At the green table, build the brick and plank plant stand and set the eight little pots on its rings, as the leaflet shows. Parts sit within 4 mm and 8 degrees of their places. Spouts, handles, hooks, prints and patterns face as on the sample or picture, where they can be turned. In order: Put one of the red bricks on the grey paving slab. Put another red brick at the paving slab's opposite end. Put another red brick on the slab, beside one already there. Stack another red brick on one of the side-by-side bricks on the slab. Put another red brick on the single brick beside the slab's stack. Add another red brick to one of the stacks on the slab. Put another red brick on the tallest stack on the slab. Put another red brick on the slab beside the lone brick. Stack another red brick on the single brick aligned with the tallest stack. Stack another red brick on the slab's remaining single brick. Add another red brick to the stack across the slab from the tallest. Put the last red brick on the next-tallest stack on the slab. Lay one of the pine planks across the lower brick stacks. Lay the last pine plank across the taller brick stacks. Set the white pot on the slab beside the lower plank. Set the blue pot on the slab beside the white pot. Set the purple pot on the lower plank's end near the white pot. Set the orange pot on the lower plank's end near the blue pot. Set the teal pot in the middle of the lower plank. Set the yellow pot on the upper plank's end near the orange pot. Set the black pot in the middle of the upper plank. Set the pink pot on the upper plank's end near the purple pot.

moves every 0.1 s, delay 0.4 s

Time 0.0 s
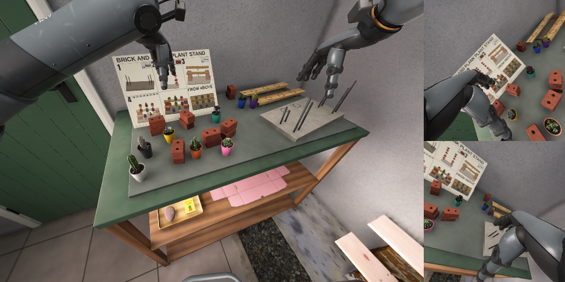C543 R570537349500600499492501600096t517487622i529606624m506607625r482607621e610508248 L463537362500600500508500400096t517513622i529394623m506393625r482393621e399529288 E496543

hold
B500500498
B500500492
B500500483
B500500474
R502500499 L502500500 B500500465
B500500458
R502500499 L502500500 B500500452
B500500447
B500500441
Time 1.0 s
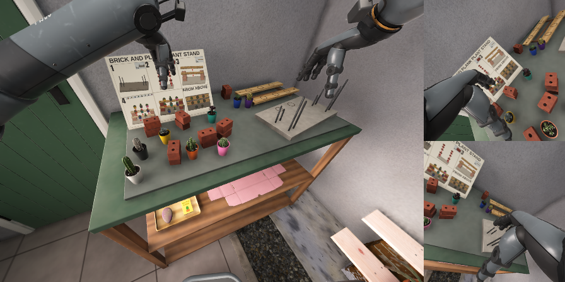C543 R570537349500600499492501600096t517487622i529606623m506607625r482607621e611508246 L463537362500600500508500400096t517513622i529394623m506393625r482393621e401530289 E496543

L501499499 B500500435
B500500429
B500500425
B500500422
R501500499 B500500420
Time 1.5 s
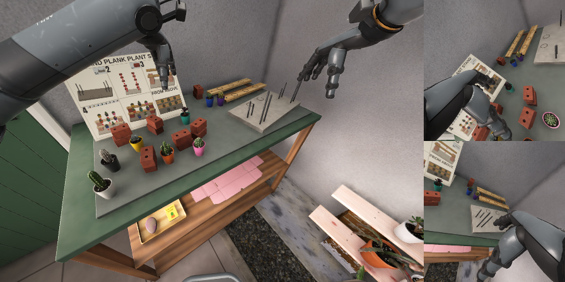C543 R570537349500600499492501600096t517487622i529606623m506607625r482607621e611508245 L464537362500600500508500400096t517513622i529394623m506393625r482393621e402529291 E496543

B500500418
B500500417
B500500418
B500500417
B500500419
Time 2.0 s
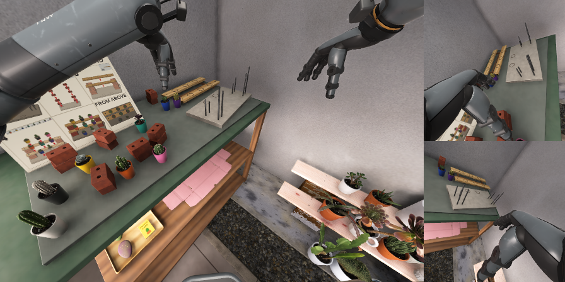C543 R570537349500600499492501600096t517487622i529606623m506607625r482607621e610508247 L464537362500600500508500400096t517513622i529394623m506393625r482393621e400529288 E496543

B500500423
B500500426
B500500430
B500500435
R499499500 B500500441
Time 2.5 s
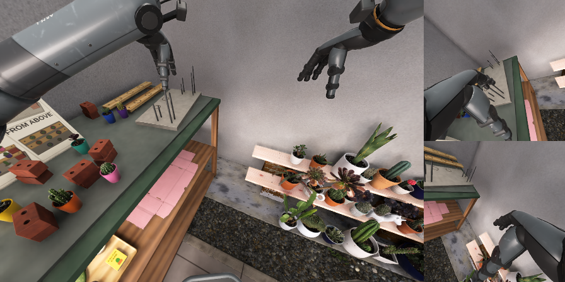C543 R570537349500600499492501600096t517487622i529606623m506607625r482607621e610508247 L464537362500600500508500400096t517513622i529394623m506393625r482393621e400529288 E496543

L499500500 B500500447
B500500454
B500500460
R498500500 B500500467
L498500499 B500500476
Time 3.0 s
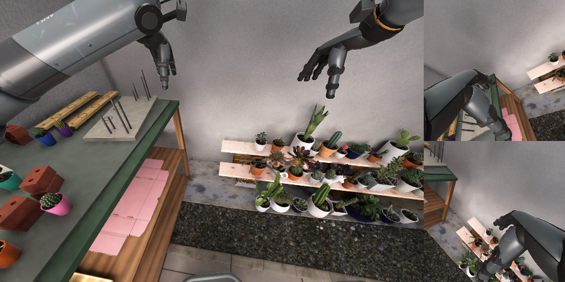C543 R570537349500600499492501600096t517487622i529606623m506607625r482607621e610508248 L464537362500600500508500400096t517513622i529394623m506393625r482393621e400529288 E496543

B500500485
R498499500 L498500500 B500500493
B503500498
B512500500
B523500501
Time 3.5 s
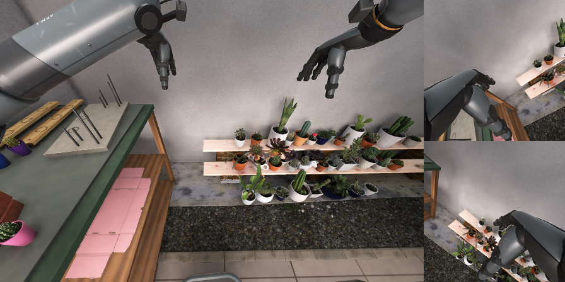C543 R570537349500600499492501600096t517487622i529606623m506607625r482607621e610508247 L463537362500600500508500400096t517513622i529394623m506393625r482393621e399530288 E496543

B534500502
B544500502
B553500502
B558500503
B561500503
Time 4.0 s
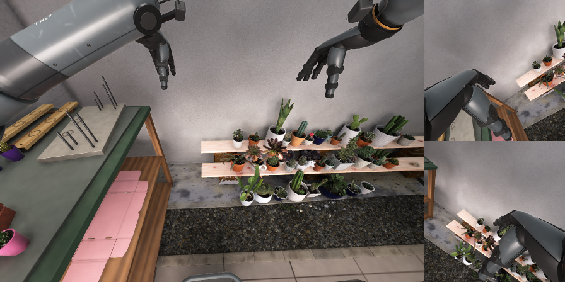C543 R569536350500600500492500600096t517487622i529606624m506607625r482607621e610508249 L463536362500600500508500400096t517513622i529394623m506393625r482393621e399530290 E496543

R500500500 B563500503
B563501505
L503507512 B560500501
B555500500
B547500500
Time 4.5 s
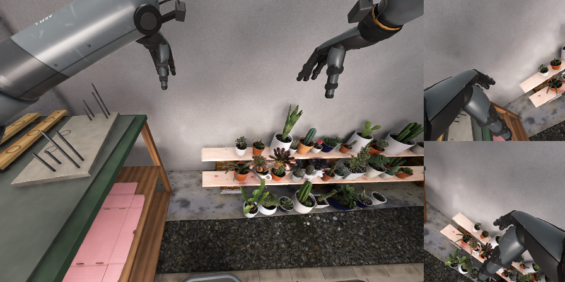C543 R570537350500600499492501600096t517487622i529606623m506607625r482607621e611508249 L464537362500600500508500400096t517513622i529394623m506393625r482393621e400530289 E496543

B537500502
R499494494 B527500501
R501496496 B516500501
hold
B502500507
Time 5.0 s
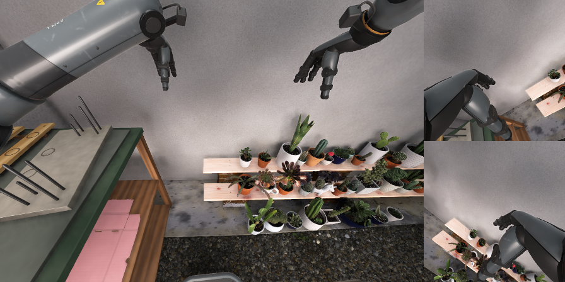C543 R569539352500600498492502600096t517487622i529606623m506607625r482607621e607506251 L463539365500600499508499400096t517513622i529394623m506393625r482393621e400531290 E496543

R499500505 B502500514
B503500523
R498500504 L498501502 B504500530
R498501505 B504500537
L499502503 B505500542
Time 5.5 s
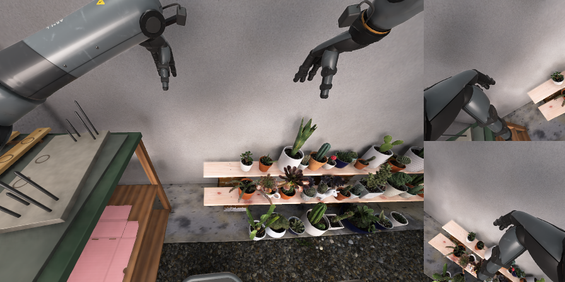C543 R569538353500600499492501600096t517487622i529606623m506607625r482607621e607506254 L463538366500600500508500400096t517513622i529394623m506393625r482393621e400531293 E496543

B506500548
B506501553
R498500504 L499501502 B507501560
B508501565
B509501569
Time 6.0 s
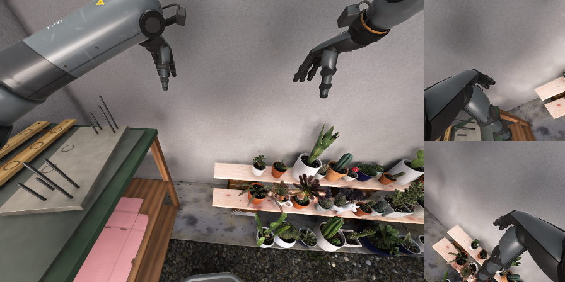C543 R569538354500600499492501600096t517487622i529606623m506607625r482607621e606505254 L463538366500600500508500400096t517513622i529394623m506393625r482393621e400531293 E496543

B510501574
L499501502 B510501578
B510501580
L499501501 B511501581
B511501583
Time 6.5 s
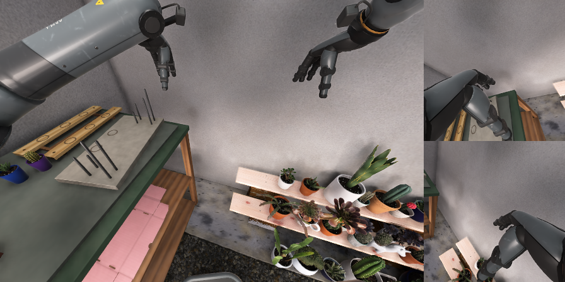C543 R569538354500600499492501600096t517487622i529606623m506607625r482607621e605505258 L462538366500600500508500400096t517513622i529394623m506393625r482393621e398531291 E496543

R499500504 B511501584
B511501583
B512501586
R501499493 B511501583
R499496487 B510501578
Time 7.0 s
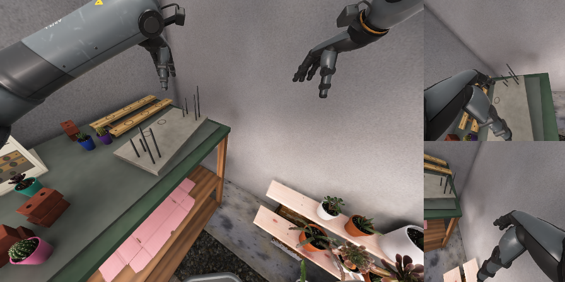C543 R569538354500600499492501600096t517487622i529606623m506607625r482607621e605505257 L462538366500600500508500400096t517513622i529394623m506393625r482393621e398531290 E496543

B509501574
R501501499 B508501571
B508501566
B508501561
B508501554
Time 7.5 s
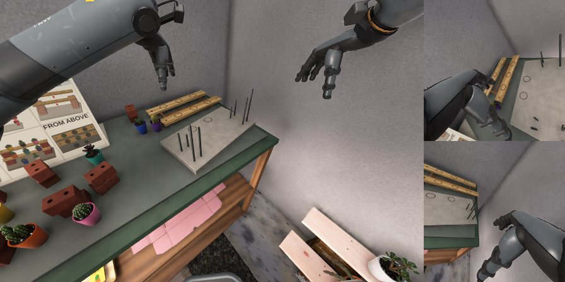C543 R569538350500600499492501600096t517487622i529606623m506607625r482607621e610508248 L463538362500600500508500400096t517513622i529394623m506393625r482393621e399531287 E496543

L508497497 B507501550
L518496498 B505501544
R520505498 L520498500 B504501536
R511503499 B504500528
L498502502 B503500523
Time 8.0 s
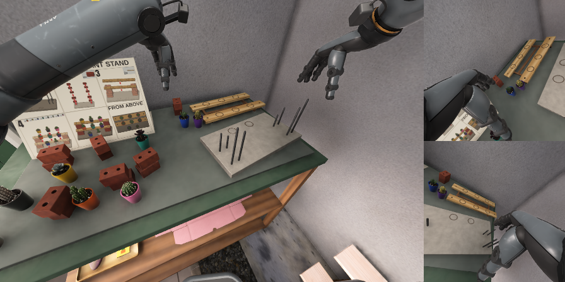C543 R573537350501600499492501600096t517487622i529606623m506607625r482607621e619510248 L466538362501600499508499400096t517513622i529394623m506393625r482393621e408530289 E496543

R496499499 B502500517
R501499497 L500501500 B501500510
hold
hold
hold
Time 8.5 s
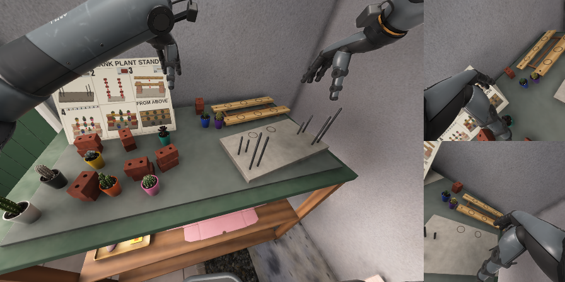C543 R575538350500600499492501600096t517487622i529606623m506607625r482607621e618512248 L469537362499600500508500400096t517513622i529394623m506393625r482393621e408529290 E496543

hold
hold
hold
hold
hold
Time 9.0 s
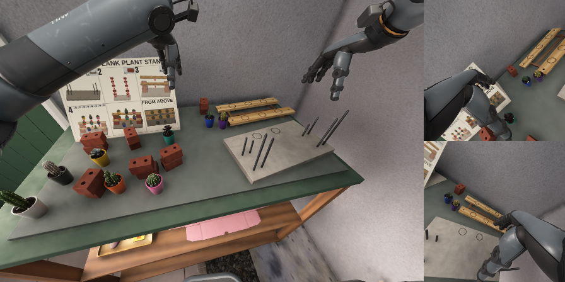C543 R575538350500600499492501600096t517487622i529606623m506607625r482607621e618512248 L469537362500600500508500400096t517513622i529394623m506393625r482393621e408529291 E496543

hold
R501502499 L501501500
R501500498 L501499500
R502494498e489477499 L501493500e485496490
R504485499e489468499 L502485501e485488490
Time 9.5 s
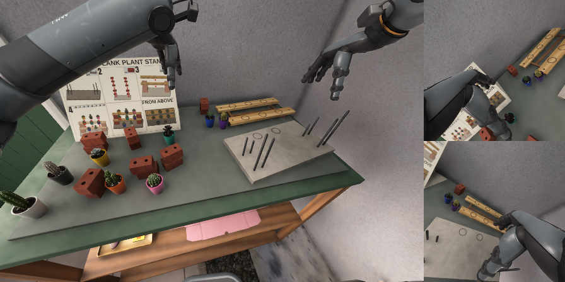C543 R575537350500600499492501600096t517487622i529606623m506607625r482607621e619512248 L469537362500600500508500400096t517513622i529394623m506393625r482393621e409529291 E496543

R504479499e488463499 L503479501e485483491
R503475498e487462499 L502476500e487482491
R502475498e487462499 L501475500e486482491
R502479499e488464500 L501479501e485483490
R503481499e489465500 L502481501e485484490
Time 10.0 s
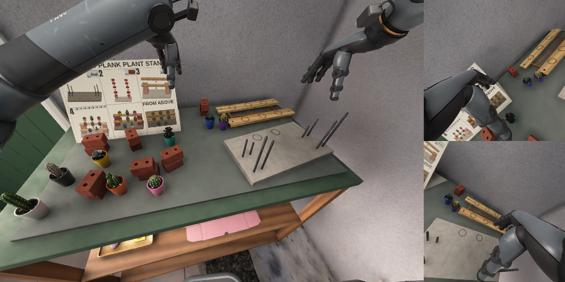C543 R575538350500600499492501600096t517487622i529606623m506607625r482607621e619512248 L469537362500600500508500400096t517513622i529394623m506393625r482393621e409529291 E496543

R504482499e489465500 L502482501e484485490
R504480499e489464499 L502481501e485484490
R503480499e489464500 L502481501e485483490
R502479498e488464500 L502480501e485483490
R503481498e488465499 L502481501e484484490
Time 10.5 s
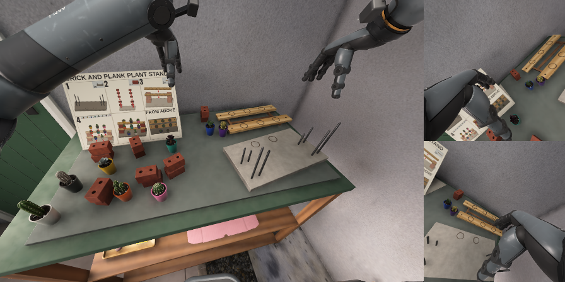C543 R575536350500600499492501600096t517487622i529606623m506607625r482607621e619510248 L469535362500600500508500400096t517513622i529394623m506393625r482393621e410527291 E496543

R504484499e489466499 L502485501e483487490
R503490499e491470500 L502491501e482491489
L502497501
hold
hold
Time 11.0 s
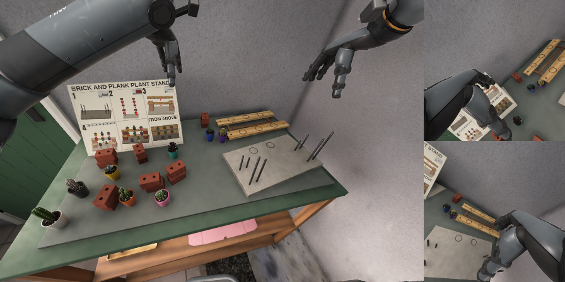C543 R575536350500600499492501600096t517487622i529606623m506607625r482607621e619511248 L470535362500600500508500400096t517513622i529394623m506393625r482393621e410528291 E496543

hold
hold
hold
Lr500505501
Lr502527499
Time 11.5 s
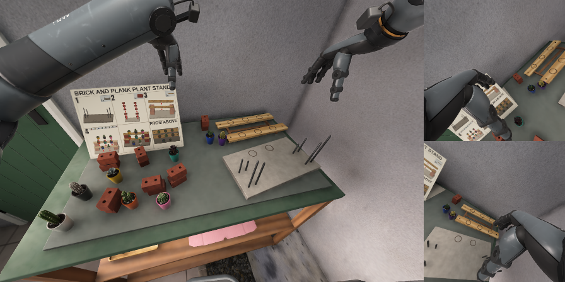C543 R575538350500600499492501600096t517487622i529606623m506607625r482607621e620513248 L470537362500600500508500400096t517513622i529394623m506393625r482393621e410529291 E496543

Lr505559478
Lr504557453
Lr502533450
hold
hold
Lr500500497
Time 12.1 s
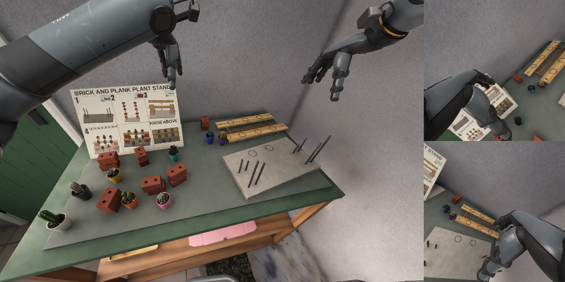C543 R575538350500600499492501600096t517487622i529606623m506607625r482607621e620512248 L470537362500600500508500400096t517513622i529394623m506393625r486442609e410529291 E496543

hold
Rr500495501
Rr502473499
Rr505441478
Rr504443453
Rr502468449
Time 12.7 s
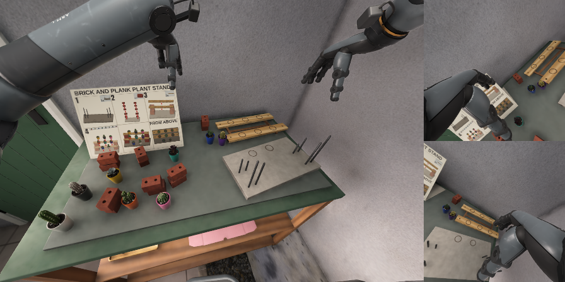C543 R575538350500600499492501600096t517487622i529606623m506607625r482607621e620512248 L470537362500600500508500400096t517513622i529394623m506393625r487460567e410529291 E496543

hold
Rr500499490
Rr500500498
Rr500500499
R502500499500501502500
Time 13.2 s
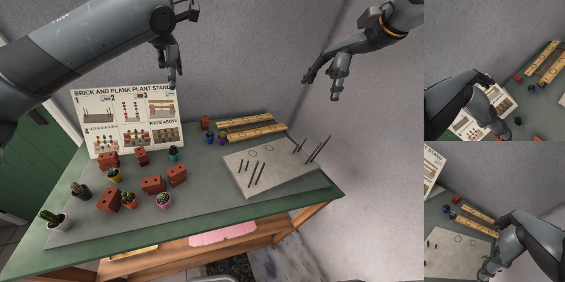C543 R575538350500600499492501600096t517487622i529606623m506607625r487540572e620512248 L470537362500600500508500400096t517513622i529394623m506393625r487460567e410529291 E496543

R498500500500502505500
R494499500501503509500
R490498500501505514500e493489498
R486496501501507519500e493489497
R483493502501508523500e494491498
R480490501500510528500e496493498
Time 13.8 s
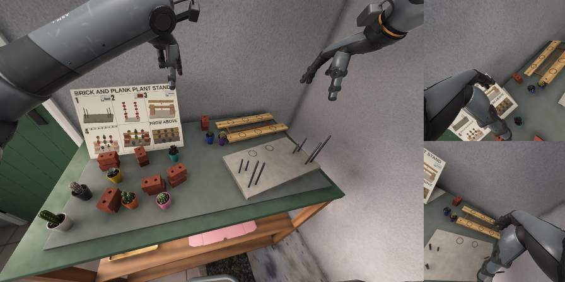C543 R573538350495600499494501600096t517487622i529606623m506607625r487540567e620512249 L470537362500600500508500400096t517513622i529394623m506393625r487460567e410529291 E496543

R479486501498512532500
R479482502496513536500
R480478503493514541500
R482474504490515544500
R486471506487516548500
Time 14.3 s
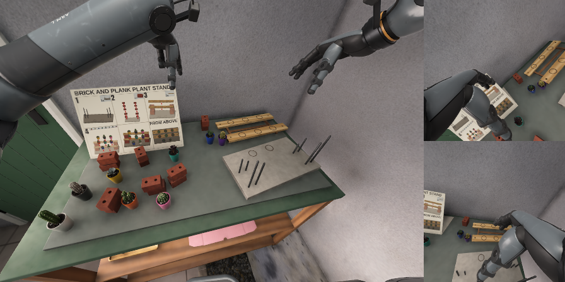C543 R560534352454589503509501600096t517487622i529606623m506607625r487540567e622517249 L470537362500600500508500400096t517513622i529394623m506393625r487460567e410529291 E496543

R491469508484517551500
R498469510480516554500
R506472513476516556500
R514479516471515559500e499496500
R521488519468514560500e499497501
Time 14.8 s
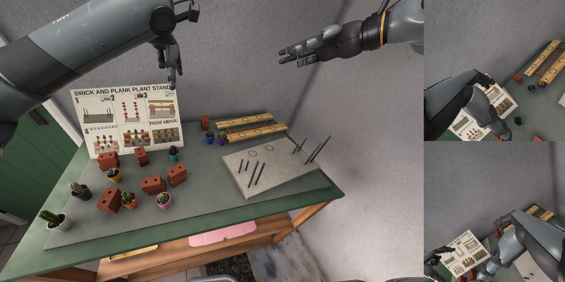C543 R547517357405529513523536590096t517487622i529606623m506607625r487540567e627527251 L470537362500600500508500400096t517513622i529394623m506393625r487460567e410529291 E496543

R525499521465514561500e498496503
R526513522462513560500
R524522520462513559500
R523527518462515558500
R521530515464516556500
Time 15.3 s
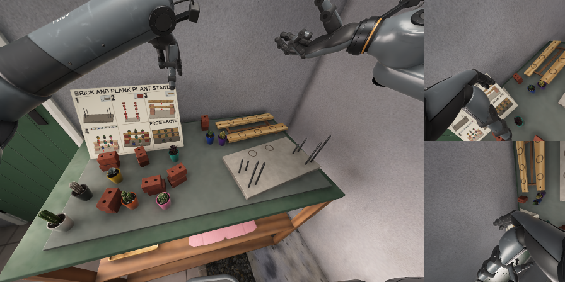C543 R552502370431447550477581554096t517487622i529606623m506607625r487540567e629533253 L470537362500600500508500400096t517513622i529394623m506393625r487460567e410529291 E496543

R517535511466517554500e497503517
R509541506467517551500e496505521
R502544501468517549500e495507524
R494549495468518546500e494509527
R490556494466519543500e492514533
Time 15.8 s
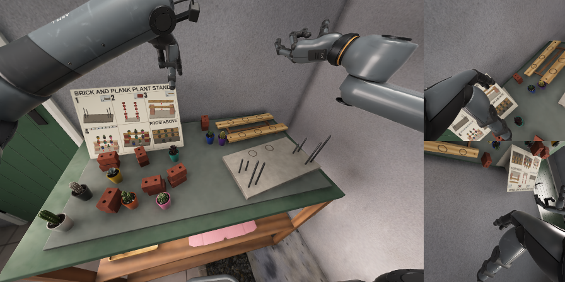C543 R566515384510469594412541523096t517487622i529606623m506607625r487540567e629537257 L470537362500600500508500400096t517513622i529394623m506393625r487460567e410529291 E496543

R490562499465515535500e490516537
R491563505467508525500e488516538
R491560506471503518500e487515536
R488555503473501515500e486512534
R485547499475500513500e485508532
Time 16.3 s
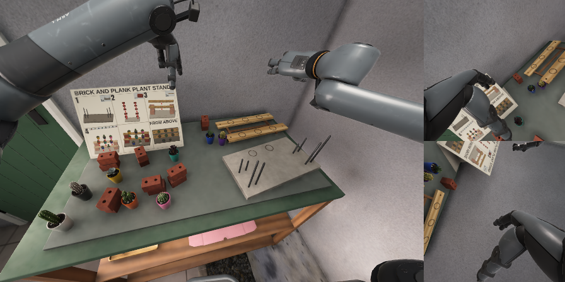C543 R564544383536551578415483550096t517487622i529606623m506607625r487540567e627538264 L470537362500600500508500400096t517513622i529394623m506393625r487460567e410529291 E496543

R483541495477500512500e485506529
R483535492480500511500e486504525
R484530491482500509500e487503522
R486525492484499507500e486501522
R487521492486499506500e486501521
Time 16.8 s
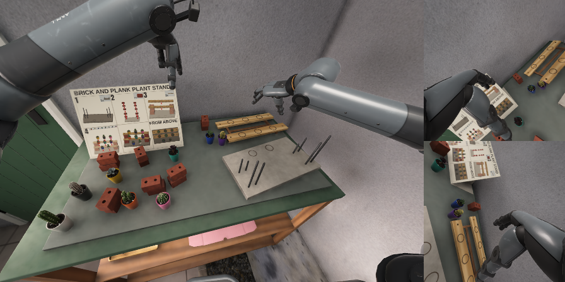C543 R555574383518591538423489563096t517487622i529606623m506607625r487540567e622542276 L470537362500600500508500400096t517513622i529394623m506393625r487460567e410529291 E496543

R490516493489500505500e488500517
R492511494491500504500e489499515
R495508495494500503500e491499512
R498506497496500502500
R500504499
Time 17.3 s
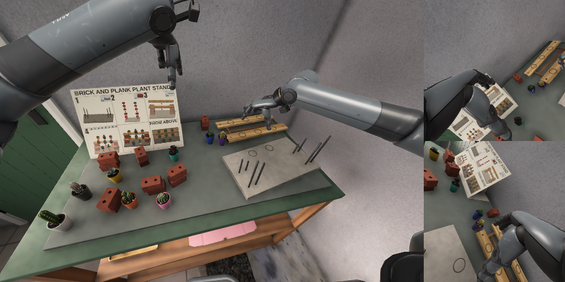C543 R545589376503600507424498565096t517487622i529606623m506607625r487540567e617543284 L470537362500600500508500400096t517513622i529394623m506393625r487460567e410529291 E496543

hold
hold
hold
R502501500
hold
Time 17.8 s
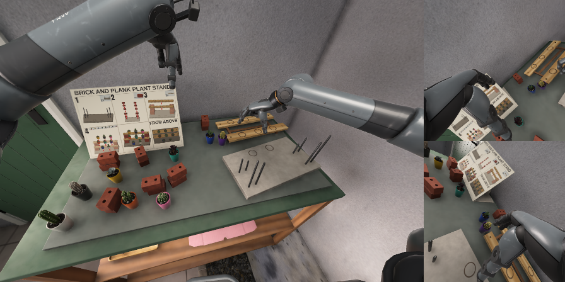C543 R543591375501600500424500565096t517487622i529606623m506607625r487540567e616543286 L470537362500600500508500400096t517513622i529394623m506393625r487460567e410529291 E496543

R504502500
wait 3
R497503499499500501500t500505502i499495501m500494500 L498503500t500495502i499505501m500506500
R491505496498500502500t500511502i499489501m500489500 L492507500500499498500t500489502i499511501m500511500
R481507492497501503500t500511502i499488501m500488500 L483513500500499496500t500489502i499512501m500512500
R472509489496503503500t500511500i499488500m500488500 L475519499501499495500t500489500i499512500m500512500
R462511485494503504500t500510500i499489500m500488500 L467525499501498493500t500490500i499511500m500512500
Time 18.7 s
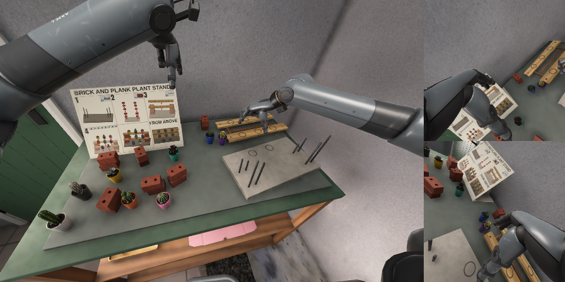C543 R543591374500600500424500565096t517487622i529606623m506607625r487540567e617543285 L470537362500600500508500400096t517513622i529394623m506393625r487460567e410529291 E496543

R456513483494503506500t500509500i500496500m500494500 L461529498500497492500t500491500i500504500m500505500
R454514482494504506500t500504500i500496500m500495500e480508523 L459531498500497492500t500496500i500504500m500505500e456515449
R454514481493504506500t500503500m500497500e478508524 L461531498501497492500t500497500
R455513481493504507500t500499500i500501500m500499500 L461531498501497492500t500501500i500499500m500501500
R455514481494504507500t500507500i500497500m500496500r500500499 L461531498501498492500t500493500i500503500m500503500r500500499
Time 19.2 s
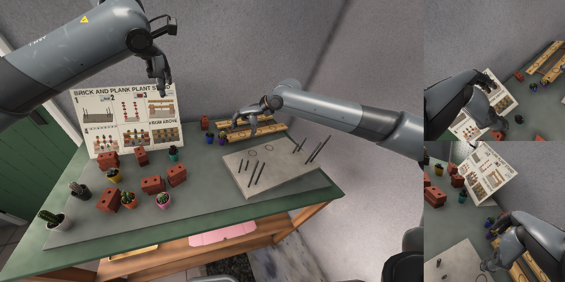C543 R530595369495600494426501567069t517503624i527588625m506589625r487540567e614545289 L459545361508600501510500401069t517497624i527412625m506411625r487460567e399535284 E496543

R455514481494504507500t499500500i500499500m500499500r500499500 L461531498501498492500t499500500i500501500m500501500
R454514482494504507500t500504500i500497500m500497500r500500499 L461531498501497492500t500496500i500503500m500503500
R454515482494504507500t500499500i500500499m500501500r500500501 L460532498501497492500t500501500i500500499m500499500
R455515482494504507500i500500499 L460532498501497492500i500500499m500499500
R460512483495503506500i500501500e463517520 L461531498501497491500i500499500m500499500
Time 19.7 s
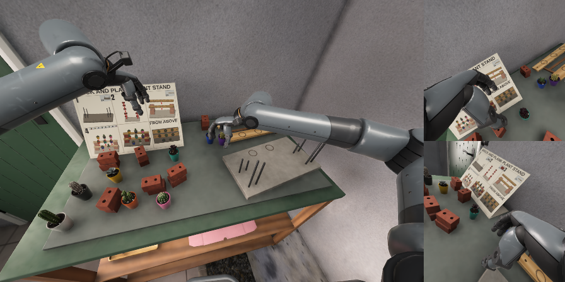C543 R504601358483597482432501573059t517509624i527585625m506584625r487540567e607551296 L436561359523597504515500401060t517491624i527415625m506415625r487460567e384542263 E496543

R466511486496503505500e465515517 L461532498501498492500
R477508490497502504500 L462532498501498492500
R487506494498501503500 L462533498501497492500
R496503498 L462532498502497492500
L462532498502497492500
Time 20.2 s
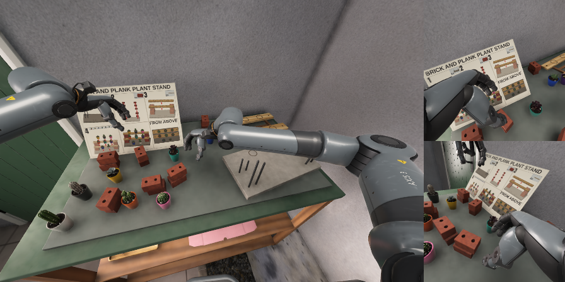C543 R478608348470592474437502577057t517510624i527583624m506583625r487540567e596561304 L414578358538592507520499402057t517490624i527417624m506416625r487460566e378540244 E496543

R502501500 L462532498502497492500
L463531498502497492500
L466528498502498493500e499524506
L472525498501498494500
L482516499501499496500
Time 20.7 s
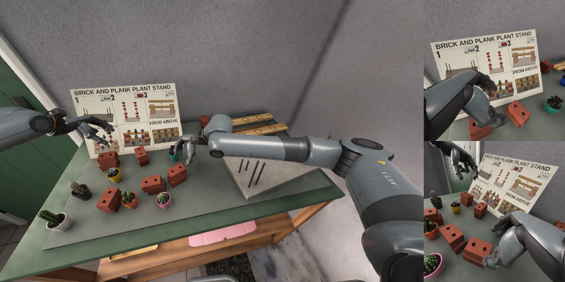C543 R470611344466590472438502579057t517510624i527584625m506584625r487540567e591565305 L392595356552585513525499403057t517490624i527416625m506416625r487460566e377540237 E496543

L490510499500499498500
L497504499
L502501500
hold
hold
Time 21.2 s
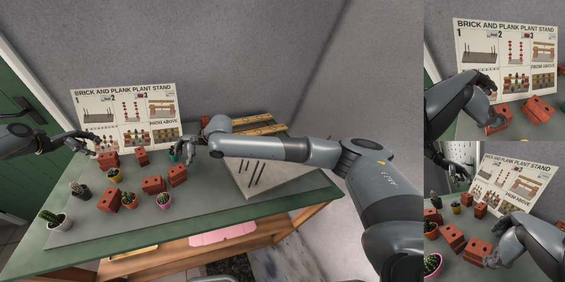C543 R470611344466590472438502579057t517510624i527584625m506584625r487540567e592565305 L374609355562577518529499404057t517490624i527416625m506416625r487460566e377549239 E496543

hold
hold
L503499501
L504499501
hold
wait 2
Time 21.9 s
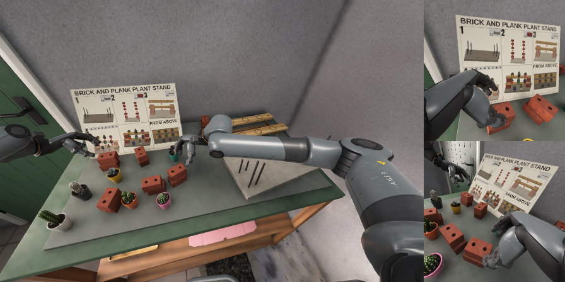C543 R470611344466590472438502579057t517510624i527584625m506584625r487540567e591565305 L373610355562576518529499404057t517490624i527416625m506416625r487460566e377550239 E496543

R496509497 L505510502
R490518494 L509521503501500500500
R488525493 L513527504
R490527493t500502500i500497500m500497500 L514527505t500498500i500503500m500503500
R494523495t500507500i499492500m500492500 L511522504t500493500i499508500m500508500
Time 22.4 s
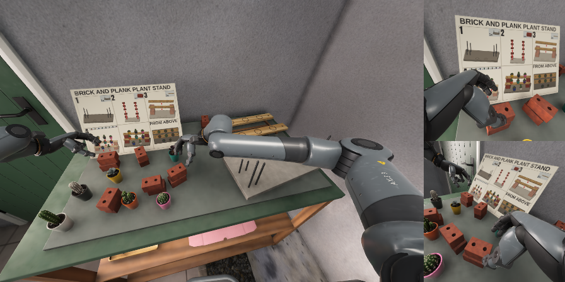C543 R470611344466590472438501579057t517510624i527584625m506584625r487540567e591565305 L373610355562576518529499404057t517490624i527416625m506416625r487460566e377550240 E496543

R499517498t500511500i499489500m500489500 L507515501t500489500i499511500m500511500
R501512499i500495500m500495500 L504510500t500490500i500505500m500505500
R502508499t500503500i500495500m500496500 L503506500t500497500i500505500m500505500
R502506500t500504499i500497500m500497499r500500499 L503505500t500496499m500503499
Rt501516496i499491498m500491497r500500497 Lt500484496i499509498m500509497r500499498
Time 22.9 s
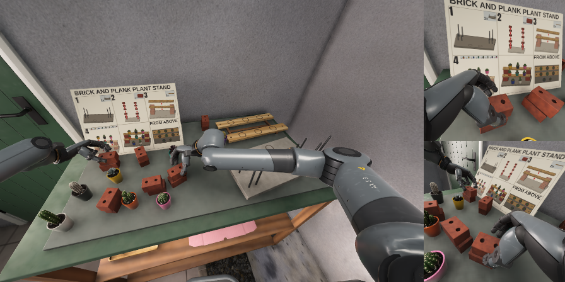C543 R464623341466590472438502579048t517514624i526578625m506578625r487540567e587573305 L378623357562576519529500404048t517486624i526422625m506421625r487460566e377557242 E496543

Rt502528492i499486497m500487496 Lt501472492i499514497m500513496r500500497
Rt502529492m500487496r500500497 Lt501471492i499514497m500513496r500500497
R502503501t502529492i499485497m500486496r500500497 L501502501i499515497m500514496r500500497
R502497501t501527493i499486497r500500497 L502496501t501473493i499514497m500513496r500500497
R503490500500500501500t501525494i499487497m500487497r500500497 L504489501500500500500t501476494i499513497m500512497r500500497
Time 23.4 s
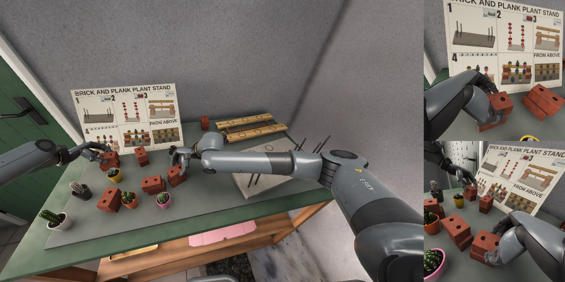C543 R463625341466590472438501579038t517519623i526573624m506573624r487540565e586575305 L378625358562576519529500404038t518481623i526427624m506427624r487459565e377559243 E496543

R509479501500501501500t502522495i499488498m500489497r500500497e494488507 L510478501t502478495i499511498m500511497r500500497
R518472501t502519496i499490498m500490497 L519470500t503481496i499510498m500510498
R532471503500501500500t502517497i499491499m500491498r500501497 L534468501t503483497i499509499m500509498r500499498
R544475504500502500500t502515497i499492498m500492498 L546473502t502485497i499508499r500499498
R550481506500502501500t502514498i499493499 L553480503500499501500t502486498m500508498
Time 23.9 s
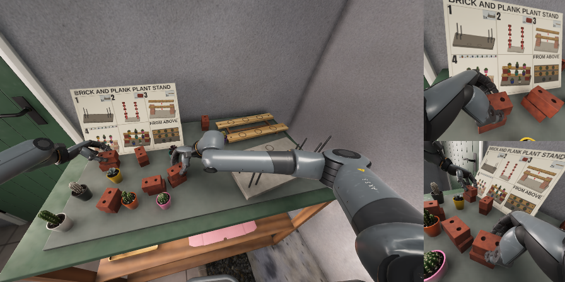C543 R465622340465589472438501579037t516519623i526573624m506573624r487540561e587574304 L379622357563576519529500404038t516481623i526427624m506426624r487460560e378557241 E496543

R552487507499502501500t502513498m500493498r500501499 L555487503i499507498m500507498r500499499
R553489508499502500500t502514498e522479486 L556490503499499500500t501487498
R553489507500502499500r500502499 L555491501r500499499
R552490506500502500500 L555492500500499500500t501485497
R552490506499502500500 L554491500500498500500t502483497i499508499m500508498e500507504
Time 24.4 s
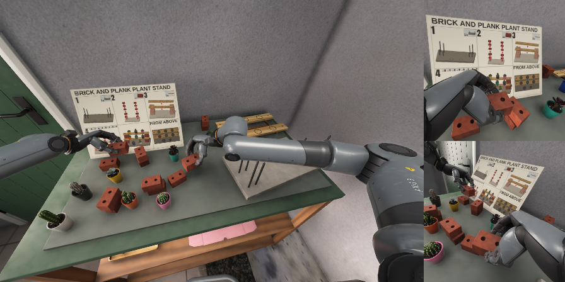C543 R484609343464589474441500581038t516518624i526573625m506573624r487541557e601563299 L399608358562576520529501404038t517482624i526427625m506427625r487459557e377546239 E496543

R553490507499502500500 L554490501t502482497e500509506
R554491507499502500500 L555490502500499500500t502482496i499509498e501514510
R554491507499502500500 L555491501i499509498e502514510
R553490507500502500500 L554490500501500500500t502483497
R553490506 L553490498
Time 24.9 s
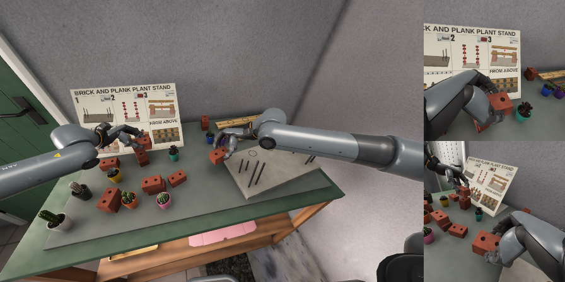C543 R512602347463589475445500584038t517518624i526573625m506573624r486543556e618551284 L427602359562576521532500405038t517482624i526427624m506427625r486457556e377548242 E496543

R553490506499501499500e504483486 L553490496500499499500
R553491506499502499500 L553491493
R553490507499502500500 L552490491
R554492506499502500500 L552490488
R554491506499502500500 L551490486500499500500
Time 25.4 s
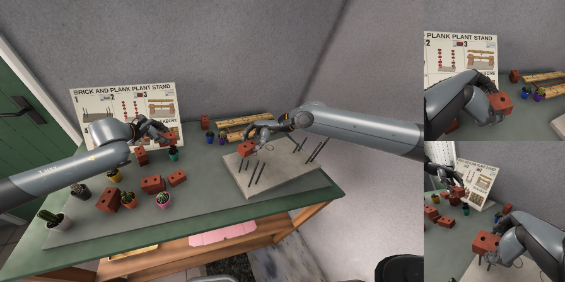C543 R540596350462590477449500586038t517518624i526573625m506573624r486543556e625540269 L455595359561576522533501405038t517482624i526427624m506427625r486457556e380560254 E496543

R553490506500502500500 L550490484e511506514
R553491506500502500500 L549490483500499500500e512503515
R552491506499502500500 L549490482e514504515
R553491507499502500500 L549490482e517504516
R553491507500502500500 L549490482e519502516
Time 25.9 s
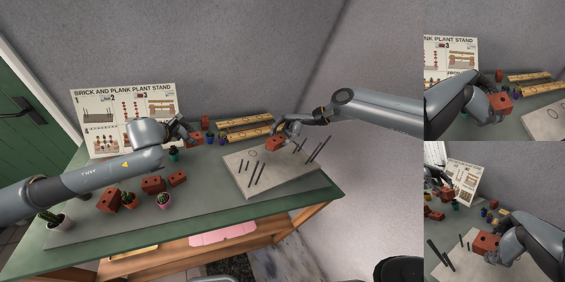C543 R567590354461589478453501588038t517518624i526573625m506573624r486543556e627534260 L483589352561576523534501406038t517482624i526427624m506427625r486457556e390571269 E496543

R553491507500502500500 L550490482499499500500e522502517
R553491507500502500500 L550489482e525500517
R552492507500502499500 L550490481500499499500e526499515
R548495507500502499500 L549491481e528498513
R542498506499502500500 L548494482e528498510
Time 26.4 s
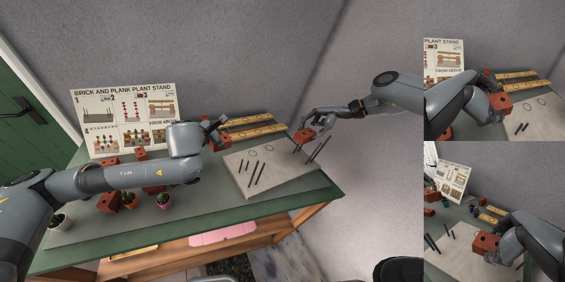C543 R595585358460589480456500590038t517518624i526573625m506573624r486543556e627533259 L509583342561576523535501406038t517482624i526427624m506427625r486457556e407574287 E496543

R530503505 L544500484500500500500e524500506
R519505504500501500500 L537506486e516502502
R509504503 L523511491
L510511496
R502500502500500499500 L503507499
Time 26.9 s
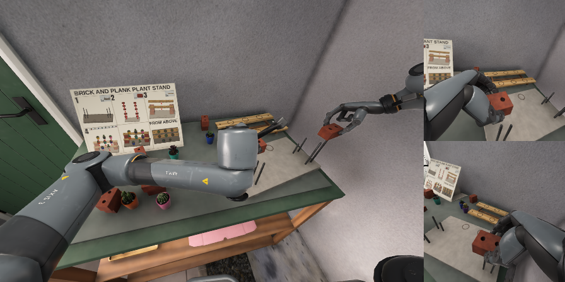C543 R619582361459589481459501591038t517518624i526573625m506573624r486543556e626538266 L535578332560576524536501407038t517482624i526427624m506427625r486457556e433572300 E496543

hold
hold
hold
L502501500500499500500
R503500501 L502501500
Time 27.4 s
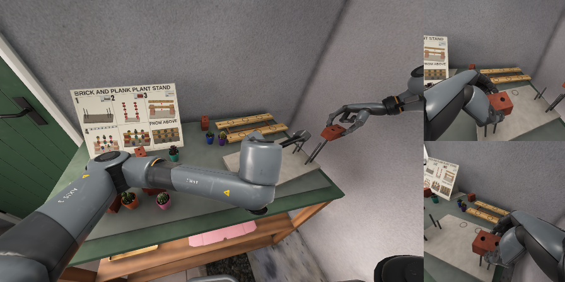C543 R622583361460590481460501592038t517518624i526573625m506573624r486543556e626540268 L544582329561576524536501407038t517482624i526427624m506427625r486457556e443573301 E496543

R501501503 L501502501499500500500
R499504506499501501500 L499505501498499501500
R500508506 L499508502
R502511504500500501500 L501511502499500501500
R504513503 L501513501
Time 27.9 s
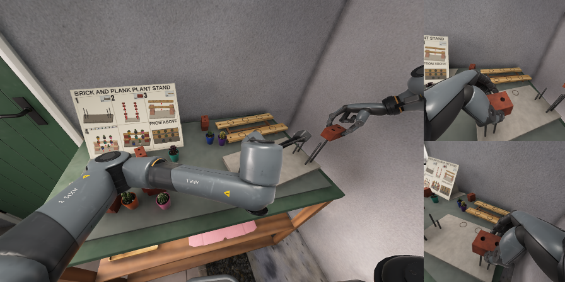C543 R622583361460590481460501592038t517518624i526573625m506573624r486543556e625540268 L544583328560576525537501407038t517482624i526427624m506427625r486457556e443573301 E496543

R504513502 L502513500
R503514502 L502513500
R502515502 L502515500e478505495
R503520502 L501522500e477507494
R503530503 L501531501e476512491
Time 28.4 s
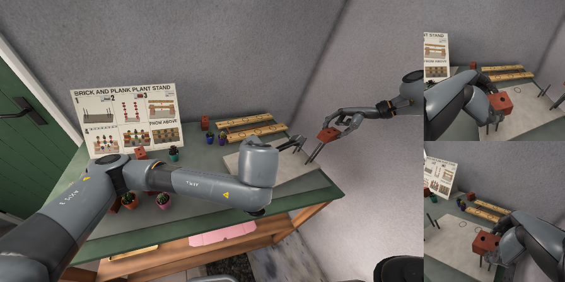C543 R621588362458589481460501592038t517518624i526573625m506573624r486543556e625542269 L543588329559577523538499407038t517482624i526427624m506427625r486457556e442575300 E496543

R504539503 L502539501e476515489
R504541503 L502540501e477515489
R504540503 L502540500e478515489
R503539503 L501540500e479514489
R504539504 L501540500e480512489
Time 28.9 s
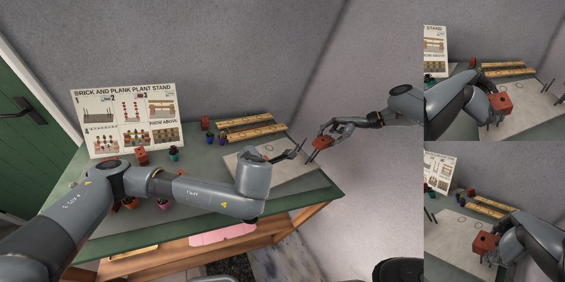C543 R621600363458589481460501592038t517518624i526573625m506573624r486543556e625545271 L543600329559577523538499407038t517482624i526427624m506427625r486457556e441579299 E496543

R504539504 L501540500e481512489
R505533504 L501533500e482509491
R505521504 L501520501
R505508504500501499500 L502508501
R504503503 L502503500
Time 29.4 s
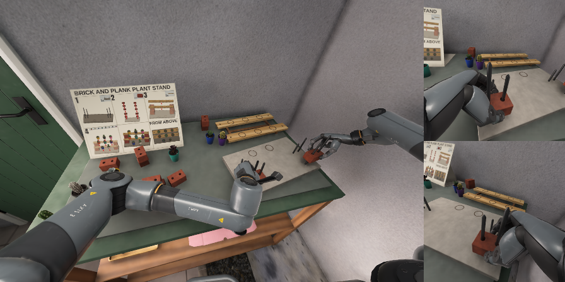C543 R621622363458589481460501592038t517518624i526573625m506573624r486543556e623555275 L543621329559577523538499407038t517482624i526427624m506427625r486457556e439587294 E496543

hold
hold
R505503504
Rt500507499i500497499m500497499 Lt501491499i500504500m500504499
Rt499500500i500499500m500499500 L501502501t499500500i500500501m500500501
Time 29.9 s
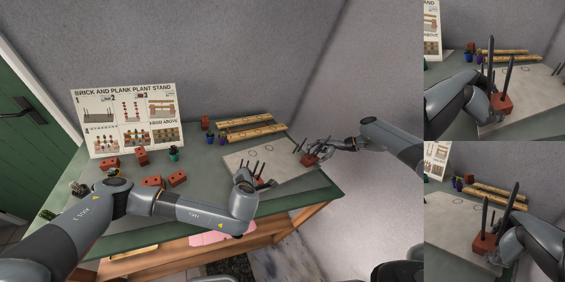C543 R621628363459589481461501592038t517518624i526573625m506573624r486543556e622559277 L543628329559577523537499407038t517482624i526427624m506427625r486457556e439590293 E496543

R504502503t500499500i500501500m500501500 L501501500t500501500i500499500m500499500
Rt500499500i500502500m500502500 Lt500501500i500498500m500498500
R505500503t500498500i500502500m500503500 L502499501t500501499i500498499m500498499
R504495503t500497500i500503500m500503500 L502494501t500502500i500497500m500497500
R503485503t500496500i501506500m500505500r500498504 L502484501500499500500t500504500i500495500m500495500r500501504
R503476503t500498500r500499505 L502474500r500501505e483489503
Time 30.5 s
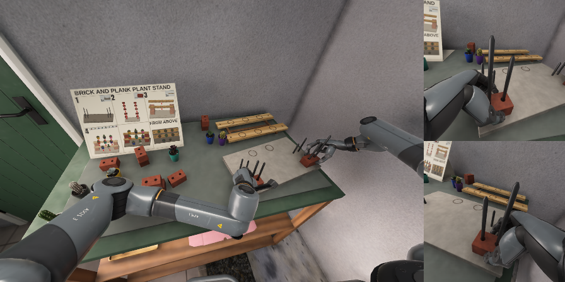C543 R621628362459589481461502592041t517516624i526574625m506574624r486543556e622559277 L542628328559577523538499407042t517484624i526426625m506426625r486457556e439589292 E496543

R503466502501498498500t500497500i500505500m500505500r500499505 L501463500t500504500i500495500m500495500r500501505e483485505
R502458501502495496500r500499505 L498455501499499502500t500508500i501491500m500491500r500501505e483483506
R504453500503493494500r500499505 L490453503499498502500t500512500i501487500m500487500r500501505e477482505
R507452498504492493500r500499504 L478458506500498502500t500514500i501486500m500485500r500501504e465483501
R512455493504492493500 L466470509499498502500e452486495
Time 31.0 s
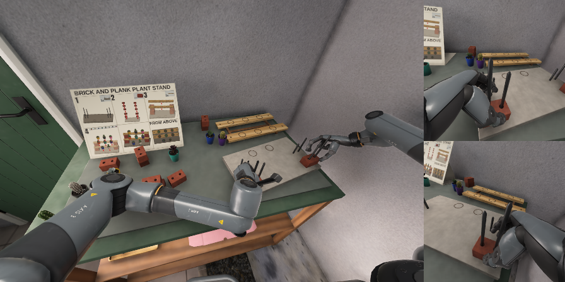C543 R621618362460590481460502592052t517512624i527581625m506581624r487542561e624553273 L542616328559577524538499408052t517488624i527419625m506419625r487459561e439586295 E496543

R518459487504492493500 L457484511499498502500e442489487
R527467482504492494500r500500501 L452495512499498502500
R534477477504491494500 L451502512499499502500
R539486474504491494500 L451506512499499503500
R541493473504492494500 L451507512499498503500e439489462
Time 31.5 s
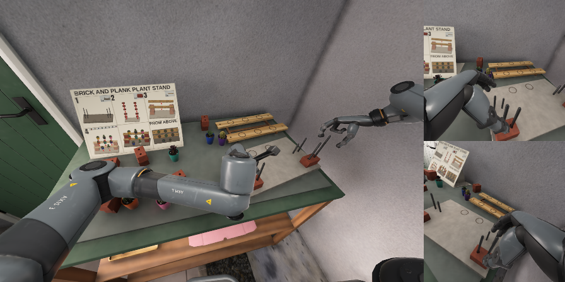C543 R624595360473595483449501586055t517511624i527583625m506583624r487540566e626543268 L530597331556579524541499409084t517504624i528403625m506402625r487460566e432578297 E496543

R542497473505492494500 L451508512499498502500e440485457
R542498473505492494500 L451507512499498502500e444482454
R542501473505492493500 L451507512499498502500e450479452
R543506473505492493500 L450507513499498502500e455476450
R539515477505493495500 L451507513499498502500e459473449
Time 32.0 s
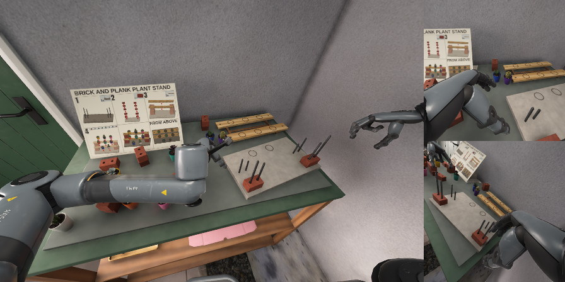C543 R643585345487598488436501577055t517510624i527583625m506583624r487541567e627536261 L501598338552582525544499410086t517504624i528403625m506402625r487460566e408575287 E496543

R531523484505494496500 L451508513499498502500e464471449
R522524492503495497500 L451508513499497502500e470467452
R513518499501498498500 L451507513499497502500
R508510503 L450507513499498502500
R506504503 L449507513499498502500
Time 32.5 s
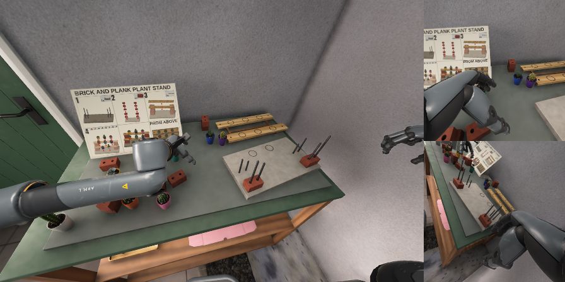C543 R662589331498600497426501567055t517510624i527583625m506583624r487541567e628535258 L473602344548584525547499412086t517504624i528403625m506402625r487460566e389567269 E496543

L450506512499498502500
L451507512499498502500
L451507513499498502500
L451507513499498502500
L454507512499498502500
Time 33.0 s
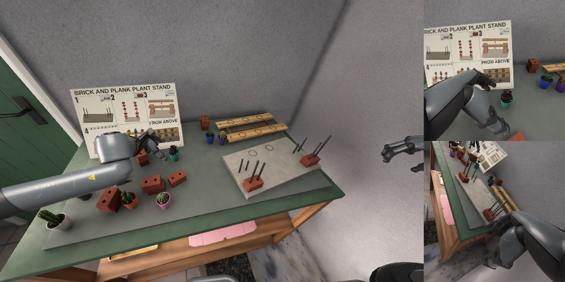C543 R665595328501600499424501565055t517510624i527583625m506583624r487541567e629538258 L445605350544586525550499414086t517504624i528403625m506402625r487460566e379554252 E496543

L458507510499498502500
L468505507e500488492
L480504505500499501500e500489494
L491503503e500493495
L498502501e500497496
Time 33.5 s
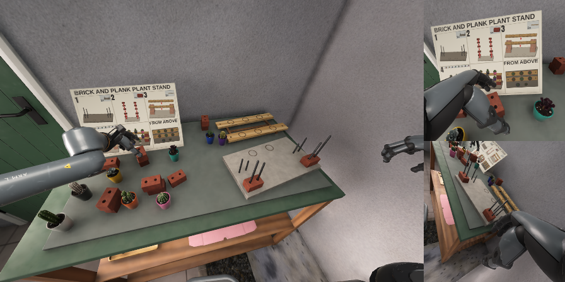C543 R665595328501600499424501565055t517510624i527583625m506583624r487541567e628538258 L417608356541588524553499415086t517504624i528403625m506402625r487460566e377546244 E496543

hold
hold
hold
hold
hold
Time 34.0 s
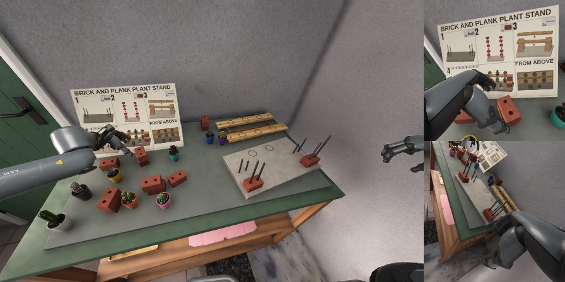C543 R665595328501600499424501565055t517510624i527583625m506583624r487541567e628538258 L408609358540588525554500416086t517504624i528403625m506402625r487460566e377544242 E496543

L504503500
hold
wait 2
L508512505
L514522510499499499500
L515528511
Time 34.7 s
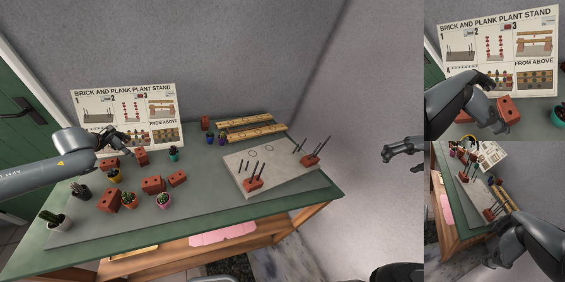C543 R665596328501600499424501565055t517510624i527583625m506583624r487541567e628538258 L409610358540588525554500416086t517504624i528403625m506402625r487460566e377545243 E496543

L514528510t500497500i500502500m500502500
L510524505t500492500i499508500m500508500
L505518502t500489500i499511500m500512500
L503512500t500497500i500501500m500501500
L502508499t501487500i500506500m500506499r500500498
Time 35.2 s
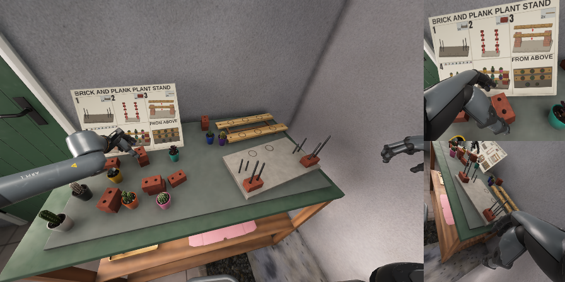C543 R665596328501600499424501565055t517510624i527583625m506583624r487541567e628538258 L413617361540588525555498416086t517504624i528403625m506402625r487460566e378552248 E496543

L502506499t501475499i499512500m500511499r500500497
Lt502468496i499517500m500516498r500500497
Lr500500497
Lt502469495i499517499m500516498r500500497
L502502500t501471496m500515498r500500497
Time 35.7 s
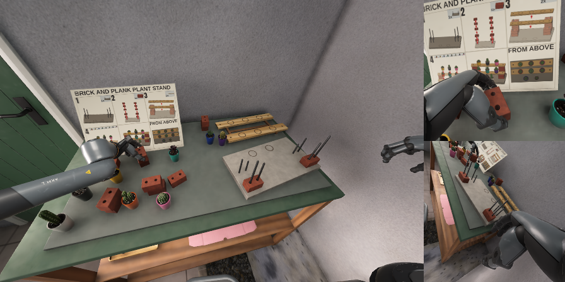C543 R665596329501600499424501565055t517510624i527583625m506583624r487541567e628538259 L415626363540588525555499416068t517495624i528410625m506409625r487460566e379559250 E496543

L502497500t501472496i499516499r500500497
L503490499t501474497i499514499m500513498
L504478499500503500500t502476498i499512500m500512499r500499498
L507469499500507500500t503479498i499511500m500510499
L515462499500513500500t503481499i499510500r500499499
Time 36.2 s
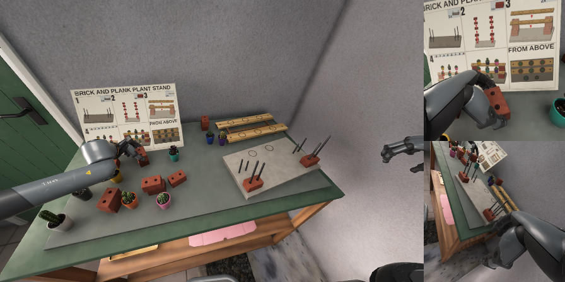C543 R665596328501600499424501565055t517510624i527583625m506583624r487541567e628538258 L415626363540588525555498416065t516493624i527412625m506411624r487460560e379559250 E496543

L523460498500517500500t503482499i499510500m500509499r500499499
L533466497500518500500t502482499r500499499
L542476496499519500500i499509500r500499499
L547486496499519500500t501480499i499510500r500499499
L550493495500519500500e503497509
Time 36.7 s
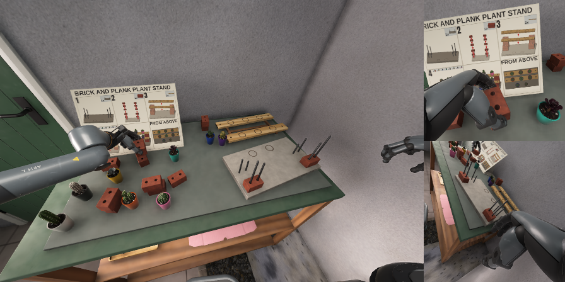C543 R665595328501600499424501565055t517510624i527583625m506583624r487541567e629538258 L419610362544588519542499409066t517493624i527412625m506411625r487459558e378550249 E496543

L552497495500519500500e503498510
L552499495500518500500
L551499495499518499500t502479498i499511500m500511499
L551499495499519500500t502478498
L551499495500519500500
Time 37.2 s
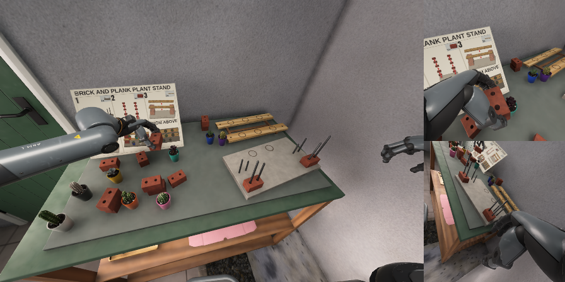C543 R665595328501600499424501565055t517510624i527583625m506583624r487541567e629538258 L445599359547588501505499400066t516493624i527412625m506411625r486457556e381547257 E496543

L551500494500518500500t502479498
L551499495500518499500m500510499e512504519
Re499481486 L551498495500518499500
L551497495500518500500t502480499i499510500
L551498495500518500500t502481499m500509499
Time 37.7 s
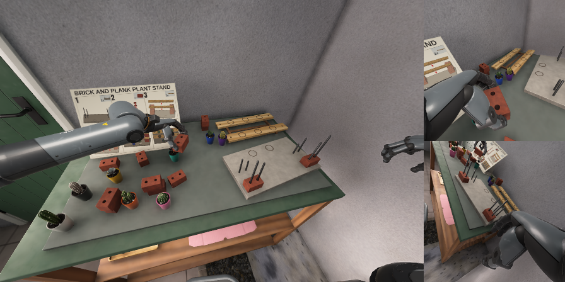C543 R665595328501600499424501565055t517510624i527583625m506583624r487541567e629538258 L469598356546588486473499404065t516493624i527412625m506411625r486457556e386551269 E496543

L551499494500518500500t502482499
L552498495500519500500i499509500
L552498495500519499500
L551499495500518499500
L551500495501518500500
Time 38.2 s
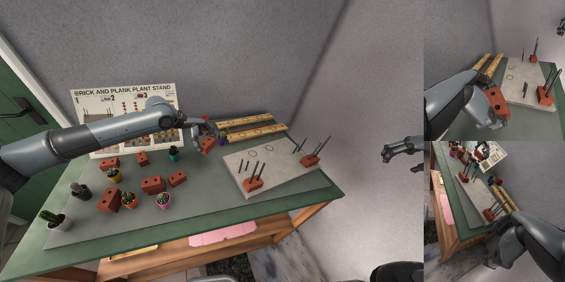C543 R665595328501600499424501565055t517510624i527583625m506583624r487541567e628537258 L496597353538588471441499419066t516493624i527412625m506411625r486457556e399554285 E496543

L550503495501518500500
L544508495500516499500e530505510
L537513497500513499500
L523514499501508500500
L510513500
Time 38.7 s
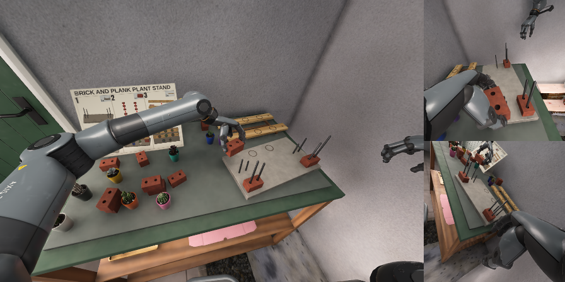C543 R665595328501600499424502565055t517510624i527583625m506583624r487541567e628537258 L523596349526588460417499445066t517494624i527412625m506411625r486457556e422558300 E496543

L503508501500500500500
hold
hold
hold
L502501501
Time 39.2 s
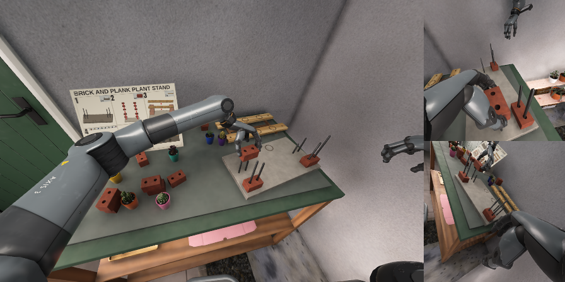C543 R665595328501600499424501565055t517510624i527583625m506583624r487541567e628537258 L536602347519588456409500460066t517494624i527412625m506411625r486457556e440561304 E496543

hold
L500502501
L499505501501501501500
L500508501
L501510501
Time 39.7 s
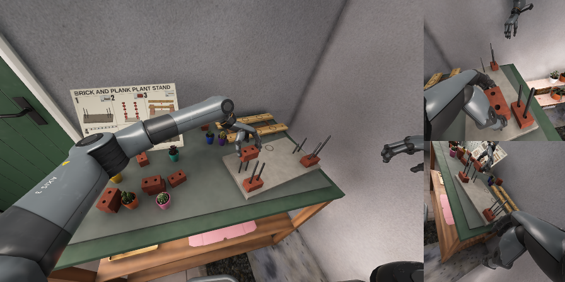C543 R665595328501600499424501565055t517510624i527583625m506583624r487541567e628537258 L536602347519588456409500459066t517494624i527412625m506411625r486457556e440561304 E496543

L502512501
L502514501
L502515501
L501515501
L502520501
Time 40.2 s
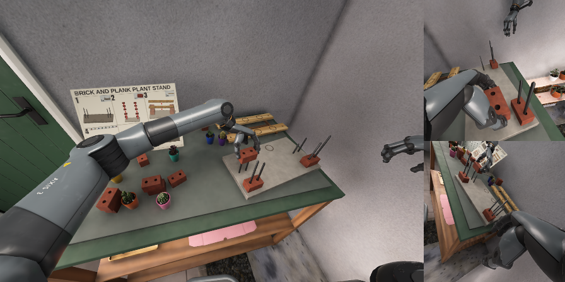C543 R665595328501600499424501565055t517510624i527583625m506583624r487541567e628537258 L535606347518588457408499460066t517494624i527412625m506411625r486457556e440562304 E496543

L502529501
L502534501e488514495
L502535502e489513495
L501529502
L501518501
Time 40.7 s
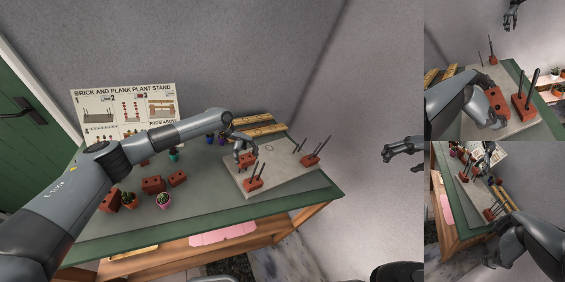C543 R665595328501600499424501565055t517510624i527583625m506583624r487541567e628537258 L535615347518588457408499460066t517494624i527412625m506411625r486457556e441566303 E496543

L501508501
L502503501
hold
hold
hold
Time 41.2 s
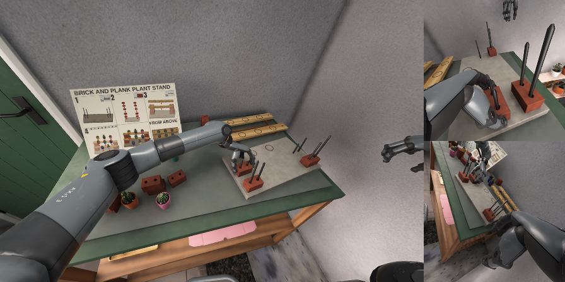C543 R665595328501600499424501565055t517510624i527583625m506583624r487541567e628537258 L535629347518588457408500460066t517494624i527412625m506411624r486457556e443572301 E496543

Lt501491500i500505500m500504500
L502501501t499500500i500501500m500500501
Lt500501500i500499500m500499500
L502501501t500501500i500498500m500498500
L502497501t500501500i500498500m500498499
L501490501t500502500i500497500m500497500
L500478501500499500500t500506500i500495500m500496500r500501504
L499469500500497500500t500503500i500498500m500498500r500501505
L492461497500494500500t500506500i500496500m500495500r500501505
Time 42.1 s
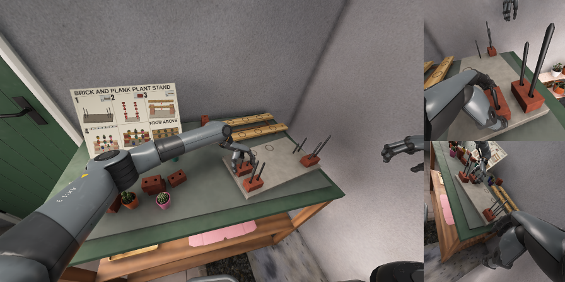C543 R665595328501600499424501565055t517510624i527583625m506583624r487541567e628537258 L535628347518588457408499460070t517496624i528410625m506410625r486457556e444573301 E496543

L482457495500491500500r500501505e447480493
L469463492500489500500i500497500m500497500r500501505e437479486
L459474489500489500500r500501504e432484477
L453487486499489500500e432490469
L451495485499489500500e433493461
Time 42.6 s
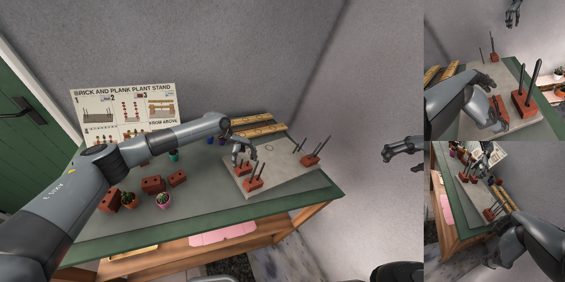C543 R665595328501600499424501565055t517510624i527583625m506583624r487541567e628537258 L533615347520588458410499456080t517501624i528405625m506405625r487458561e436567302 E496543

L450500485499489500500e438493456
L450502486499490500500e444492452
L450503485500490500500e449488448
L451502485500489500500
L451502485499489501500
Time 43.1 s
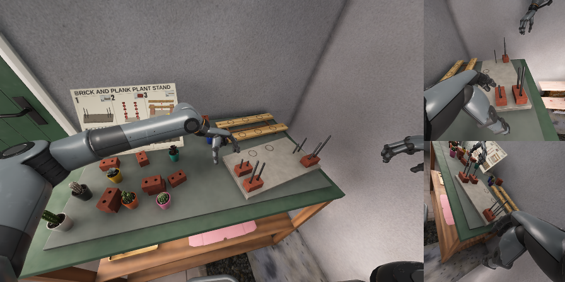C543 R665595328501600499424501565055t517510624i527583625m506583624r487541567e628537259 L511602341529589464422500437086t517505624i528402625m506402625r487460566e409558292 E496543

L451502485499490501500
L452503485499490500500
L452503486499489500500
L453503486499489501500
L452503486499489501500
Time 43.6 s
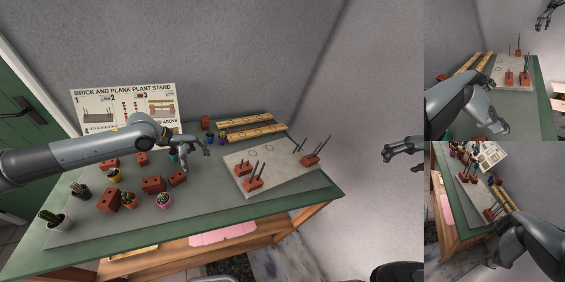C543 R665595328501600499424501565055t517510624i527583625m506583624r487541567e628537259 L482602333537588471437501422086t517505624i528402625m506402625r487460566e386552269 E496543

L452503486499490501500
L452502486499489501500
L452502487499489500500
L451502487500489500500
L451502487500489501500
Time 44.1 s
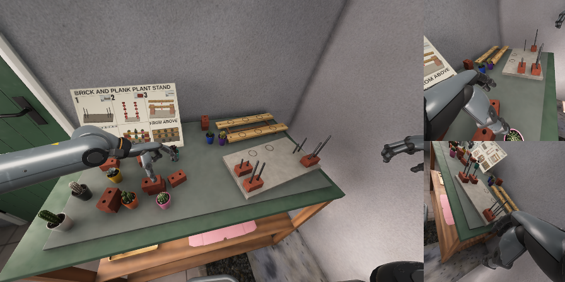C543 R665595328501600499424501565055t517510624i527583625m506583624r487541567e628537259 L455602324542588479455500411086t517505624i528402625m506402625r487460566e378538242 E496543

L451501487499488501500
L450502487499488501500
L452505487499489500500e504499482
L458511488499490500500e499507486
L467516490500492500500e496511492
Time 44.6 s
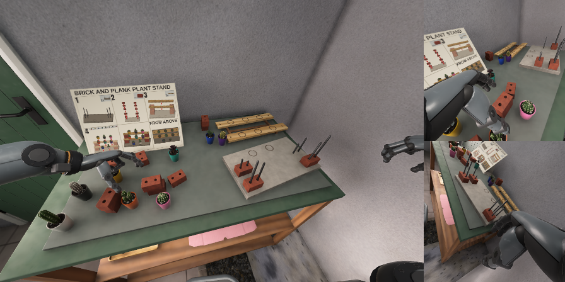C543 R665595328501600499424501565055t517510624i527583625m506583624r487541567e628537259 L426602316546588489475501403086t517505624i528402625m506402625r487460566e384519222 E496543

L481516494499495501500e494512499
L493513499499498501500
L500508501
hold
hold
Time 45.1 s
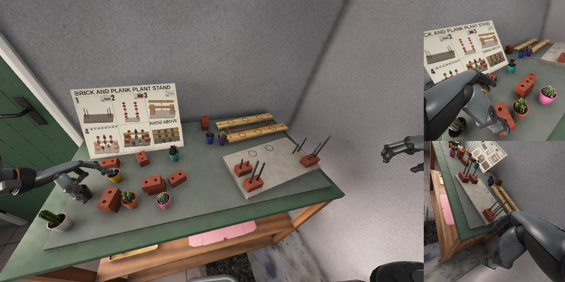C543 R665595329501600499424501565055t517510624i527583625m506583624r487541567e629537259 L400608309548588499496501400086t517505624i528402625m506402625r487460566e388518212 E496543

hold
hold
hold
hold
L502499502
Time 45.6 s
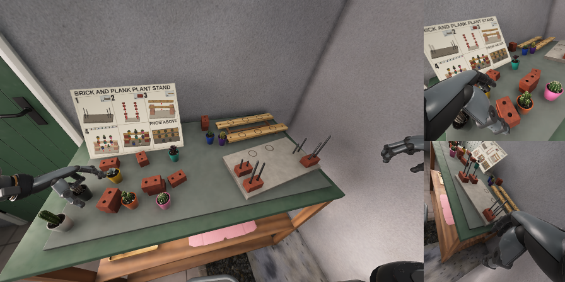C543 R665596328501600499424501565055t517510624i527583625m506583624r487541567e628537258 L399610309547588499496500400086t517505624i528402625m506402625r487460566e387518212 E496543

hold
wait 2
L508509501
L514518501499499500500
L517524501
L517526501t500497500i500502500m500503500
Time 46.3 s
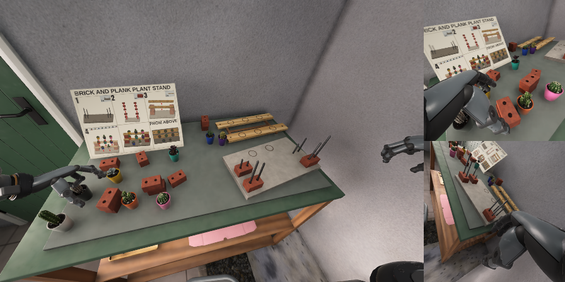C543 R665595328501600499424501565055t517510624i527583625m506583624r487541567e628537259 L399610309547588498496500400086t517505624i528402625m506402625r487460566e387518212 E496543

L512522501t500492500i499508500m500508500
L507517500t500491500i499508500m500507500
L504511501t500492501i500503500r500500499
L504507501t501481499i499509500m500509499r500500497
Lt502470497i499515500m500515498
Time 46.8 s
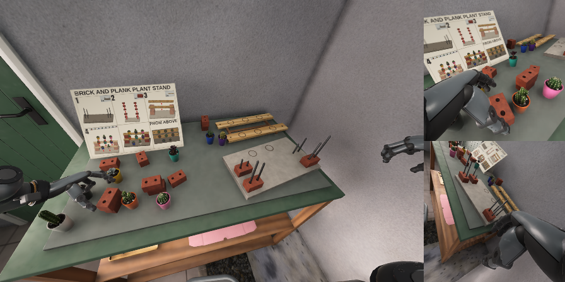C543 R665595328501600499424501565055t517510624i527583625m506583624r487541567e628537258 L404619309548588498497500400085t517504624i528403625m506403625r487460566e384521217 E496543

Lt501470496i499517500m500516498r500500497
Lt501469495i499518499m500518497r500500497
Lt501471496m500517498r500500497
Lt502473496i499516499m500516498r500500497
L503496502t502474497i499514500m500514499r500500497
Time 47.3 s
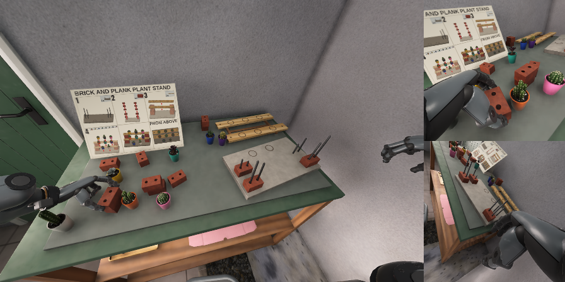C543 R665595329501600499424501565055t517510624i527583625m506583624r487541567e628537259 L405625309548588499497500400065t517492624i527410625m506410624r487460564e383523220 E496543

L503488502500500500500t501477498i499512500m500512499
L503476502500502500500t501480499i499510500m500510499r500499498
L504465501500504500500t501482499i499509500m500509499
L508456501499507501500t502483499r500499499
L514451503499509501500t502482499r500499499
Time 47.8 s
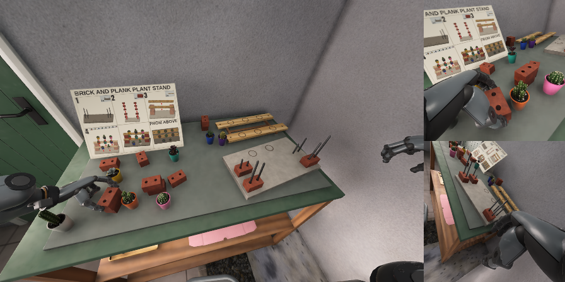C543 R665595328501600499424501565055t517510624i527583625m506583624r487541567e628537259 L405624309548588498497500400065t517493624i527412625m506412624r487460559e383523219 E496543

L524454505500511500500t502481499r500499499
L535461507500511499500r500499499
L544472508499511500500
L551482509499512500500
L554489510500511500500
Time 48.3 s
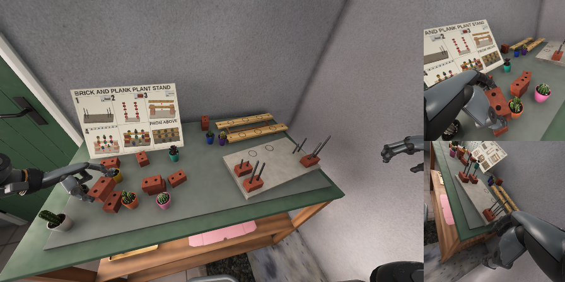C543 R665595329501600499424501565055t517510624i527583625m506583624r487541567e628537259 L407604309547588494487500401066t516494624i527412625m506412625r487458557e387518212 E496543

L555494511500511500500
L556497510500511500500
L557498510499511500500
L556497510499511500500
L557497510500511499500
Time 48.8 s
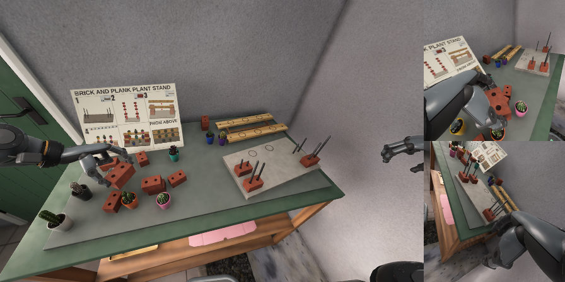C543 R665595328501600499424501565055t517510624i527583625m506583624r487541567e628537259 L430590313544588484466500406066t516494624i527412625m506412625r486457556e385519216 E496543

L557497510500511499500
L557496509500511500500e503516540
L557496509500511500500e507513539
L557496509500511499500
L556496508500511499500
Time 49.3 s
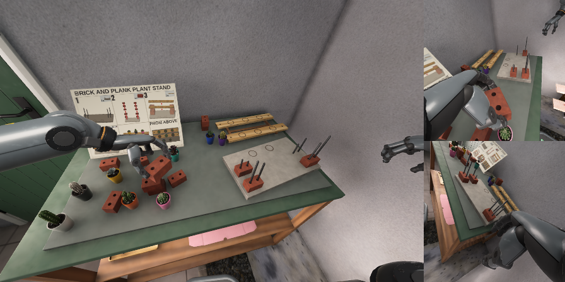C543 R665595328501600499424501565055t517510624i527583625m506583624r487541567e628537258 L463587318540588473444500417066t516494624i527412625m506412625r486457556e380533245 E496543

L556495508501511499500
L555496508501511499500e522509533
L556495508500511499500e525507531
L556495509500511499500e529505529
L556495509500511499500
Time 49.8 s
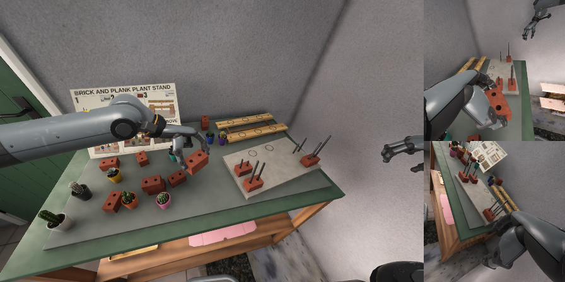C543 R665595328501600499424502565055t517510624i527583625m506583624r487541567e628537258 L489584322533588466429499429066t516494624i527412625m506412625r486457556e387540269 E496543

L556495509500511499500
L554496508500510499500
L549499507501509499500
L542502506501508499500
L529505505500505499500e511504504
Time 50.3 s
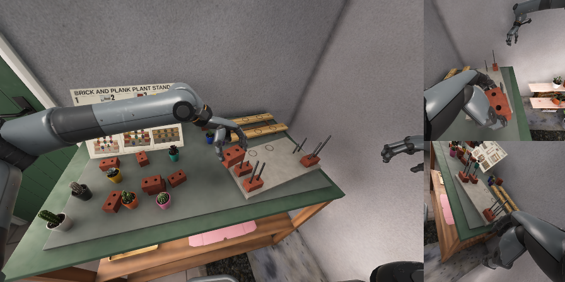C543 R665595328501600499424502565055t517510624i527583625m506583624r487541567e628537258 L518581326525588459416499446066t516494624i527412625m506412625r486457556e410544294 E496543

L516506504500502499500
L506504502
hold
hold
hold
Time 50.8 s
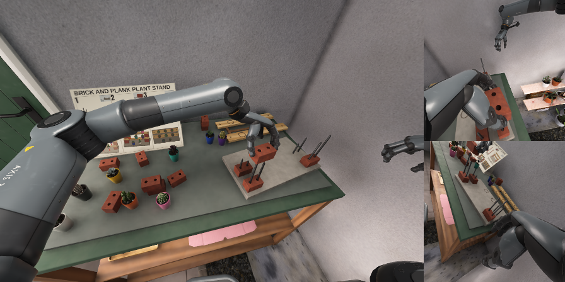C543 R665595328501600499424501565055t517510624i527583625m506583624r487541567e628537258 L541581330518588456408500461066t516494624i527412625m506412625r486457556e434546304 E496543

L503504501500500501500
L504507501
L503509500
L502511501
L501513501
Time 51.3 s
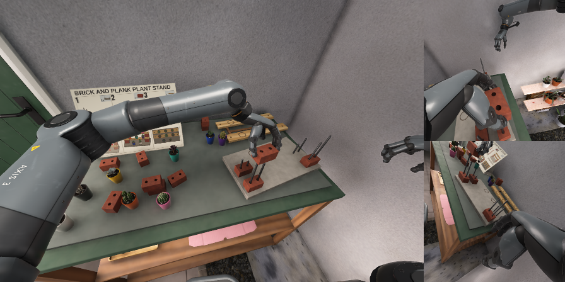C543 R665595328501600499424501565055t517510624i527583625m506583624r487541567e628537258 L543582330519588456408500461066t516494624i527412625m506412625r486457556e436547304 E496543

L501515501
L502515501
L502517501
L502525501
L502534501e482513495
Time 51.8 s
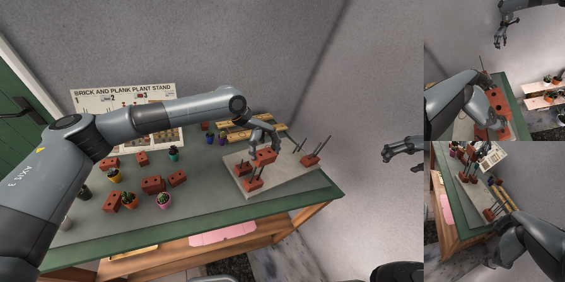C543 R665595328501600499424501565055t517510624i527583625m506583624r487541567e628537258 L543587330518588456408500461066t516494624i527412625m506412625r486457556e436549304 E496543

L502538501
L501538501t503481499
L501538501
L501536501
L502526501
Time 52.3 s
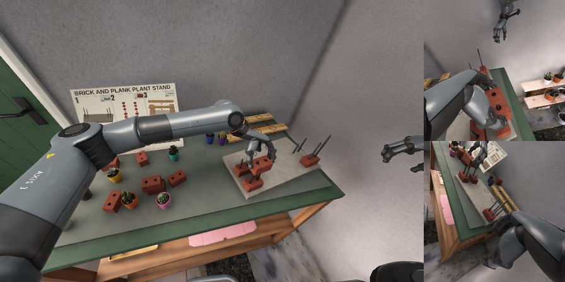C543 R665595328501600499424501565055t517510624i527583625m506583624r487541567e628537258 L543601330518588456408500461066t516494624i527412625m506412625r486457556e436556304 E496543

L502513501
L502505501
hold
hold
hold
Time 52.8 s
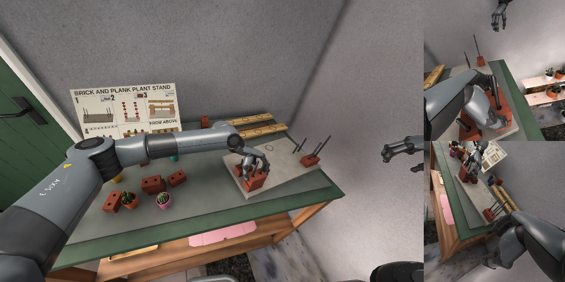C543 R665595328501600499424501565055t517510624i527583625m506583624r487541567e628537258 L543617330518588456408500461066t518494624i527412625m506412625r486457556e437564303 E496543

Lt500486499i500507500m500507499
L502501501t500495500i500502500m500502500
Lt500501500i500499500m500499500
L502500501i500499500m500499500
L502496501t500501500i500498500m500498500
L502489501t500502500i500498500m500498500
L501478501501500500500t500506500i500495500m500495500r500501502e480486499
L498468501502500501500t500503500i500497500m500498500r500502504e477479499
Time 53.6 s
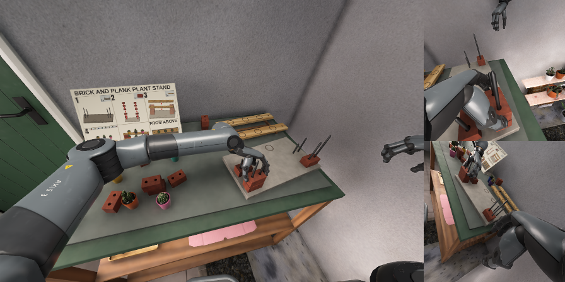C543 R665595328501600499424501565055t517510624i527583625m506583624r487541567e628537258 L543618330518588456408500461068t517495624i527411625m506411624r486457556e437564303 E496543

L490460502503501502500t500506500i501494500m500494500r500501505e469475496
L480458503505501502500i500496500r500501505
L467467506506501502500r500501506
L456481507506501503500
L450493508505501503500r500500503
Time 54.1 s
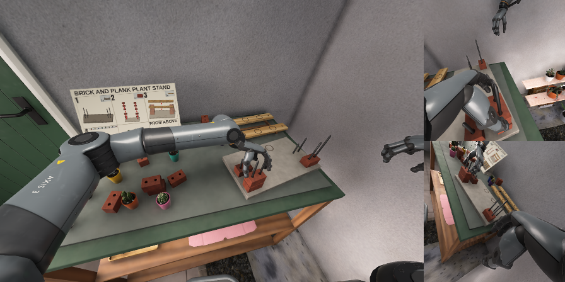C543 R665595328501600499424501565055t517510624i527583625m506583624r487541567e628537258 L542609330518589458408500461078t517500624i528406625m506407624r487459558e435559303 E496543

L449502509505501503500e447496474
L449507508505502503500r500500501e449497471
L449508508506502503500e451498469
L449508508506501503500e455497467
L449507508505501503500
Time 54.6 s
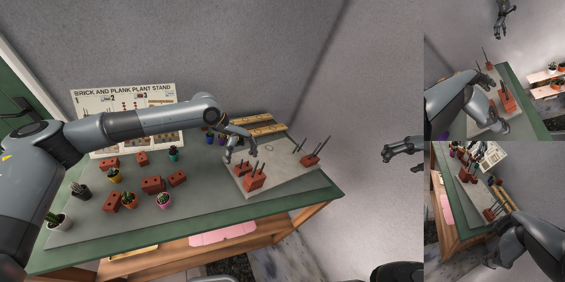C543 R665595328501600499424501565055t517510624i527583625m506583624r487541567e628537259 L522594333513594467407500462086t517504624i528402625m506402624r487460566e419550299 E496543

L449507508505501503500
L449508508506501503500
L449508509506501503500
L449507508506501503500
L450507508505501502500e476492465
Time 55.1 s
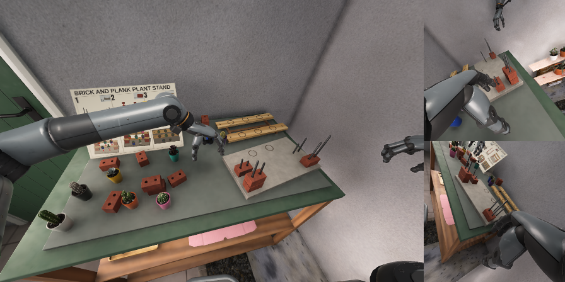C543 R665595328501600499424501565055t517510624i527583625m506583624r487541567e628537259 L493597338508597478407500464086t517505624i528402625m506402624r487460567e401548287 E496543

L450507508505501502500
L450507508506501503500
L449508508506501503500
L449508509506501503500
L450508508506501503500
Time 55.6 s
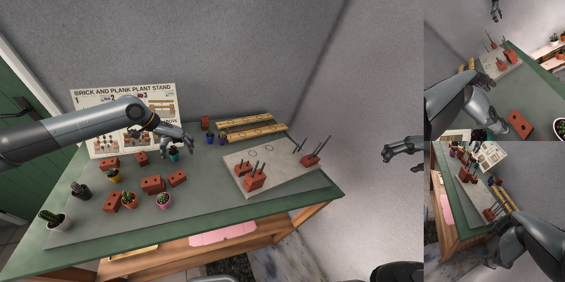C543 R665595328501600499424501565055t517510624i527583625m506583624r487541567e628537259 L464601342504599489406500466086t517505624i528402625m506402624r487460567e388547272 E496543

L450507508506500502500
L449507508506500502500e493495481
L449507508506501503500
L449507508506501503500
L449508507505501503500
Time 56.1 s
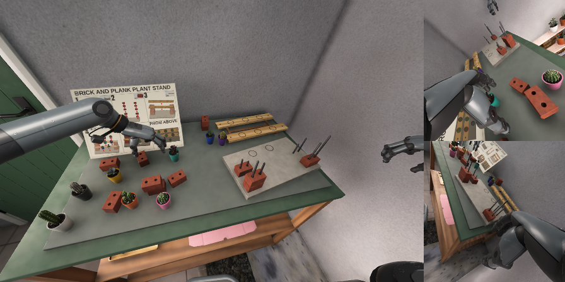C543 R665595328501600499424501565055t517510624i527583625m506583624r487541567e628537259 L435604347500600502405500468086t517505624i528402625m506402624r487460567e382545260 E496543

L450508508506501502500
L451510508506501502500
L451512507506500503500
L458516506505500502500
L468519504504501502500e503514510
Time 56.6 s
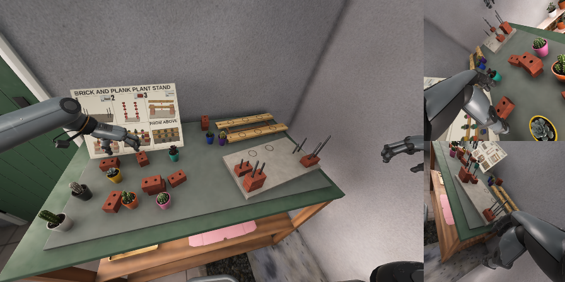C543 R665595328501600499424501565055t517510624i527583625m506583624r487541567e628537259 L405608351496599513405500469086t517505624i528402625m506402624r487460567e380545254 E496543

L482518502503501502500e503512508
L494513502e503510508
L500508500
hold
hold
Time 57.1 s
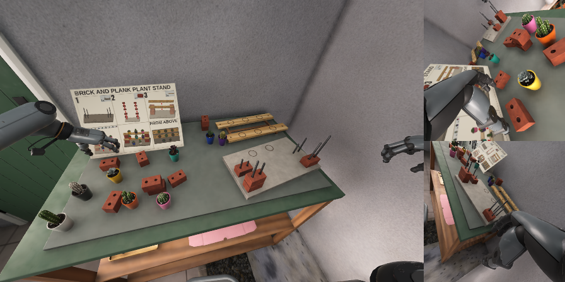C543 R665595328501600499424501565055t517510624i527583625m506583624r487541567e628537259 L380615355493597523404501470086t517505624i528402625m506402624r487460567e381549256 E496543

hold
hold
L502509499500499501500
L502519498
L502525498
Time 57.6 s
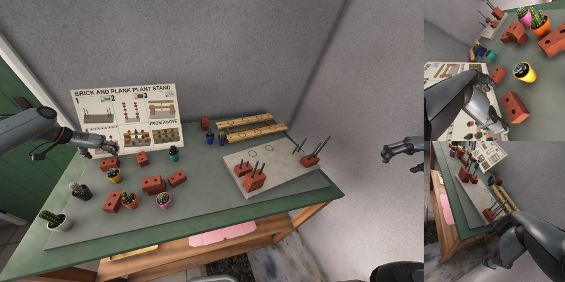C543 R665596328501600499424501565055t517510624i527583625m506583624r487541567e628538259 L378619356493597525404500471086t517505624i528402625m506402624r487460567e381551257 E496543

L502526499t500497500i500503500m500503500
L502522499t500492500i499508500m500509500
L502517499i500505500m500503500
L502510500t500491500i500504500m500504500r500500499
L502506499t499499500m500502500r500499500
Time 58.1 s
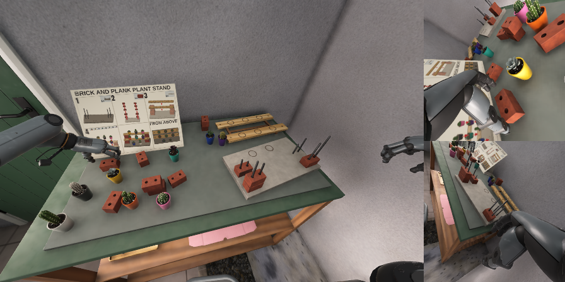C543 R665596328501600499424501565055t517510624i527583625m506583624r487541567e628538259 L378627355492597525405500470086t517504624i528402625m506402624r487460567e381554257 E496543

L503503499t499496500i500505500m500505500r500500501
Lt500501500m500505500r500500501
Lt501494500i500502500m500502500
Lt501481499i500507500m500507499r500500497
Lt502468497i499512500m500512499
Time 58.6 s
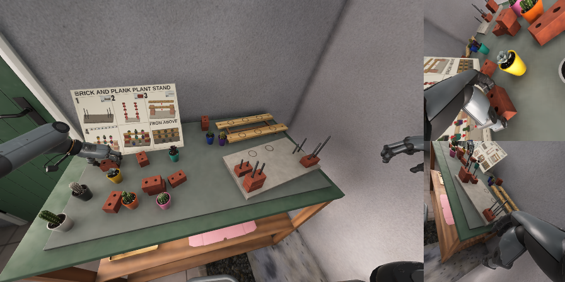C543 R665596328501600499424501565055t517510624i527583625m506583624r487541567e628538259 L377634355492597525405500470070t517496624i528409625m506409624r487459566e382558258 E496543

L502495500t502469496i499514500m500514498r500500497
L503488501t502471496i499515499m500515498r500500497
L506477501t502475497i499514499m500514498r500500497
L511468500t502478498i499513500m500513499r500500497e498486498
L523463499500499500500t502480499i499510500m500510499r500500497e496483492
L536465498t502483499i499508500m500509499e496486490
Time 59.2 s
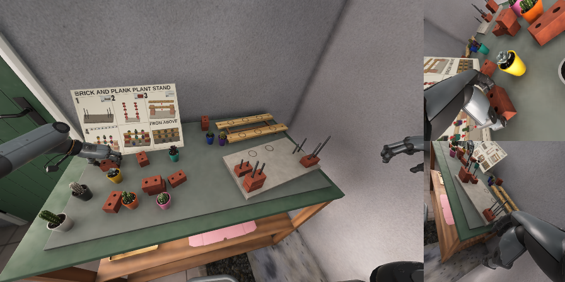C543 R665596328501600499424501565055t517510624i527583625m506583624r487541567e628537259 L378634355492597524405500470065t516493624i527411625m506411624r487460564e382558258 E496543

L545475497500499501500t501485499m500508499r500499497e497489491
L550484497t501486499i500507500m500507499e498491493
L553491497500499500500e499494496
L553493498t501486500r500499499
L553495497499499500500
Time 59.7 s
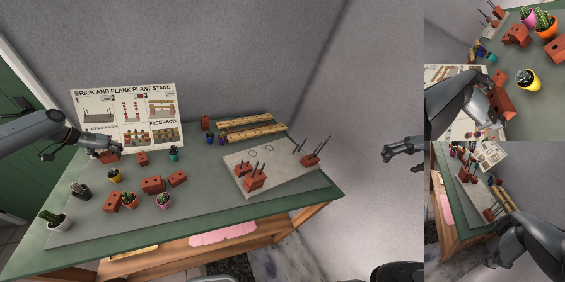C543 R665596328501600499424501565055t517510624i527583625m506583624r487541567e628538259 L389617355492596525405500469066t517494624i527412625m506411625r487460559e380548253 E496543

L554495497r500499499
L555495496500499500500t501484499
L555495497t501483499i500508500m500508499
L554496497500499499500t501482499
L554496497t501483499e503500508
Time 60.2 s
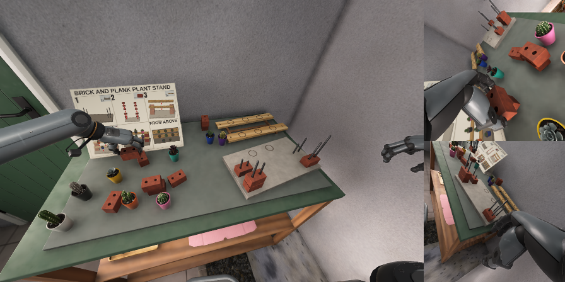C543 R665595328501600499424501565055t517510624i527583625m506583624r487541567e628537258 L414611354490596525406499467066t517494623i527412625m506412624r487458557e380544253 E496543

L554496497500499500500
L554495497
L554496496500499500500
L554495497t501484499
L554495497500499500500
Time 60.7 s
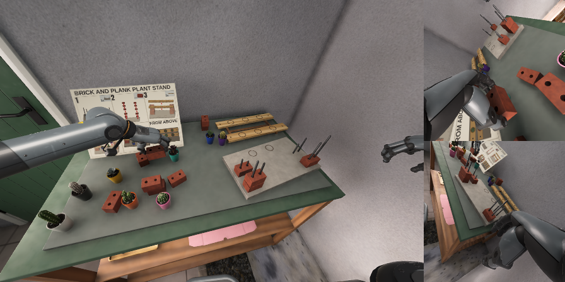C543 R665595328501600499424501565055t517510624i527583625m506583624r487541567e628537258 L443608352491596525406500466066t517494623i527412625m506411624r486457556e382546261 E496543

L554495497
L554496497500499499500
L554495498t501485500i500507501m500507500e516504517
L554495497500499500500e519502518
L553495497500499500500i500507500e519503516
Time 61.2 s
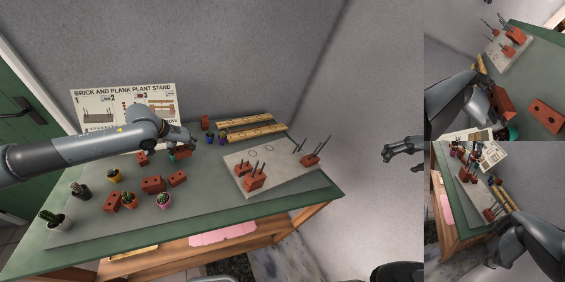C543 R665595328501600499424501565055t517510624i527583625m506583624r487541567e628537258 L472605351489596524407499464066t517494623i527412625m506412624r486457556e390552275 E496543

L553495497t501481499i499510500m500510499e519503514
L554495498500499499500t501476497i499512499m500513498e522502514
L554495498t501475498e524501513
L553496497t501476498m500512498
L548499498501499500500t501479498i499510500m500510498
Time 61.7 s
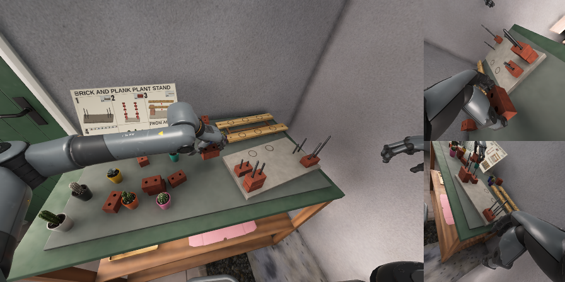C543 R665596328501600499424502565055t517510624i527583625m506583624r487541567e628537258 L503601349489597524407499462066t517494624i527411625m506411625r486457556e411556294 E496543

L541502498t502481499i500509500m500509499
L528505499t502483499i500508500m500508499
L516507500500500499500t501484499
L507505501i500507500
Lt501485499
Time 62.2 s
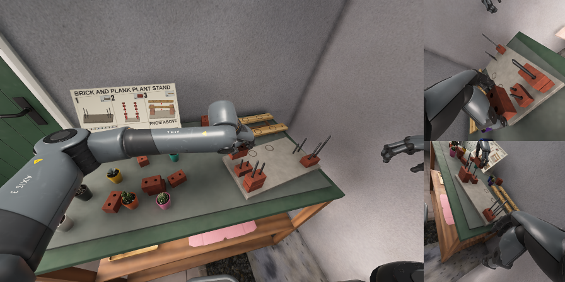C543 R665595328501600499424502565055t517510624i527583625m506583624r487541567e628537258 L528600347489597523408499461065t516494624i527412624m506412624r486457556e430557302 E496543

Lm500507499
hold
L502501500t501485500
L501504499t501486500
L500507498
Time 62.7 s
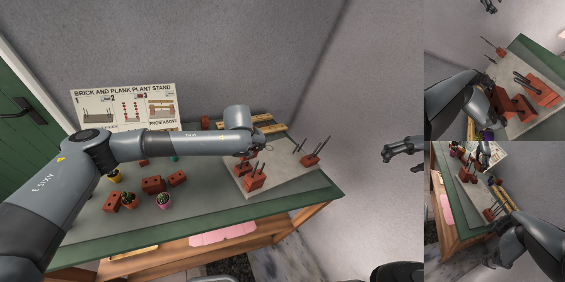C543 R665595328501600499424501565055t517510624i527583625m506583624r487541567e628537258 L536602347489596524408499461066t517494623i527412624m506412624r486457556e437558304 E496543

L501509499501500500500
L502511500t501483499
L502513500
L502514501
L502515501
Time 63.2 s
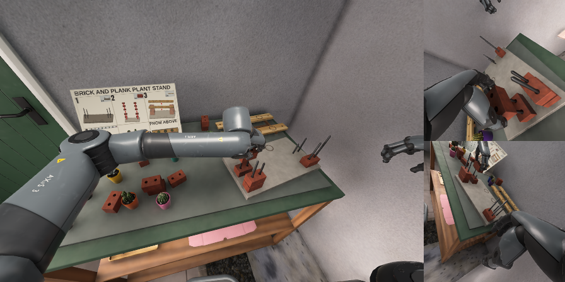C543 R665595328501600499424501565055t517510624i527583625m506583624r487541567e628537258 L535603346489596524408499461066t517494623i527412624m506412624r486457556e436560304 E496543

L502516501t501485500
L501520501
L501523501e483508495
L502518501t501484499m500508499
L502510501t501481499i500509500m500509499
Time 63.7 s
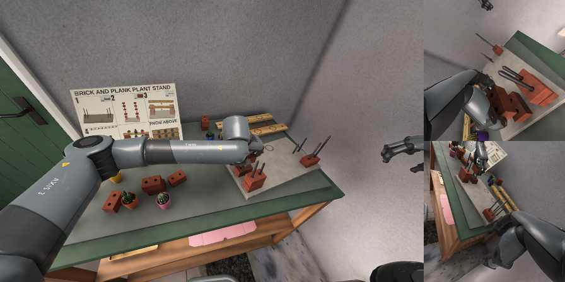C543 R665596328501600499424501565055t517510624i527583625m506583624r487541567e628537258 L536609346489596525408500461066t517494623i527412624m506411624r486457556e436563303 E496543

L502505501
hold
hold
Lt502482499
Lt501486500i500507501m500507500
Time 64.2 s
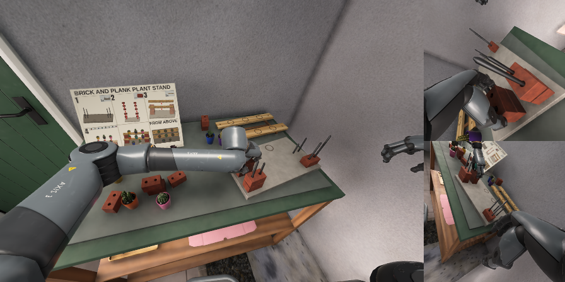C543 R665595328501600499424501565055t517510624i527583625m506583624r487541567e628537258 L536618346489596525408500461066t516494624i527412624m506411624r486457556e437566302 E496543

Lt500495500i500502500m500502500
Lt500501500i500499500m500499500
Lt500501500i500499500m500499500
L501501501t500502500i500498500m500498500
L501496501t500502500i500498500m500498500
L500490501t500506500i500495500m500495500r500501502
L494483501499498500500t501505500m500496500r500501505
L484480501497495499500t501502500i500498500m500499500r500501505
L468483501495492498500t501504500i500497500m500497500r500501506
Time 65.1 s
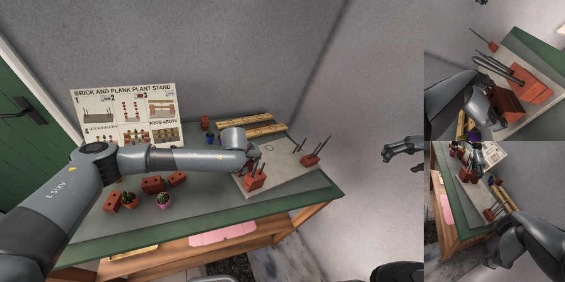C543 R665595328501600499424501565055t517510624i527583625m506583624r487541567e628537258 L536618346489596525408500461070t516496624i528410625m506409624r486457556e437567302 E496543

L454489501494490497500r500501505
L448494501493489496500r500501504e438494475
L448497501493488496500
L448498501493488496500r500500501
L449498500494489496500r500500501
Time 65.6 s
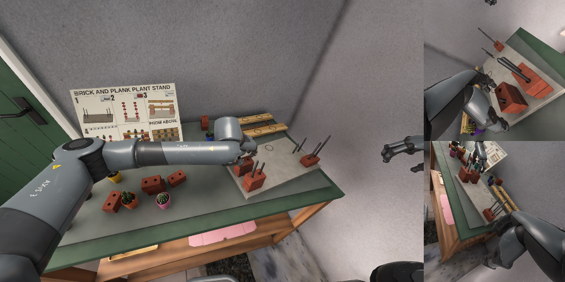C543 R665595328501600499424501565055t517510624i527583625m506583624r487541567e628537258 L527609346489597520411500454081t517502624i528404625m506405624r487459562e429563301 E496543

L449498500494489496500
L448499500494489496500
L447499499494489495500e455482453
L448499497494488494500
L449498494494488494500
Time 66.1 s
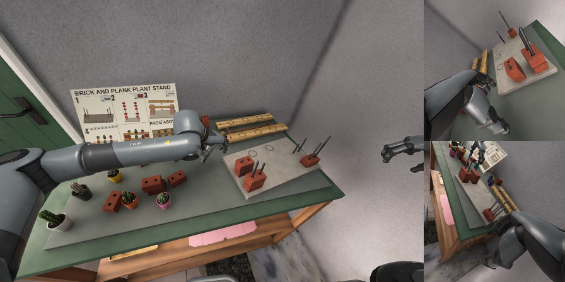C543 R665596328501600499424501565055t517510624i527583625m506583624r487541567e628537258 L498607346495600507423500436086t517505624i528402625m506402624r487460566e405561289 E496543

L450498491495489495500
L451499487495489495500
L452499483495489494500
L453499480496489494500
L454499478496489494500
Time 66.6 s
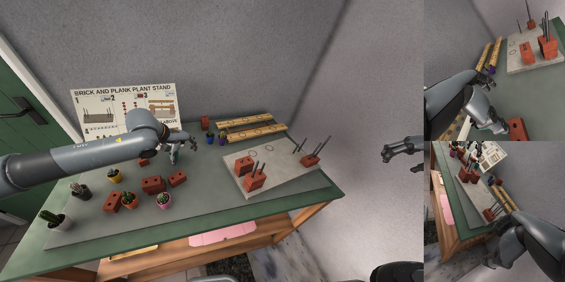C543 R665595328501600499424501565055t517510624i527583625m506583624r487541567e628537258 L469605344506600496439500421086t517505624i528402625m506402624r487460567e387554269 E496543

L456500477496489494500
L456500476496489493500
L456500476496489493500
L455499476497489493500
L454501476497488493500e514475467
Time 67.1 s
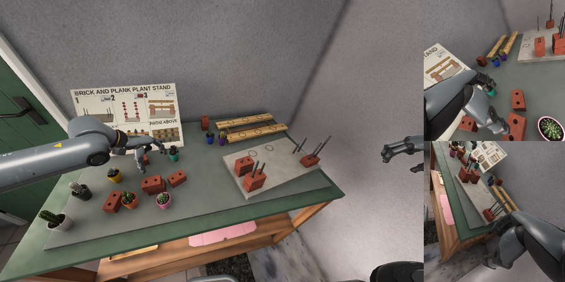C543 R665595328501600499424501565055t517510624i527583625m506583624r487541567e629537259 L442604334519598491457500410086t517505624i528402625m506402624r487460567e378539243 E496543

L455504476498488493500e511486472
L458513477498489493500
L462524479498489493500
L474532486498491494500
L486535492498494496500
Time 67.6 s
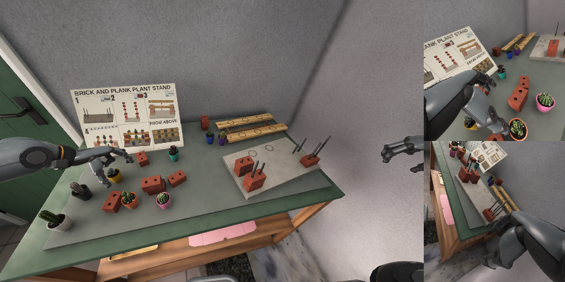C543 R665595328501600499424501565055t517510624i527583625m506583624r487541567e628537259 L416603320535593492478500403086t517505624i528402625m506402624r487460567e384519221 E496543

L495528497499497498500
L500518500
L503508501
hold
L503500500
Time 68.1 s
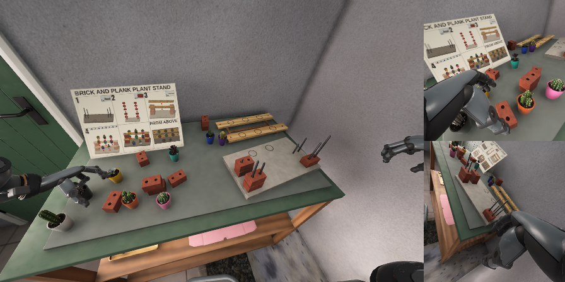C543 R665595329501600499424501565055t517510624i527583625m506583624r487541567e629537259 L399615310547588498496500400086t517505624i528402625m506402624r487460567e385519216 E496543

hold
hold
hold
L508508502
L513517503499499500500
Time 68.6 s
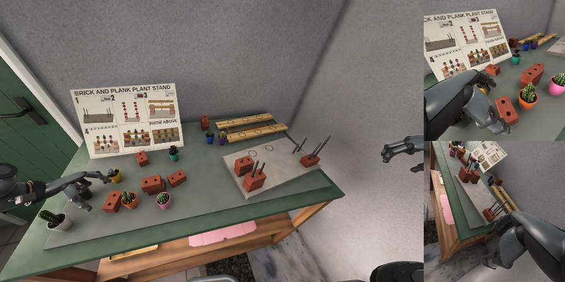C543 R665595329501600499424501565055t517510624i527583625m506583624r487541567e628537259 L398620310547588498496500400086t517505624i528402625m506402624r487460567e384521218 E496543

L516524503
L517525502t500497500i500503500m500503500
L513522501t500491500i499509500m500509500
L508517501t500493500i500504500m500502500
L505511501t500491501i500504501m500504500r500500499
L504506501t500499500i500502500r500499500
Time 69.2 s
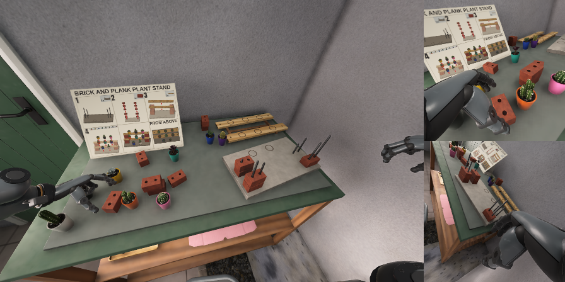C543 R665595329501600499424501565055t517510624i527583625m506583624r487541567e628537259 L402626310548588498497500400086t517505624i528402625m506402624r487460567e382524222 E496543

Lt500497500i500504500m500505500r500500501
L503501502t500502500i500499500m500501500
Lt500488500i500503500m500505500r500500498
Lt501475498i499510500m500511499r500500497
Lt501468496i499515500m500515498r500500497
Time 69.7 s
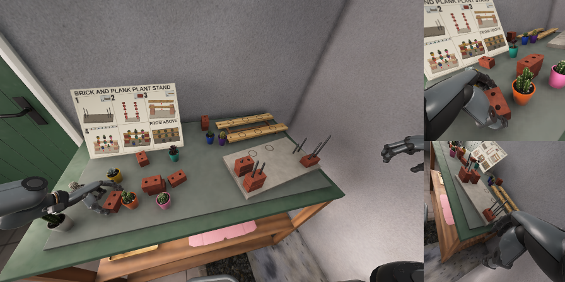C543 R665595328501600499424501565055t517510624i527583625m506583624r487541567e628537259 L405634310548588499497500400069t517495624i528409625m506409624r487460566e380528226 E496543

Lr500500497
Lt502470495i499517499m500518497r500500497
L503500501t503472496i499516500m500517498r500500497
Lt502473497i499515500m500516498r500500497
Lt502476498i499513500m500514499r500500497
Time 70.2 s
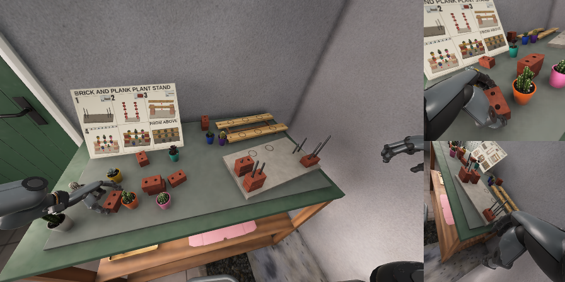C543 R665595328501600499424501565055t517510624i527583625m506583624r487541567e628537259 L404635310548588499497500400065t516492624i527411625m506411624r487460564e380528226 E496543

Lt502478498i499511500m500512499
Lt502479499i499510500m500511499r500499498
L503498501t502480499i499509500r500499498
L503493501
L503483502500500500500t502476498i499511500m500512499r500499499
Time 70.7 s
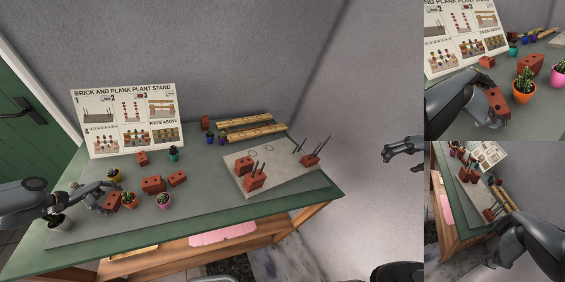C543 R665595328501600499424501565055t517510624i527583625m506583624r487541567e628537259 L404635310548588499497500400065t516493624i527411625m506411625r487460559e380528226 E496543

L503472501500501500500t502474497i499512500m500513498
L504461501499504500500r500499499
L504453501499508501500
L508450502499510501500t503475497
L514450504499510500500t503476498
L525455505499510500500
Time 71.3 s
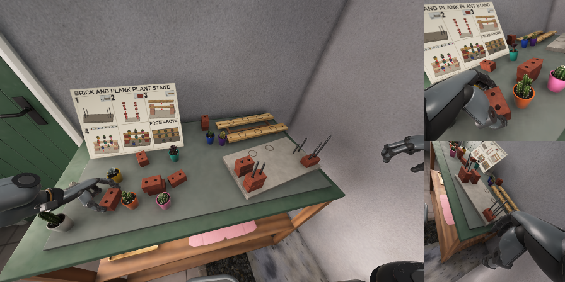C543 R665595328501600499424501565055t517510624i527583625m506583624r487541567e629537258 L404628310548588499496501400065t516493624i527411625m506412625r487458557e382524222 E496543

L535462506500511500500t502478498i499511500m500512498
L544473507500511500500i499510500m500511499
L550483509499510500500t501479499
L554490510499510500500
L555494510500510499500
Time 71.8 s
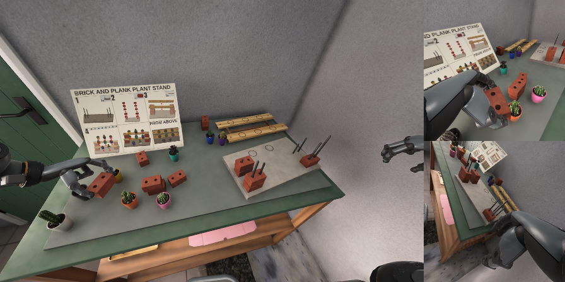C543 R665595328501600499424501565055t517510624i527583625m506583624r487541567e628537259 L410601311546588490479500402065t517493624i527411625m506412625r486457556e387518214 E496543

L554496509500510499500t502477498i499511500m500512498
L555497509499511500500t502474497i499512500m500513498
L555497509499511500500t502473497i499513500m500514498
L556497509500510500500
L556496509500510500500t502474497
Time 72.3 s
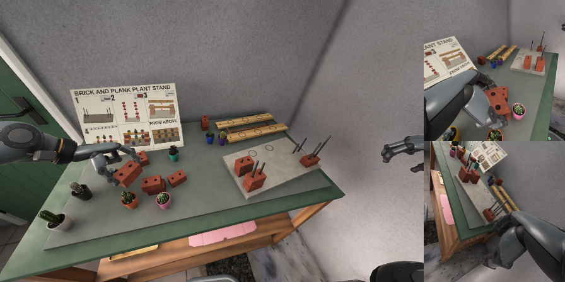C543 R665595328501600499424501565055t517510624i527583625m506583624r487541567e628537258 L435591315543588481460500408065t517494624i527411625m506412625r486457556e383521222 E496543

L556496508500510500500e503516537
L556496508500510499500
L556495508500510499500t502475497i499512499m500513498
L555495508500510499500
L555495508501510499500t502476498i499511500m500512498
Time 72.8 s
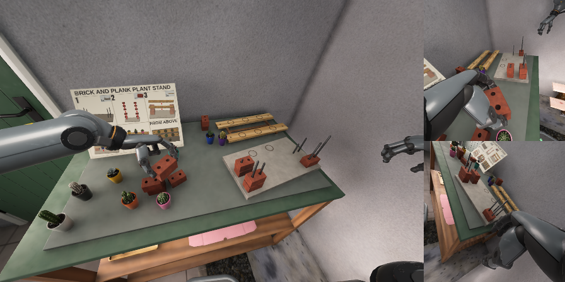C543 R665595328501600499424502565055t517510624i527583625m506583624r487541567e628537258 L467588319538588471440499420065t517493624i527412625m506412625r486457556e380537251 E496543

L555495508501510500500t502478498i499510500m500511498e520509532
L555495508500510500500t502481499i499509500m500510499e523505530
L555494508500510499500t501482499i499508500m500509499e526506528
L555494507500510499500t501483499e529506526
L554495507500510499500e530504522
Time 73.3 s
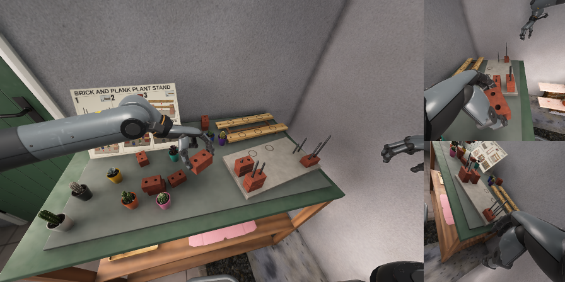C543 R665595328501600499424502565055t517510624i527583625m506583624r487541567e628537258 L492585323532588465427500432065t517493624i527412625m506412624r486457556e389544273 E496543

L554496508500510499500e532506520
Re498481485 L552497508500510499500e532505516
L546500507501509499500
L535503505500506499500
L521505504500503499500
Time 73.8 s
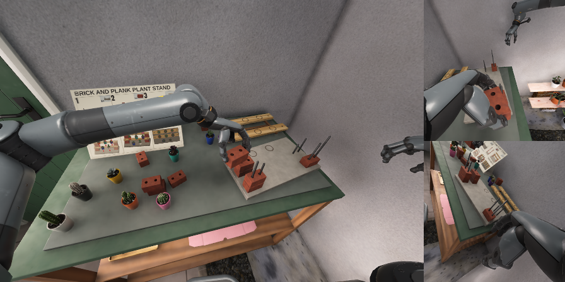C543 R665596328501600499424502565055t517510624i527583625m506583624r487541567e628537258 L521582327524588459415499447066t517494624i527411625m506412624r486457556e413546296 E496543

L510506502
hold
L501501501
hold
hold
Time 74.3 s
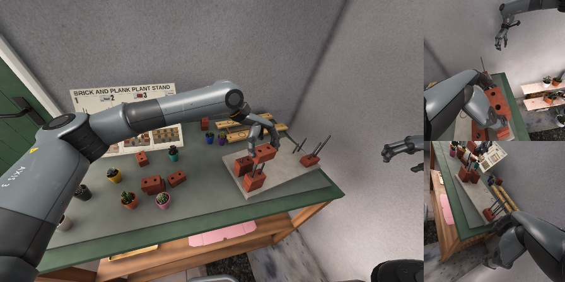C543 R665595328501600499424501565055t517510624i527583625m506583624r487541567e628537259 L542583330518588456408499460066t517494624i527411625m506412624r486457556e434548304 E496543

hold
hold
L503500501
hold
hold
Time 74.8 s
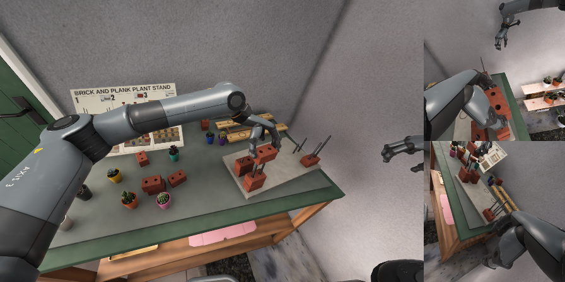C543 R665595329501600499424501565055t517510624i527583625m506583624r487541567e628537259 L542583330519588456408500460066t517494624i527411625m506412624r486457556e435549304 E496543

hold
L502503501501502500500
L502506500502503500500
L502509500
L502511501
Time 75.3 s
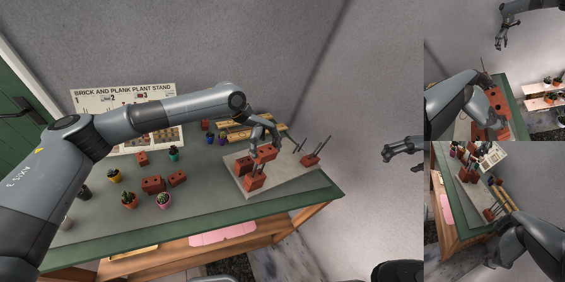C543 R665595329501600499424501565055t517510624i527583625m506583624r487541567e628537259 L543583330519588456408500460066t517494624i527411625m506412624r486457556e435549304 E496543

L502512501
L502513501
L502515501
L502517501
L502524501e481508495
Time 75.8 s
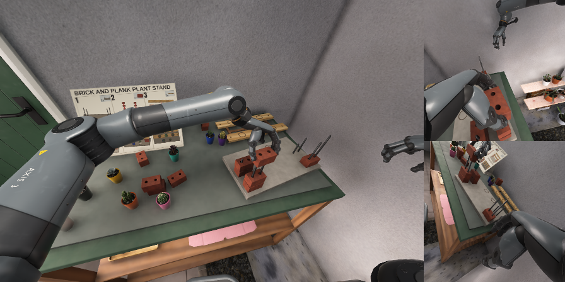C543 R665595329501600499424501565055t517510624i527583625m506583624r487541567e628537259 L543588330518589457407500462066t517494624i527411625m506412624r486457556e436551304 E496543

L502531501
L502534501
L502533501
L501524501
L501512501
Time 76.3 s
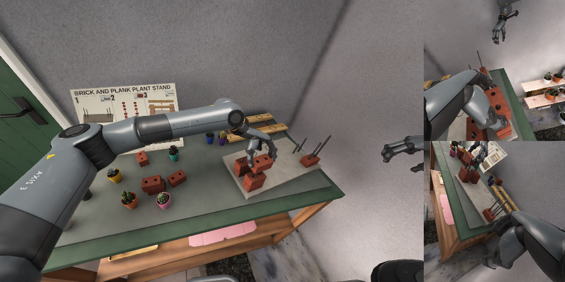C543 R665595329501600499424501565055t517510624i527583625m506583624r487541567e628537259 L543598330518589457407500462066t517494624i527411625m506412624r486457556e436555304 E496543

L502505501
hold
hold
hold
Lt500487499i500506500m500507499
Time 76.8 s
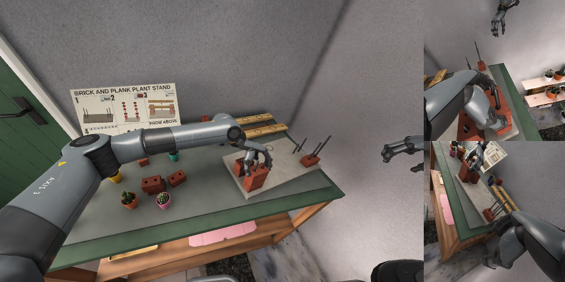C543 R665595329501600499424501565055t517510624i527583625m506583624r487541567e628537259 L543609330518588457407501462066t517494624i527411625m506412624r486457556e436561303 E496543

L502502502t500496500i500502500m500502500
Lt500501500i500499500m500499500
L501501502i500498500m500498500
L501497502t500501500i500498500m500498500
L501491502t500502500i500498500m500498500
L498480502500497500500t500506500i500495500m500495500r500501502
L491474502501494500500t500503500i500498500m500498500r500501505e465482494
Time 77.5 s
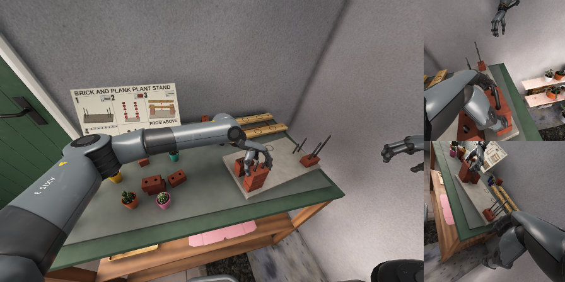C543 R665595329501600499424501565055t517510624i527583625m506583624r487541567e628537259 L543609330518588457407501462068t517495623i527411625m506411624r486457556e437562303 E496543

L476477506501489501500t500506500i501495500m500494500r500501505
L461484509501485501500r500501506
L453492511502483501500r500501505
L451500511502482501500m500499500r500501504
L452504511501482502500e444491466
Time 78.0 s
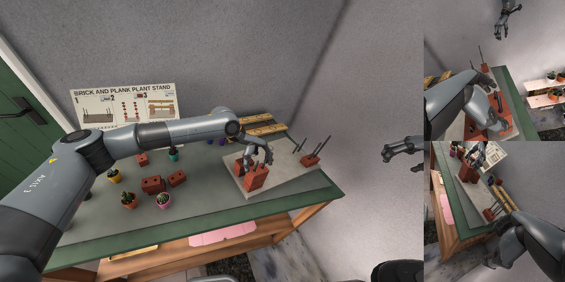C543 R665595328501600499424501565055t517510624i527583625m506583624r487541567e628537259 L541601331520589459409501458078t517500624i528406625m506406624r487458558e433557303 E496543

L453505511501483502500r500500502e449490463
L453506511501483502500r500500501e451491460
L453506511501482502500
L452506510501482502500
L453506510501483502500
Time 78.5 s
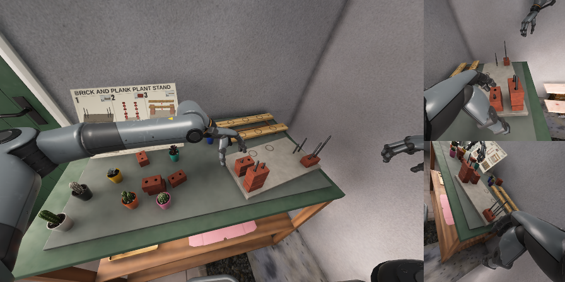C543 R665595329501600499424501565055t517510624i527583625m506583624r487541567e628537259 L513598337530591471429501429086t517504623i528402625m506402624r487460566e405549290 E496543

L453506511500483503500
L453506511500483503500
L454505511500483503500
L454505511500483503500e481485463
L453506511500482503500
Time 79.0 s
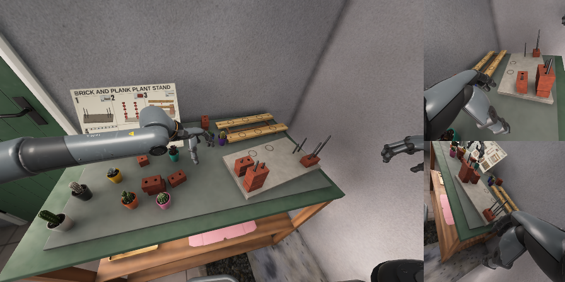C543 R665595329501600499424501565055t517510624i527583625m506583624r487541567e628537259 L489600343535592483454501411086t517504623i528402625m506402624r487460567e392548277 E496543

L453506510501482502500
L453506510500483502500
L453506511500483503500
L454506511500482503500
L454506511499482503500
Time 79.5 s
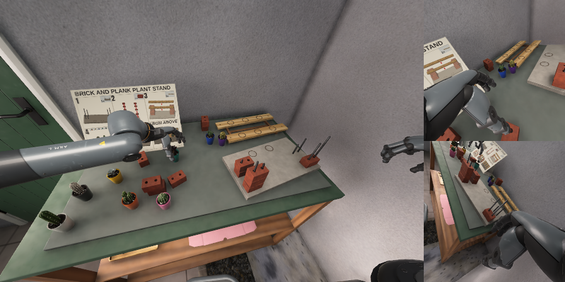C543 R665596329501600499424501565055t517510624i527583625m506583624r487541567e628537259 L459603350534594496490500401086t517504623i528402625m506402624r487460567e382544260 E496543

L454506511499483503500
L454508512499483502500
L455512511499482502500
L458517510499483503500
L467524508499485502500
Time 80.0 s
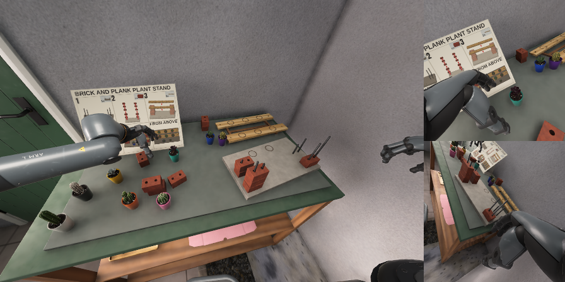C543 R665596329501600499424501565055t517510624i527583625m506583624r487541567e628537259 L435605355530595506520500402086t517504623i528402625m506402624r487460567e380543253 E496543

L478529506499488502500e499507499
L490524503500493501500e499505498
L498516502e499503497
L501509500
L502503500500500501500
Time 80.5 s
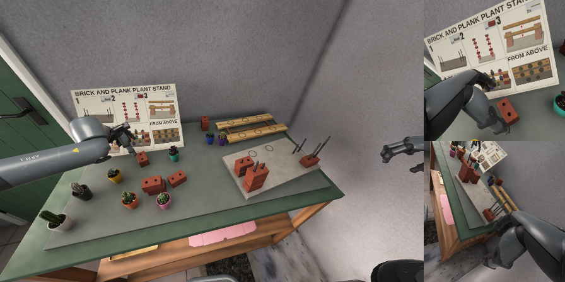C543 R665596329501600499424501565055t517510624i527583625m506583624r487541567e628537259 L409614361523596513551499414086t517504623i528402625m506402624r487460567e380546253 E496543

hold
hold
L508511502
L514521505499500500500
L516526507
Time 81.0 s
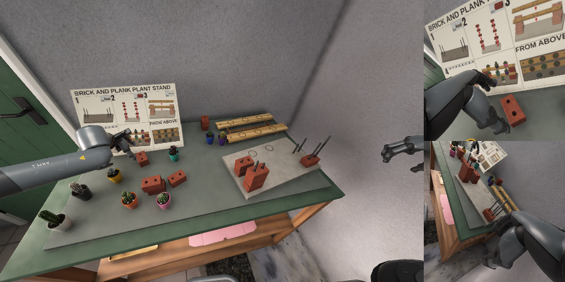C543 R665595329501600499424501565055t517510624i527583625m506583624r487541567e628537259 L407619361522597514555500416086t517504623i528402625m506402624r487460567e380547254 E496543

L514527508t500497500i500503500m500503500
L509523505t500491500i499509500m500509500
L505517502t499496500i500501500m500501500
L503512500t500491501i500504501m500505500r500500499
L502508500t500498500i500503500m500503500r500500501
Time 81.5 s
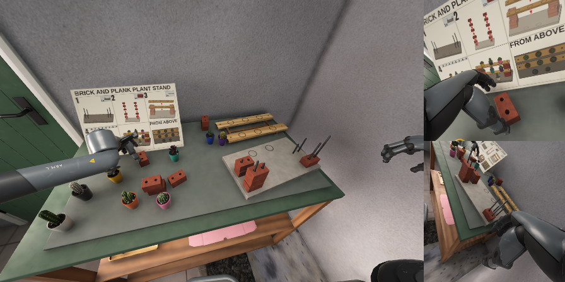C543 R665595329501600499424501565055t517510624i527583625m506583624r487541567e628537259 L411626363522597513555499416086t517504623i528402625m506402624r487460567e381552258 E496543

Lt500496500m500505500r500500501
Lt500503499i500503499m500505500
Lt500491500i500503500m500505500r500500498
Lt501477499i499508501m500509499r500500497
Lt502466496i499512500m500513498r500500497
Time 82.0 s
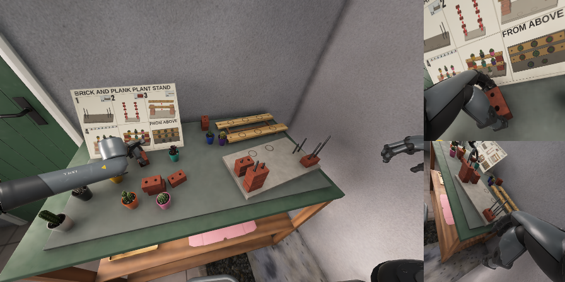C543 R665595329501600499424501565055t517510624i527583625m506583624r487541567e628537259 L413634365522597513555499416069t517496624i528410625m506410624r487460567e383557261 E496543

Lt501471497i499512500m500513498r500500497
L501502500t502471497i499515500m500516498r500500497
L501502499t502474497i499514500m500515498r500500497
Lt502475497i499512499m500514498r500500497
Lt502476498i499511500m500513499r500500497
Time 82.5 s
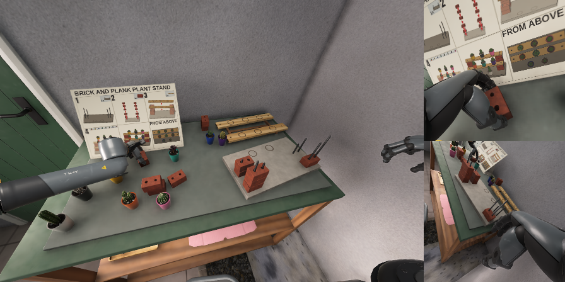C543 R665595329501600499424501565055t517510624i527583625m506583624r487541567e628537259 L413634365522597513555499416065t517493624i527411625m506411624r487460565e382557261 E496543

Lt502477498m500512499
Lt502479498i499510500r500499498
L501499500t501481499i499510500m500511499
L501494500
L501483501500502500500i499509500r500499499
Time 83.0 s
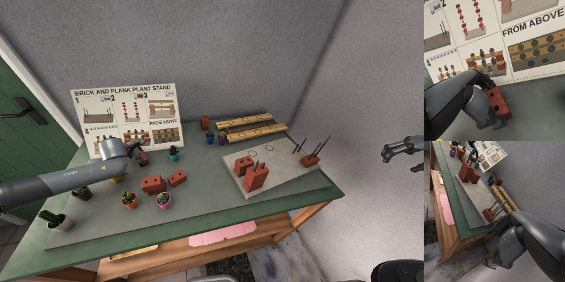C543 R665595329501600499424501565055t517510624i527583625m506583624r487541567e628537259 L413635364522597513555499416065t517493624i527411625m506412624r487460560e382557260 E496543

L502472500500504500500t502479498i499510500
L505461499500508500500t502478498m500512498r500499499
L509454498500513500500r500499499
L516452497500516500500e496470485
L526456494500518500500t502479499e498472487
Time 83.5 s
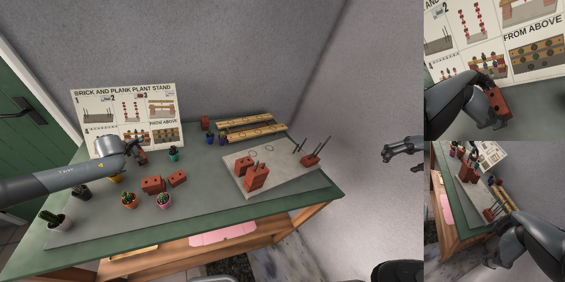C543 R665595328501600499424501565055t517510624i527583625m506583624r487541567e628537259 L413630364522597513553499415066t517494624i527411625m506411625r487458557e382555259 E496543

L535464491499518500500
L544473489499517500500
L549482488499517500500
L552488487500518500500t501478498
L552491487500518500500
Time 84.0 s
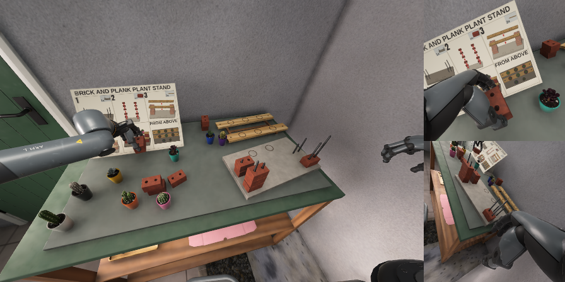C543 R665595329501600499424501565055t517510624i527583625m506583624r487541567e628537259 L423603361525597506525500403065t517494624i527412625m506412624r486457556e381540255 E496543

L553492487499518500500
L553493487499517500500
L553493487500517499500e504497507
L553492487500517499500e504495507
L553492486500517500500
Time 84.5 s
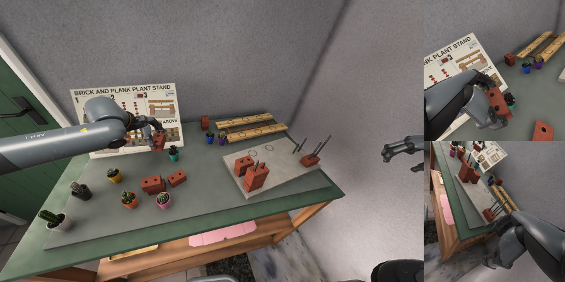C543 R665595329501600499424501565055t517510624i527583625m506583624r487541567e628537259 L447596355525597499496500400065t517494624i527412625m506412624r486457556e382540259 E496543

L553492486499517500500
L553492487499518500500
L552492487500518500500
L552491487500517499500e510498512
L553491487500517499500e512497513
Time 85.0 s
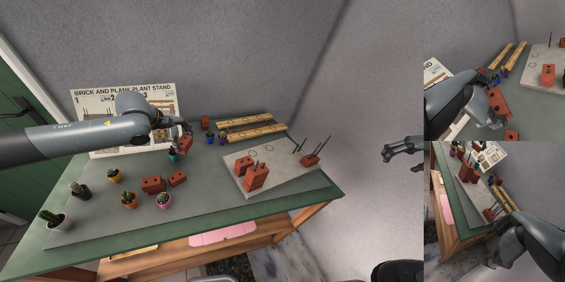C543 R665595329501600499424501565055t517510624i527583625m506583624r487541567e628537259 L475591347524597490464500407065t517494624i527412625m506412624r486457556e388540271 E496543

L553492487500517500500e516498515
L552492487500517500500e517499514
L553491487500517499500
L553491487500517499500
L553492486500517500500
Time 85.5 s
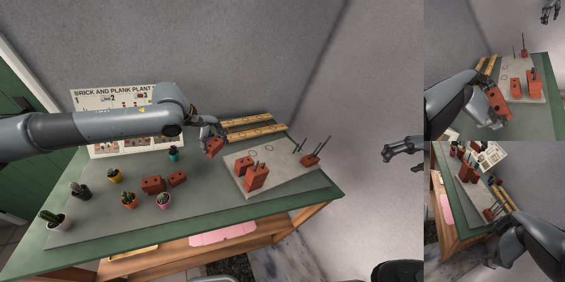C543 R665595329501600499424502565055t517510624i527583625m506583624r487541567e628537259 L503586340520597483435500424065t517494624i527412625m506412624r486457556e401541286 E496543

L550494487500516500500
L545497489500514499500
L534501492500511499500e509502503
L522505495500506499500
L511506498500502500500
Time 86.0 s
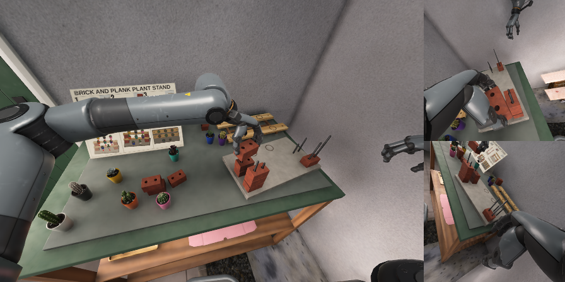C543 R665595329501600499424502565055t517510624i527583625m506583624r487541567e628537259 L531581332512597477414499449065t517494624i527412625m506412624r486457556e422540300 E496543

L504503500500501500500
hold
hold
hold
L502501501
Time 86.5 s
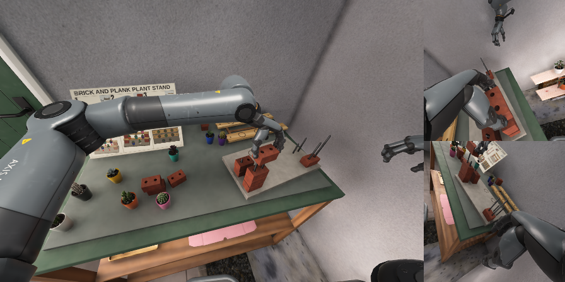C543 R665595329501600499424501565055t517510624i527583625m506583624r487541567e628537259 L543582328509597476408499462065t517494624i527412625m506412624r486457556e436541304 E496543

hold
L502501502
hold
hold
hold
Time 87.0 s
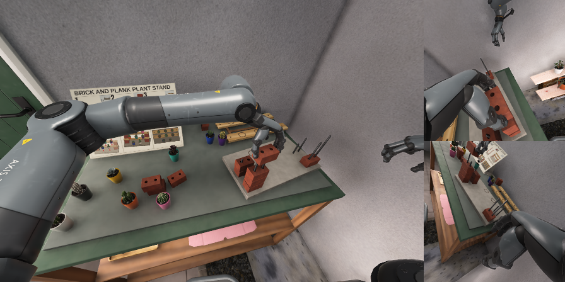C543 R665595329501600499424501565055t517510624i527583625m506583624r487541567e628537259 L543582328510597476407500462065t517494624i527412625m506412624r486457556e436542304 E496543

L501503502
L500507502
L500510502
L502511501
L502512501
L502514501
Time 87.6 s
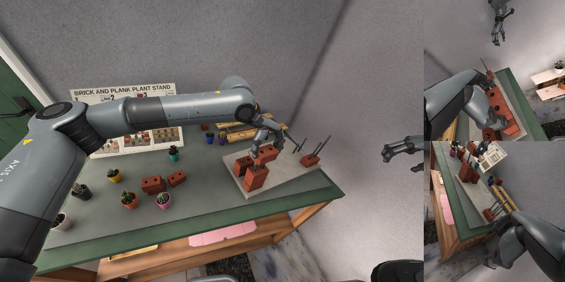C543 R665595329501600499424501565055t517510624i527583625m506583624r487541567e628537259 L543583329510597476407500462065t517494624i527412625m506412624r486457556e436542304 E496543

L502515501
L502516501
L502520501
L502522501
L502518500
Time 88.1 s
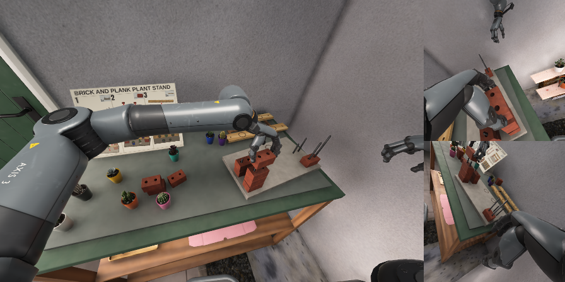C543 R665595329501600499424501565055t517510624i527583625m506583624r487541567e628537259 L543590329510597476407500462065t517494624i527412625m506412624r486457556e435545304 E496543

L502510501501500500500
L502505501
hold
hold
hold
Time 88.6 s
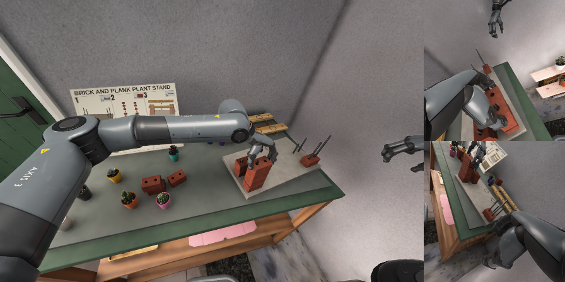C543 R665595329501600499424501565055t517510624i527583625m506583624r487541567e628537259 L543599329510597476407500462065t517494624i527412625m506412624r486457556e435550304 E496543

L502502501t501484499i500507500m500508499
L502501500t500495500i500502500m500503500
Lt500501500i500499500m500499500
L502500501t500501500i500499500m500499500
L502496501t500501500i500498500m500498500
L501490501t500502500i500498500m500498500e480490496
L498480501t500505500i500495500m500495500r500501502e476488494
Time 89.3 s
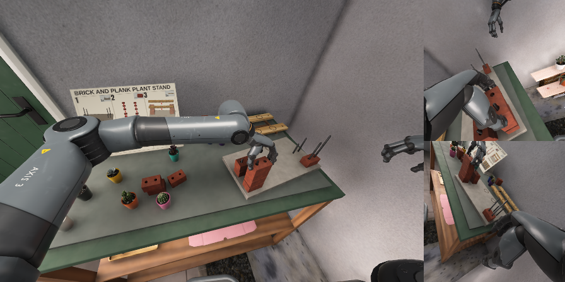C543 R665595329501600499424501565055t517510624i527583625m506583624r487541567e628537259 L543599329510597476407500462066t517494624i527411625m506411624r486457556e435550304 E496543

L491474501501500500500t500497500i500503500m500503500r500503510e472486493
L476476501502500501500i499505500m500505500
L461483500503499501500i499510500r500501507
L452493500503499501500t500496500i500505500m500505500
L450500500502500502500t500496500i500504500m500505500
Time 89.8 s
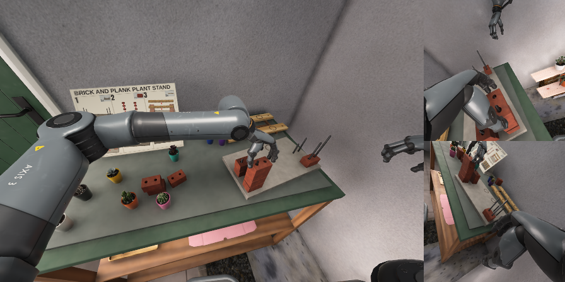C543 R665595329501600499424501565055t517510624i527583625m506583624r487541567e628537259 L542594329510597477407500462074t517498624i528407625m506408624r486458557e434547304 E496543

L450504500502500502500t500495500i500502500m500502500
L452506500502500502500t501483499i499509500m500508499r500499498e445498463
L452507500502500502500t500499500i500501500m500501500r500499500e449496460
L451506499502500502500i500498500r500500501
L450506500503500502500
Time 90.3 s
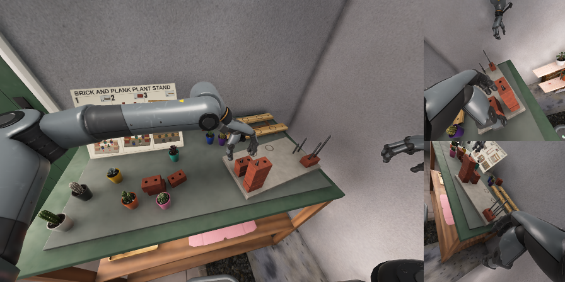C543 R665595329501600499424501565055t517510624i527583625m506583624r487541567e628537259 L521586329508598482408501461060t517492624i527416625m506415624r487460567e416543297 E496543

L450506500503500502500
L451506500502500502500
L452506500502499502500
L452506500502499502500e474486449
L452506500502500502500
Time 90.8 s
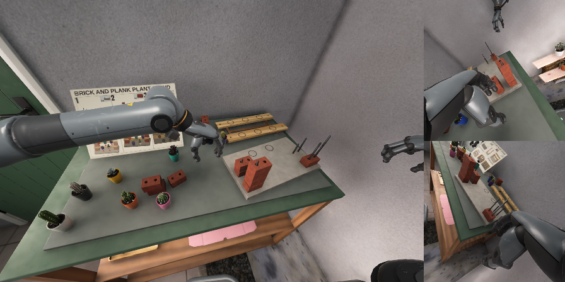C543 R665595329501600499424501565055t517510624i527583625m506583624r487541567e628537259 L490589329506599488408501460055t517489624i527418625m506417624r487460567e392542277 E496543

L452505500502500502500
L452506500502500502500
L451506501503500502500
L452505501503499502500
L457505500502499502500
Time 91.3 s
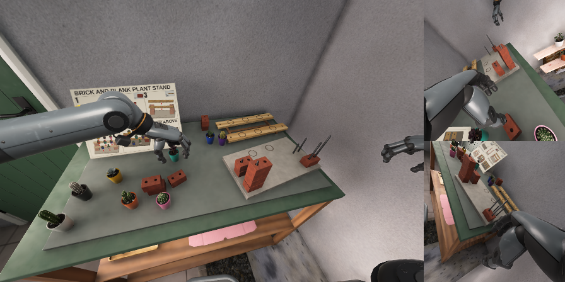C543 R665595329501600499424501565055t517510624i527583625m506583624r487541567e628537259 L465591329504600493409501460056t517489624i527417625m506417624r487460567e383538261 E496543

L465504500501500502500
L476504501501500502500
L486503501
L494502501
hold
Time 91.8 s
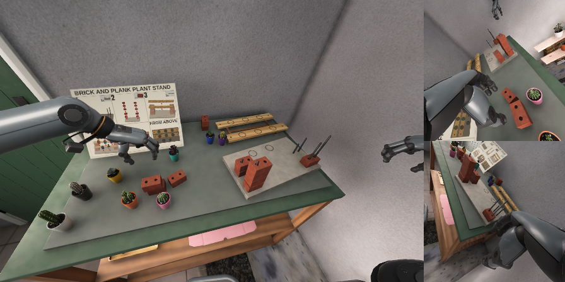C543 R665595329501600499424501565055t517510624i527583625m506583624r487541567e628537259 L436594329501600499409501459056t517489624i527417625m506417624r487460567e379533242 E496543

hold
R505495503t500497500i500503500m500504500 L498501500
R502489503500499500500t500491500i501509500m500509500 L492501500
R492483502501497499500t500486500i501514500m500514500 L481501499
R479480501501496499500m500511500 L471502499
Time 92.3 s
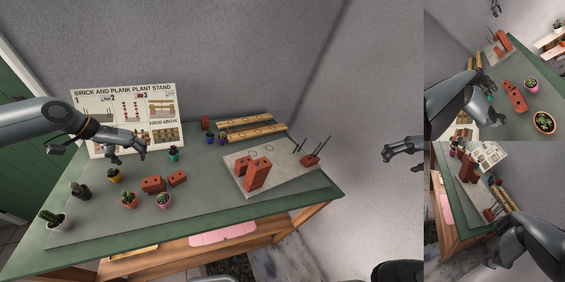C543 R665595329501600499424501565055t517510624i527583625m506583624r487541567e628537259 L429594328500600500409500459056t517489624i527417625m506417624r487460567e379532240 E496543

R464483499501495500500 L461501498
R453489499501494500500 L455501497
R449495499501493500500i500501500 L458501497
R448499500501493500500e485467471 L465501498
R449502501501493500500 L476501500
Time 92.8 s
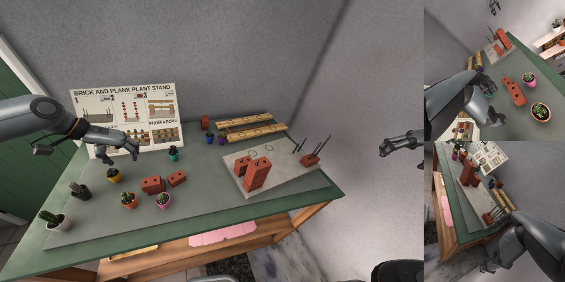C543 R660588329502600500422502562082t517498624i528596625m506596625r487541567e627531253 L420594328500600500409500459056t517489624i527417625m506417624r487460567e379531237 E496543

R449503500501493500500 L487501501
R448501500502493500500e490483479 L496501500
R448501500502493500500e492488481 L500501500
R448501499502493501500
R448501499501493501500
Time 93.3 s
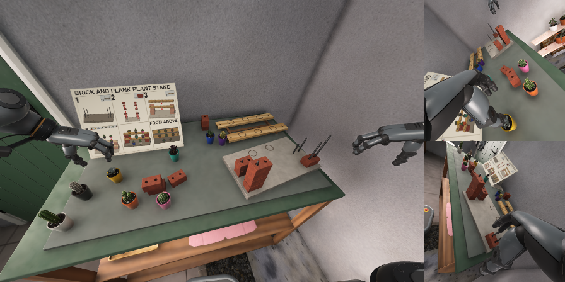C543 R629585328503600502414502551085t517496624i528598625m506598624r487541567e623516239 L399594327500600500409500459056t517489624i527417625m506417624r487460567e380529234 E496543

R448501500501493500500
R448501500502493500500
R448501499502494500500
R449501499501494500500
R450501499501493500500
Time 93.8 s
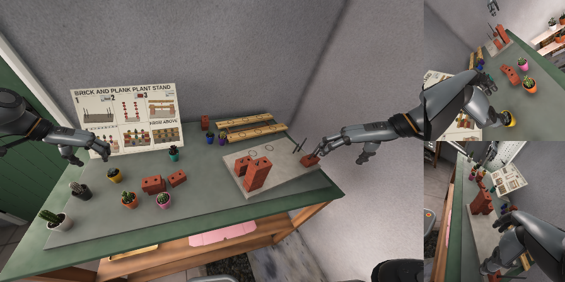C543 R602585327503600505409501541085t517496624i528598625m506598624r487541567e621513235 L398595327500600500409500459056t517489624i527417625m506417624r487460567e380529234 E496543

R450501499502493501500
R451501499502494501500
R451501497501494500500
R451501497501493500500
R451501498502493501500
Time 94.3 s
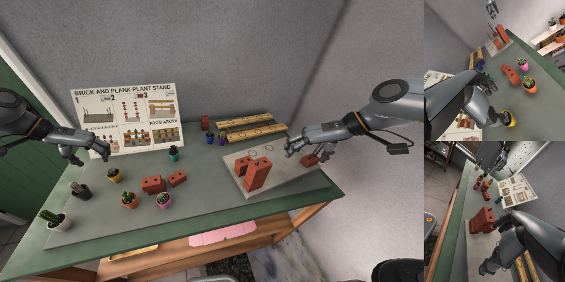C543 R572585327504600508404502529085t517496624i528598625m506598624r487541567e622514238 L398595327500600500409500459056t517489624i527417625m506417624r487460567e380529234 E496543

R451501498502493501500
R451501498502494501500
R451501499502494501500
R449501499502493501500
R449502499502493500500
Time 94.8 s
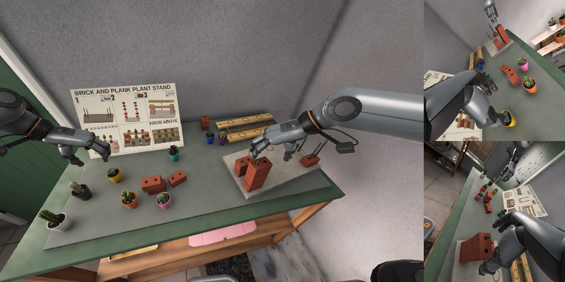C543 R543585326503599511402501517085t517496624i528598625m506598624r487541567e626525251 L398595327500600500409500459056t517489624i527417625m506417624r487460567e380529234 E496543

R449502499502494500500
R449501499502494501500
R449501499502493501500
R449501499502493501500
R449501499502494501500
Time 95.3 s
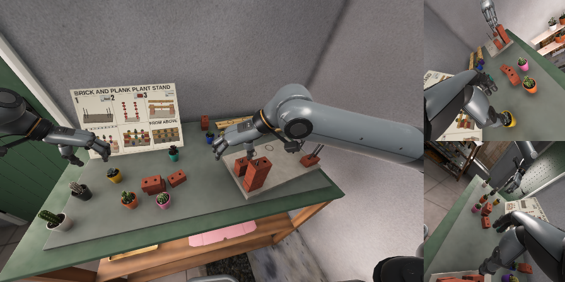C543 R510585325501599515400501504085t517496624i528598625m506598624r487541567e618551284 L398595327500600500409500459056t517489624i527417625m506417624r487460567e379529233 E496543

R450502499501494501500
R450502499501493501500
R449501500502493501500
R450503500502494501500
R451509500502494501500
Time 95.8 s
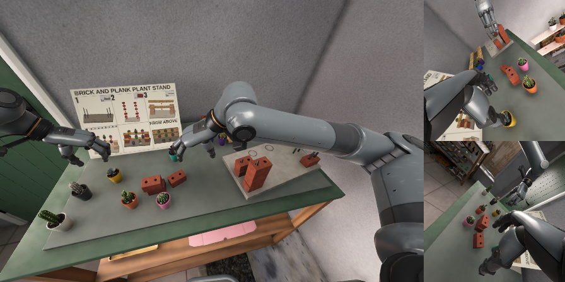C543 R484585324499598518400500493085t517496624i528598625m506598624r487541567e599557302 L398595327500600500409500459056t517489624i527417625m506417624r487460567e380529234 E496543

R454517501502493501500
R462529501502493501500
R471539501502494502500e455510501
R484544502501496502500e466511499
R494542503501497501500e475514497
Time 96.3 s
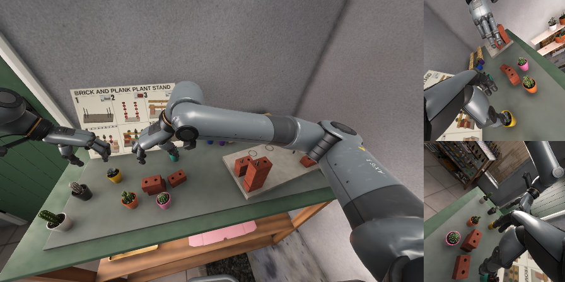C543 R455586324496598521402500481085t517496624i528598625m506598624r487541567e573558313 L398595327500600500409500459056t517489624i527417625m506417624r487460567e380529234 E496543

R501530503
R503519501
R503510501
hold
hold
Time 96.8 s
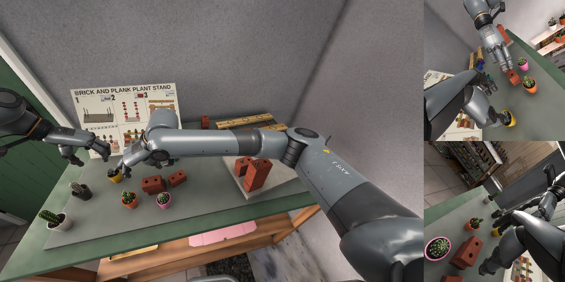C543 R440605323493597523404500471085t517496624i528598625m506598624r487541567e560565313 L398595327500600500409500459056t517489624i527417625m506417624r487460567e380529234 E496543

hold
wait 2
L502500499
R502500501
hold
hold
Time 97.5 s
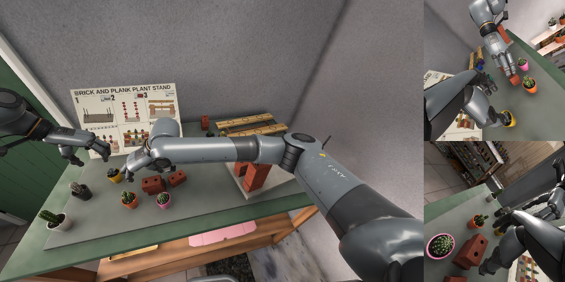C543 R440610324493597523404500471085t517496624i528598625m506598624r487541567e560567313 L398595327500600500409500459056t517489624i527417625m506417624r487460567e380529234 E496543

hold
R503510499
R504519499501500500500
R503525499
R502525500501500500500t500502500i500498500m500497500
R502522500t500507500i499492500m500491500
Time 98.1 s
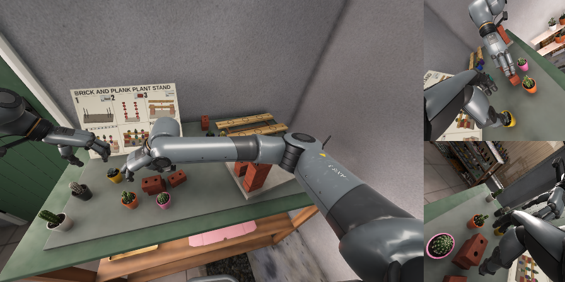C543 R440610324493597523404500471085t517496624i528598625m506598624r487541567e560567313 L398595326500600500409500459056t517489624i527417625m506417624r487460567e380529233 E496543

R502517500500500500500t500511500i499489500m500489500
R502512500m500495500
R502508500t500499500m500496500
R502506500t501504500i500499500
Rt502518500i500493500m500491499r500500497 L502501501
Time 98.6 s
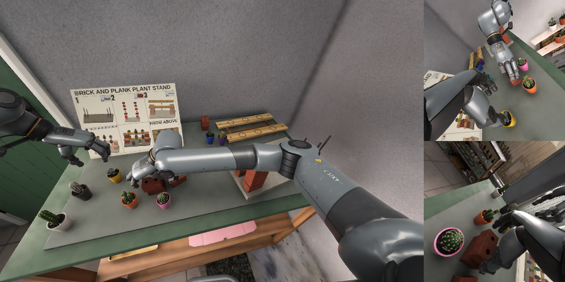C543 R440621324493597524404500471079t517499624i528594625m506594624r487541567e560572311 L398595326500600500409500459056t517489624i527417625m506417624r487460567e380529233 E496543

Rt502531497i499488500m500487498
Rt502533497i499486500m500485498r500500497
R502501501t502531496i499485499m500484497r500500497
R502496500t503528497i499486499m500485498r500500497
R502489499t503526497i499487499m500486498r500500497
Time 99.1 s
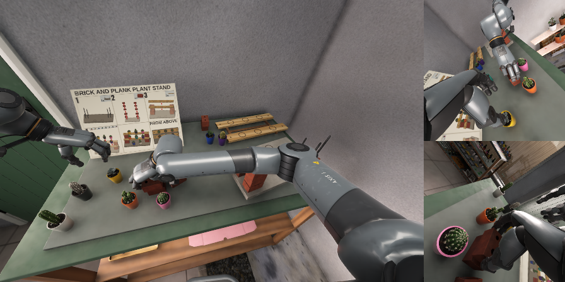C543 R440624323493597524404500471067t517504624i527587625m506587624r487541566e559574311 L398595326500600500409500459056t517489624i527417625m506417624r487460567e380529234 E496543

R503478500500504501500t503525498i499488500r500500497
R506471501500508501500t502523499i499489500m500488499
R511466502500513500500t501521499i499490500m500489499r500501497
R516465504500517500500t501520499
R523469507500518500500e497486504
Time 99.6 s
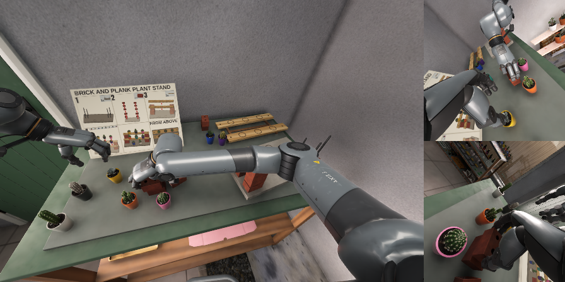C543 R440621323493597524404500472065t517505624i527587625m506587624r487541561e560572311 L398595326500600500409500459056t517489624i527417625m506417624r487460567e380529233 E496543

R529476509500518500500r500501499e501488503
R534483511500518500500e505494501
R538490512500519500500e506497500
R539495512500519500500e507498499
R539499512500518500500e505498499
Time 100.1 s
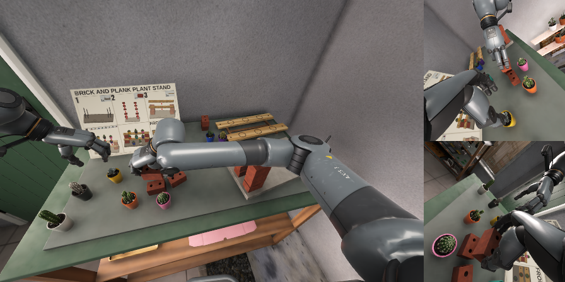C543 R448604326500597526400500500065t517505624i527587625m506587625r487542557e568567312 L398595326500600500409500459056t517489624i527417625m506417624r487460567e380529233 E496543

R539500513500518500500
R540501513500519499500
R540500513500519499500
R540501513500518500500
R539500513500518500500
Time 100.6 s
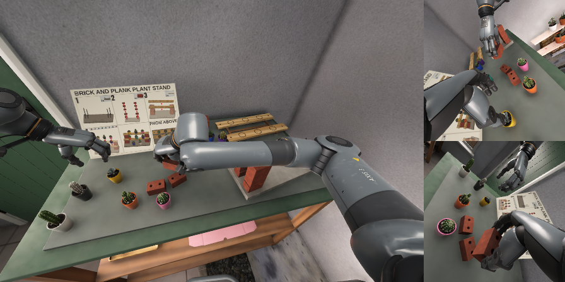C543 R466599331508597524405500531065t517505624i527587625m506587625r486542557e580567309 L398595326500600500409500459056t517489624i527417625m506417624r487460567e380529233 E496543

R539500513500519500500
R539501513499518500500
R540501513500518500500
R540501513500519499500e499496502
R540500513500519499500e499494503
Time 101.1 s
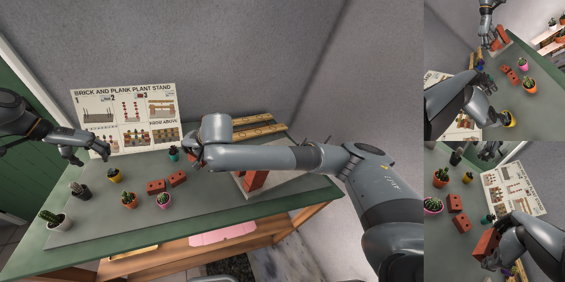C543 R487599339516597520422500562065t517505624i527587625m506587625r486542557e593567303 L398594326500600500409500459056t517489624i527417625m506417624r487460567e380529233 E496543

R540500513500518500500
R540501513500518500500
R540501514500519500500
R540501514500519500500
R540500513500519500500
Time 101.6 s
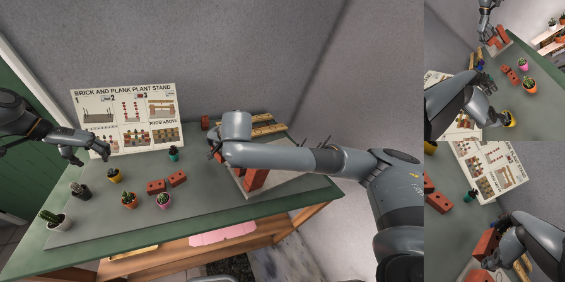C543 R508599345523596513449500586065t517505624i527587625m506587625r486542557e604565297 L398595326500600500409500459056t517489624i527417625m506417624r487460567e380529233 E496543

R540500513500519500500
R541501513500518500500e495495506
R541501513499518500500
R540500513500519500500
R540501513500519500500
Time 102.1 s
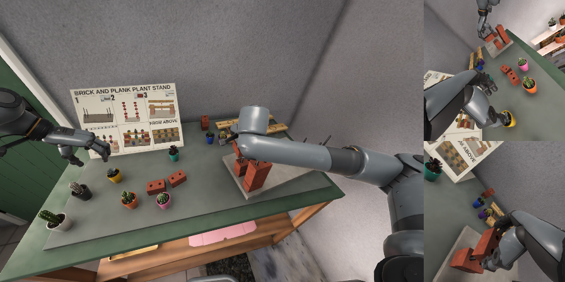C543 R529598352526596505482500598065t517505624i527587625m506587625r486542557e611564291 L398594326500600500409500459056t517489624i527417625m506417624r487460567e380529233 E496543

R540502513500518500500
R540501513500518500500
R541500513500519500500
R541501513500519500500
R540501513500518500500e492497511
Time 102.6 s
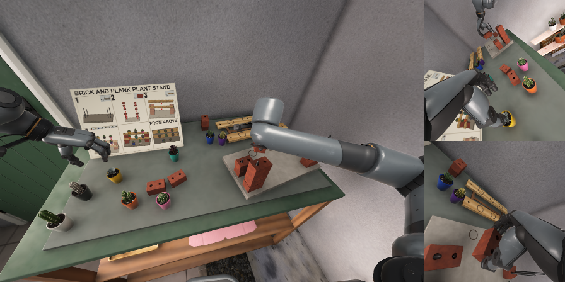C543 R553598360526596494521500598065t517505624i527587625m506587625r486542557e616561286 L398594326500600500409500459056t517489624i527417625m506417624r487460567e380529233 E496543

R540501513500518499500
R540501513500518499500
R540501513500519500500
R540501512500519500500
R540501512500518500500
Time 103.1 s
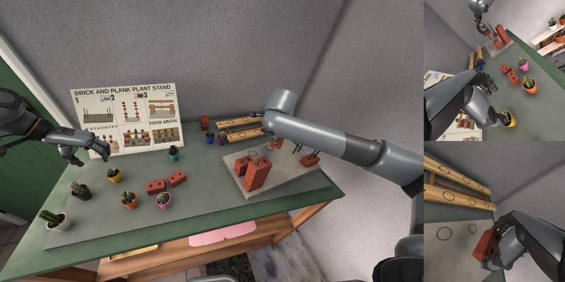C543 R574598367523596486553500585065t517505624i527587625m506587625r486542557e616559285 L398594326500600500409500459056t517489624i527417625m506417624r487460567e380529233 E496543

R540502513500518500500
R539503513501518500500
R535505511501516499500
R530507510500514499500e486499515
R521508507500509500500e489498512
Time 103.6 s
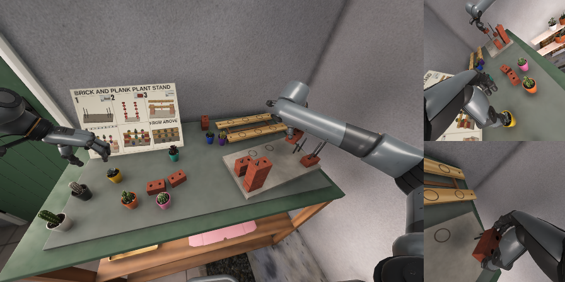C543 R593598373517596479577500563065t517505624i527587625m506587625r486542557e615560287 L398594326500600500409500459056t517489624i527417625m506417624r487460567e380529233 E496543

R512508504500505500500
R506506501
hold
hold
hold
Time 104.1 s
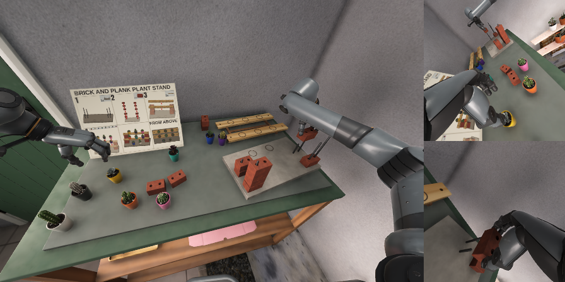C543 R610600378511596475592500539065t517505624i527587625m506587625r486542557e610560292 L398595326500600500409500458056t517489624i527417625m506417624r487460567e380529233 E496543

R501501501
hold
R500503503500499500500
R500506506500497500500
R500509506
R501512503499499500500
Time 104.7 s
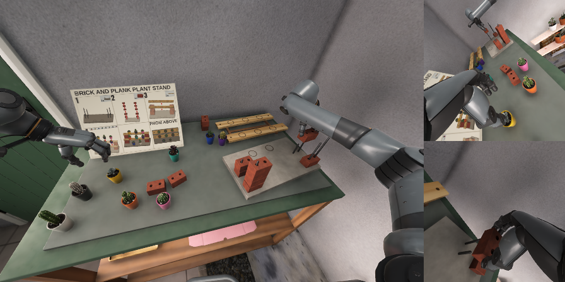C543 R611601379511596475593499538065t517505624i527587625m506587625r486542557e610561293 L398595326500600500409500459056t517489624i527417625m506417624r487460567e380529233 E496543

R501513501
R501514501
R501515501
R501516501
R501521501
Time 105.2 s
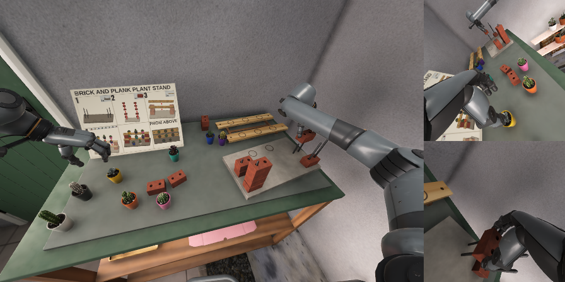C543 R611605380512596474591499541065t517505624i527587625m506587625r486542557e608562293 L398595326500600500409500459056t517489624i527417625m506417624r487460567e380529233 E496543

R501529501
R501534501
R501535501
R501529501e494507503
R501518500
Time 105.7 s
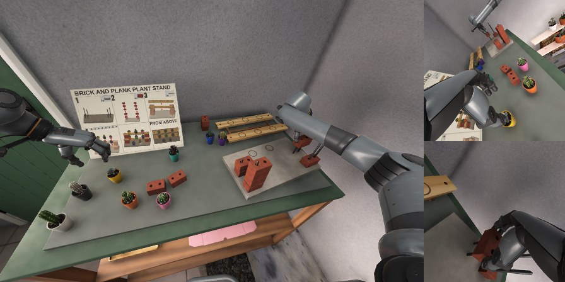C543 R611614381512596475591499541065t517505624i527587625m506587625r486542557e607565294 L398595326500600500409500459056t517489624i527417625m506417624r487460567e380529233 E496543

R501508500
hold
R501503501500500501500
R501503501
hold
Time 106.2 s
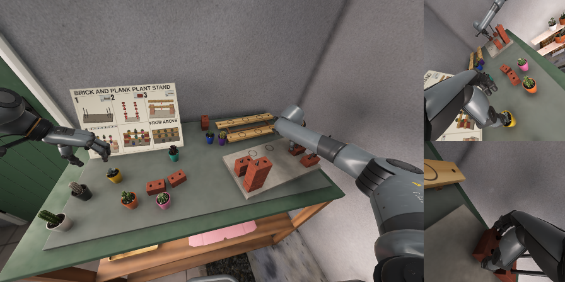C543 R611628381512596475591499541065t517505624i527587625m506587625r486542557e605571294 L398594326500600500409500459056t517489624i527417625m506417624r487460567e380529233 E496543

Rt500510500i500495500m500494499
R502502501t499500500i500499500m500499500
Rt500499500i500501500m500501500
R501502501t500499500i500502500m500502500
R501499501t500499500i500503500m500503500
R501494501t500498500i500503500m500503500
R501485501500499500500t500496500i500505500m500506500r500499504
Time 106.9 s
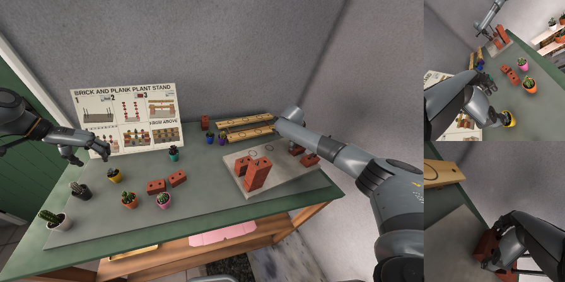C543 R611628381511596475591500541068t516503624i527587625m506587624r486542557e605571294 L398594326500600500409500459056t517489624i527417625m506417624r487460567e380529233 E496543

R500474500501497500500r500498506
R494465498503493501500t501506500i500496500m500495500r500498509
R487459495504488503500t501511500i499491500
R477461492505485504500t500502500i500501500m500499500e516481488
R465470489505483504500t500508500i500496500m500496500r500501500e513483489
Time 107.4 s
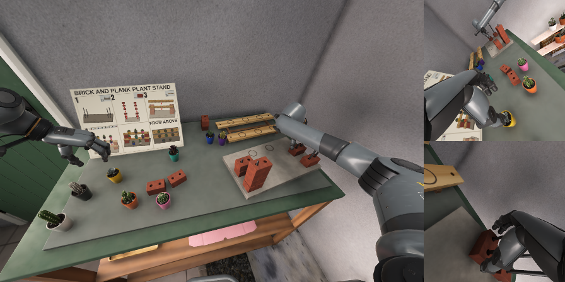C543 R611623381512596475591500542077t516499624i528593625m506593625r487542559e606569293 L398594326500600500409500459056t517489624i527417625m506417624r487460567e380529233 E496543

R457483488505483504500t500501500i500498500m500497500r500500501
R453494487505483505500t500503500m500495500
R451500487504483506500t500502500m500498500
R452504486504483506500t501514499i500494500m500494499r500500498
R452505486504483507500t500501500i500499500m500499500r500500499
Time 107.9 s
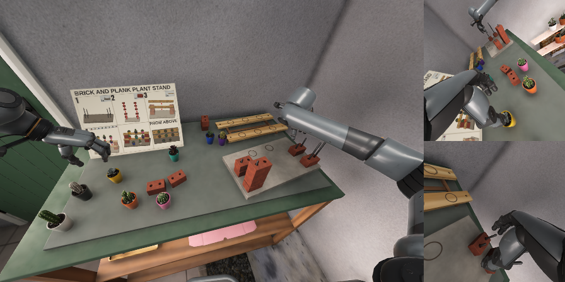C543 R597603377512598487577499563063t517508624i527587625m506588625r487540566e616561286 L398594327500600500409500459056t517489624i527417625m506417624r487460567e379529234 E496543

R452504487503483507500t500503500i500498500m500497500
R452504487503483507500t499494500i500501500m500502501r500500501e491508511
R451505487503483507500e490507513
R452506487502483507500m500502500
R453505487502483507500
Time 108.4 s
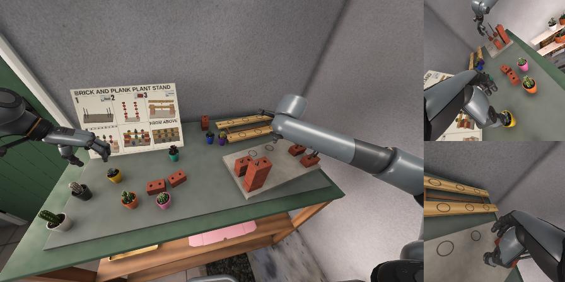C543 R570603370503600498553500585052t517515624i527583625m506582624r487540566e620562280 L398594326500600500409500459056t517489624i527417625m506417624r487460567e380529233 E496543

R453504487501484507500t500499500
R452504487501483508500
R453504488501483508500
R453505487500483507500e477514523
R453504488500483507500
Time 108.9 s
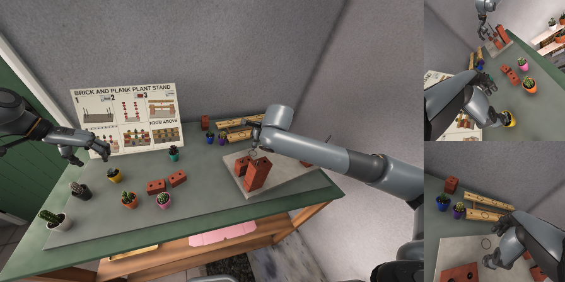C543 R542604362491600502523500597057t517510624i527584625m506584625r487540567e619565281 L398594326500600500409500459056t517489624i527417625m506417624r487460567e380529233 E496543

R453504488500483508500
R453504488499483508500
R452504488498483507500
R453505489498484507500
R453505489498484507500e462509526
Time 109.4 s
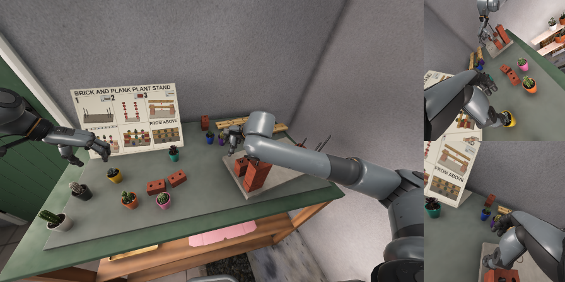C543 R514606355478598498491500600057t517510624i527584625m506584625r487540567e612572286 L398595326500600500409500459056t517489624i527417625m506417624r487460567e380529233 E496543

R453507489497483507500
R453512489497483507500
R460520491497485506500
R470527493497487505500
R483526497498491504500
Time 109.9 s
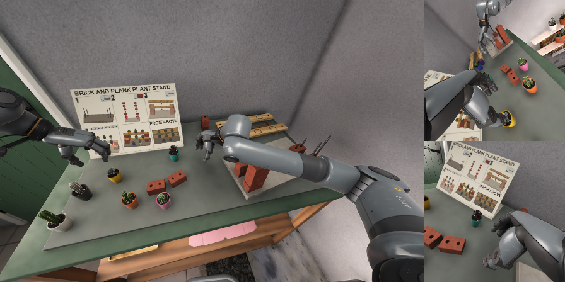C543 R486608348468594485460501591057t517510624i527584625m506584625r487540567e601578294 L398595326500600500409500459056t517489624i527417625m506417624r487460567e380529233 E496543

R495520499
R501513500500499501500
hold
hold
hold
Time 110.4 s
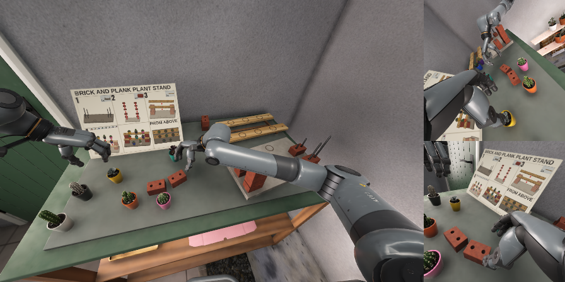C543 R469619343465590473439501579057t517510624i527584625m506584625r487540567e588584299 L398595326500600500409500459056t517489624i527417625m506417624r487460567e380529233 E496543

R497512496
R493522492
R491527490
R491526492500500500500t500503500i500498500m500497500
R494523495t500509500i499492500m500492500
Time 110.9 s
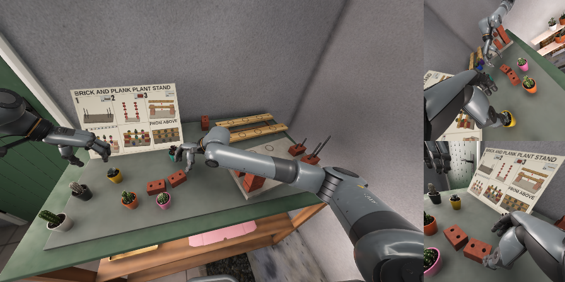C543 R468621343465590473439500579057t517510624i527584625m506584625r487540567e588585299 L398595326500600500409500459056t517489624i527417625m506417624r487460567e380529233 E496543

R498518498t500511500i499489500m500488500
R501513499500500500500t500503500i500499500m500498500
R502508500t501513498i500495499m500494499r500500498e484501506
Rt502524495i499490498m500490497r500500497
Rt502530491i499485496m500485495r500500497
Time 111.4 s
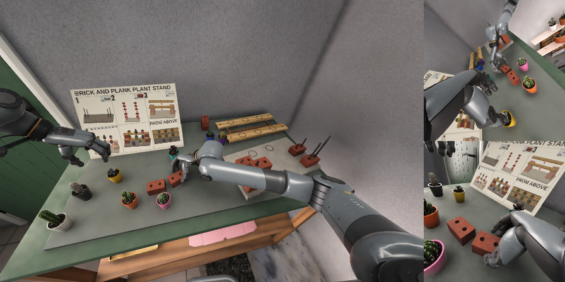C543 R463634339466590472439501579047t517515624i526579625m506578625r487540567e583592296 L398595326500600500409500459056t517489624i527417625m506417624r487460567e380529233 E496543

Rt502528492i499486497r500500497
Rt502529491i499484496m500484495r500500497
R502501500t502528492i499485497r500500497
R502497500t502526492m500485496r500500497
R502490500t502524493i499486497m500486496r500500497
R503478501t502522494i499488498m500487497
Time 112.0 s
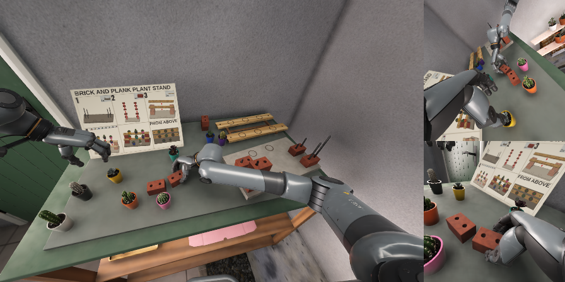C543 R463636338466590472439501579037t517521623i526575624m506575624r487540563e583592296 L398595326500600500409500459056t517489624i527417625m506417624r487460567e380529234 E496543

R506469501500501500500t502521495i499489498m500488497r500501498
R513460502500502500500t502520495i499490498m500489497
R522457502t502519496r500501499
R533462504500502500500t502518496r500501499
R541469505i499491498m500490497r500502499
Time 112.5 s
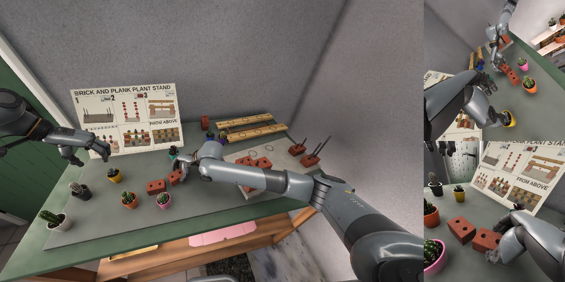C543 R464631338466590472439501579037t516521623i526575624m506575624r487540558e584590297 L398595326500600500409500459056t517489624i527417625m506417624r487460567e380529233 E496543

R548478506499502501500i499491499e521481497
R551485507499502501500t503520495m500489497
R552489508500502500500t503522495i499490498
R552490508500502500500i499489498
R553491507t502521495
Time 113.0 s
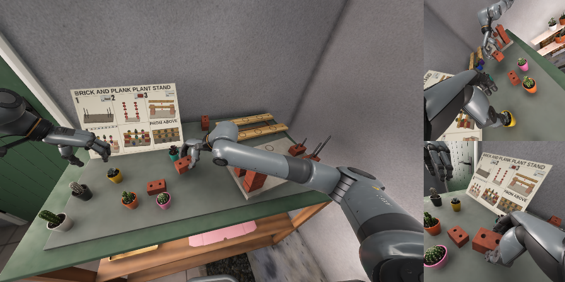C543 R477611340465590474442501581038t516520623i526575624m506575624r486542557e596581296 L398595326500600500409500459056t517489624i527417625m506417624r487460567e380529233 E496543

R553492507499502500500
R553492507
R553492507499502500500
R553491507
R553491507500502500500e510478486
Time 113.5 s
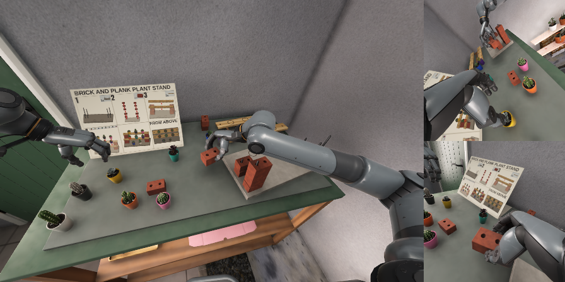C543 R504603344463590476445500583038t517520623i526575625m506575624r486543556e614570284 L398595326500600500409500459056t517489624i527417625m506417624r487460567e380529233 E496543

R553492507500502500500
R553492506499502500500
R553492506
R553492507499501500500
R553491507499502500500
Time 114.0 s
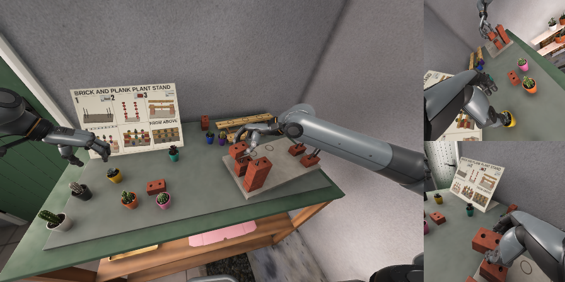C543 R531598348463590477448500586038t517520623i526575625m506575624r486543556e626557270 L398594326500600500409500459056t517489624i527417625m506417624r487460567e380529233 E496543

R553491506500502500500
R553492506500502499500
R552492506499502499500e499486497
R551491506499502500500e499488499
R552491507500502500500
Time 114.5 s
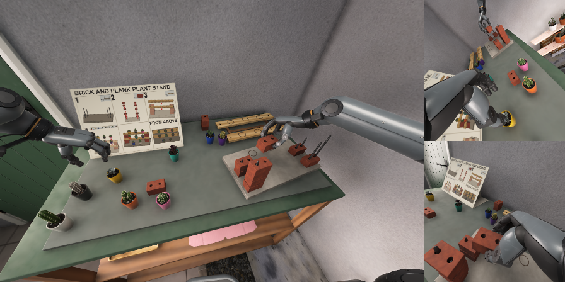C543 R559592352461590478452501588038t517520623i526575625m506575624r486543556e629547260 L398594326500600500409500459056t517489624i527417625m506417624r487460567e380529233 E496543

R552491507
R552492507500502500500
R552492508
R552492508500502499500
R549495508500502499500
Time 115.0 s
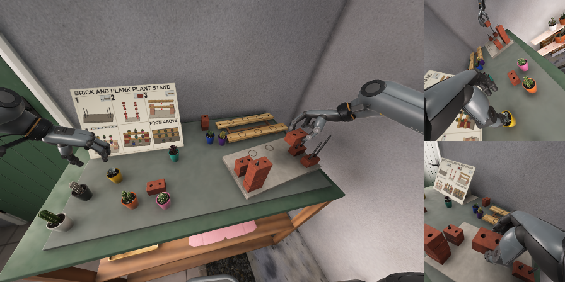C543 R587587356461590480455500589038t517520623i526575625m506575624r486543556e630543257 L398594326500600500409500458056t517489624i527417625m506417624r487460567e380529233 E496543

R542498508500502500500
R530502507
R519505505500501499500
R510504503
hold
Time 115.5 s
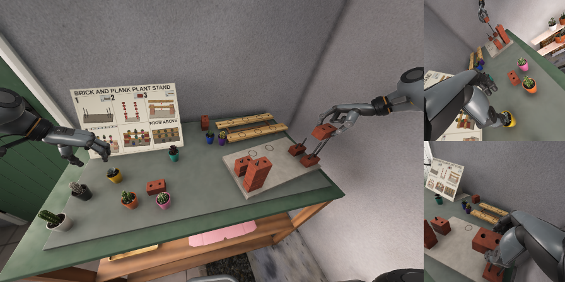C543 R613583360460590481458500591038t517520623i526575625m506575624r486543556e628549263 L398594326500600500409500459056t517489624i527417625m506417624r487460567e380529233 E496543

hold
hold
R504504504499500500500
R504508506
R503510506499500500500
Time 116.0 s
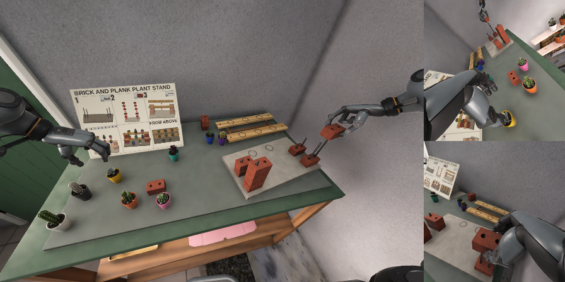C543 R621584361460590482459501591038t517520623i526575625m506575624r486543556e627552267 L398594326500600500409500459056t517489624i527417625m506417624r487460567e380529233 E496543

R503511504
R504512502
R504513502
R504514503
R504517503e503496492
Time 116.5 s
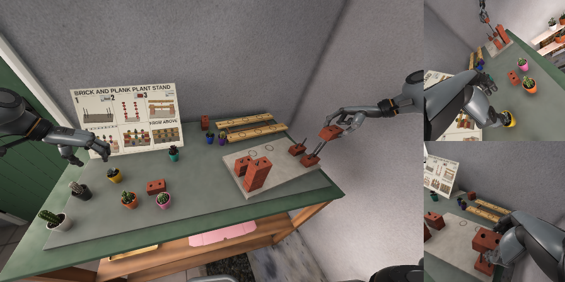C543 R621587362460590480459502591038t517520623i526575625m506575624r486543556e626553268 L398594326500600500409500459056t517489624i527417625m506417624r487460567e380529233 E496543

R504526503e503499490
R504534503e502505492
R504538503e502506494
R505537503e502505495
R505538503e501508496
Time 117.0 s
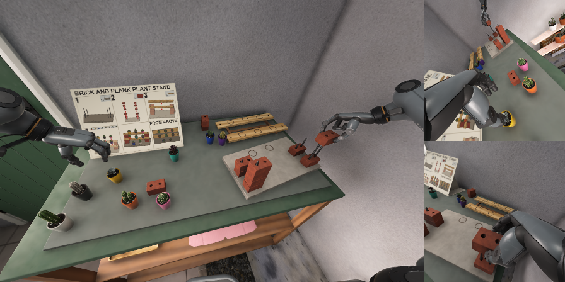C543 R621596362460590480459502591038t517520623i526575625m506575624r486543556e626557268 L398595326500600500409500459056t517489624i527417625m506417624r487460567e380529233 E496543

R504535503e500509495
R504525503e502504495
R505513504e503497492
R505505503e505494492
Re505494490
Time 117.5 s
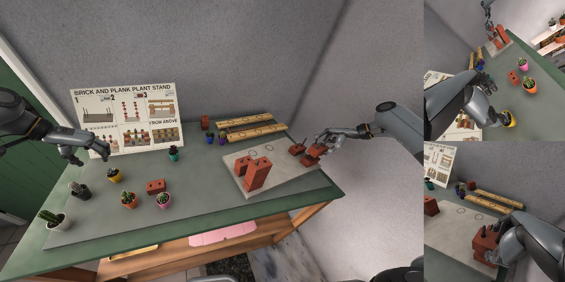C543 R621614362460590480459502591038t517520623i526575625m506575624r486543556e625563270 L398594326500600500409500459056t517489624i527417625m506417624r487460567e380529233 E496543

hold
hold
hold
hold
Rt501511498i500495499m500494499
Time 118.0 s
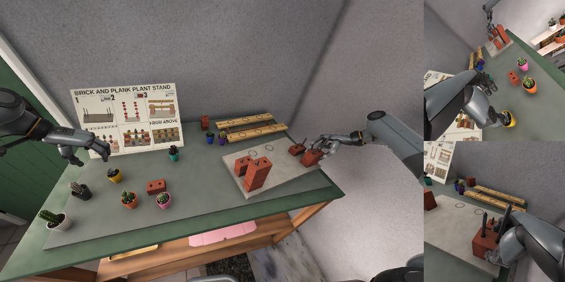C543 R621621362460590480459502591038t517520623i526575625m506575624r486543556e624566271 L398594326500600500409500459056t517489624i527417625m506417624r487460567e380529233 E496543

R505502502t501500500i500499500m500499500
Rt500499500i500501500m500501500
R505501503t500499500i500502500m500502500
R504496503t500499500i500502500m500502500
R504490503t500498500i500503500m500503500
R503479502t500495500i500504500m500504500r500498504
R500469502501498499500t500497500i500501500m500502500r500497506
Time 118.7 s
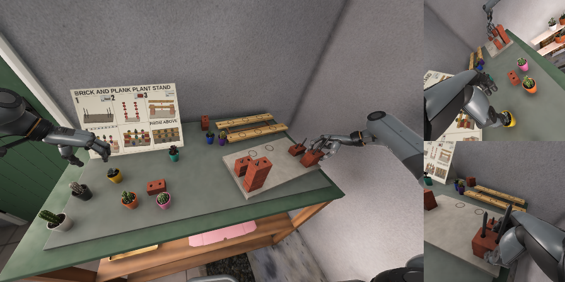C543 R621621362460590480459502591041t517518623i526576625m506576625r486543556e624566271 L398595326500600500409500459056t517489624i527417625m506417624r487460567e380529233 E496543

R491462502502493497500t500493500i501506500m500506500r500498507
R481459502502490496500t500489500i501511500m500511500r500499506
R469467501502489496500t500484500i501515500m500516500r500500504
R458480501502489496500t500486500i501512500m500513500e505480490
R452492501503489496500r500500501e503488494
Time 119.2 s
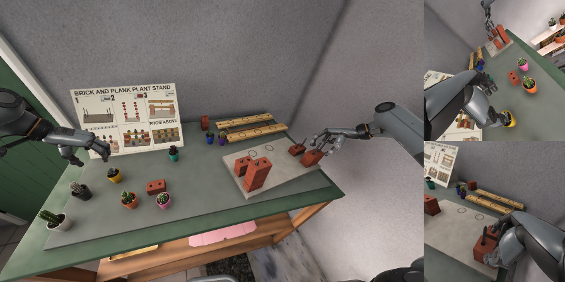C543 R620609362462590480457502590049t517514624i527580625m506580625r487541561e625563269 L398595326500600500409500459056t517489624i527417625m506417624r487460567e380529233 E496543

R450501501503489496500t500497500r500500501e501494498
R450506501503489496500i500501500
R450508501504489497500
R449509501504489497500
R449508501504489497500
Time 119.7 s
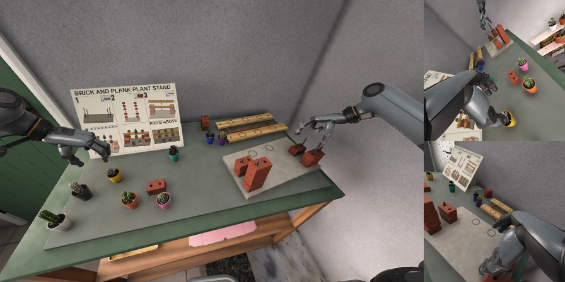C543 R599597361474594478439502579085t517496624i528597625m506598625r487540566e627556267 L398595326500600500409500459056t517489624i527417625m506417624r487460567e380529233 E496543

R450507501504489497500
R450508500504489497500
R450509500505489497500
R449509499505489498500e483509526
R450508498505489498500
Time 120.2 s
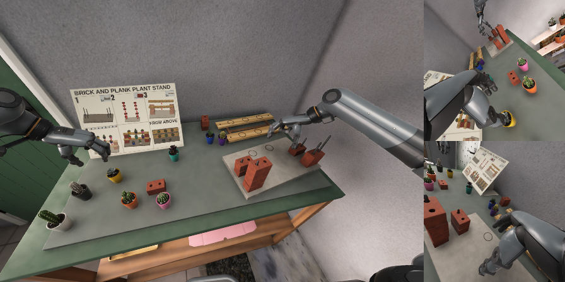C543 R570601361486597480424502565086t517496624i528598625m506598625r487540567e625559271 L398594326500600500409500459056t517489624i527417625m506417624r487460567e380529233 E496543

R450508497505489498500
R451508494505489498500
R451508492505489498500
R451509489505489498500
R452509486505490499500
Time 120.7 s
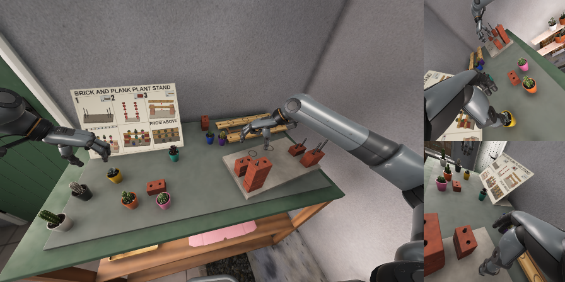C543 R542605361494599487412501547086t517496624i528598625m506598625r487540567e618565281 L398595326500600500409500459056t517489624i527417625m506417624r487460567e380529233 E496543

R452509484505490499500
R453508482505489499500
R454508481505489500500
R454508481506489500500e464506524
R455509480506489500500
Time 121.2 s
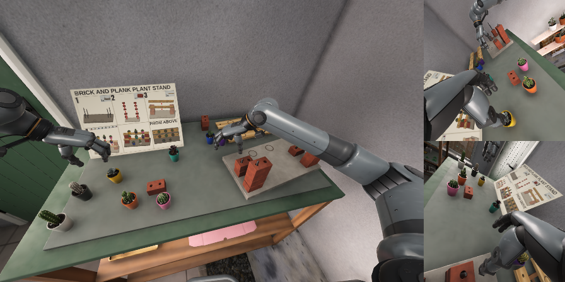C543 R514609355500600495404501529086t517496624i528598625m506598625r487540567e608571291 L398595326500600500409500459056t517489624i527417625m506417624r487460567e380529233 E496543

R455508480505489500500
R454508480505489500500
R455509481505489501500
R455509481506489501500
R455508481506489501500
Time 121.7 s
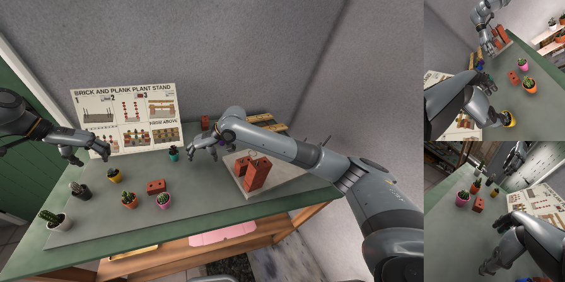C543 R488612344501600506400501508086t517496624i528598625m506598625r487540567e596576299 L398594326500600500409500459056t517489624i527417625m506417624r487460567e380529233 E496543

R454507480505489501500
R455508480505490502500
R460508482505491502500
R466506485504492502500
R477504490503494501500
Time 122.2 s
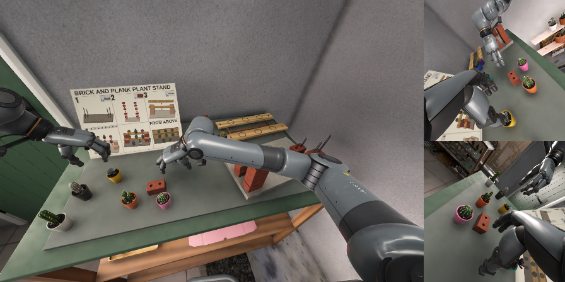C543 R461616334498599516401501486086t517496624i528598625m506598625r487540567e578579306 L398594326500600500409500459056t517489624i527417625m506417624r487460567e380529233 E496543

R488503494502496501500
R496502497
hold
hold
hold
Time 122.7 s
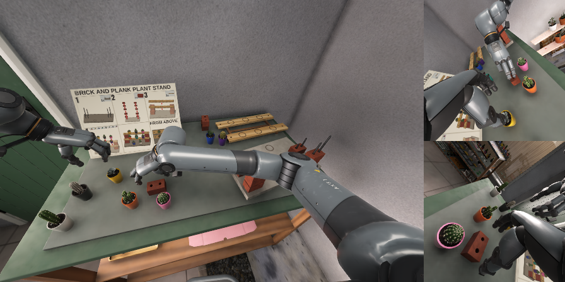C543 R442619326494597523404501472086t517496624i528598625m506598625r487540567e561580308 L398595326500600500409500459056t517489624i527417625m506417624r487460567e380529233 E496543

R503509499
R504519499501500501500
R504525500
R502526500t500502500i500498500m500497500
R501522500t500508500i499492500m500492500
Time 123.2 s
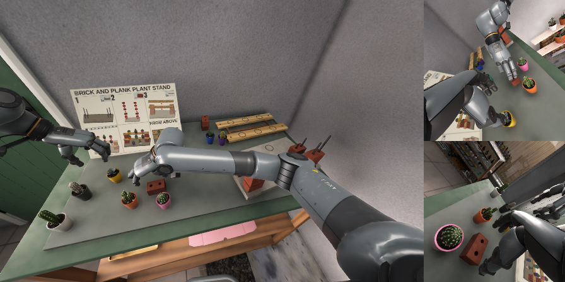C543 R441621325493597523404500471086t517496624i528598625m506598625r487540567e560581308 L398594326500600500409500459056t517489624i527417625m506417624r487460567e380529233 E496543

R501518499t500511500i499489500m500489500
R502512500t500507501i500497501m500497500r500500499
R502507500t500499500i500500499m500499500r500500501
R502505500t500505500i500498500m500497500r500500499
Rt501518499i499490500m500490499r500500498
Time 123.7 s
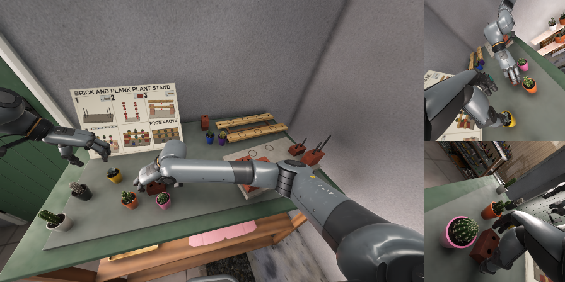C543 R442632325492597524404500471075t517501624i528592625m506592625r487540567e560585305 L398594326500600500409500459056t517489624i527417625m506417624r487460567e380529233 E496543

Rt502530497i499485500m500485498r500500497
Rt502532496i499484499m500484497r500500497
R502500500t502532496i499483499m500483497r500500497
R502496500t502530496i499484499m500484497r500500497
R504490501500501500500t502528497i499486499m500485498r500500497
R509485504500506501500t502526497i499487499m500486498r500500497
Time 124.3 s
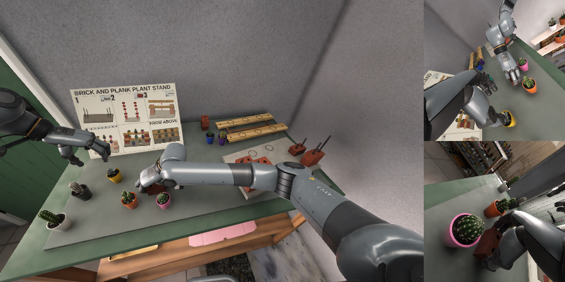C543 R442634325492597524404500471065t517506624i527588625m506588625r487540564e560587305 L398594326500600500409500459056t517489624i527417625m506417624r487460567e380529233 E496543

R516484508500510501500t502524498i499488500m500487499
R526486512500514500500t502523498i499489500m500488499r500501498
R532488516500517500500t502522499m500489499r500501498
R534490518500518500500t502521499i499489500e507499500
R534492518500518500500r500501499e506499499
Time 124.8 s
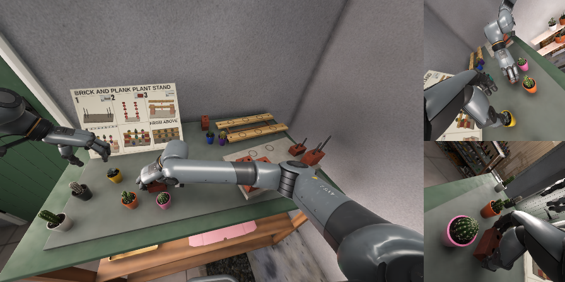C543 R444630326493597524403499477065t516506624i527587625m506587624r487540559e562586305 L398595326500600500409500459056t517489624i527417625m506417624r487460567e380529233 E496543

R534494518500519500500m500489498e504501498
R534495518500519500500t502523498r500501499
R534495518500518500500
R535494518500518500500
R535495518500518500500
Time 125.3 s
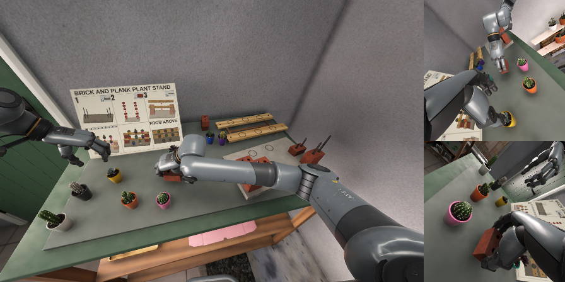C543 R463623336503597525401499513065t517505624i527587625m506587625r487542557e577587302 L398595326500600500409500459056t517489624i527417625m506417624r487460567e380529233 E496543

R534495518500518500500
R534494519500518499500
R535495518500518499500
R535494519500519500500t501522499
R535495518500518500500
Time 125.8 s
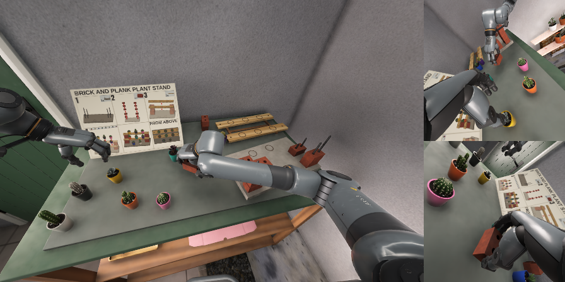C543 R479621345510597523410499543065t517506624i527588625m506588625r486543556e585588298 L398595326500600500409500459056t517489624i527417625m506417624r487460567e380529233 E496543

R535495518500518500500
R535495518500518500500
R535495518500518500500t502525497i499488499m500488498e494494508
R535495517500518500500t502526497i499487499m500487498
R536494516500519499500t502527497
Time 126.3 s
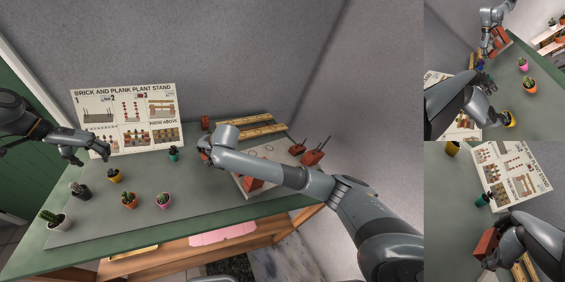C543 R499617356519597518432500574065t517506624i527587625m506587625r486543556e593588294 L398595326500600500409500459056t517489624i527417625m506417624r487460567e380529233 E496543

R537495514500519499500t502524498i499489500m500488498
R537495512500518500500t501521499i499490500m500489499
R538495511500518500500t501519499i500491500m500491499
R539495510500518500500t501517499i500492500
R539495509500518500500
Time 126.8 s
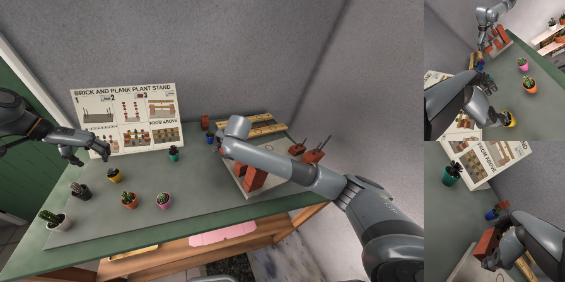C543 R519613365524596510462500593065t517506624i527587625m506587624r486543556e598586292 L398594326500600500409500459056t517489624i527417625m506417624r487460567e380529233 E496543

R538495507500518500500
R539495506500518500500m500492499
R539495505499518500500e496494507
R539495505499518499500e496493508
R540494505500519499500t501516500e495495508
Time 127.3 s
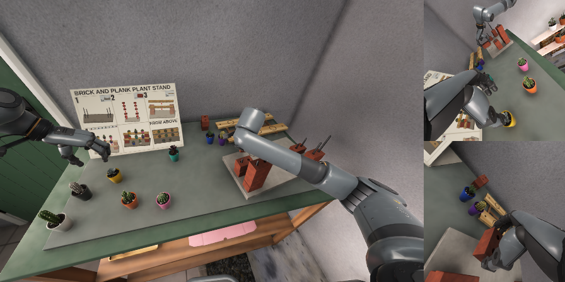C543 R537610370526597502492500600066t517505624i527588625m506588625r486543556e601585290 L398594326500600500409500459056t517489624i527417625m506417624r487460567e380529233 E496543

R539495504500518500500e495497507
R539496504500518500500i500493500e494496508
R540496505500518500500t501518499i500492500m500491499
R539495505500518500500t501520499i500491500m500490499
R539495504500518500500t501521499i499490500
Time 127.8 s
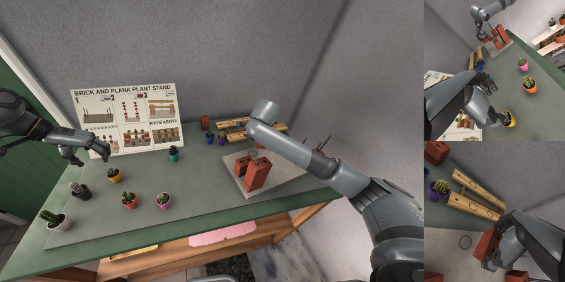C543 R558607372526596493527500596066t517505624i527587625m506588625r486543556e605582288 L398595326500600500409500459056t517489624i527417625m506417624r487460567e380529233 E496543

R539495504500518499500
R539496505499518499500
R539495505500518500500
R539496504500518500500
R540496504500518500500e494490512
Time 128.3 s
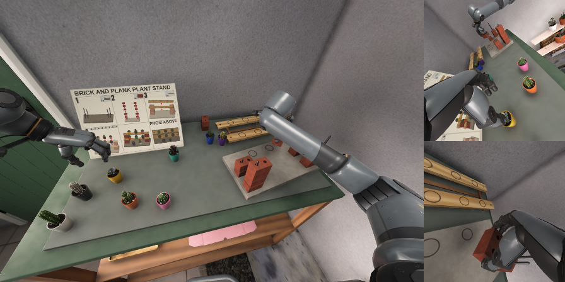C543 R579604375521596485558500581065t516505624i527587625m506588625r486543556e606581288 L398595326500600500409500459056t517489624i527417625m506417624r487460567e380529233 E496543

R539497505500518500500
R536500504500516499500
R530502504500514499500
R521505503500509500500
R513507501500504500500
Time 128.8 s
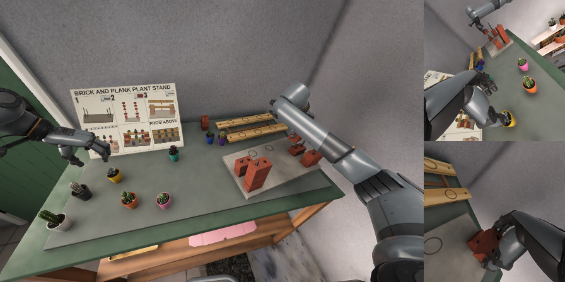C543 R599600377515596478583500556065t516505624i527587625m506588625r486543556e606577290 L398595326500600500409500459056t517489624i527417625m506417624r487460567e380529233 E496543

R506505500
Rt502520499i500491500
R501501501
hold
R501502501500501500500
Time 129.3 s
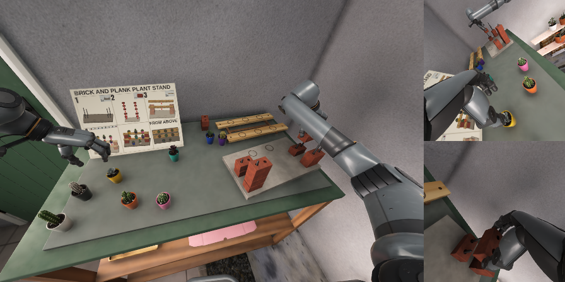C543 R611602378511596475592500540065t516505624i527587625m506588625r486543556e605575293 L398594326500600500409500459056t517489624i527417625m506417624r487460567e380529233 E496543

R500505504
R500507507500500500500
R500510506
R501512503
R501514501
R501514501
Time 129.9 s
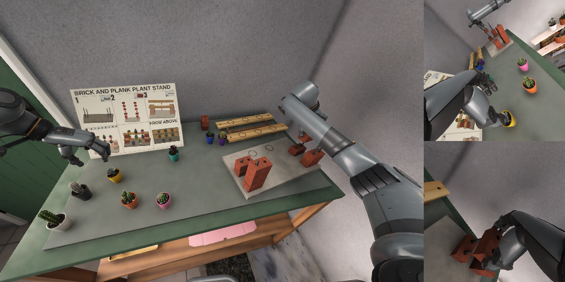C543 R611603379511596475592499539065t517505624i527587625m506587625r486543556e604575293 L398594326500600500409500459056t517489624i527417625m506417624r487460567e380529233 E496543

R501515500
R501517500
R501521501
R501523501
R501518501
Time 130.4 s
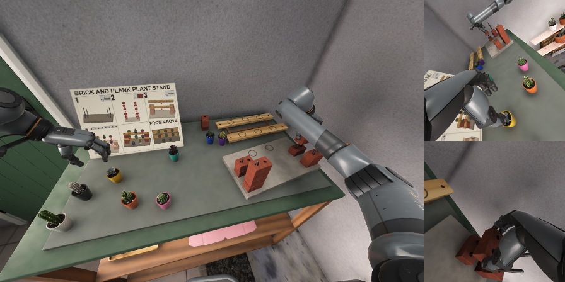C543 R611609380511596475592499540065t517505624i527587625m506587625r486543556e602577294 L398594326500600500409500459056t517489624i527417625m506417624r487460567e380529233 E496543

R501511501
hold
R501503500
hold
hold
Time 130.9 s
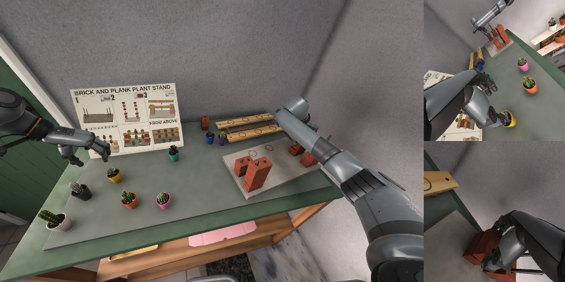C543 R611618380511596475592499540065t517505624i527587625m506587625r486543556e601580293 L398594326500600500409500459056t517489624i527417625m506417624r487460567e380529233 E496543

Rt501515500i500493500m500493499 L500500500500498500500t500503500i500497500m500497500
R501502501t500505500i500498500m500497500 L497499499500496500500t500508500i501492500m500492500
Rt500499500i500501500m500501500 L493497498500492500500t500513500i501487500m500487500
Rt500499500i500501500m500501500 L489495498500489500500t500512500i501489500m500489500
R501498500t500499500i500502500m500502500e499496503 L484493497500486501500t500507500
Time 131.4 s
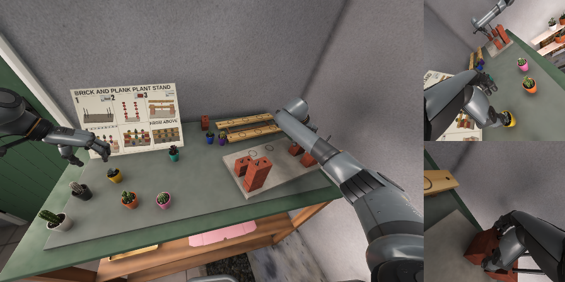C543 R611619380512596475592499540066t517505624i527587625m506587625r486543556e601580293 L398594326500600500409500458056t517489624i527417625m506417624r487460567e380529233 E496543

R501492500t500498500i500502500m500502500 L481491496500483501500
R502481500t500495500i501505500m500506500r500499502 L481491496500482500500
R502472498501498501500m500505500r500499505 L481491496500482500500
R501465494503492502500t500498500r500499505 L480492496500482500500
R501461488504487502500r500499506 L480492495500482500500
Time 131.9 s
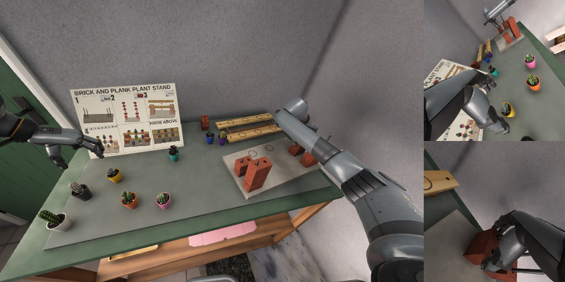C543 R611618380512596475592499540070t516503624i527590625m506590625r486543556e601580292 L390592325500600500419500441084t517504624i528403625m506403625r487460567e381525228 E496543

R503462480504485503500r500499505 L481491495500482500500
R503467474504485504500r500499504e525492473 L481490496500482501500e502499492
R503473467504485504500 L481491496500482501500
R502479462504485504500r500500501 L481491496500482500500
R502485459504485505500r500500501 L481492496500483500500
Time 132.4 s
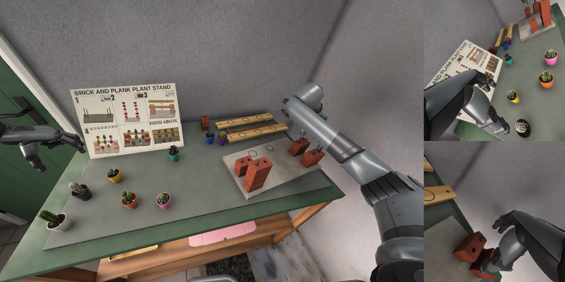C543 R611600376512598482585499552079t516499624i528594625m506595625r487541563e609576288 L379587322500600500444500417085t517504624i528403625m506403624r487460567e385519220 E496543

R503489457503484505500 L481491497500483500500
R503492457502484505500 L481491496500482500500
R502493458502485506500 L481491497500482501500
R503494461502487506500 L483493497500484501500
R503495467501489505500 L486494498500486500500
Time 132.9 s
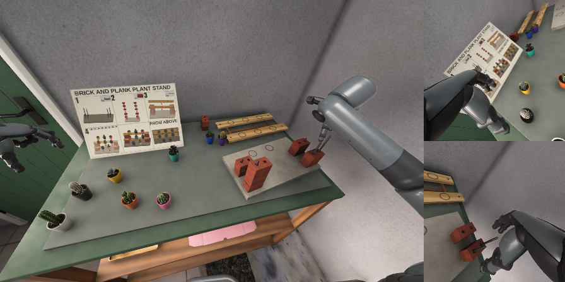C543 R611585355508599494564499577079t516499624i528594625m506595625r487540567e626575260 L365581320501600500478500402085t517504624i528403625m506403624r487460567e388515214 E496543

R503497478500492503500 L491495499500490500500
R503499487500495502500 L495498500500494501500
R502501495
R502502499 L502500501
hold
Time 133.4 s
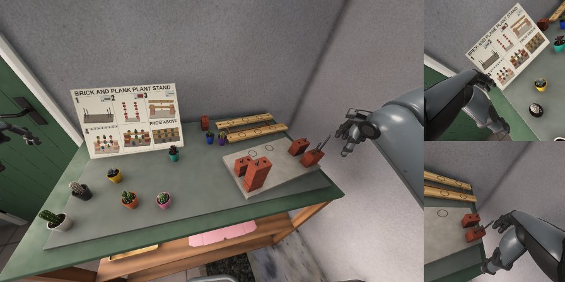C543 R611581337502600500546499589079t516499624i528594625m506595625r487540567e625584244 L356577318501600500505500400085t517504624i528403625m506403624r487460567e391512212 E496543

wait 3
R500503501
hold
R501502501500499501500
hold
hold
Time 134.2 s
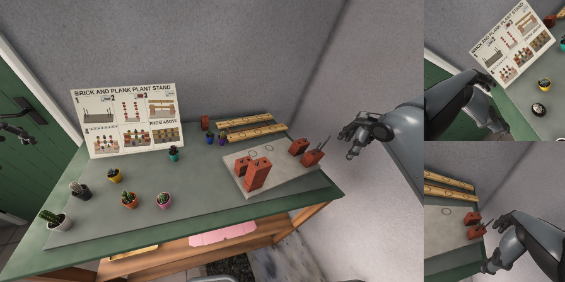C543 R612580334501600499544500590079t516499624i528594625m506595625r487540567e624586241 L355577318500600500508500400085t517504624i528403625m506403624r487460567e392511212 E496543

hold
B499500495
B497500488
B495500477
R503501499 B493500468
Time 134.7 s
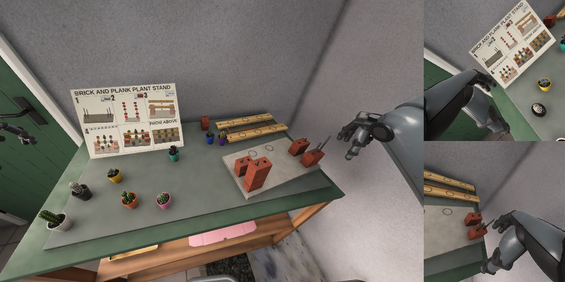C543 R611581334500600500543500590079t516499624i528594625m506595625r487540567e624587241 L355577318500600500508500400085t517504624i528403625m506403624r487460567e392511211 E496543

L504499501 B491500460
B489500453
R502502500 B488501446
B486501440
R502501500500501500500 L503500501 B485501434
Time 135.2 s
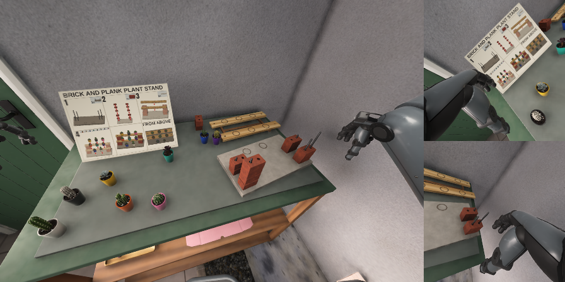C543 R612581334500600499543500590079t516499624i528594625m506595625r487540567e624587240 L355577318500600500508500400085t517504624i528403625m506403624r487460567e392511211 E496543

L503500500500500500500 B484501429
R500502501 B483502418
B482502415
B482502418
B481502420
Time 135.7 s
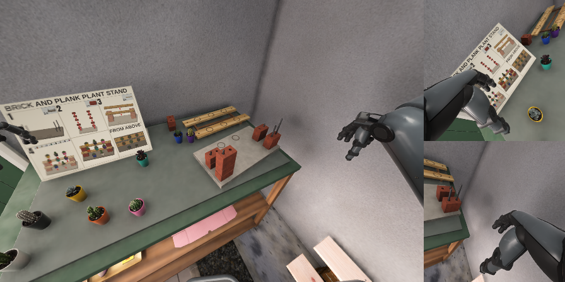C543 R611581335500600500544500590079t516499624i528594625m506595625r487540567e623587238 L354576319499600500508500400085t517504624i528403625m506403624r487460567e389513217 E496543

B481502420
B481502420
B481502423
B481502425
B483502429
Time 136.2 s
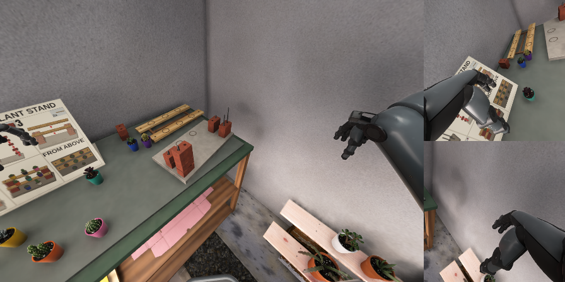C543 R607582334500600499544501590079t516499624i528594625m506595625r487540567e619586240 L351578319500600499508499400085t517504624i528403625m506403624r487460567e384514212 E496543

B485502434
B486502438
L504497498 B487502444
R503500496 B488502450
L499500499 B490502458
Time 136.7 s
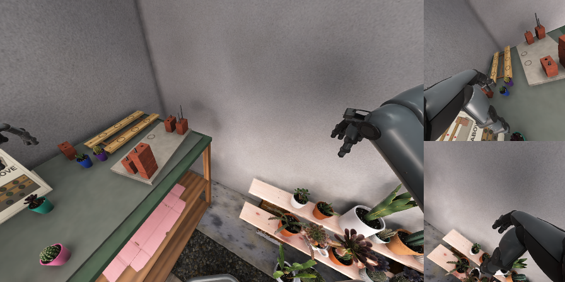C542 R605581338500600500544500590079t516499624i528594625m506595625r487540567e618585250 L349577322500600500508500400085t517504624i528403625m506403624r487460567e381515222 E496543

B492501468
R495502508 L495505507 B495501475
R497502506499499500500 L498503504 B497501482
L500500501 B498501489
B503501496
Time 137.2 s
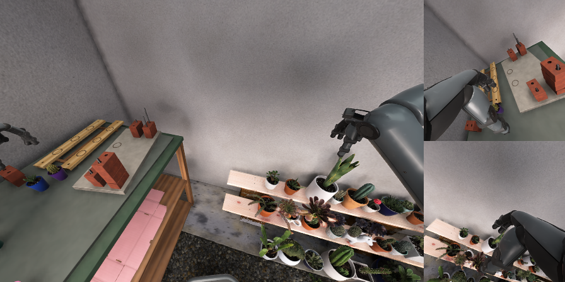C542 R605581338500600500544500590079t516499624i528594625m506595625r487540567e617584250 L349576322499600500508500400085t517504624i528403625m506403624r487460567e379515222 E496543

B513501502
B526501505
B538501503
B549501501
B556500503
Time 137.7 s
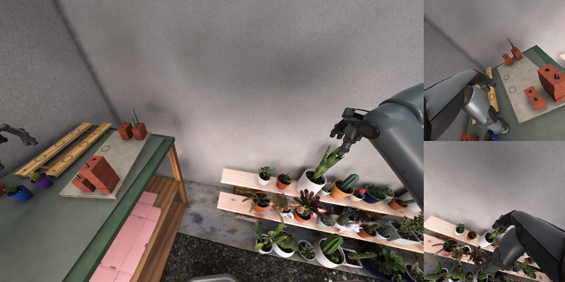C542 R605581338500600499543501590079t516499624i528594625m506595625r487540567e617584249 L348577322500600500508500400085t517504624i528403625m506403624r487460567e380515221 E496543

B561500506
B563500507
B563500508
B558500509
B553500511
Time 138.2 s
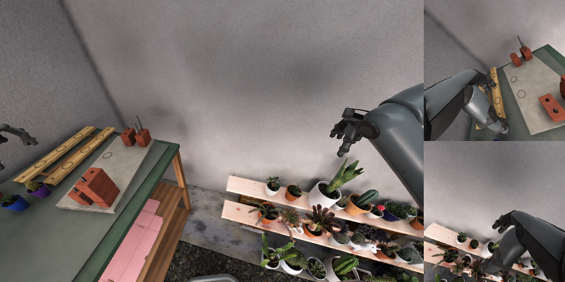C543 R605581338500600499543501590079t516499624i528594625m506595625r487540567e618584248 L349577322500600500508500400085t517504624i528403625m506403624r487460567e381515220 E496543

L506496493 B543500508
B531499504
B518499501
B509499502
hold
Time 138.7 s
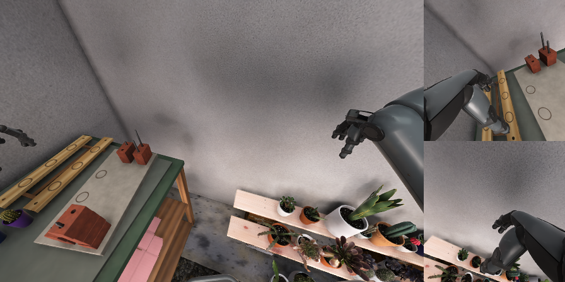C544 R606582333500600498543502590079t516499624i528594625m506595625r487540567e619585240 L349579317500600498508498400085t517504624i528403625m506403624r487460567e384513211 E496543

hold
hold
hold
hold
L496501493
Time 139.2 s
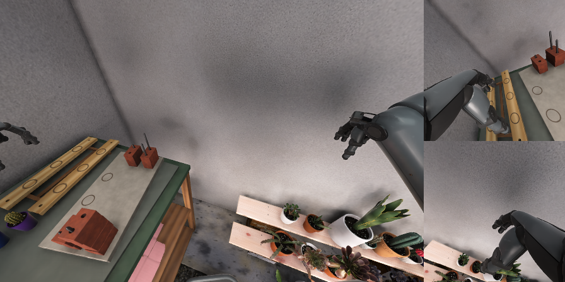C542 R613578338502600501543499590079t516499624i528594625m506595625r487540567e630587251 L356579322501600501508501400085t517504624i528403625m506403624r487460567e396514222 E496543

hold
R498499501
hold
R509507505 L510499508499500501500 B500500499 E502500
R505505502500500500500 L507500505 E516501
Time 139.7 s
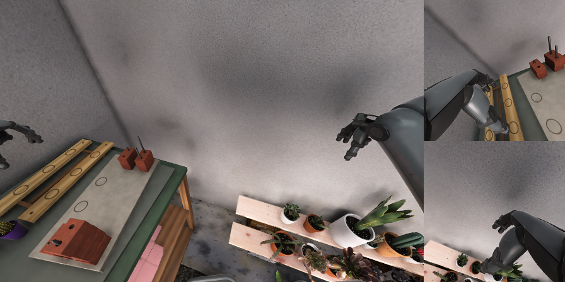C543 R614583337500600499543501590079t516499624i528594625m506595625r487540567e626588243 L358578320499600500508500400085t517504624i528403625m506403624r487460567e393513215 E496543

R500500500 L502502502 E542504
R497498501500500500500 E574507
L499502502 E605510
E630512
E647513
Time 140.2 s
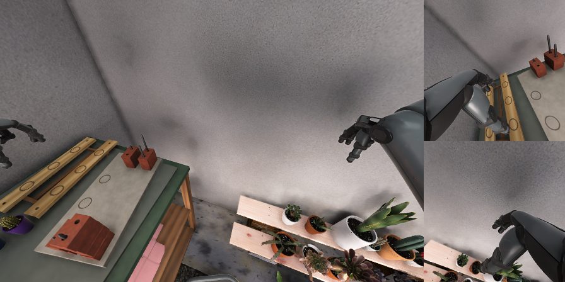C543 R617583334500600499545501589079t516499624i528594625m506595625r487540567e625588241 L360577323499600500506500400085t517504624i528403625m506403624r487460567e393512217 E496543

E655514
E653514
E641513
E619511
E590508
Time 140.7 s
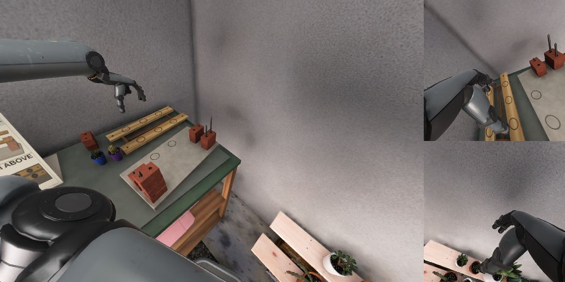C547 R655581256500600499586500552079t516499624i528594625m506595625r487540567e615587172 L432576382500600500452500412085t517504624i528403625m506403624r487460567e405511275 E529546

E556505
hold
hold
hold
hold
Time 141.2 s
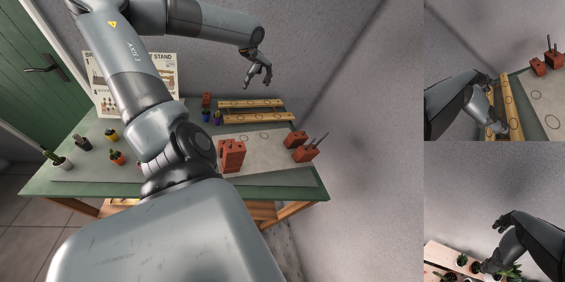C551 R634579145500600499598500482079t516499624i528594625m506595625r487540567e548585109 L551574388500600501406500467085t517504624i528403625m506403624r487460567e460509326 E570550

hold
hold
L503502498500498501500
L501504500501496501500
L494508508501492500500
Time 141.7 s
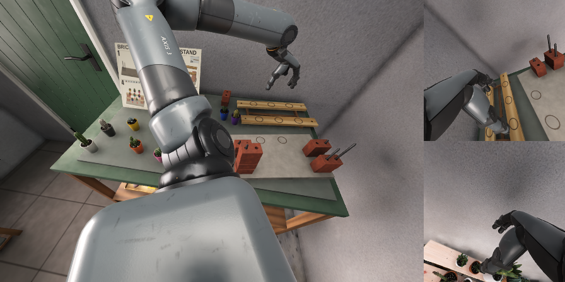C552 R625579133499600499596500472079t516499624i528594625m506595625r487540567e536585106 L567574382500600501403500476085t517504624i528403625m506403624r487460567e470509330 E576550

L486512518500488500500
L479516526500485501500
L474519531500483501500
L473519533500482500500
L473519533500481500500
L473519532500481500500
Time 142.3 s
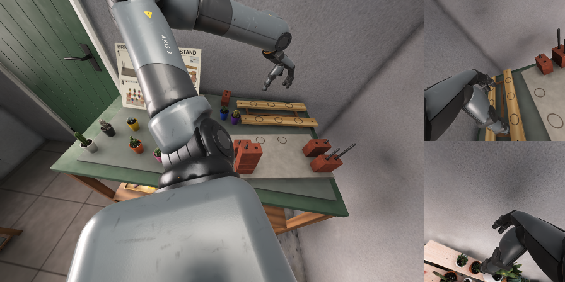C552 R625579133499600499596500472079t516499624i528594625m506595625r487540567e536585106 L561578388500600501407500463085t517504624i528403625m506403624r487460567e469506328 E576550

L473519532501481500500
L473519532501481500500
L473520532500480500500
L474520531500480500500
L473520531500479499500
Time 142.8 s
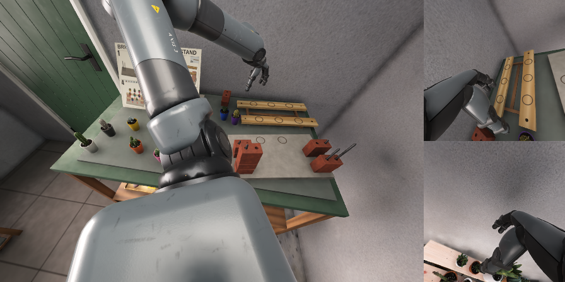C552 R625579133499600499596500472079t516499624i528594625m506595625r487540567e536585106 L546587405500600500423500436085t517504624i528403625m506403624r487460567e471504326 E576550

L473520530500479499500
L474520529500480499500
L477518526500481499500
L481515521500483499500
L487511513500488499500
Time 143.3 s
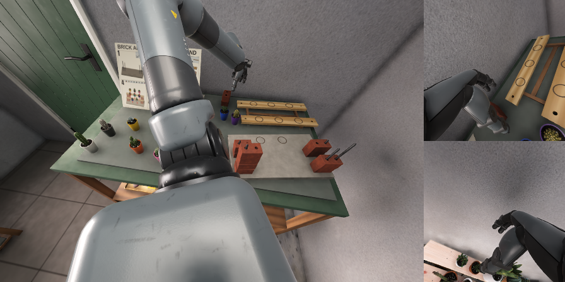C552 R625579132499600499596500472079t516499624i528594625m506595625r487540567e536585105 L530597424500600499449499414085t517504624i528403625m506403624r487460567e476505330 E576550

L494507506501492499500
L499504500501494499500
hold
hold
hold
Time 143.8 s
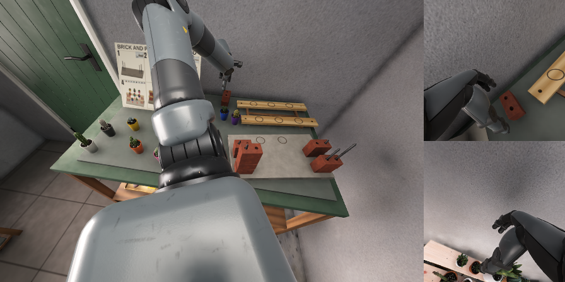C552 R625579132499600499596500472079t516499624i528594625m506595625r487540567e536585105 L516606438500600498474498403085t517504624i528403625m506403624r487460567e478513336 E576550

L506510497
L510521498
L514527496
L516527494t500498500i500502500m500503500
L513523494501497499500t500493500i499507500m500509500
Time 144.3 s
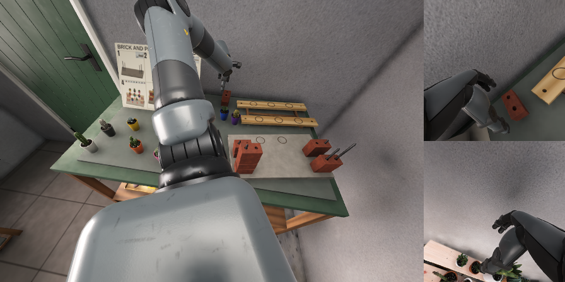C552 R625579132499600499596500472079t516499624i528594625m506595625r487540567e536585106 L516607440499600499476499403085t517504624i528403625m506403624r487460567e479515338 E576550

L508517494t500489500i499511500m500511500
L504511493t500493500i500503500m500503500r500500499
L503507493t500502500m500501500
Lt501492500i500503500m500505500
Lt501479499i499511500m500512499r500500497
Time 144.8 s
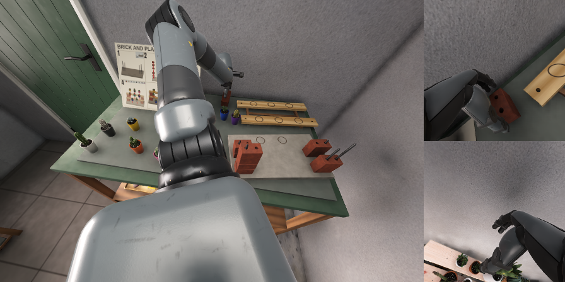C552 R625579133499600499596500472079t516499624i528594625m506595625r487540567e536585105 L520619440499600499477499403078t517501624i528406625m506406624r487460567e480522341 E576550

R504501501 Lt502467496i499516499m500516497
Lm500516497r500500497
Li499516499m500517497r500500497
Lt502472497i499514500m500516498r500500497
L504501495t502475497i499513499m500515498r500500497
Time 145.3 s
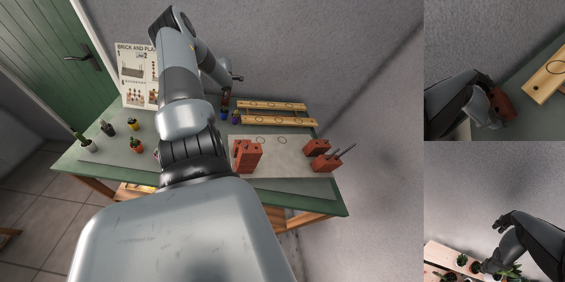C552 R625579132499600499596500472079t516499624i528594625m506595625r487540567e536585106 L521622440499600499477499403066t517495624i527412625m506412624r487460565e480524343 E576550

L504501496t501477498i499512500m500514499r500500497
Lt501478499i499511500m500513499
Lt501479499i499509500m500511499r500499498
Lt501481499m500510499
Lt502481499i499508500r500499499
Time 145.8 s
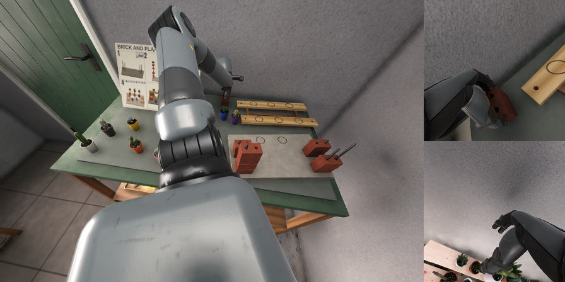C552 R625579133499600499596500472079t516499624i528594625m506595625r487540567e536585106 L521622440499600499477499403065t516494624i527413625m506413624r487460560e480525343 E576550

L504498495r500499499
L505492495500497499500r500499499
L509483492500498498500
L512474487501501498500
L518469478501505499500
L526471466500508499500
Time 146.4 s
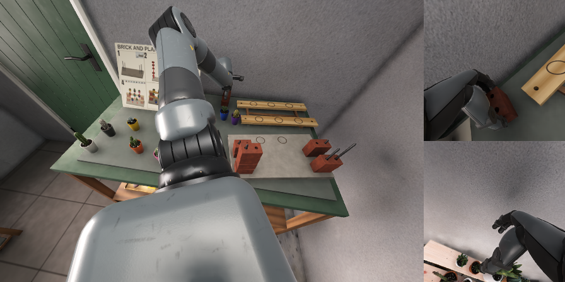C552 R625579133499600499596500472079t516499624i528594625m506595625r487540567e536585105 L521622440499600499477498403066t517495624i527413625m506413625r487458557e480525342 E576550

L531477459500509499500
L534483457500510499500
L536487457500510499500
L537490457500511499500
L536491457500511499500
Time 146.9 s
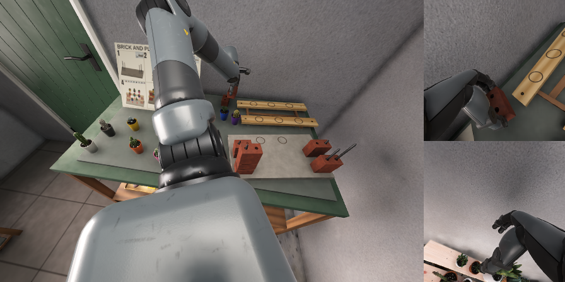C552 R625579132499600499596500472079t516499624i528594625m506595625r487540567e536585105 L531607428499600499461498408066t517495624i527413625m506413625r486458557e479512336 E576550

L536491455499511500500
L535492454499511500500
L536492454499512500500
L535493455498512500500
L535493455498512500500
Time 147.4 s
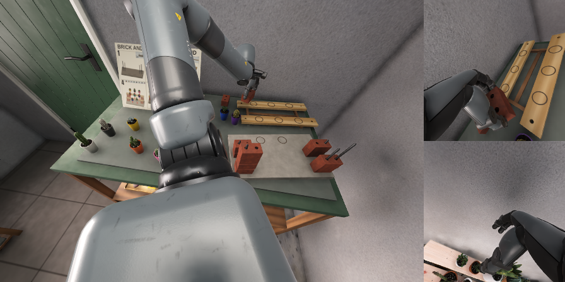C552 R625579133499600499596500472079t516499624i528594625m506595625r487540567e536585105 L547601408499600500441499419066t517495624i527413625m506413625r486458557e478506331 E576550

L535493455499512500500
L535493455499512500500
L535493456499513501500
L535493456499513501500
L536493456499513501500
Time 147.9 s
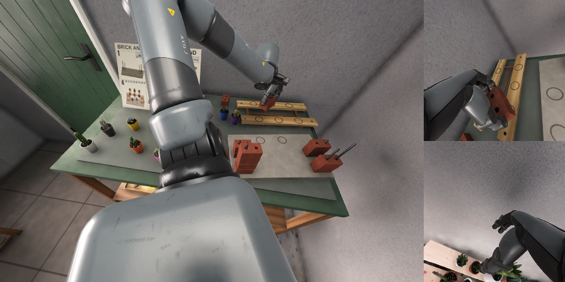C552 R625579133499600499596500472079t516499624i528594625m506595625r487540567e536585105 L565594386499600500424499435066t517495624i527413625m506413625r486458557e477505330 E576550

L537494455499514501500
L536495455499514501500
L537494455499514501500
L538494456499513501500
L538495456499513501500
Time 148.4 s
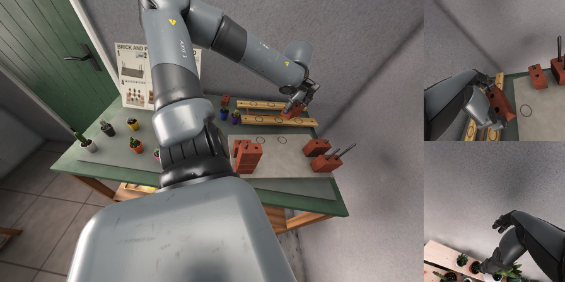C552 R625579133499600499596500472079t516499624i528594625m506595625r487540567e536585106 L583588364499600500411500455066t517495624i527413625m506413625r486458557e479512336 E576550

L537496456499514501500
L538495457499513501500
L536495460499512501500
L531496464499511500500
L524500473499508500500
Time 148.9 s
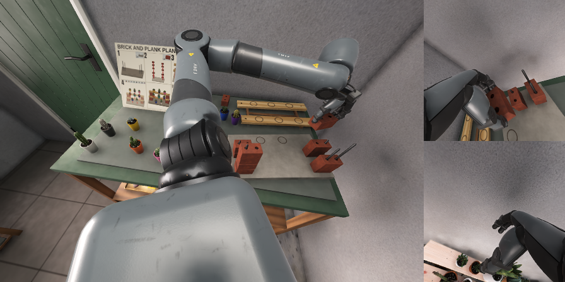C552 R625579133499600499596500472079t516499624i528594625m506595625r487540567e536585105 L601582342500600501402500478066t517495624i527413625m506413625r486458557e491535347 E576550

L515505483499504500500t500480499m500510498
L509506493
L505505498
hold
L503502499500501500500
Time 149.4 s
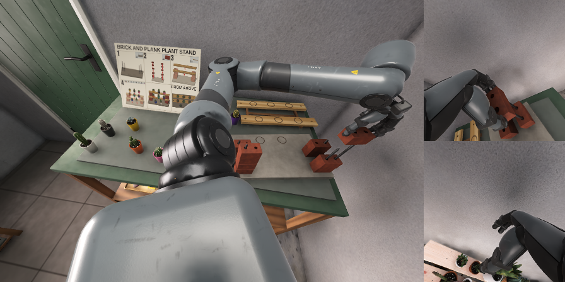C552 R625579133499600499596500472079t516499624i528594625m506595625r487540567e536585106 L615579323499600501400499498066t517495624i527413625m506413625r486458557e512550348 E576550

hold
hold
L502505499
L500507499
L501510499
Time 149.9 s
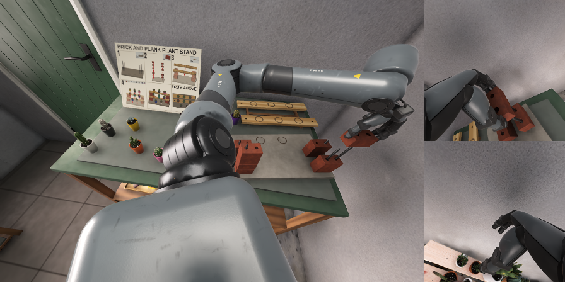C552 R625579133499600499596500472079t516499624i528594625m506595625r487540567e536585105 L616580322500600501400500499066t516495624i527413625m506413624r486458557e514552347 E576550

L502513499
L503516500t502480499
L504517500
L504517500
L504519500
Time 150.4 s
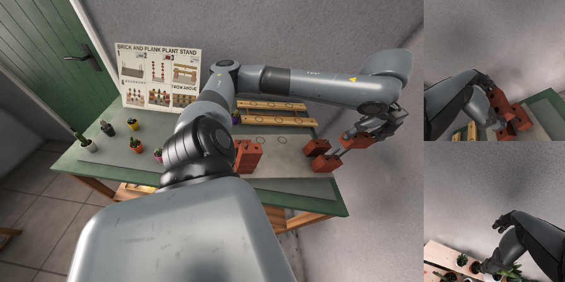C552 R625579133499600499596500472079t516499624i528594625m506595625r487540567e536585105 L615583322500600501400500499066t516495624i527413625m506413624r486458557e513553347 E576550

L504526499
L504534500
L504538500
L503536500
L503526500
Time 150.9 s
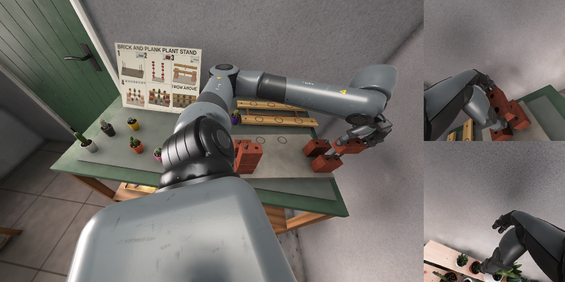C552 R625579133499600499596500472079t516499624i528594625m506595625r487540567e536585106 L616591322500600501400500499066t516495624i527413625m506413624r486458557e513555347 E576550

L503515500500500500500
hold
hold
hold
hold
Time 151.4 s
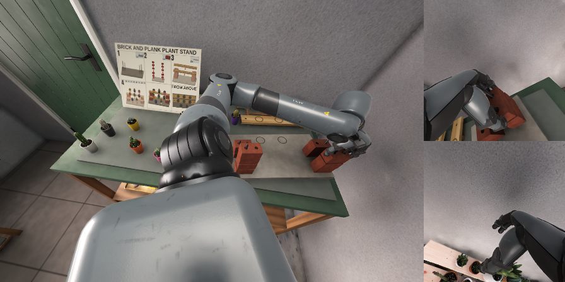C552 R625579133499600499596500472079t516499624i528594625m506595625r487540567e536585105 L615606322500600500400500499066t516495624i527413625m506413624r486458557e511562347 E576550

Lt502485500i500506500m500508499
L504503500t501495500i500502500m500503500
Lt500501500i500499500m500499500
Lt499501500i500499500
L503498499t499501500i500498500m500498500
L502492500500499501500t500501500i500497500m500497500
L498486506500497501500t500504500i501495500m500494500r500501502
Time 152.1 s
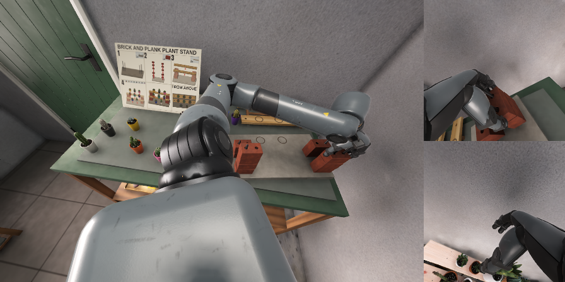C552 R625579133499600499596500472079t516499624i528594625m506595625r487540567e536585106 L615606322500600501400500499068t517497623i527412625m506413624r486458557e511562347 E576550

L491484515501494501500t500502500i500497500m500496500r500501504
L481490526502491501500t500505500i501494500m500493500r500501505e451456508
L474497535502489501500r500501506
L471502540502488501500t501503500r500501505
L471505540502487501500r500501504
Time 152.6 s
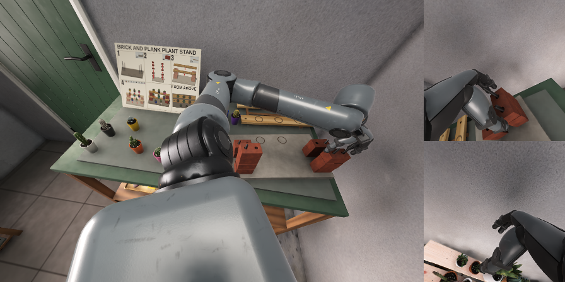C552 R625579133499600499596500472079t516499624i528594625m506595625r487540567e536585106 L614600324500600501400500496076t516501623i528408625m506408624r487458558e510559347 E576550

L472507538502487502500
L472508538502488502500
L472507539503488502500
L471506540503487502500
L469506541502487503500
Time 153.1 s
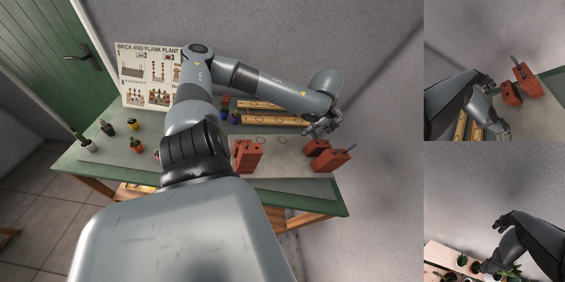C552 R625579133500600499596500472079t516499624i528594625m506595625r487540567e536585105 L597598345499600505404500473086t517505623i528403625m506402624r487460566e493543348 E576550

L468505542502487503500
L469505542503486502500
L470505542503486502500
L470506541502487503500r500500501
L469506541502487503500
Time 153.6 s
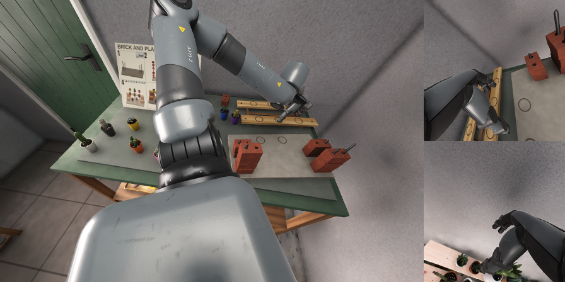C552 R625579133499600499596500472079t516499624i528594625m506595625r487540567e536585106 L579599368495600508413500451086t517505623i528403625m506402624r487460566e482515339 E576550

L470506540502487502500
L470506539502487503500
L469506539501487503500
L469506539501487503500
L469506539501487503500
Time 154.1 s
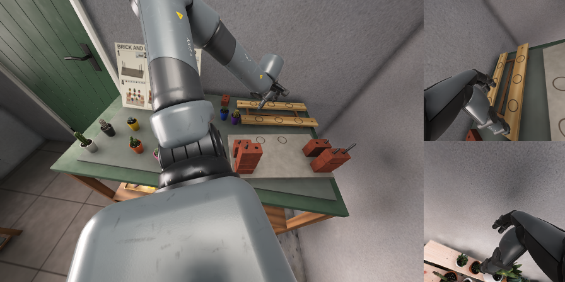C552 R625579133499600499596500472079t516499624i528594625m506595625r487540567e536585106 L560601392489599511428500430086t517505623i528403625m506402624r487460567e480506332 E576550

L469506539501487503500
L469506539501487503500
L470506538501487502500
L470510538502487502500
L471516536502487503500
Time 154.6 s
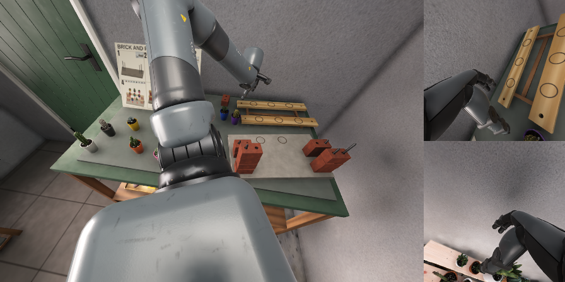C552 R625579133499600499596500472079t516499624i528594625m506595625r487540567e536585106 L540603417482598509450499414086t517505623i528403625m506402624r487460567e481508333 E576550

L477524528501488503500
L484529519500490502500
L493525508
L499516500501499501500
L502507496
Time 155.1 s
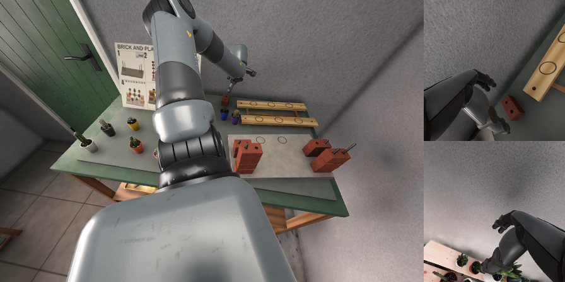C552 R625579133499600499596500472079t516499624i528594625m506595625r487540567e536585106 L523609438476597506472499404086t517505623i528403625m506402624r487460567e482519340 E576550

L502502495
hold
hold
L503511497500499500500
L504522497
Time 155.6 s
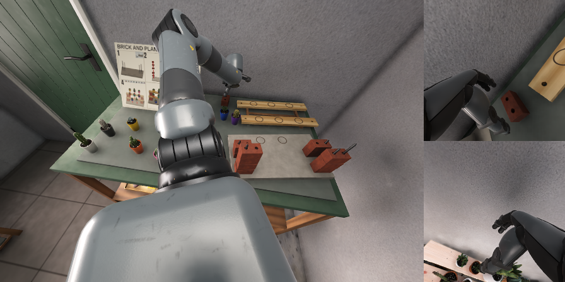C552 R625579132499600499596500472079t516499624i528594625m506595625r487540567e536585105 L520617441474596505476499403086t517505623i528403625m506402624r487460567e482526343 E576550

L503527497
L502527497t500496500i500502500m500503500
L501523497t500491500i499508500m500509500
L501517496t500493500i500504500m500503500
L501511496t500491501i500504500m500505500r500500499
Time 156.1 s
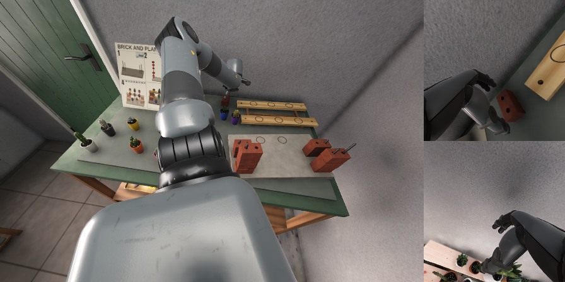C552 R625579133499600499596500472079t516499624i528594625m506595625r487540567e536585106 L521622441474597505477499403086t517505623i528403625m506402624r487460567e482529345 E576550

L501506496t500498500i500501500r500499500
L501503495t500496500i500504500m500505500
Lt500499500i500501500m500502500
Lt500486500i500506501m500507500r500500498
Lt501473498i499512500m500513499r500500497
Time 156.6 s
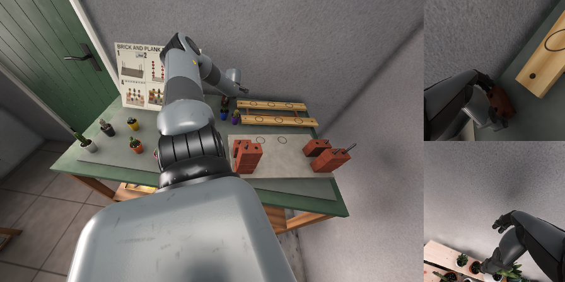C552 R625579133499600499596500472079t516499624i528594625m506595625r487540567e536585105 L521632441474596505477499403069t517495624i528409625m506409624r487460567e482538346 E576550

Lt502468496i499515500m500515498r500500497
L502496497m500515498r500500497
L502489496t503468495i499516499m500517497r500500497
L504478494500502500500t503469495r500500497
L506468490500505500500t503470496i499515500m500516498r500500497
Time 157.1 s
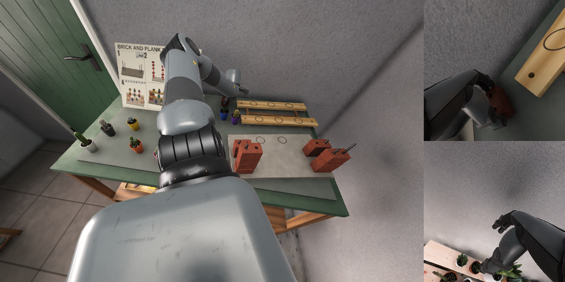C552 R625579133499600499596500472079t516499624i528594625m506595625r487540567e536585106 L521632441474596506477499403065t516493624i527411625m506411624r487459564e482538347 E576550

L513462480500508501500t503472496i499514499m500515498
L520462471500511501500t503474497i499512500m500513499r500499497
L527469464500512500500t503477498i499511500
L530477461500512500500t502479498i499510500m500511499r500499498
L532484459499512500500t502480498r500499499
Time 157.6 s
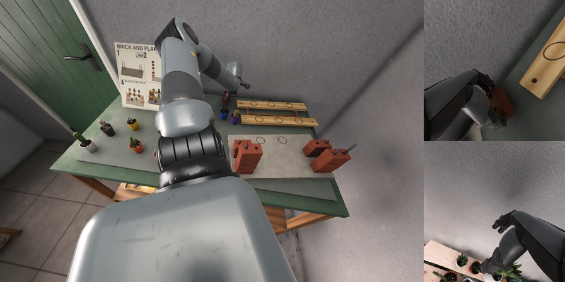C552 R625579132499600499596500472079t516499624i528594625m506595625r487540567e536585105 L523620437475596507470499405065t516493624i527411625m506411624r487459560e482525342 E576550

L533488459499511500500t501480498i499510500r500499499
L533490459499511500500t501481499i499509500m500510499
L532490458499512501500
L532490457499512501500
L532490457499511500500
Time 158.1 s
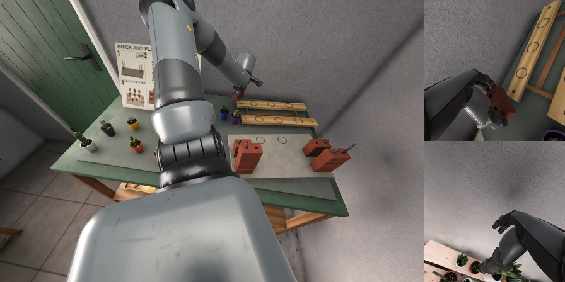C552 R625579133499600499596500472079t516499624i528594625m506595625r487540567e536585106 L537608421477596513451500413065t517493624i527411625m506411625r486458557e482512337 E576550

L533490457499512500500t501478498i499510500m500511499
L532491458499512501500t501477498i499511500
L533491457499512501500m500512499
L533491457499512500500
L534492458499512500500
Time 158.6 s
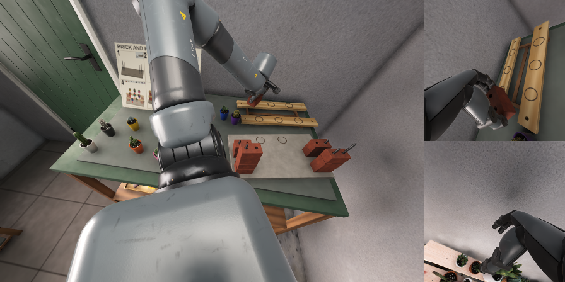C552 R625579133499600499596500472079t516499624i528594625m506595625r487540567e536585106 L556600397481596518431500428066t517493624i527411625m506411625r486457557e481505331 E576550

L535492458499512501500
L536493457499512501500
L538494456499512501500
L539495455499513501500t501478498i499510500m500511498
L535498459500512502500e501527516
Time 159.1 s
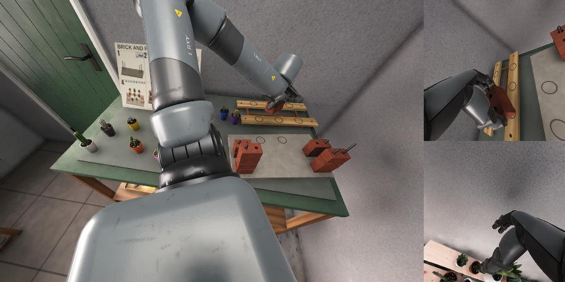C552 R625579133499600499596500472079t516499624i528594625m506595625r487540567e536585106 L571594378485597522418500443065t517493624i527411625m506411625r486457557e481506332 E576550

L532497464501510503500
L531497468500508503500
L532495468500508502500e509523506
L535493462499509501500e513518503
L536492460499510501500e514512501
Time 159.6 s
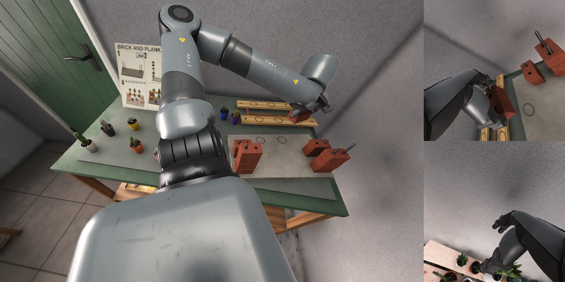C552 R625579133499600499596500472079t516499624i528594625m506595625r487540567e536585106 L587588356491597524407500463065t517493624i527411625m506411624r486457557e484523343 E576550

L536491461500511500500
L533494462499511500500
L529497467499509500500
L523501474499507500500
L515506484499504500500
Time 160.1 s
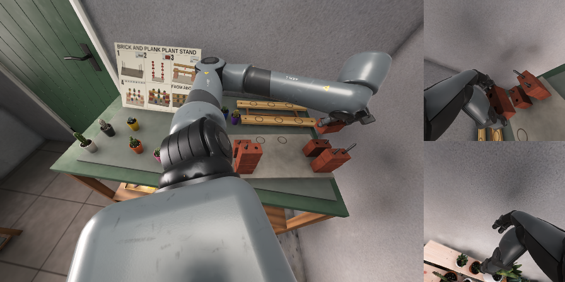C552 R625579133499600499596500472079t516499624i528594625m506595625r487540567e536585105 L603582336496597526401500483065t517493624i527411625m506411624r486457557e502551349 E576550

L509507492
hold
L504503500499500500500
hold
hold
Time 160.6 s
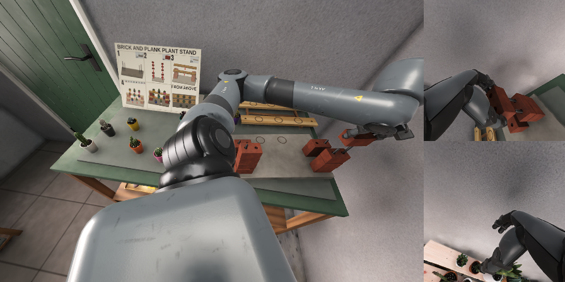C552 R625579133499600499596500472079t516499624i528594625m506595625r487540567e536585106 L614581322499596527400500497065t517493624i527411625m506411624r486457557e519558345 E576550

hold
hold
L503503499
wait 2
L504503500
hold
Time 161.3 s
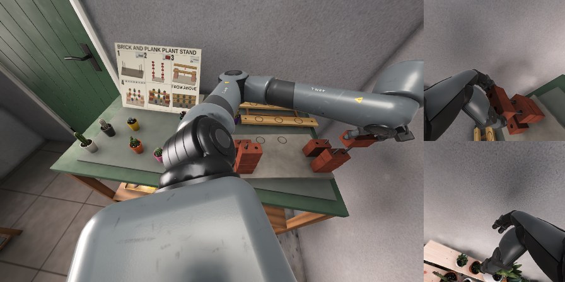C552 R625579133499600499596500472079t516499624i528594625m506595625r487540567e536585106 L615581321500596526400500497065t517493624i527411625m506411624r486457557e520558345 E576550

Lt502479498
L503505499500500501500
L503507499
L503510499500500501500
L503513500
L503515500
L504515500t501480499i500509500m500510499
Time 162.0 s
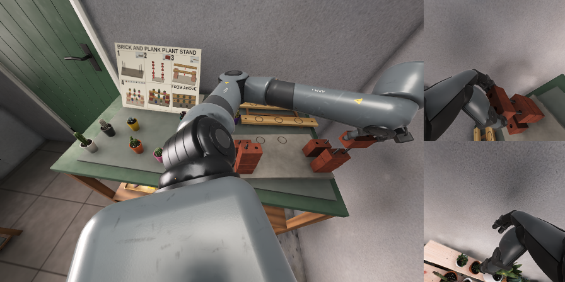C552 R625579133499600499596500472079t516499624i528594625m506595625r487540567e536585105 L615582321499596527400500498065t517493624i527411625m506411624r486457557e520559345 E576550

L504517500t501481499
L503518500
L503522500t501480499
L503524500t501479498
L503519500
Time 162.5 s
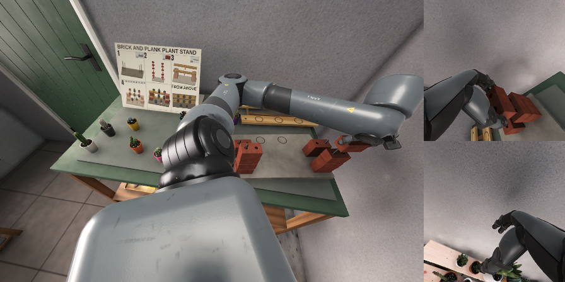C552 R625579133499600499596500472079t516499624i528594625m506595625r487540567e536585106 L615588321499596527400500498065t517493624i527411625m506411624r486457556e519561345 E576550

L503512500t501478498i500510500m500511499
L503507500
Lt501479499
L503505499500499501500t502480499i500509500m500510499
hold
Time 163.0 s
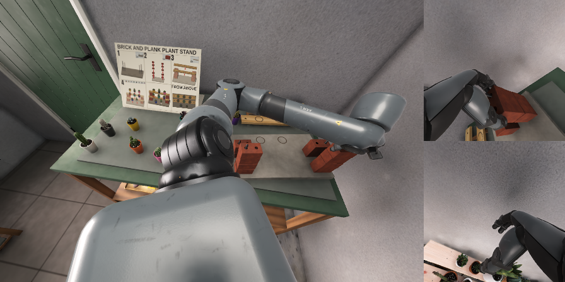C552 R625579133499600499596500472079t516499624i528594625m506595625r487540567e536585105 L614597321499596527400499498065t517493624i527411625m506411624r486457557e517565344 E576550

hold
Lt501483499i500507500m500508499
Lt500494500i500502500m500503500
L504504499t500501500i500499500m500499500
Lt500501500i500499500m500499500
L503499500t500502500i500498500m500498500
L503493500t500502500i500498500m500498500
L503484502499497500500t500506500i500495500m500495500r500501502
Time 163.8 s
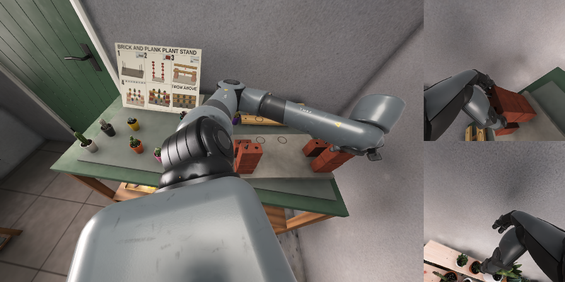C552 R625579133499600499596500472079t516499624i528594625m506595625r487540567e536585106 L614597321499596528400499497066t517494624i527411625m506411624r486457557e518565345 E576550

L502480507498493500500i500497500m500497500r500501505
L499487518498489500500m500498500r500502506
L496497528497485500500r500502506e461480512
L494506532496482500500r500501505e457481512
L494512533497482500500t501498500i500503500m500503500r500500504
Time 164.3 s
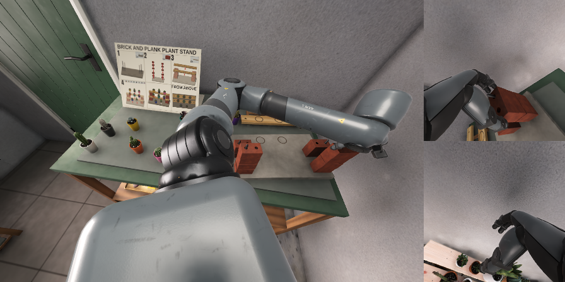C552 R625579133499600499596500472079t516499624i528594625m506595625r487540567e536585105 L614593321498596527400499496074t516498624i528407625m506407624r486458557e518564345 E576550

L494516532497483500500t501497500i500501500m500502500
L495517531497483499500t501487501i500506501m500507500r500500499
L494518530497482499500t500497500i500502500m500502500r500500501
L494518530497482499500t500491500i500506500m500505500r500500499
L494518530498483499500t500504499i500499499m500499500r500500501
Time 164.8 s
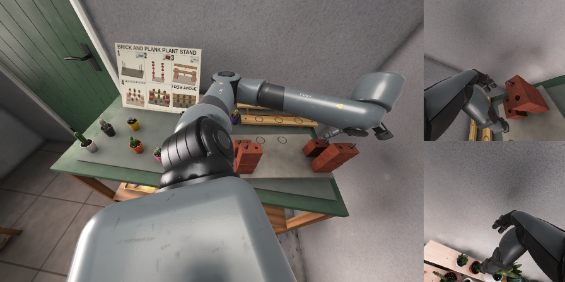C552 R625579133499600499596500472079t516499624i528594625m506595625r487540567e536585106 L610591335492597521405499469079t516501624i528406625m506406624r487460566e513560347 E576550

L494518530498483498500
L494518530498482498500
L493518530498482498500i500499500
L493518530498483498500
L493518530498483498500
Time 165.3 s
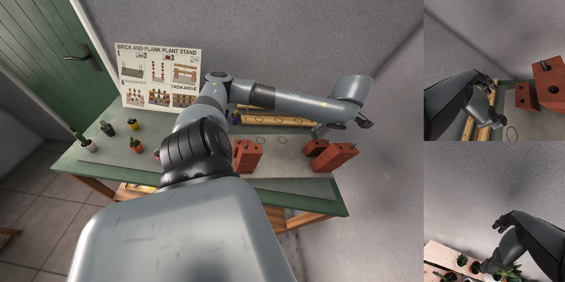C552 R625579133499600499596500472079t516499624i528594625m506595625r487540567e536585106 L605598352489599513420499440064t517492624i527412625m506412624r487460566e507561347 E576550

L493519529499483498500
L493518529499483498500e482495502
L493518529499483498500e484495502
L493518529499483497500
L493518529499482497500
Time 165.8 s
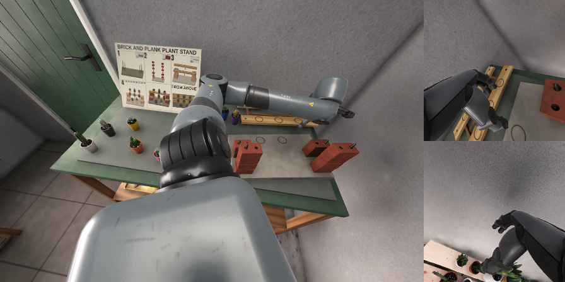C552 R625579133499600499596500472079t516499624i528594625m506595625r487540567e536585106 L600607368491599505444499417071t517497623i528409624m506410624r487460567e504563347 E576550

L493517528499483497500
L494516525500485498500
L495514521500487498500
L497511514500491499500
L499507508500494500500
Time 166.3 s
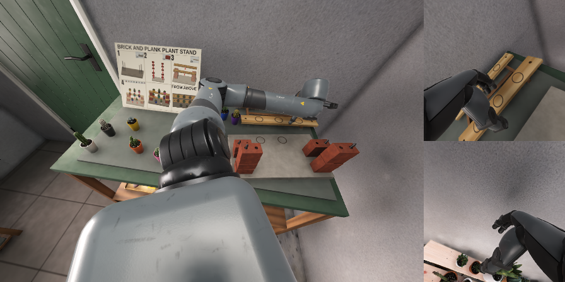C552 R625579133499600499596500472079t516499624i528594625m506595625r487540567e536585106 L595615385496600501474500403071t517497623i528409624m506410624r487460567e503566347 E576550

L501504502
hold
hold
L502502499500500500500
L503504499
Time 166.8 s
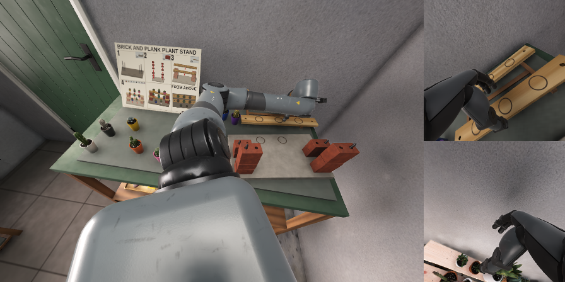C552 R625579133499600499596500472079t516499624i528594625m506595625r487540567e536585105 L591621395499600500495500400071t517497623i528409624m506410624r487460567e505569346 E576550

L504510500
L504517501500500500500
L503522501
L502524500t500496500i500504500m500503500
L502521499t500490500i499509500m500508500
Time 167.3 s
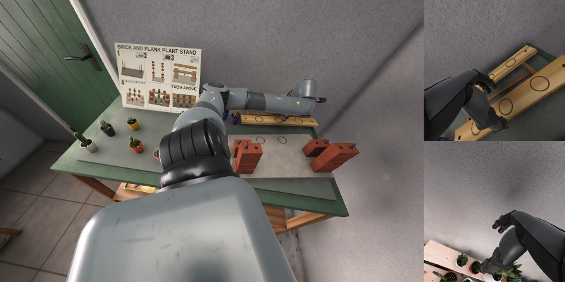C552 R625579133499600499596500472079t516499624i528594625m506595625r487540567e536585106 L591621396499600500496500400071t517497623i528409624m506410624r487460567e505569346 E576550

L502516498t500496500i500502500m500501500
L502511498t500486499i500506500m500506499r500500498
L501508499t500496500m500504500r500500499
Lt500501500i499505500m500505500r500500501
Lt500493500r500500501
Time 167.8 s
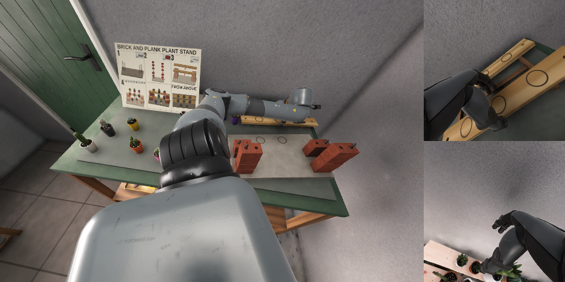C552 R625579133499600499596500472079t516499624i528594625m506595625r487540567e536585105 L592631396500600500496500400060t517491623i527415624m506415624r487460567e507574344 E576550

Lt501479498i499509500m500507499r500500498
Lt502467493i499514498m500512497
L502503499m500513497r500500497
L502498499i499516498m500514497r500500497
L502491499500500500500t502473495i499514499m500513498r500500497e490489505
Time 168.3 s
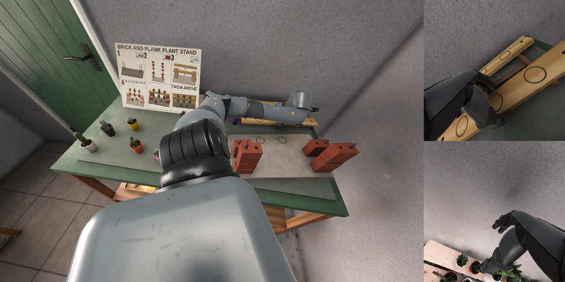C552 R625579133499600499596500472079t516499624i528594625m506595625r487540567e536585106 L592633397500600500496500400054t517489623i527418625m506418624r487460567e507574344 E576550

L502479498t502477496i499513499m500511498r500500497e488484507
L501469494t502481497i499510499m500509498r500500497e486482507
L499461486500499500500t502484498i499509499m500508499e483478508
L496458478t502487498i499507499m500506499r500499497
L493463469499499501500
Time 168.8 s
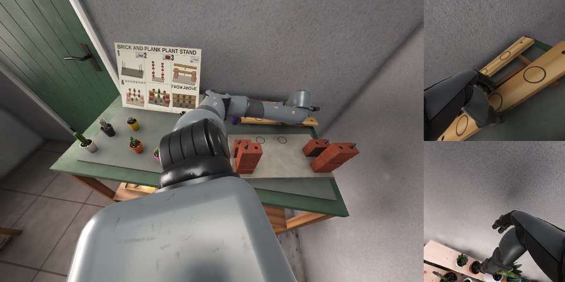C552 R625579133499600499596500472079t516499624i528594625m506595625r487540567e536585105 L592631396500600500496500400051t516485624i527418625m506418624r487460562e506573344 E576550

L491471461499498501500t502486498m500507499
L490480456t502482498i499509500m500508499r500499499
L489488452499499501500t502480497i499511499m500509498
L489493451499498501500t502479496r500499499
L489495450t502480497m500510498
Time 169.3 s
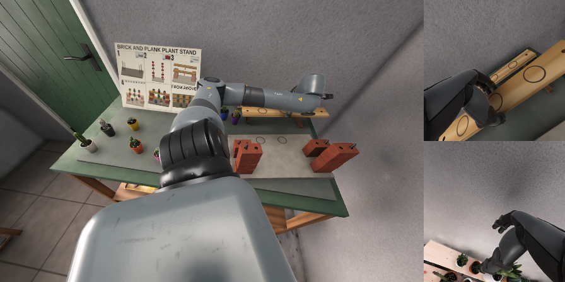C552 R625579132499600499596500472079t516499624i528594625m506595625r487540567e536585105 L589611388501600500497500400052t517486623i527418624m506417624r487459558e501564347 E576550

L489495450499498501500e476484501
L490496451e477474502
L491500455498498501500e480471502
L493503461t501481497i499510499m500509498e479471501
L497507473498498501500e479475501
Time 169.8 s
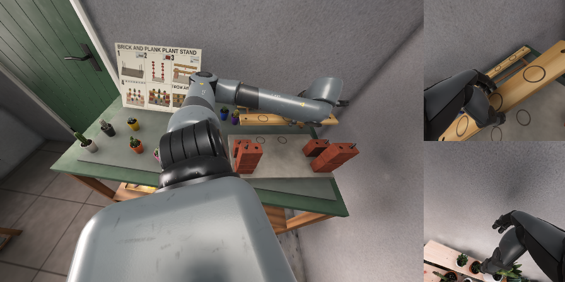C552 R625579133499600499596500472079t516499624i528594625m506595625r487540567e536585106 L581602363501600501500501400052t517486623i527418625m506418624r486458556e496561348 E576550

L500511485e476480500
L503510493e474480500
hold
hold
L505504500
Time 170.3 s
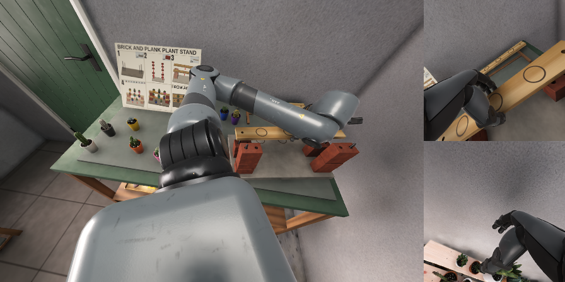C552 R625579133499600499596500472079t516499624i528594625m506595625r487540567e536585106 L574600341501600500502500400052t517486624i527418625m506418624r486457556e497557349 E576550

L505504500
L504508499499499501500
L504512499
L504514500
L504514500499498501500
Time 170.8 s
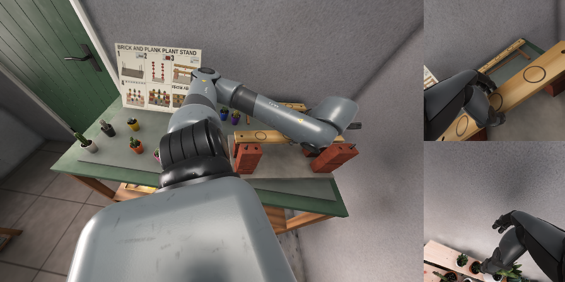C552 R625579133499600499596500472079t516499624i528594625m506595625r487540567e536585105 L574602340500600500502500400052t517486623i527418625m506418624r486457556e497558348 E576550

L504513499
L504512499
L503511500
L503511500
L503512500
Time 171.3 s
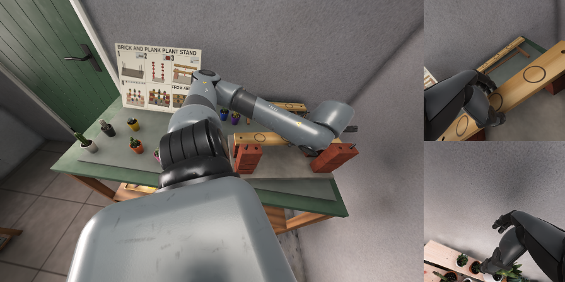C552 R625579133499600499596500472079t516499624i528594625m506595625r487540567e536585106 L574606340499600499502499400052t517486623i527418625m506418624r486457556e498560348 E576550

L504513500500499501500
L504511500
L504508499
L503506499
hold
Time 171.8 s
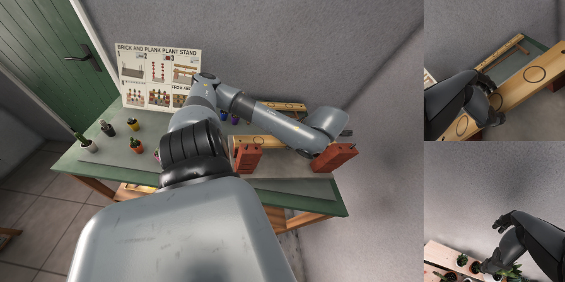C552 R625579133499600499596500472079t516499624i528594625m506595625r487540567e536585106 L574610340499600499503499400052t517486623i527418625m506418624r486457556e497562348 E576550

hold
hold
Lt501491499i500505500m500504500
L504504499t500499500i500500501m500501500
Lt500501500i500499500m500499500
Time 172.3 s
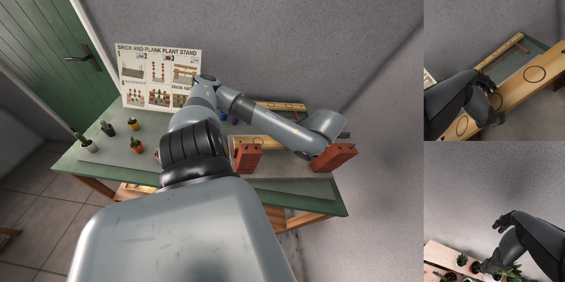C552 R625579133499600499596500472079t516499624i528594625m506595625r487540567e536585106 L574612341499600499503499400052t517486623i527418624m506418624r486457556e498563348 E576550

Lt500501500i500499500m500498500
Lt500501500i500498500m500498500
Lt500502500i500497500m500497500
Lt500507500i500495500m500495500r500501504
L503504500t500506500i500497500m500497500r500502506
Lt500503500i500499500m500499500r500502508e475473503
Le477462504
Re507495498 L504504499r500500504e479452504
Le481450502
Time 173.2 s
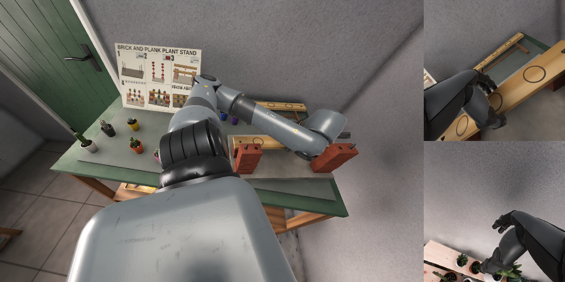C552 R625579133499600499596500472079t516499624i528594625m506595625r487540567e536585106 L574612340499600499503499400064t517493624i527412625m506412624r487458558e498563348 E576550

L504504499500499500500e480451501
L503504499r500500501e481448500
Le479450499
L502503500e480456497
Le478464497
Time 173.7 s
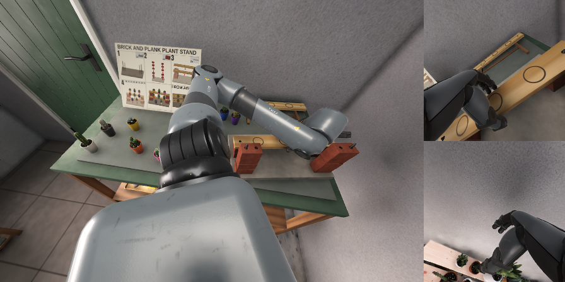C552 R625579133499600499596500472079t516499624i528594625m506595625r487540567e536585106 L574611340498600500503500400066t516494624i527412625m506412624r487460566e499554349 E576550

L503502499
hold
hold
hold
L503499498
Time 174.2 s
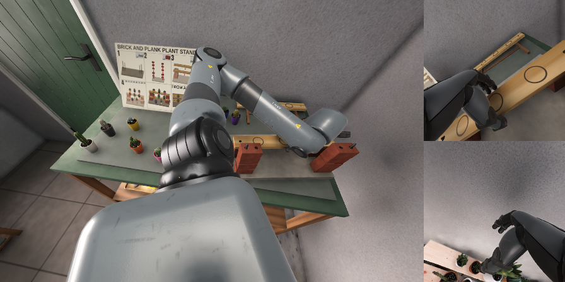C552 R625579133499600499596500472079t516499624i528594625m506595625r487540567e536585106 L573611341499600500503500400066t516494624i527412625m506412624r487460567e500545349 E576550

L503493499500500501500
L505483503
L506477510
L508483526500501500500
L511494541t500503500i500497500m500497500
L512504548500501500500
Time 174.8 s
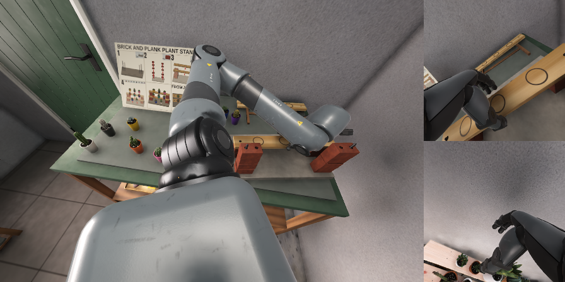C552 R625579133499600499596500472079t516499624i528594625m506595625r487540567e536585106 L573608341498600500503500400065t516494624i527412625m506412624r487460567e500544349 E576550

L512511550500502500500
L512514550
L511515549500501500500
L511516548
L511516548501501500500
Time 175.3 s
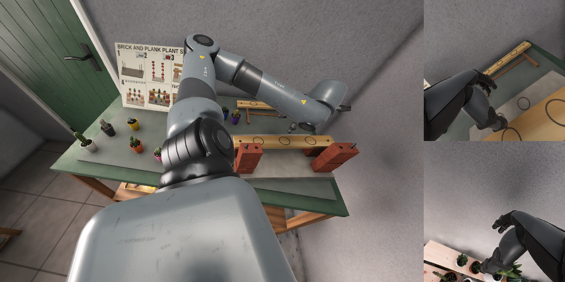C552 R625579133500600499596500472079t516499624i528594625m506595625r487540567e536585106 L577602360498600499501499400070t516496624i528410625m506409624r487460567e495538348 E576550

L511516548501502500500
L511517548
L511517548500501500500
L511517548e513513501
L511517548500502499500
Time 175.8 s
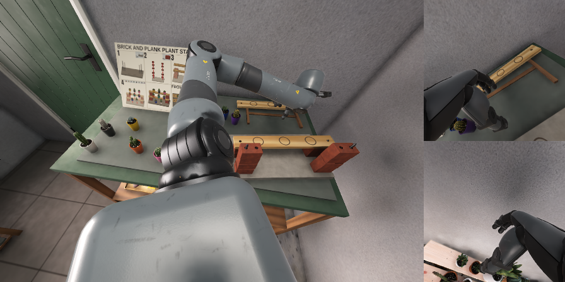C552 R625579133500600499596500472079t516499624i528594625m506595625r487540567e536585105 L582609390498600499498499400071t516497624i528409625m506409624r487460567e497543349 E576550

L510516546
L509516541500501500500
L508514533
L506510521501501500500
L503506510
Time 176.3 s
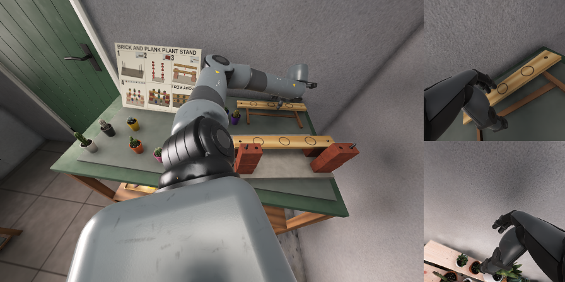C552 R625579133499600499596500472079t516499624i528594625m506595625r487540567e536585105 L587616415499600498496498400071t516497624i528409625m506409624r487460567e506550349 E576550

L501504502
hold
hold
hold
L502509497
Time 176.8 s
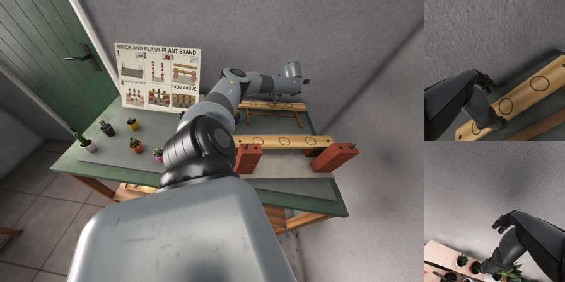C552 R625579133499600499596500472079t516499624i528594625m506595625r487540567e536585105 L589621430499600499495499400071t516497624i528409625m506409624r487460567e519558345 E576550

L503517497500501500500
L502522496
L500522496t500497500i500502500m500503500
L499519495t500491500i499507500m500509500
L499514494t500489500i499511500m500512500
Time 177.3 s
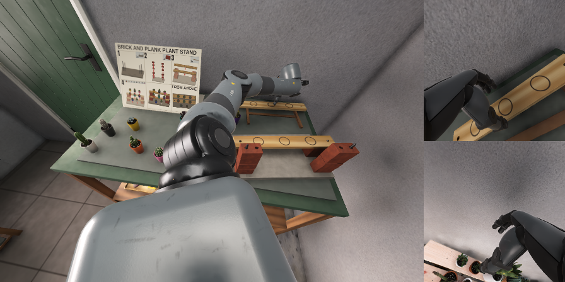C552 R625579133499600499596500472079t516499624i528594625m506595625r487540567e536585106 L590623431499600499494499400071t516497624i528409625m506409624r487460567e520559345 E576550

L499509494t500496500i500501500m500502500
L499506494t501488499i500504499m500504499r500500498
Lt502476497i499509499m500509498r500500497
Lt502470494i499514499m500513497r500500497
Lr500500497
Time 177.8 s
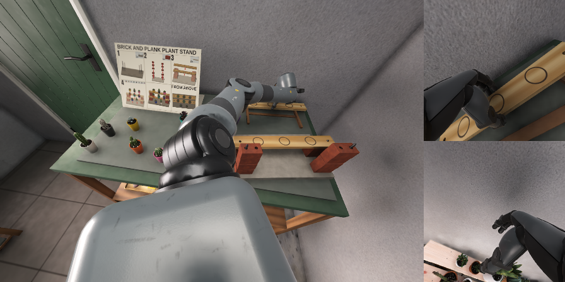C552 R625579133499600499596500472079t516499624i528594625m506595625r487540567e536585105 L590632431499600500494500400055t516489624i527418625m506418624r487460567e523564343 E576550

Lt503470493i499516498m500517497r500500497
L499500495t503474494i499515498m500516497r500500497
L499496495t502476496i499514499m500514498r500500497
L500490495t502479496i499511499m500512498r500500497
L500481494499504501500t502482497i499509499m500510498
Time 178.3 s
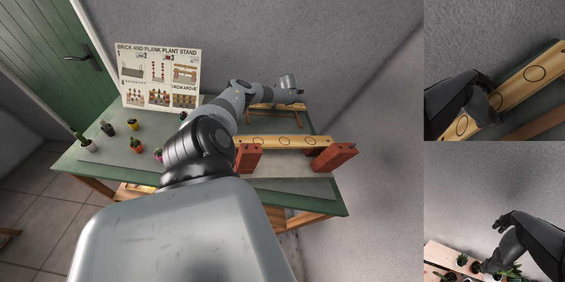C552 R625579133499600499596500472079t516499624i528594625m506595625r487540567e536585106 L590633431499600500494500400051t516485623i527418625m506418624r487460563e524565343 E576550

L500475493499509501500t502485498i499507499m500508499r500499498
L499472491500514500500t501487499m500507499
L499472489500517500500i500506500r500499499
L499474487500518500500t501485499i500507500m500508499r500499499e478482507
L500475485499519500500t501483498i499508500m500509499r500499499
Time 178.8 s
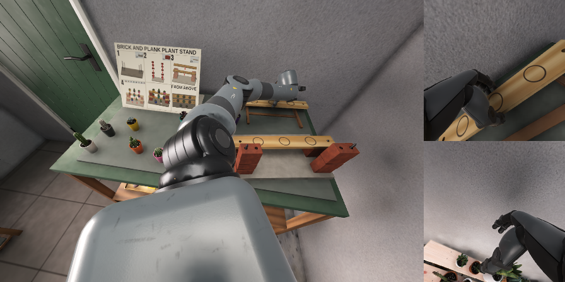C552 R625579133499600499596500472079t516499624i528594625m506595625r487540567e536585105 L590628430499600499490499401052t516486623i527418625m506418624r487460558e521562343 E576550

L500477483499519501500t501481497i499509499m500510498
L500480481499519501500t501480497
L499482478499519500500
L498484476499519500500
L498486474499519501500
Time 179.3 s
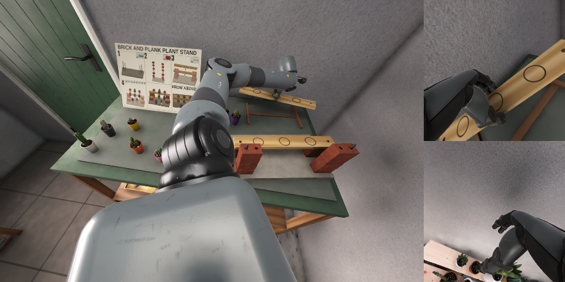C552 R625579133499600499596500472079t516499624i528594625m506595625r487540567e536585105 L589613425499600500458500409052t516487624i527418625m506418625r486458557e508552348 E576550

L498488473499519501500t502481497
L499490472499519501500
L499491471499519501500
L498492471499519501500
L498493471499519501500
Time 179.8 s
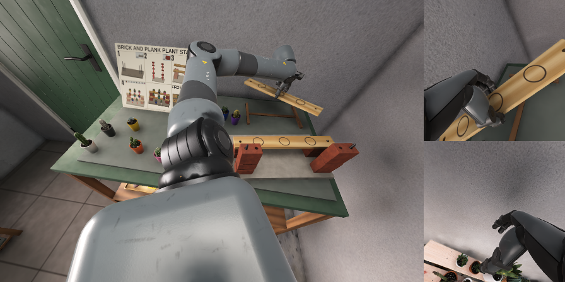C552 R625579133499600499596500472079t516499624i528594625m506595625r487540567e536585105 L588604414499600500429499430052t516487624i527418625m506418625r486458556e496542348 E576550

L499493472499519501500
L499493472499519501500t502482497
L498493471499518501500
L498493471499518501500
L499492472499519501500
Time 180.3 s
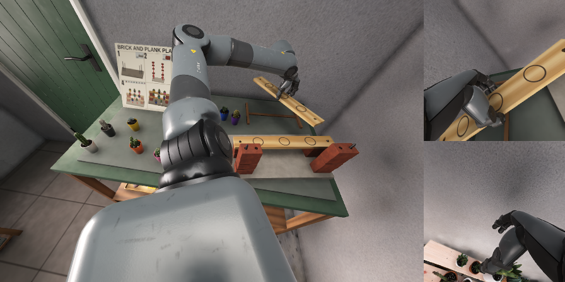C552 R625579133499600499596500472079t516499624i528594625m506595625r487540567e536585106 L586598400499600500408499460052t516487624i527418625m506418625r486458556e489532346 E576550

L499492472499519501500
L499492472500519501500
L500492473500519501500
L500493473499518501500
L499493473499518501500
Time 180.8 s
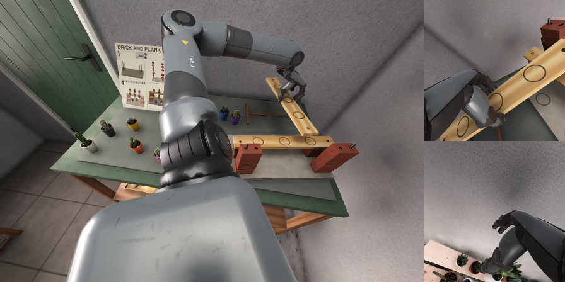C552 R625579133499600499596500472079t516499624i528594625m506595625r487540567e536585106 L583592384499600500400499499052t517487623i527418625m506419625r486458556e484525343 E576550

L499492472499519501500
L499492472500519502500
L499493473500518502500
L499493473499519501500
L499492473499519501500
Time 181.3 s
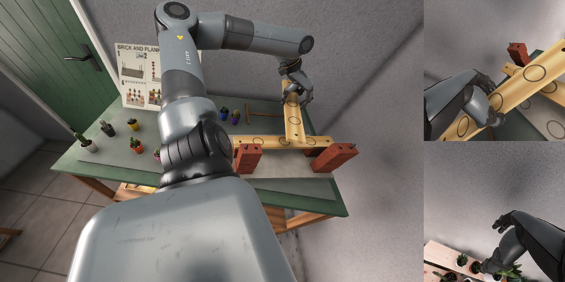C552 R625579133499600499596500472079t516499624i528594625m506595625r487540567e536585106 L581588371500600501405500530052t517487623i527419625m506419625r486458556e483522342 E576550

L499493473500519501500
L499493473500518501500
L500493472499518502500
L500493472499519502500
L500493473500519501500
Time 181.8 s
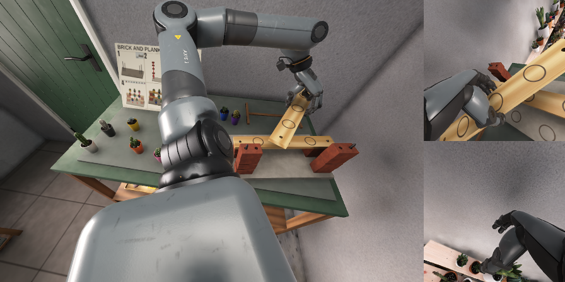C552 R625579133499600499596500472079t516499624i528594625m506595625r487540567e536585106 L579582357500600501422500562052t517487623i527419625m506419625r486458556e483522342 E576550

L499493473500519501500
L499494473500519501500
L499496472500519502500
L500498472500519502500t501482497i500508499m500509498
L500502472499518501500
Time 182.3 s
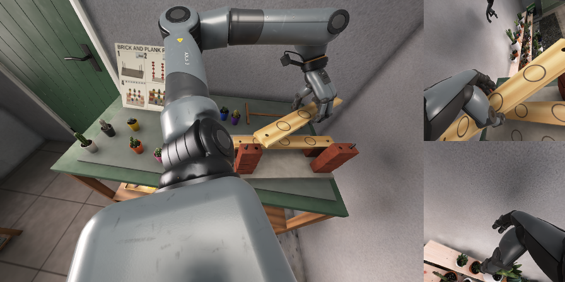C552 R625579133499600499596500472079t516499624i528594625m506595625r487540567e536585106 L577577342501600501449499586052t517487623i527419625m506419625r486458556e485524343 E576550

L500506473499518501500
L501512478500516501500
L502517484500513501500
L502518491500508501500
L502516496
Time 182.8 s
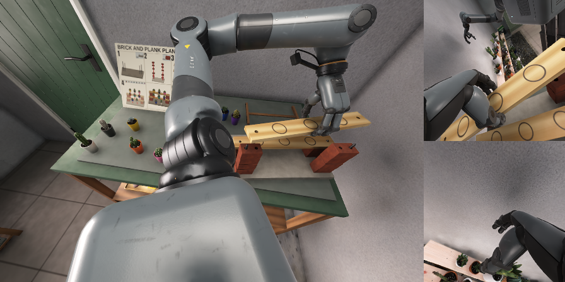C552 R625579133499600499596500472079t516499624i528594625m506595625r487540567e536585106 L575575327500600501482500598052t516487623i527418624m506419624r486458556e491529346 E576550

L502511499
hold
hold
hold
hold
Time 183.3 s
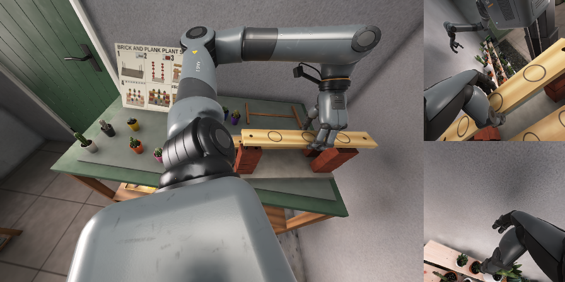C552 R625579133499600499596500472079t516499624i528594625m506595625r487540567e536585106 L574582321500600501499499600052t516487623i527418624m506419624r486458556e495533347 E576550

L504502499
L505502499
hold
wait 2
L503507499500500500500
L502511500500500499500
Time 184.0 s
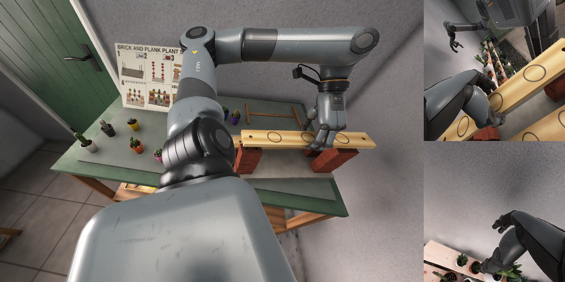C552 R625579133499600499596500472079t516499624i528594625m506595625r487540567e536585106 L574582321500600501498499600052t516487623i527418624m506419624r486458556e496534347 E576550

L502512500500500499500
L502511499499500499500
L503511498
L503510499
L503510499
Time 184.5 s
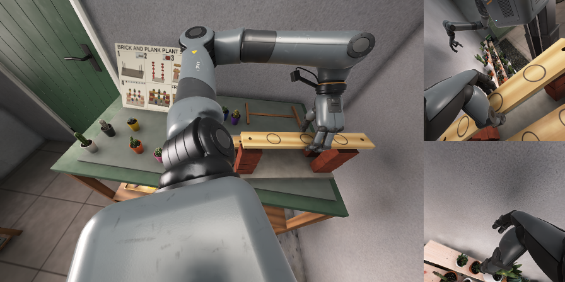C552 R625579133499600499596500472079t516499624i528594625m506595625r487540567e536585106 L574585322502600501498499600052t516487623i527418624m506419624r486458556e494533347 E576550

L503510499
L503511499
L503511499
L503510499
L504507499
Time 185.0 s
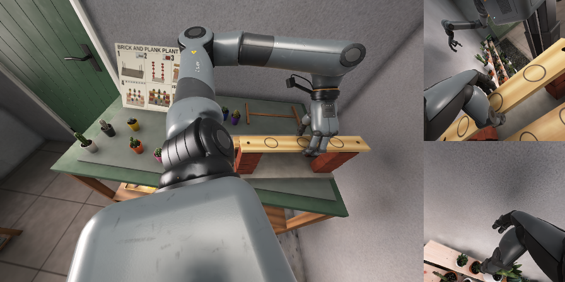C552 R625579133499600499596500472079t516499624i528594625m506595625r487540567e536585106 L574589321503600500498500600052t516487623i527418624m506419624r486458556e494533347 E576550

hold
L503504499
hold
hold
Lt500491499i500504500m500505499
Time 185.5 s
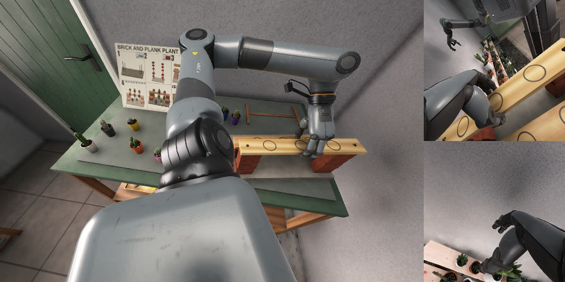C552 R625579133500600499596500472079t516499624i528594625m506595625r487540567e536585106 L574592321503600500498500600052t516487623i527419624m506419624r486458556e494534348 E576550

L504503499t500499500i500500501m500501500
Lt500501500i500499500m500499500
L504502500t500501500i500498500m500498500
L504498500t500502500m500498500
L504493499t500502500i500497500m500497500
L505484500t500505500i500495500m500495500r500501504
L507476502t500503500i500498500m500498500r500502506
L514472508t501505500i500497500m500497500r500502507e494486496
L522473515r500501505
L527478520m500498500r500500504
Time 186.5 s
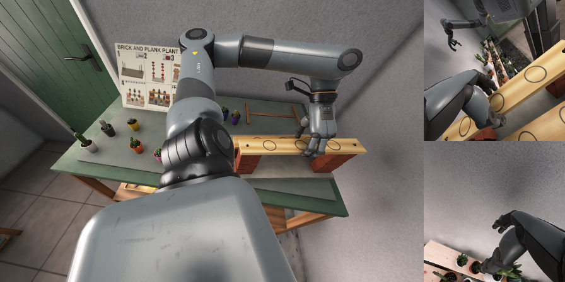C552 R625579133499600499596500472079t516499624i528594625m506595625r487540567e536585106 L574590322503600500498500600058t516490623i527416625m506416624r486458556e494534347 E576550

L526486519
L520493514
L513497509r500500501
hold
hold
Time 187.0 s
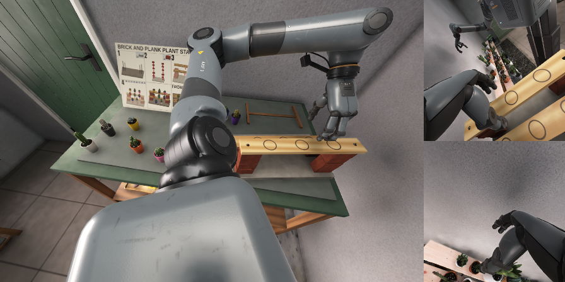C552 R625579133500600499596500472079t516499624i528594625m506595625r487540567e536585106 L582575328503600500498500600068t517496623i527411625m506411624r487460565e502535348 E576550

hold
L503502499
B499500500
B491500500
B480500500
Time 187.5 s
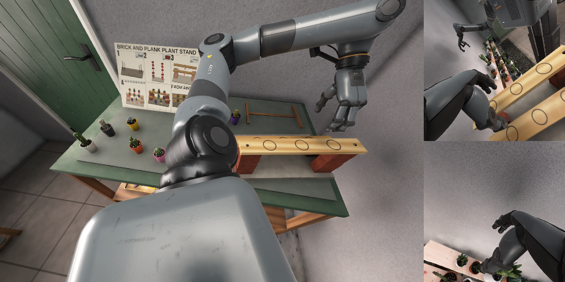C552 R625579133500600499596500472079t516499624i528594625m506595625r487540567e536585105 L586572332503600500498500600069t517496623i527411625m506411624r487460567e507537348 E576550

B472500498
B475500492
B487500492
B497500501
B500500518
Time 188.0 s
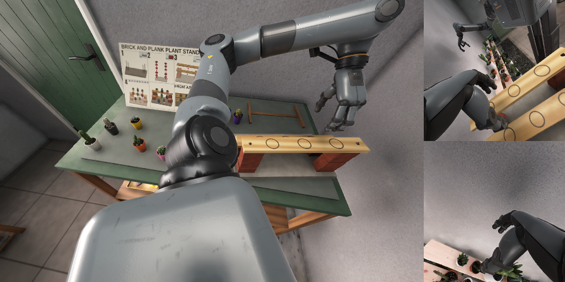C551 R625580136499600500596501472079t516499624i528594625m506595625r487540567e534584110 L586572335502600500498500600069t517496623i527411625m506411624r487460567e503537353 E576550

B500500535
R503504498 L502501497 B501500547
B501500554
R501502497 L500499497 B501500561
L500501502 B502500567
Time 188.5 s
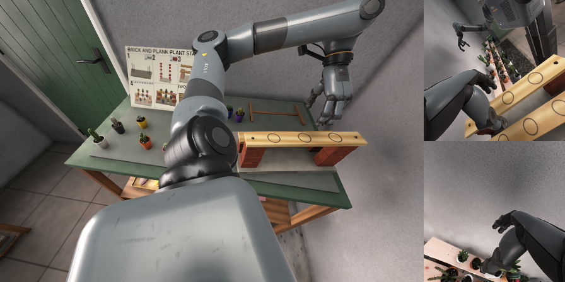C551 R621578141500600499596500473079t516499624i528594625m506595625r487540567e532584113 L581573341502600500498500600069t517496623i527411625m506411624r487460567e498535355 E576550

L500503504499499500500 B502500573
R501501503 B502500577
B502500579
B502500578
B502500576
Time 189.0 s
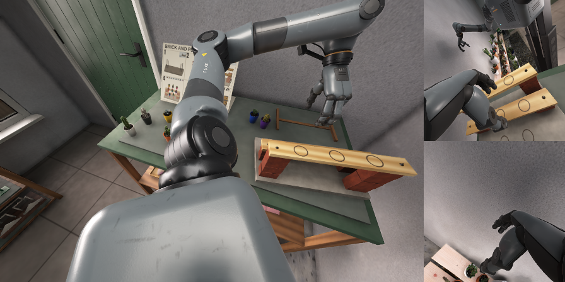C550 R621579142499600500596501473079t516499624i528594625m506595625r487540567e532584114 L581572341502600500498500600069t517496623i527411625m506411624r487460567e497536357 E576550

B502500572
B503500568
B502500561
R500501499 B502500553
B501500543
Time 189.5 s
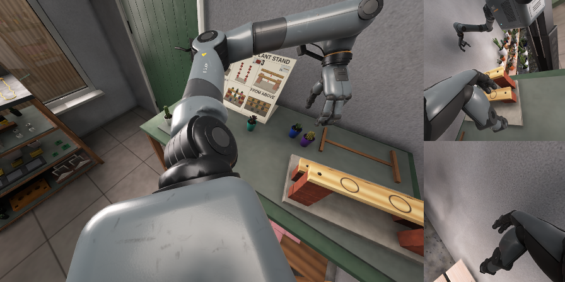C551 R621579142499600500596501472079t516499624i528594625m506595625r487540567e532583114 L581572341502600499497501600069t517496623i527411625m506411624r487460567e497535356 E576550

R499501497 B501500532
L501500498 B501500520
B501500508
R501503498 L502501498
hold
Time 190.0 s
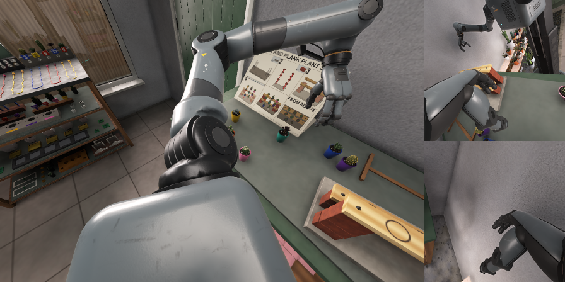C551 R621579141499600500596501473079t516499624i528594625m506595625r487540567e532583113 L581573341502600499497501600069t517496623i527411625m506411624r487460567e497535356 E576550

L501501498500501500500
L500501499
hold
hold
hold
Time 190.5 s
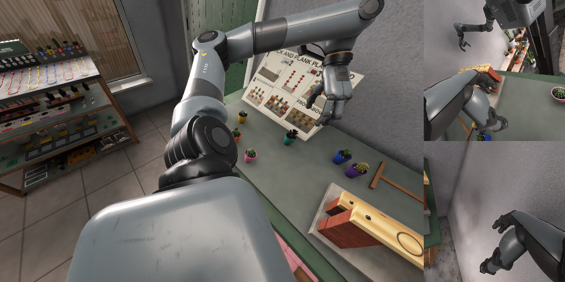C551 R621579141499600500596501473079t516499624i528594625m506595625r487540567e531584114 L581572341502600499497501600069t517496623i527411625m506411624r487460567e497536356 E576550

hold
E495500
E475500
E443500
E409500
E383500
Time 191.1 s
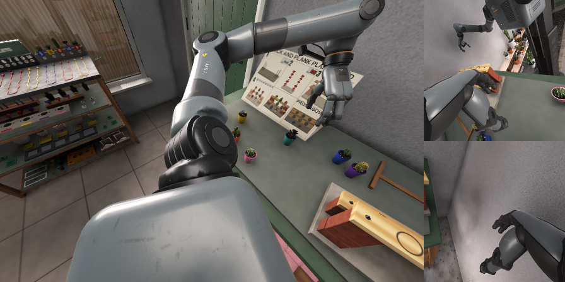C551 R621579141499600500596501473079t516499624i528594625m506595625r487540567e532584114 L581573341502600499498501600069t517496623i527411625m506411624r487460567e497536356 E576550

E372500
E376500
E397500
E429500
hold
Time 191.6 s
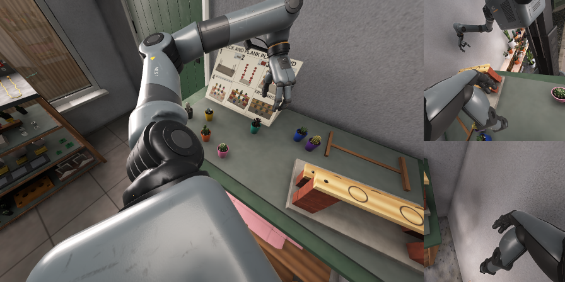C551 R642579186499600499600501505079t516499624i528594625m506595625r487540567e567584131 L541573362502600500466501594069t517496623i527411625m506411624r487460567e456536349 E557550

hold
hold
hold
hold
hold
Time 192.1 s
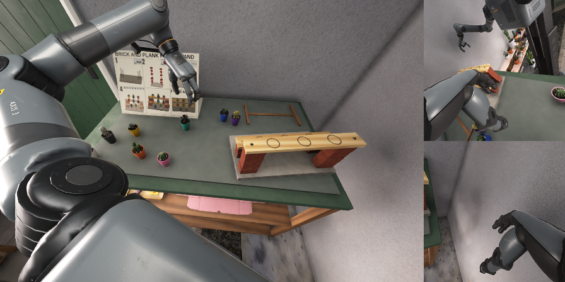C551 R645579262500600499584501553079t516499624i528594625m506595625r487540567e607584177 L470573366502600501424501565069t517496623i527411625m506411624r487460567e403536313 E527550

hold
Le500504501
Le501512504
Le501516504
Le502520505
Le503525506
Re501498502 Le504525505
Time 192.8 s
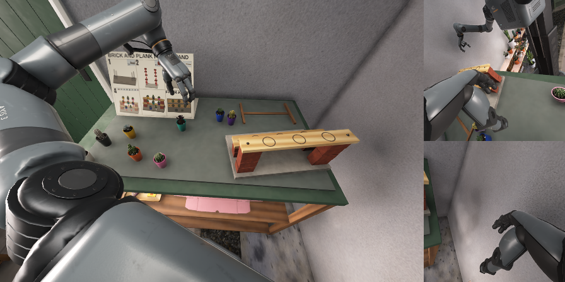C551 R645579265500600499583501555079t516499624i528594625m506595625r487540567e608584179 L468572365502600501423501564069t517496623i527411625m506411624r487460567e401536312 E526550

Le506527505
Le509529506
Le510525506
hold
hold
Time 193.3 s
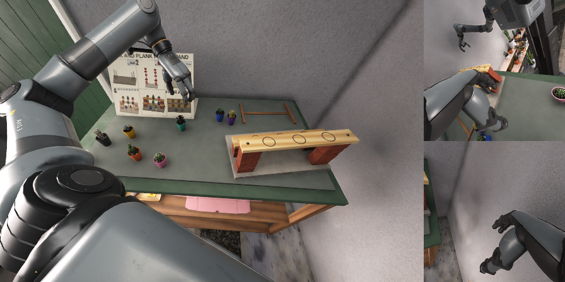C551 R645579265500600499584501555079t516499624i528594625m506595625r487540567e608584179 L468572365502600501423501564069t517496623i527411625m506411624r487460567e402548314 E526550

hold
hold
L496502499500499500500t500497500i500501500m500501500
L490504498500497500500t500493500i500503500m500503500r500500499e490493492
L481507496500495500500t500497500i500501500m500501500r500500499e479480483
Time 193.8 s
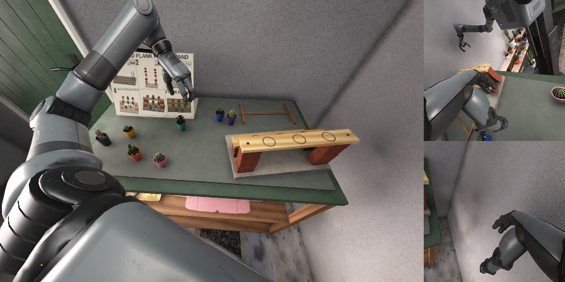C551 R645579265500600499583501555079t516499624i528594625m506595625r487540567e608584179 L468572365502600501423501564069t517496623i527411625m506411624r487460567e405558316 E526550

Re502498501 L471509494500493500500t500501500r500500501e473476475
L462511492500491500500r500500501e472480468
L458513492500489500500e473480464
L458514492499489501500e478478466
L461513492499490501500e483492472
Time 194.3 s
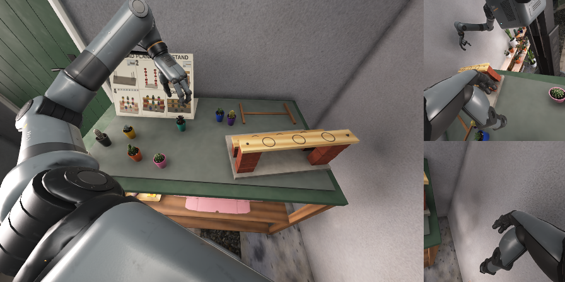C551 R645579265500600499583501555079t516499624i528594625m506595625r487540567e607584179 L463574364502600501420501560062t517492623i527413625m506413624r487460566e400554311 E526550

L461514492499490501500e485513475
L456515492499489501500e486524474
L453515491500488501500e488525473
L451517490500487501500e490522473
L451517491499487501500e492517474
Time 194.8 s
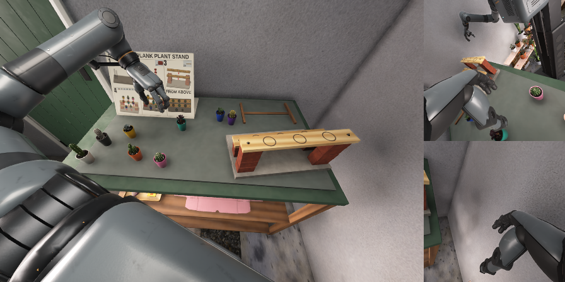C551 R645578265500600499584501555079t516499624i528594625m506595625r487540567e608583180 L442579360502600502410501544065t517494623i527412625m506412624r487460567e388545294 E526550

L453516491499488500500
L454515492499488501500
L454515492499488501500
L454515491499488501500e497505483
L453515491499488501500e495493483
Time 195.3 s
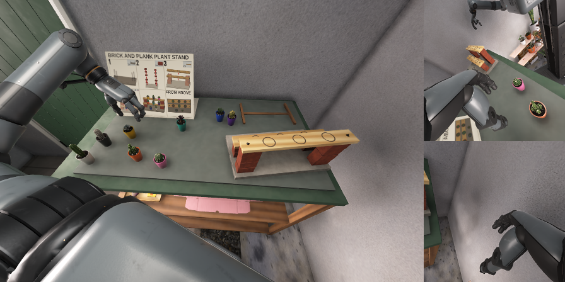C551 R645579265500600499583501555079t516499624i528594625m506595625r487540567e608584179 L413589355501600502402501520065t517494623i527412625m506412624r487460567e381561276 E526550

L453515491500488501500e495491486
L454515492500488500500e498498490
L454515492500488500500e499500494
L454515492499488501500
L457514492499489501500
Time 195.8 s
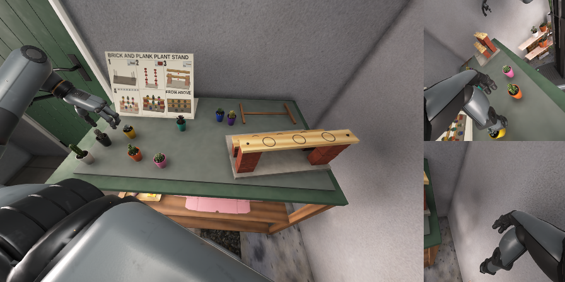C551 R645579265500600499583501555079t516499624i528594625m506595625r487540567e608584179 L390595350500600500400500499065t517494623i527412625m506412624r487460567e379562268 E526550

L462512493500490501500
L470510495500492501500
L480507497500495501500
L491503499500497501500
hold
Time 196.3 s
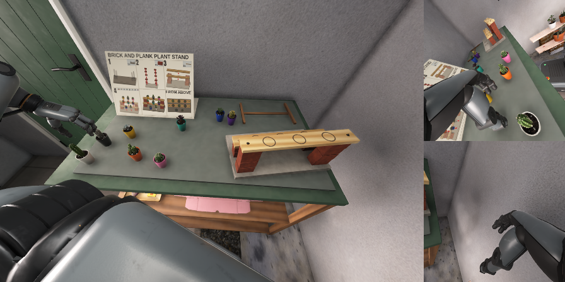C551 R645579265500600499583501555079t516499624i528594625m506595625r487540567e608584179 L364603345501600500403500476065t517494623i527412625m506412624r487460567e379562266 E526550

hold
hold
hold
hold
hold
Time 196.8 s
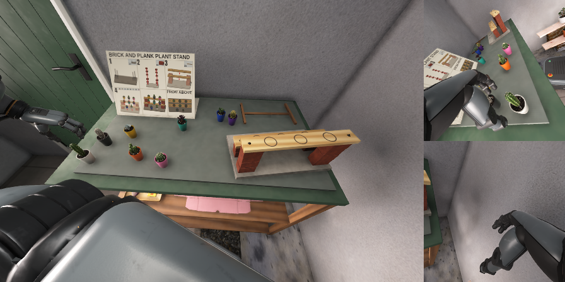C551 R646578265500600499584500555079t516499624i528594625m506595625r487540567e610584180 L355606343500600500405500468065t517494623i527412625m506412624r487460567e381563267 E526550

L510497500
L512495500
L511496500
hold
hold
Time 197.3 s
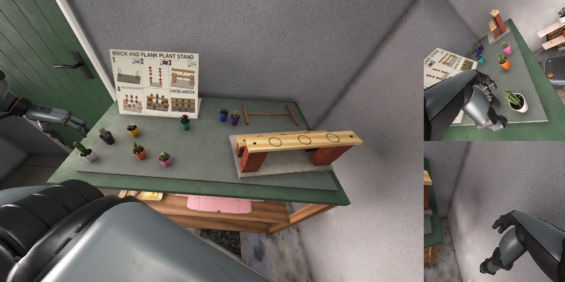C550 R651578265500600499584500555079t516499624i528594625m506595625r487540567e617584181 L361607345500600500405500468065t517494623i527412625m506412624r487460567e387563266 E526550

L500502500
hold
L501503498
L503512493
L505522488e501507493
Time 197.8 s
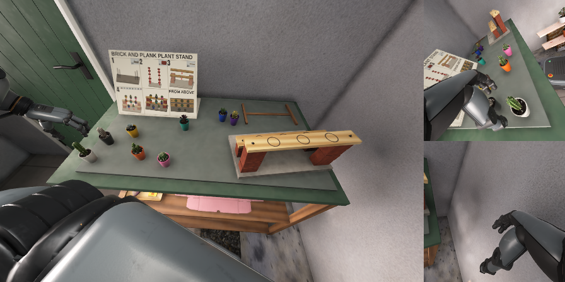C550 R651579265500600499584501555079t516499624i528594625m506595625r487540567e614584181 L361605344499600500405499468065t517494623i527412625m506412624r487460567e384563265 E526550

L507529486500500500500e501509492
L508531486e502511493
L508529491e503511499
L507525496t500495500i500503500m500503500e502509507
L505520499t500490500i499509500m500509500
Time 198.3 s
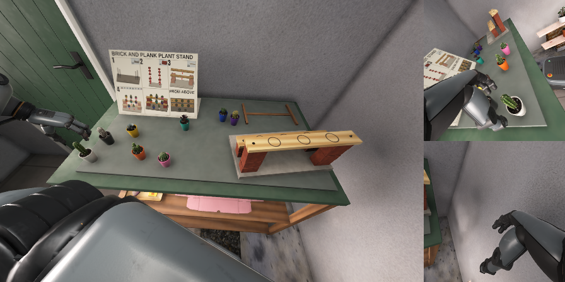C550 R651579265500600499584500555079t516499624i528594625m506595625r487540567e615584181 L362610342500600500405500468065t517494623i527412625m506412624r487460567e386565262 E526550

L502515499t500487500i499512500m500512500
L501510500t500494500i499507500m500508500
L502506500t500497500i500499500m500499500r500500499
Lt500493499i500501499m500500499r500500497
Lt501487498i500504499m500504499
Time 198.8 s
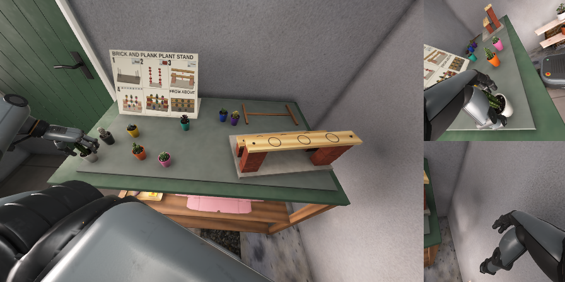C550 R652579266500600499584501555079t516499624i528594625m506595625r487540567e615584181 L364626337500600500405500468053t517487623i527418625m506418624r487460567e387571257 E526550

Lt501488498r500500497
Lt501486498i499508500m500509499r500500497
Lr500500497
Li499509499r500500497
L501501500t501486498i499508499r500500497
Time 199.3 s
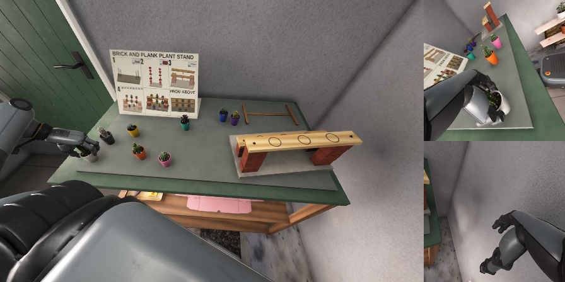C550 R652579266500600499584500555079t516499624i528594625m506595625r487540567e616584181 L364628337500600500405500468043t517481623i526422624m506421624r487460565e388571258 E526550

L499501500i500507499
L499502500r500499498
L500502500
hold
L501502499t501485497r500499499
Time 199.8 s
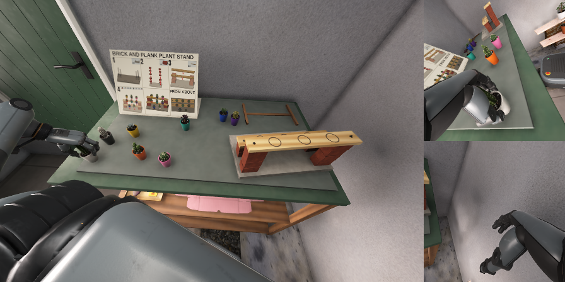C550 R652579266500600499584500555079t516499624i528594625m506595625r487540567e616584181 L364628337500600500405500468042t517481623i526424625m506422624r487460559e388571258 E526550

hold
L502501499
L500497499
L499491499500500500500
L502478500
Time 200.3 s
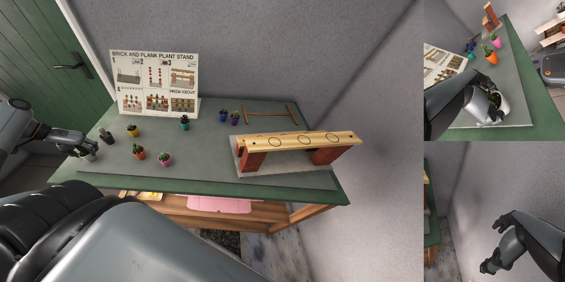C550 R652579266500600499584500555079t516499624i528594625m506595625r487540567e615584181 L363628337500600500405500468042t517481623i526424625m506422624r487458558e388571258 E526550

L507468501500501500500
L517460505
L527458508500501500500e496486505
L538466512500502500500
L546478515
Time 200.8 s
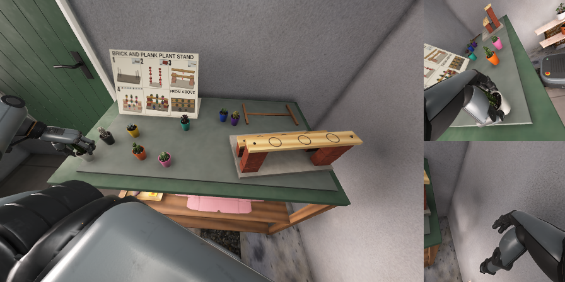C550 R652579266500600499584500555079t516499624i528594625m506595625r487540567e616584181 L362623337501600500405501468042t517481623i526423625m506422625r487458557e388570257 E526550

L551489518499501500500
L553497518499502500500
L554500518500502500500e500499509
L554500518
L553500518501501500500
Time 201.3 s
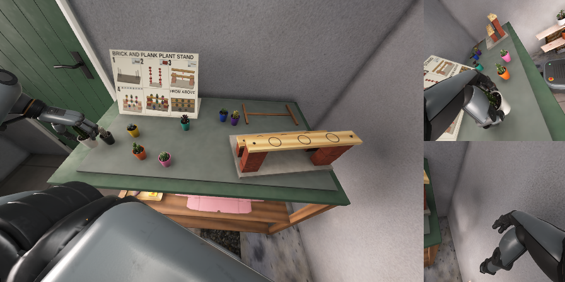C550 R652579266500600499584500555079t516499624i528594625m506595625r487540567e616584181 L377604342501600501405501470042t517481623i526423625m506422625r487458557e386565257 E526550

L553501518501502500500
L553501519500502500500
L554501519e502496518
L553500519500501500500e502494517
L554500519501502500500e503493519
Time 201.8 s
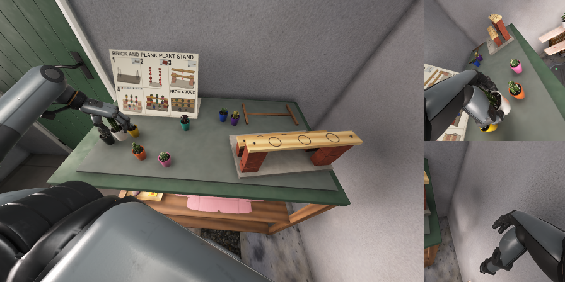C550 R652579266500600499584500555079t516499624i528594625m506595625r487540567e616584181 L406603351500600500404500473042t517481623i526423625m506422625r487458557e386564262 E526550

L554500519501502499500
L555501518
L556501516501501499500
L556501514501502499500
L557501512501502499500
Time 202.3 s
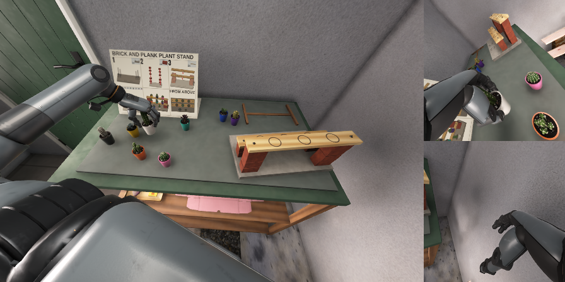C550 R652579266500600499584500555079t516499624i528594625m506595625r487540567e615584181 L434604361500600500403500476042t517481623i526423625m506422625r487458557e387559276 E526550

L557502509501502499500
L554502506
L549501502500501498500
L545501499500501498500
L546501498501502499500
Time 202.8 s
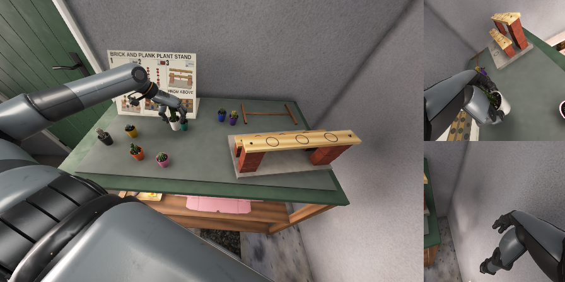C550 R649579265500600499584501555079t516499624i528594625m506595625r487540567e611584180 L460604368500600500402500479042t517481623i526423625m506422625r487458557e390549292 E526550

L552501498501502499500
L558501499
L561501500500501500500
L560501500500502500500
L556501499
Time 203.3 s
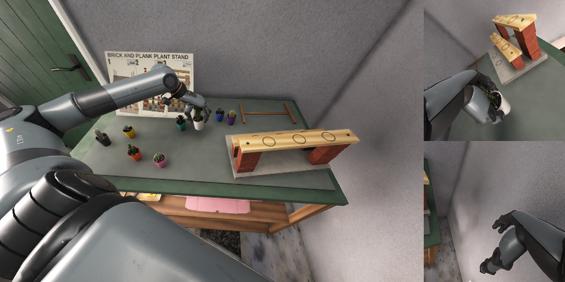C551 R645578265500600499583500555079t516499624i528594625m506595625r487540567e608584179 L485604368500600500402500482042t517481623i526423625m506422625r487458557e397558306 E526550

L553501499501501499500
L551500498501502499500
L553501498
L555506499500501500500
L553512499500502500500
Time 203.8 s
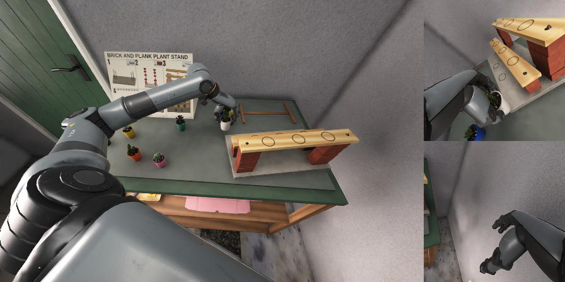C551 R644579265499600499584501555079t516499624i528594625m506595625r487540567e606584179 L515604368500600499401500485042t517481623i526423625m506422625r487458557e415569320 E526550

L543521499
L530527500501501499500
L515524500
L504517500
L499510500
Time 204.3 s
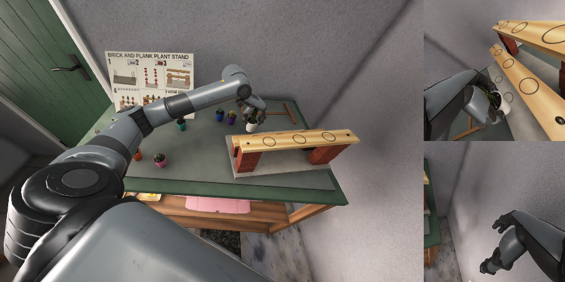C551 R645579265500600499584501555079t516499624i528594625m506595625r487540567e607584179 L545606367499600499401499488042t517481623i526423625m506422625r487458557e441573329 E526550

hold
L500501501
hold
hold
L500502499
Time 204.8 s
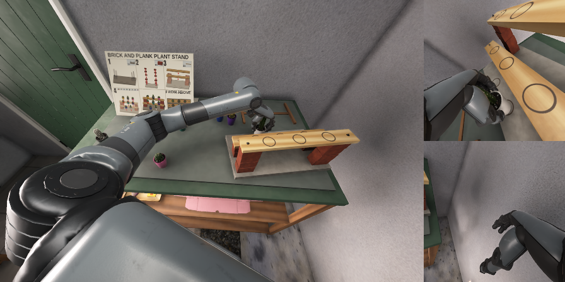C551 R645579265500600499584501555079t516499624i528594625m506595625r487540567e608584179 L554616367500600500401500489042t517481623i526423625m506422625r487458557e450577328 E526550

L501505499
L502507499501501499500
L502507499
L501508499
L500508500
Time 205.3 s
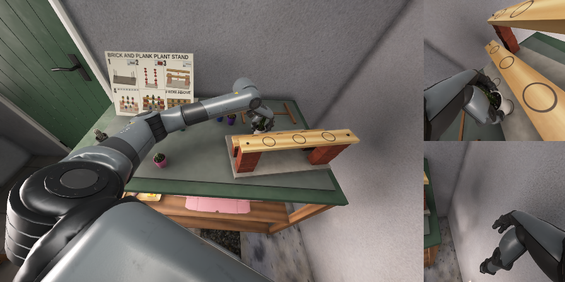C551 R645579265500600499583501555079t516499624i528594625m506595625r487540567e607584179 L554617367500600500401500489042t517481623i526423625m506422625r487458557e449577328 E526550

L500506500
L500504500
L500503499
hold
L500503500
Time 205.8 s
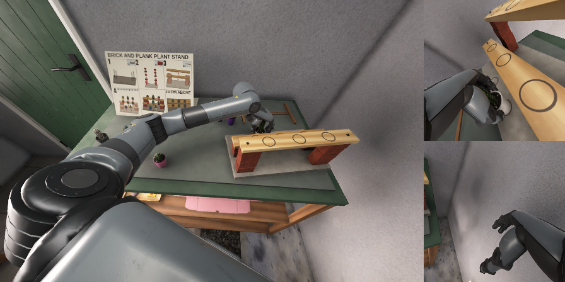C551 R645579265500600499583501555079t516499624i528594625m506595625r487540567e607584179 L554621367501600501401501490042t517481623i526423625m506422625r487458557e449579327 E526550

hold
Lt501489498i500506499m500507498r500499499
L500502500t500496500i500502500m500503500
L500500499t500501500i500499500m500499500r500501500
Lt500501500r500501501
Lt500501500i500498500m500498500
Lt500502500i500498500m500498500
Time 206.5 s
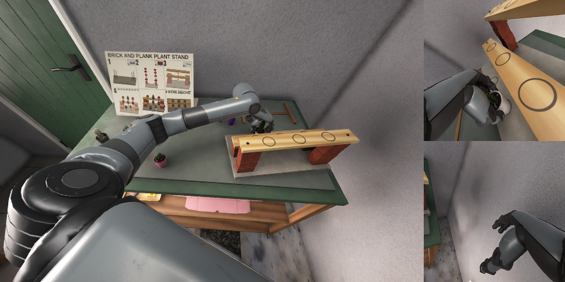C551 R645579265500600499583501555079t516499624i528594625m506595625r487540567e608584179 L555621367501600501401502490042t517481623i526423625m506422624r486457557e449579327 E526550

Lt500506500i500495500m500495500r500500501
L500496500t500507500i501495500m500495500r500501505
L500491501m500497500r500501505
L499481501r500501506
L498472501500499500500t500502500i500499500r500501505e496485506
L492465507500496499500t500504500i500496500m500497500
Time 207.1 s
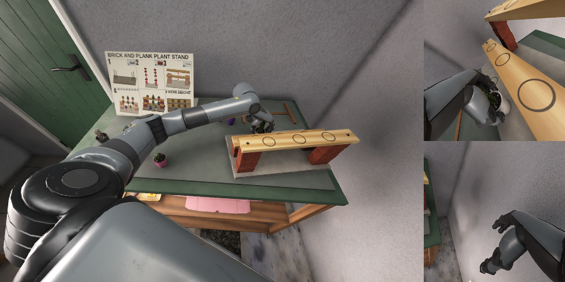C551 R645579265500600499584501555079t516499624i528594625m506595625r487540567e608584179 L554621367501600501401501490053t516487623i527418625m506417625r487458558e449579327 E526550

L484463515500492500500
L475470524499491500500
L469481531499491500500
L465491534499491500500
L464497534500491501500
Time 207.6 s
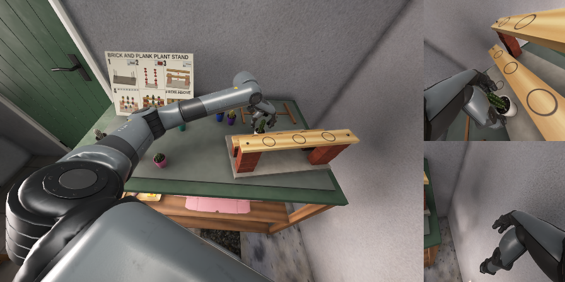C551 R645579265500600499583501555079t516499624i528594625m506595625r487540567e607584179 L553608368502600502401502487060t516492623i527415625m506415625r487460566e447574329 E526550

L464500534500491501500
L464501535500491500500
L464502534500491500500
L464502534500491500500
L465504534500491500500e492492500
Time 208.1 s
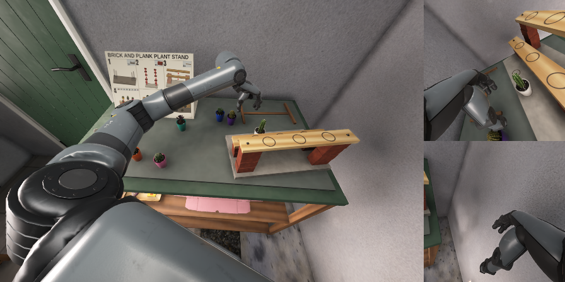C551 R645579265500600499583501555079t516499624i528594625m506595625r487540567e608584179 L536598384501600501405501470065t516494623i527412625m506413625r487460566e439569330 E526550

L466506534500491501500e495490501
L469510530500491501500e498495501
L475515524500493500500
L485516515500496500500
L494513507500498500500
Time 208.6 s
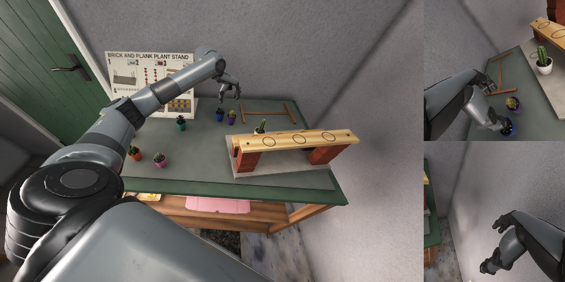C551 R645579265500600499583501555079t516499624i528594625m506595625r487540567e608584179 L516599403501600500411501454065t516494623i527412625m506413625r487460566e433567329 E526550

L499509502
hold
L500501499
hold
L500502499
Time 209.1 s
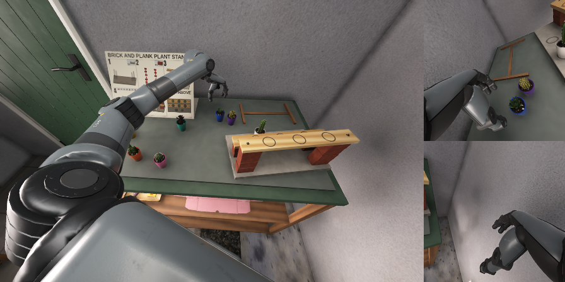C551 R645579265500600499583501555079t516499624i528594625m506595625r487540567e608584179 L505606414501600500417501445065t516494623i527412625m506413625r487460566e433567329 E526550

L504509496
L508517492500500501500
L510526489
L510531488
L507532490
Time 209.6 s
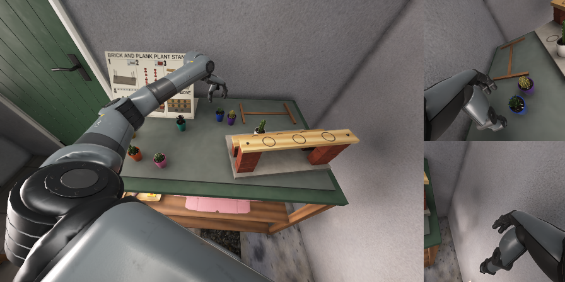C551 R645579265500600499584501555079t516499624i528594625m506595625r487540567e608584179 L505607414501600500417501445065t516494623i527412625m506413625r487460566e433568329 E526550

L503528495t501496500i500502500m500502500
L501522498501500500500t501491500i499508500m500508500
L501517500t500487500i499512500m500512500
L501511500t500489500i499512500m500511500
L500507500t500497500i500501500m500501500
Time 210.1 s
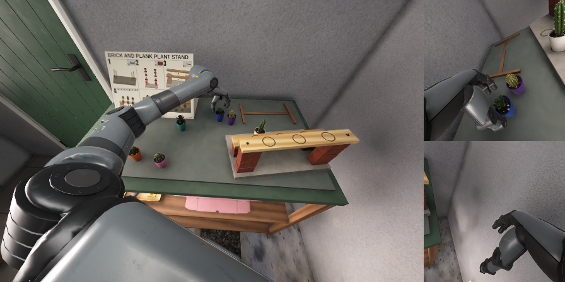C551 R645579265500600499583501555079t516499624i528594625m506595625r487540567e607584179 L509621408500600500417500445065t516494623i527412625m506413625r487460566e433575326 E526550

Lt501492499i500501499m500502499r500500498
Lt501486498i500504499m500505498r500500497
Lt501486498i500506499m500506498r500500497
Lt501485497i499508499m500508498r500500497
Lt501485498r500500497
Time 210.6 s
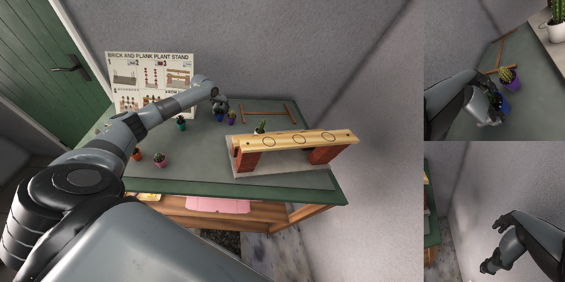C551 R645579265500600499583501555079t516499624i528594625m506595625r487540567e607584179 L509627408500600501417501445045t517484624i526423625m506423625r487460566e433576326 E526550

L500497500m500508499r500500497
L500490500r500500497
L500479500501500500500
L500468499501501500500r500499498
L500458499500502500500
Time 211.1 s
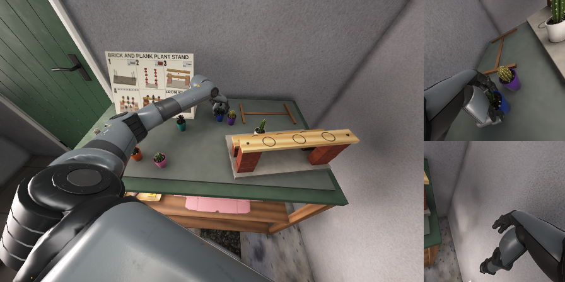C551 R645579265500600499584501555079t516499624i528594625m506595625r487540567e608584179 L509627408500600501417501445042t517481623i526423624m506423624r487460562e433577326 E526550

L502452499500502500500e498478507
L508451496500503500500r500499499e501477508
L516454492499503500500e507480508
L527464486499503500500e512486507
L537475481500503500500
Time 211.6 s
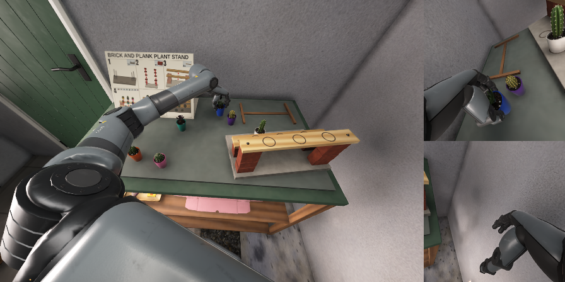C551 R645579265500600499584501555079t516499624i528594625m506595625r487540567e608584179 L509614408500600502416501446042t517482624i526423624m506423625r487459558e431572327 E526550

L543489478500503500500
L546499476500503500500
L547505476500503500500
L546507477500503500500
L546507476500503500500
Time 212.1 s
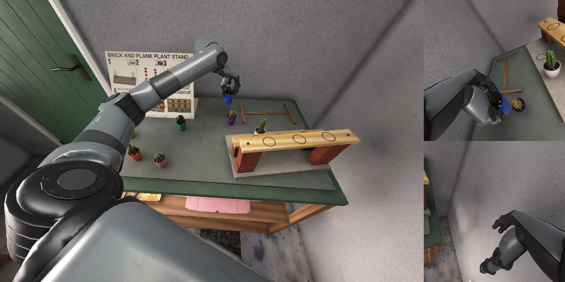C551 R645579265500600499584501555079t516499624i528594625m506595625r487540567e608584179 L520591402500600501413501450042t517482624i526423624m506423625r487458557e435563330 E526550

L545507476500503500500
L545507476500503499500
L546508476500503499500e530498499
L545511476501502500500
L544514477501502500500
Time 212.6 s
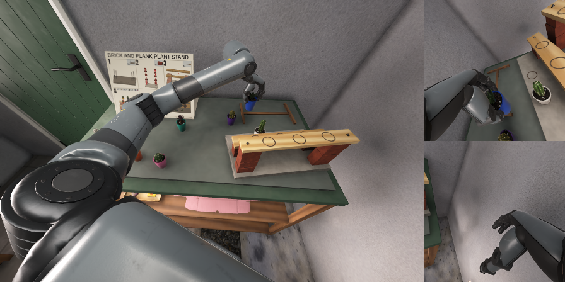C551 R645579265500600499584501555079t516499624i528594625m506595625r487540567e608584179 L545593389500600501410500456042t517482624i526423624m506423625r487458557e449565332 E526550

L540522479500503500500
L535530482500503499500
L525535487500503499500
L514536493
L505529497
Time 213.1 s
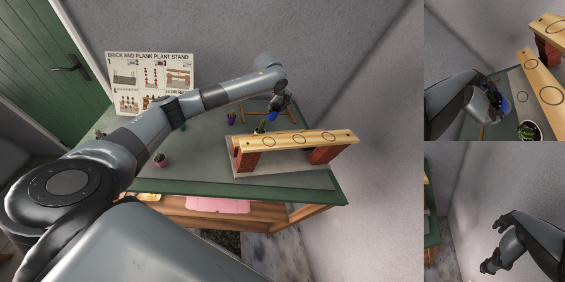C551 R645579265500600499584501555079t516499624i528594625m506595625r487540567e607584179 L570598376500600501408500460042t517482624i526423624m506423625r487458557e467566331 E526550

L501519499
L500509500
hold
hold
hold
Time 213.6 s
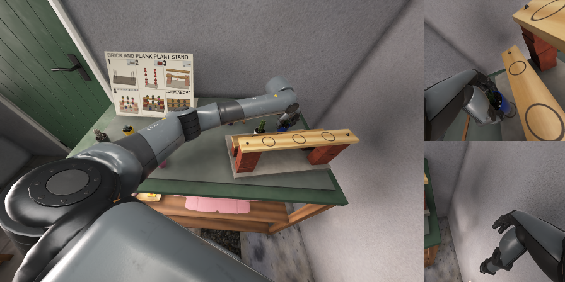C551 R645579265500600499583501555079t516499624i528594625m506595625r487540567e607584179 L582615370500600501407500464042t517482624i526423624m506423625r487458557e476572326 E526550

hold
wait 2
L498501500
hold
L499501500
hold
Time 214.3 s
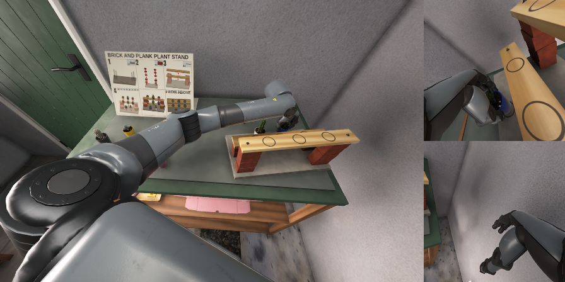C551 R645579265500600499584501555079t516499624i528594625m506595625r487540567e607584179 L582617370501600501407501464042t517482624i526423624m506423625r487458557e477573325 E526550

hold
L500504499501500502500
L500508499
L500509499501501501500
L500508499
L500506500
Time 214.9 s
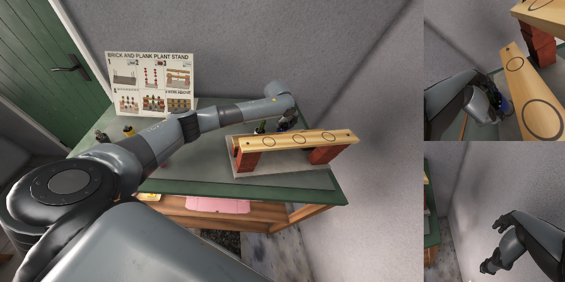C551 R645579265500600499583501555079t516499624i528594625m506595625r487540567e607584179 L581617370500600501407501464042t517482624i526423624m506423625r487458557e476573325 E526550

L500504500
L500502500
hold
hold
Lt501492499i500504500m500504499
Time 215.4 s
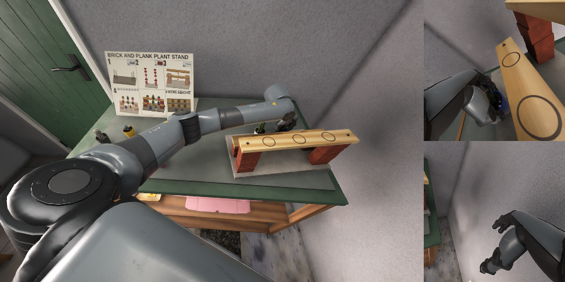C551 R645579265500600499583501555079t516499624i528594625m506595625r487540567e607584179 L581621370499600502406500465042t517482624i526423624m506423625r487458557e477574325 E526550

L499501500t500499500i500500501m500501500
Lt500501500i500499500m500499500
Lt500502500i500499500m500499500
Lt500502500i500498500m500498500
L500500500t500503500i500497500m500497500
L500496500t500507500i501494500m500494500r500501503
L500489500i500496500m500496500r500501505
L500479500r500502506
L498469501500499500500t500502500i500499500m500499500r500501506e496484507
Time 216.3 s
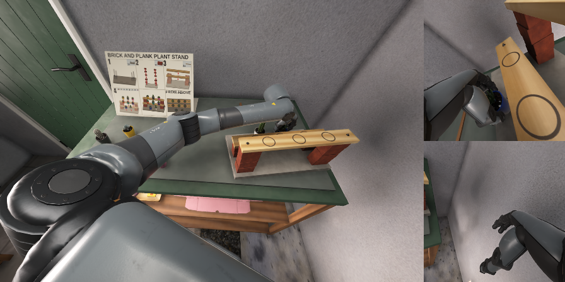C551 R645579265500600499584501555079t516499624i528594625m506595625r487540567e607584179 L581621370499600502406500465048t516484624i527420625m506420625r487458557e477575325 E526550

L492460504500494500500t500504500i500497500m500497500e492481510
L484457508500488500500i500497500m500497500
L472466514500486500500r500500501
L463478520499486500500i500499500
L457493524499486500500
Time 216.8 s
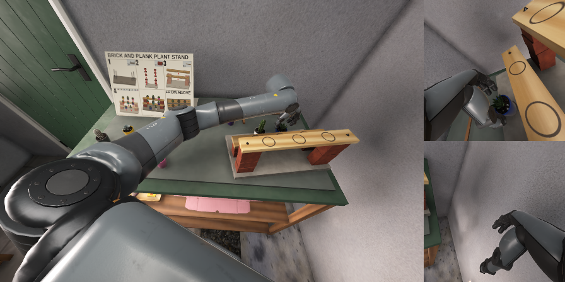C551 R645579265500600499583501555079t516499624i528594625m506595625r487540567e607584179 L580610370499600503407500463059t516491624i527415625m506415625r487460565e475571327 E526550

L455504525499487500500
L454509525500487500500
L454511525500486500500
L455511525499486500500e468502498
L455511525499486500500e471500498
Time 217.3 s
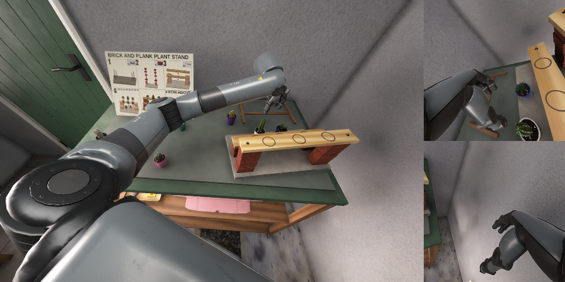C551 R645579265500600499583501555079t516499624i528594625m506595625r487540567e608584179 L560597381499600501421500438065t516494624i527413625m506413625r487460566e459568331 E526550

L455511524500487500500e473501497
L456512524500487500500e476502496
L460510522500488500500e480501496
L466509519500489500500e483500496
L476507513500492500500
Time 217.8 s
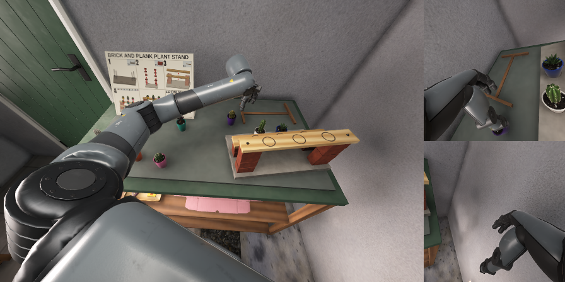C551 R645579265500600499583501555079t516499624i528594625m506595625r487540567e607584179 L537602394499600500438500421065t516494624i527413625m506413625r487460566e446570330 E526550

L486504508500496500500
L494502504500498500500
hold
hold
hold
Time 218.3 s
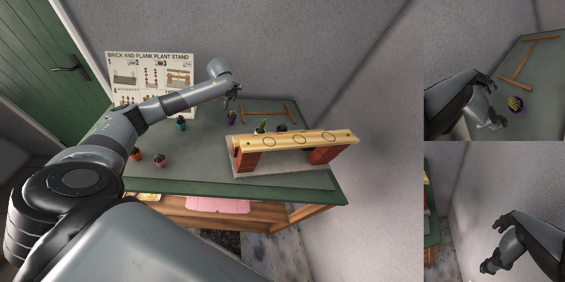C551 R645579265500600499583501555079t516499624i528594625m506595625r487540567e608584179 L519606403500600500454500411065t516494624i527413625m506413625r487460566e435571328 E526550

hold
hold
L501501499
hold
L501501500
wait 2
L507510498
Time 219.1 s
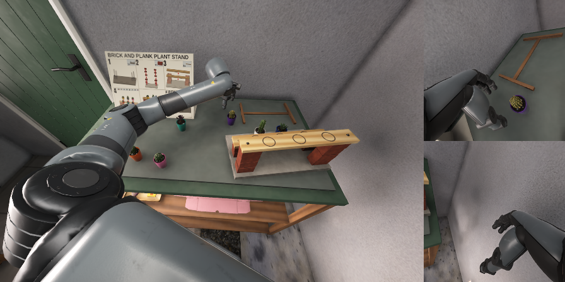C551 R645579265500600499583501555079t516499624i528594625m506595625r487540567e608584179 L518606404500600500455500411065t516494624i527413625m506413625r487460566e435571328 E526550

L513520496
L515529494
L514533494
L510531496
L505527498t500498500i500502500m500503500
L502521499t500492500i499508500m500508500
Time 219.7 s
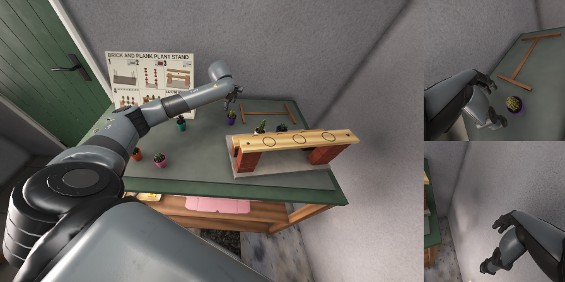C551 R645579265500600499584501555079t516499624i528594625m506595625r487540567e608584179 L521610403500600500455500411065t516494624i527413625m506413625r487460566e437573328 E526550

L501516499t500488500i499511500m500512500
L500510500t500489500i499511500m500511500
L500507500t500497500i500505500m500505500
L500505500i500501500m500501500
Lt501493499i500502499m500503499r500499499
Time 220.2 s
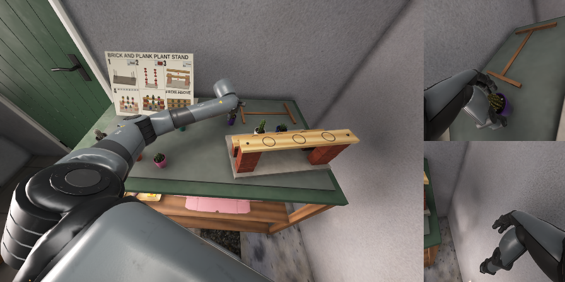C551 R645579265500600499583501555079t516499624i528594625m506595625r487540567e607584179 L525625401500600500455500411059t516492624i527416625m506416625r487460566e440580326 E526550

Lt501486498i500505499m500506498r500500497
Lt501485498i500506499m500507498
L500502500t501484497i499509499m500509498r500500497
L500497500500500500500r500500497
L500490499500501500500r500500497
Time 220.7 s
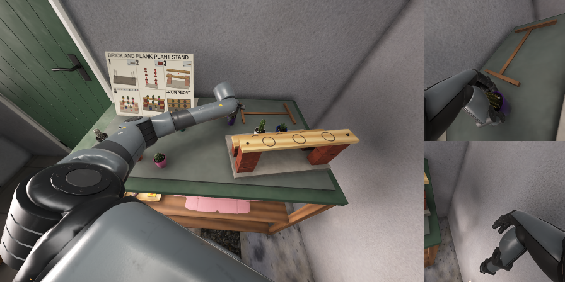C551 R645579265500600499583501555079t516499624i528594625m506595625r487540567e607584179 L525627401500600500455500411043t516484624i526424625m506424625r487460565e441581326 E526550

L502480496500504500500r500500497
L504472489500507500500e492486505
L508467479501511500500r500499498e488485504
L511467470501514500500e488487503
L513471464500515500500
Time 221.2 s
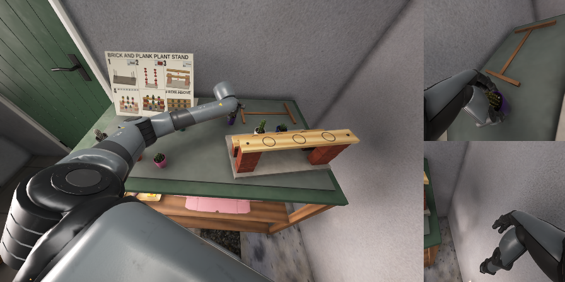C551 R645579265500600499583501555079t516499624i528594625m506595625r487540567e607584179 L525625401500600500455500411042t516483623i526425625m506425624r487460561e440580325 E526550

L514475461499516500500r500499498
L515478459499516501500
L515479459499515500500
L515479458499515500500
L515480458500515500500
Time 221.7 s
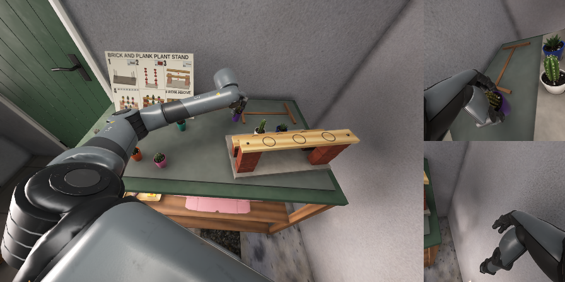C551 R645579265500600499584501555079t516499624i528594625m506595625r487540567e608584179 L530609388500600502437502422042t516484623i526425625m506425624r487459558e434574327 E526550

L516480458500515500500
L516483458499515500500
L514490461499514500500
L512498467499512500500
L508505479500507500500
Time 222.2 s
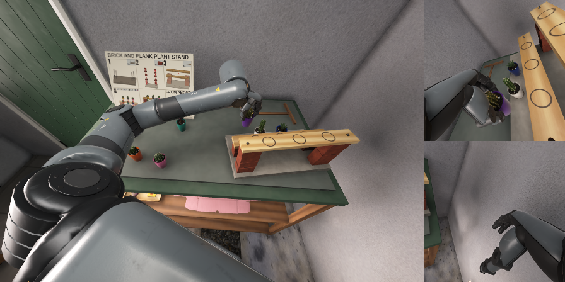C551 R645579265500600499584501555079t516499624i528594625m506595625r487540567e608584179 L538597366500600501417501444042t516484623i526425625m506425624r487458556e432571327 E526550

L504509491
L501507497
L500503500499500500500
hold
hold
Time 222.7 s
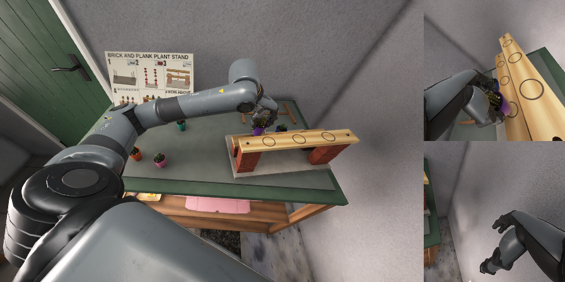C551 R645579265500600499583501555079t516499624i528594625m506595625r487540567e607584179 L544592347501600501407501464042t516483623i526425625m506425624r487458556e435571328 E526550

L499505499499500501500
L498510498
L498511499
L499508500e498498500
L500506500
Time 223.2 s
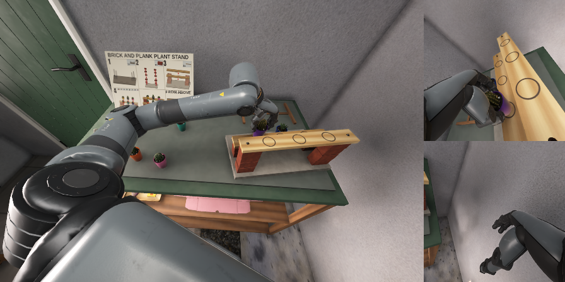C551 R645579265500600499583501555079t516499624i528594625m506595625r487540567e608584179 L545594346501600500407501464042t516484623i526425625m506425624r487458556e435572328 E526550

L500505500
hold
hold
hold
L500502500t501488499i500506499m500506499r500499500
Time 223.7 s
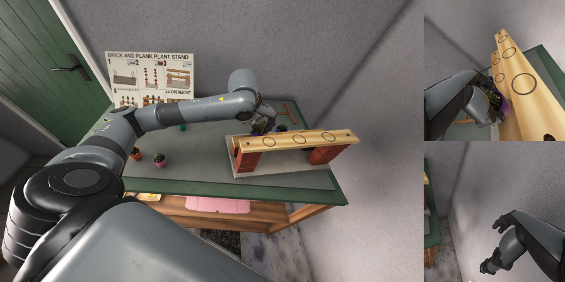C551 R645579265500600499584501555079t516499624i528594625m506595625r487540567e608584179 L544598346500600500407500464042t516484623i526425625m506425624r487458556e434573327 E526550

Lt500496500i500502500m500502500
Lt500501500i500499500m500499500r500501500
Lt500501500i500498500r500501500
Lt500501500i500498500m500498500
L500500500t500502500i500498500m500497500
L500496499t500505500i501494500m500493500r500500502
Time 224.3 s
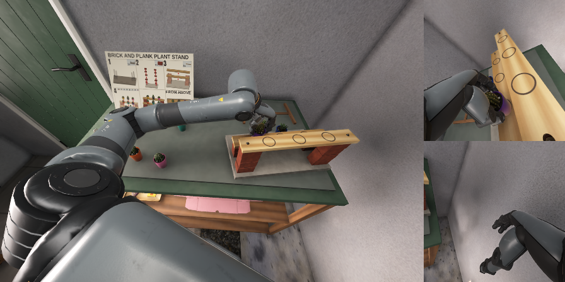C551 R645579265500600499583501555079t516499624i528594625m506595625r487540567e607584179 L544598346500600500407500464043t516485624i526425625m506425625r486457556e434573327 E526550

L501490499t501505500i501493500m500493500r500501505
L500479500t501503500r500500506
L498469500500501500500m500499500r500501506
L492461500500504500500t500504500i500496500m500496500r500501505
L484458500500508500500
L471465500500509500500r500500502
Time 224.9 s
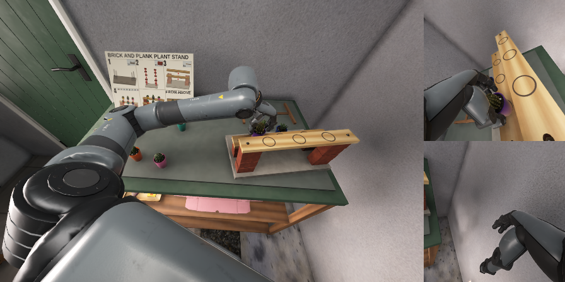C551 R645579265500600499584501555079t516499624i528594625m506595625r487540567e607584179 L544595346500600499407499464057t516490624i527417625m506417624r487459560e434572327 E526550

L459477500500509500500t500501500
L452491500500508500500
L449502501500508500500
L448509501499509501500
L449511501499509501500
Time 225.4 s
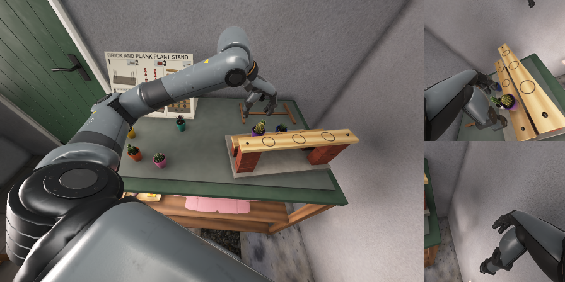C551 R645579265500600499583501555079t516499624i528594625m506595625r487540567e607584179 L534575346500600500403500475065t516494624i527413625m506412624r487460566e430563329 E526550

L450511501499509501500
L450512501499509501500
L449512501500508501500
L448512501500508501500
L449512501499509501500
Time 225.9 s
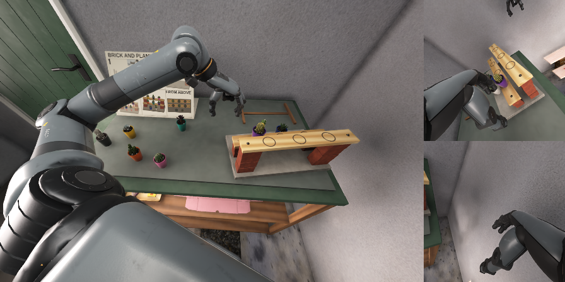C551 R645579265500600499583501555079t516499624i528594625m506595625r487540567e608584179 L507576346501600500400501491065t516494624i527413625m506412624r487460566e407561316 E526550

L449512501499509501500
L449512502499508501500
L449512501499508501500
L448512501499509501500
L449512501499509501500
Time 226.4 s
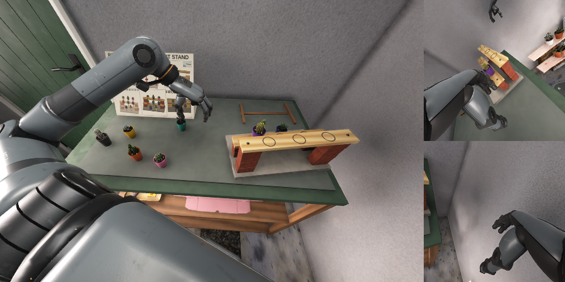C551 R645579265500600499583501555079t516499624i528594625m506595625r487540567e608584179 L479581346501600500400501507065t516494624i527413625m506412624r487460566e391562299 E526550

L449512502499508501500
L449512502499508501500e492495485
L449513501500508501500e487479483
L449514501500509502500e486470484
L451518501499509501500e490474489
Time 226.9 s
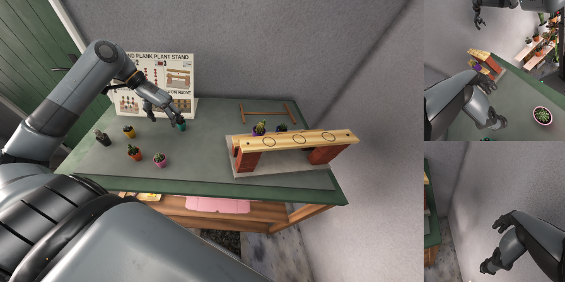C551 R645579265500600499583501555079t516499624i528594625m506595625r487540567e608584179 L451586347501600500403501523065t516494624i527413625m506412624r487460566e387572286 E526550

L456522501499508501500e493478492
L465527501500507501500e496488494
L476530501500506501500e499498498
L488525501e500502499
L496517501
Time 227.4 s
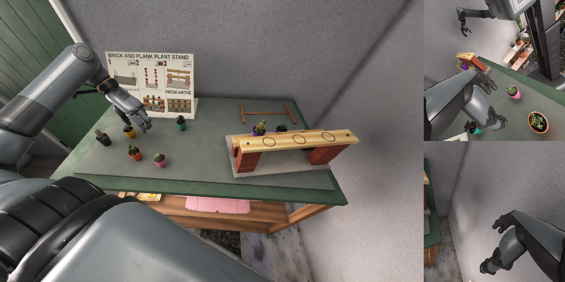C551 R645579265500600499583501555079t516499624i528594625m506595625r487540567e608584179 L424594347501600500408501539065t516494624i527413625m506412624r487460566e382564278 E526550

L500508500
L501503499
hold
hold
L498510496
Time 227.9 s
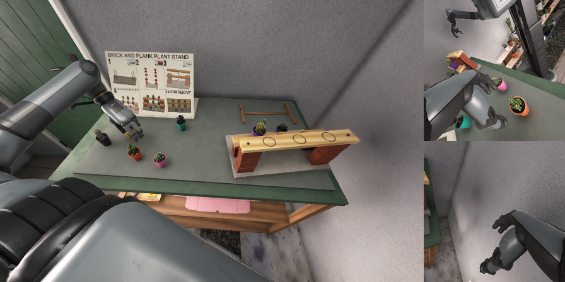C551 R645579265500600499584501555079t516499624i528594625m506595625r487540567e608584179 L414606347500600499411500545065t516494624i527413625m506412624r487460566e381562276 E526550

L495521491500499500500
L493529487
L494532487
L496531491
L498527496t500497500i500503500m500503500e500504495
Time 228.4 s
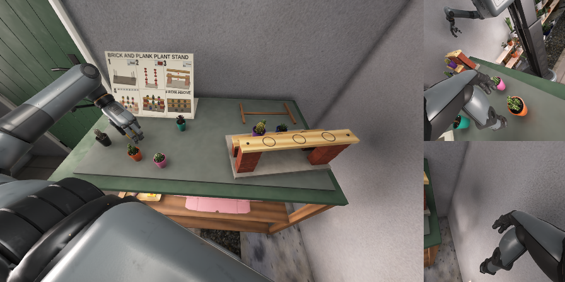C551 R645579265500600499583501555079t516499624i528594625m506595625r487540567e608584179 L413609346500600499410500544065t516494624i527413625m506412624r487460566e381563275 E526550

L500521499t500491500i499508500m500508500e500501498
L501515500t500488500i499512500m500512500
L501510500t500489500i499510500m500511500
L501507500t501497500i500501500m500501500
L500504500t501493499i500502499m500501499r500500498
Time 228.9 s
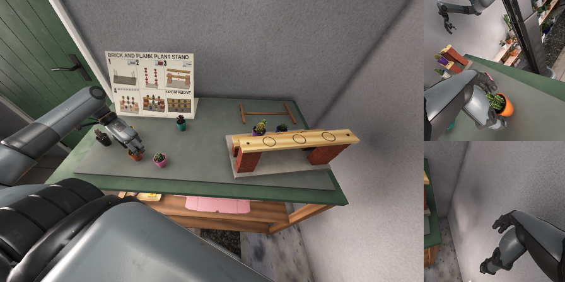C551 R645579265500600499584501555079t516499624i528594625m506595625r487540567e608584179 L411624341500600500410500544062t516493624i527415625m506414624r487460566e381568269 E526550

Lt501486498i500505499m500503499r500500497
Lm500505499r500500497
Lt501485498i499509499m500508499r500500497
L501501500r500500497
L501496500r500500497
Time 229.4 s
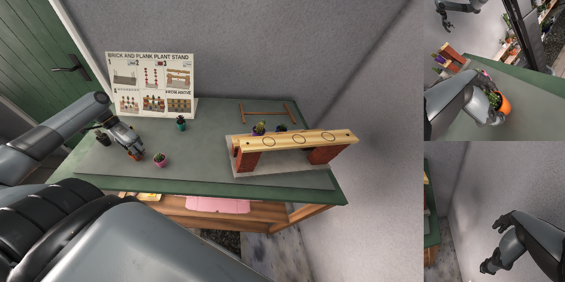C551 R645579265500600499583501555079t516499624i528594625m506595625r487540567e608584179 L411627341500600500410500544044t517483623i526423624m506423624r487460565e381569270 E526550

L501489501r500500497
L503478503500499500500
L509469504500498500500r500499498
L521465508500497500500
L532466513500497500500e501488516
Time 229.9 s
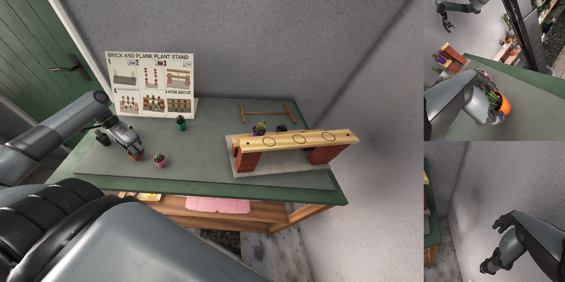C551 R645579265500600499583501555079t516499624i528594625m506595625r487540567e608584179 L411625341500600500410500544043t516483623i526424624m506424624r487460560e381569269 E526550

L541472518500496500500r500499499e503486523
L546481520500496500500e505486526
L548487521500496500500e507486528
L548491521500495500500
L549492521501495499500
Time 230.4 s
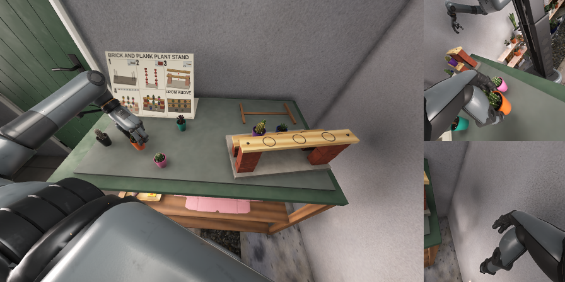C551 R645579265500600499584500555079t516499624i528594625m506595625r487540567e608584179 L421609346500600500408500540043t516483623i526424624m506424624r487459558e381565273 E526550

L549491522501496499500
L549491522501496499500
L549492522501495499500
L550493522501495499500
L549492522501496499500
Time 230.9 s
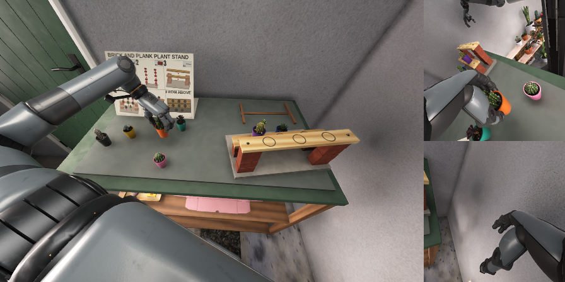C551 R645579265500600499584501555079t516499624i528594625m506595625r487540567e608584179 L450602358499600499405500532043t516483623i526424624m506424625r487458557e387557293 E526550

L549492522500496499500
L550492521500496500500
L552492519501496500500
L552492516501496499500
L553492511501495499500
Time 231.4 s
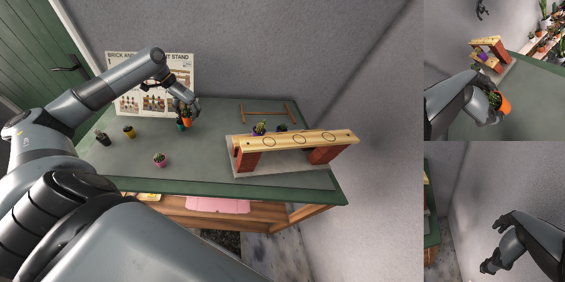C551 R645579265500600499584501555079t516499624i528594625m506595625r487540567e608584179 L473597369500600499403500525042t516483623i526424624m506424624r487458557e397560307 E526550

L554492506501496500500
L554492500501496500500
L554492495501496499500
L553492490501496499500
L553491487501496499500
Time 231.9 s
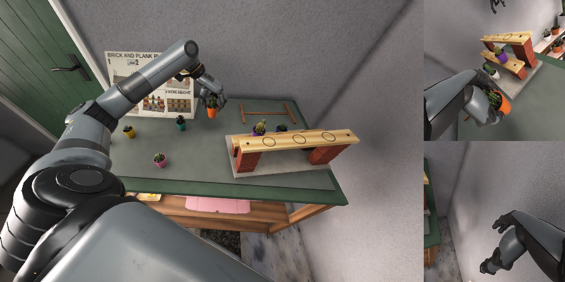C551 R645579265500600499584501555079t516499624i528594625m506595625r487540567e608584179 L501592378500600499401500517042t516483623i526424624m506424624r487458557e416565322 E526550

L552492485500496500500
L551492484500496500500
L551492484501495499500e532491507
L550492484501495499500e533491505
L550492484500496499500
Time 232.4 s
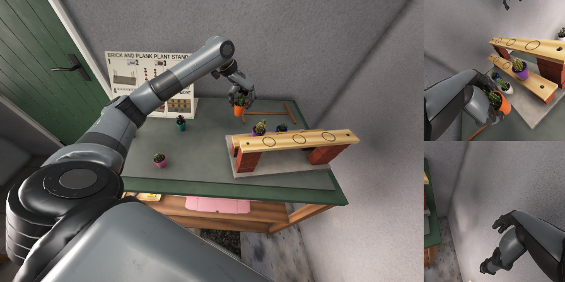C551 R645579265500600499584501555079t516499624i528594625m506595625r487540567e608584179 L530587374500600500400500509042t516483623i526424624m506424624r487458557e435566329 E526550

L550492484500496500500
L550492484501496500500
L551492484501496499500
L551493484500496499500
L550496484500496500500
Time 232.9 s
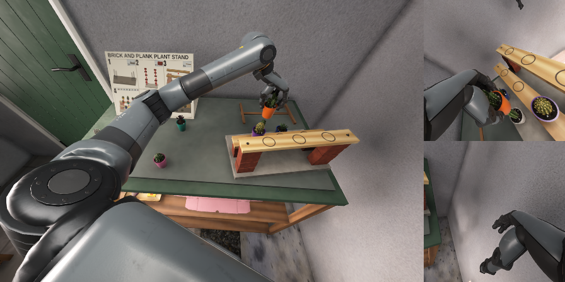C551 R645579265500600499584501555079t516499624i528594625m506595625r487540567e608584179 L560582364500600499400500500042t516483623i526424624m506424625r487458557e459562333 E526550

L549507485500496500500
L545518486501496499500
L531528491501496499500
L518533495
L507528499500499499500
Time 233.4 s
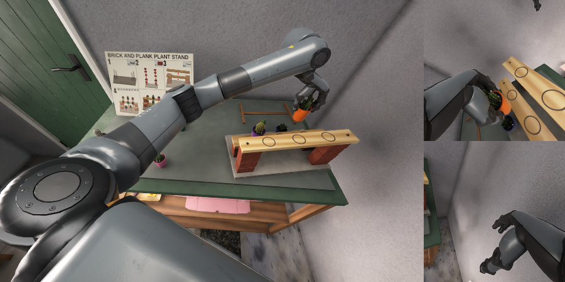C551 R645579265500600499584501555079t516499624i528594625m506595625r487540567e607584179 L585579357499600499400499494042t516483623i526424624m506424624r487458557e478557330 E526550

L501518500
L499509500
hold
L500501500
hold
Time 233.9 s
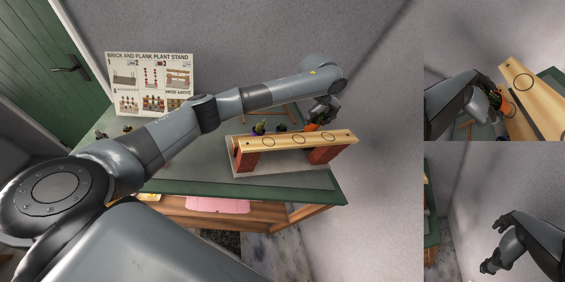C551 R645579265500600499583501555079t516499624i528594625m506595625r487540567e607584179 L598593353500600500401500489042t516483623i526424624m506424625r487458557e490560323 E526550

hold
hold
hold
L499500500e498495502
L499500500
hold
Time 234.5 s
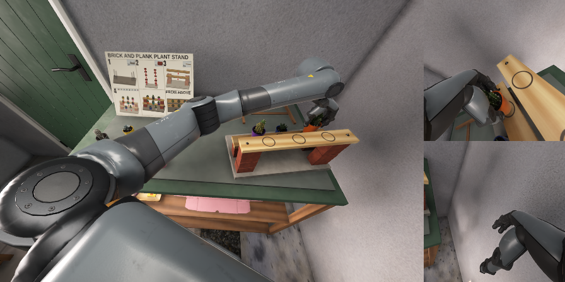C551 R645579265500600499583501555079t516499624i528594625m506595625r487540567e607584179 L598595353500600500401500489042t516483623i526424624m506424625r487458557e490561323 E526550

hold
L499504498501500500500
L499507497502501500500
L499508498
L499508499
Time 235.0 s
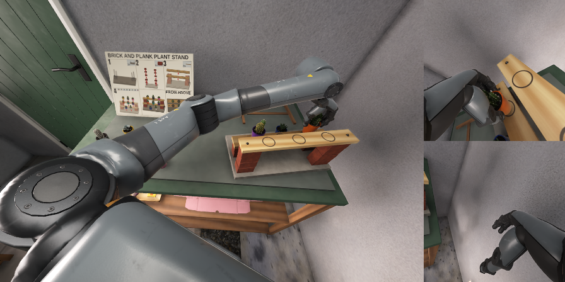C551 R645579265500600499583501555079t516499624i528594625m506595625r487540567e607584179 L598595353500600500401500489042t516483623i526424624m506424625r487458557e489560323 E526550

L500507500
L500505500
hold
hold
Lt502488498i500506499m500506498r500499499
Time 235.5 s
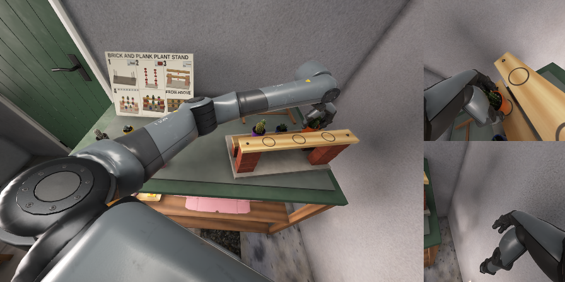C551 R645579265500600499583501555079t516499624i528594625m506595625r487540567e607584179 L597598352500600502401500490042t516483623i526424624m506424625r487458557e488562324 E526550

Lt501496500i500502500m500502500r500500499
Lt500501500i500499500m500499500r500501500
Lt500501500i500499500m500499500r500501501
Lt500502500i500498500m500498500
L500500500t500502500i500498500m500498500
L500496500t500506500i501495500m500494500r500500501
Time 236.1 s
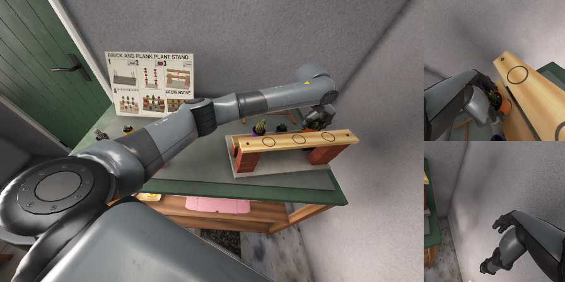C551 R645579265500600499583501555079t516499624i528594625m506595625r487540567e607584179 L597598352500600502401500490044t516484624i526423625m506423625r486458556e488563323 E526550

L500490500i500495500r500501505
L500479500r500501505
L498469500r500501506
L491460502500502500500t501504500i500496500m500496500r500500505
L483458505500503500500
L471466510500503500500r500500502
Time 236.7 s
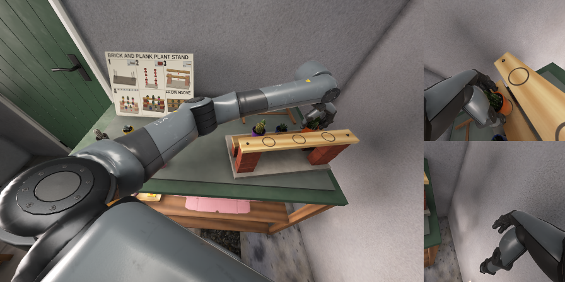C551 R645579265500600499583501555079t516499624i528594625m506595625r487540567e607584179 L597596352500600502401500490055t516489624i527418625m506417625r487459559e488562324 E526550

L459479514t500501500
L452495516499502500500e460502516
L451505516499503501500e458506512
L451511516500504501500
L452513516
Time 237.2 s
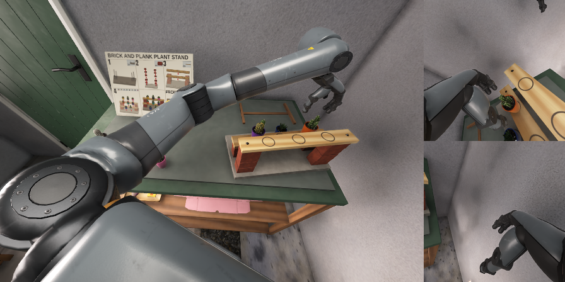C551 R645579265500600499583501555079t516499624i528594625m506595625r487540567e607584179 L590576355501600502400501493064t517494624i527413625m506413625r487459566e483555328 E526550

L452514515499503500500
L452514515499503501500
L451514516499503501500
L452513516499503501500
L452513516500503501500
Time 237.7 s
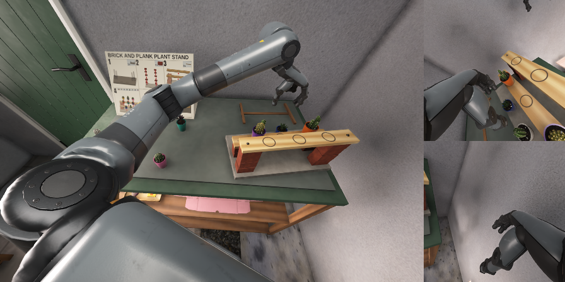C551 R645579265500600499583501555079t516499624i528594625m506595625r487540567e607584179 L564577363501600502400501498065t517494624i527413625m506412625r487460567e461560333 E526550

L452513516500503500500
L453513515499503500500e467498493
L453512515499503501500e470497492
L452512516500503501500
L453513516500503500500
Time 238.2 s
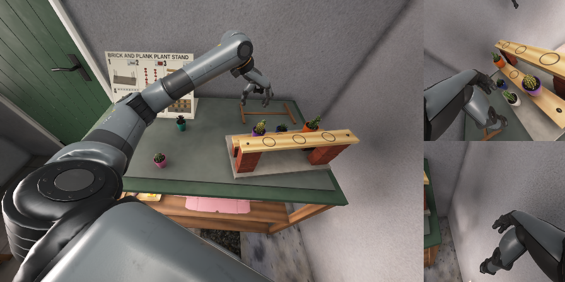C551 R645579265500600499583501555079t516499624i528594625m506595625r487540567e608584179 L537584371500600502400500504065t517494624i527413625m506412625r487460567e441565331 E526550

L453513515500502501500
L452512515499502501500
L452512516499503500500
L452513516500503500500
L453513515500503501500
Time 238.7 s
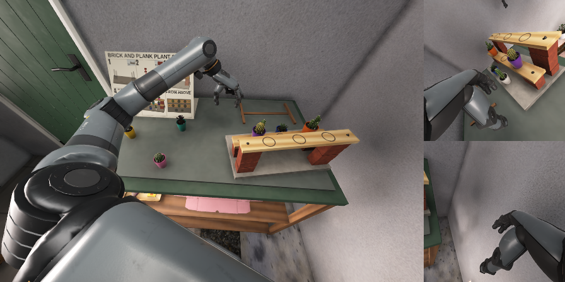C551 R645579265500600499583501555079t516499624i528594625m506595625r487540567e608584179 L511590380501600501400501510065t517494624i527413625m506412625r487460567e424566326 E526550

L453512515500503501500
L453513516500503501500
L454514515499503501500e495494498
L459515514e497493500
L466515511500502500500e499497500
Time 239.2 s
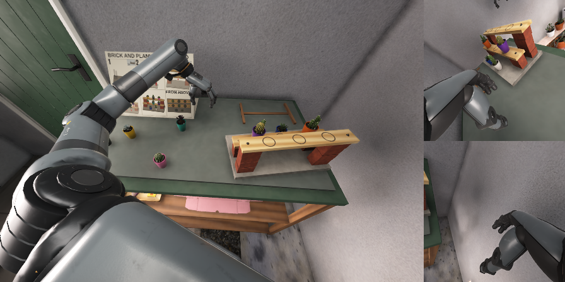C551 R645579265500600499583501555079t516499624i528594625m506595625r487540567e608584179 L482597389501600501401500515065t517494624i527413625m506412625r487460567e414565320 E526550

L478514507
L490511504
L497506501
hold
L500501500
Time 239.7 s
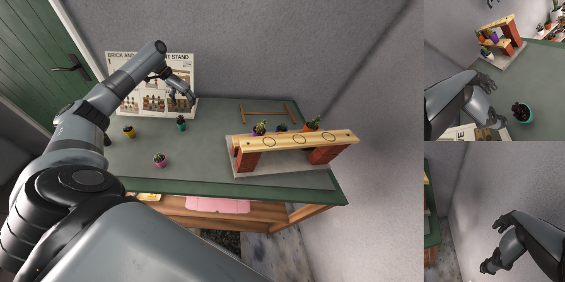C551 R645579265500600499583501555079t516499624i528594625m506595625r487540567e608584179 L461604395501600500402500519065t517494624i527413625m506412625r487460567e412564320 E526550

hold
L500502499
L500509495500500501500
L499517490
L498526486
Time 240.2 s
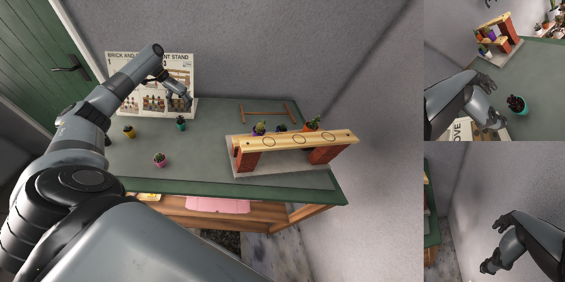C551 R645579265500600499583501555079t516499624i528594625m506595625r487540567e607584179 L458606396500600500402500520065t517494624i527413625m506412625r487460567e412564320 E526550

L498531486
L498531490
L499527495t500497500i500503500m500503500
L501522498t500491500i499509500m500508500
L501516499t500488500i499512500m500512500
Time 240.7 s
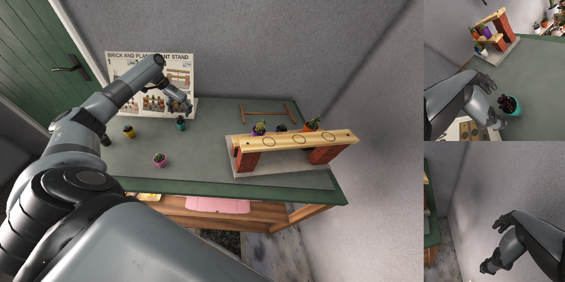C551 R645579265500600499583501555079t516499624i528594625m506595625r487540567e607584179 L457615392499600500402499520065t517494624i527413625m506412625r487460567e409567317 E526550

L501510500t500489500i499510500m500511500
L500507500t500498500i500501500m500501500
Lt500493499i500501500m500500499r500500497
Lt501487498i500504499m500503498
Li500505499r500500497
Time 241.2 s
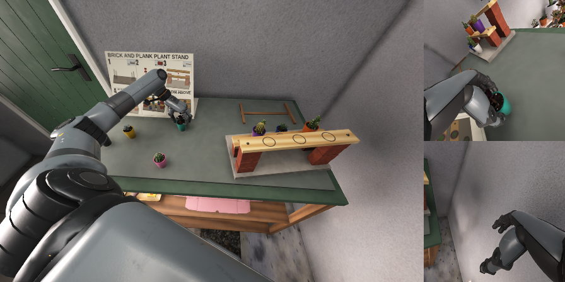C551 R645579265500600499583501555079t516499624i528594625m506595625r487540567e607584179 L456626389500600500402499520046t517485624i526422625m506422625r487460567e408572314 E526550

Lt501485498i499510499m500509499r500500497
L501501500t501486498r500500497
L500497500m500508499r500500497
L501490501i499508499r500500497
L506480501t501485498
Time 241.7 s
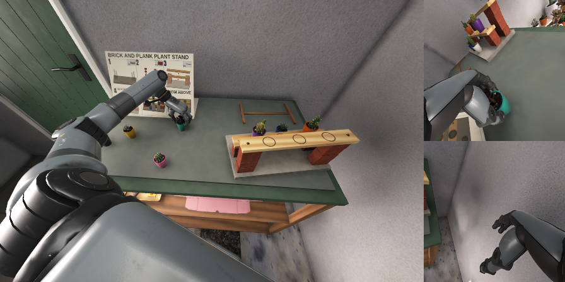C551 R645579265500600499583501555079t516499624i528594625m506595625r487540567e608584179 L456627389500600501402500520043t517482623i526423624m506422624r487460563e408572314 E526550

L515472499r500499498
L528469497
L539472497e508491509
L546477497r500499499
L549481498500499500500
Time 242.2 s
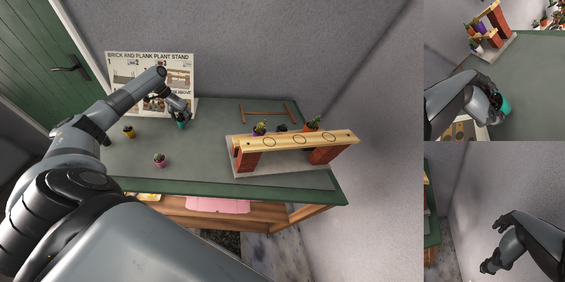C551 R645579265500600499584501555079t516499624i528594625m506595625r487540567e608584179 L458621389500600500402499520043t517483624i526424625m506424624r487460559e408571314 E526550

L549485498
L550485497
L550485496
L550485496500499500500
L550485494
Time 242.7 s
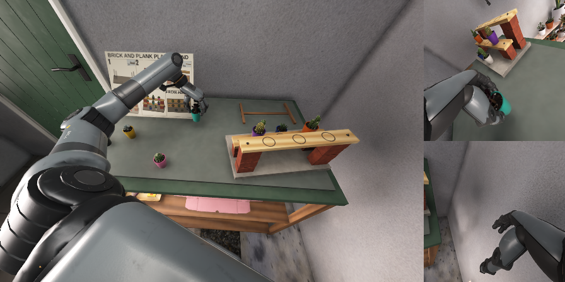C551 R645579265500600499583501555079t516499624i528594625m506595625r487540567e607584179 L481608388499600500402499519043t517483624i526424625m506424624r487458557e413568319 E526550

L549485492
L548485488e524492510
L546485485e523493508
L545484481501499499500e522495507
L544484477
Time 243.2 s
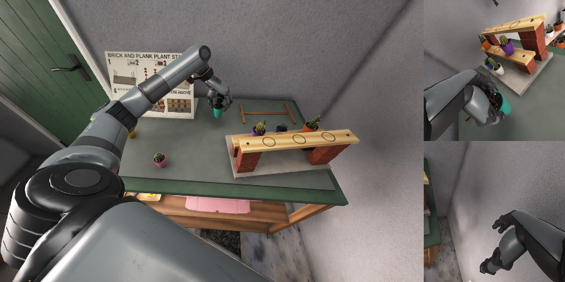C551 R645579265500600499584501555079t516499624i528594625m506595625r487540567e607584179 L508599386499600500402499518043t517483624i526424625m506424624r487458557e428568327 E526550

L542485474500499500500
L542485472
L541485472t502485497r500499499
L541485471
L541487470
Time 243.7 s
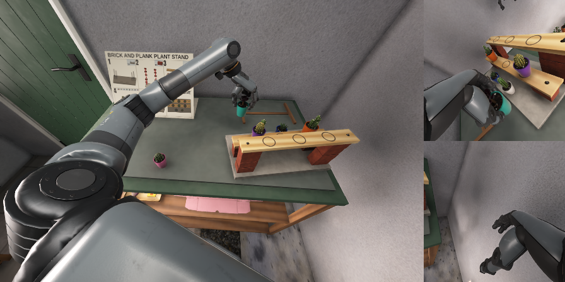C551 R645579265500600499584501555079t516499624i528594625m506595625r487540567e608584179 L533590376499600501401499517043t516483624i526424625m506424624r487458557e441566331 E526550

L541490471500499499500
L540499472
L537510473
L527523480
L516531489
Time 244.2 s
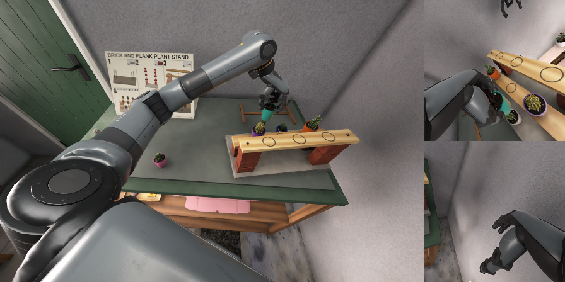C551 R645579265500600499584501555079t516499624i528594625m506595625r487540567e607584179 L556582360499600500401499517043t517483623i526424625m506424624r486457556e454563333 E526550

L506528495e501508498
L501517499
L499508500
hold
hold
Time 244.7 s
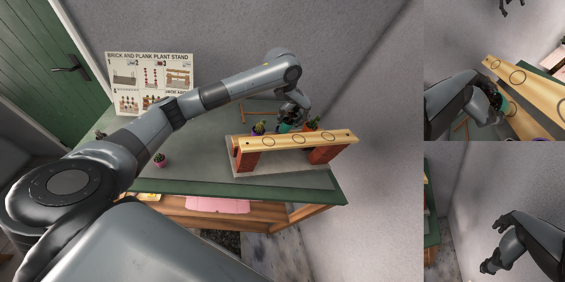C551 R645579265500600499583501555079t516499624i528594625m506595625r487540567e607584179 L570591350499600500401499516043t517483623i526424625m506424624r486457556e465567331 E526550

hold
L500501500
hold
L500502499
L500505498501500500500
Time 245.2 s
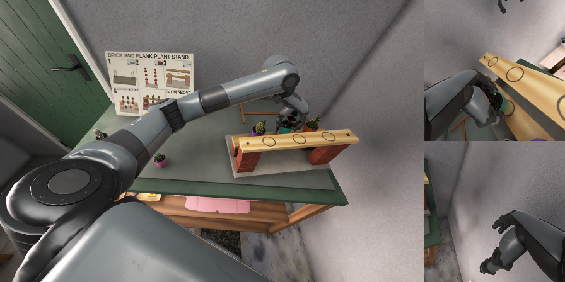C551 R645579265500600499584501555079t516499624i528594625m506595625r487540567e607584179 L571594350499600500401499516043t517483623i526424625m506424624r486457556e465568330 E526550

L500507498
L500507499
L500507500
L500506500
L500504500
hold
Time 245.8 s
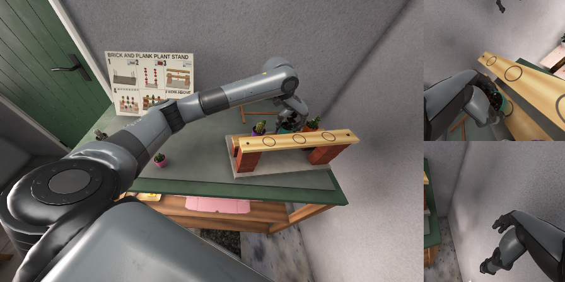C551 R645579265500600499584501555079t516499624i528594625m506595625r487540567e607584179 L571596349500600501401499516043t517483623i526424625m506424624r486457556e464569330 E526550

hold
Lt501492499i500504499m500503499
L500502500t500501500i500501500m500501500
Li500499500m500499500
Lt500501500i500498500m500498500
Lt500501500i500497500m500497500
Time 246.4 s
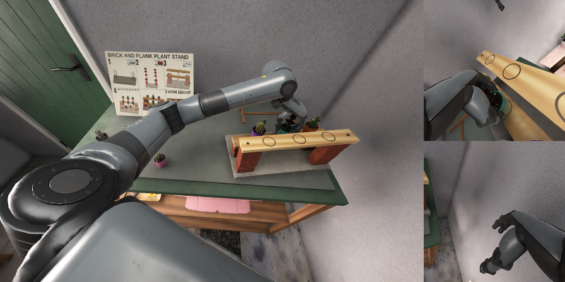C551 R645579265500600499583501555079t516499624i528594625m506595625r487540567e608584179 L571598349500600501401499516043t517483623i526424625m506424624r486457556e464570330 E526550

L500500500t500502500i500497500m500497500
L500496500t500506500i501494500m500495500r500502504
L500489500t500505500r500503506
L499478500m500497500r500502507
L498468500501499500500m500498500r500501506
L491459502500498500500t500504500i500496500m500496500r500500504
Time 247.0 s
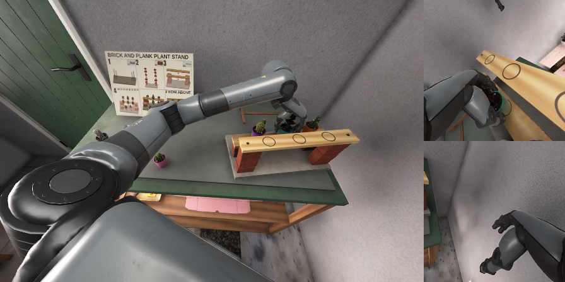C551 R645579265500600499584501555079t516499624i528594625m506595625r487540567e608584179 L571598349499600501401499516050t517487623i527420625m506420624r486457556e464570330 E526550

L482456503500497500500m500496500
L469464505500496500500r500500501
L457476508500496500500r500500501
L449490510499497500500
L446501510499497500500e452502497
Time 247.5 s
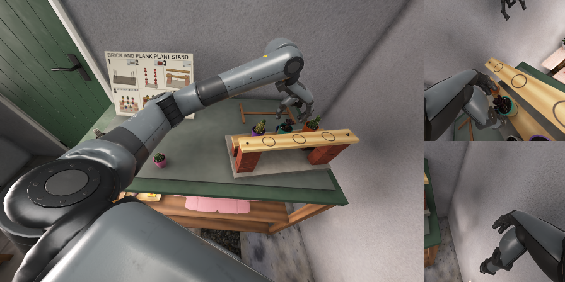C551 R645579265500600499583501555079t516499624i528594625m506595625r487540567e607584179 L568581350500600501401499514062t517492623i527414625m506414624r487460566e464564332 E526550

L447507510500496501500
L448509510500496501500
L448510509499496501500
L447509509499497500500
L447509510499497500500
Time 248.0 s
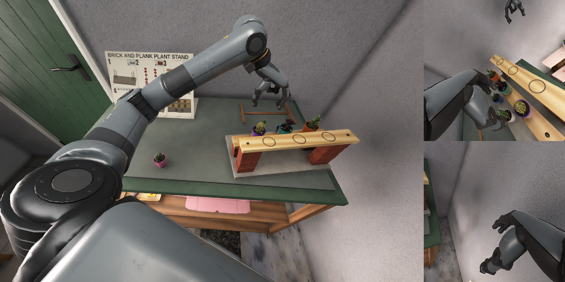C551 R645579265500600499583501555079t516499624i528594625m506595625r487540567e608584179 L543573354500600502400500507065t517494623i527412625m506412624r487460567e445562332 E526550

L447509510499496501500
L447509510500496501500
L447509510500497501500
L448509510500497501500
L448508510499496501500
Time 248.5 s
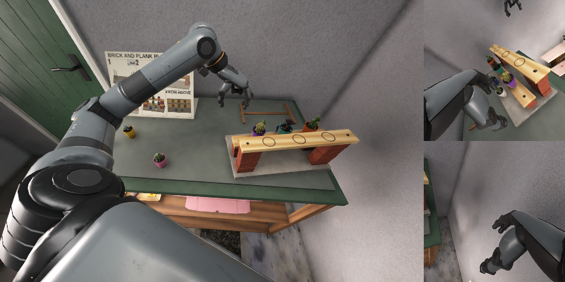C551 R645579265500600499583501555079t516499624i528594625m506595625r487540567e608584179 L511577360500600501400500498065t517494623i527412625m506412624r487460567e415564322 E526550

L448508510499496500500
L448509510500496500500
L448509510500496501500
L448508510499497501500
L448508510499497501500
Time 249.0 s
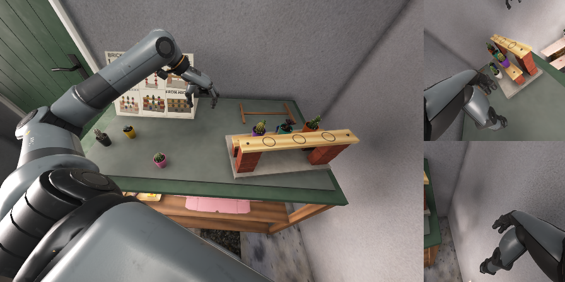C551 R645579265500600499583501555079t516499624i528594625m506595625r487540567e607584179 L485581364500600501400500492065t517494623i527412625m506412624r487460567e400562310 E526550

L448509510500496501500e489502482
L448509510500496500500
L448508510499496500500
L448508510499496501500
L448509510500496501500
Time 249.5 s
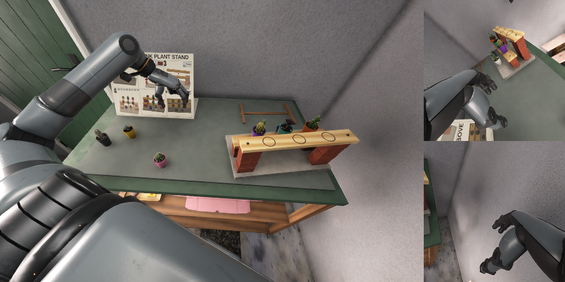C551 R645579265500600499583501555079t516499624i528594625m506595625r487540567e608584179 L453585370500600501401500485065t517494623i527412625m506412624r487460567e389562294 E526550

L448509510500496501500
L448509510499496500500e498495498
L448509510499496500500
L449510510500496501500
L451514510500496501500
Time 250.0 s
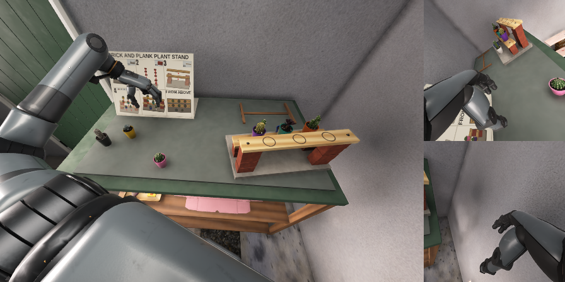C551 R645579265500600499583501555079t516499624i528594625m506595625r487540567e608584179 L427588375500600501402500478065t517494623i527412625m506412624r487460567e387565289 E526550

L453520509500497501500
L463526507500497501500
L475529505500497501500
L487525503
L496517502
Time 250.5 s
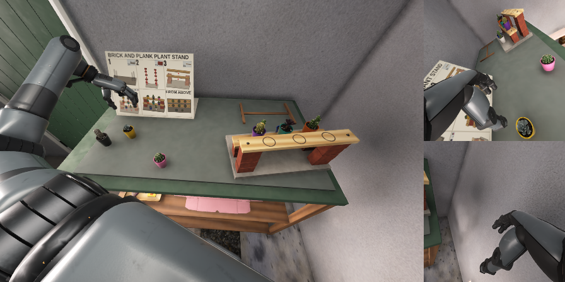C551 R645579265500600499583501555079t516499624i528594625m506595625r487540567e608584179 L399594380500600500404500471065t517494623i527412625m506412624r487460567e387564290 E526550

L500509500
hold
hold
hold
hold
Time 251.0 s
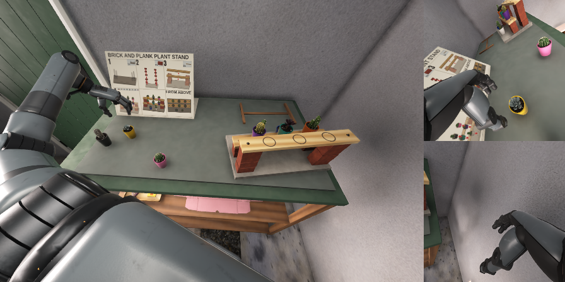C551 R645579265500600499584501555079t516499624i528594625m506595625r487540567e608584179 L389606381500600500405500468065t517494623i527412625m506412624r487460567e389567293 E526550

hold
hold
L502500500
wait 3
L503510497
L506519492500499499500e495506489
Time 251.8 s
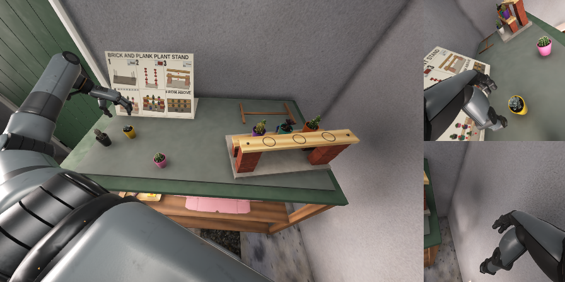C551 R645579265500600499583501555079t516499624i528594625m506595625r487540567e608584179 L389606381499600500405500468065t517494623i527412625m506412624r487460567e389567293 E526550

L507527488
L506531487500500500500
L504531490
L502527495t500496500i500503500m500503500
L502522499t500490500i499509500m500508500
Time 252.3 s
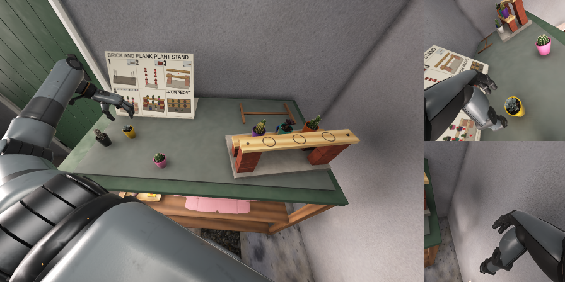C551 R645579265500600499583501555079t516499624i528594625m506595625r487540567e608584179 L391611379500600500406500467065t517494623i527412625m506412624r487460567e388568290 E526550

L501516500t500487500i499512500m500512500
L500510500t500494500i499507500m500508500
L501507500i500499500m500499500r500500499
Lt501493500i500501500m500500499r500500497
Lt501487499i500504500m500503499
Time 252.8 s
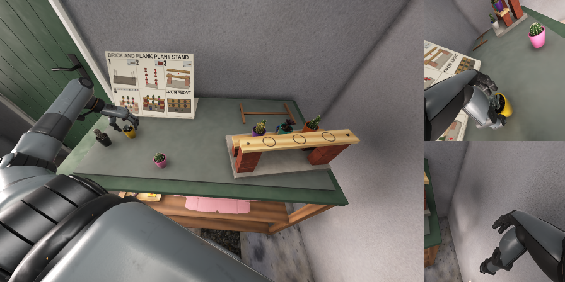C551 R645579265500600499583501555079t516499624i528594625m506595625r487540567e608584179 L392626375500600500405500468049t516486623i527421625m506420624r487460567e388576286 E526550

Lt501488498i500505499r500500497
L500501500t501486498i499510499m500510499r500500497
Lr500500497
Lt501486498r500500497
L501498500t501485497r500500497
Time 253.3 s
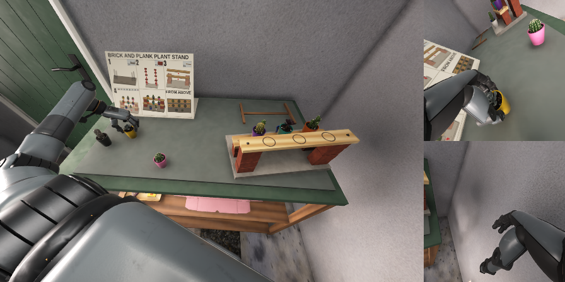C551 R645579265500600499583501555079t516499624i528594625m506595625r487540567e608584179 L392627376500600500405500468043t517481624i526422625m506421624r487460564e389576286 E526550

L501493500
L502484499r500499498
L506473498500502500500
L514464495500503500500
L525461490500504500500r500499499e491486491
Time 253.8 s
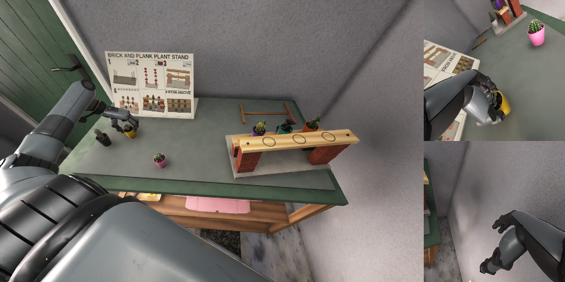C551 R645579265500600499584501555079t516499624i528594625m506595625r487540567e608584179 L392627375500600500405500467042t517482624i526424625m506423625r487460559e388576286 E526550

L536466486500505500500
L543472484500505500500
L546479483500505500500
L548484482500505499500
L549486481499505499500e498498495
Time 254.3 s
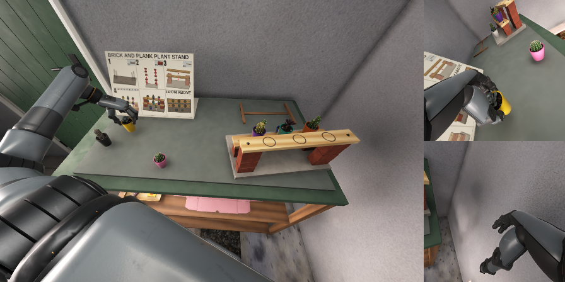C551 R645579265500600499584501555079t516499624i528594625m506595625r487540567e608584179 L403608371500600500404500473042t517482624i526424625m506423625r487458557e385571281 E526550

L549486481499505500500e498496498
L549487481500505500500e499496501
L550487482500505499500
L549486482500505499500
L549486482500505499500
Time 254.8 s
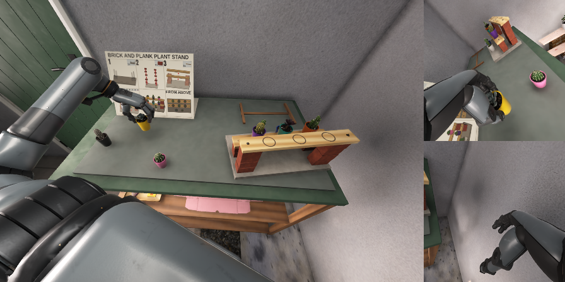C551 R645579265500600499584501555079t516499624i528594625m506595625r487540567e608584179 L426599362500600500402500482042t517482624i526424625m506423625r487458557e384571277 E526550

L549487481500505500500
L549486481500504500500e503486517
L549486481500504499500e504482519
L550486482500505499500
L550486483500505499500
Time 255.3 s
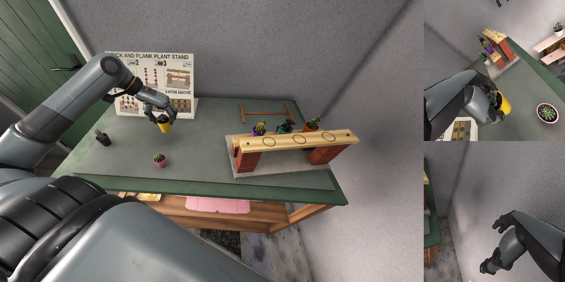C551 R645579265500600499584501555079t516499624i528594625m506595625r487540567e608584179 L453591352500600500400500491042t517482624i526424625m506423625r487458557e384569280 E526550

L550486484500505499500
L550486487500505499500
L548486490500504499500e521481533
L547486492500504499500e527506537
L550486494500504499500e537515542
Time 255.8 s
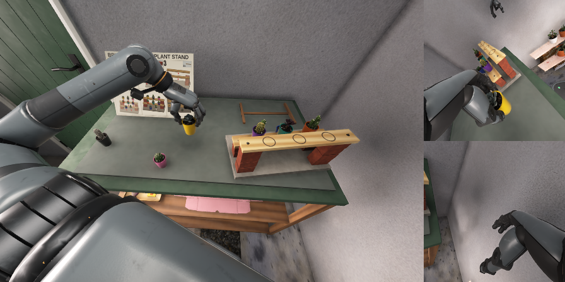C551 R645579265500600499584501555079t516499624i528594625m506595625r487540567e608584179 L480583342500600500400500500042t517482624i526424625m506423625r487458557e387559292 E526550

L552486496500505499500e543514542
L553486497500505499500
L554486497500505499500
L554485497501505499500
L553486498501504499500
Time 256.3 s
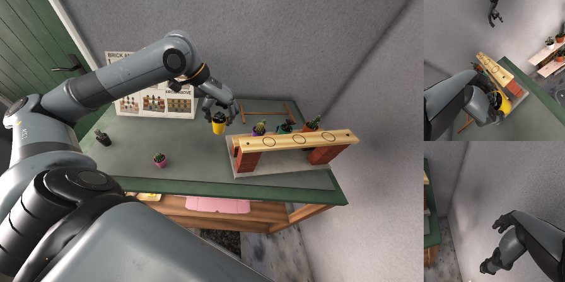C551 R645579265500600499584500555079t516499624i528594625m506595625r487540567e608584179 L509575337500600500400500510042t517482624i526424625m506423625r487458557e405556316 E526550

L552486498500504499500
L552486498500505499500
L552485499500505499500
L553485499500505499500
L553486498500505499500
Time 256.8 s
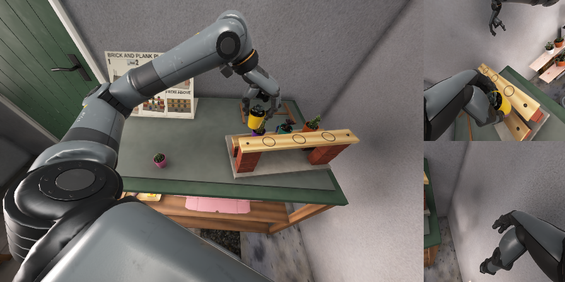C551 R645579265500600499584501555079t516499624i528594625m506595625r487540567e607584179 L535568336499600500402500518042t516482624i526424625m506423625r487458557e428557329 E526550

L552486498500505499500
L552486499500504499500
L552488499501504499500
L553492499501505499500
L551503498500505499500
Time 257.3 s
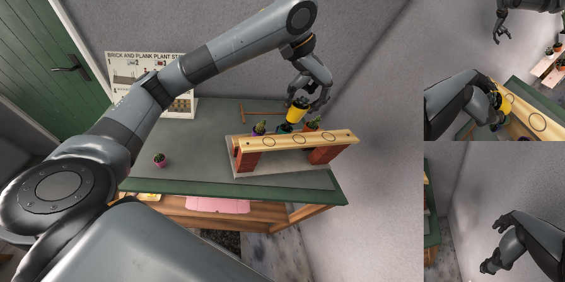C551 R645579265500600499584501555079t516499624i528594625m506595625r487540567e607584179 L564560335499600499404499528042t516482624i526424625m506423625r487458557e458551334 E526550

L544520499500505498500
L534534500500504498500
L519539501500503499500e514509490
L507537502e502509499
L501527503e496507503
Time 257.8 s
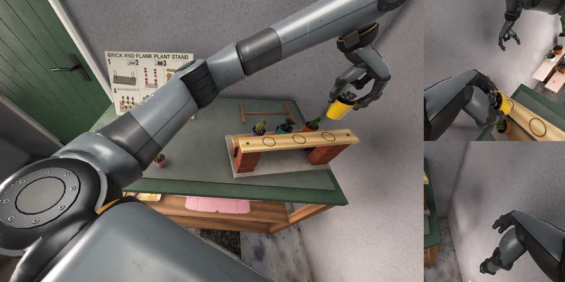C551 R645579265500600499584501555079t516499624i528594625m506595625r487540567e607584179 L594559334499600500407499537042t516482624i526424625m506423625r487458557e492541324 E526550

L499515501
L499507500
hold
hold
hold
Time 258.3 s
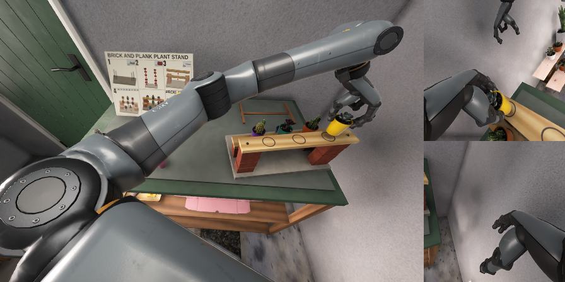C551 R645579265500600499583501555079t516499624i528594625m506595625r487540567e607584179 L600574334500600500408500540042t516482624i526424625m506423625r487458557e496545321 E526550

L498504499501501500500
L497508497502501500500
L498509498
L499508499501500501500
L500507500
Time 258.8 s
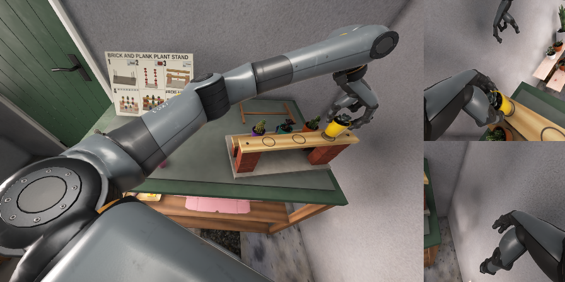C551 R645579265500600499583501555079t516499624i528594625m506595625r487540567e607584179 L600575334500600500408500540042t516482624i526424625m506423625r487458557e495546322 E526550

L500505500500500500500
L500503500
hold
hold
hold
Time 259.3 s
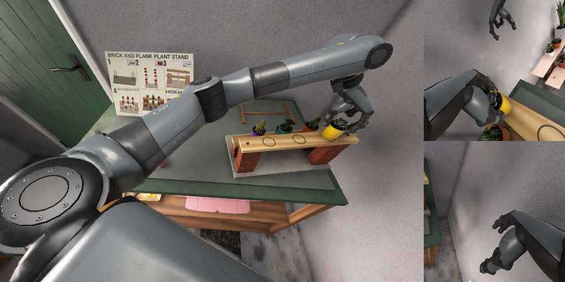C551 R645579265500600499583501555079t516499624i528594625m506595625r487540567e607584179 L599579333499600502409499541042t516482624i526424625m506423625r487458557e494548322 E526550

L500501500t501488498i500505499m500506498
Lt500496500i500502500m500502500
Lt500501500i500499500m500499500
Lt500501500i500499500m500499500
Lt500501500i500498500m500498500
L500500501t500502500i500497500m500497500
L500495500t500506500i501495500m500494500r500501501
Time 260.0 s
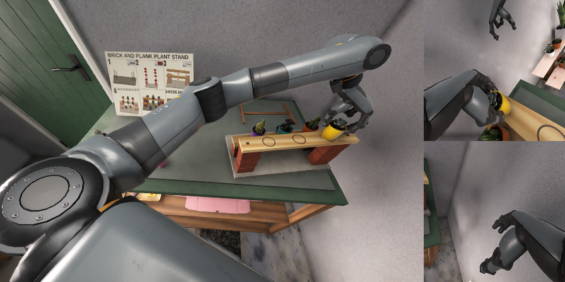C551 R645579265500600499583501555079t516499624i528594625m506595625r487540567e607584179 L599579333500600502409499541043t516482624i526424625m506423625r487458557e494549322 E526550

L500489500t500507500i501494500r500501505
L499478500t501505500i500496500r500501505
L499467500500499500500r500501506
L497456500500496500500t500504500i500496500m500496500r500501505
L493451500500493500500
L481453502500491500500r500500502
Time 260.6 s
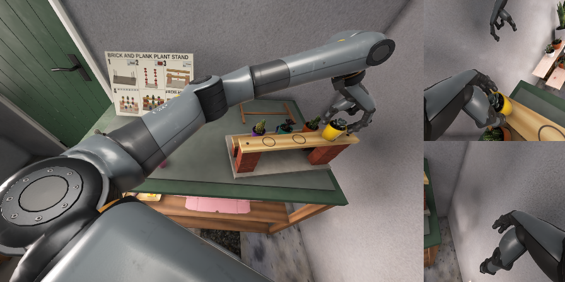C551 R645579265500600499583501555079t516499624i528594625m506595625r487540567e607584179 L599576333500600502409499541055t516489624i527417625m506417625r487459559e494547322 E526550

L467463504500491500500t500501500e469487516
L455480507499491499500e456497523
L447497509499491500500
L445509509500491500500
L447515508500491501500
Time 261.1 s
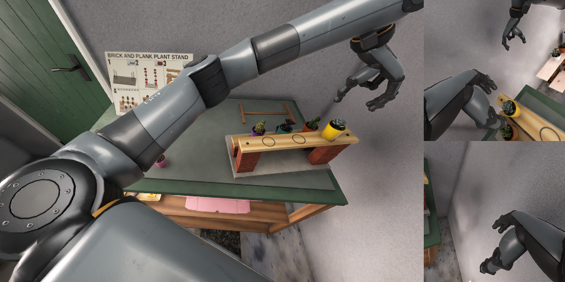C551 R645579265500600499583501555079t516499624i528594625m506595625r487540567e607584180 L593551334500600502405499530065t516494624i527412625m506412625r487460566e487536326 E526550

L448516507499491501500
L448516507499491501500
L447517507500492501500e445510500
L447516508500492501500e445505495
L447516508499491500500
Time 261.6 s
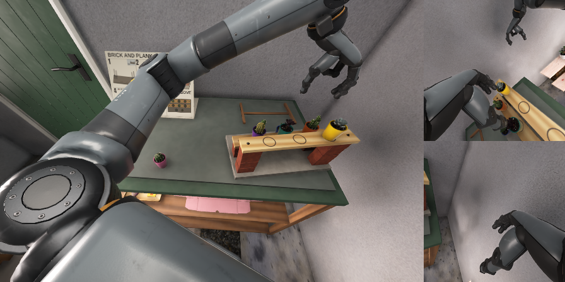C551 R645579265500600499583501555079t516499624i528594625m506595625r487540567e608584179 L565551338500600502401500513065t516494624i527412625m506412625r487460566e459544334 E526550

L447516507499491500500
L448516507499491501500
L448516507499491501500
L448516508500491501500
L451515507500492501500
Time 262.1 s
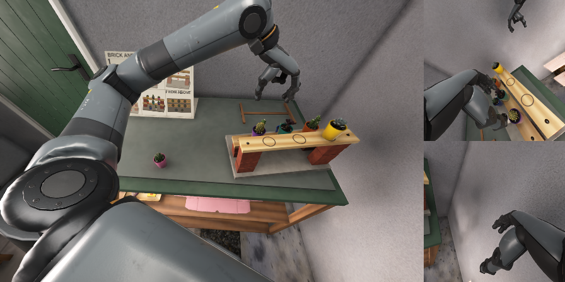C551 R645579265500600499583501555079t516499624i528594625m506595625r487540567e608584179 L539558341500600502400500498065t516494624i527412625m506412625r487460566e434547332 E526550

L470509504
hold
L502502501500499501500
hold
hold
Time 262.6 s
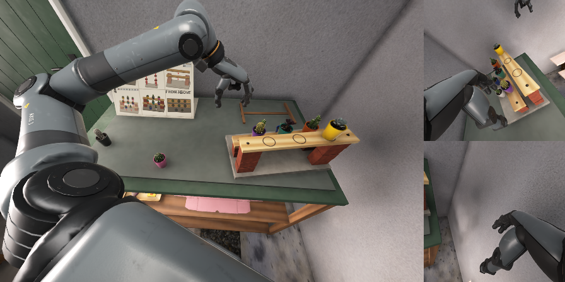C551 R645579265500600499583501555079t516499624i528594625m506595625r487540567e608584179 L511566345500600501402500481065t516494624i527412625m506412625r487460566e405545316 E526550

L477507503500497500500e479482477
L454512506499493499500e465456451
L454512504499493500500e474437444
L465510501500495501500e495429449
L472509503500495501500e506437454
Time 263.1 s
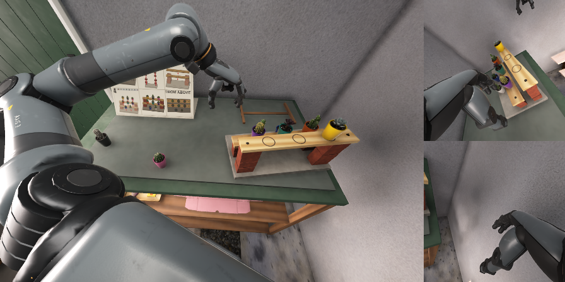C551 R645579265500600499583501555079t516499624i528594625m506595625r487540567e607584179 L508566345499600501402499479065t516494624i527412625m506412625r487460566e402544314 E526550

L468511506500493501500e509452457
L459513509500492500500e507467459
L450514509500491500500
L445514508500491500500e499491470
L443514507500491500500e493502475
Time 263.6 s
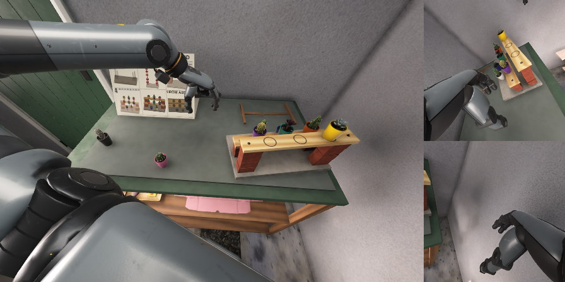C550 R645578265500600499584500555079t516499624i528594625m506595625r487540567e609584180 L488572348499600501405500468066t517494624i527412625m506412625r487460566e396514288 E526550

L446515507500491500500e491506479
L449516507499491501500e492507483
L450516508499491501500e494507486
L449515508500491501500e494508487
L447515508500491501500e495506490
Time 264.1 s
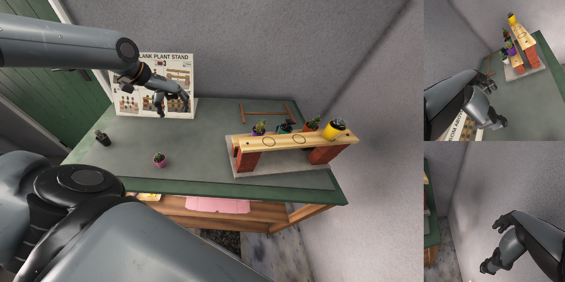C551 R645579265500600499583501555079t516499624i528594625m506595625r487540567e608584179 L460579352500600501412501453066t517494624i527412625m506412625r487460566e396504269 E526550

L447515507500491501500
L447515507499491500500
L449515508499491500500
L449515508500491501500
L449514508500491501500
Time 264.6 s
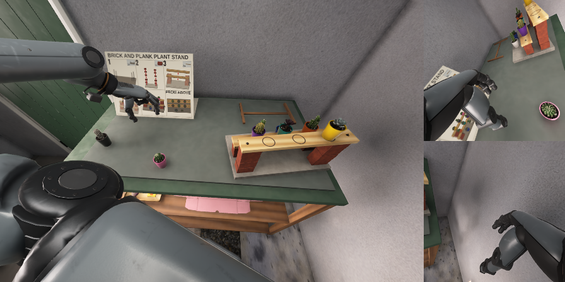C551 R645579265500600499583501555079t516499624i528594625m506595625r487540567e607584179 L431587356500600501421501438066t517494624i527412625m506412625r487460566e391509262 E526550

L448514507500491500500
L448515507500491500500
L448515508500490501500
L448515508500490501500e495513511
L449515508501491500500e494517512
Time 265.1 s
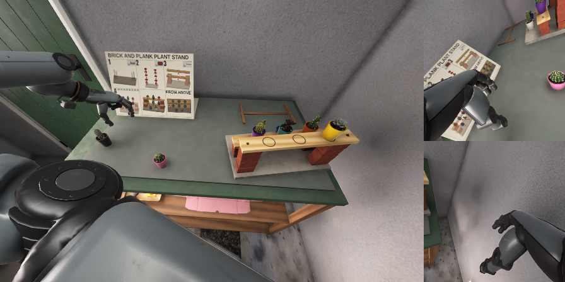C551 R645579265500600499583501555079t516499624i528594625m506595625r487540567e607584179 L402595360500600500433500426066t517494624i527412625m506412625r487460566e390512263 E526550

L452514507501492500500e495517512
L457512506500493500500e496517512
L467509504500494501500e497513511
L480507503500496501500e499507507
L490504501e499504504
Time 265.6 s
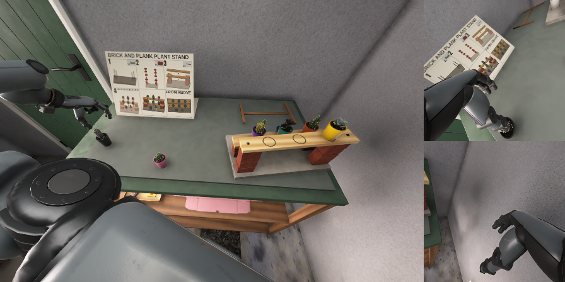C551 R645579265500600499583501555079t516499624i528594625m506595625r487540567e608584179 L373602364500600500447500415066t517494624i527412625m506412625r487460566e387519270 E526550

hold
hold
L503500501
hold
L507505500500499500500
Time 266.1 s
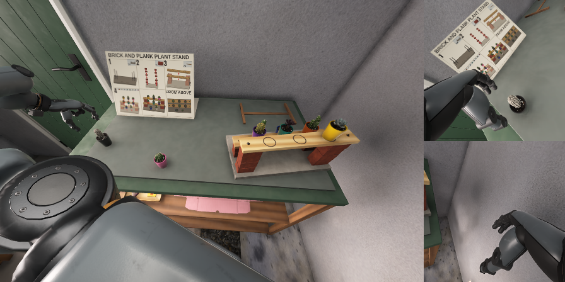C551 R645579265500600499583500555079t516499624i528594625m506595625r487540567e608584179 L358607365500600500455500411066t517494624i527412625m506412625r487460566e386526276 E526550

L512513497499499501500
L516522495499499501500
L517529494e499504499
L514531495e499507502
L509528498m500501500e499509507
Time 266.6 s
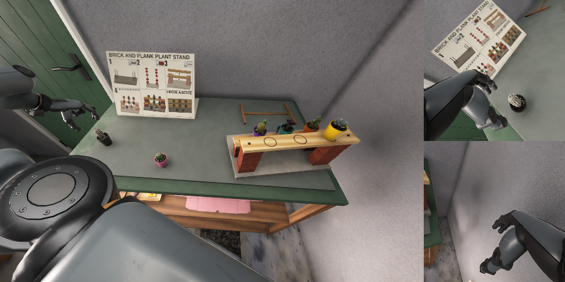C551 R646579265500600499584501555079t516499624i528594625m506595625r487540567e609584179 L359608366500600500456500410066t517494624i527412625m506412625r487460566e387525275 E526550

L505523499t500495500i500505500m500506500
L502517500t500489500i499511500m500512500
L501512500t500489500i499511500m500512500
L501508500t500490500i499509500m500505500
L500505500t500502500m500504500
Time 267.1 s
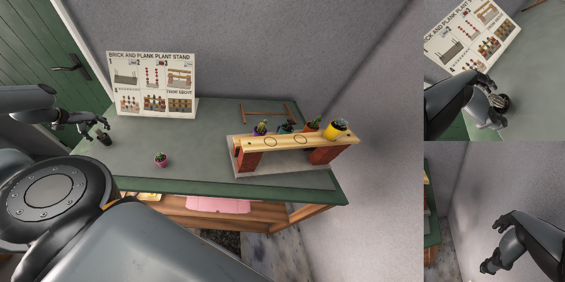C551 R646579265500600499584501555079t516499624i528594625m506595625r487540567e609584180 L366623363500600499456499410065t517494624i527412625m506413625r487460566e387528277 E526550

Lt501497499i500502499m500503499
Lt501490499i500505499m500505499r500500497
Lt502484498i500506499m500506498
Lr500500497
L501498501t501484498i499509499m500509499r500500497
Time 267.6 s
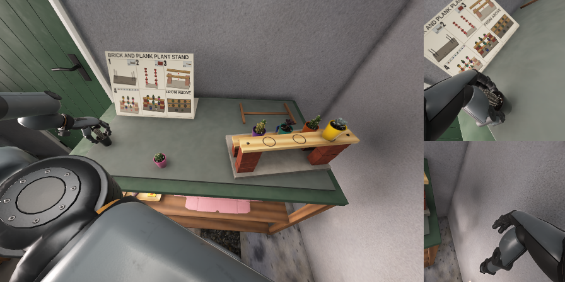C551 R645579265500600499583501555079t516499624i528594625m506595625r487540567e607584179 L364627363499600500456499410045t516486624i526424625m506424625r487460566e385529280 E526550

L502493502r500500497
L507484502500501500500m500509498r500500497
L512475500500502500500t501484497r500500497
L523469499500504501500
L537469500500506501500
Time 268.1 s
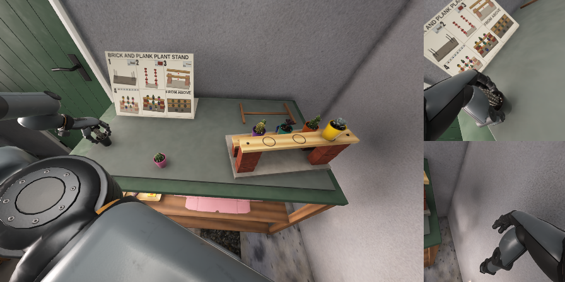C551 R645579265500600499583501555079t516499624i528594625m506595625r487540567e608584179 L364627363499600499456499410042t517483624i526424625m506425624r487460562e385529280 E526550

L546474501500507500500r500499498
L550480501500507500500
L553483501500506500500
L553484501500506500500r500498499
L552485501500507499500
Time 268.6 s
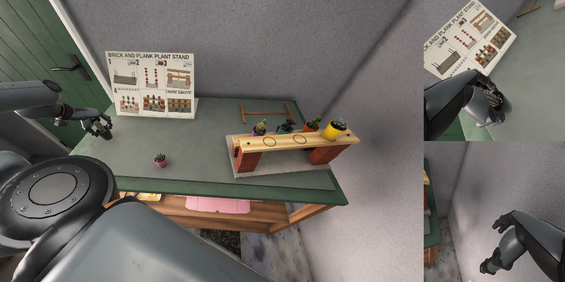C551 R645579265500600499584500555079t516499624i528594625m506595625r487540567e608584180 L377612363499600500450499413042t516484624i526425625m506426625r487460558e386523269 E526550

L552485501500507499500
L551486501500506500500
L551486501500506500500
L551486500500507499500
L551485500500507499500
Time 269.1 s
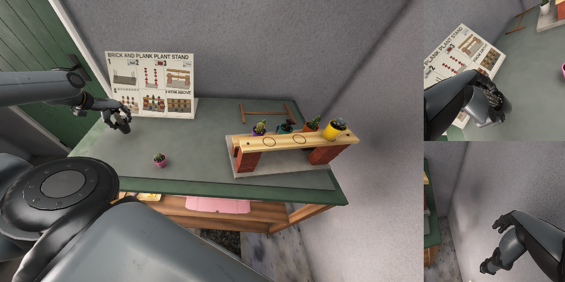C551 R645579265500600499584501555079t516499624i528594625m506595625r487540567e607584179 L402604364499600500441499420042t516484624i526425625m506426625r486457556e386519265 E526550

L552485500500507500500
L552485501500506500500
L551485501500506500500
L551485500500507500500
L551486498500507499500
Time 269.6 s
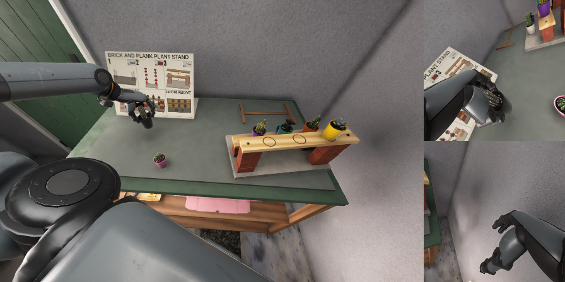C551 R645579265500600499584501555079t516499624i528594625m506595625r487540567e608584179 L430595364499600500431499428042t516484624i526425625m506426625r486457556e388516268 E526550

L551485497500506499500
L551485495500506500500
L551485493500507500500
L550485490500507499500
L550485488500506499500
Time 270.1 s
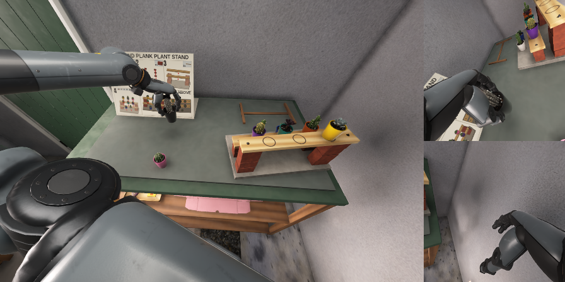C551 R645579265500600499584501555079t516499624i528594625m506595625r487540567e608584179 L458587364499600500422499437042t516484624i526425625m506426625r486457556e389518279 E526550

L550485486500506500500
L549485485500507500500
L549485485500507499500e521506532
L549485485500506499500
L549485484500506499500
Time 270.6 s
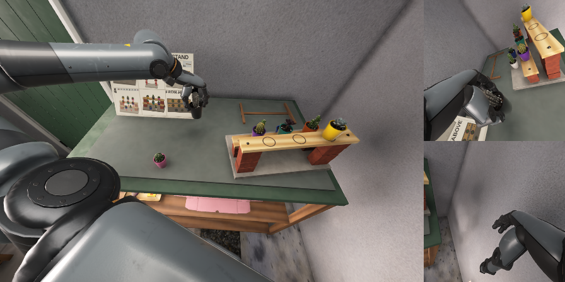C551 R645579265500600499584501555079t516499624i528594625m506595625r487540567e608584179 L485578360499600499415499447042t516484624i526425625m506426625r486457556e393523295 E526550

L549486483500507500500
L549485484500507500500
L549485484500507499500e538500526
L548485484500506499500
L548485483501506499500
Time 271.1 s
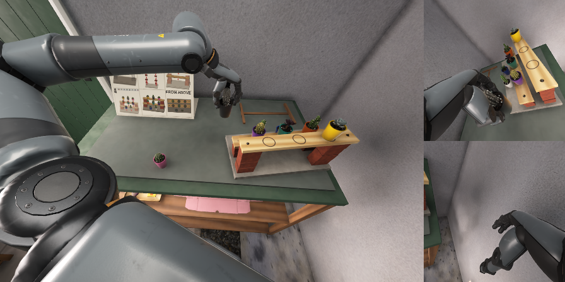C551 R645579265500600499584501555079t516499624i528594625m506595625r487540567e607584179 L512570352499600499409499458042t516484624i526425625m506426625r486457556e405528313 E526550

L548485483501507499500
L548485484500507500500
L548489484500506500500e548493509
L550494483500506499500e548493505
L545507485500507499500e542500503
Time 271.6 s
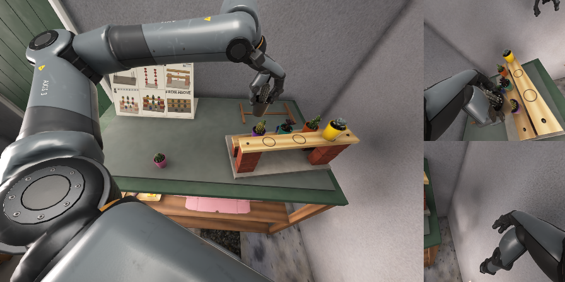C551 R645579265500600499584501555079t516499624i528594625m506595625r487540567e607584179 L542560342499600500404499471042t516484624i526425625m506426625r486457556e432529329 E526550

L538524487500507499500e535507502
L527535491500505499500
L513540496500503499500
L504534500500502499500
L500523500
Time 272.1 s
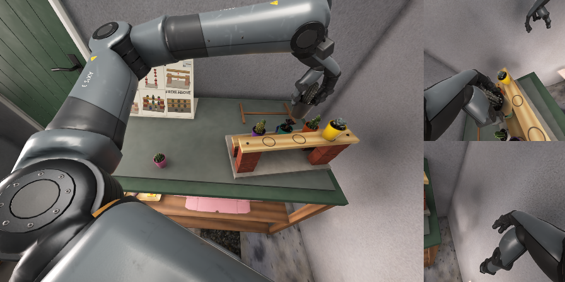C551 R645579265500600499584501555079t516499624i528594625m506595625r487540567e607584179 L565557334499600500402499482042t516484624i526425625m506426625r486457556e453527332 E526550

L499512500
hold
L500501499
hold
hold
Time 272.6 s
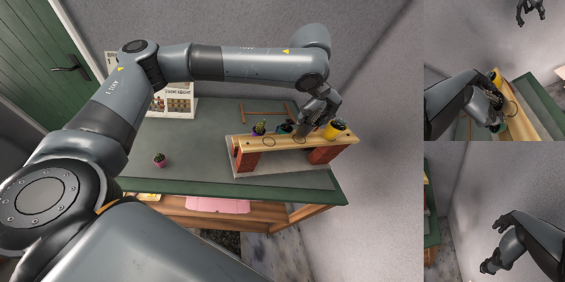C551 R645579265500600499584501555079t516499624i528594625m506595625r487540567e608584179 L573575331499600499401499488042t516484624i526425625m506426625r486457556e459535334 E526550

hold
hold
L499500500
hold
hold
L500502499
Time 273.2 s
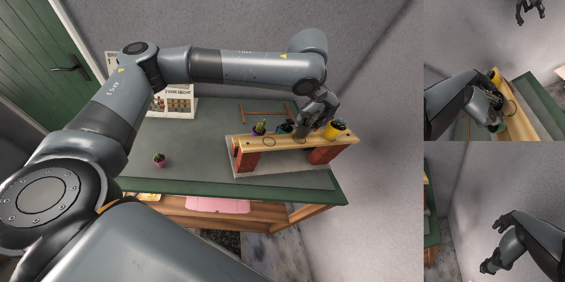C551 R645579265500600499584501555079t516499624i528594625m506595625r487540567e608584179 L573575331500600500401500488042t516484624i526425625m506426625r486457556e459535334 E526550

L499505497
L498507496499501500500
L499508497
L500508499
L500506500
L500504500
L500503500
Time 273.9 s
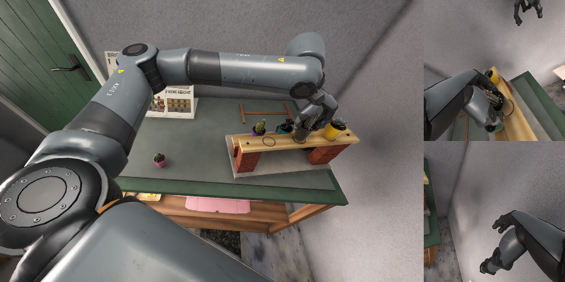C551 R645579265500600499583501555079t516499624i528594625m506595625r487540567e607584179 L572577330500600499401500489042t516484624i526425625m506426625r486457556e458536334 E526550

hold
hold
Lt501492499i500504499m500504499
L500502501t500501500i500501500m500501500
Li500499500m500499500
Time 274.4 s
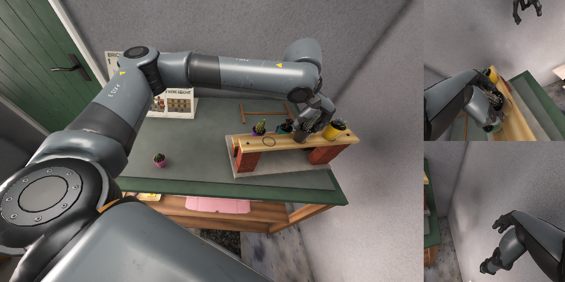C551 R645579265500600499583501555079t516499624i528594625m506595625r487540567e607584179 L572579330500600499401500489042t516484624i526425625m506426625r486457556e458537334 E526550

Lt500501500i500498500m500498500
Lt500501500i500497500m500497500
L500500501t500502500i500497500m500497500
L501496500t500506500i501493500m500492500r500501504
L501489500t500504500r500503506
L500479499r500503507
L500468499500501500500i500498500m500498500r500501506
L498458500500506500500t501503500i500496500m500496500r500500504e503478496
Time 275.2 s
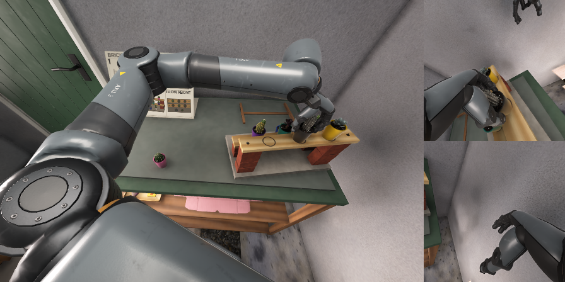C551 R645579265500600499584501555079t516499624i528594625m506595625r487540567e608584179 L572579331500600499401499489049t516488624i526421625m506422625r486457556e458537334 E526550

L494452500500511500500
L481457500500513500500r500500501
L468469500500514500500t500501500r500500501
L457489502500514500500
L451508503500513501500
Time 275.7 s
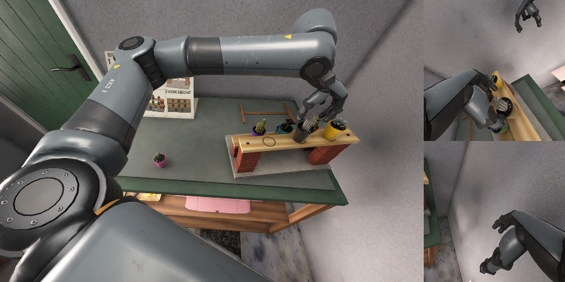C551 R645579265500600499583501555079t516499624i528594625m506595625r487540567e608584179 L572565331500600499400500493060t516492624i527415625m506415625r487460565e459531333 E526550

L450521503500513501500
L452525502500514501500e459512495
L453527502499514501500e458509491
L453527502499514501500
L452528501500514501500
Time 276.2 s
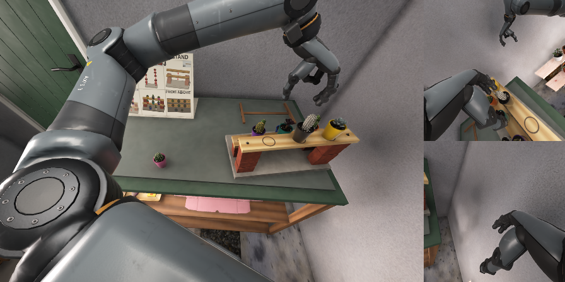C551 R645579265500600499583501555079t516499624i528594625m506595625r487540567e608584179 L554552331500600500402500518065t517494624i527413625m506413625r487460567e445530333 E526550

L452527502500514501500
L452527502499514501500
L452527502499514501500
L452528501500514501500
L452527502500513501500e474493478
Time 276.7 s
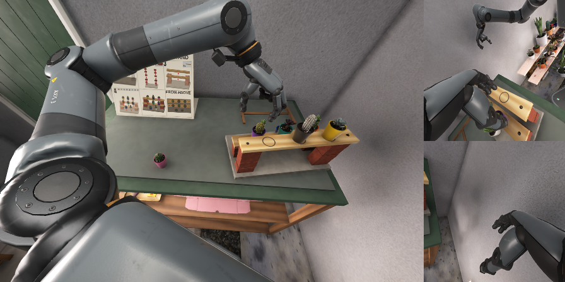C551 R645579265500600499583501555079t516499624i528594625m506595625r487540567e607584179 L528565332500600500410500543065t517494624i527413625m506413625r487460567e423537327 E526550

L453527502500513501500
L453527502500514502500
L453527502499514502500
L452527502499514501500
L452526502500514501500
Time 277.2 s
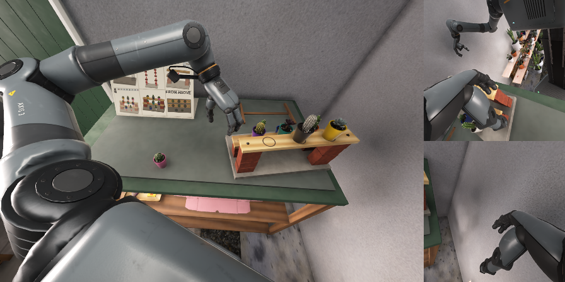C551 R645579265500600499583501555079t516499624i528594625m506595625r487540567e608584179 L502579333500600500424500565065t517494624i527413625m506413625r487460567e405537316 E526550

L452526501500514501500
L453526501500513501500
L454525502500513501500
L458523502500512501500
L465520502500511501500
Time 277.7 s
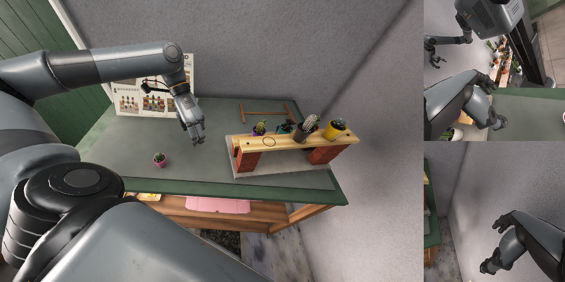C551 R645579265500600499583501555079t516499624i528594625m506595625r487540567e608584179 L476592334500600500443500582065t517494624i527413625m506413625r487460567e396532304 E526550

L476514501500508501500
L485508501500504501500
L493504500500502501500
hold
hold
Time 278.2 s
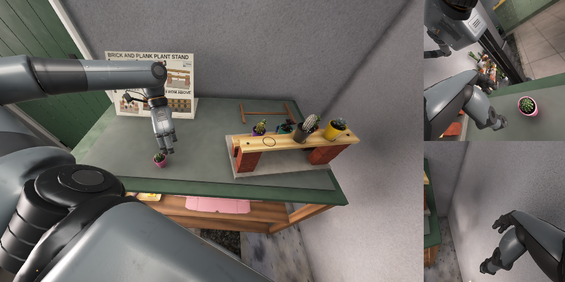C551 R645579265500600499583501555079t516499624i528594625m506595625r487540567e608584179 L453604334500600500464500593065t517494624i527413625m506413625r487460567e393528297 E526550

hold
hold
hold
L502502500
hold
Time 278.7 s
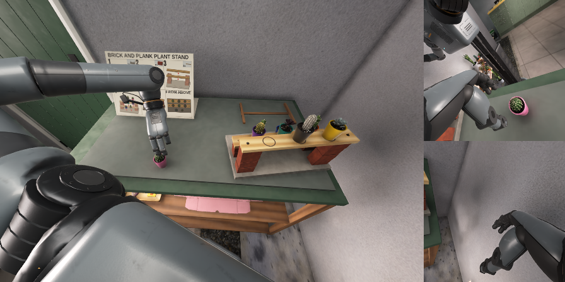C551 R645579265500600499583501555079t516499624i528594625m506595625r487540567e608584179 L448606334499600500468500595065t517494624i527413625m506413625r487460567e393528297 E526550

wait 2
L495509499500500499500
L490518497500499499500
L487526496500499499500
L486531496
L490531497
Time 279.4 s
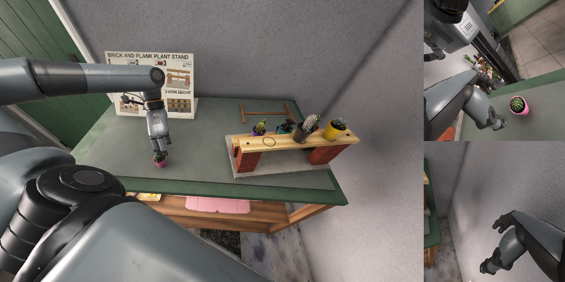C551 R645579265500600499583501555079t516499624i528594625m506595625r487540567e608584179 L449606334499600500468500595065t517494624i527413625m506413625r487460567e393528297 E526550

L496527499t500497500i500503500m500503500
L499521500t500492500i499508500m500508500
L500515500t500488500i499512500m500512500
L501510499t500489500i499511500m500511500
L500507500t500497500i500501500m500502500
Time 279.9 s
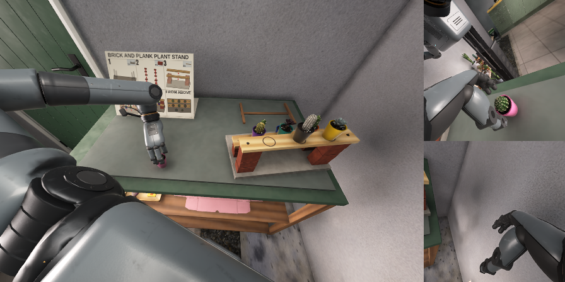C551 R645579265500600499583501555079t516499624i528594625m506595625r487540567e608584179 L443620332501600500467500594065t517494624i527413625m506413625r487460567e392530297 E526550

Lt500493499i500501499m500501499r500500498
Lt501487498i500504499m500503498r500500497
Lt501487498i500506499m500505498r500500497
Lt501485498i499509499m500508499r500500497
L501501499r500500497
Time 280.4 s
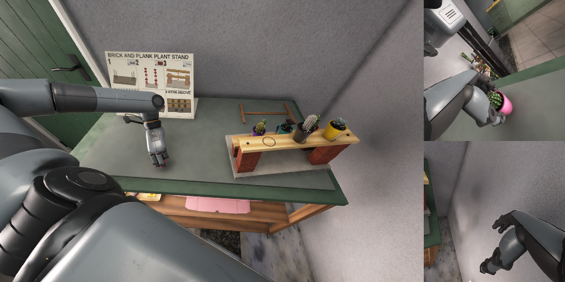C551 R645579265500600499583501555079t516499624i528594625m506595625r487540567e608584179 L442627332501600500467500594045t517485624i526423625m506424625r487460567e392533299 E526550

L501496500r500500497
L501489501r500500497
L503478501500498500500
L505468499500496500500t502485497r500499497
L511460499500494500500
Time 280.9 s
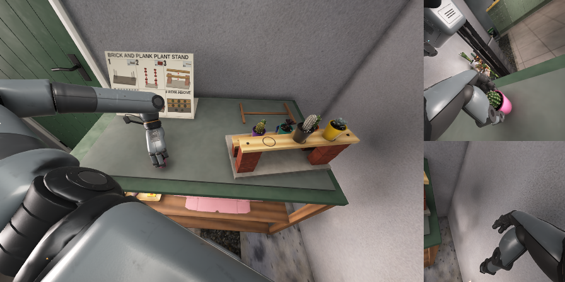C551 R645579265500600499584501555079t516499624i528594625m506595625r487540567e608584179 L442627332501600500467500594042t516483623i526423624m506424624r487460562e392533299 E526550

L518456498500491500500
L527458498500490500500r500499499
L534464498500490500500
L541471498499491500500
L545476498499491499500
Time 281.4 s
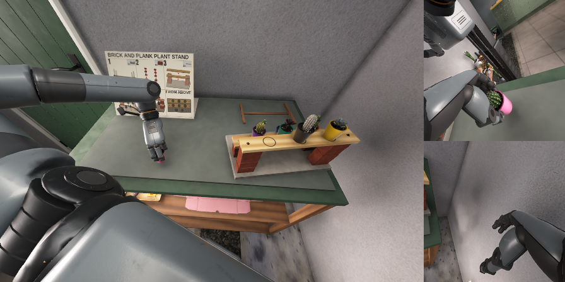C551 R645579265500600499584501555079t516499624i528594625m506595625r487540567e608584179 L444613333501600500462500592042t517483623i526423624m506424624r487459558e392526295 E526550

L547480498500490499500
L548482498500490500500
L548483497500490500500e510514522
L548483497500490499500
L548482498500490499500
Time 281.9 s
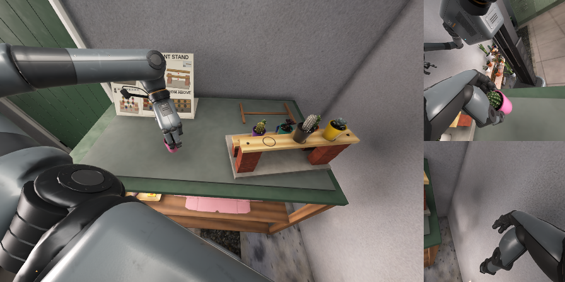C551 R645579265500600499584501555079t516499624i528594625m506595625r487540567e608584179 L466593331500600500444500583042t517483623i526423624m506424624r487458557e393526297 E526550

L549482498500490499500
L549482497500490499500
L548482497500490499500
L548482498500490499500e528505524
L548482498500490500500
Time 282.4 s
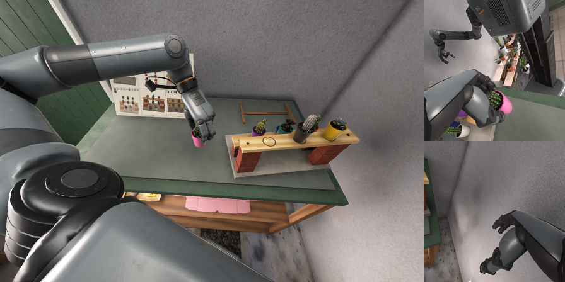C551 R645579265500600499584501555079t516499624i528594625m506595625r487540567e608584179 L490584330500600500431500572042t517483623i526423624m506424624r487458557e399534308 E526550

L549482497500490500500
L549484498500490499500
L549487498501490499500
L548492498501490499500
L541505498500491499500e532497510
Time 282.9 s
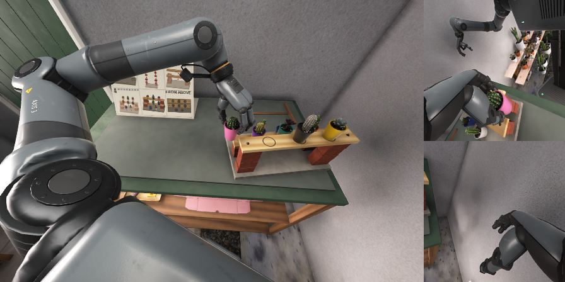C551 R645579265500600499584501555079t516499624i528594625m506595625r487540567e608584179 L516574329500600500419500559042t517483623i526423624m506424624r487458557e414539323 E526550

L531516499500492499500
L517519500
L506516501
hold
L499503501
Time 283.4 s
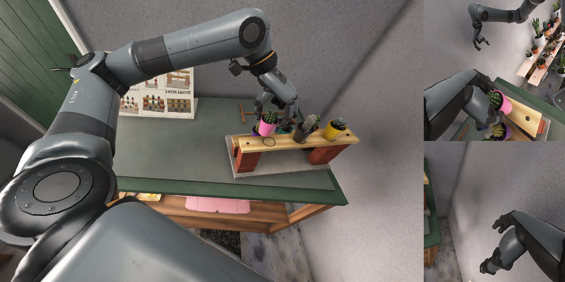C551 R645579265500600499584501555079t516499624i528594625m506595625r487540567e607584179 L541568328500600500410500543042t517483623i526423624m506424624r487458557e434539332 E526550

hold
hold
L500503500
L498506500501500499500
L498507500501500498500
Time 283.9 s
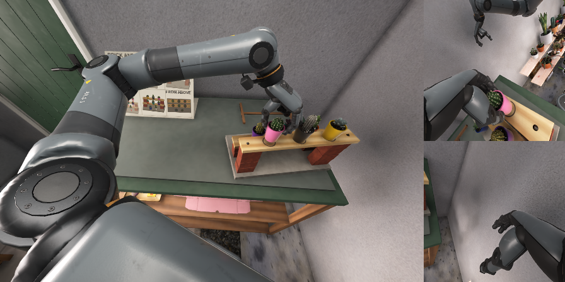C551 R645579265500600499584501555079t516499624i528594625m506595625r487540567e608584179 L546574328501600500408501540042t517483623i526423624m506424625r487458557e437542333 E526550

L498507500
L499507499
L500507500
L501507500
L500506500
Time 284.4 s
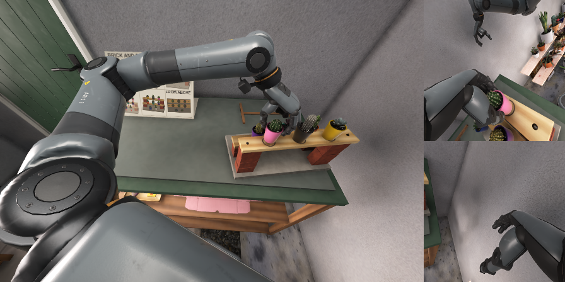C551 R645579265500600499583501555079t516499624i528594625m506595625r487540567e607584179 L546576328502600501408502540042t517483623i526423624m506424625r487458557e436542332 E526550

hold
L499503500500500500500
L500503500
hold
Lt501489499i500506500m500506499r500499500
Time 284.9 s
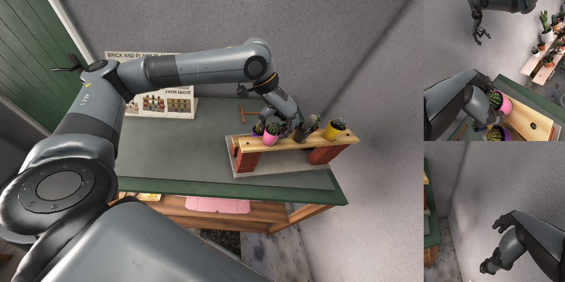C551 R645579265500600499583501555079t516499624i528594625m506595625r487540567e607584179 L546579328503600501408502540042t517482623i526423624m506424624r487458557e435544332 E526550

L500502500500500500500t500496500i500502500m500502500r500499500
L500501500t500501500i500499500m500499500r500501500
Lt500501500m500499500r500501500
Lt500501500i500498500m500498500
Lt500502500i500498500m500498500
L500501500t500506500i501495500m500494500r500500502
L500496500r500501505
L500490500r500501505
L500480500r500501506
L500470501t500502500i500498500m500498500r500501505
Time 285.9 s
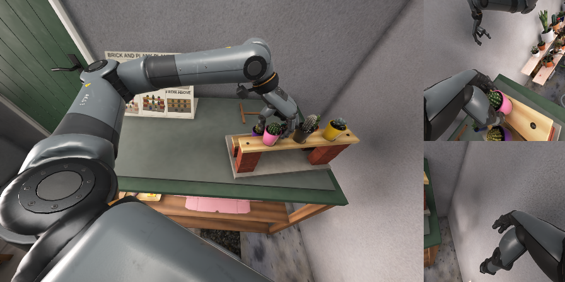C551 R645579265500600499584501555079t516499624i528594625m506595625r487540567e607584179 L546579328503600501408502540047t517485623i527421625m506421625r487458557e435544332 E526550

L496461505t500507500i501493500m500493500r500500504e503481499
L492457511t500508500i501492500m500491500e501479498
L486461521
L479470530
L474482537i500499500
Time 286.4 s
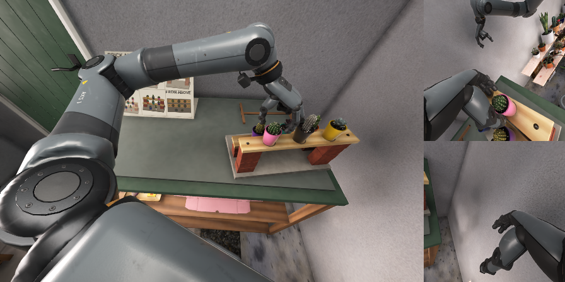C551 R645579265500600499583501555079t516499624i528594625m506595625r487540567e608584179 L545570328503600501408502540058t517491623i527416625m506416625r487460564e436541332 E526550

L472492541
L472499542
L473501541
L475502537e495498498
L479502531e497495498
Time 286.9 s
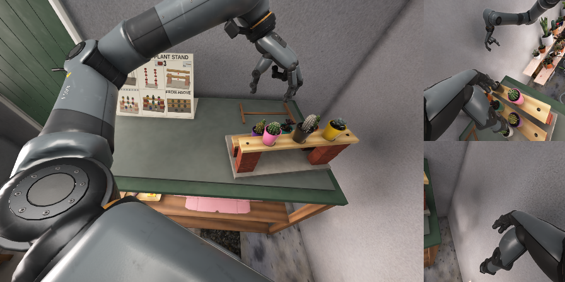C551 R645579265500600499583501555079t516499624i528594625m506595625r487540567e607584179 L536552341503600501408502540074t516498623i528408625m506407625r487459566e433534331 E526550

L485502522e499498499
L491502513
L496501506
hold
hold
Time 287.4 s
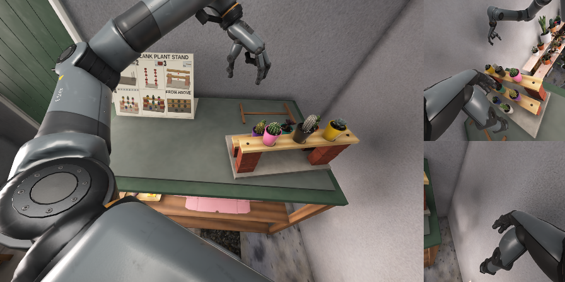C551 R645579265500600499583501555079t516499624i528594625m506595625r487540567e607584179 L522551362503600501408503540075t516499623i528408625m506407625r487459566e429535330 E526550

hold
hold
L505502498500499500500t500496500i500505500m500505500
L511502494500497500500
L521503489500494501500t500498500i500501500m500500499
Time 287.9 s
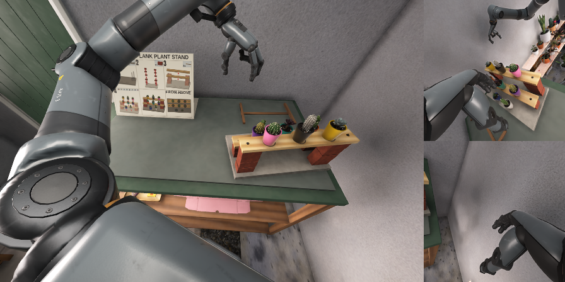C551 R645579265500600499583501555079t516499624i528594625m506595625r487540567e607584179 L519551365503600501408502540075t516499623i528408625m506407625r487459566e429535330 E526550

L531504484500492501500t501492500i500503500m500503499r500500499
L540506479500490500500t500499500i500501500m500501500r500500501
L546507476500488500500r500500501e518495504
L549507474500487500500e522493504
L549507474499487500500t500501500e526494504
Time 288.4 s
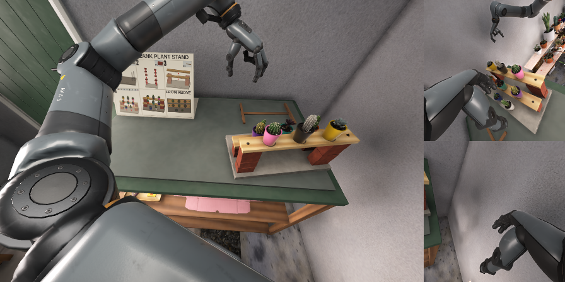C551 R645579265500600499584501555079t516499624i528594625m506595625r487540567e608584179 L524552363502600501406502535068t516496623i527412625m506411625r487459566e431535330 E526550

L549507474499487500500e532495504
L548507474500488500500e533493502
L544507477500489500500
L538506480500490500500
L527504486500493500500
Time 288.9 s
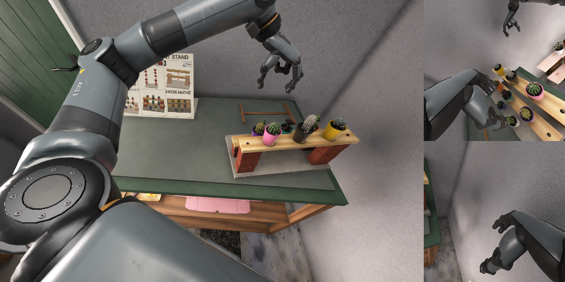C551 R645579265500600499584501555079t516499624i528594625m506595625r487540567e607584179 L548555350501600501401500514065t517494623i527413625m506412625r487459567e442533333 E526550

L515503492500496499500
L506502497500498499500
hold
hold
L500501500
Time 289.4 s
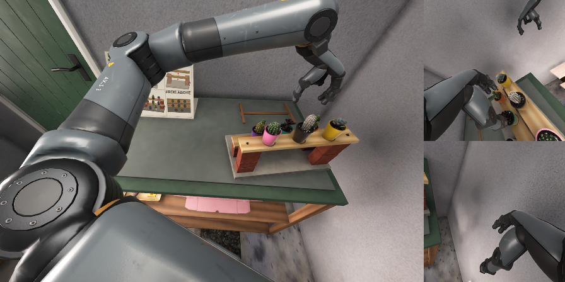C551 R645579265500600499584501555079t516499624i528594625m506595625r487540567e607584179 L570558339499600500400499495065t517494623i527413625m506412625r487459567e458531333 E526550

L501502499
L501510493
L501519487
L501527484
L501532485e497509502
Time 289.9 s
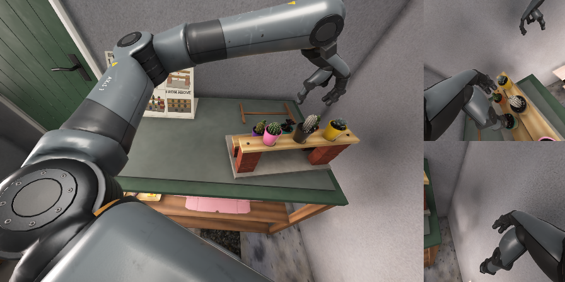C551 R645579265500600499583501555079t516499624i528594625m506595625r487540567e608584179 L572558338500600500400500493065t517494623i527413625m506412625r487459567e460531333 E526550

L501531489e497507501
L501527495t500496500i500503500m500503500
L500522498t500491500i499508500m500508500
L500516499t500487500i499512500m500512500
L500511500t500489500i499510500m500512500
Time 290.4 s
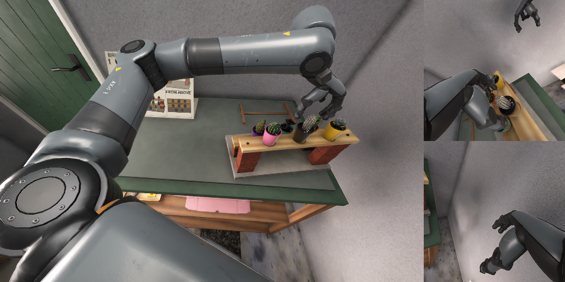C551 R645579265500600499584501555079t516499624i528594625m506595625r487540567e607584179 L572570331500600500400500494065t517494623i527413625m506412625r487459567e458536334 E526550

L500507500t500497500i500501500m500501500r500500499
Lt501493499i500501499m500500499r500500497
Lt501487498i500504499m500503498
Li500506499m500505498r500500497
Lt501486498i499509499m500508499r500500497
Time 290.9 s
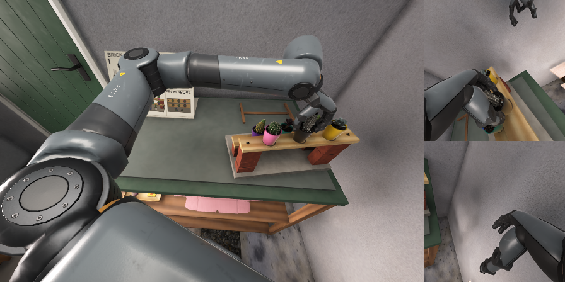C551 R645578265500600499584501555079t516499624i528594625m506595625r487540567e608584179 L572578330500600500400500494045t517484624i526423625m506423625r487459567e458538334 E526550

Lr500500497
L500499500t501486498r500500497
L500495500t501485498r500500497
L501489500
L501485500r500499497
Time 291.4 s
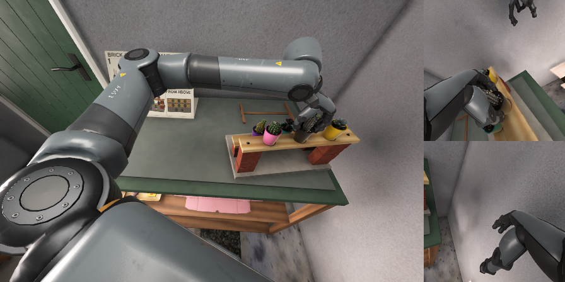C551 R645578265500600499584501555079t516499624i528594625m506595625r487540567e608584179 L572578330500600500400500494043t517482623i526423624m506422624r487459563e458539334 E526550

L502491500
L503499500
L502503500r500499499
hold
hold
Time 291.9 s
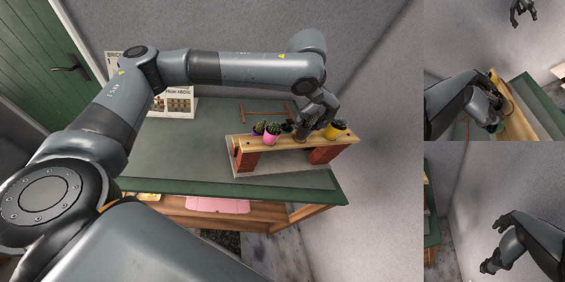C551 R645579265500600499584501555079t516499624i528594625m506595625r487540567e608584179 L572574330500600500400500494043t516482623i526423624m506423624r487459558e458537334 E526550

hold
hold
hold
L500500499
L499500499
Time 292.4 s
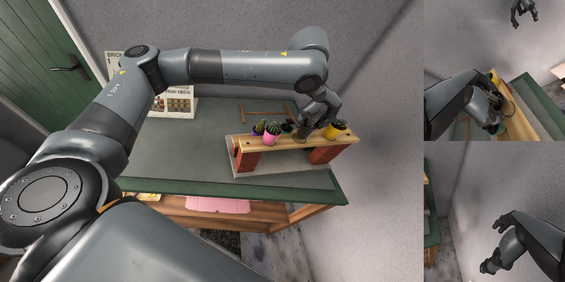C551 R645579265500600499583501555079t516499624i528594625m506595625r487540567e608584179 L573574330500600500400500494043t516482623i526423624m506423624r486458557e459537334 E526550

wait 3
L500505499
L500509499501500501500
L501510500
L501508500
L500507500
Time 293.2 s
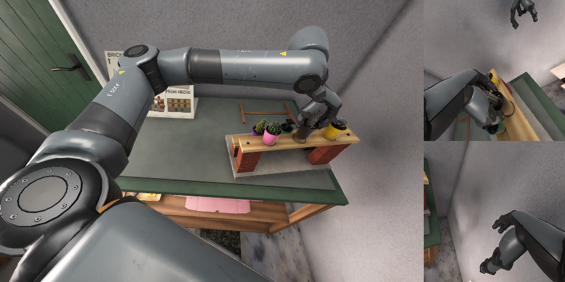C551 R645579265500600499584501555079t516499624i528594625m506595625r487540567e608584179 L573574330500600500400500494043t516482623i526423624m506423624r486458557e459537334 E526550

L499505500
L499503500
hold
L500502500
hold
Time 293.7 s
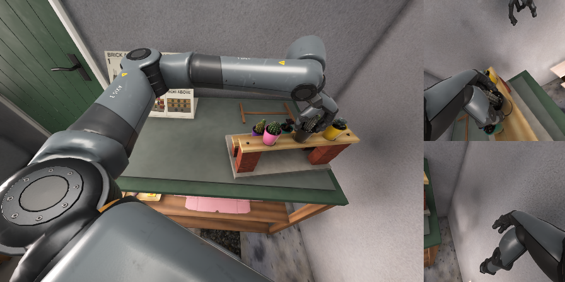C551 R645579265500600499583501555079t516499624i528594625m506595625r487540567e608584179 L573578330499600501400499494043t516482623i526423624m506423624r486458557e459539334 E526550

Lt502489499i500506500m500505499
Lt501496500i500502500m500502500
L500501499t500501500i500499500m500499500
Lt500501500i500499500m500499500
Lt500502500i500498500m500498500
Lt500502500i500498500m500498500
Lt500506500i501495500m500494500r500501502
L500497500m500495500r500501505
L500490500m500497500r500501505
L499480502r500501506
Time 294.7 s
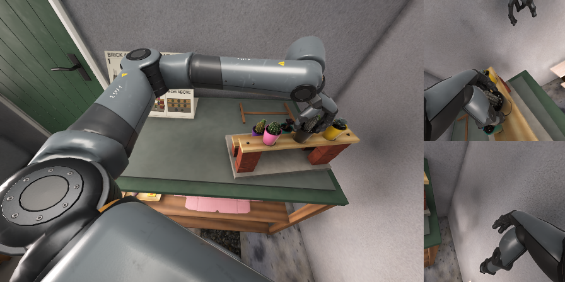C551 R645579265500600499584501555079t516499624i528594625m506595625r487540567e608584179 L573578329499600501400499494048t516485624i526421625m506420625r486458557e459539334 E526550

L497472505500502500500t501502500i500498500m500499500r500501505e499483498
L490470516500505500500t501508500i501492500m500493500r500501504
L483474529500507500500t500513500i501487500m500488500r500500502
L478483538500507500500i501489500m500489500
L475490543500508500500
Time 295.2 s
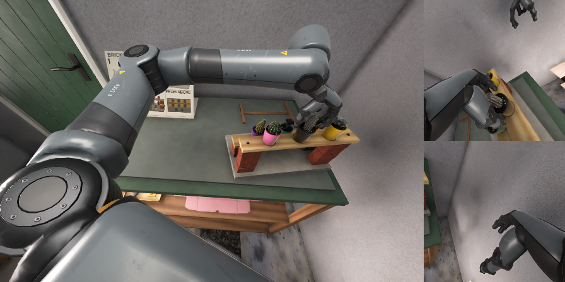C551 R645579265500600499584501555079t516499624i528594625m506595625r487540567e608584179 L572572330499600501400499494058t516490624i527417625m506416625r487459563e459537334 E526550

L475496543499508500500
L475498543499508500500
L476499542500508500500
L476499542501508500500e500500500
L476499542501508501500e506496500
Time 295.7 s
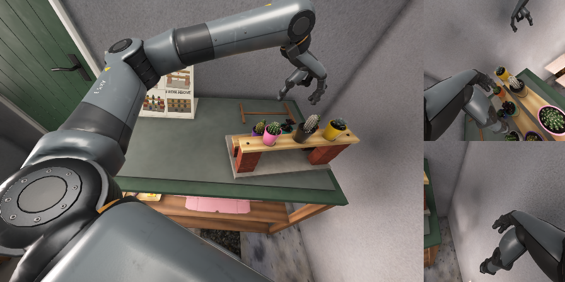C551 R645579265500600499583501555079t516499624i528594625m506595625r487540567e608584179 L562561348499600501400499507084t516503624i528403625m506403625r487460566e454534334 E526550

L475499542500508501500e510496499
L476499542500508500500
L476498542500508500500
L479499538500507500500
L482500533501506500500
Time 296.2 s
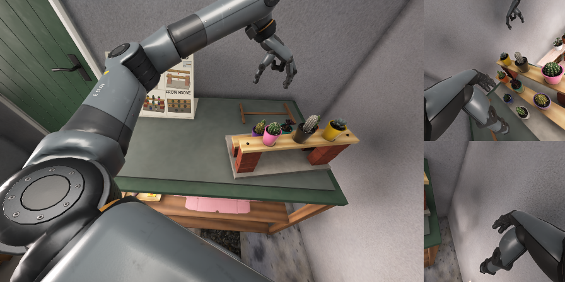C551 R645579265500600499583501555079t516499624i528594625m506595625r487540567e607584179 L548560372500600501403499522084t516504624i528403625m506403625r487460566e452536334 E526550

L487500523501504501500
L492500513500502501500
hold
L499501501
hold
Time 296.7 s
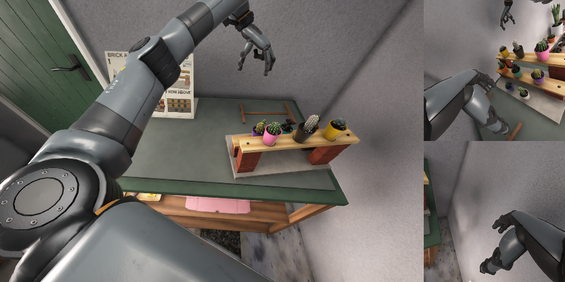C551 R645579265500600499584501555079t516499624i528594625m506595625r487540567e608584179 L536559392501600501406500535084t516504624i528403625m506403625r487460566e465533332 E526550

hold
hold
hold
hold
hold
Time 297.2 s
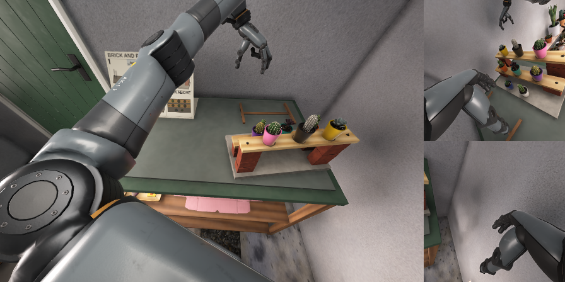C551 R645579265500600499583501555079t516499624i528594625m506595625r487540567e608584179 L535559394500600500407500536084t516504624i528403625m506403625r487460566e474530330 E526550

hold
hold
hold
hold
hold
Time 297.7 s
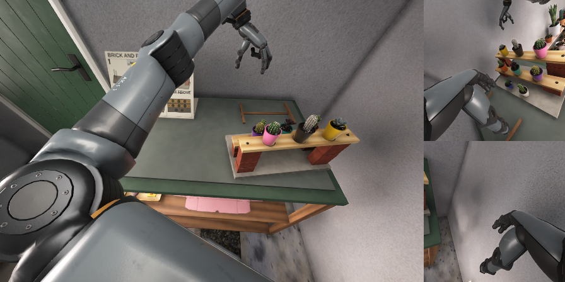C551 R645579265500600499583501555079t516499624i528594625m506595625r487540567e607584179 L535559394500600501407499536084t516504624i528403625m506403625r487460566e474530330 E526550

hold
hold
hold
hold
hold
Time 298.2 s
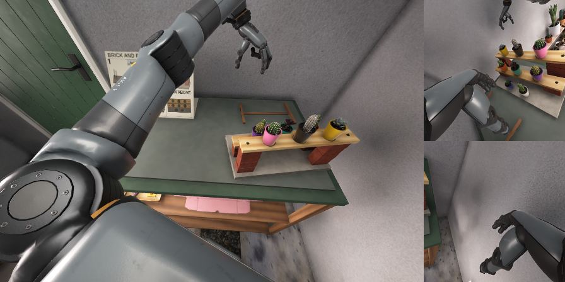C551 R645579265500600499583501555079t516499624i528594625m506595625r487540567e607584179 L535559394500600501407500536084t516504624i528403625m506403625r487460566e474530330 E526550

done
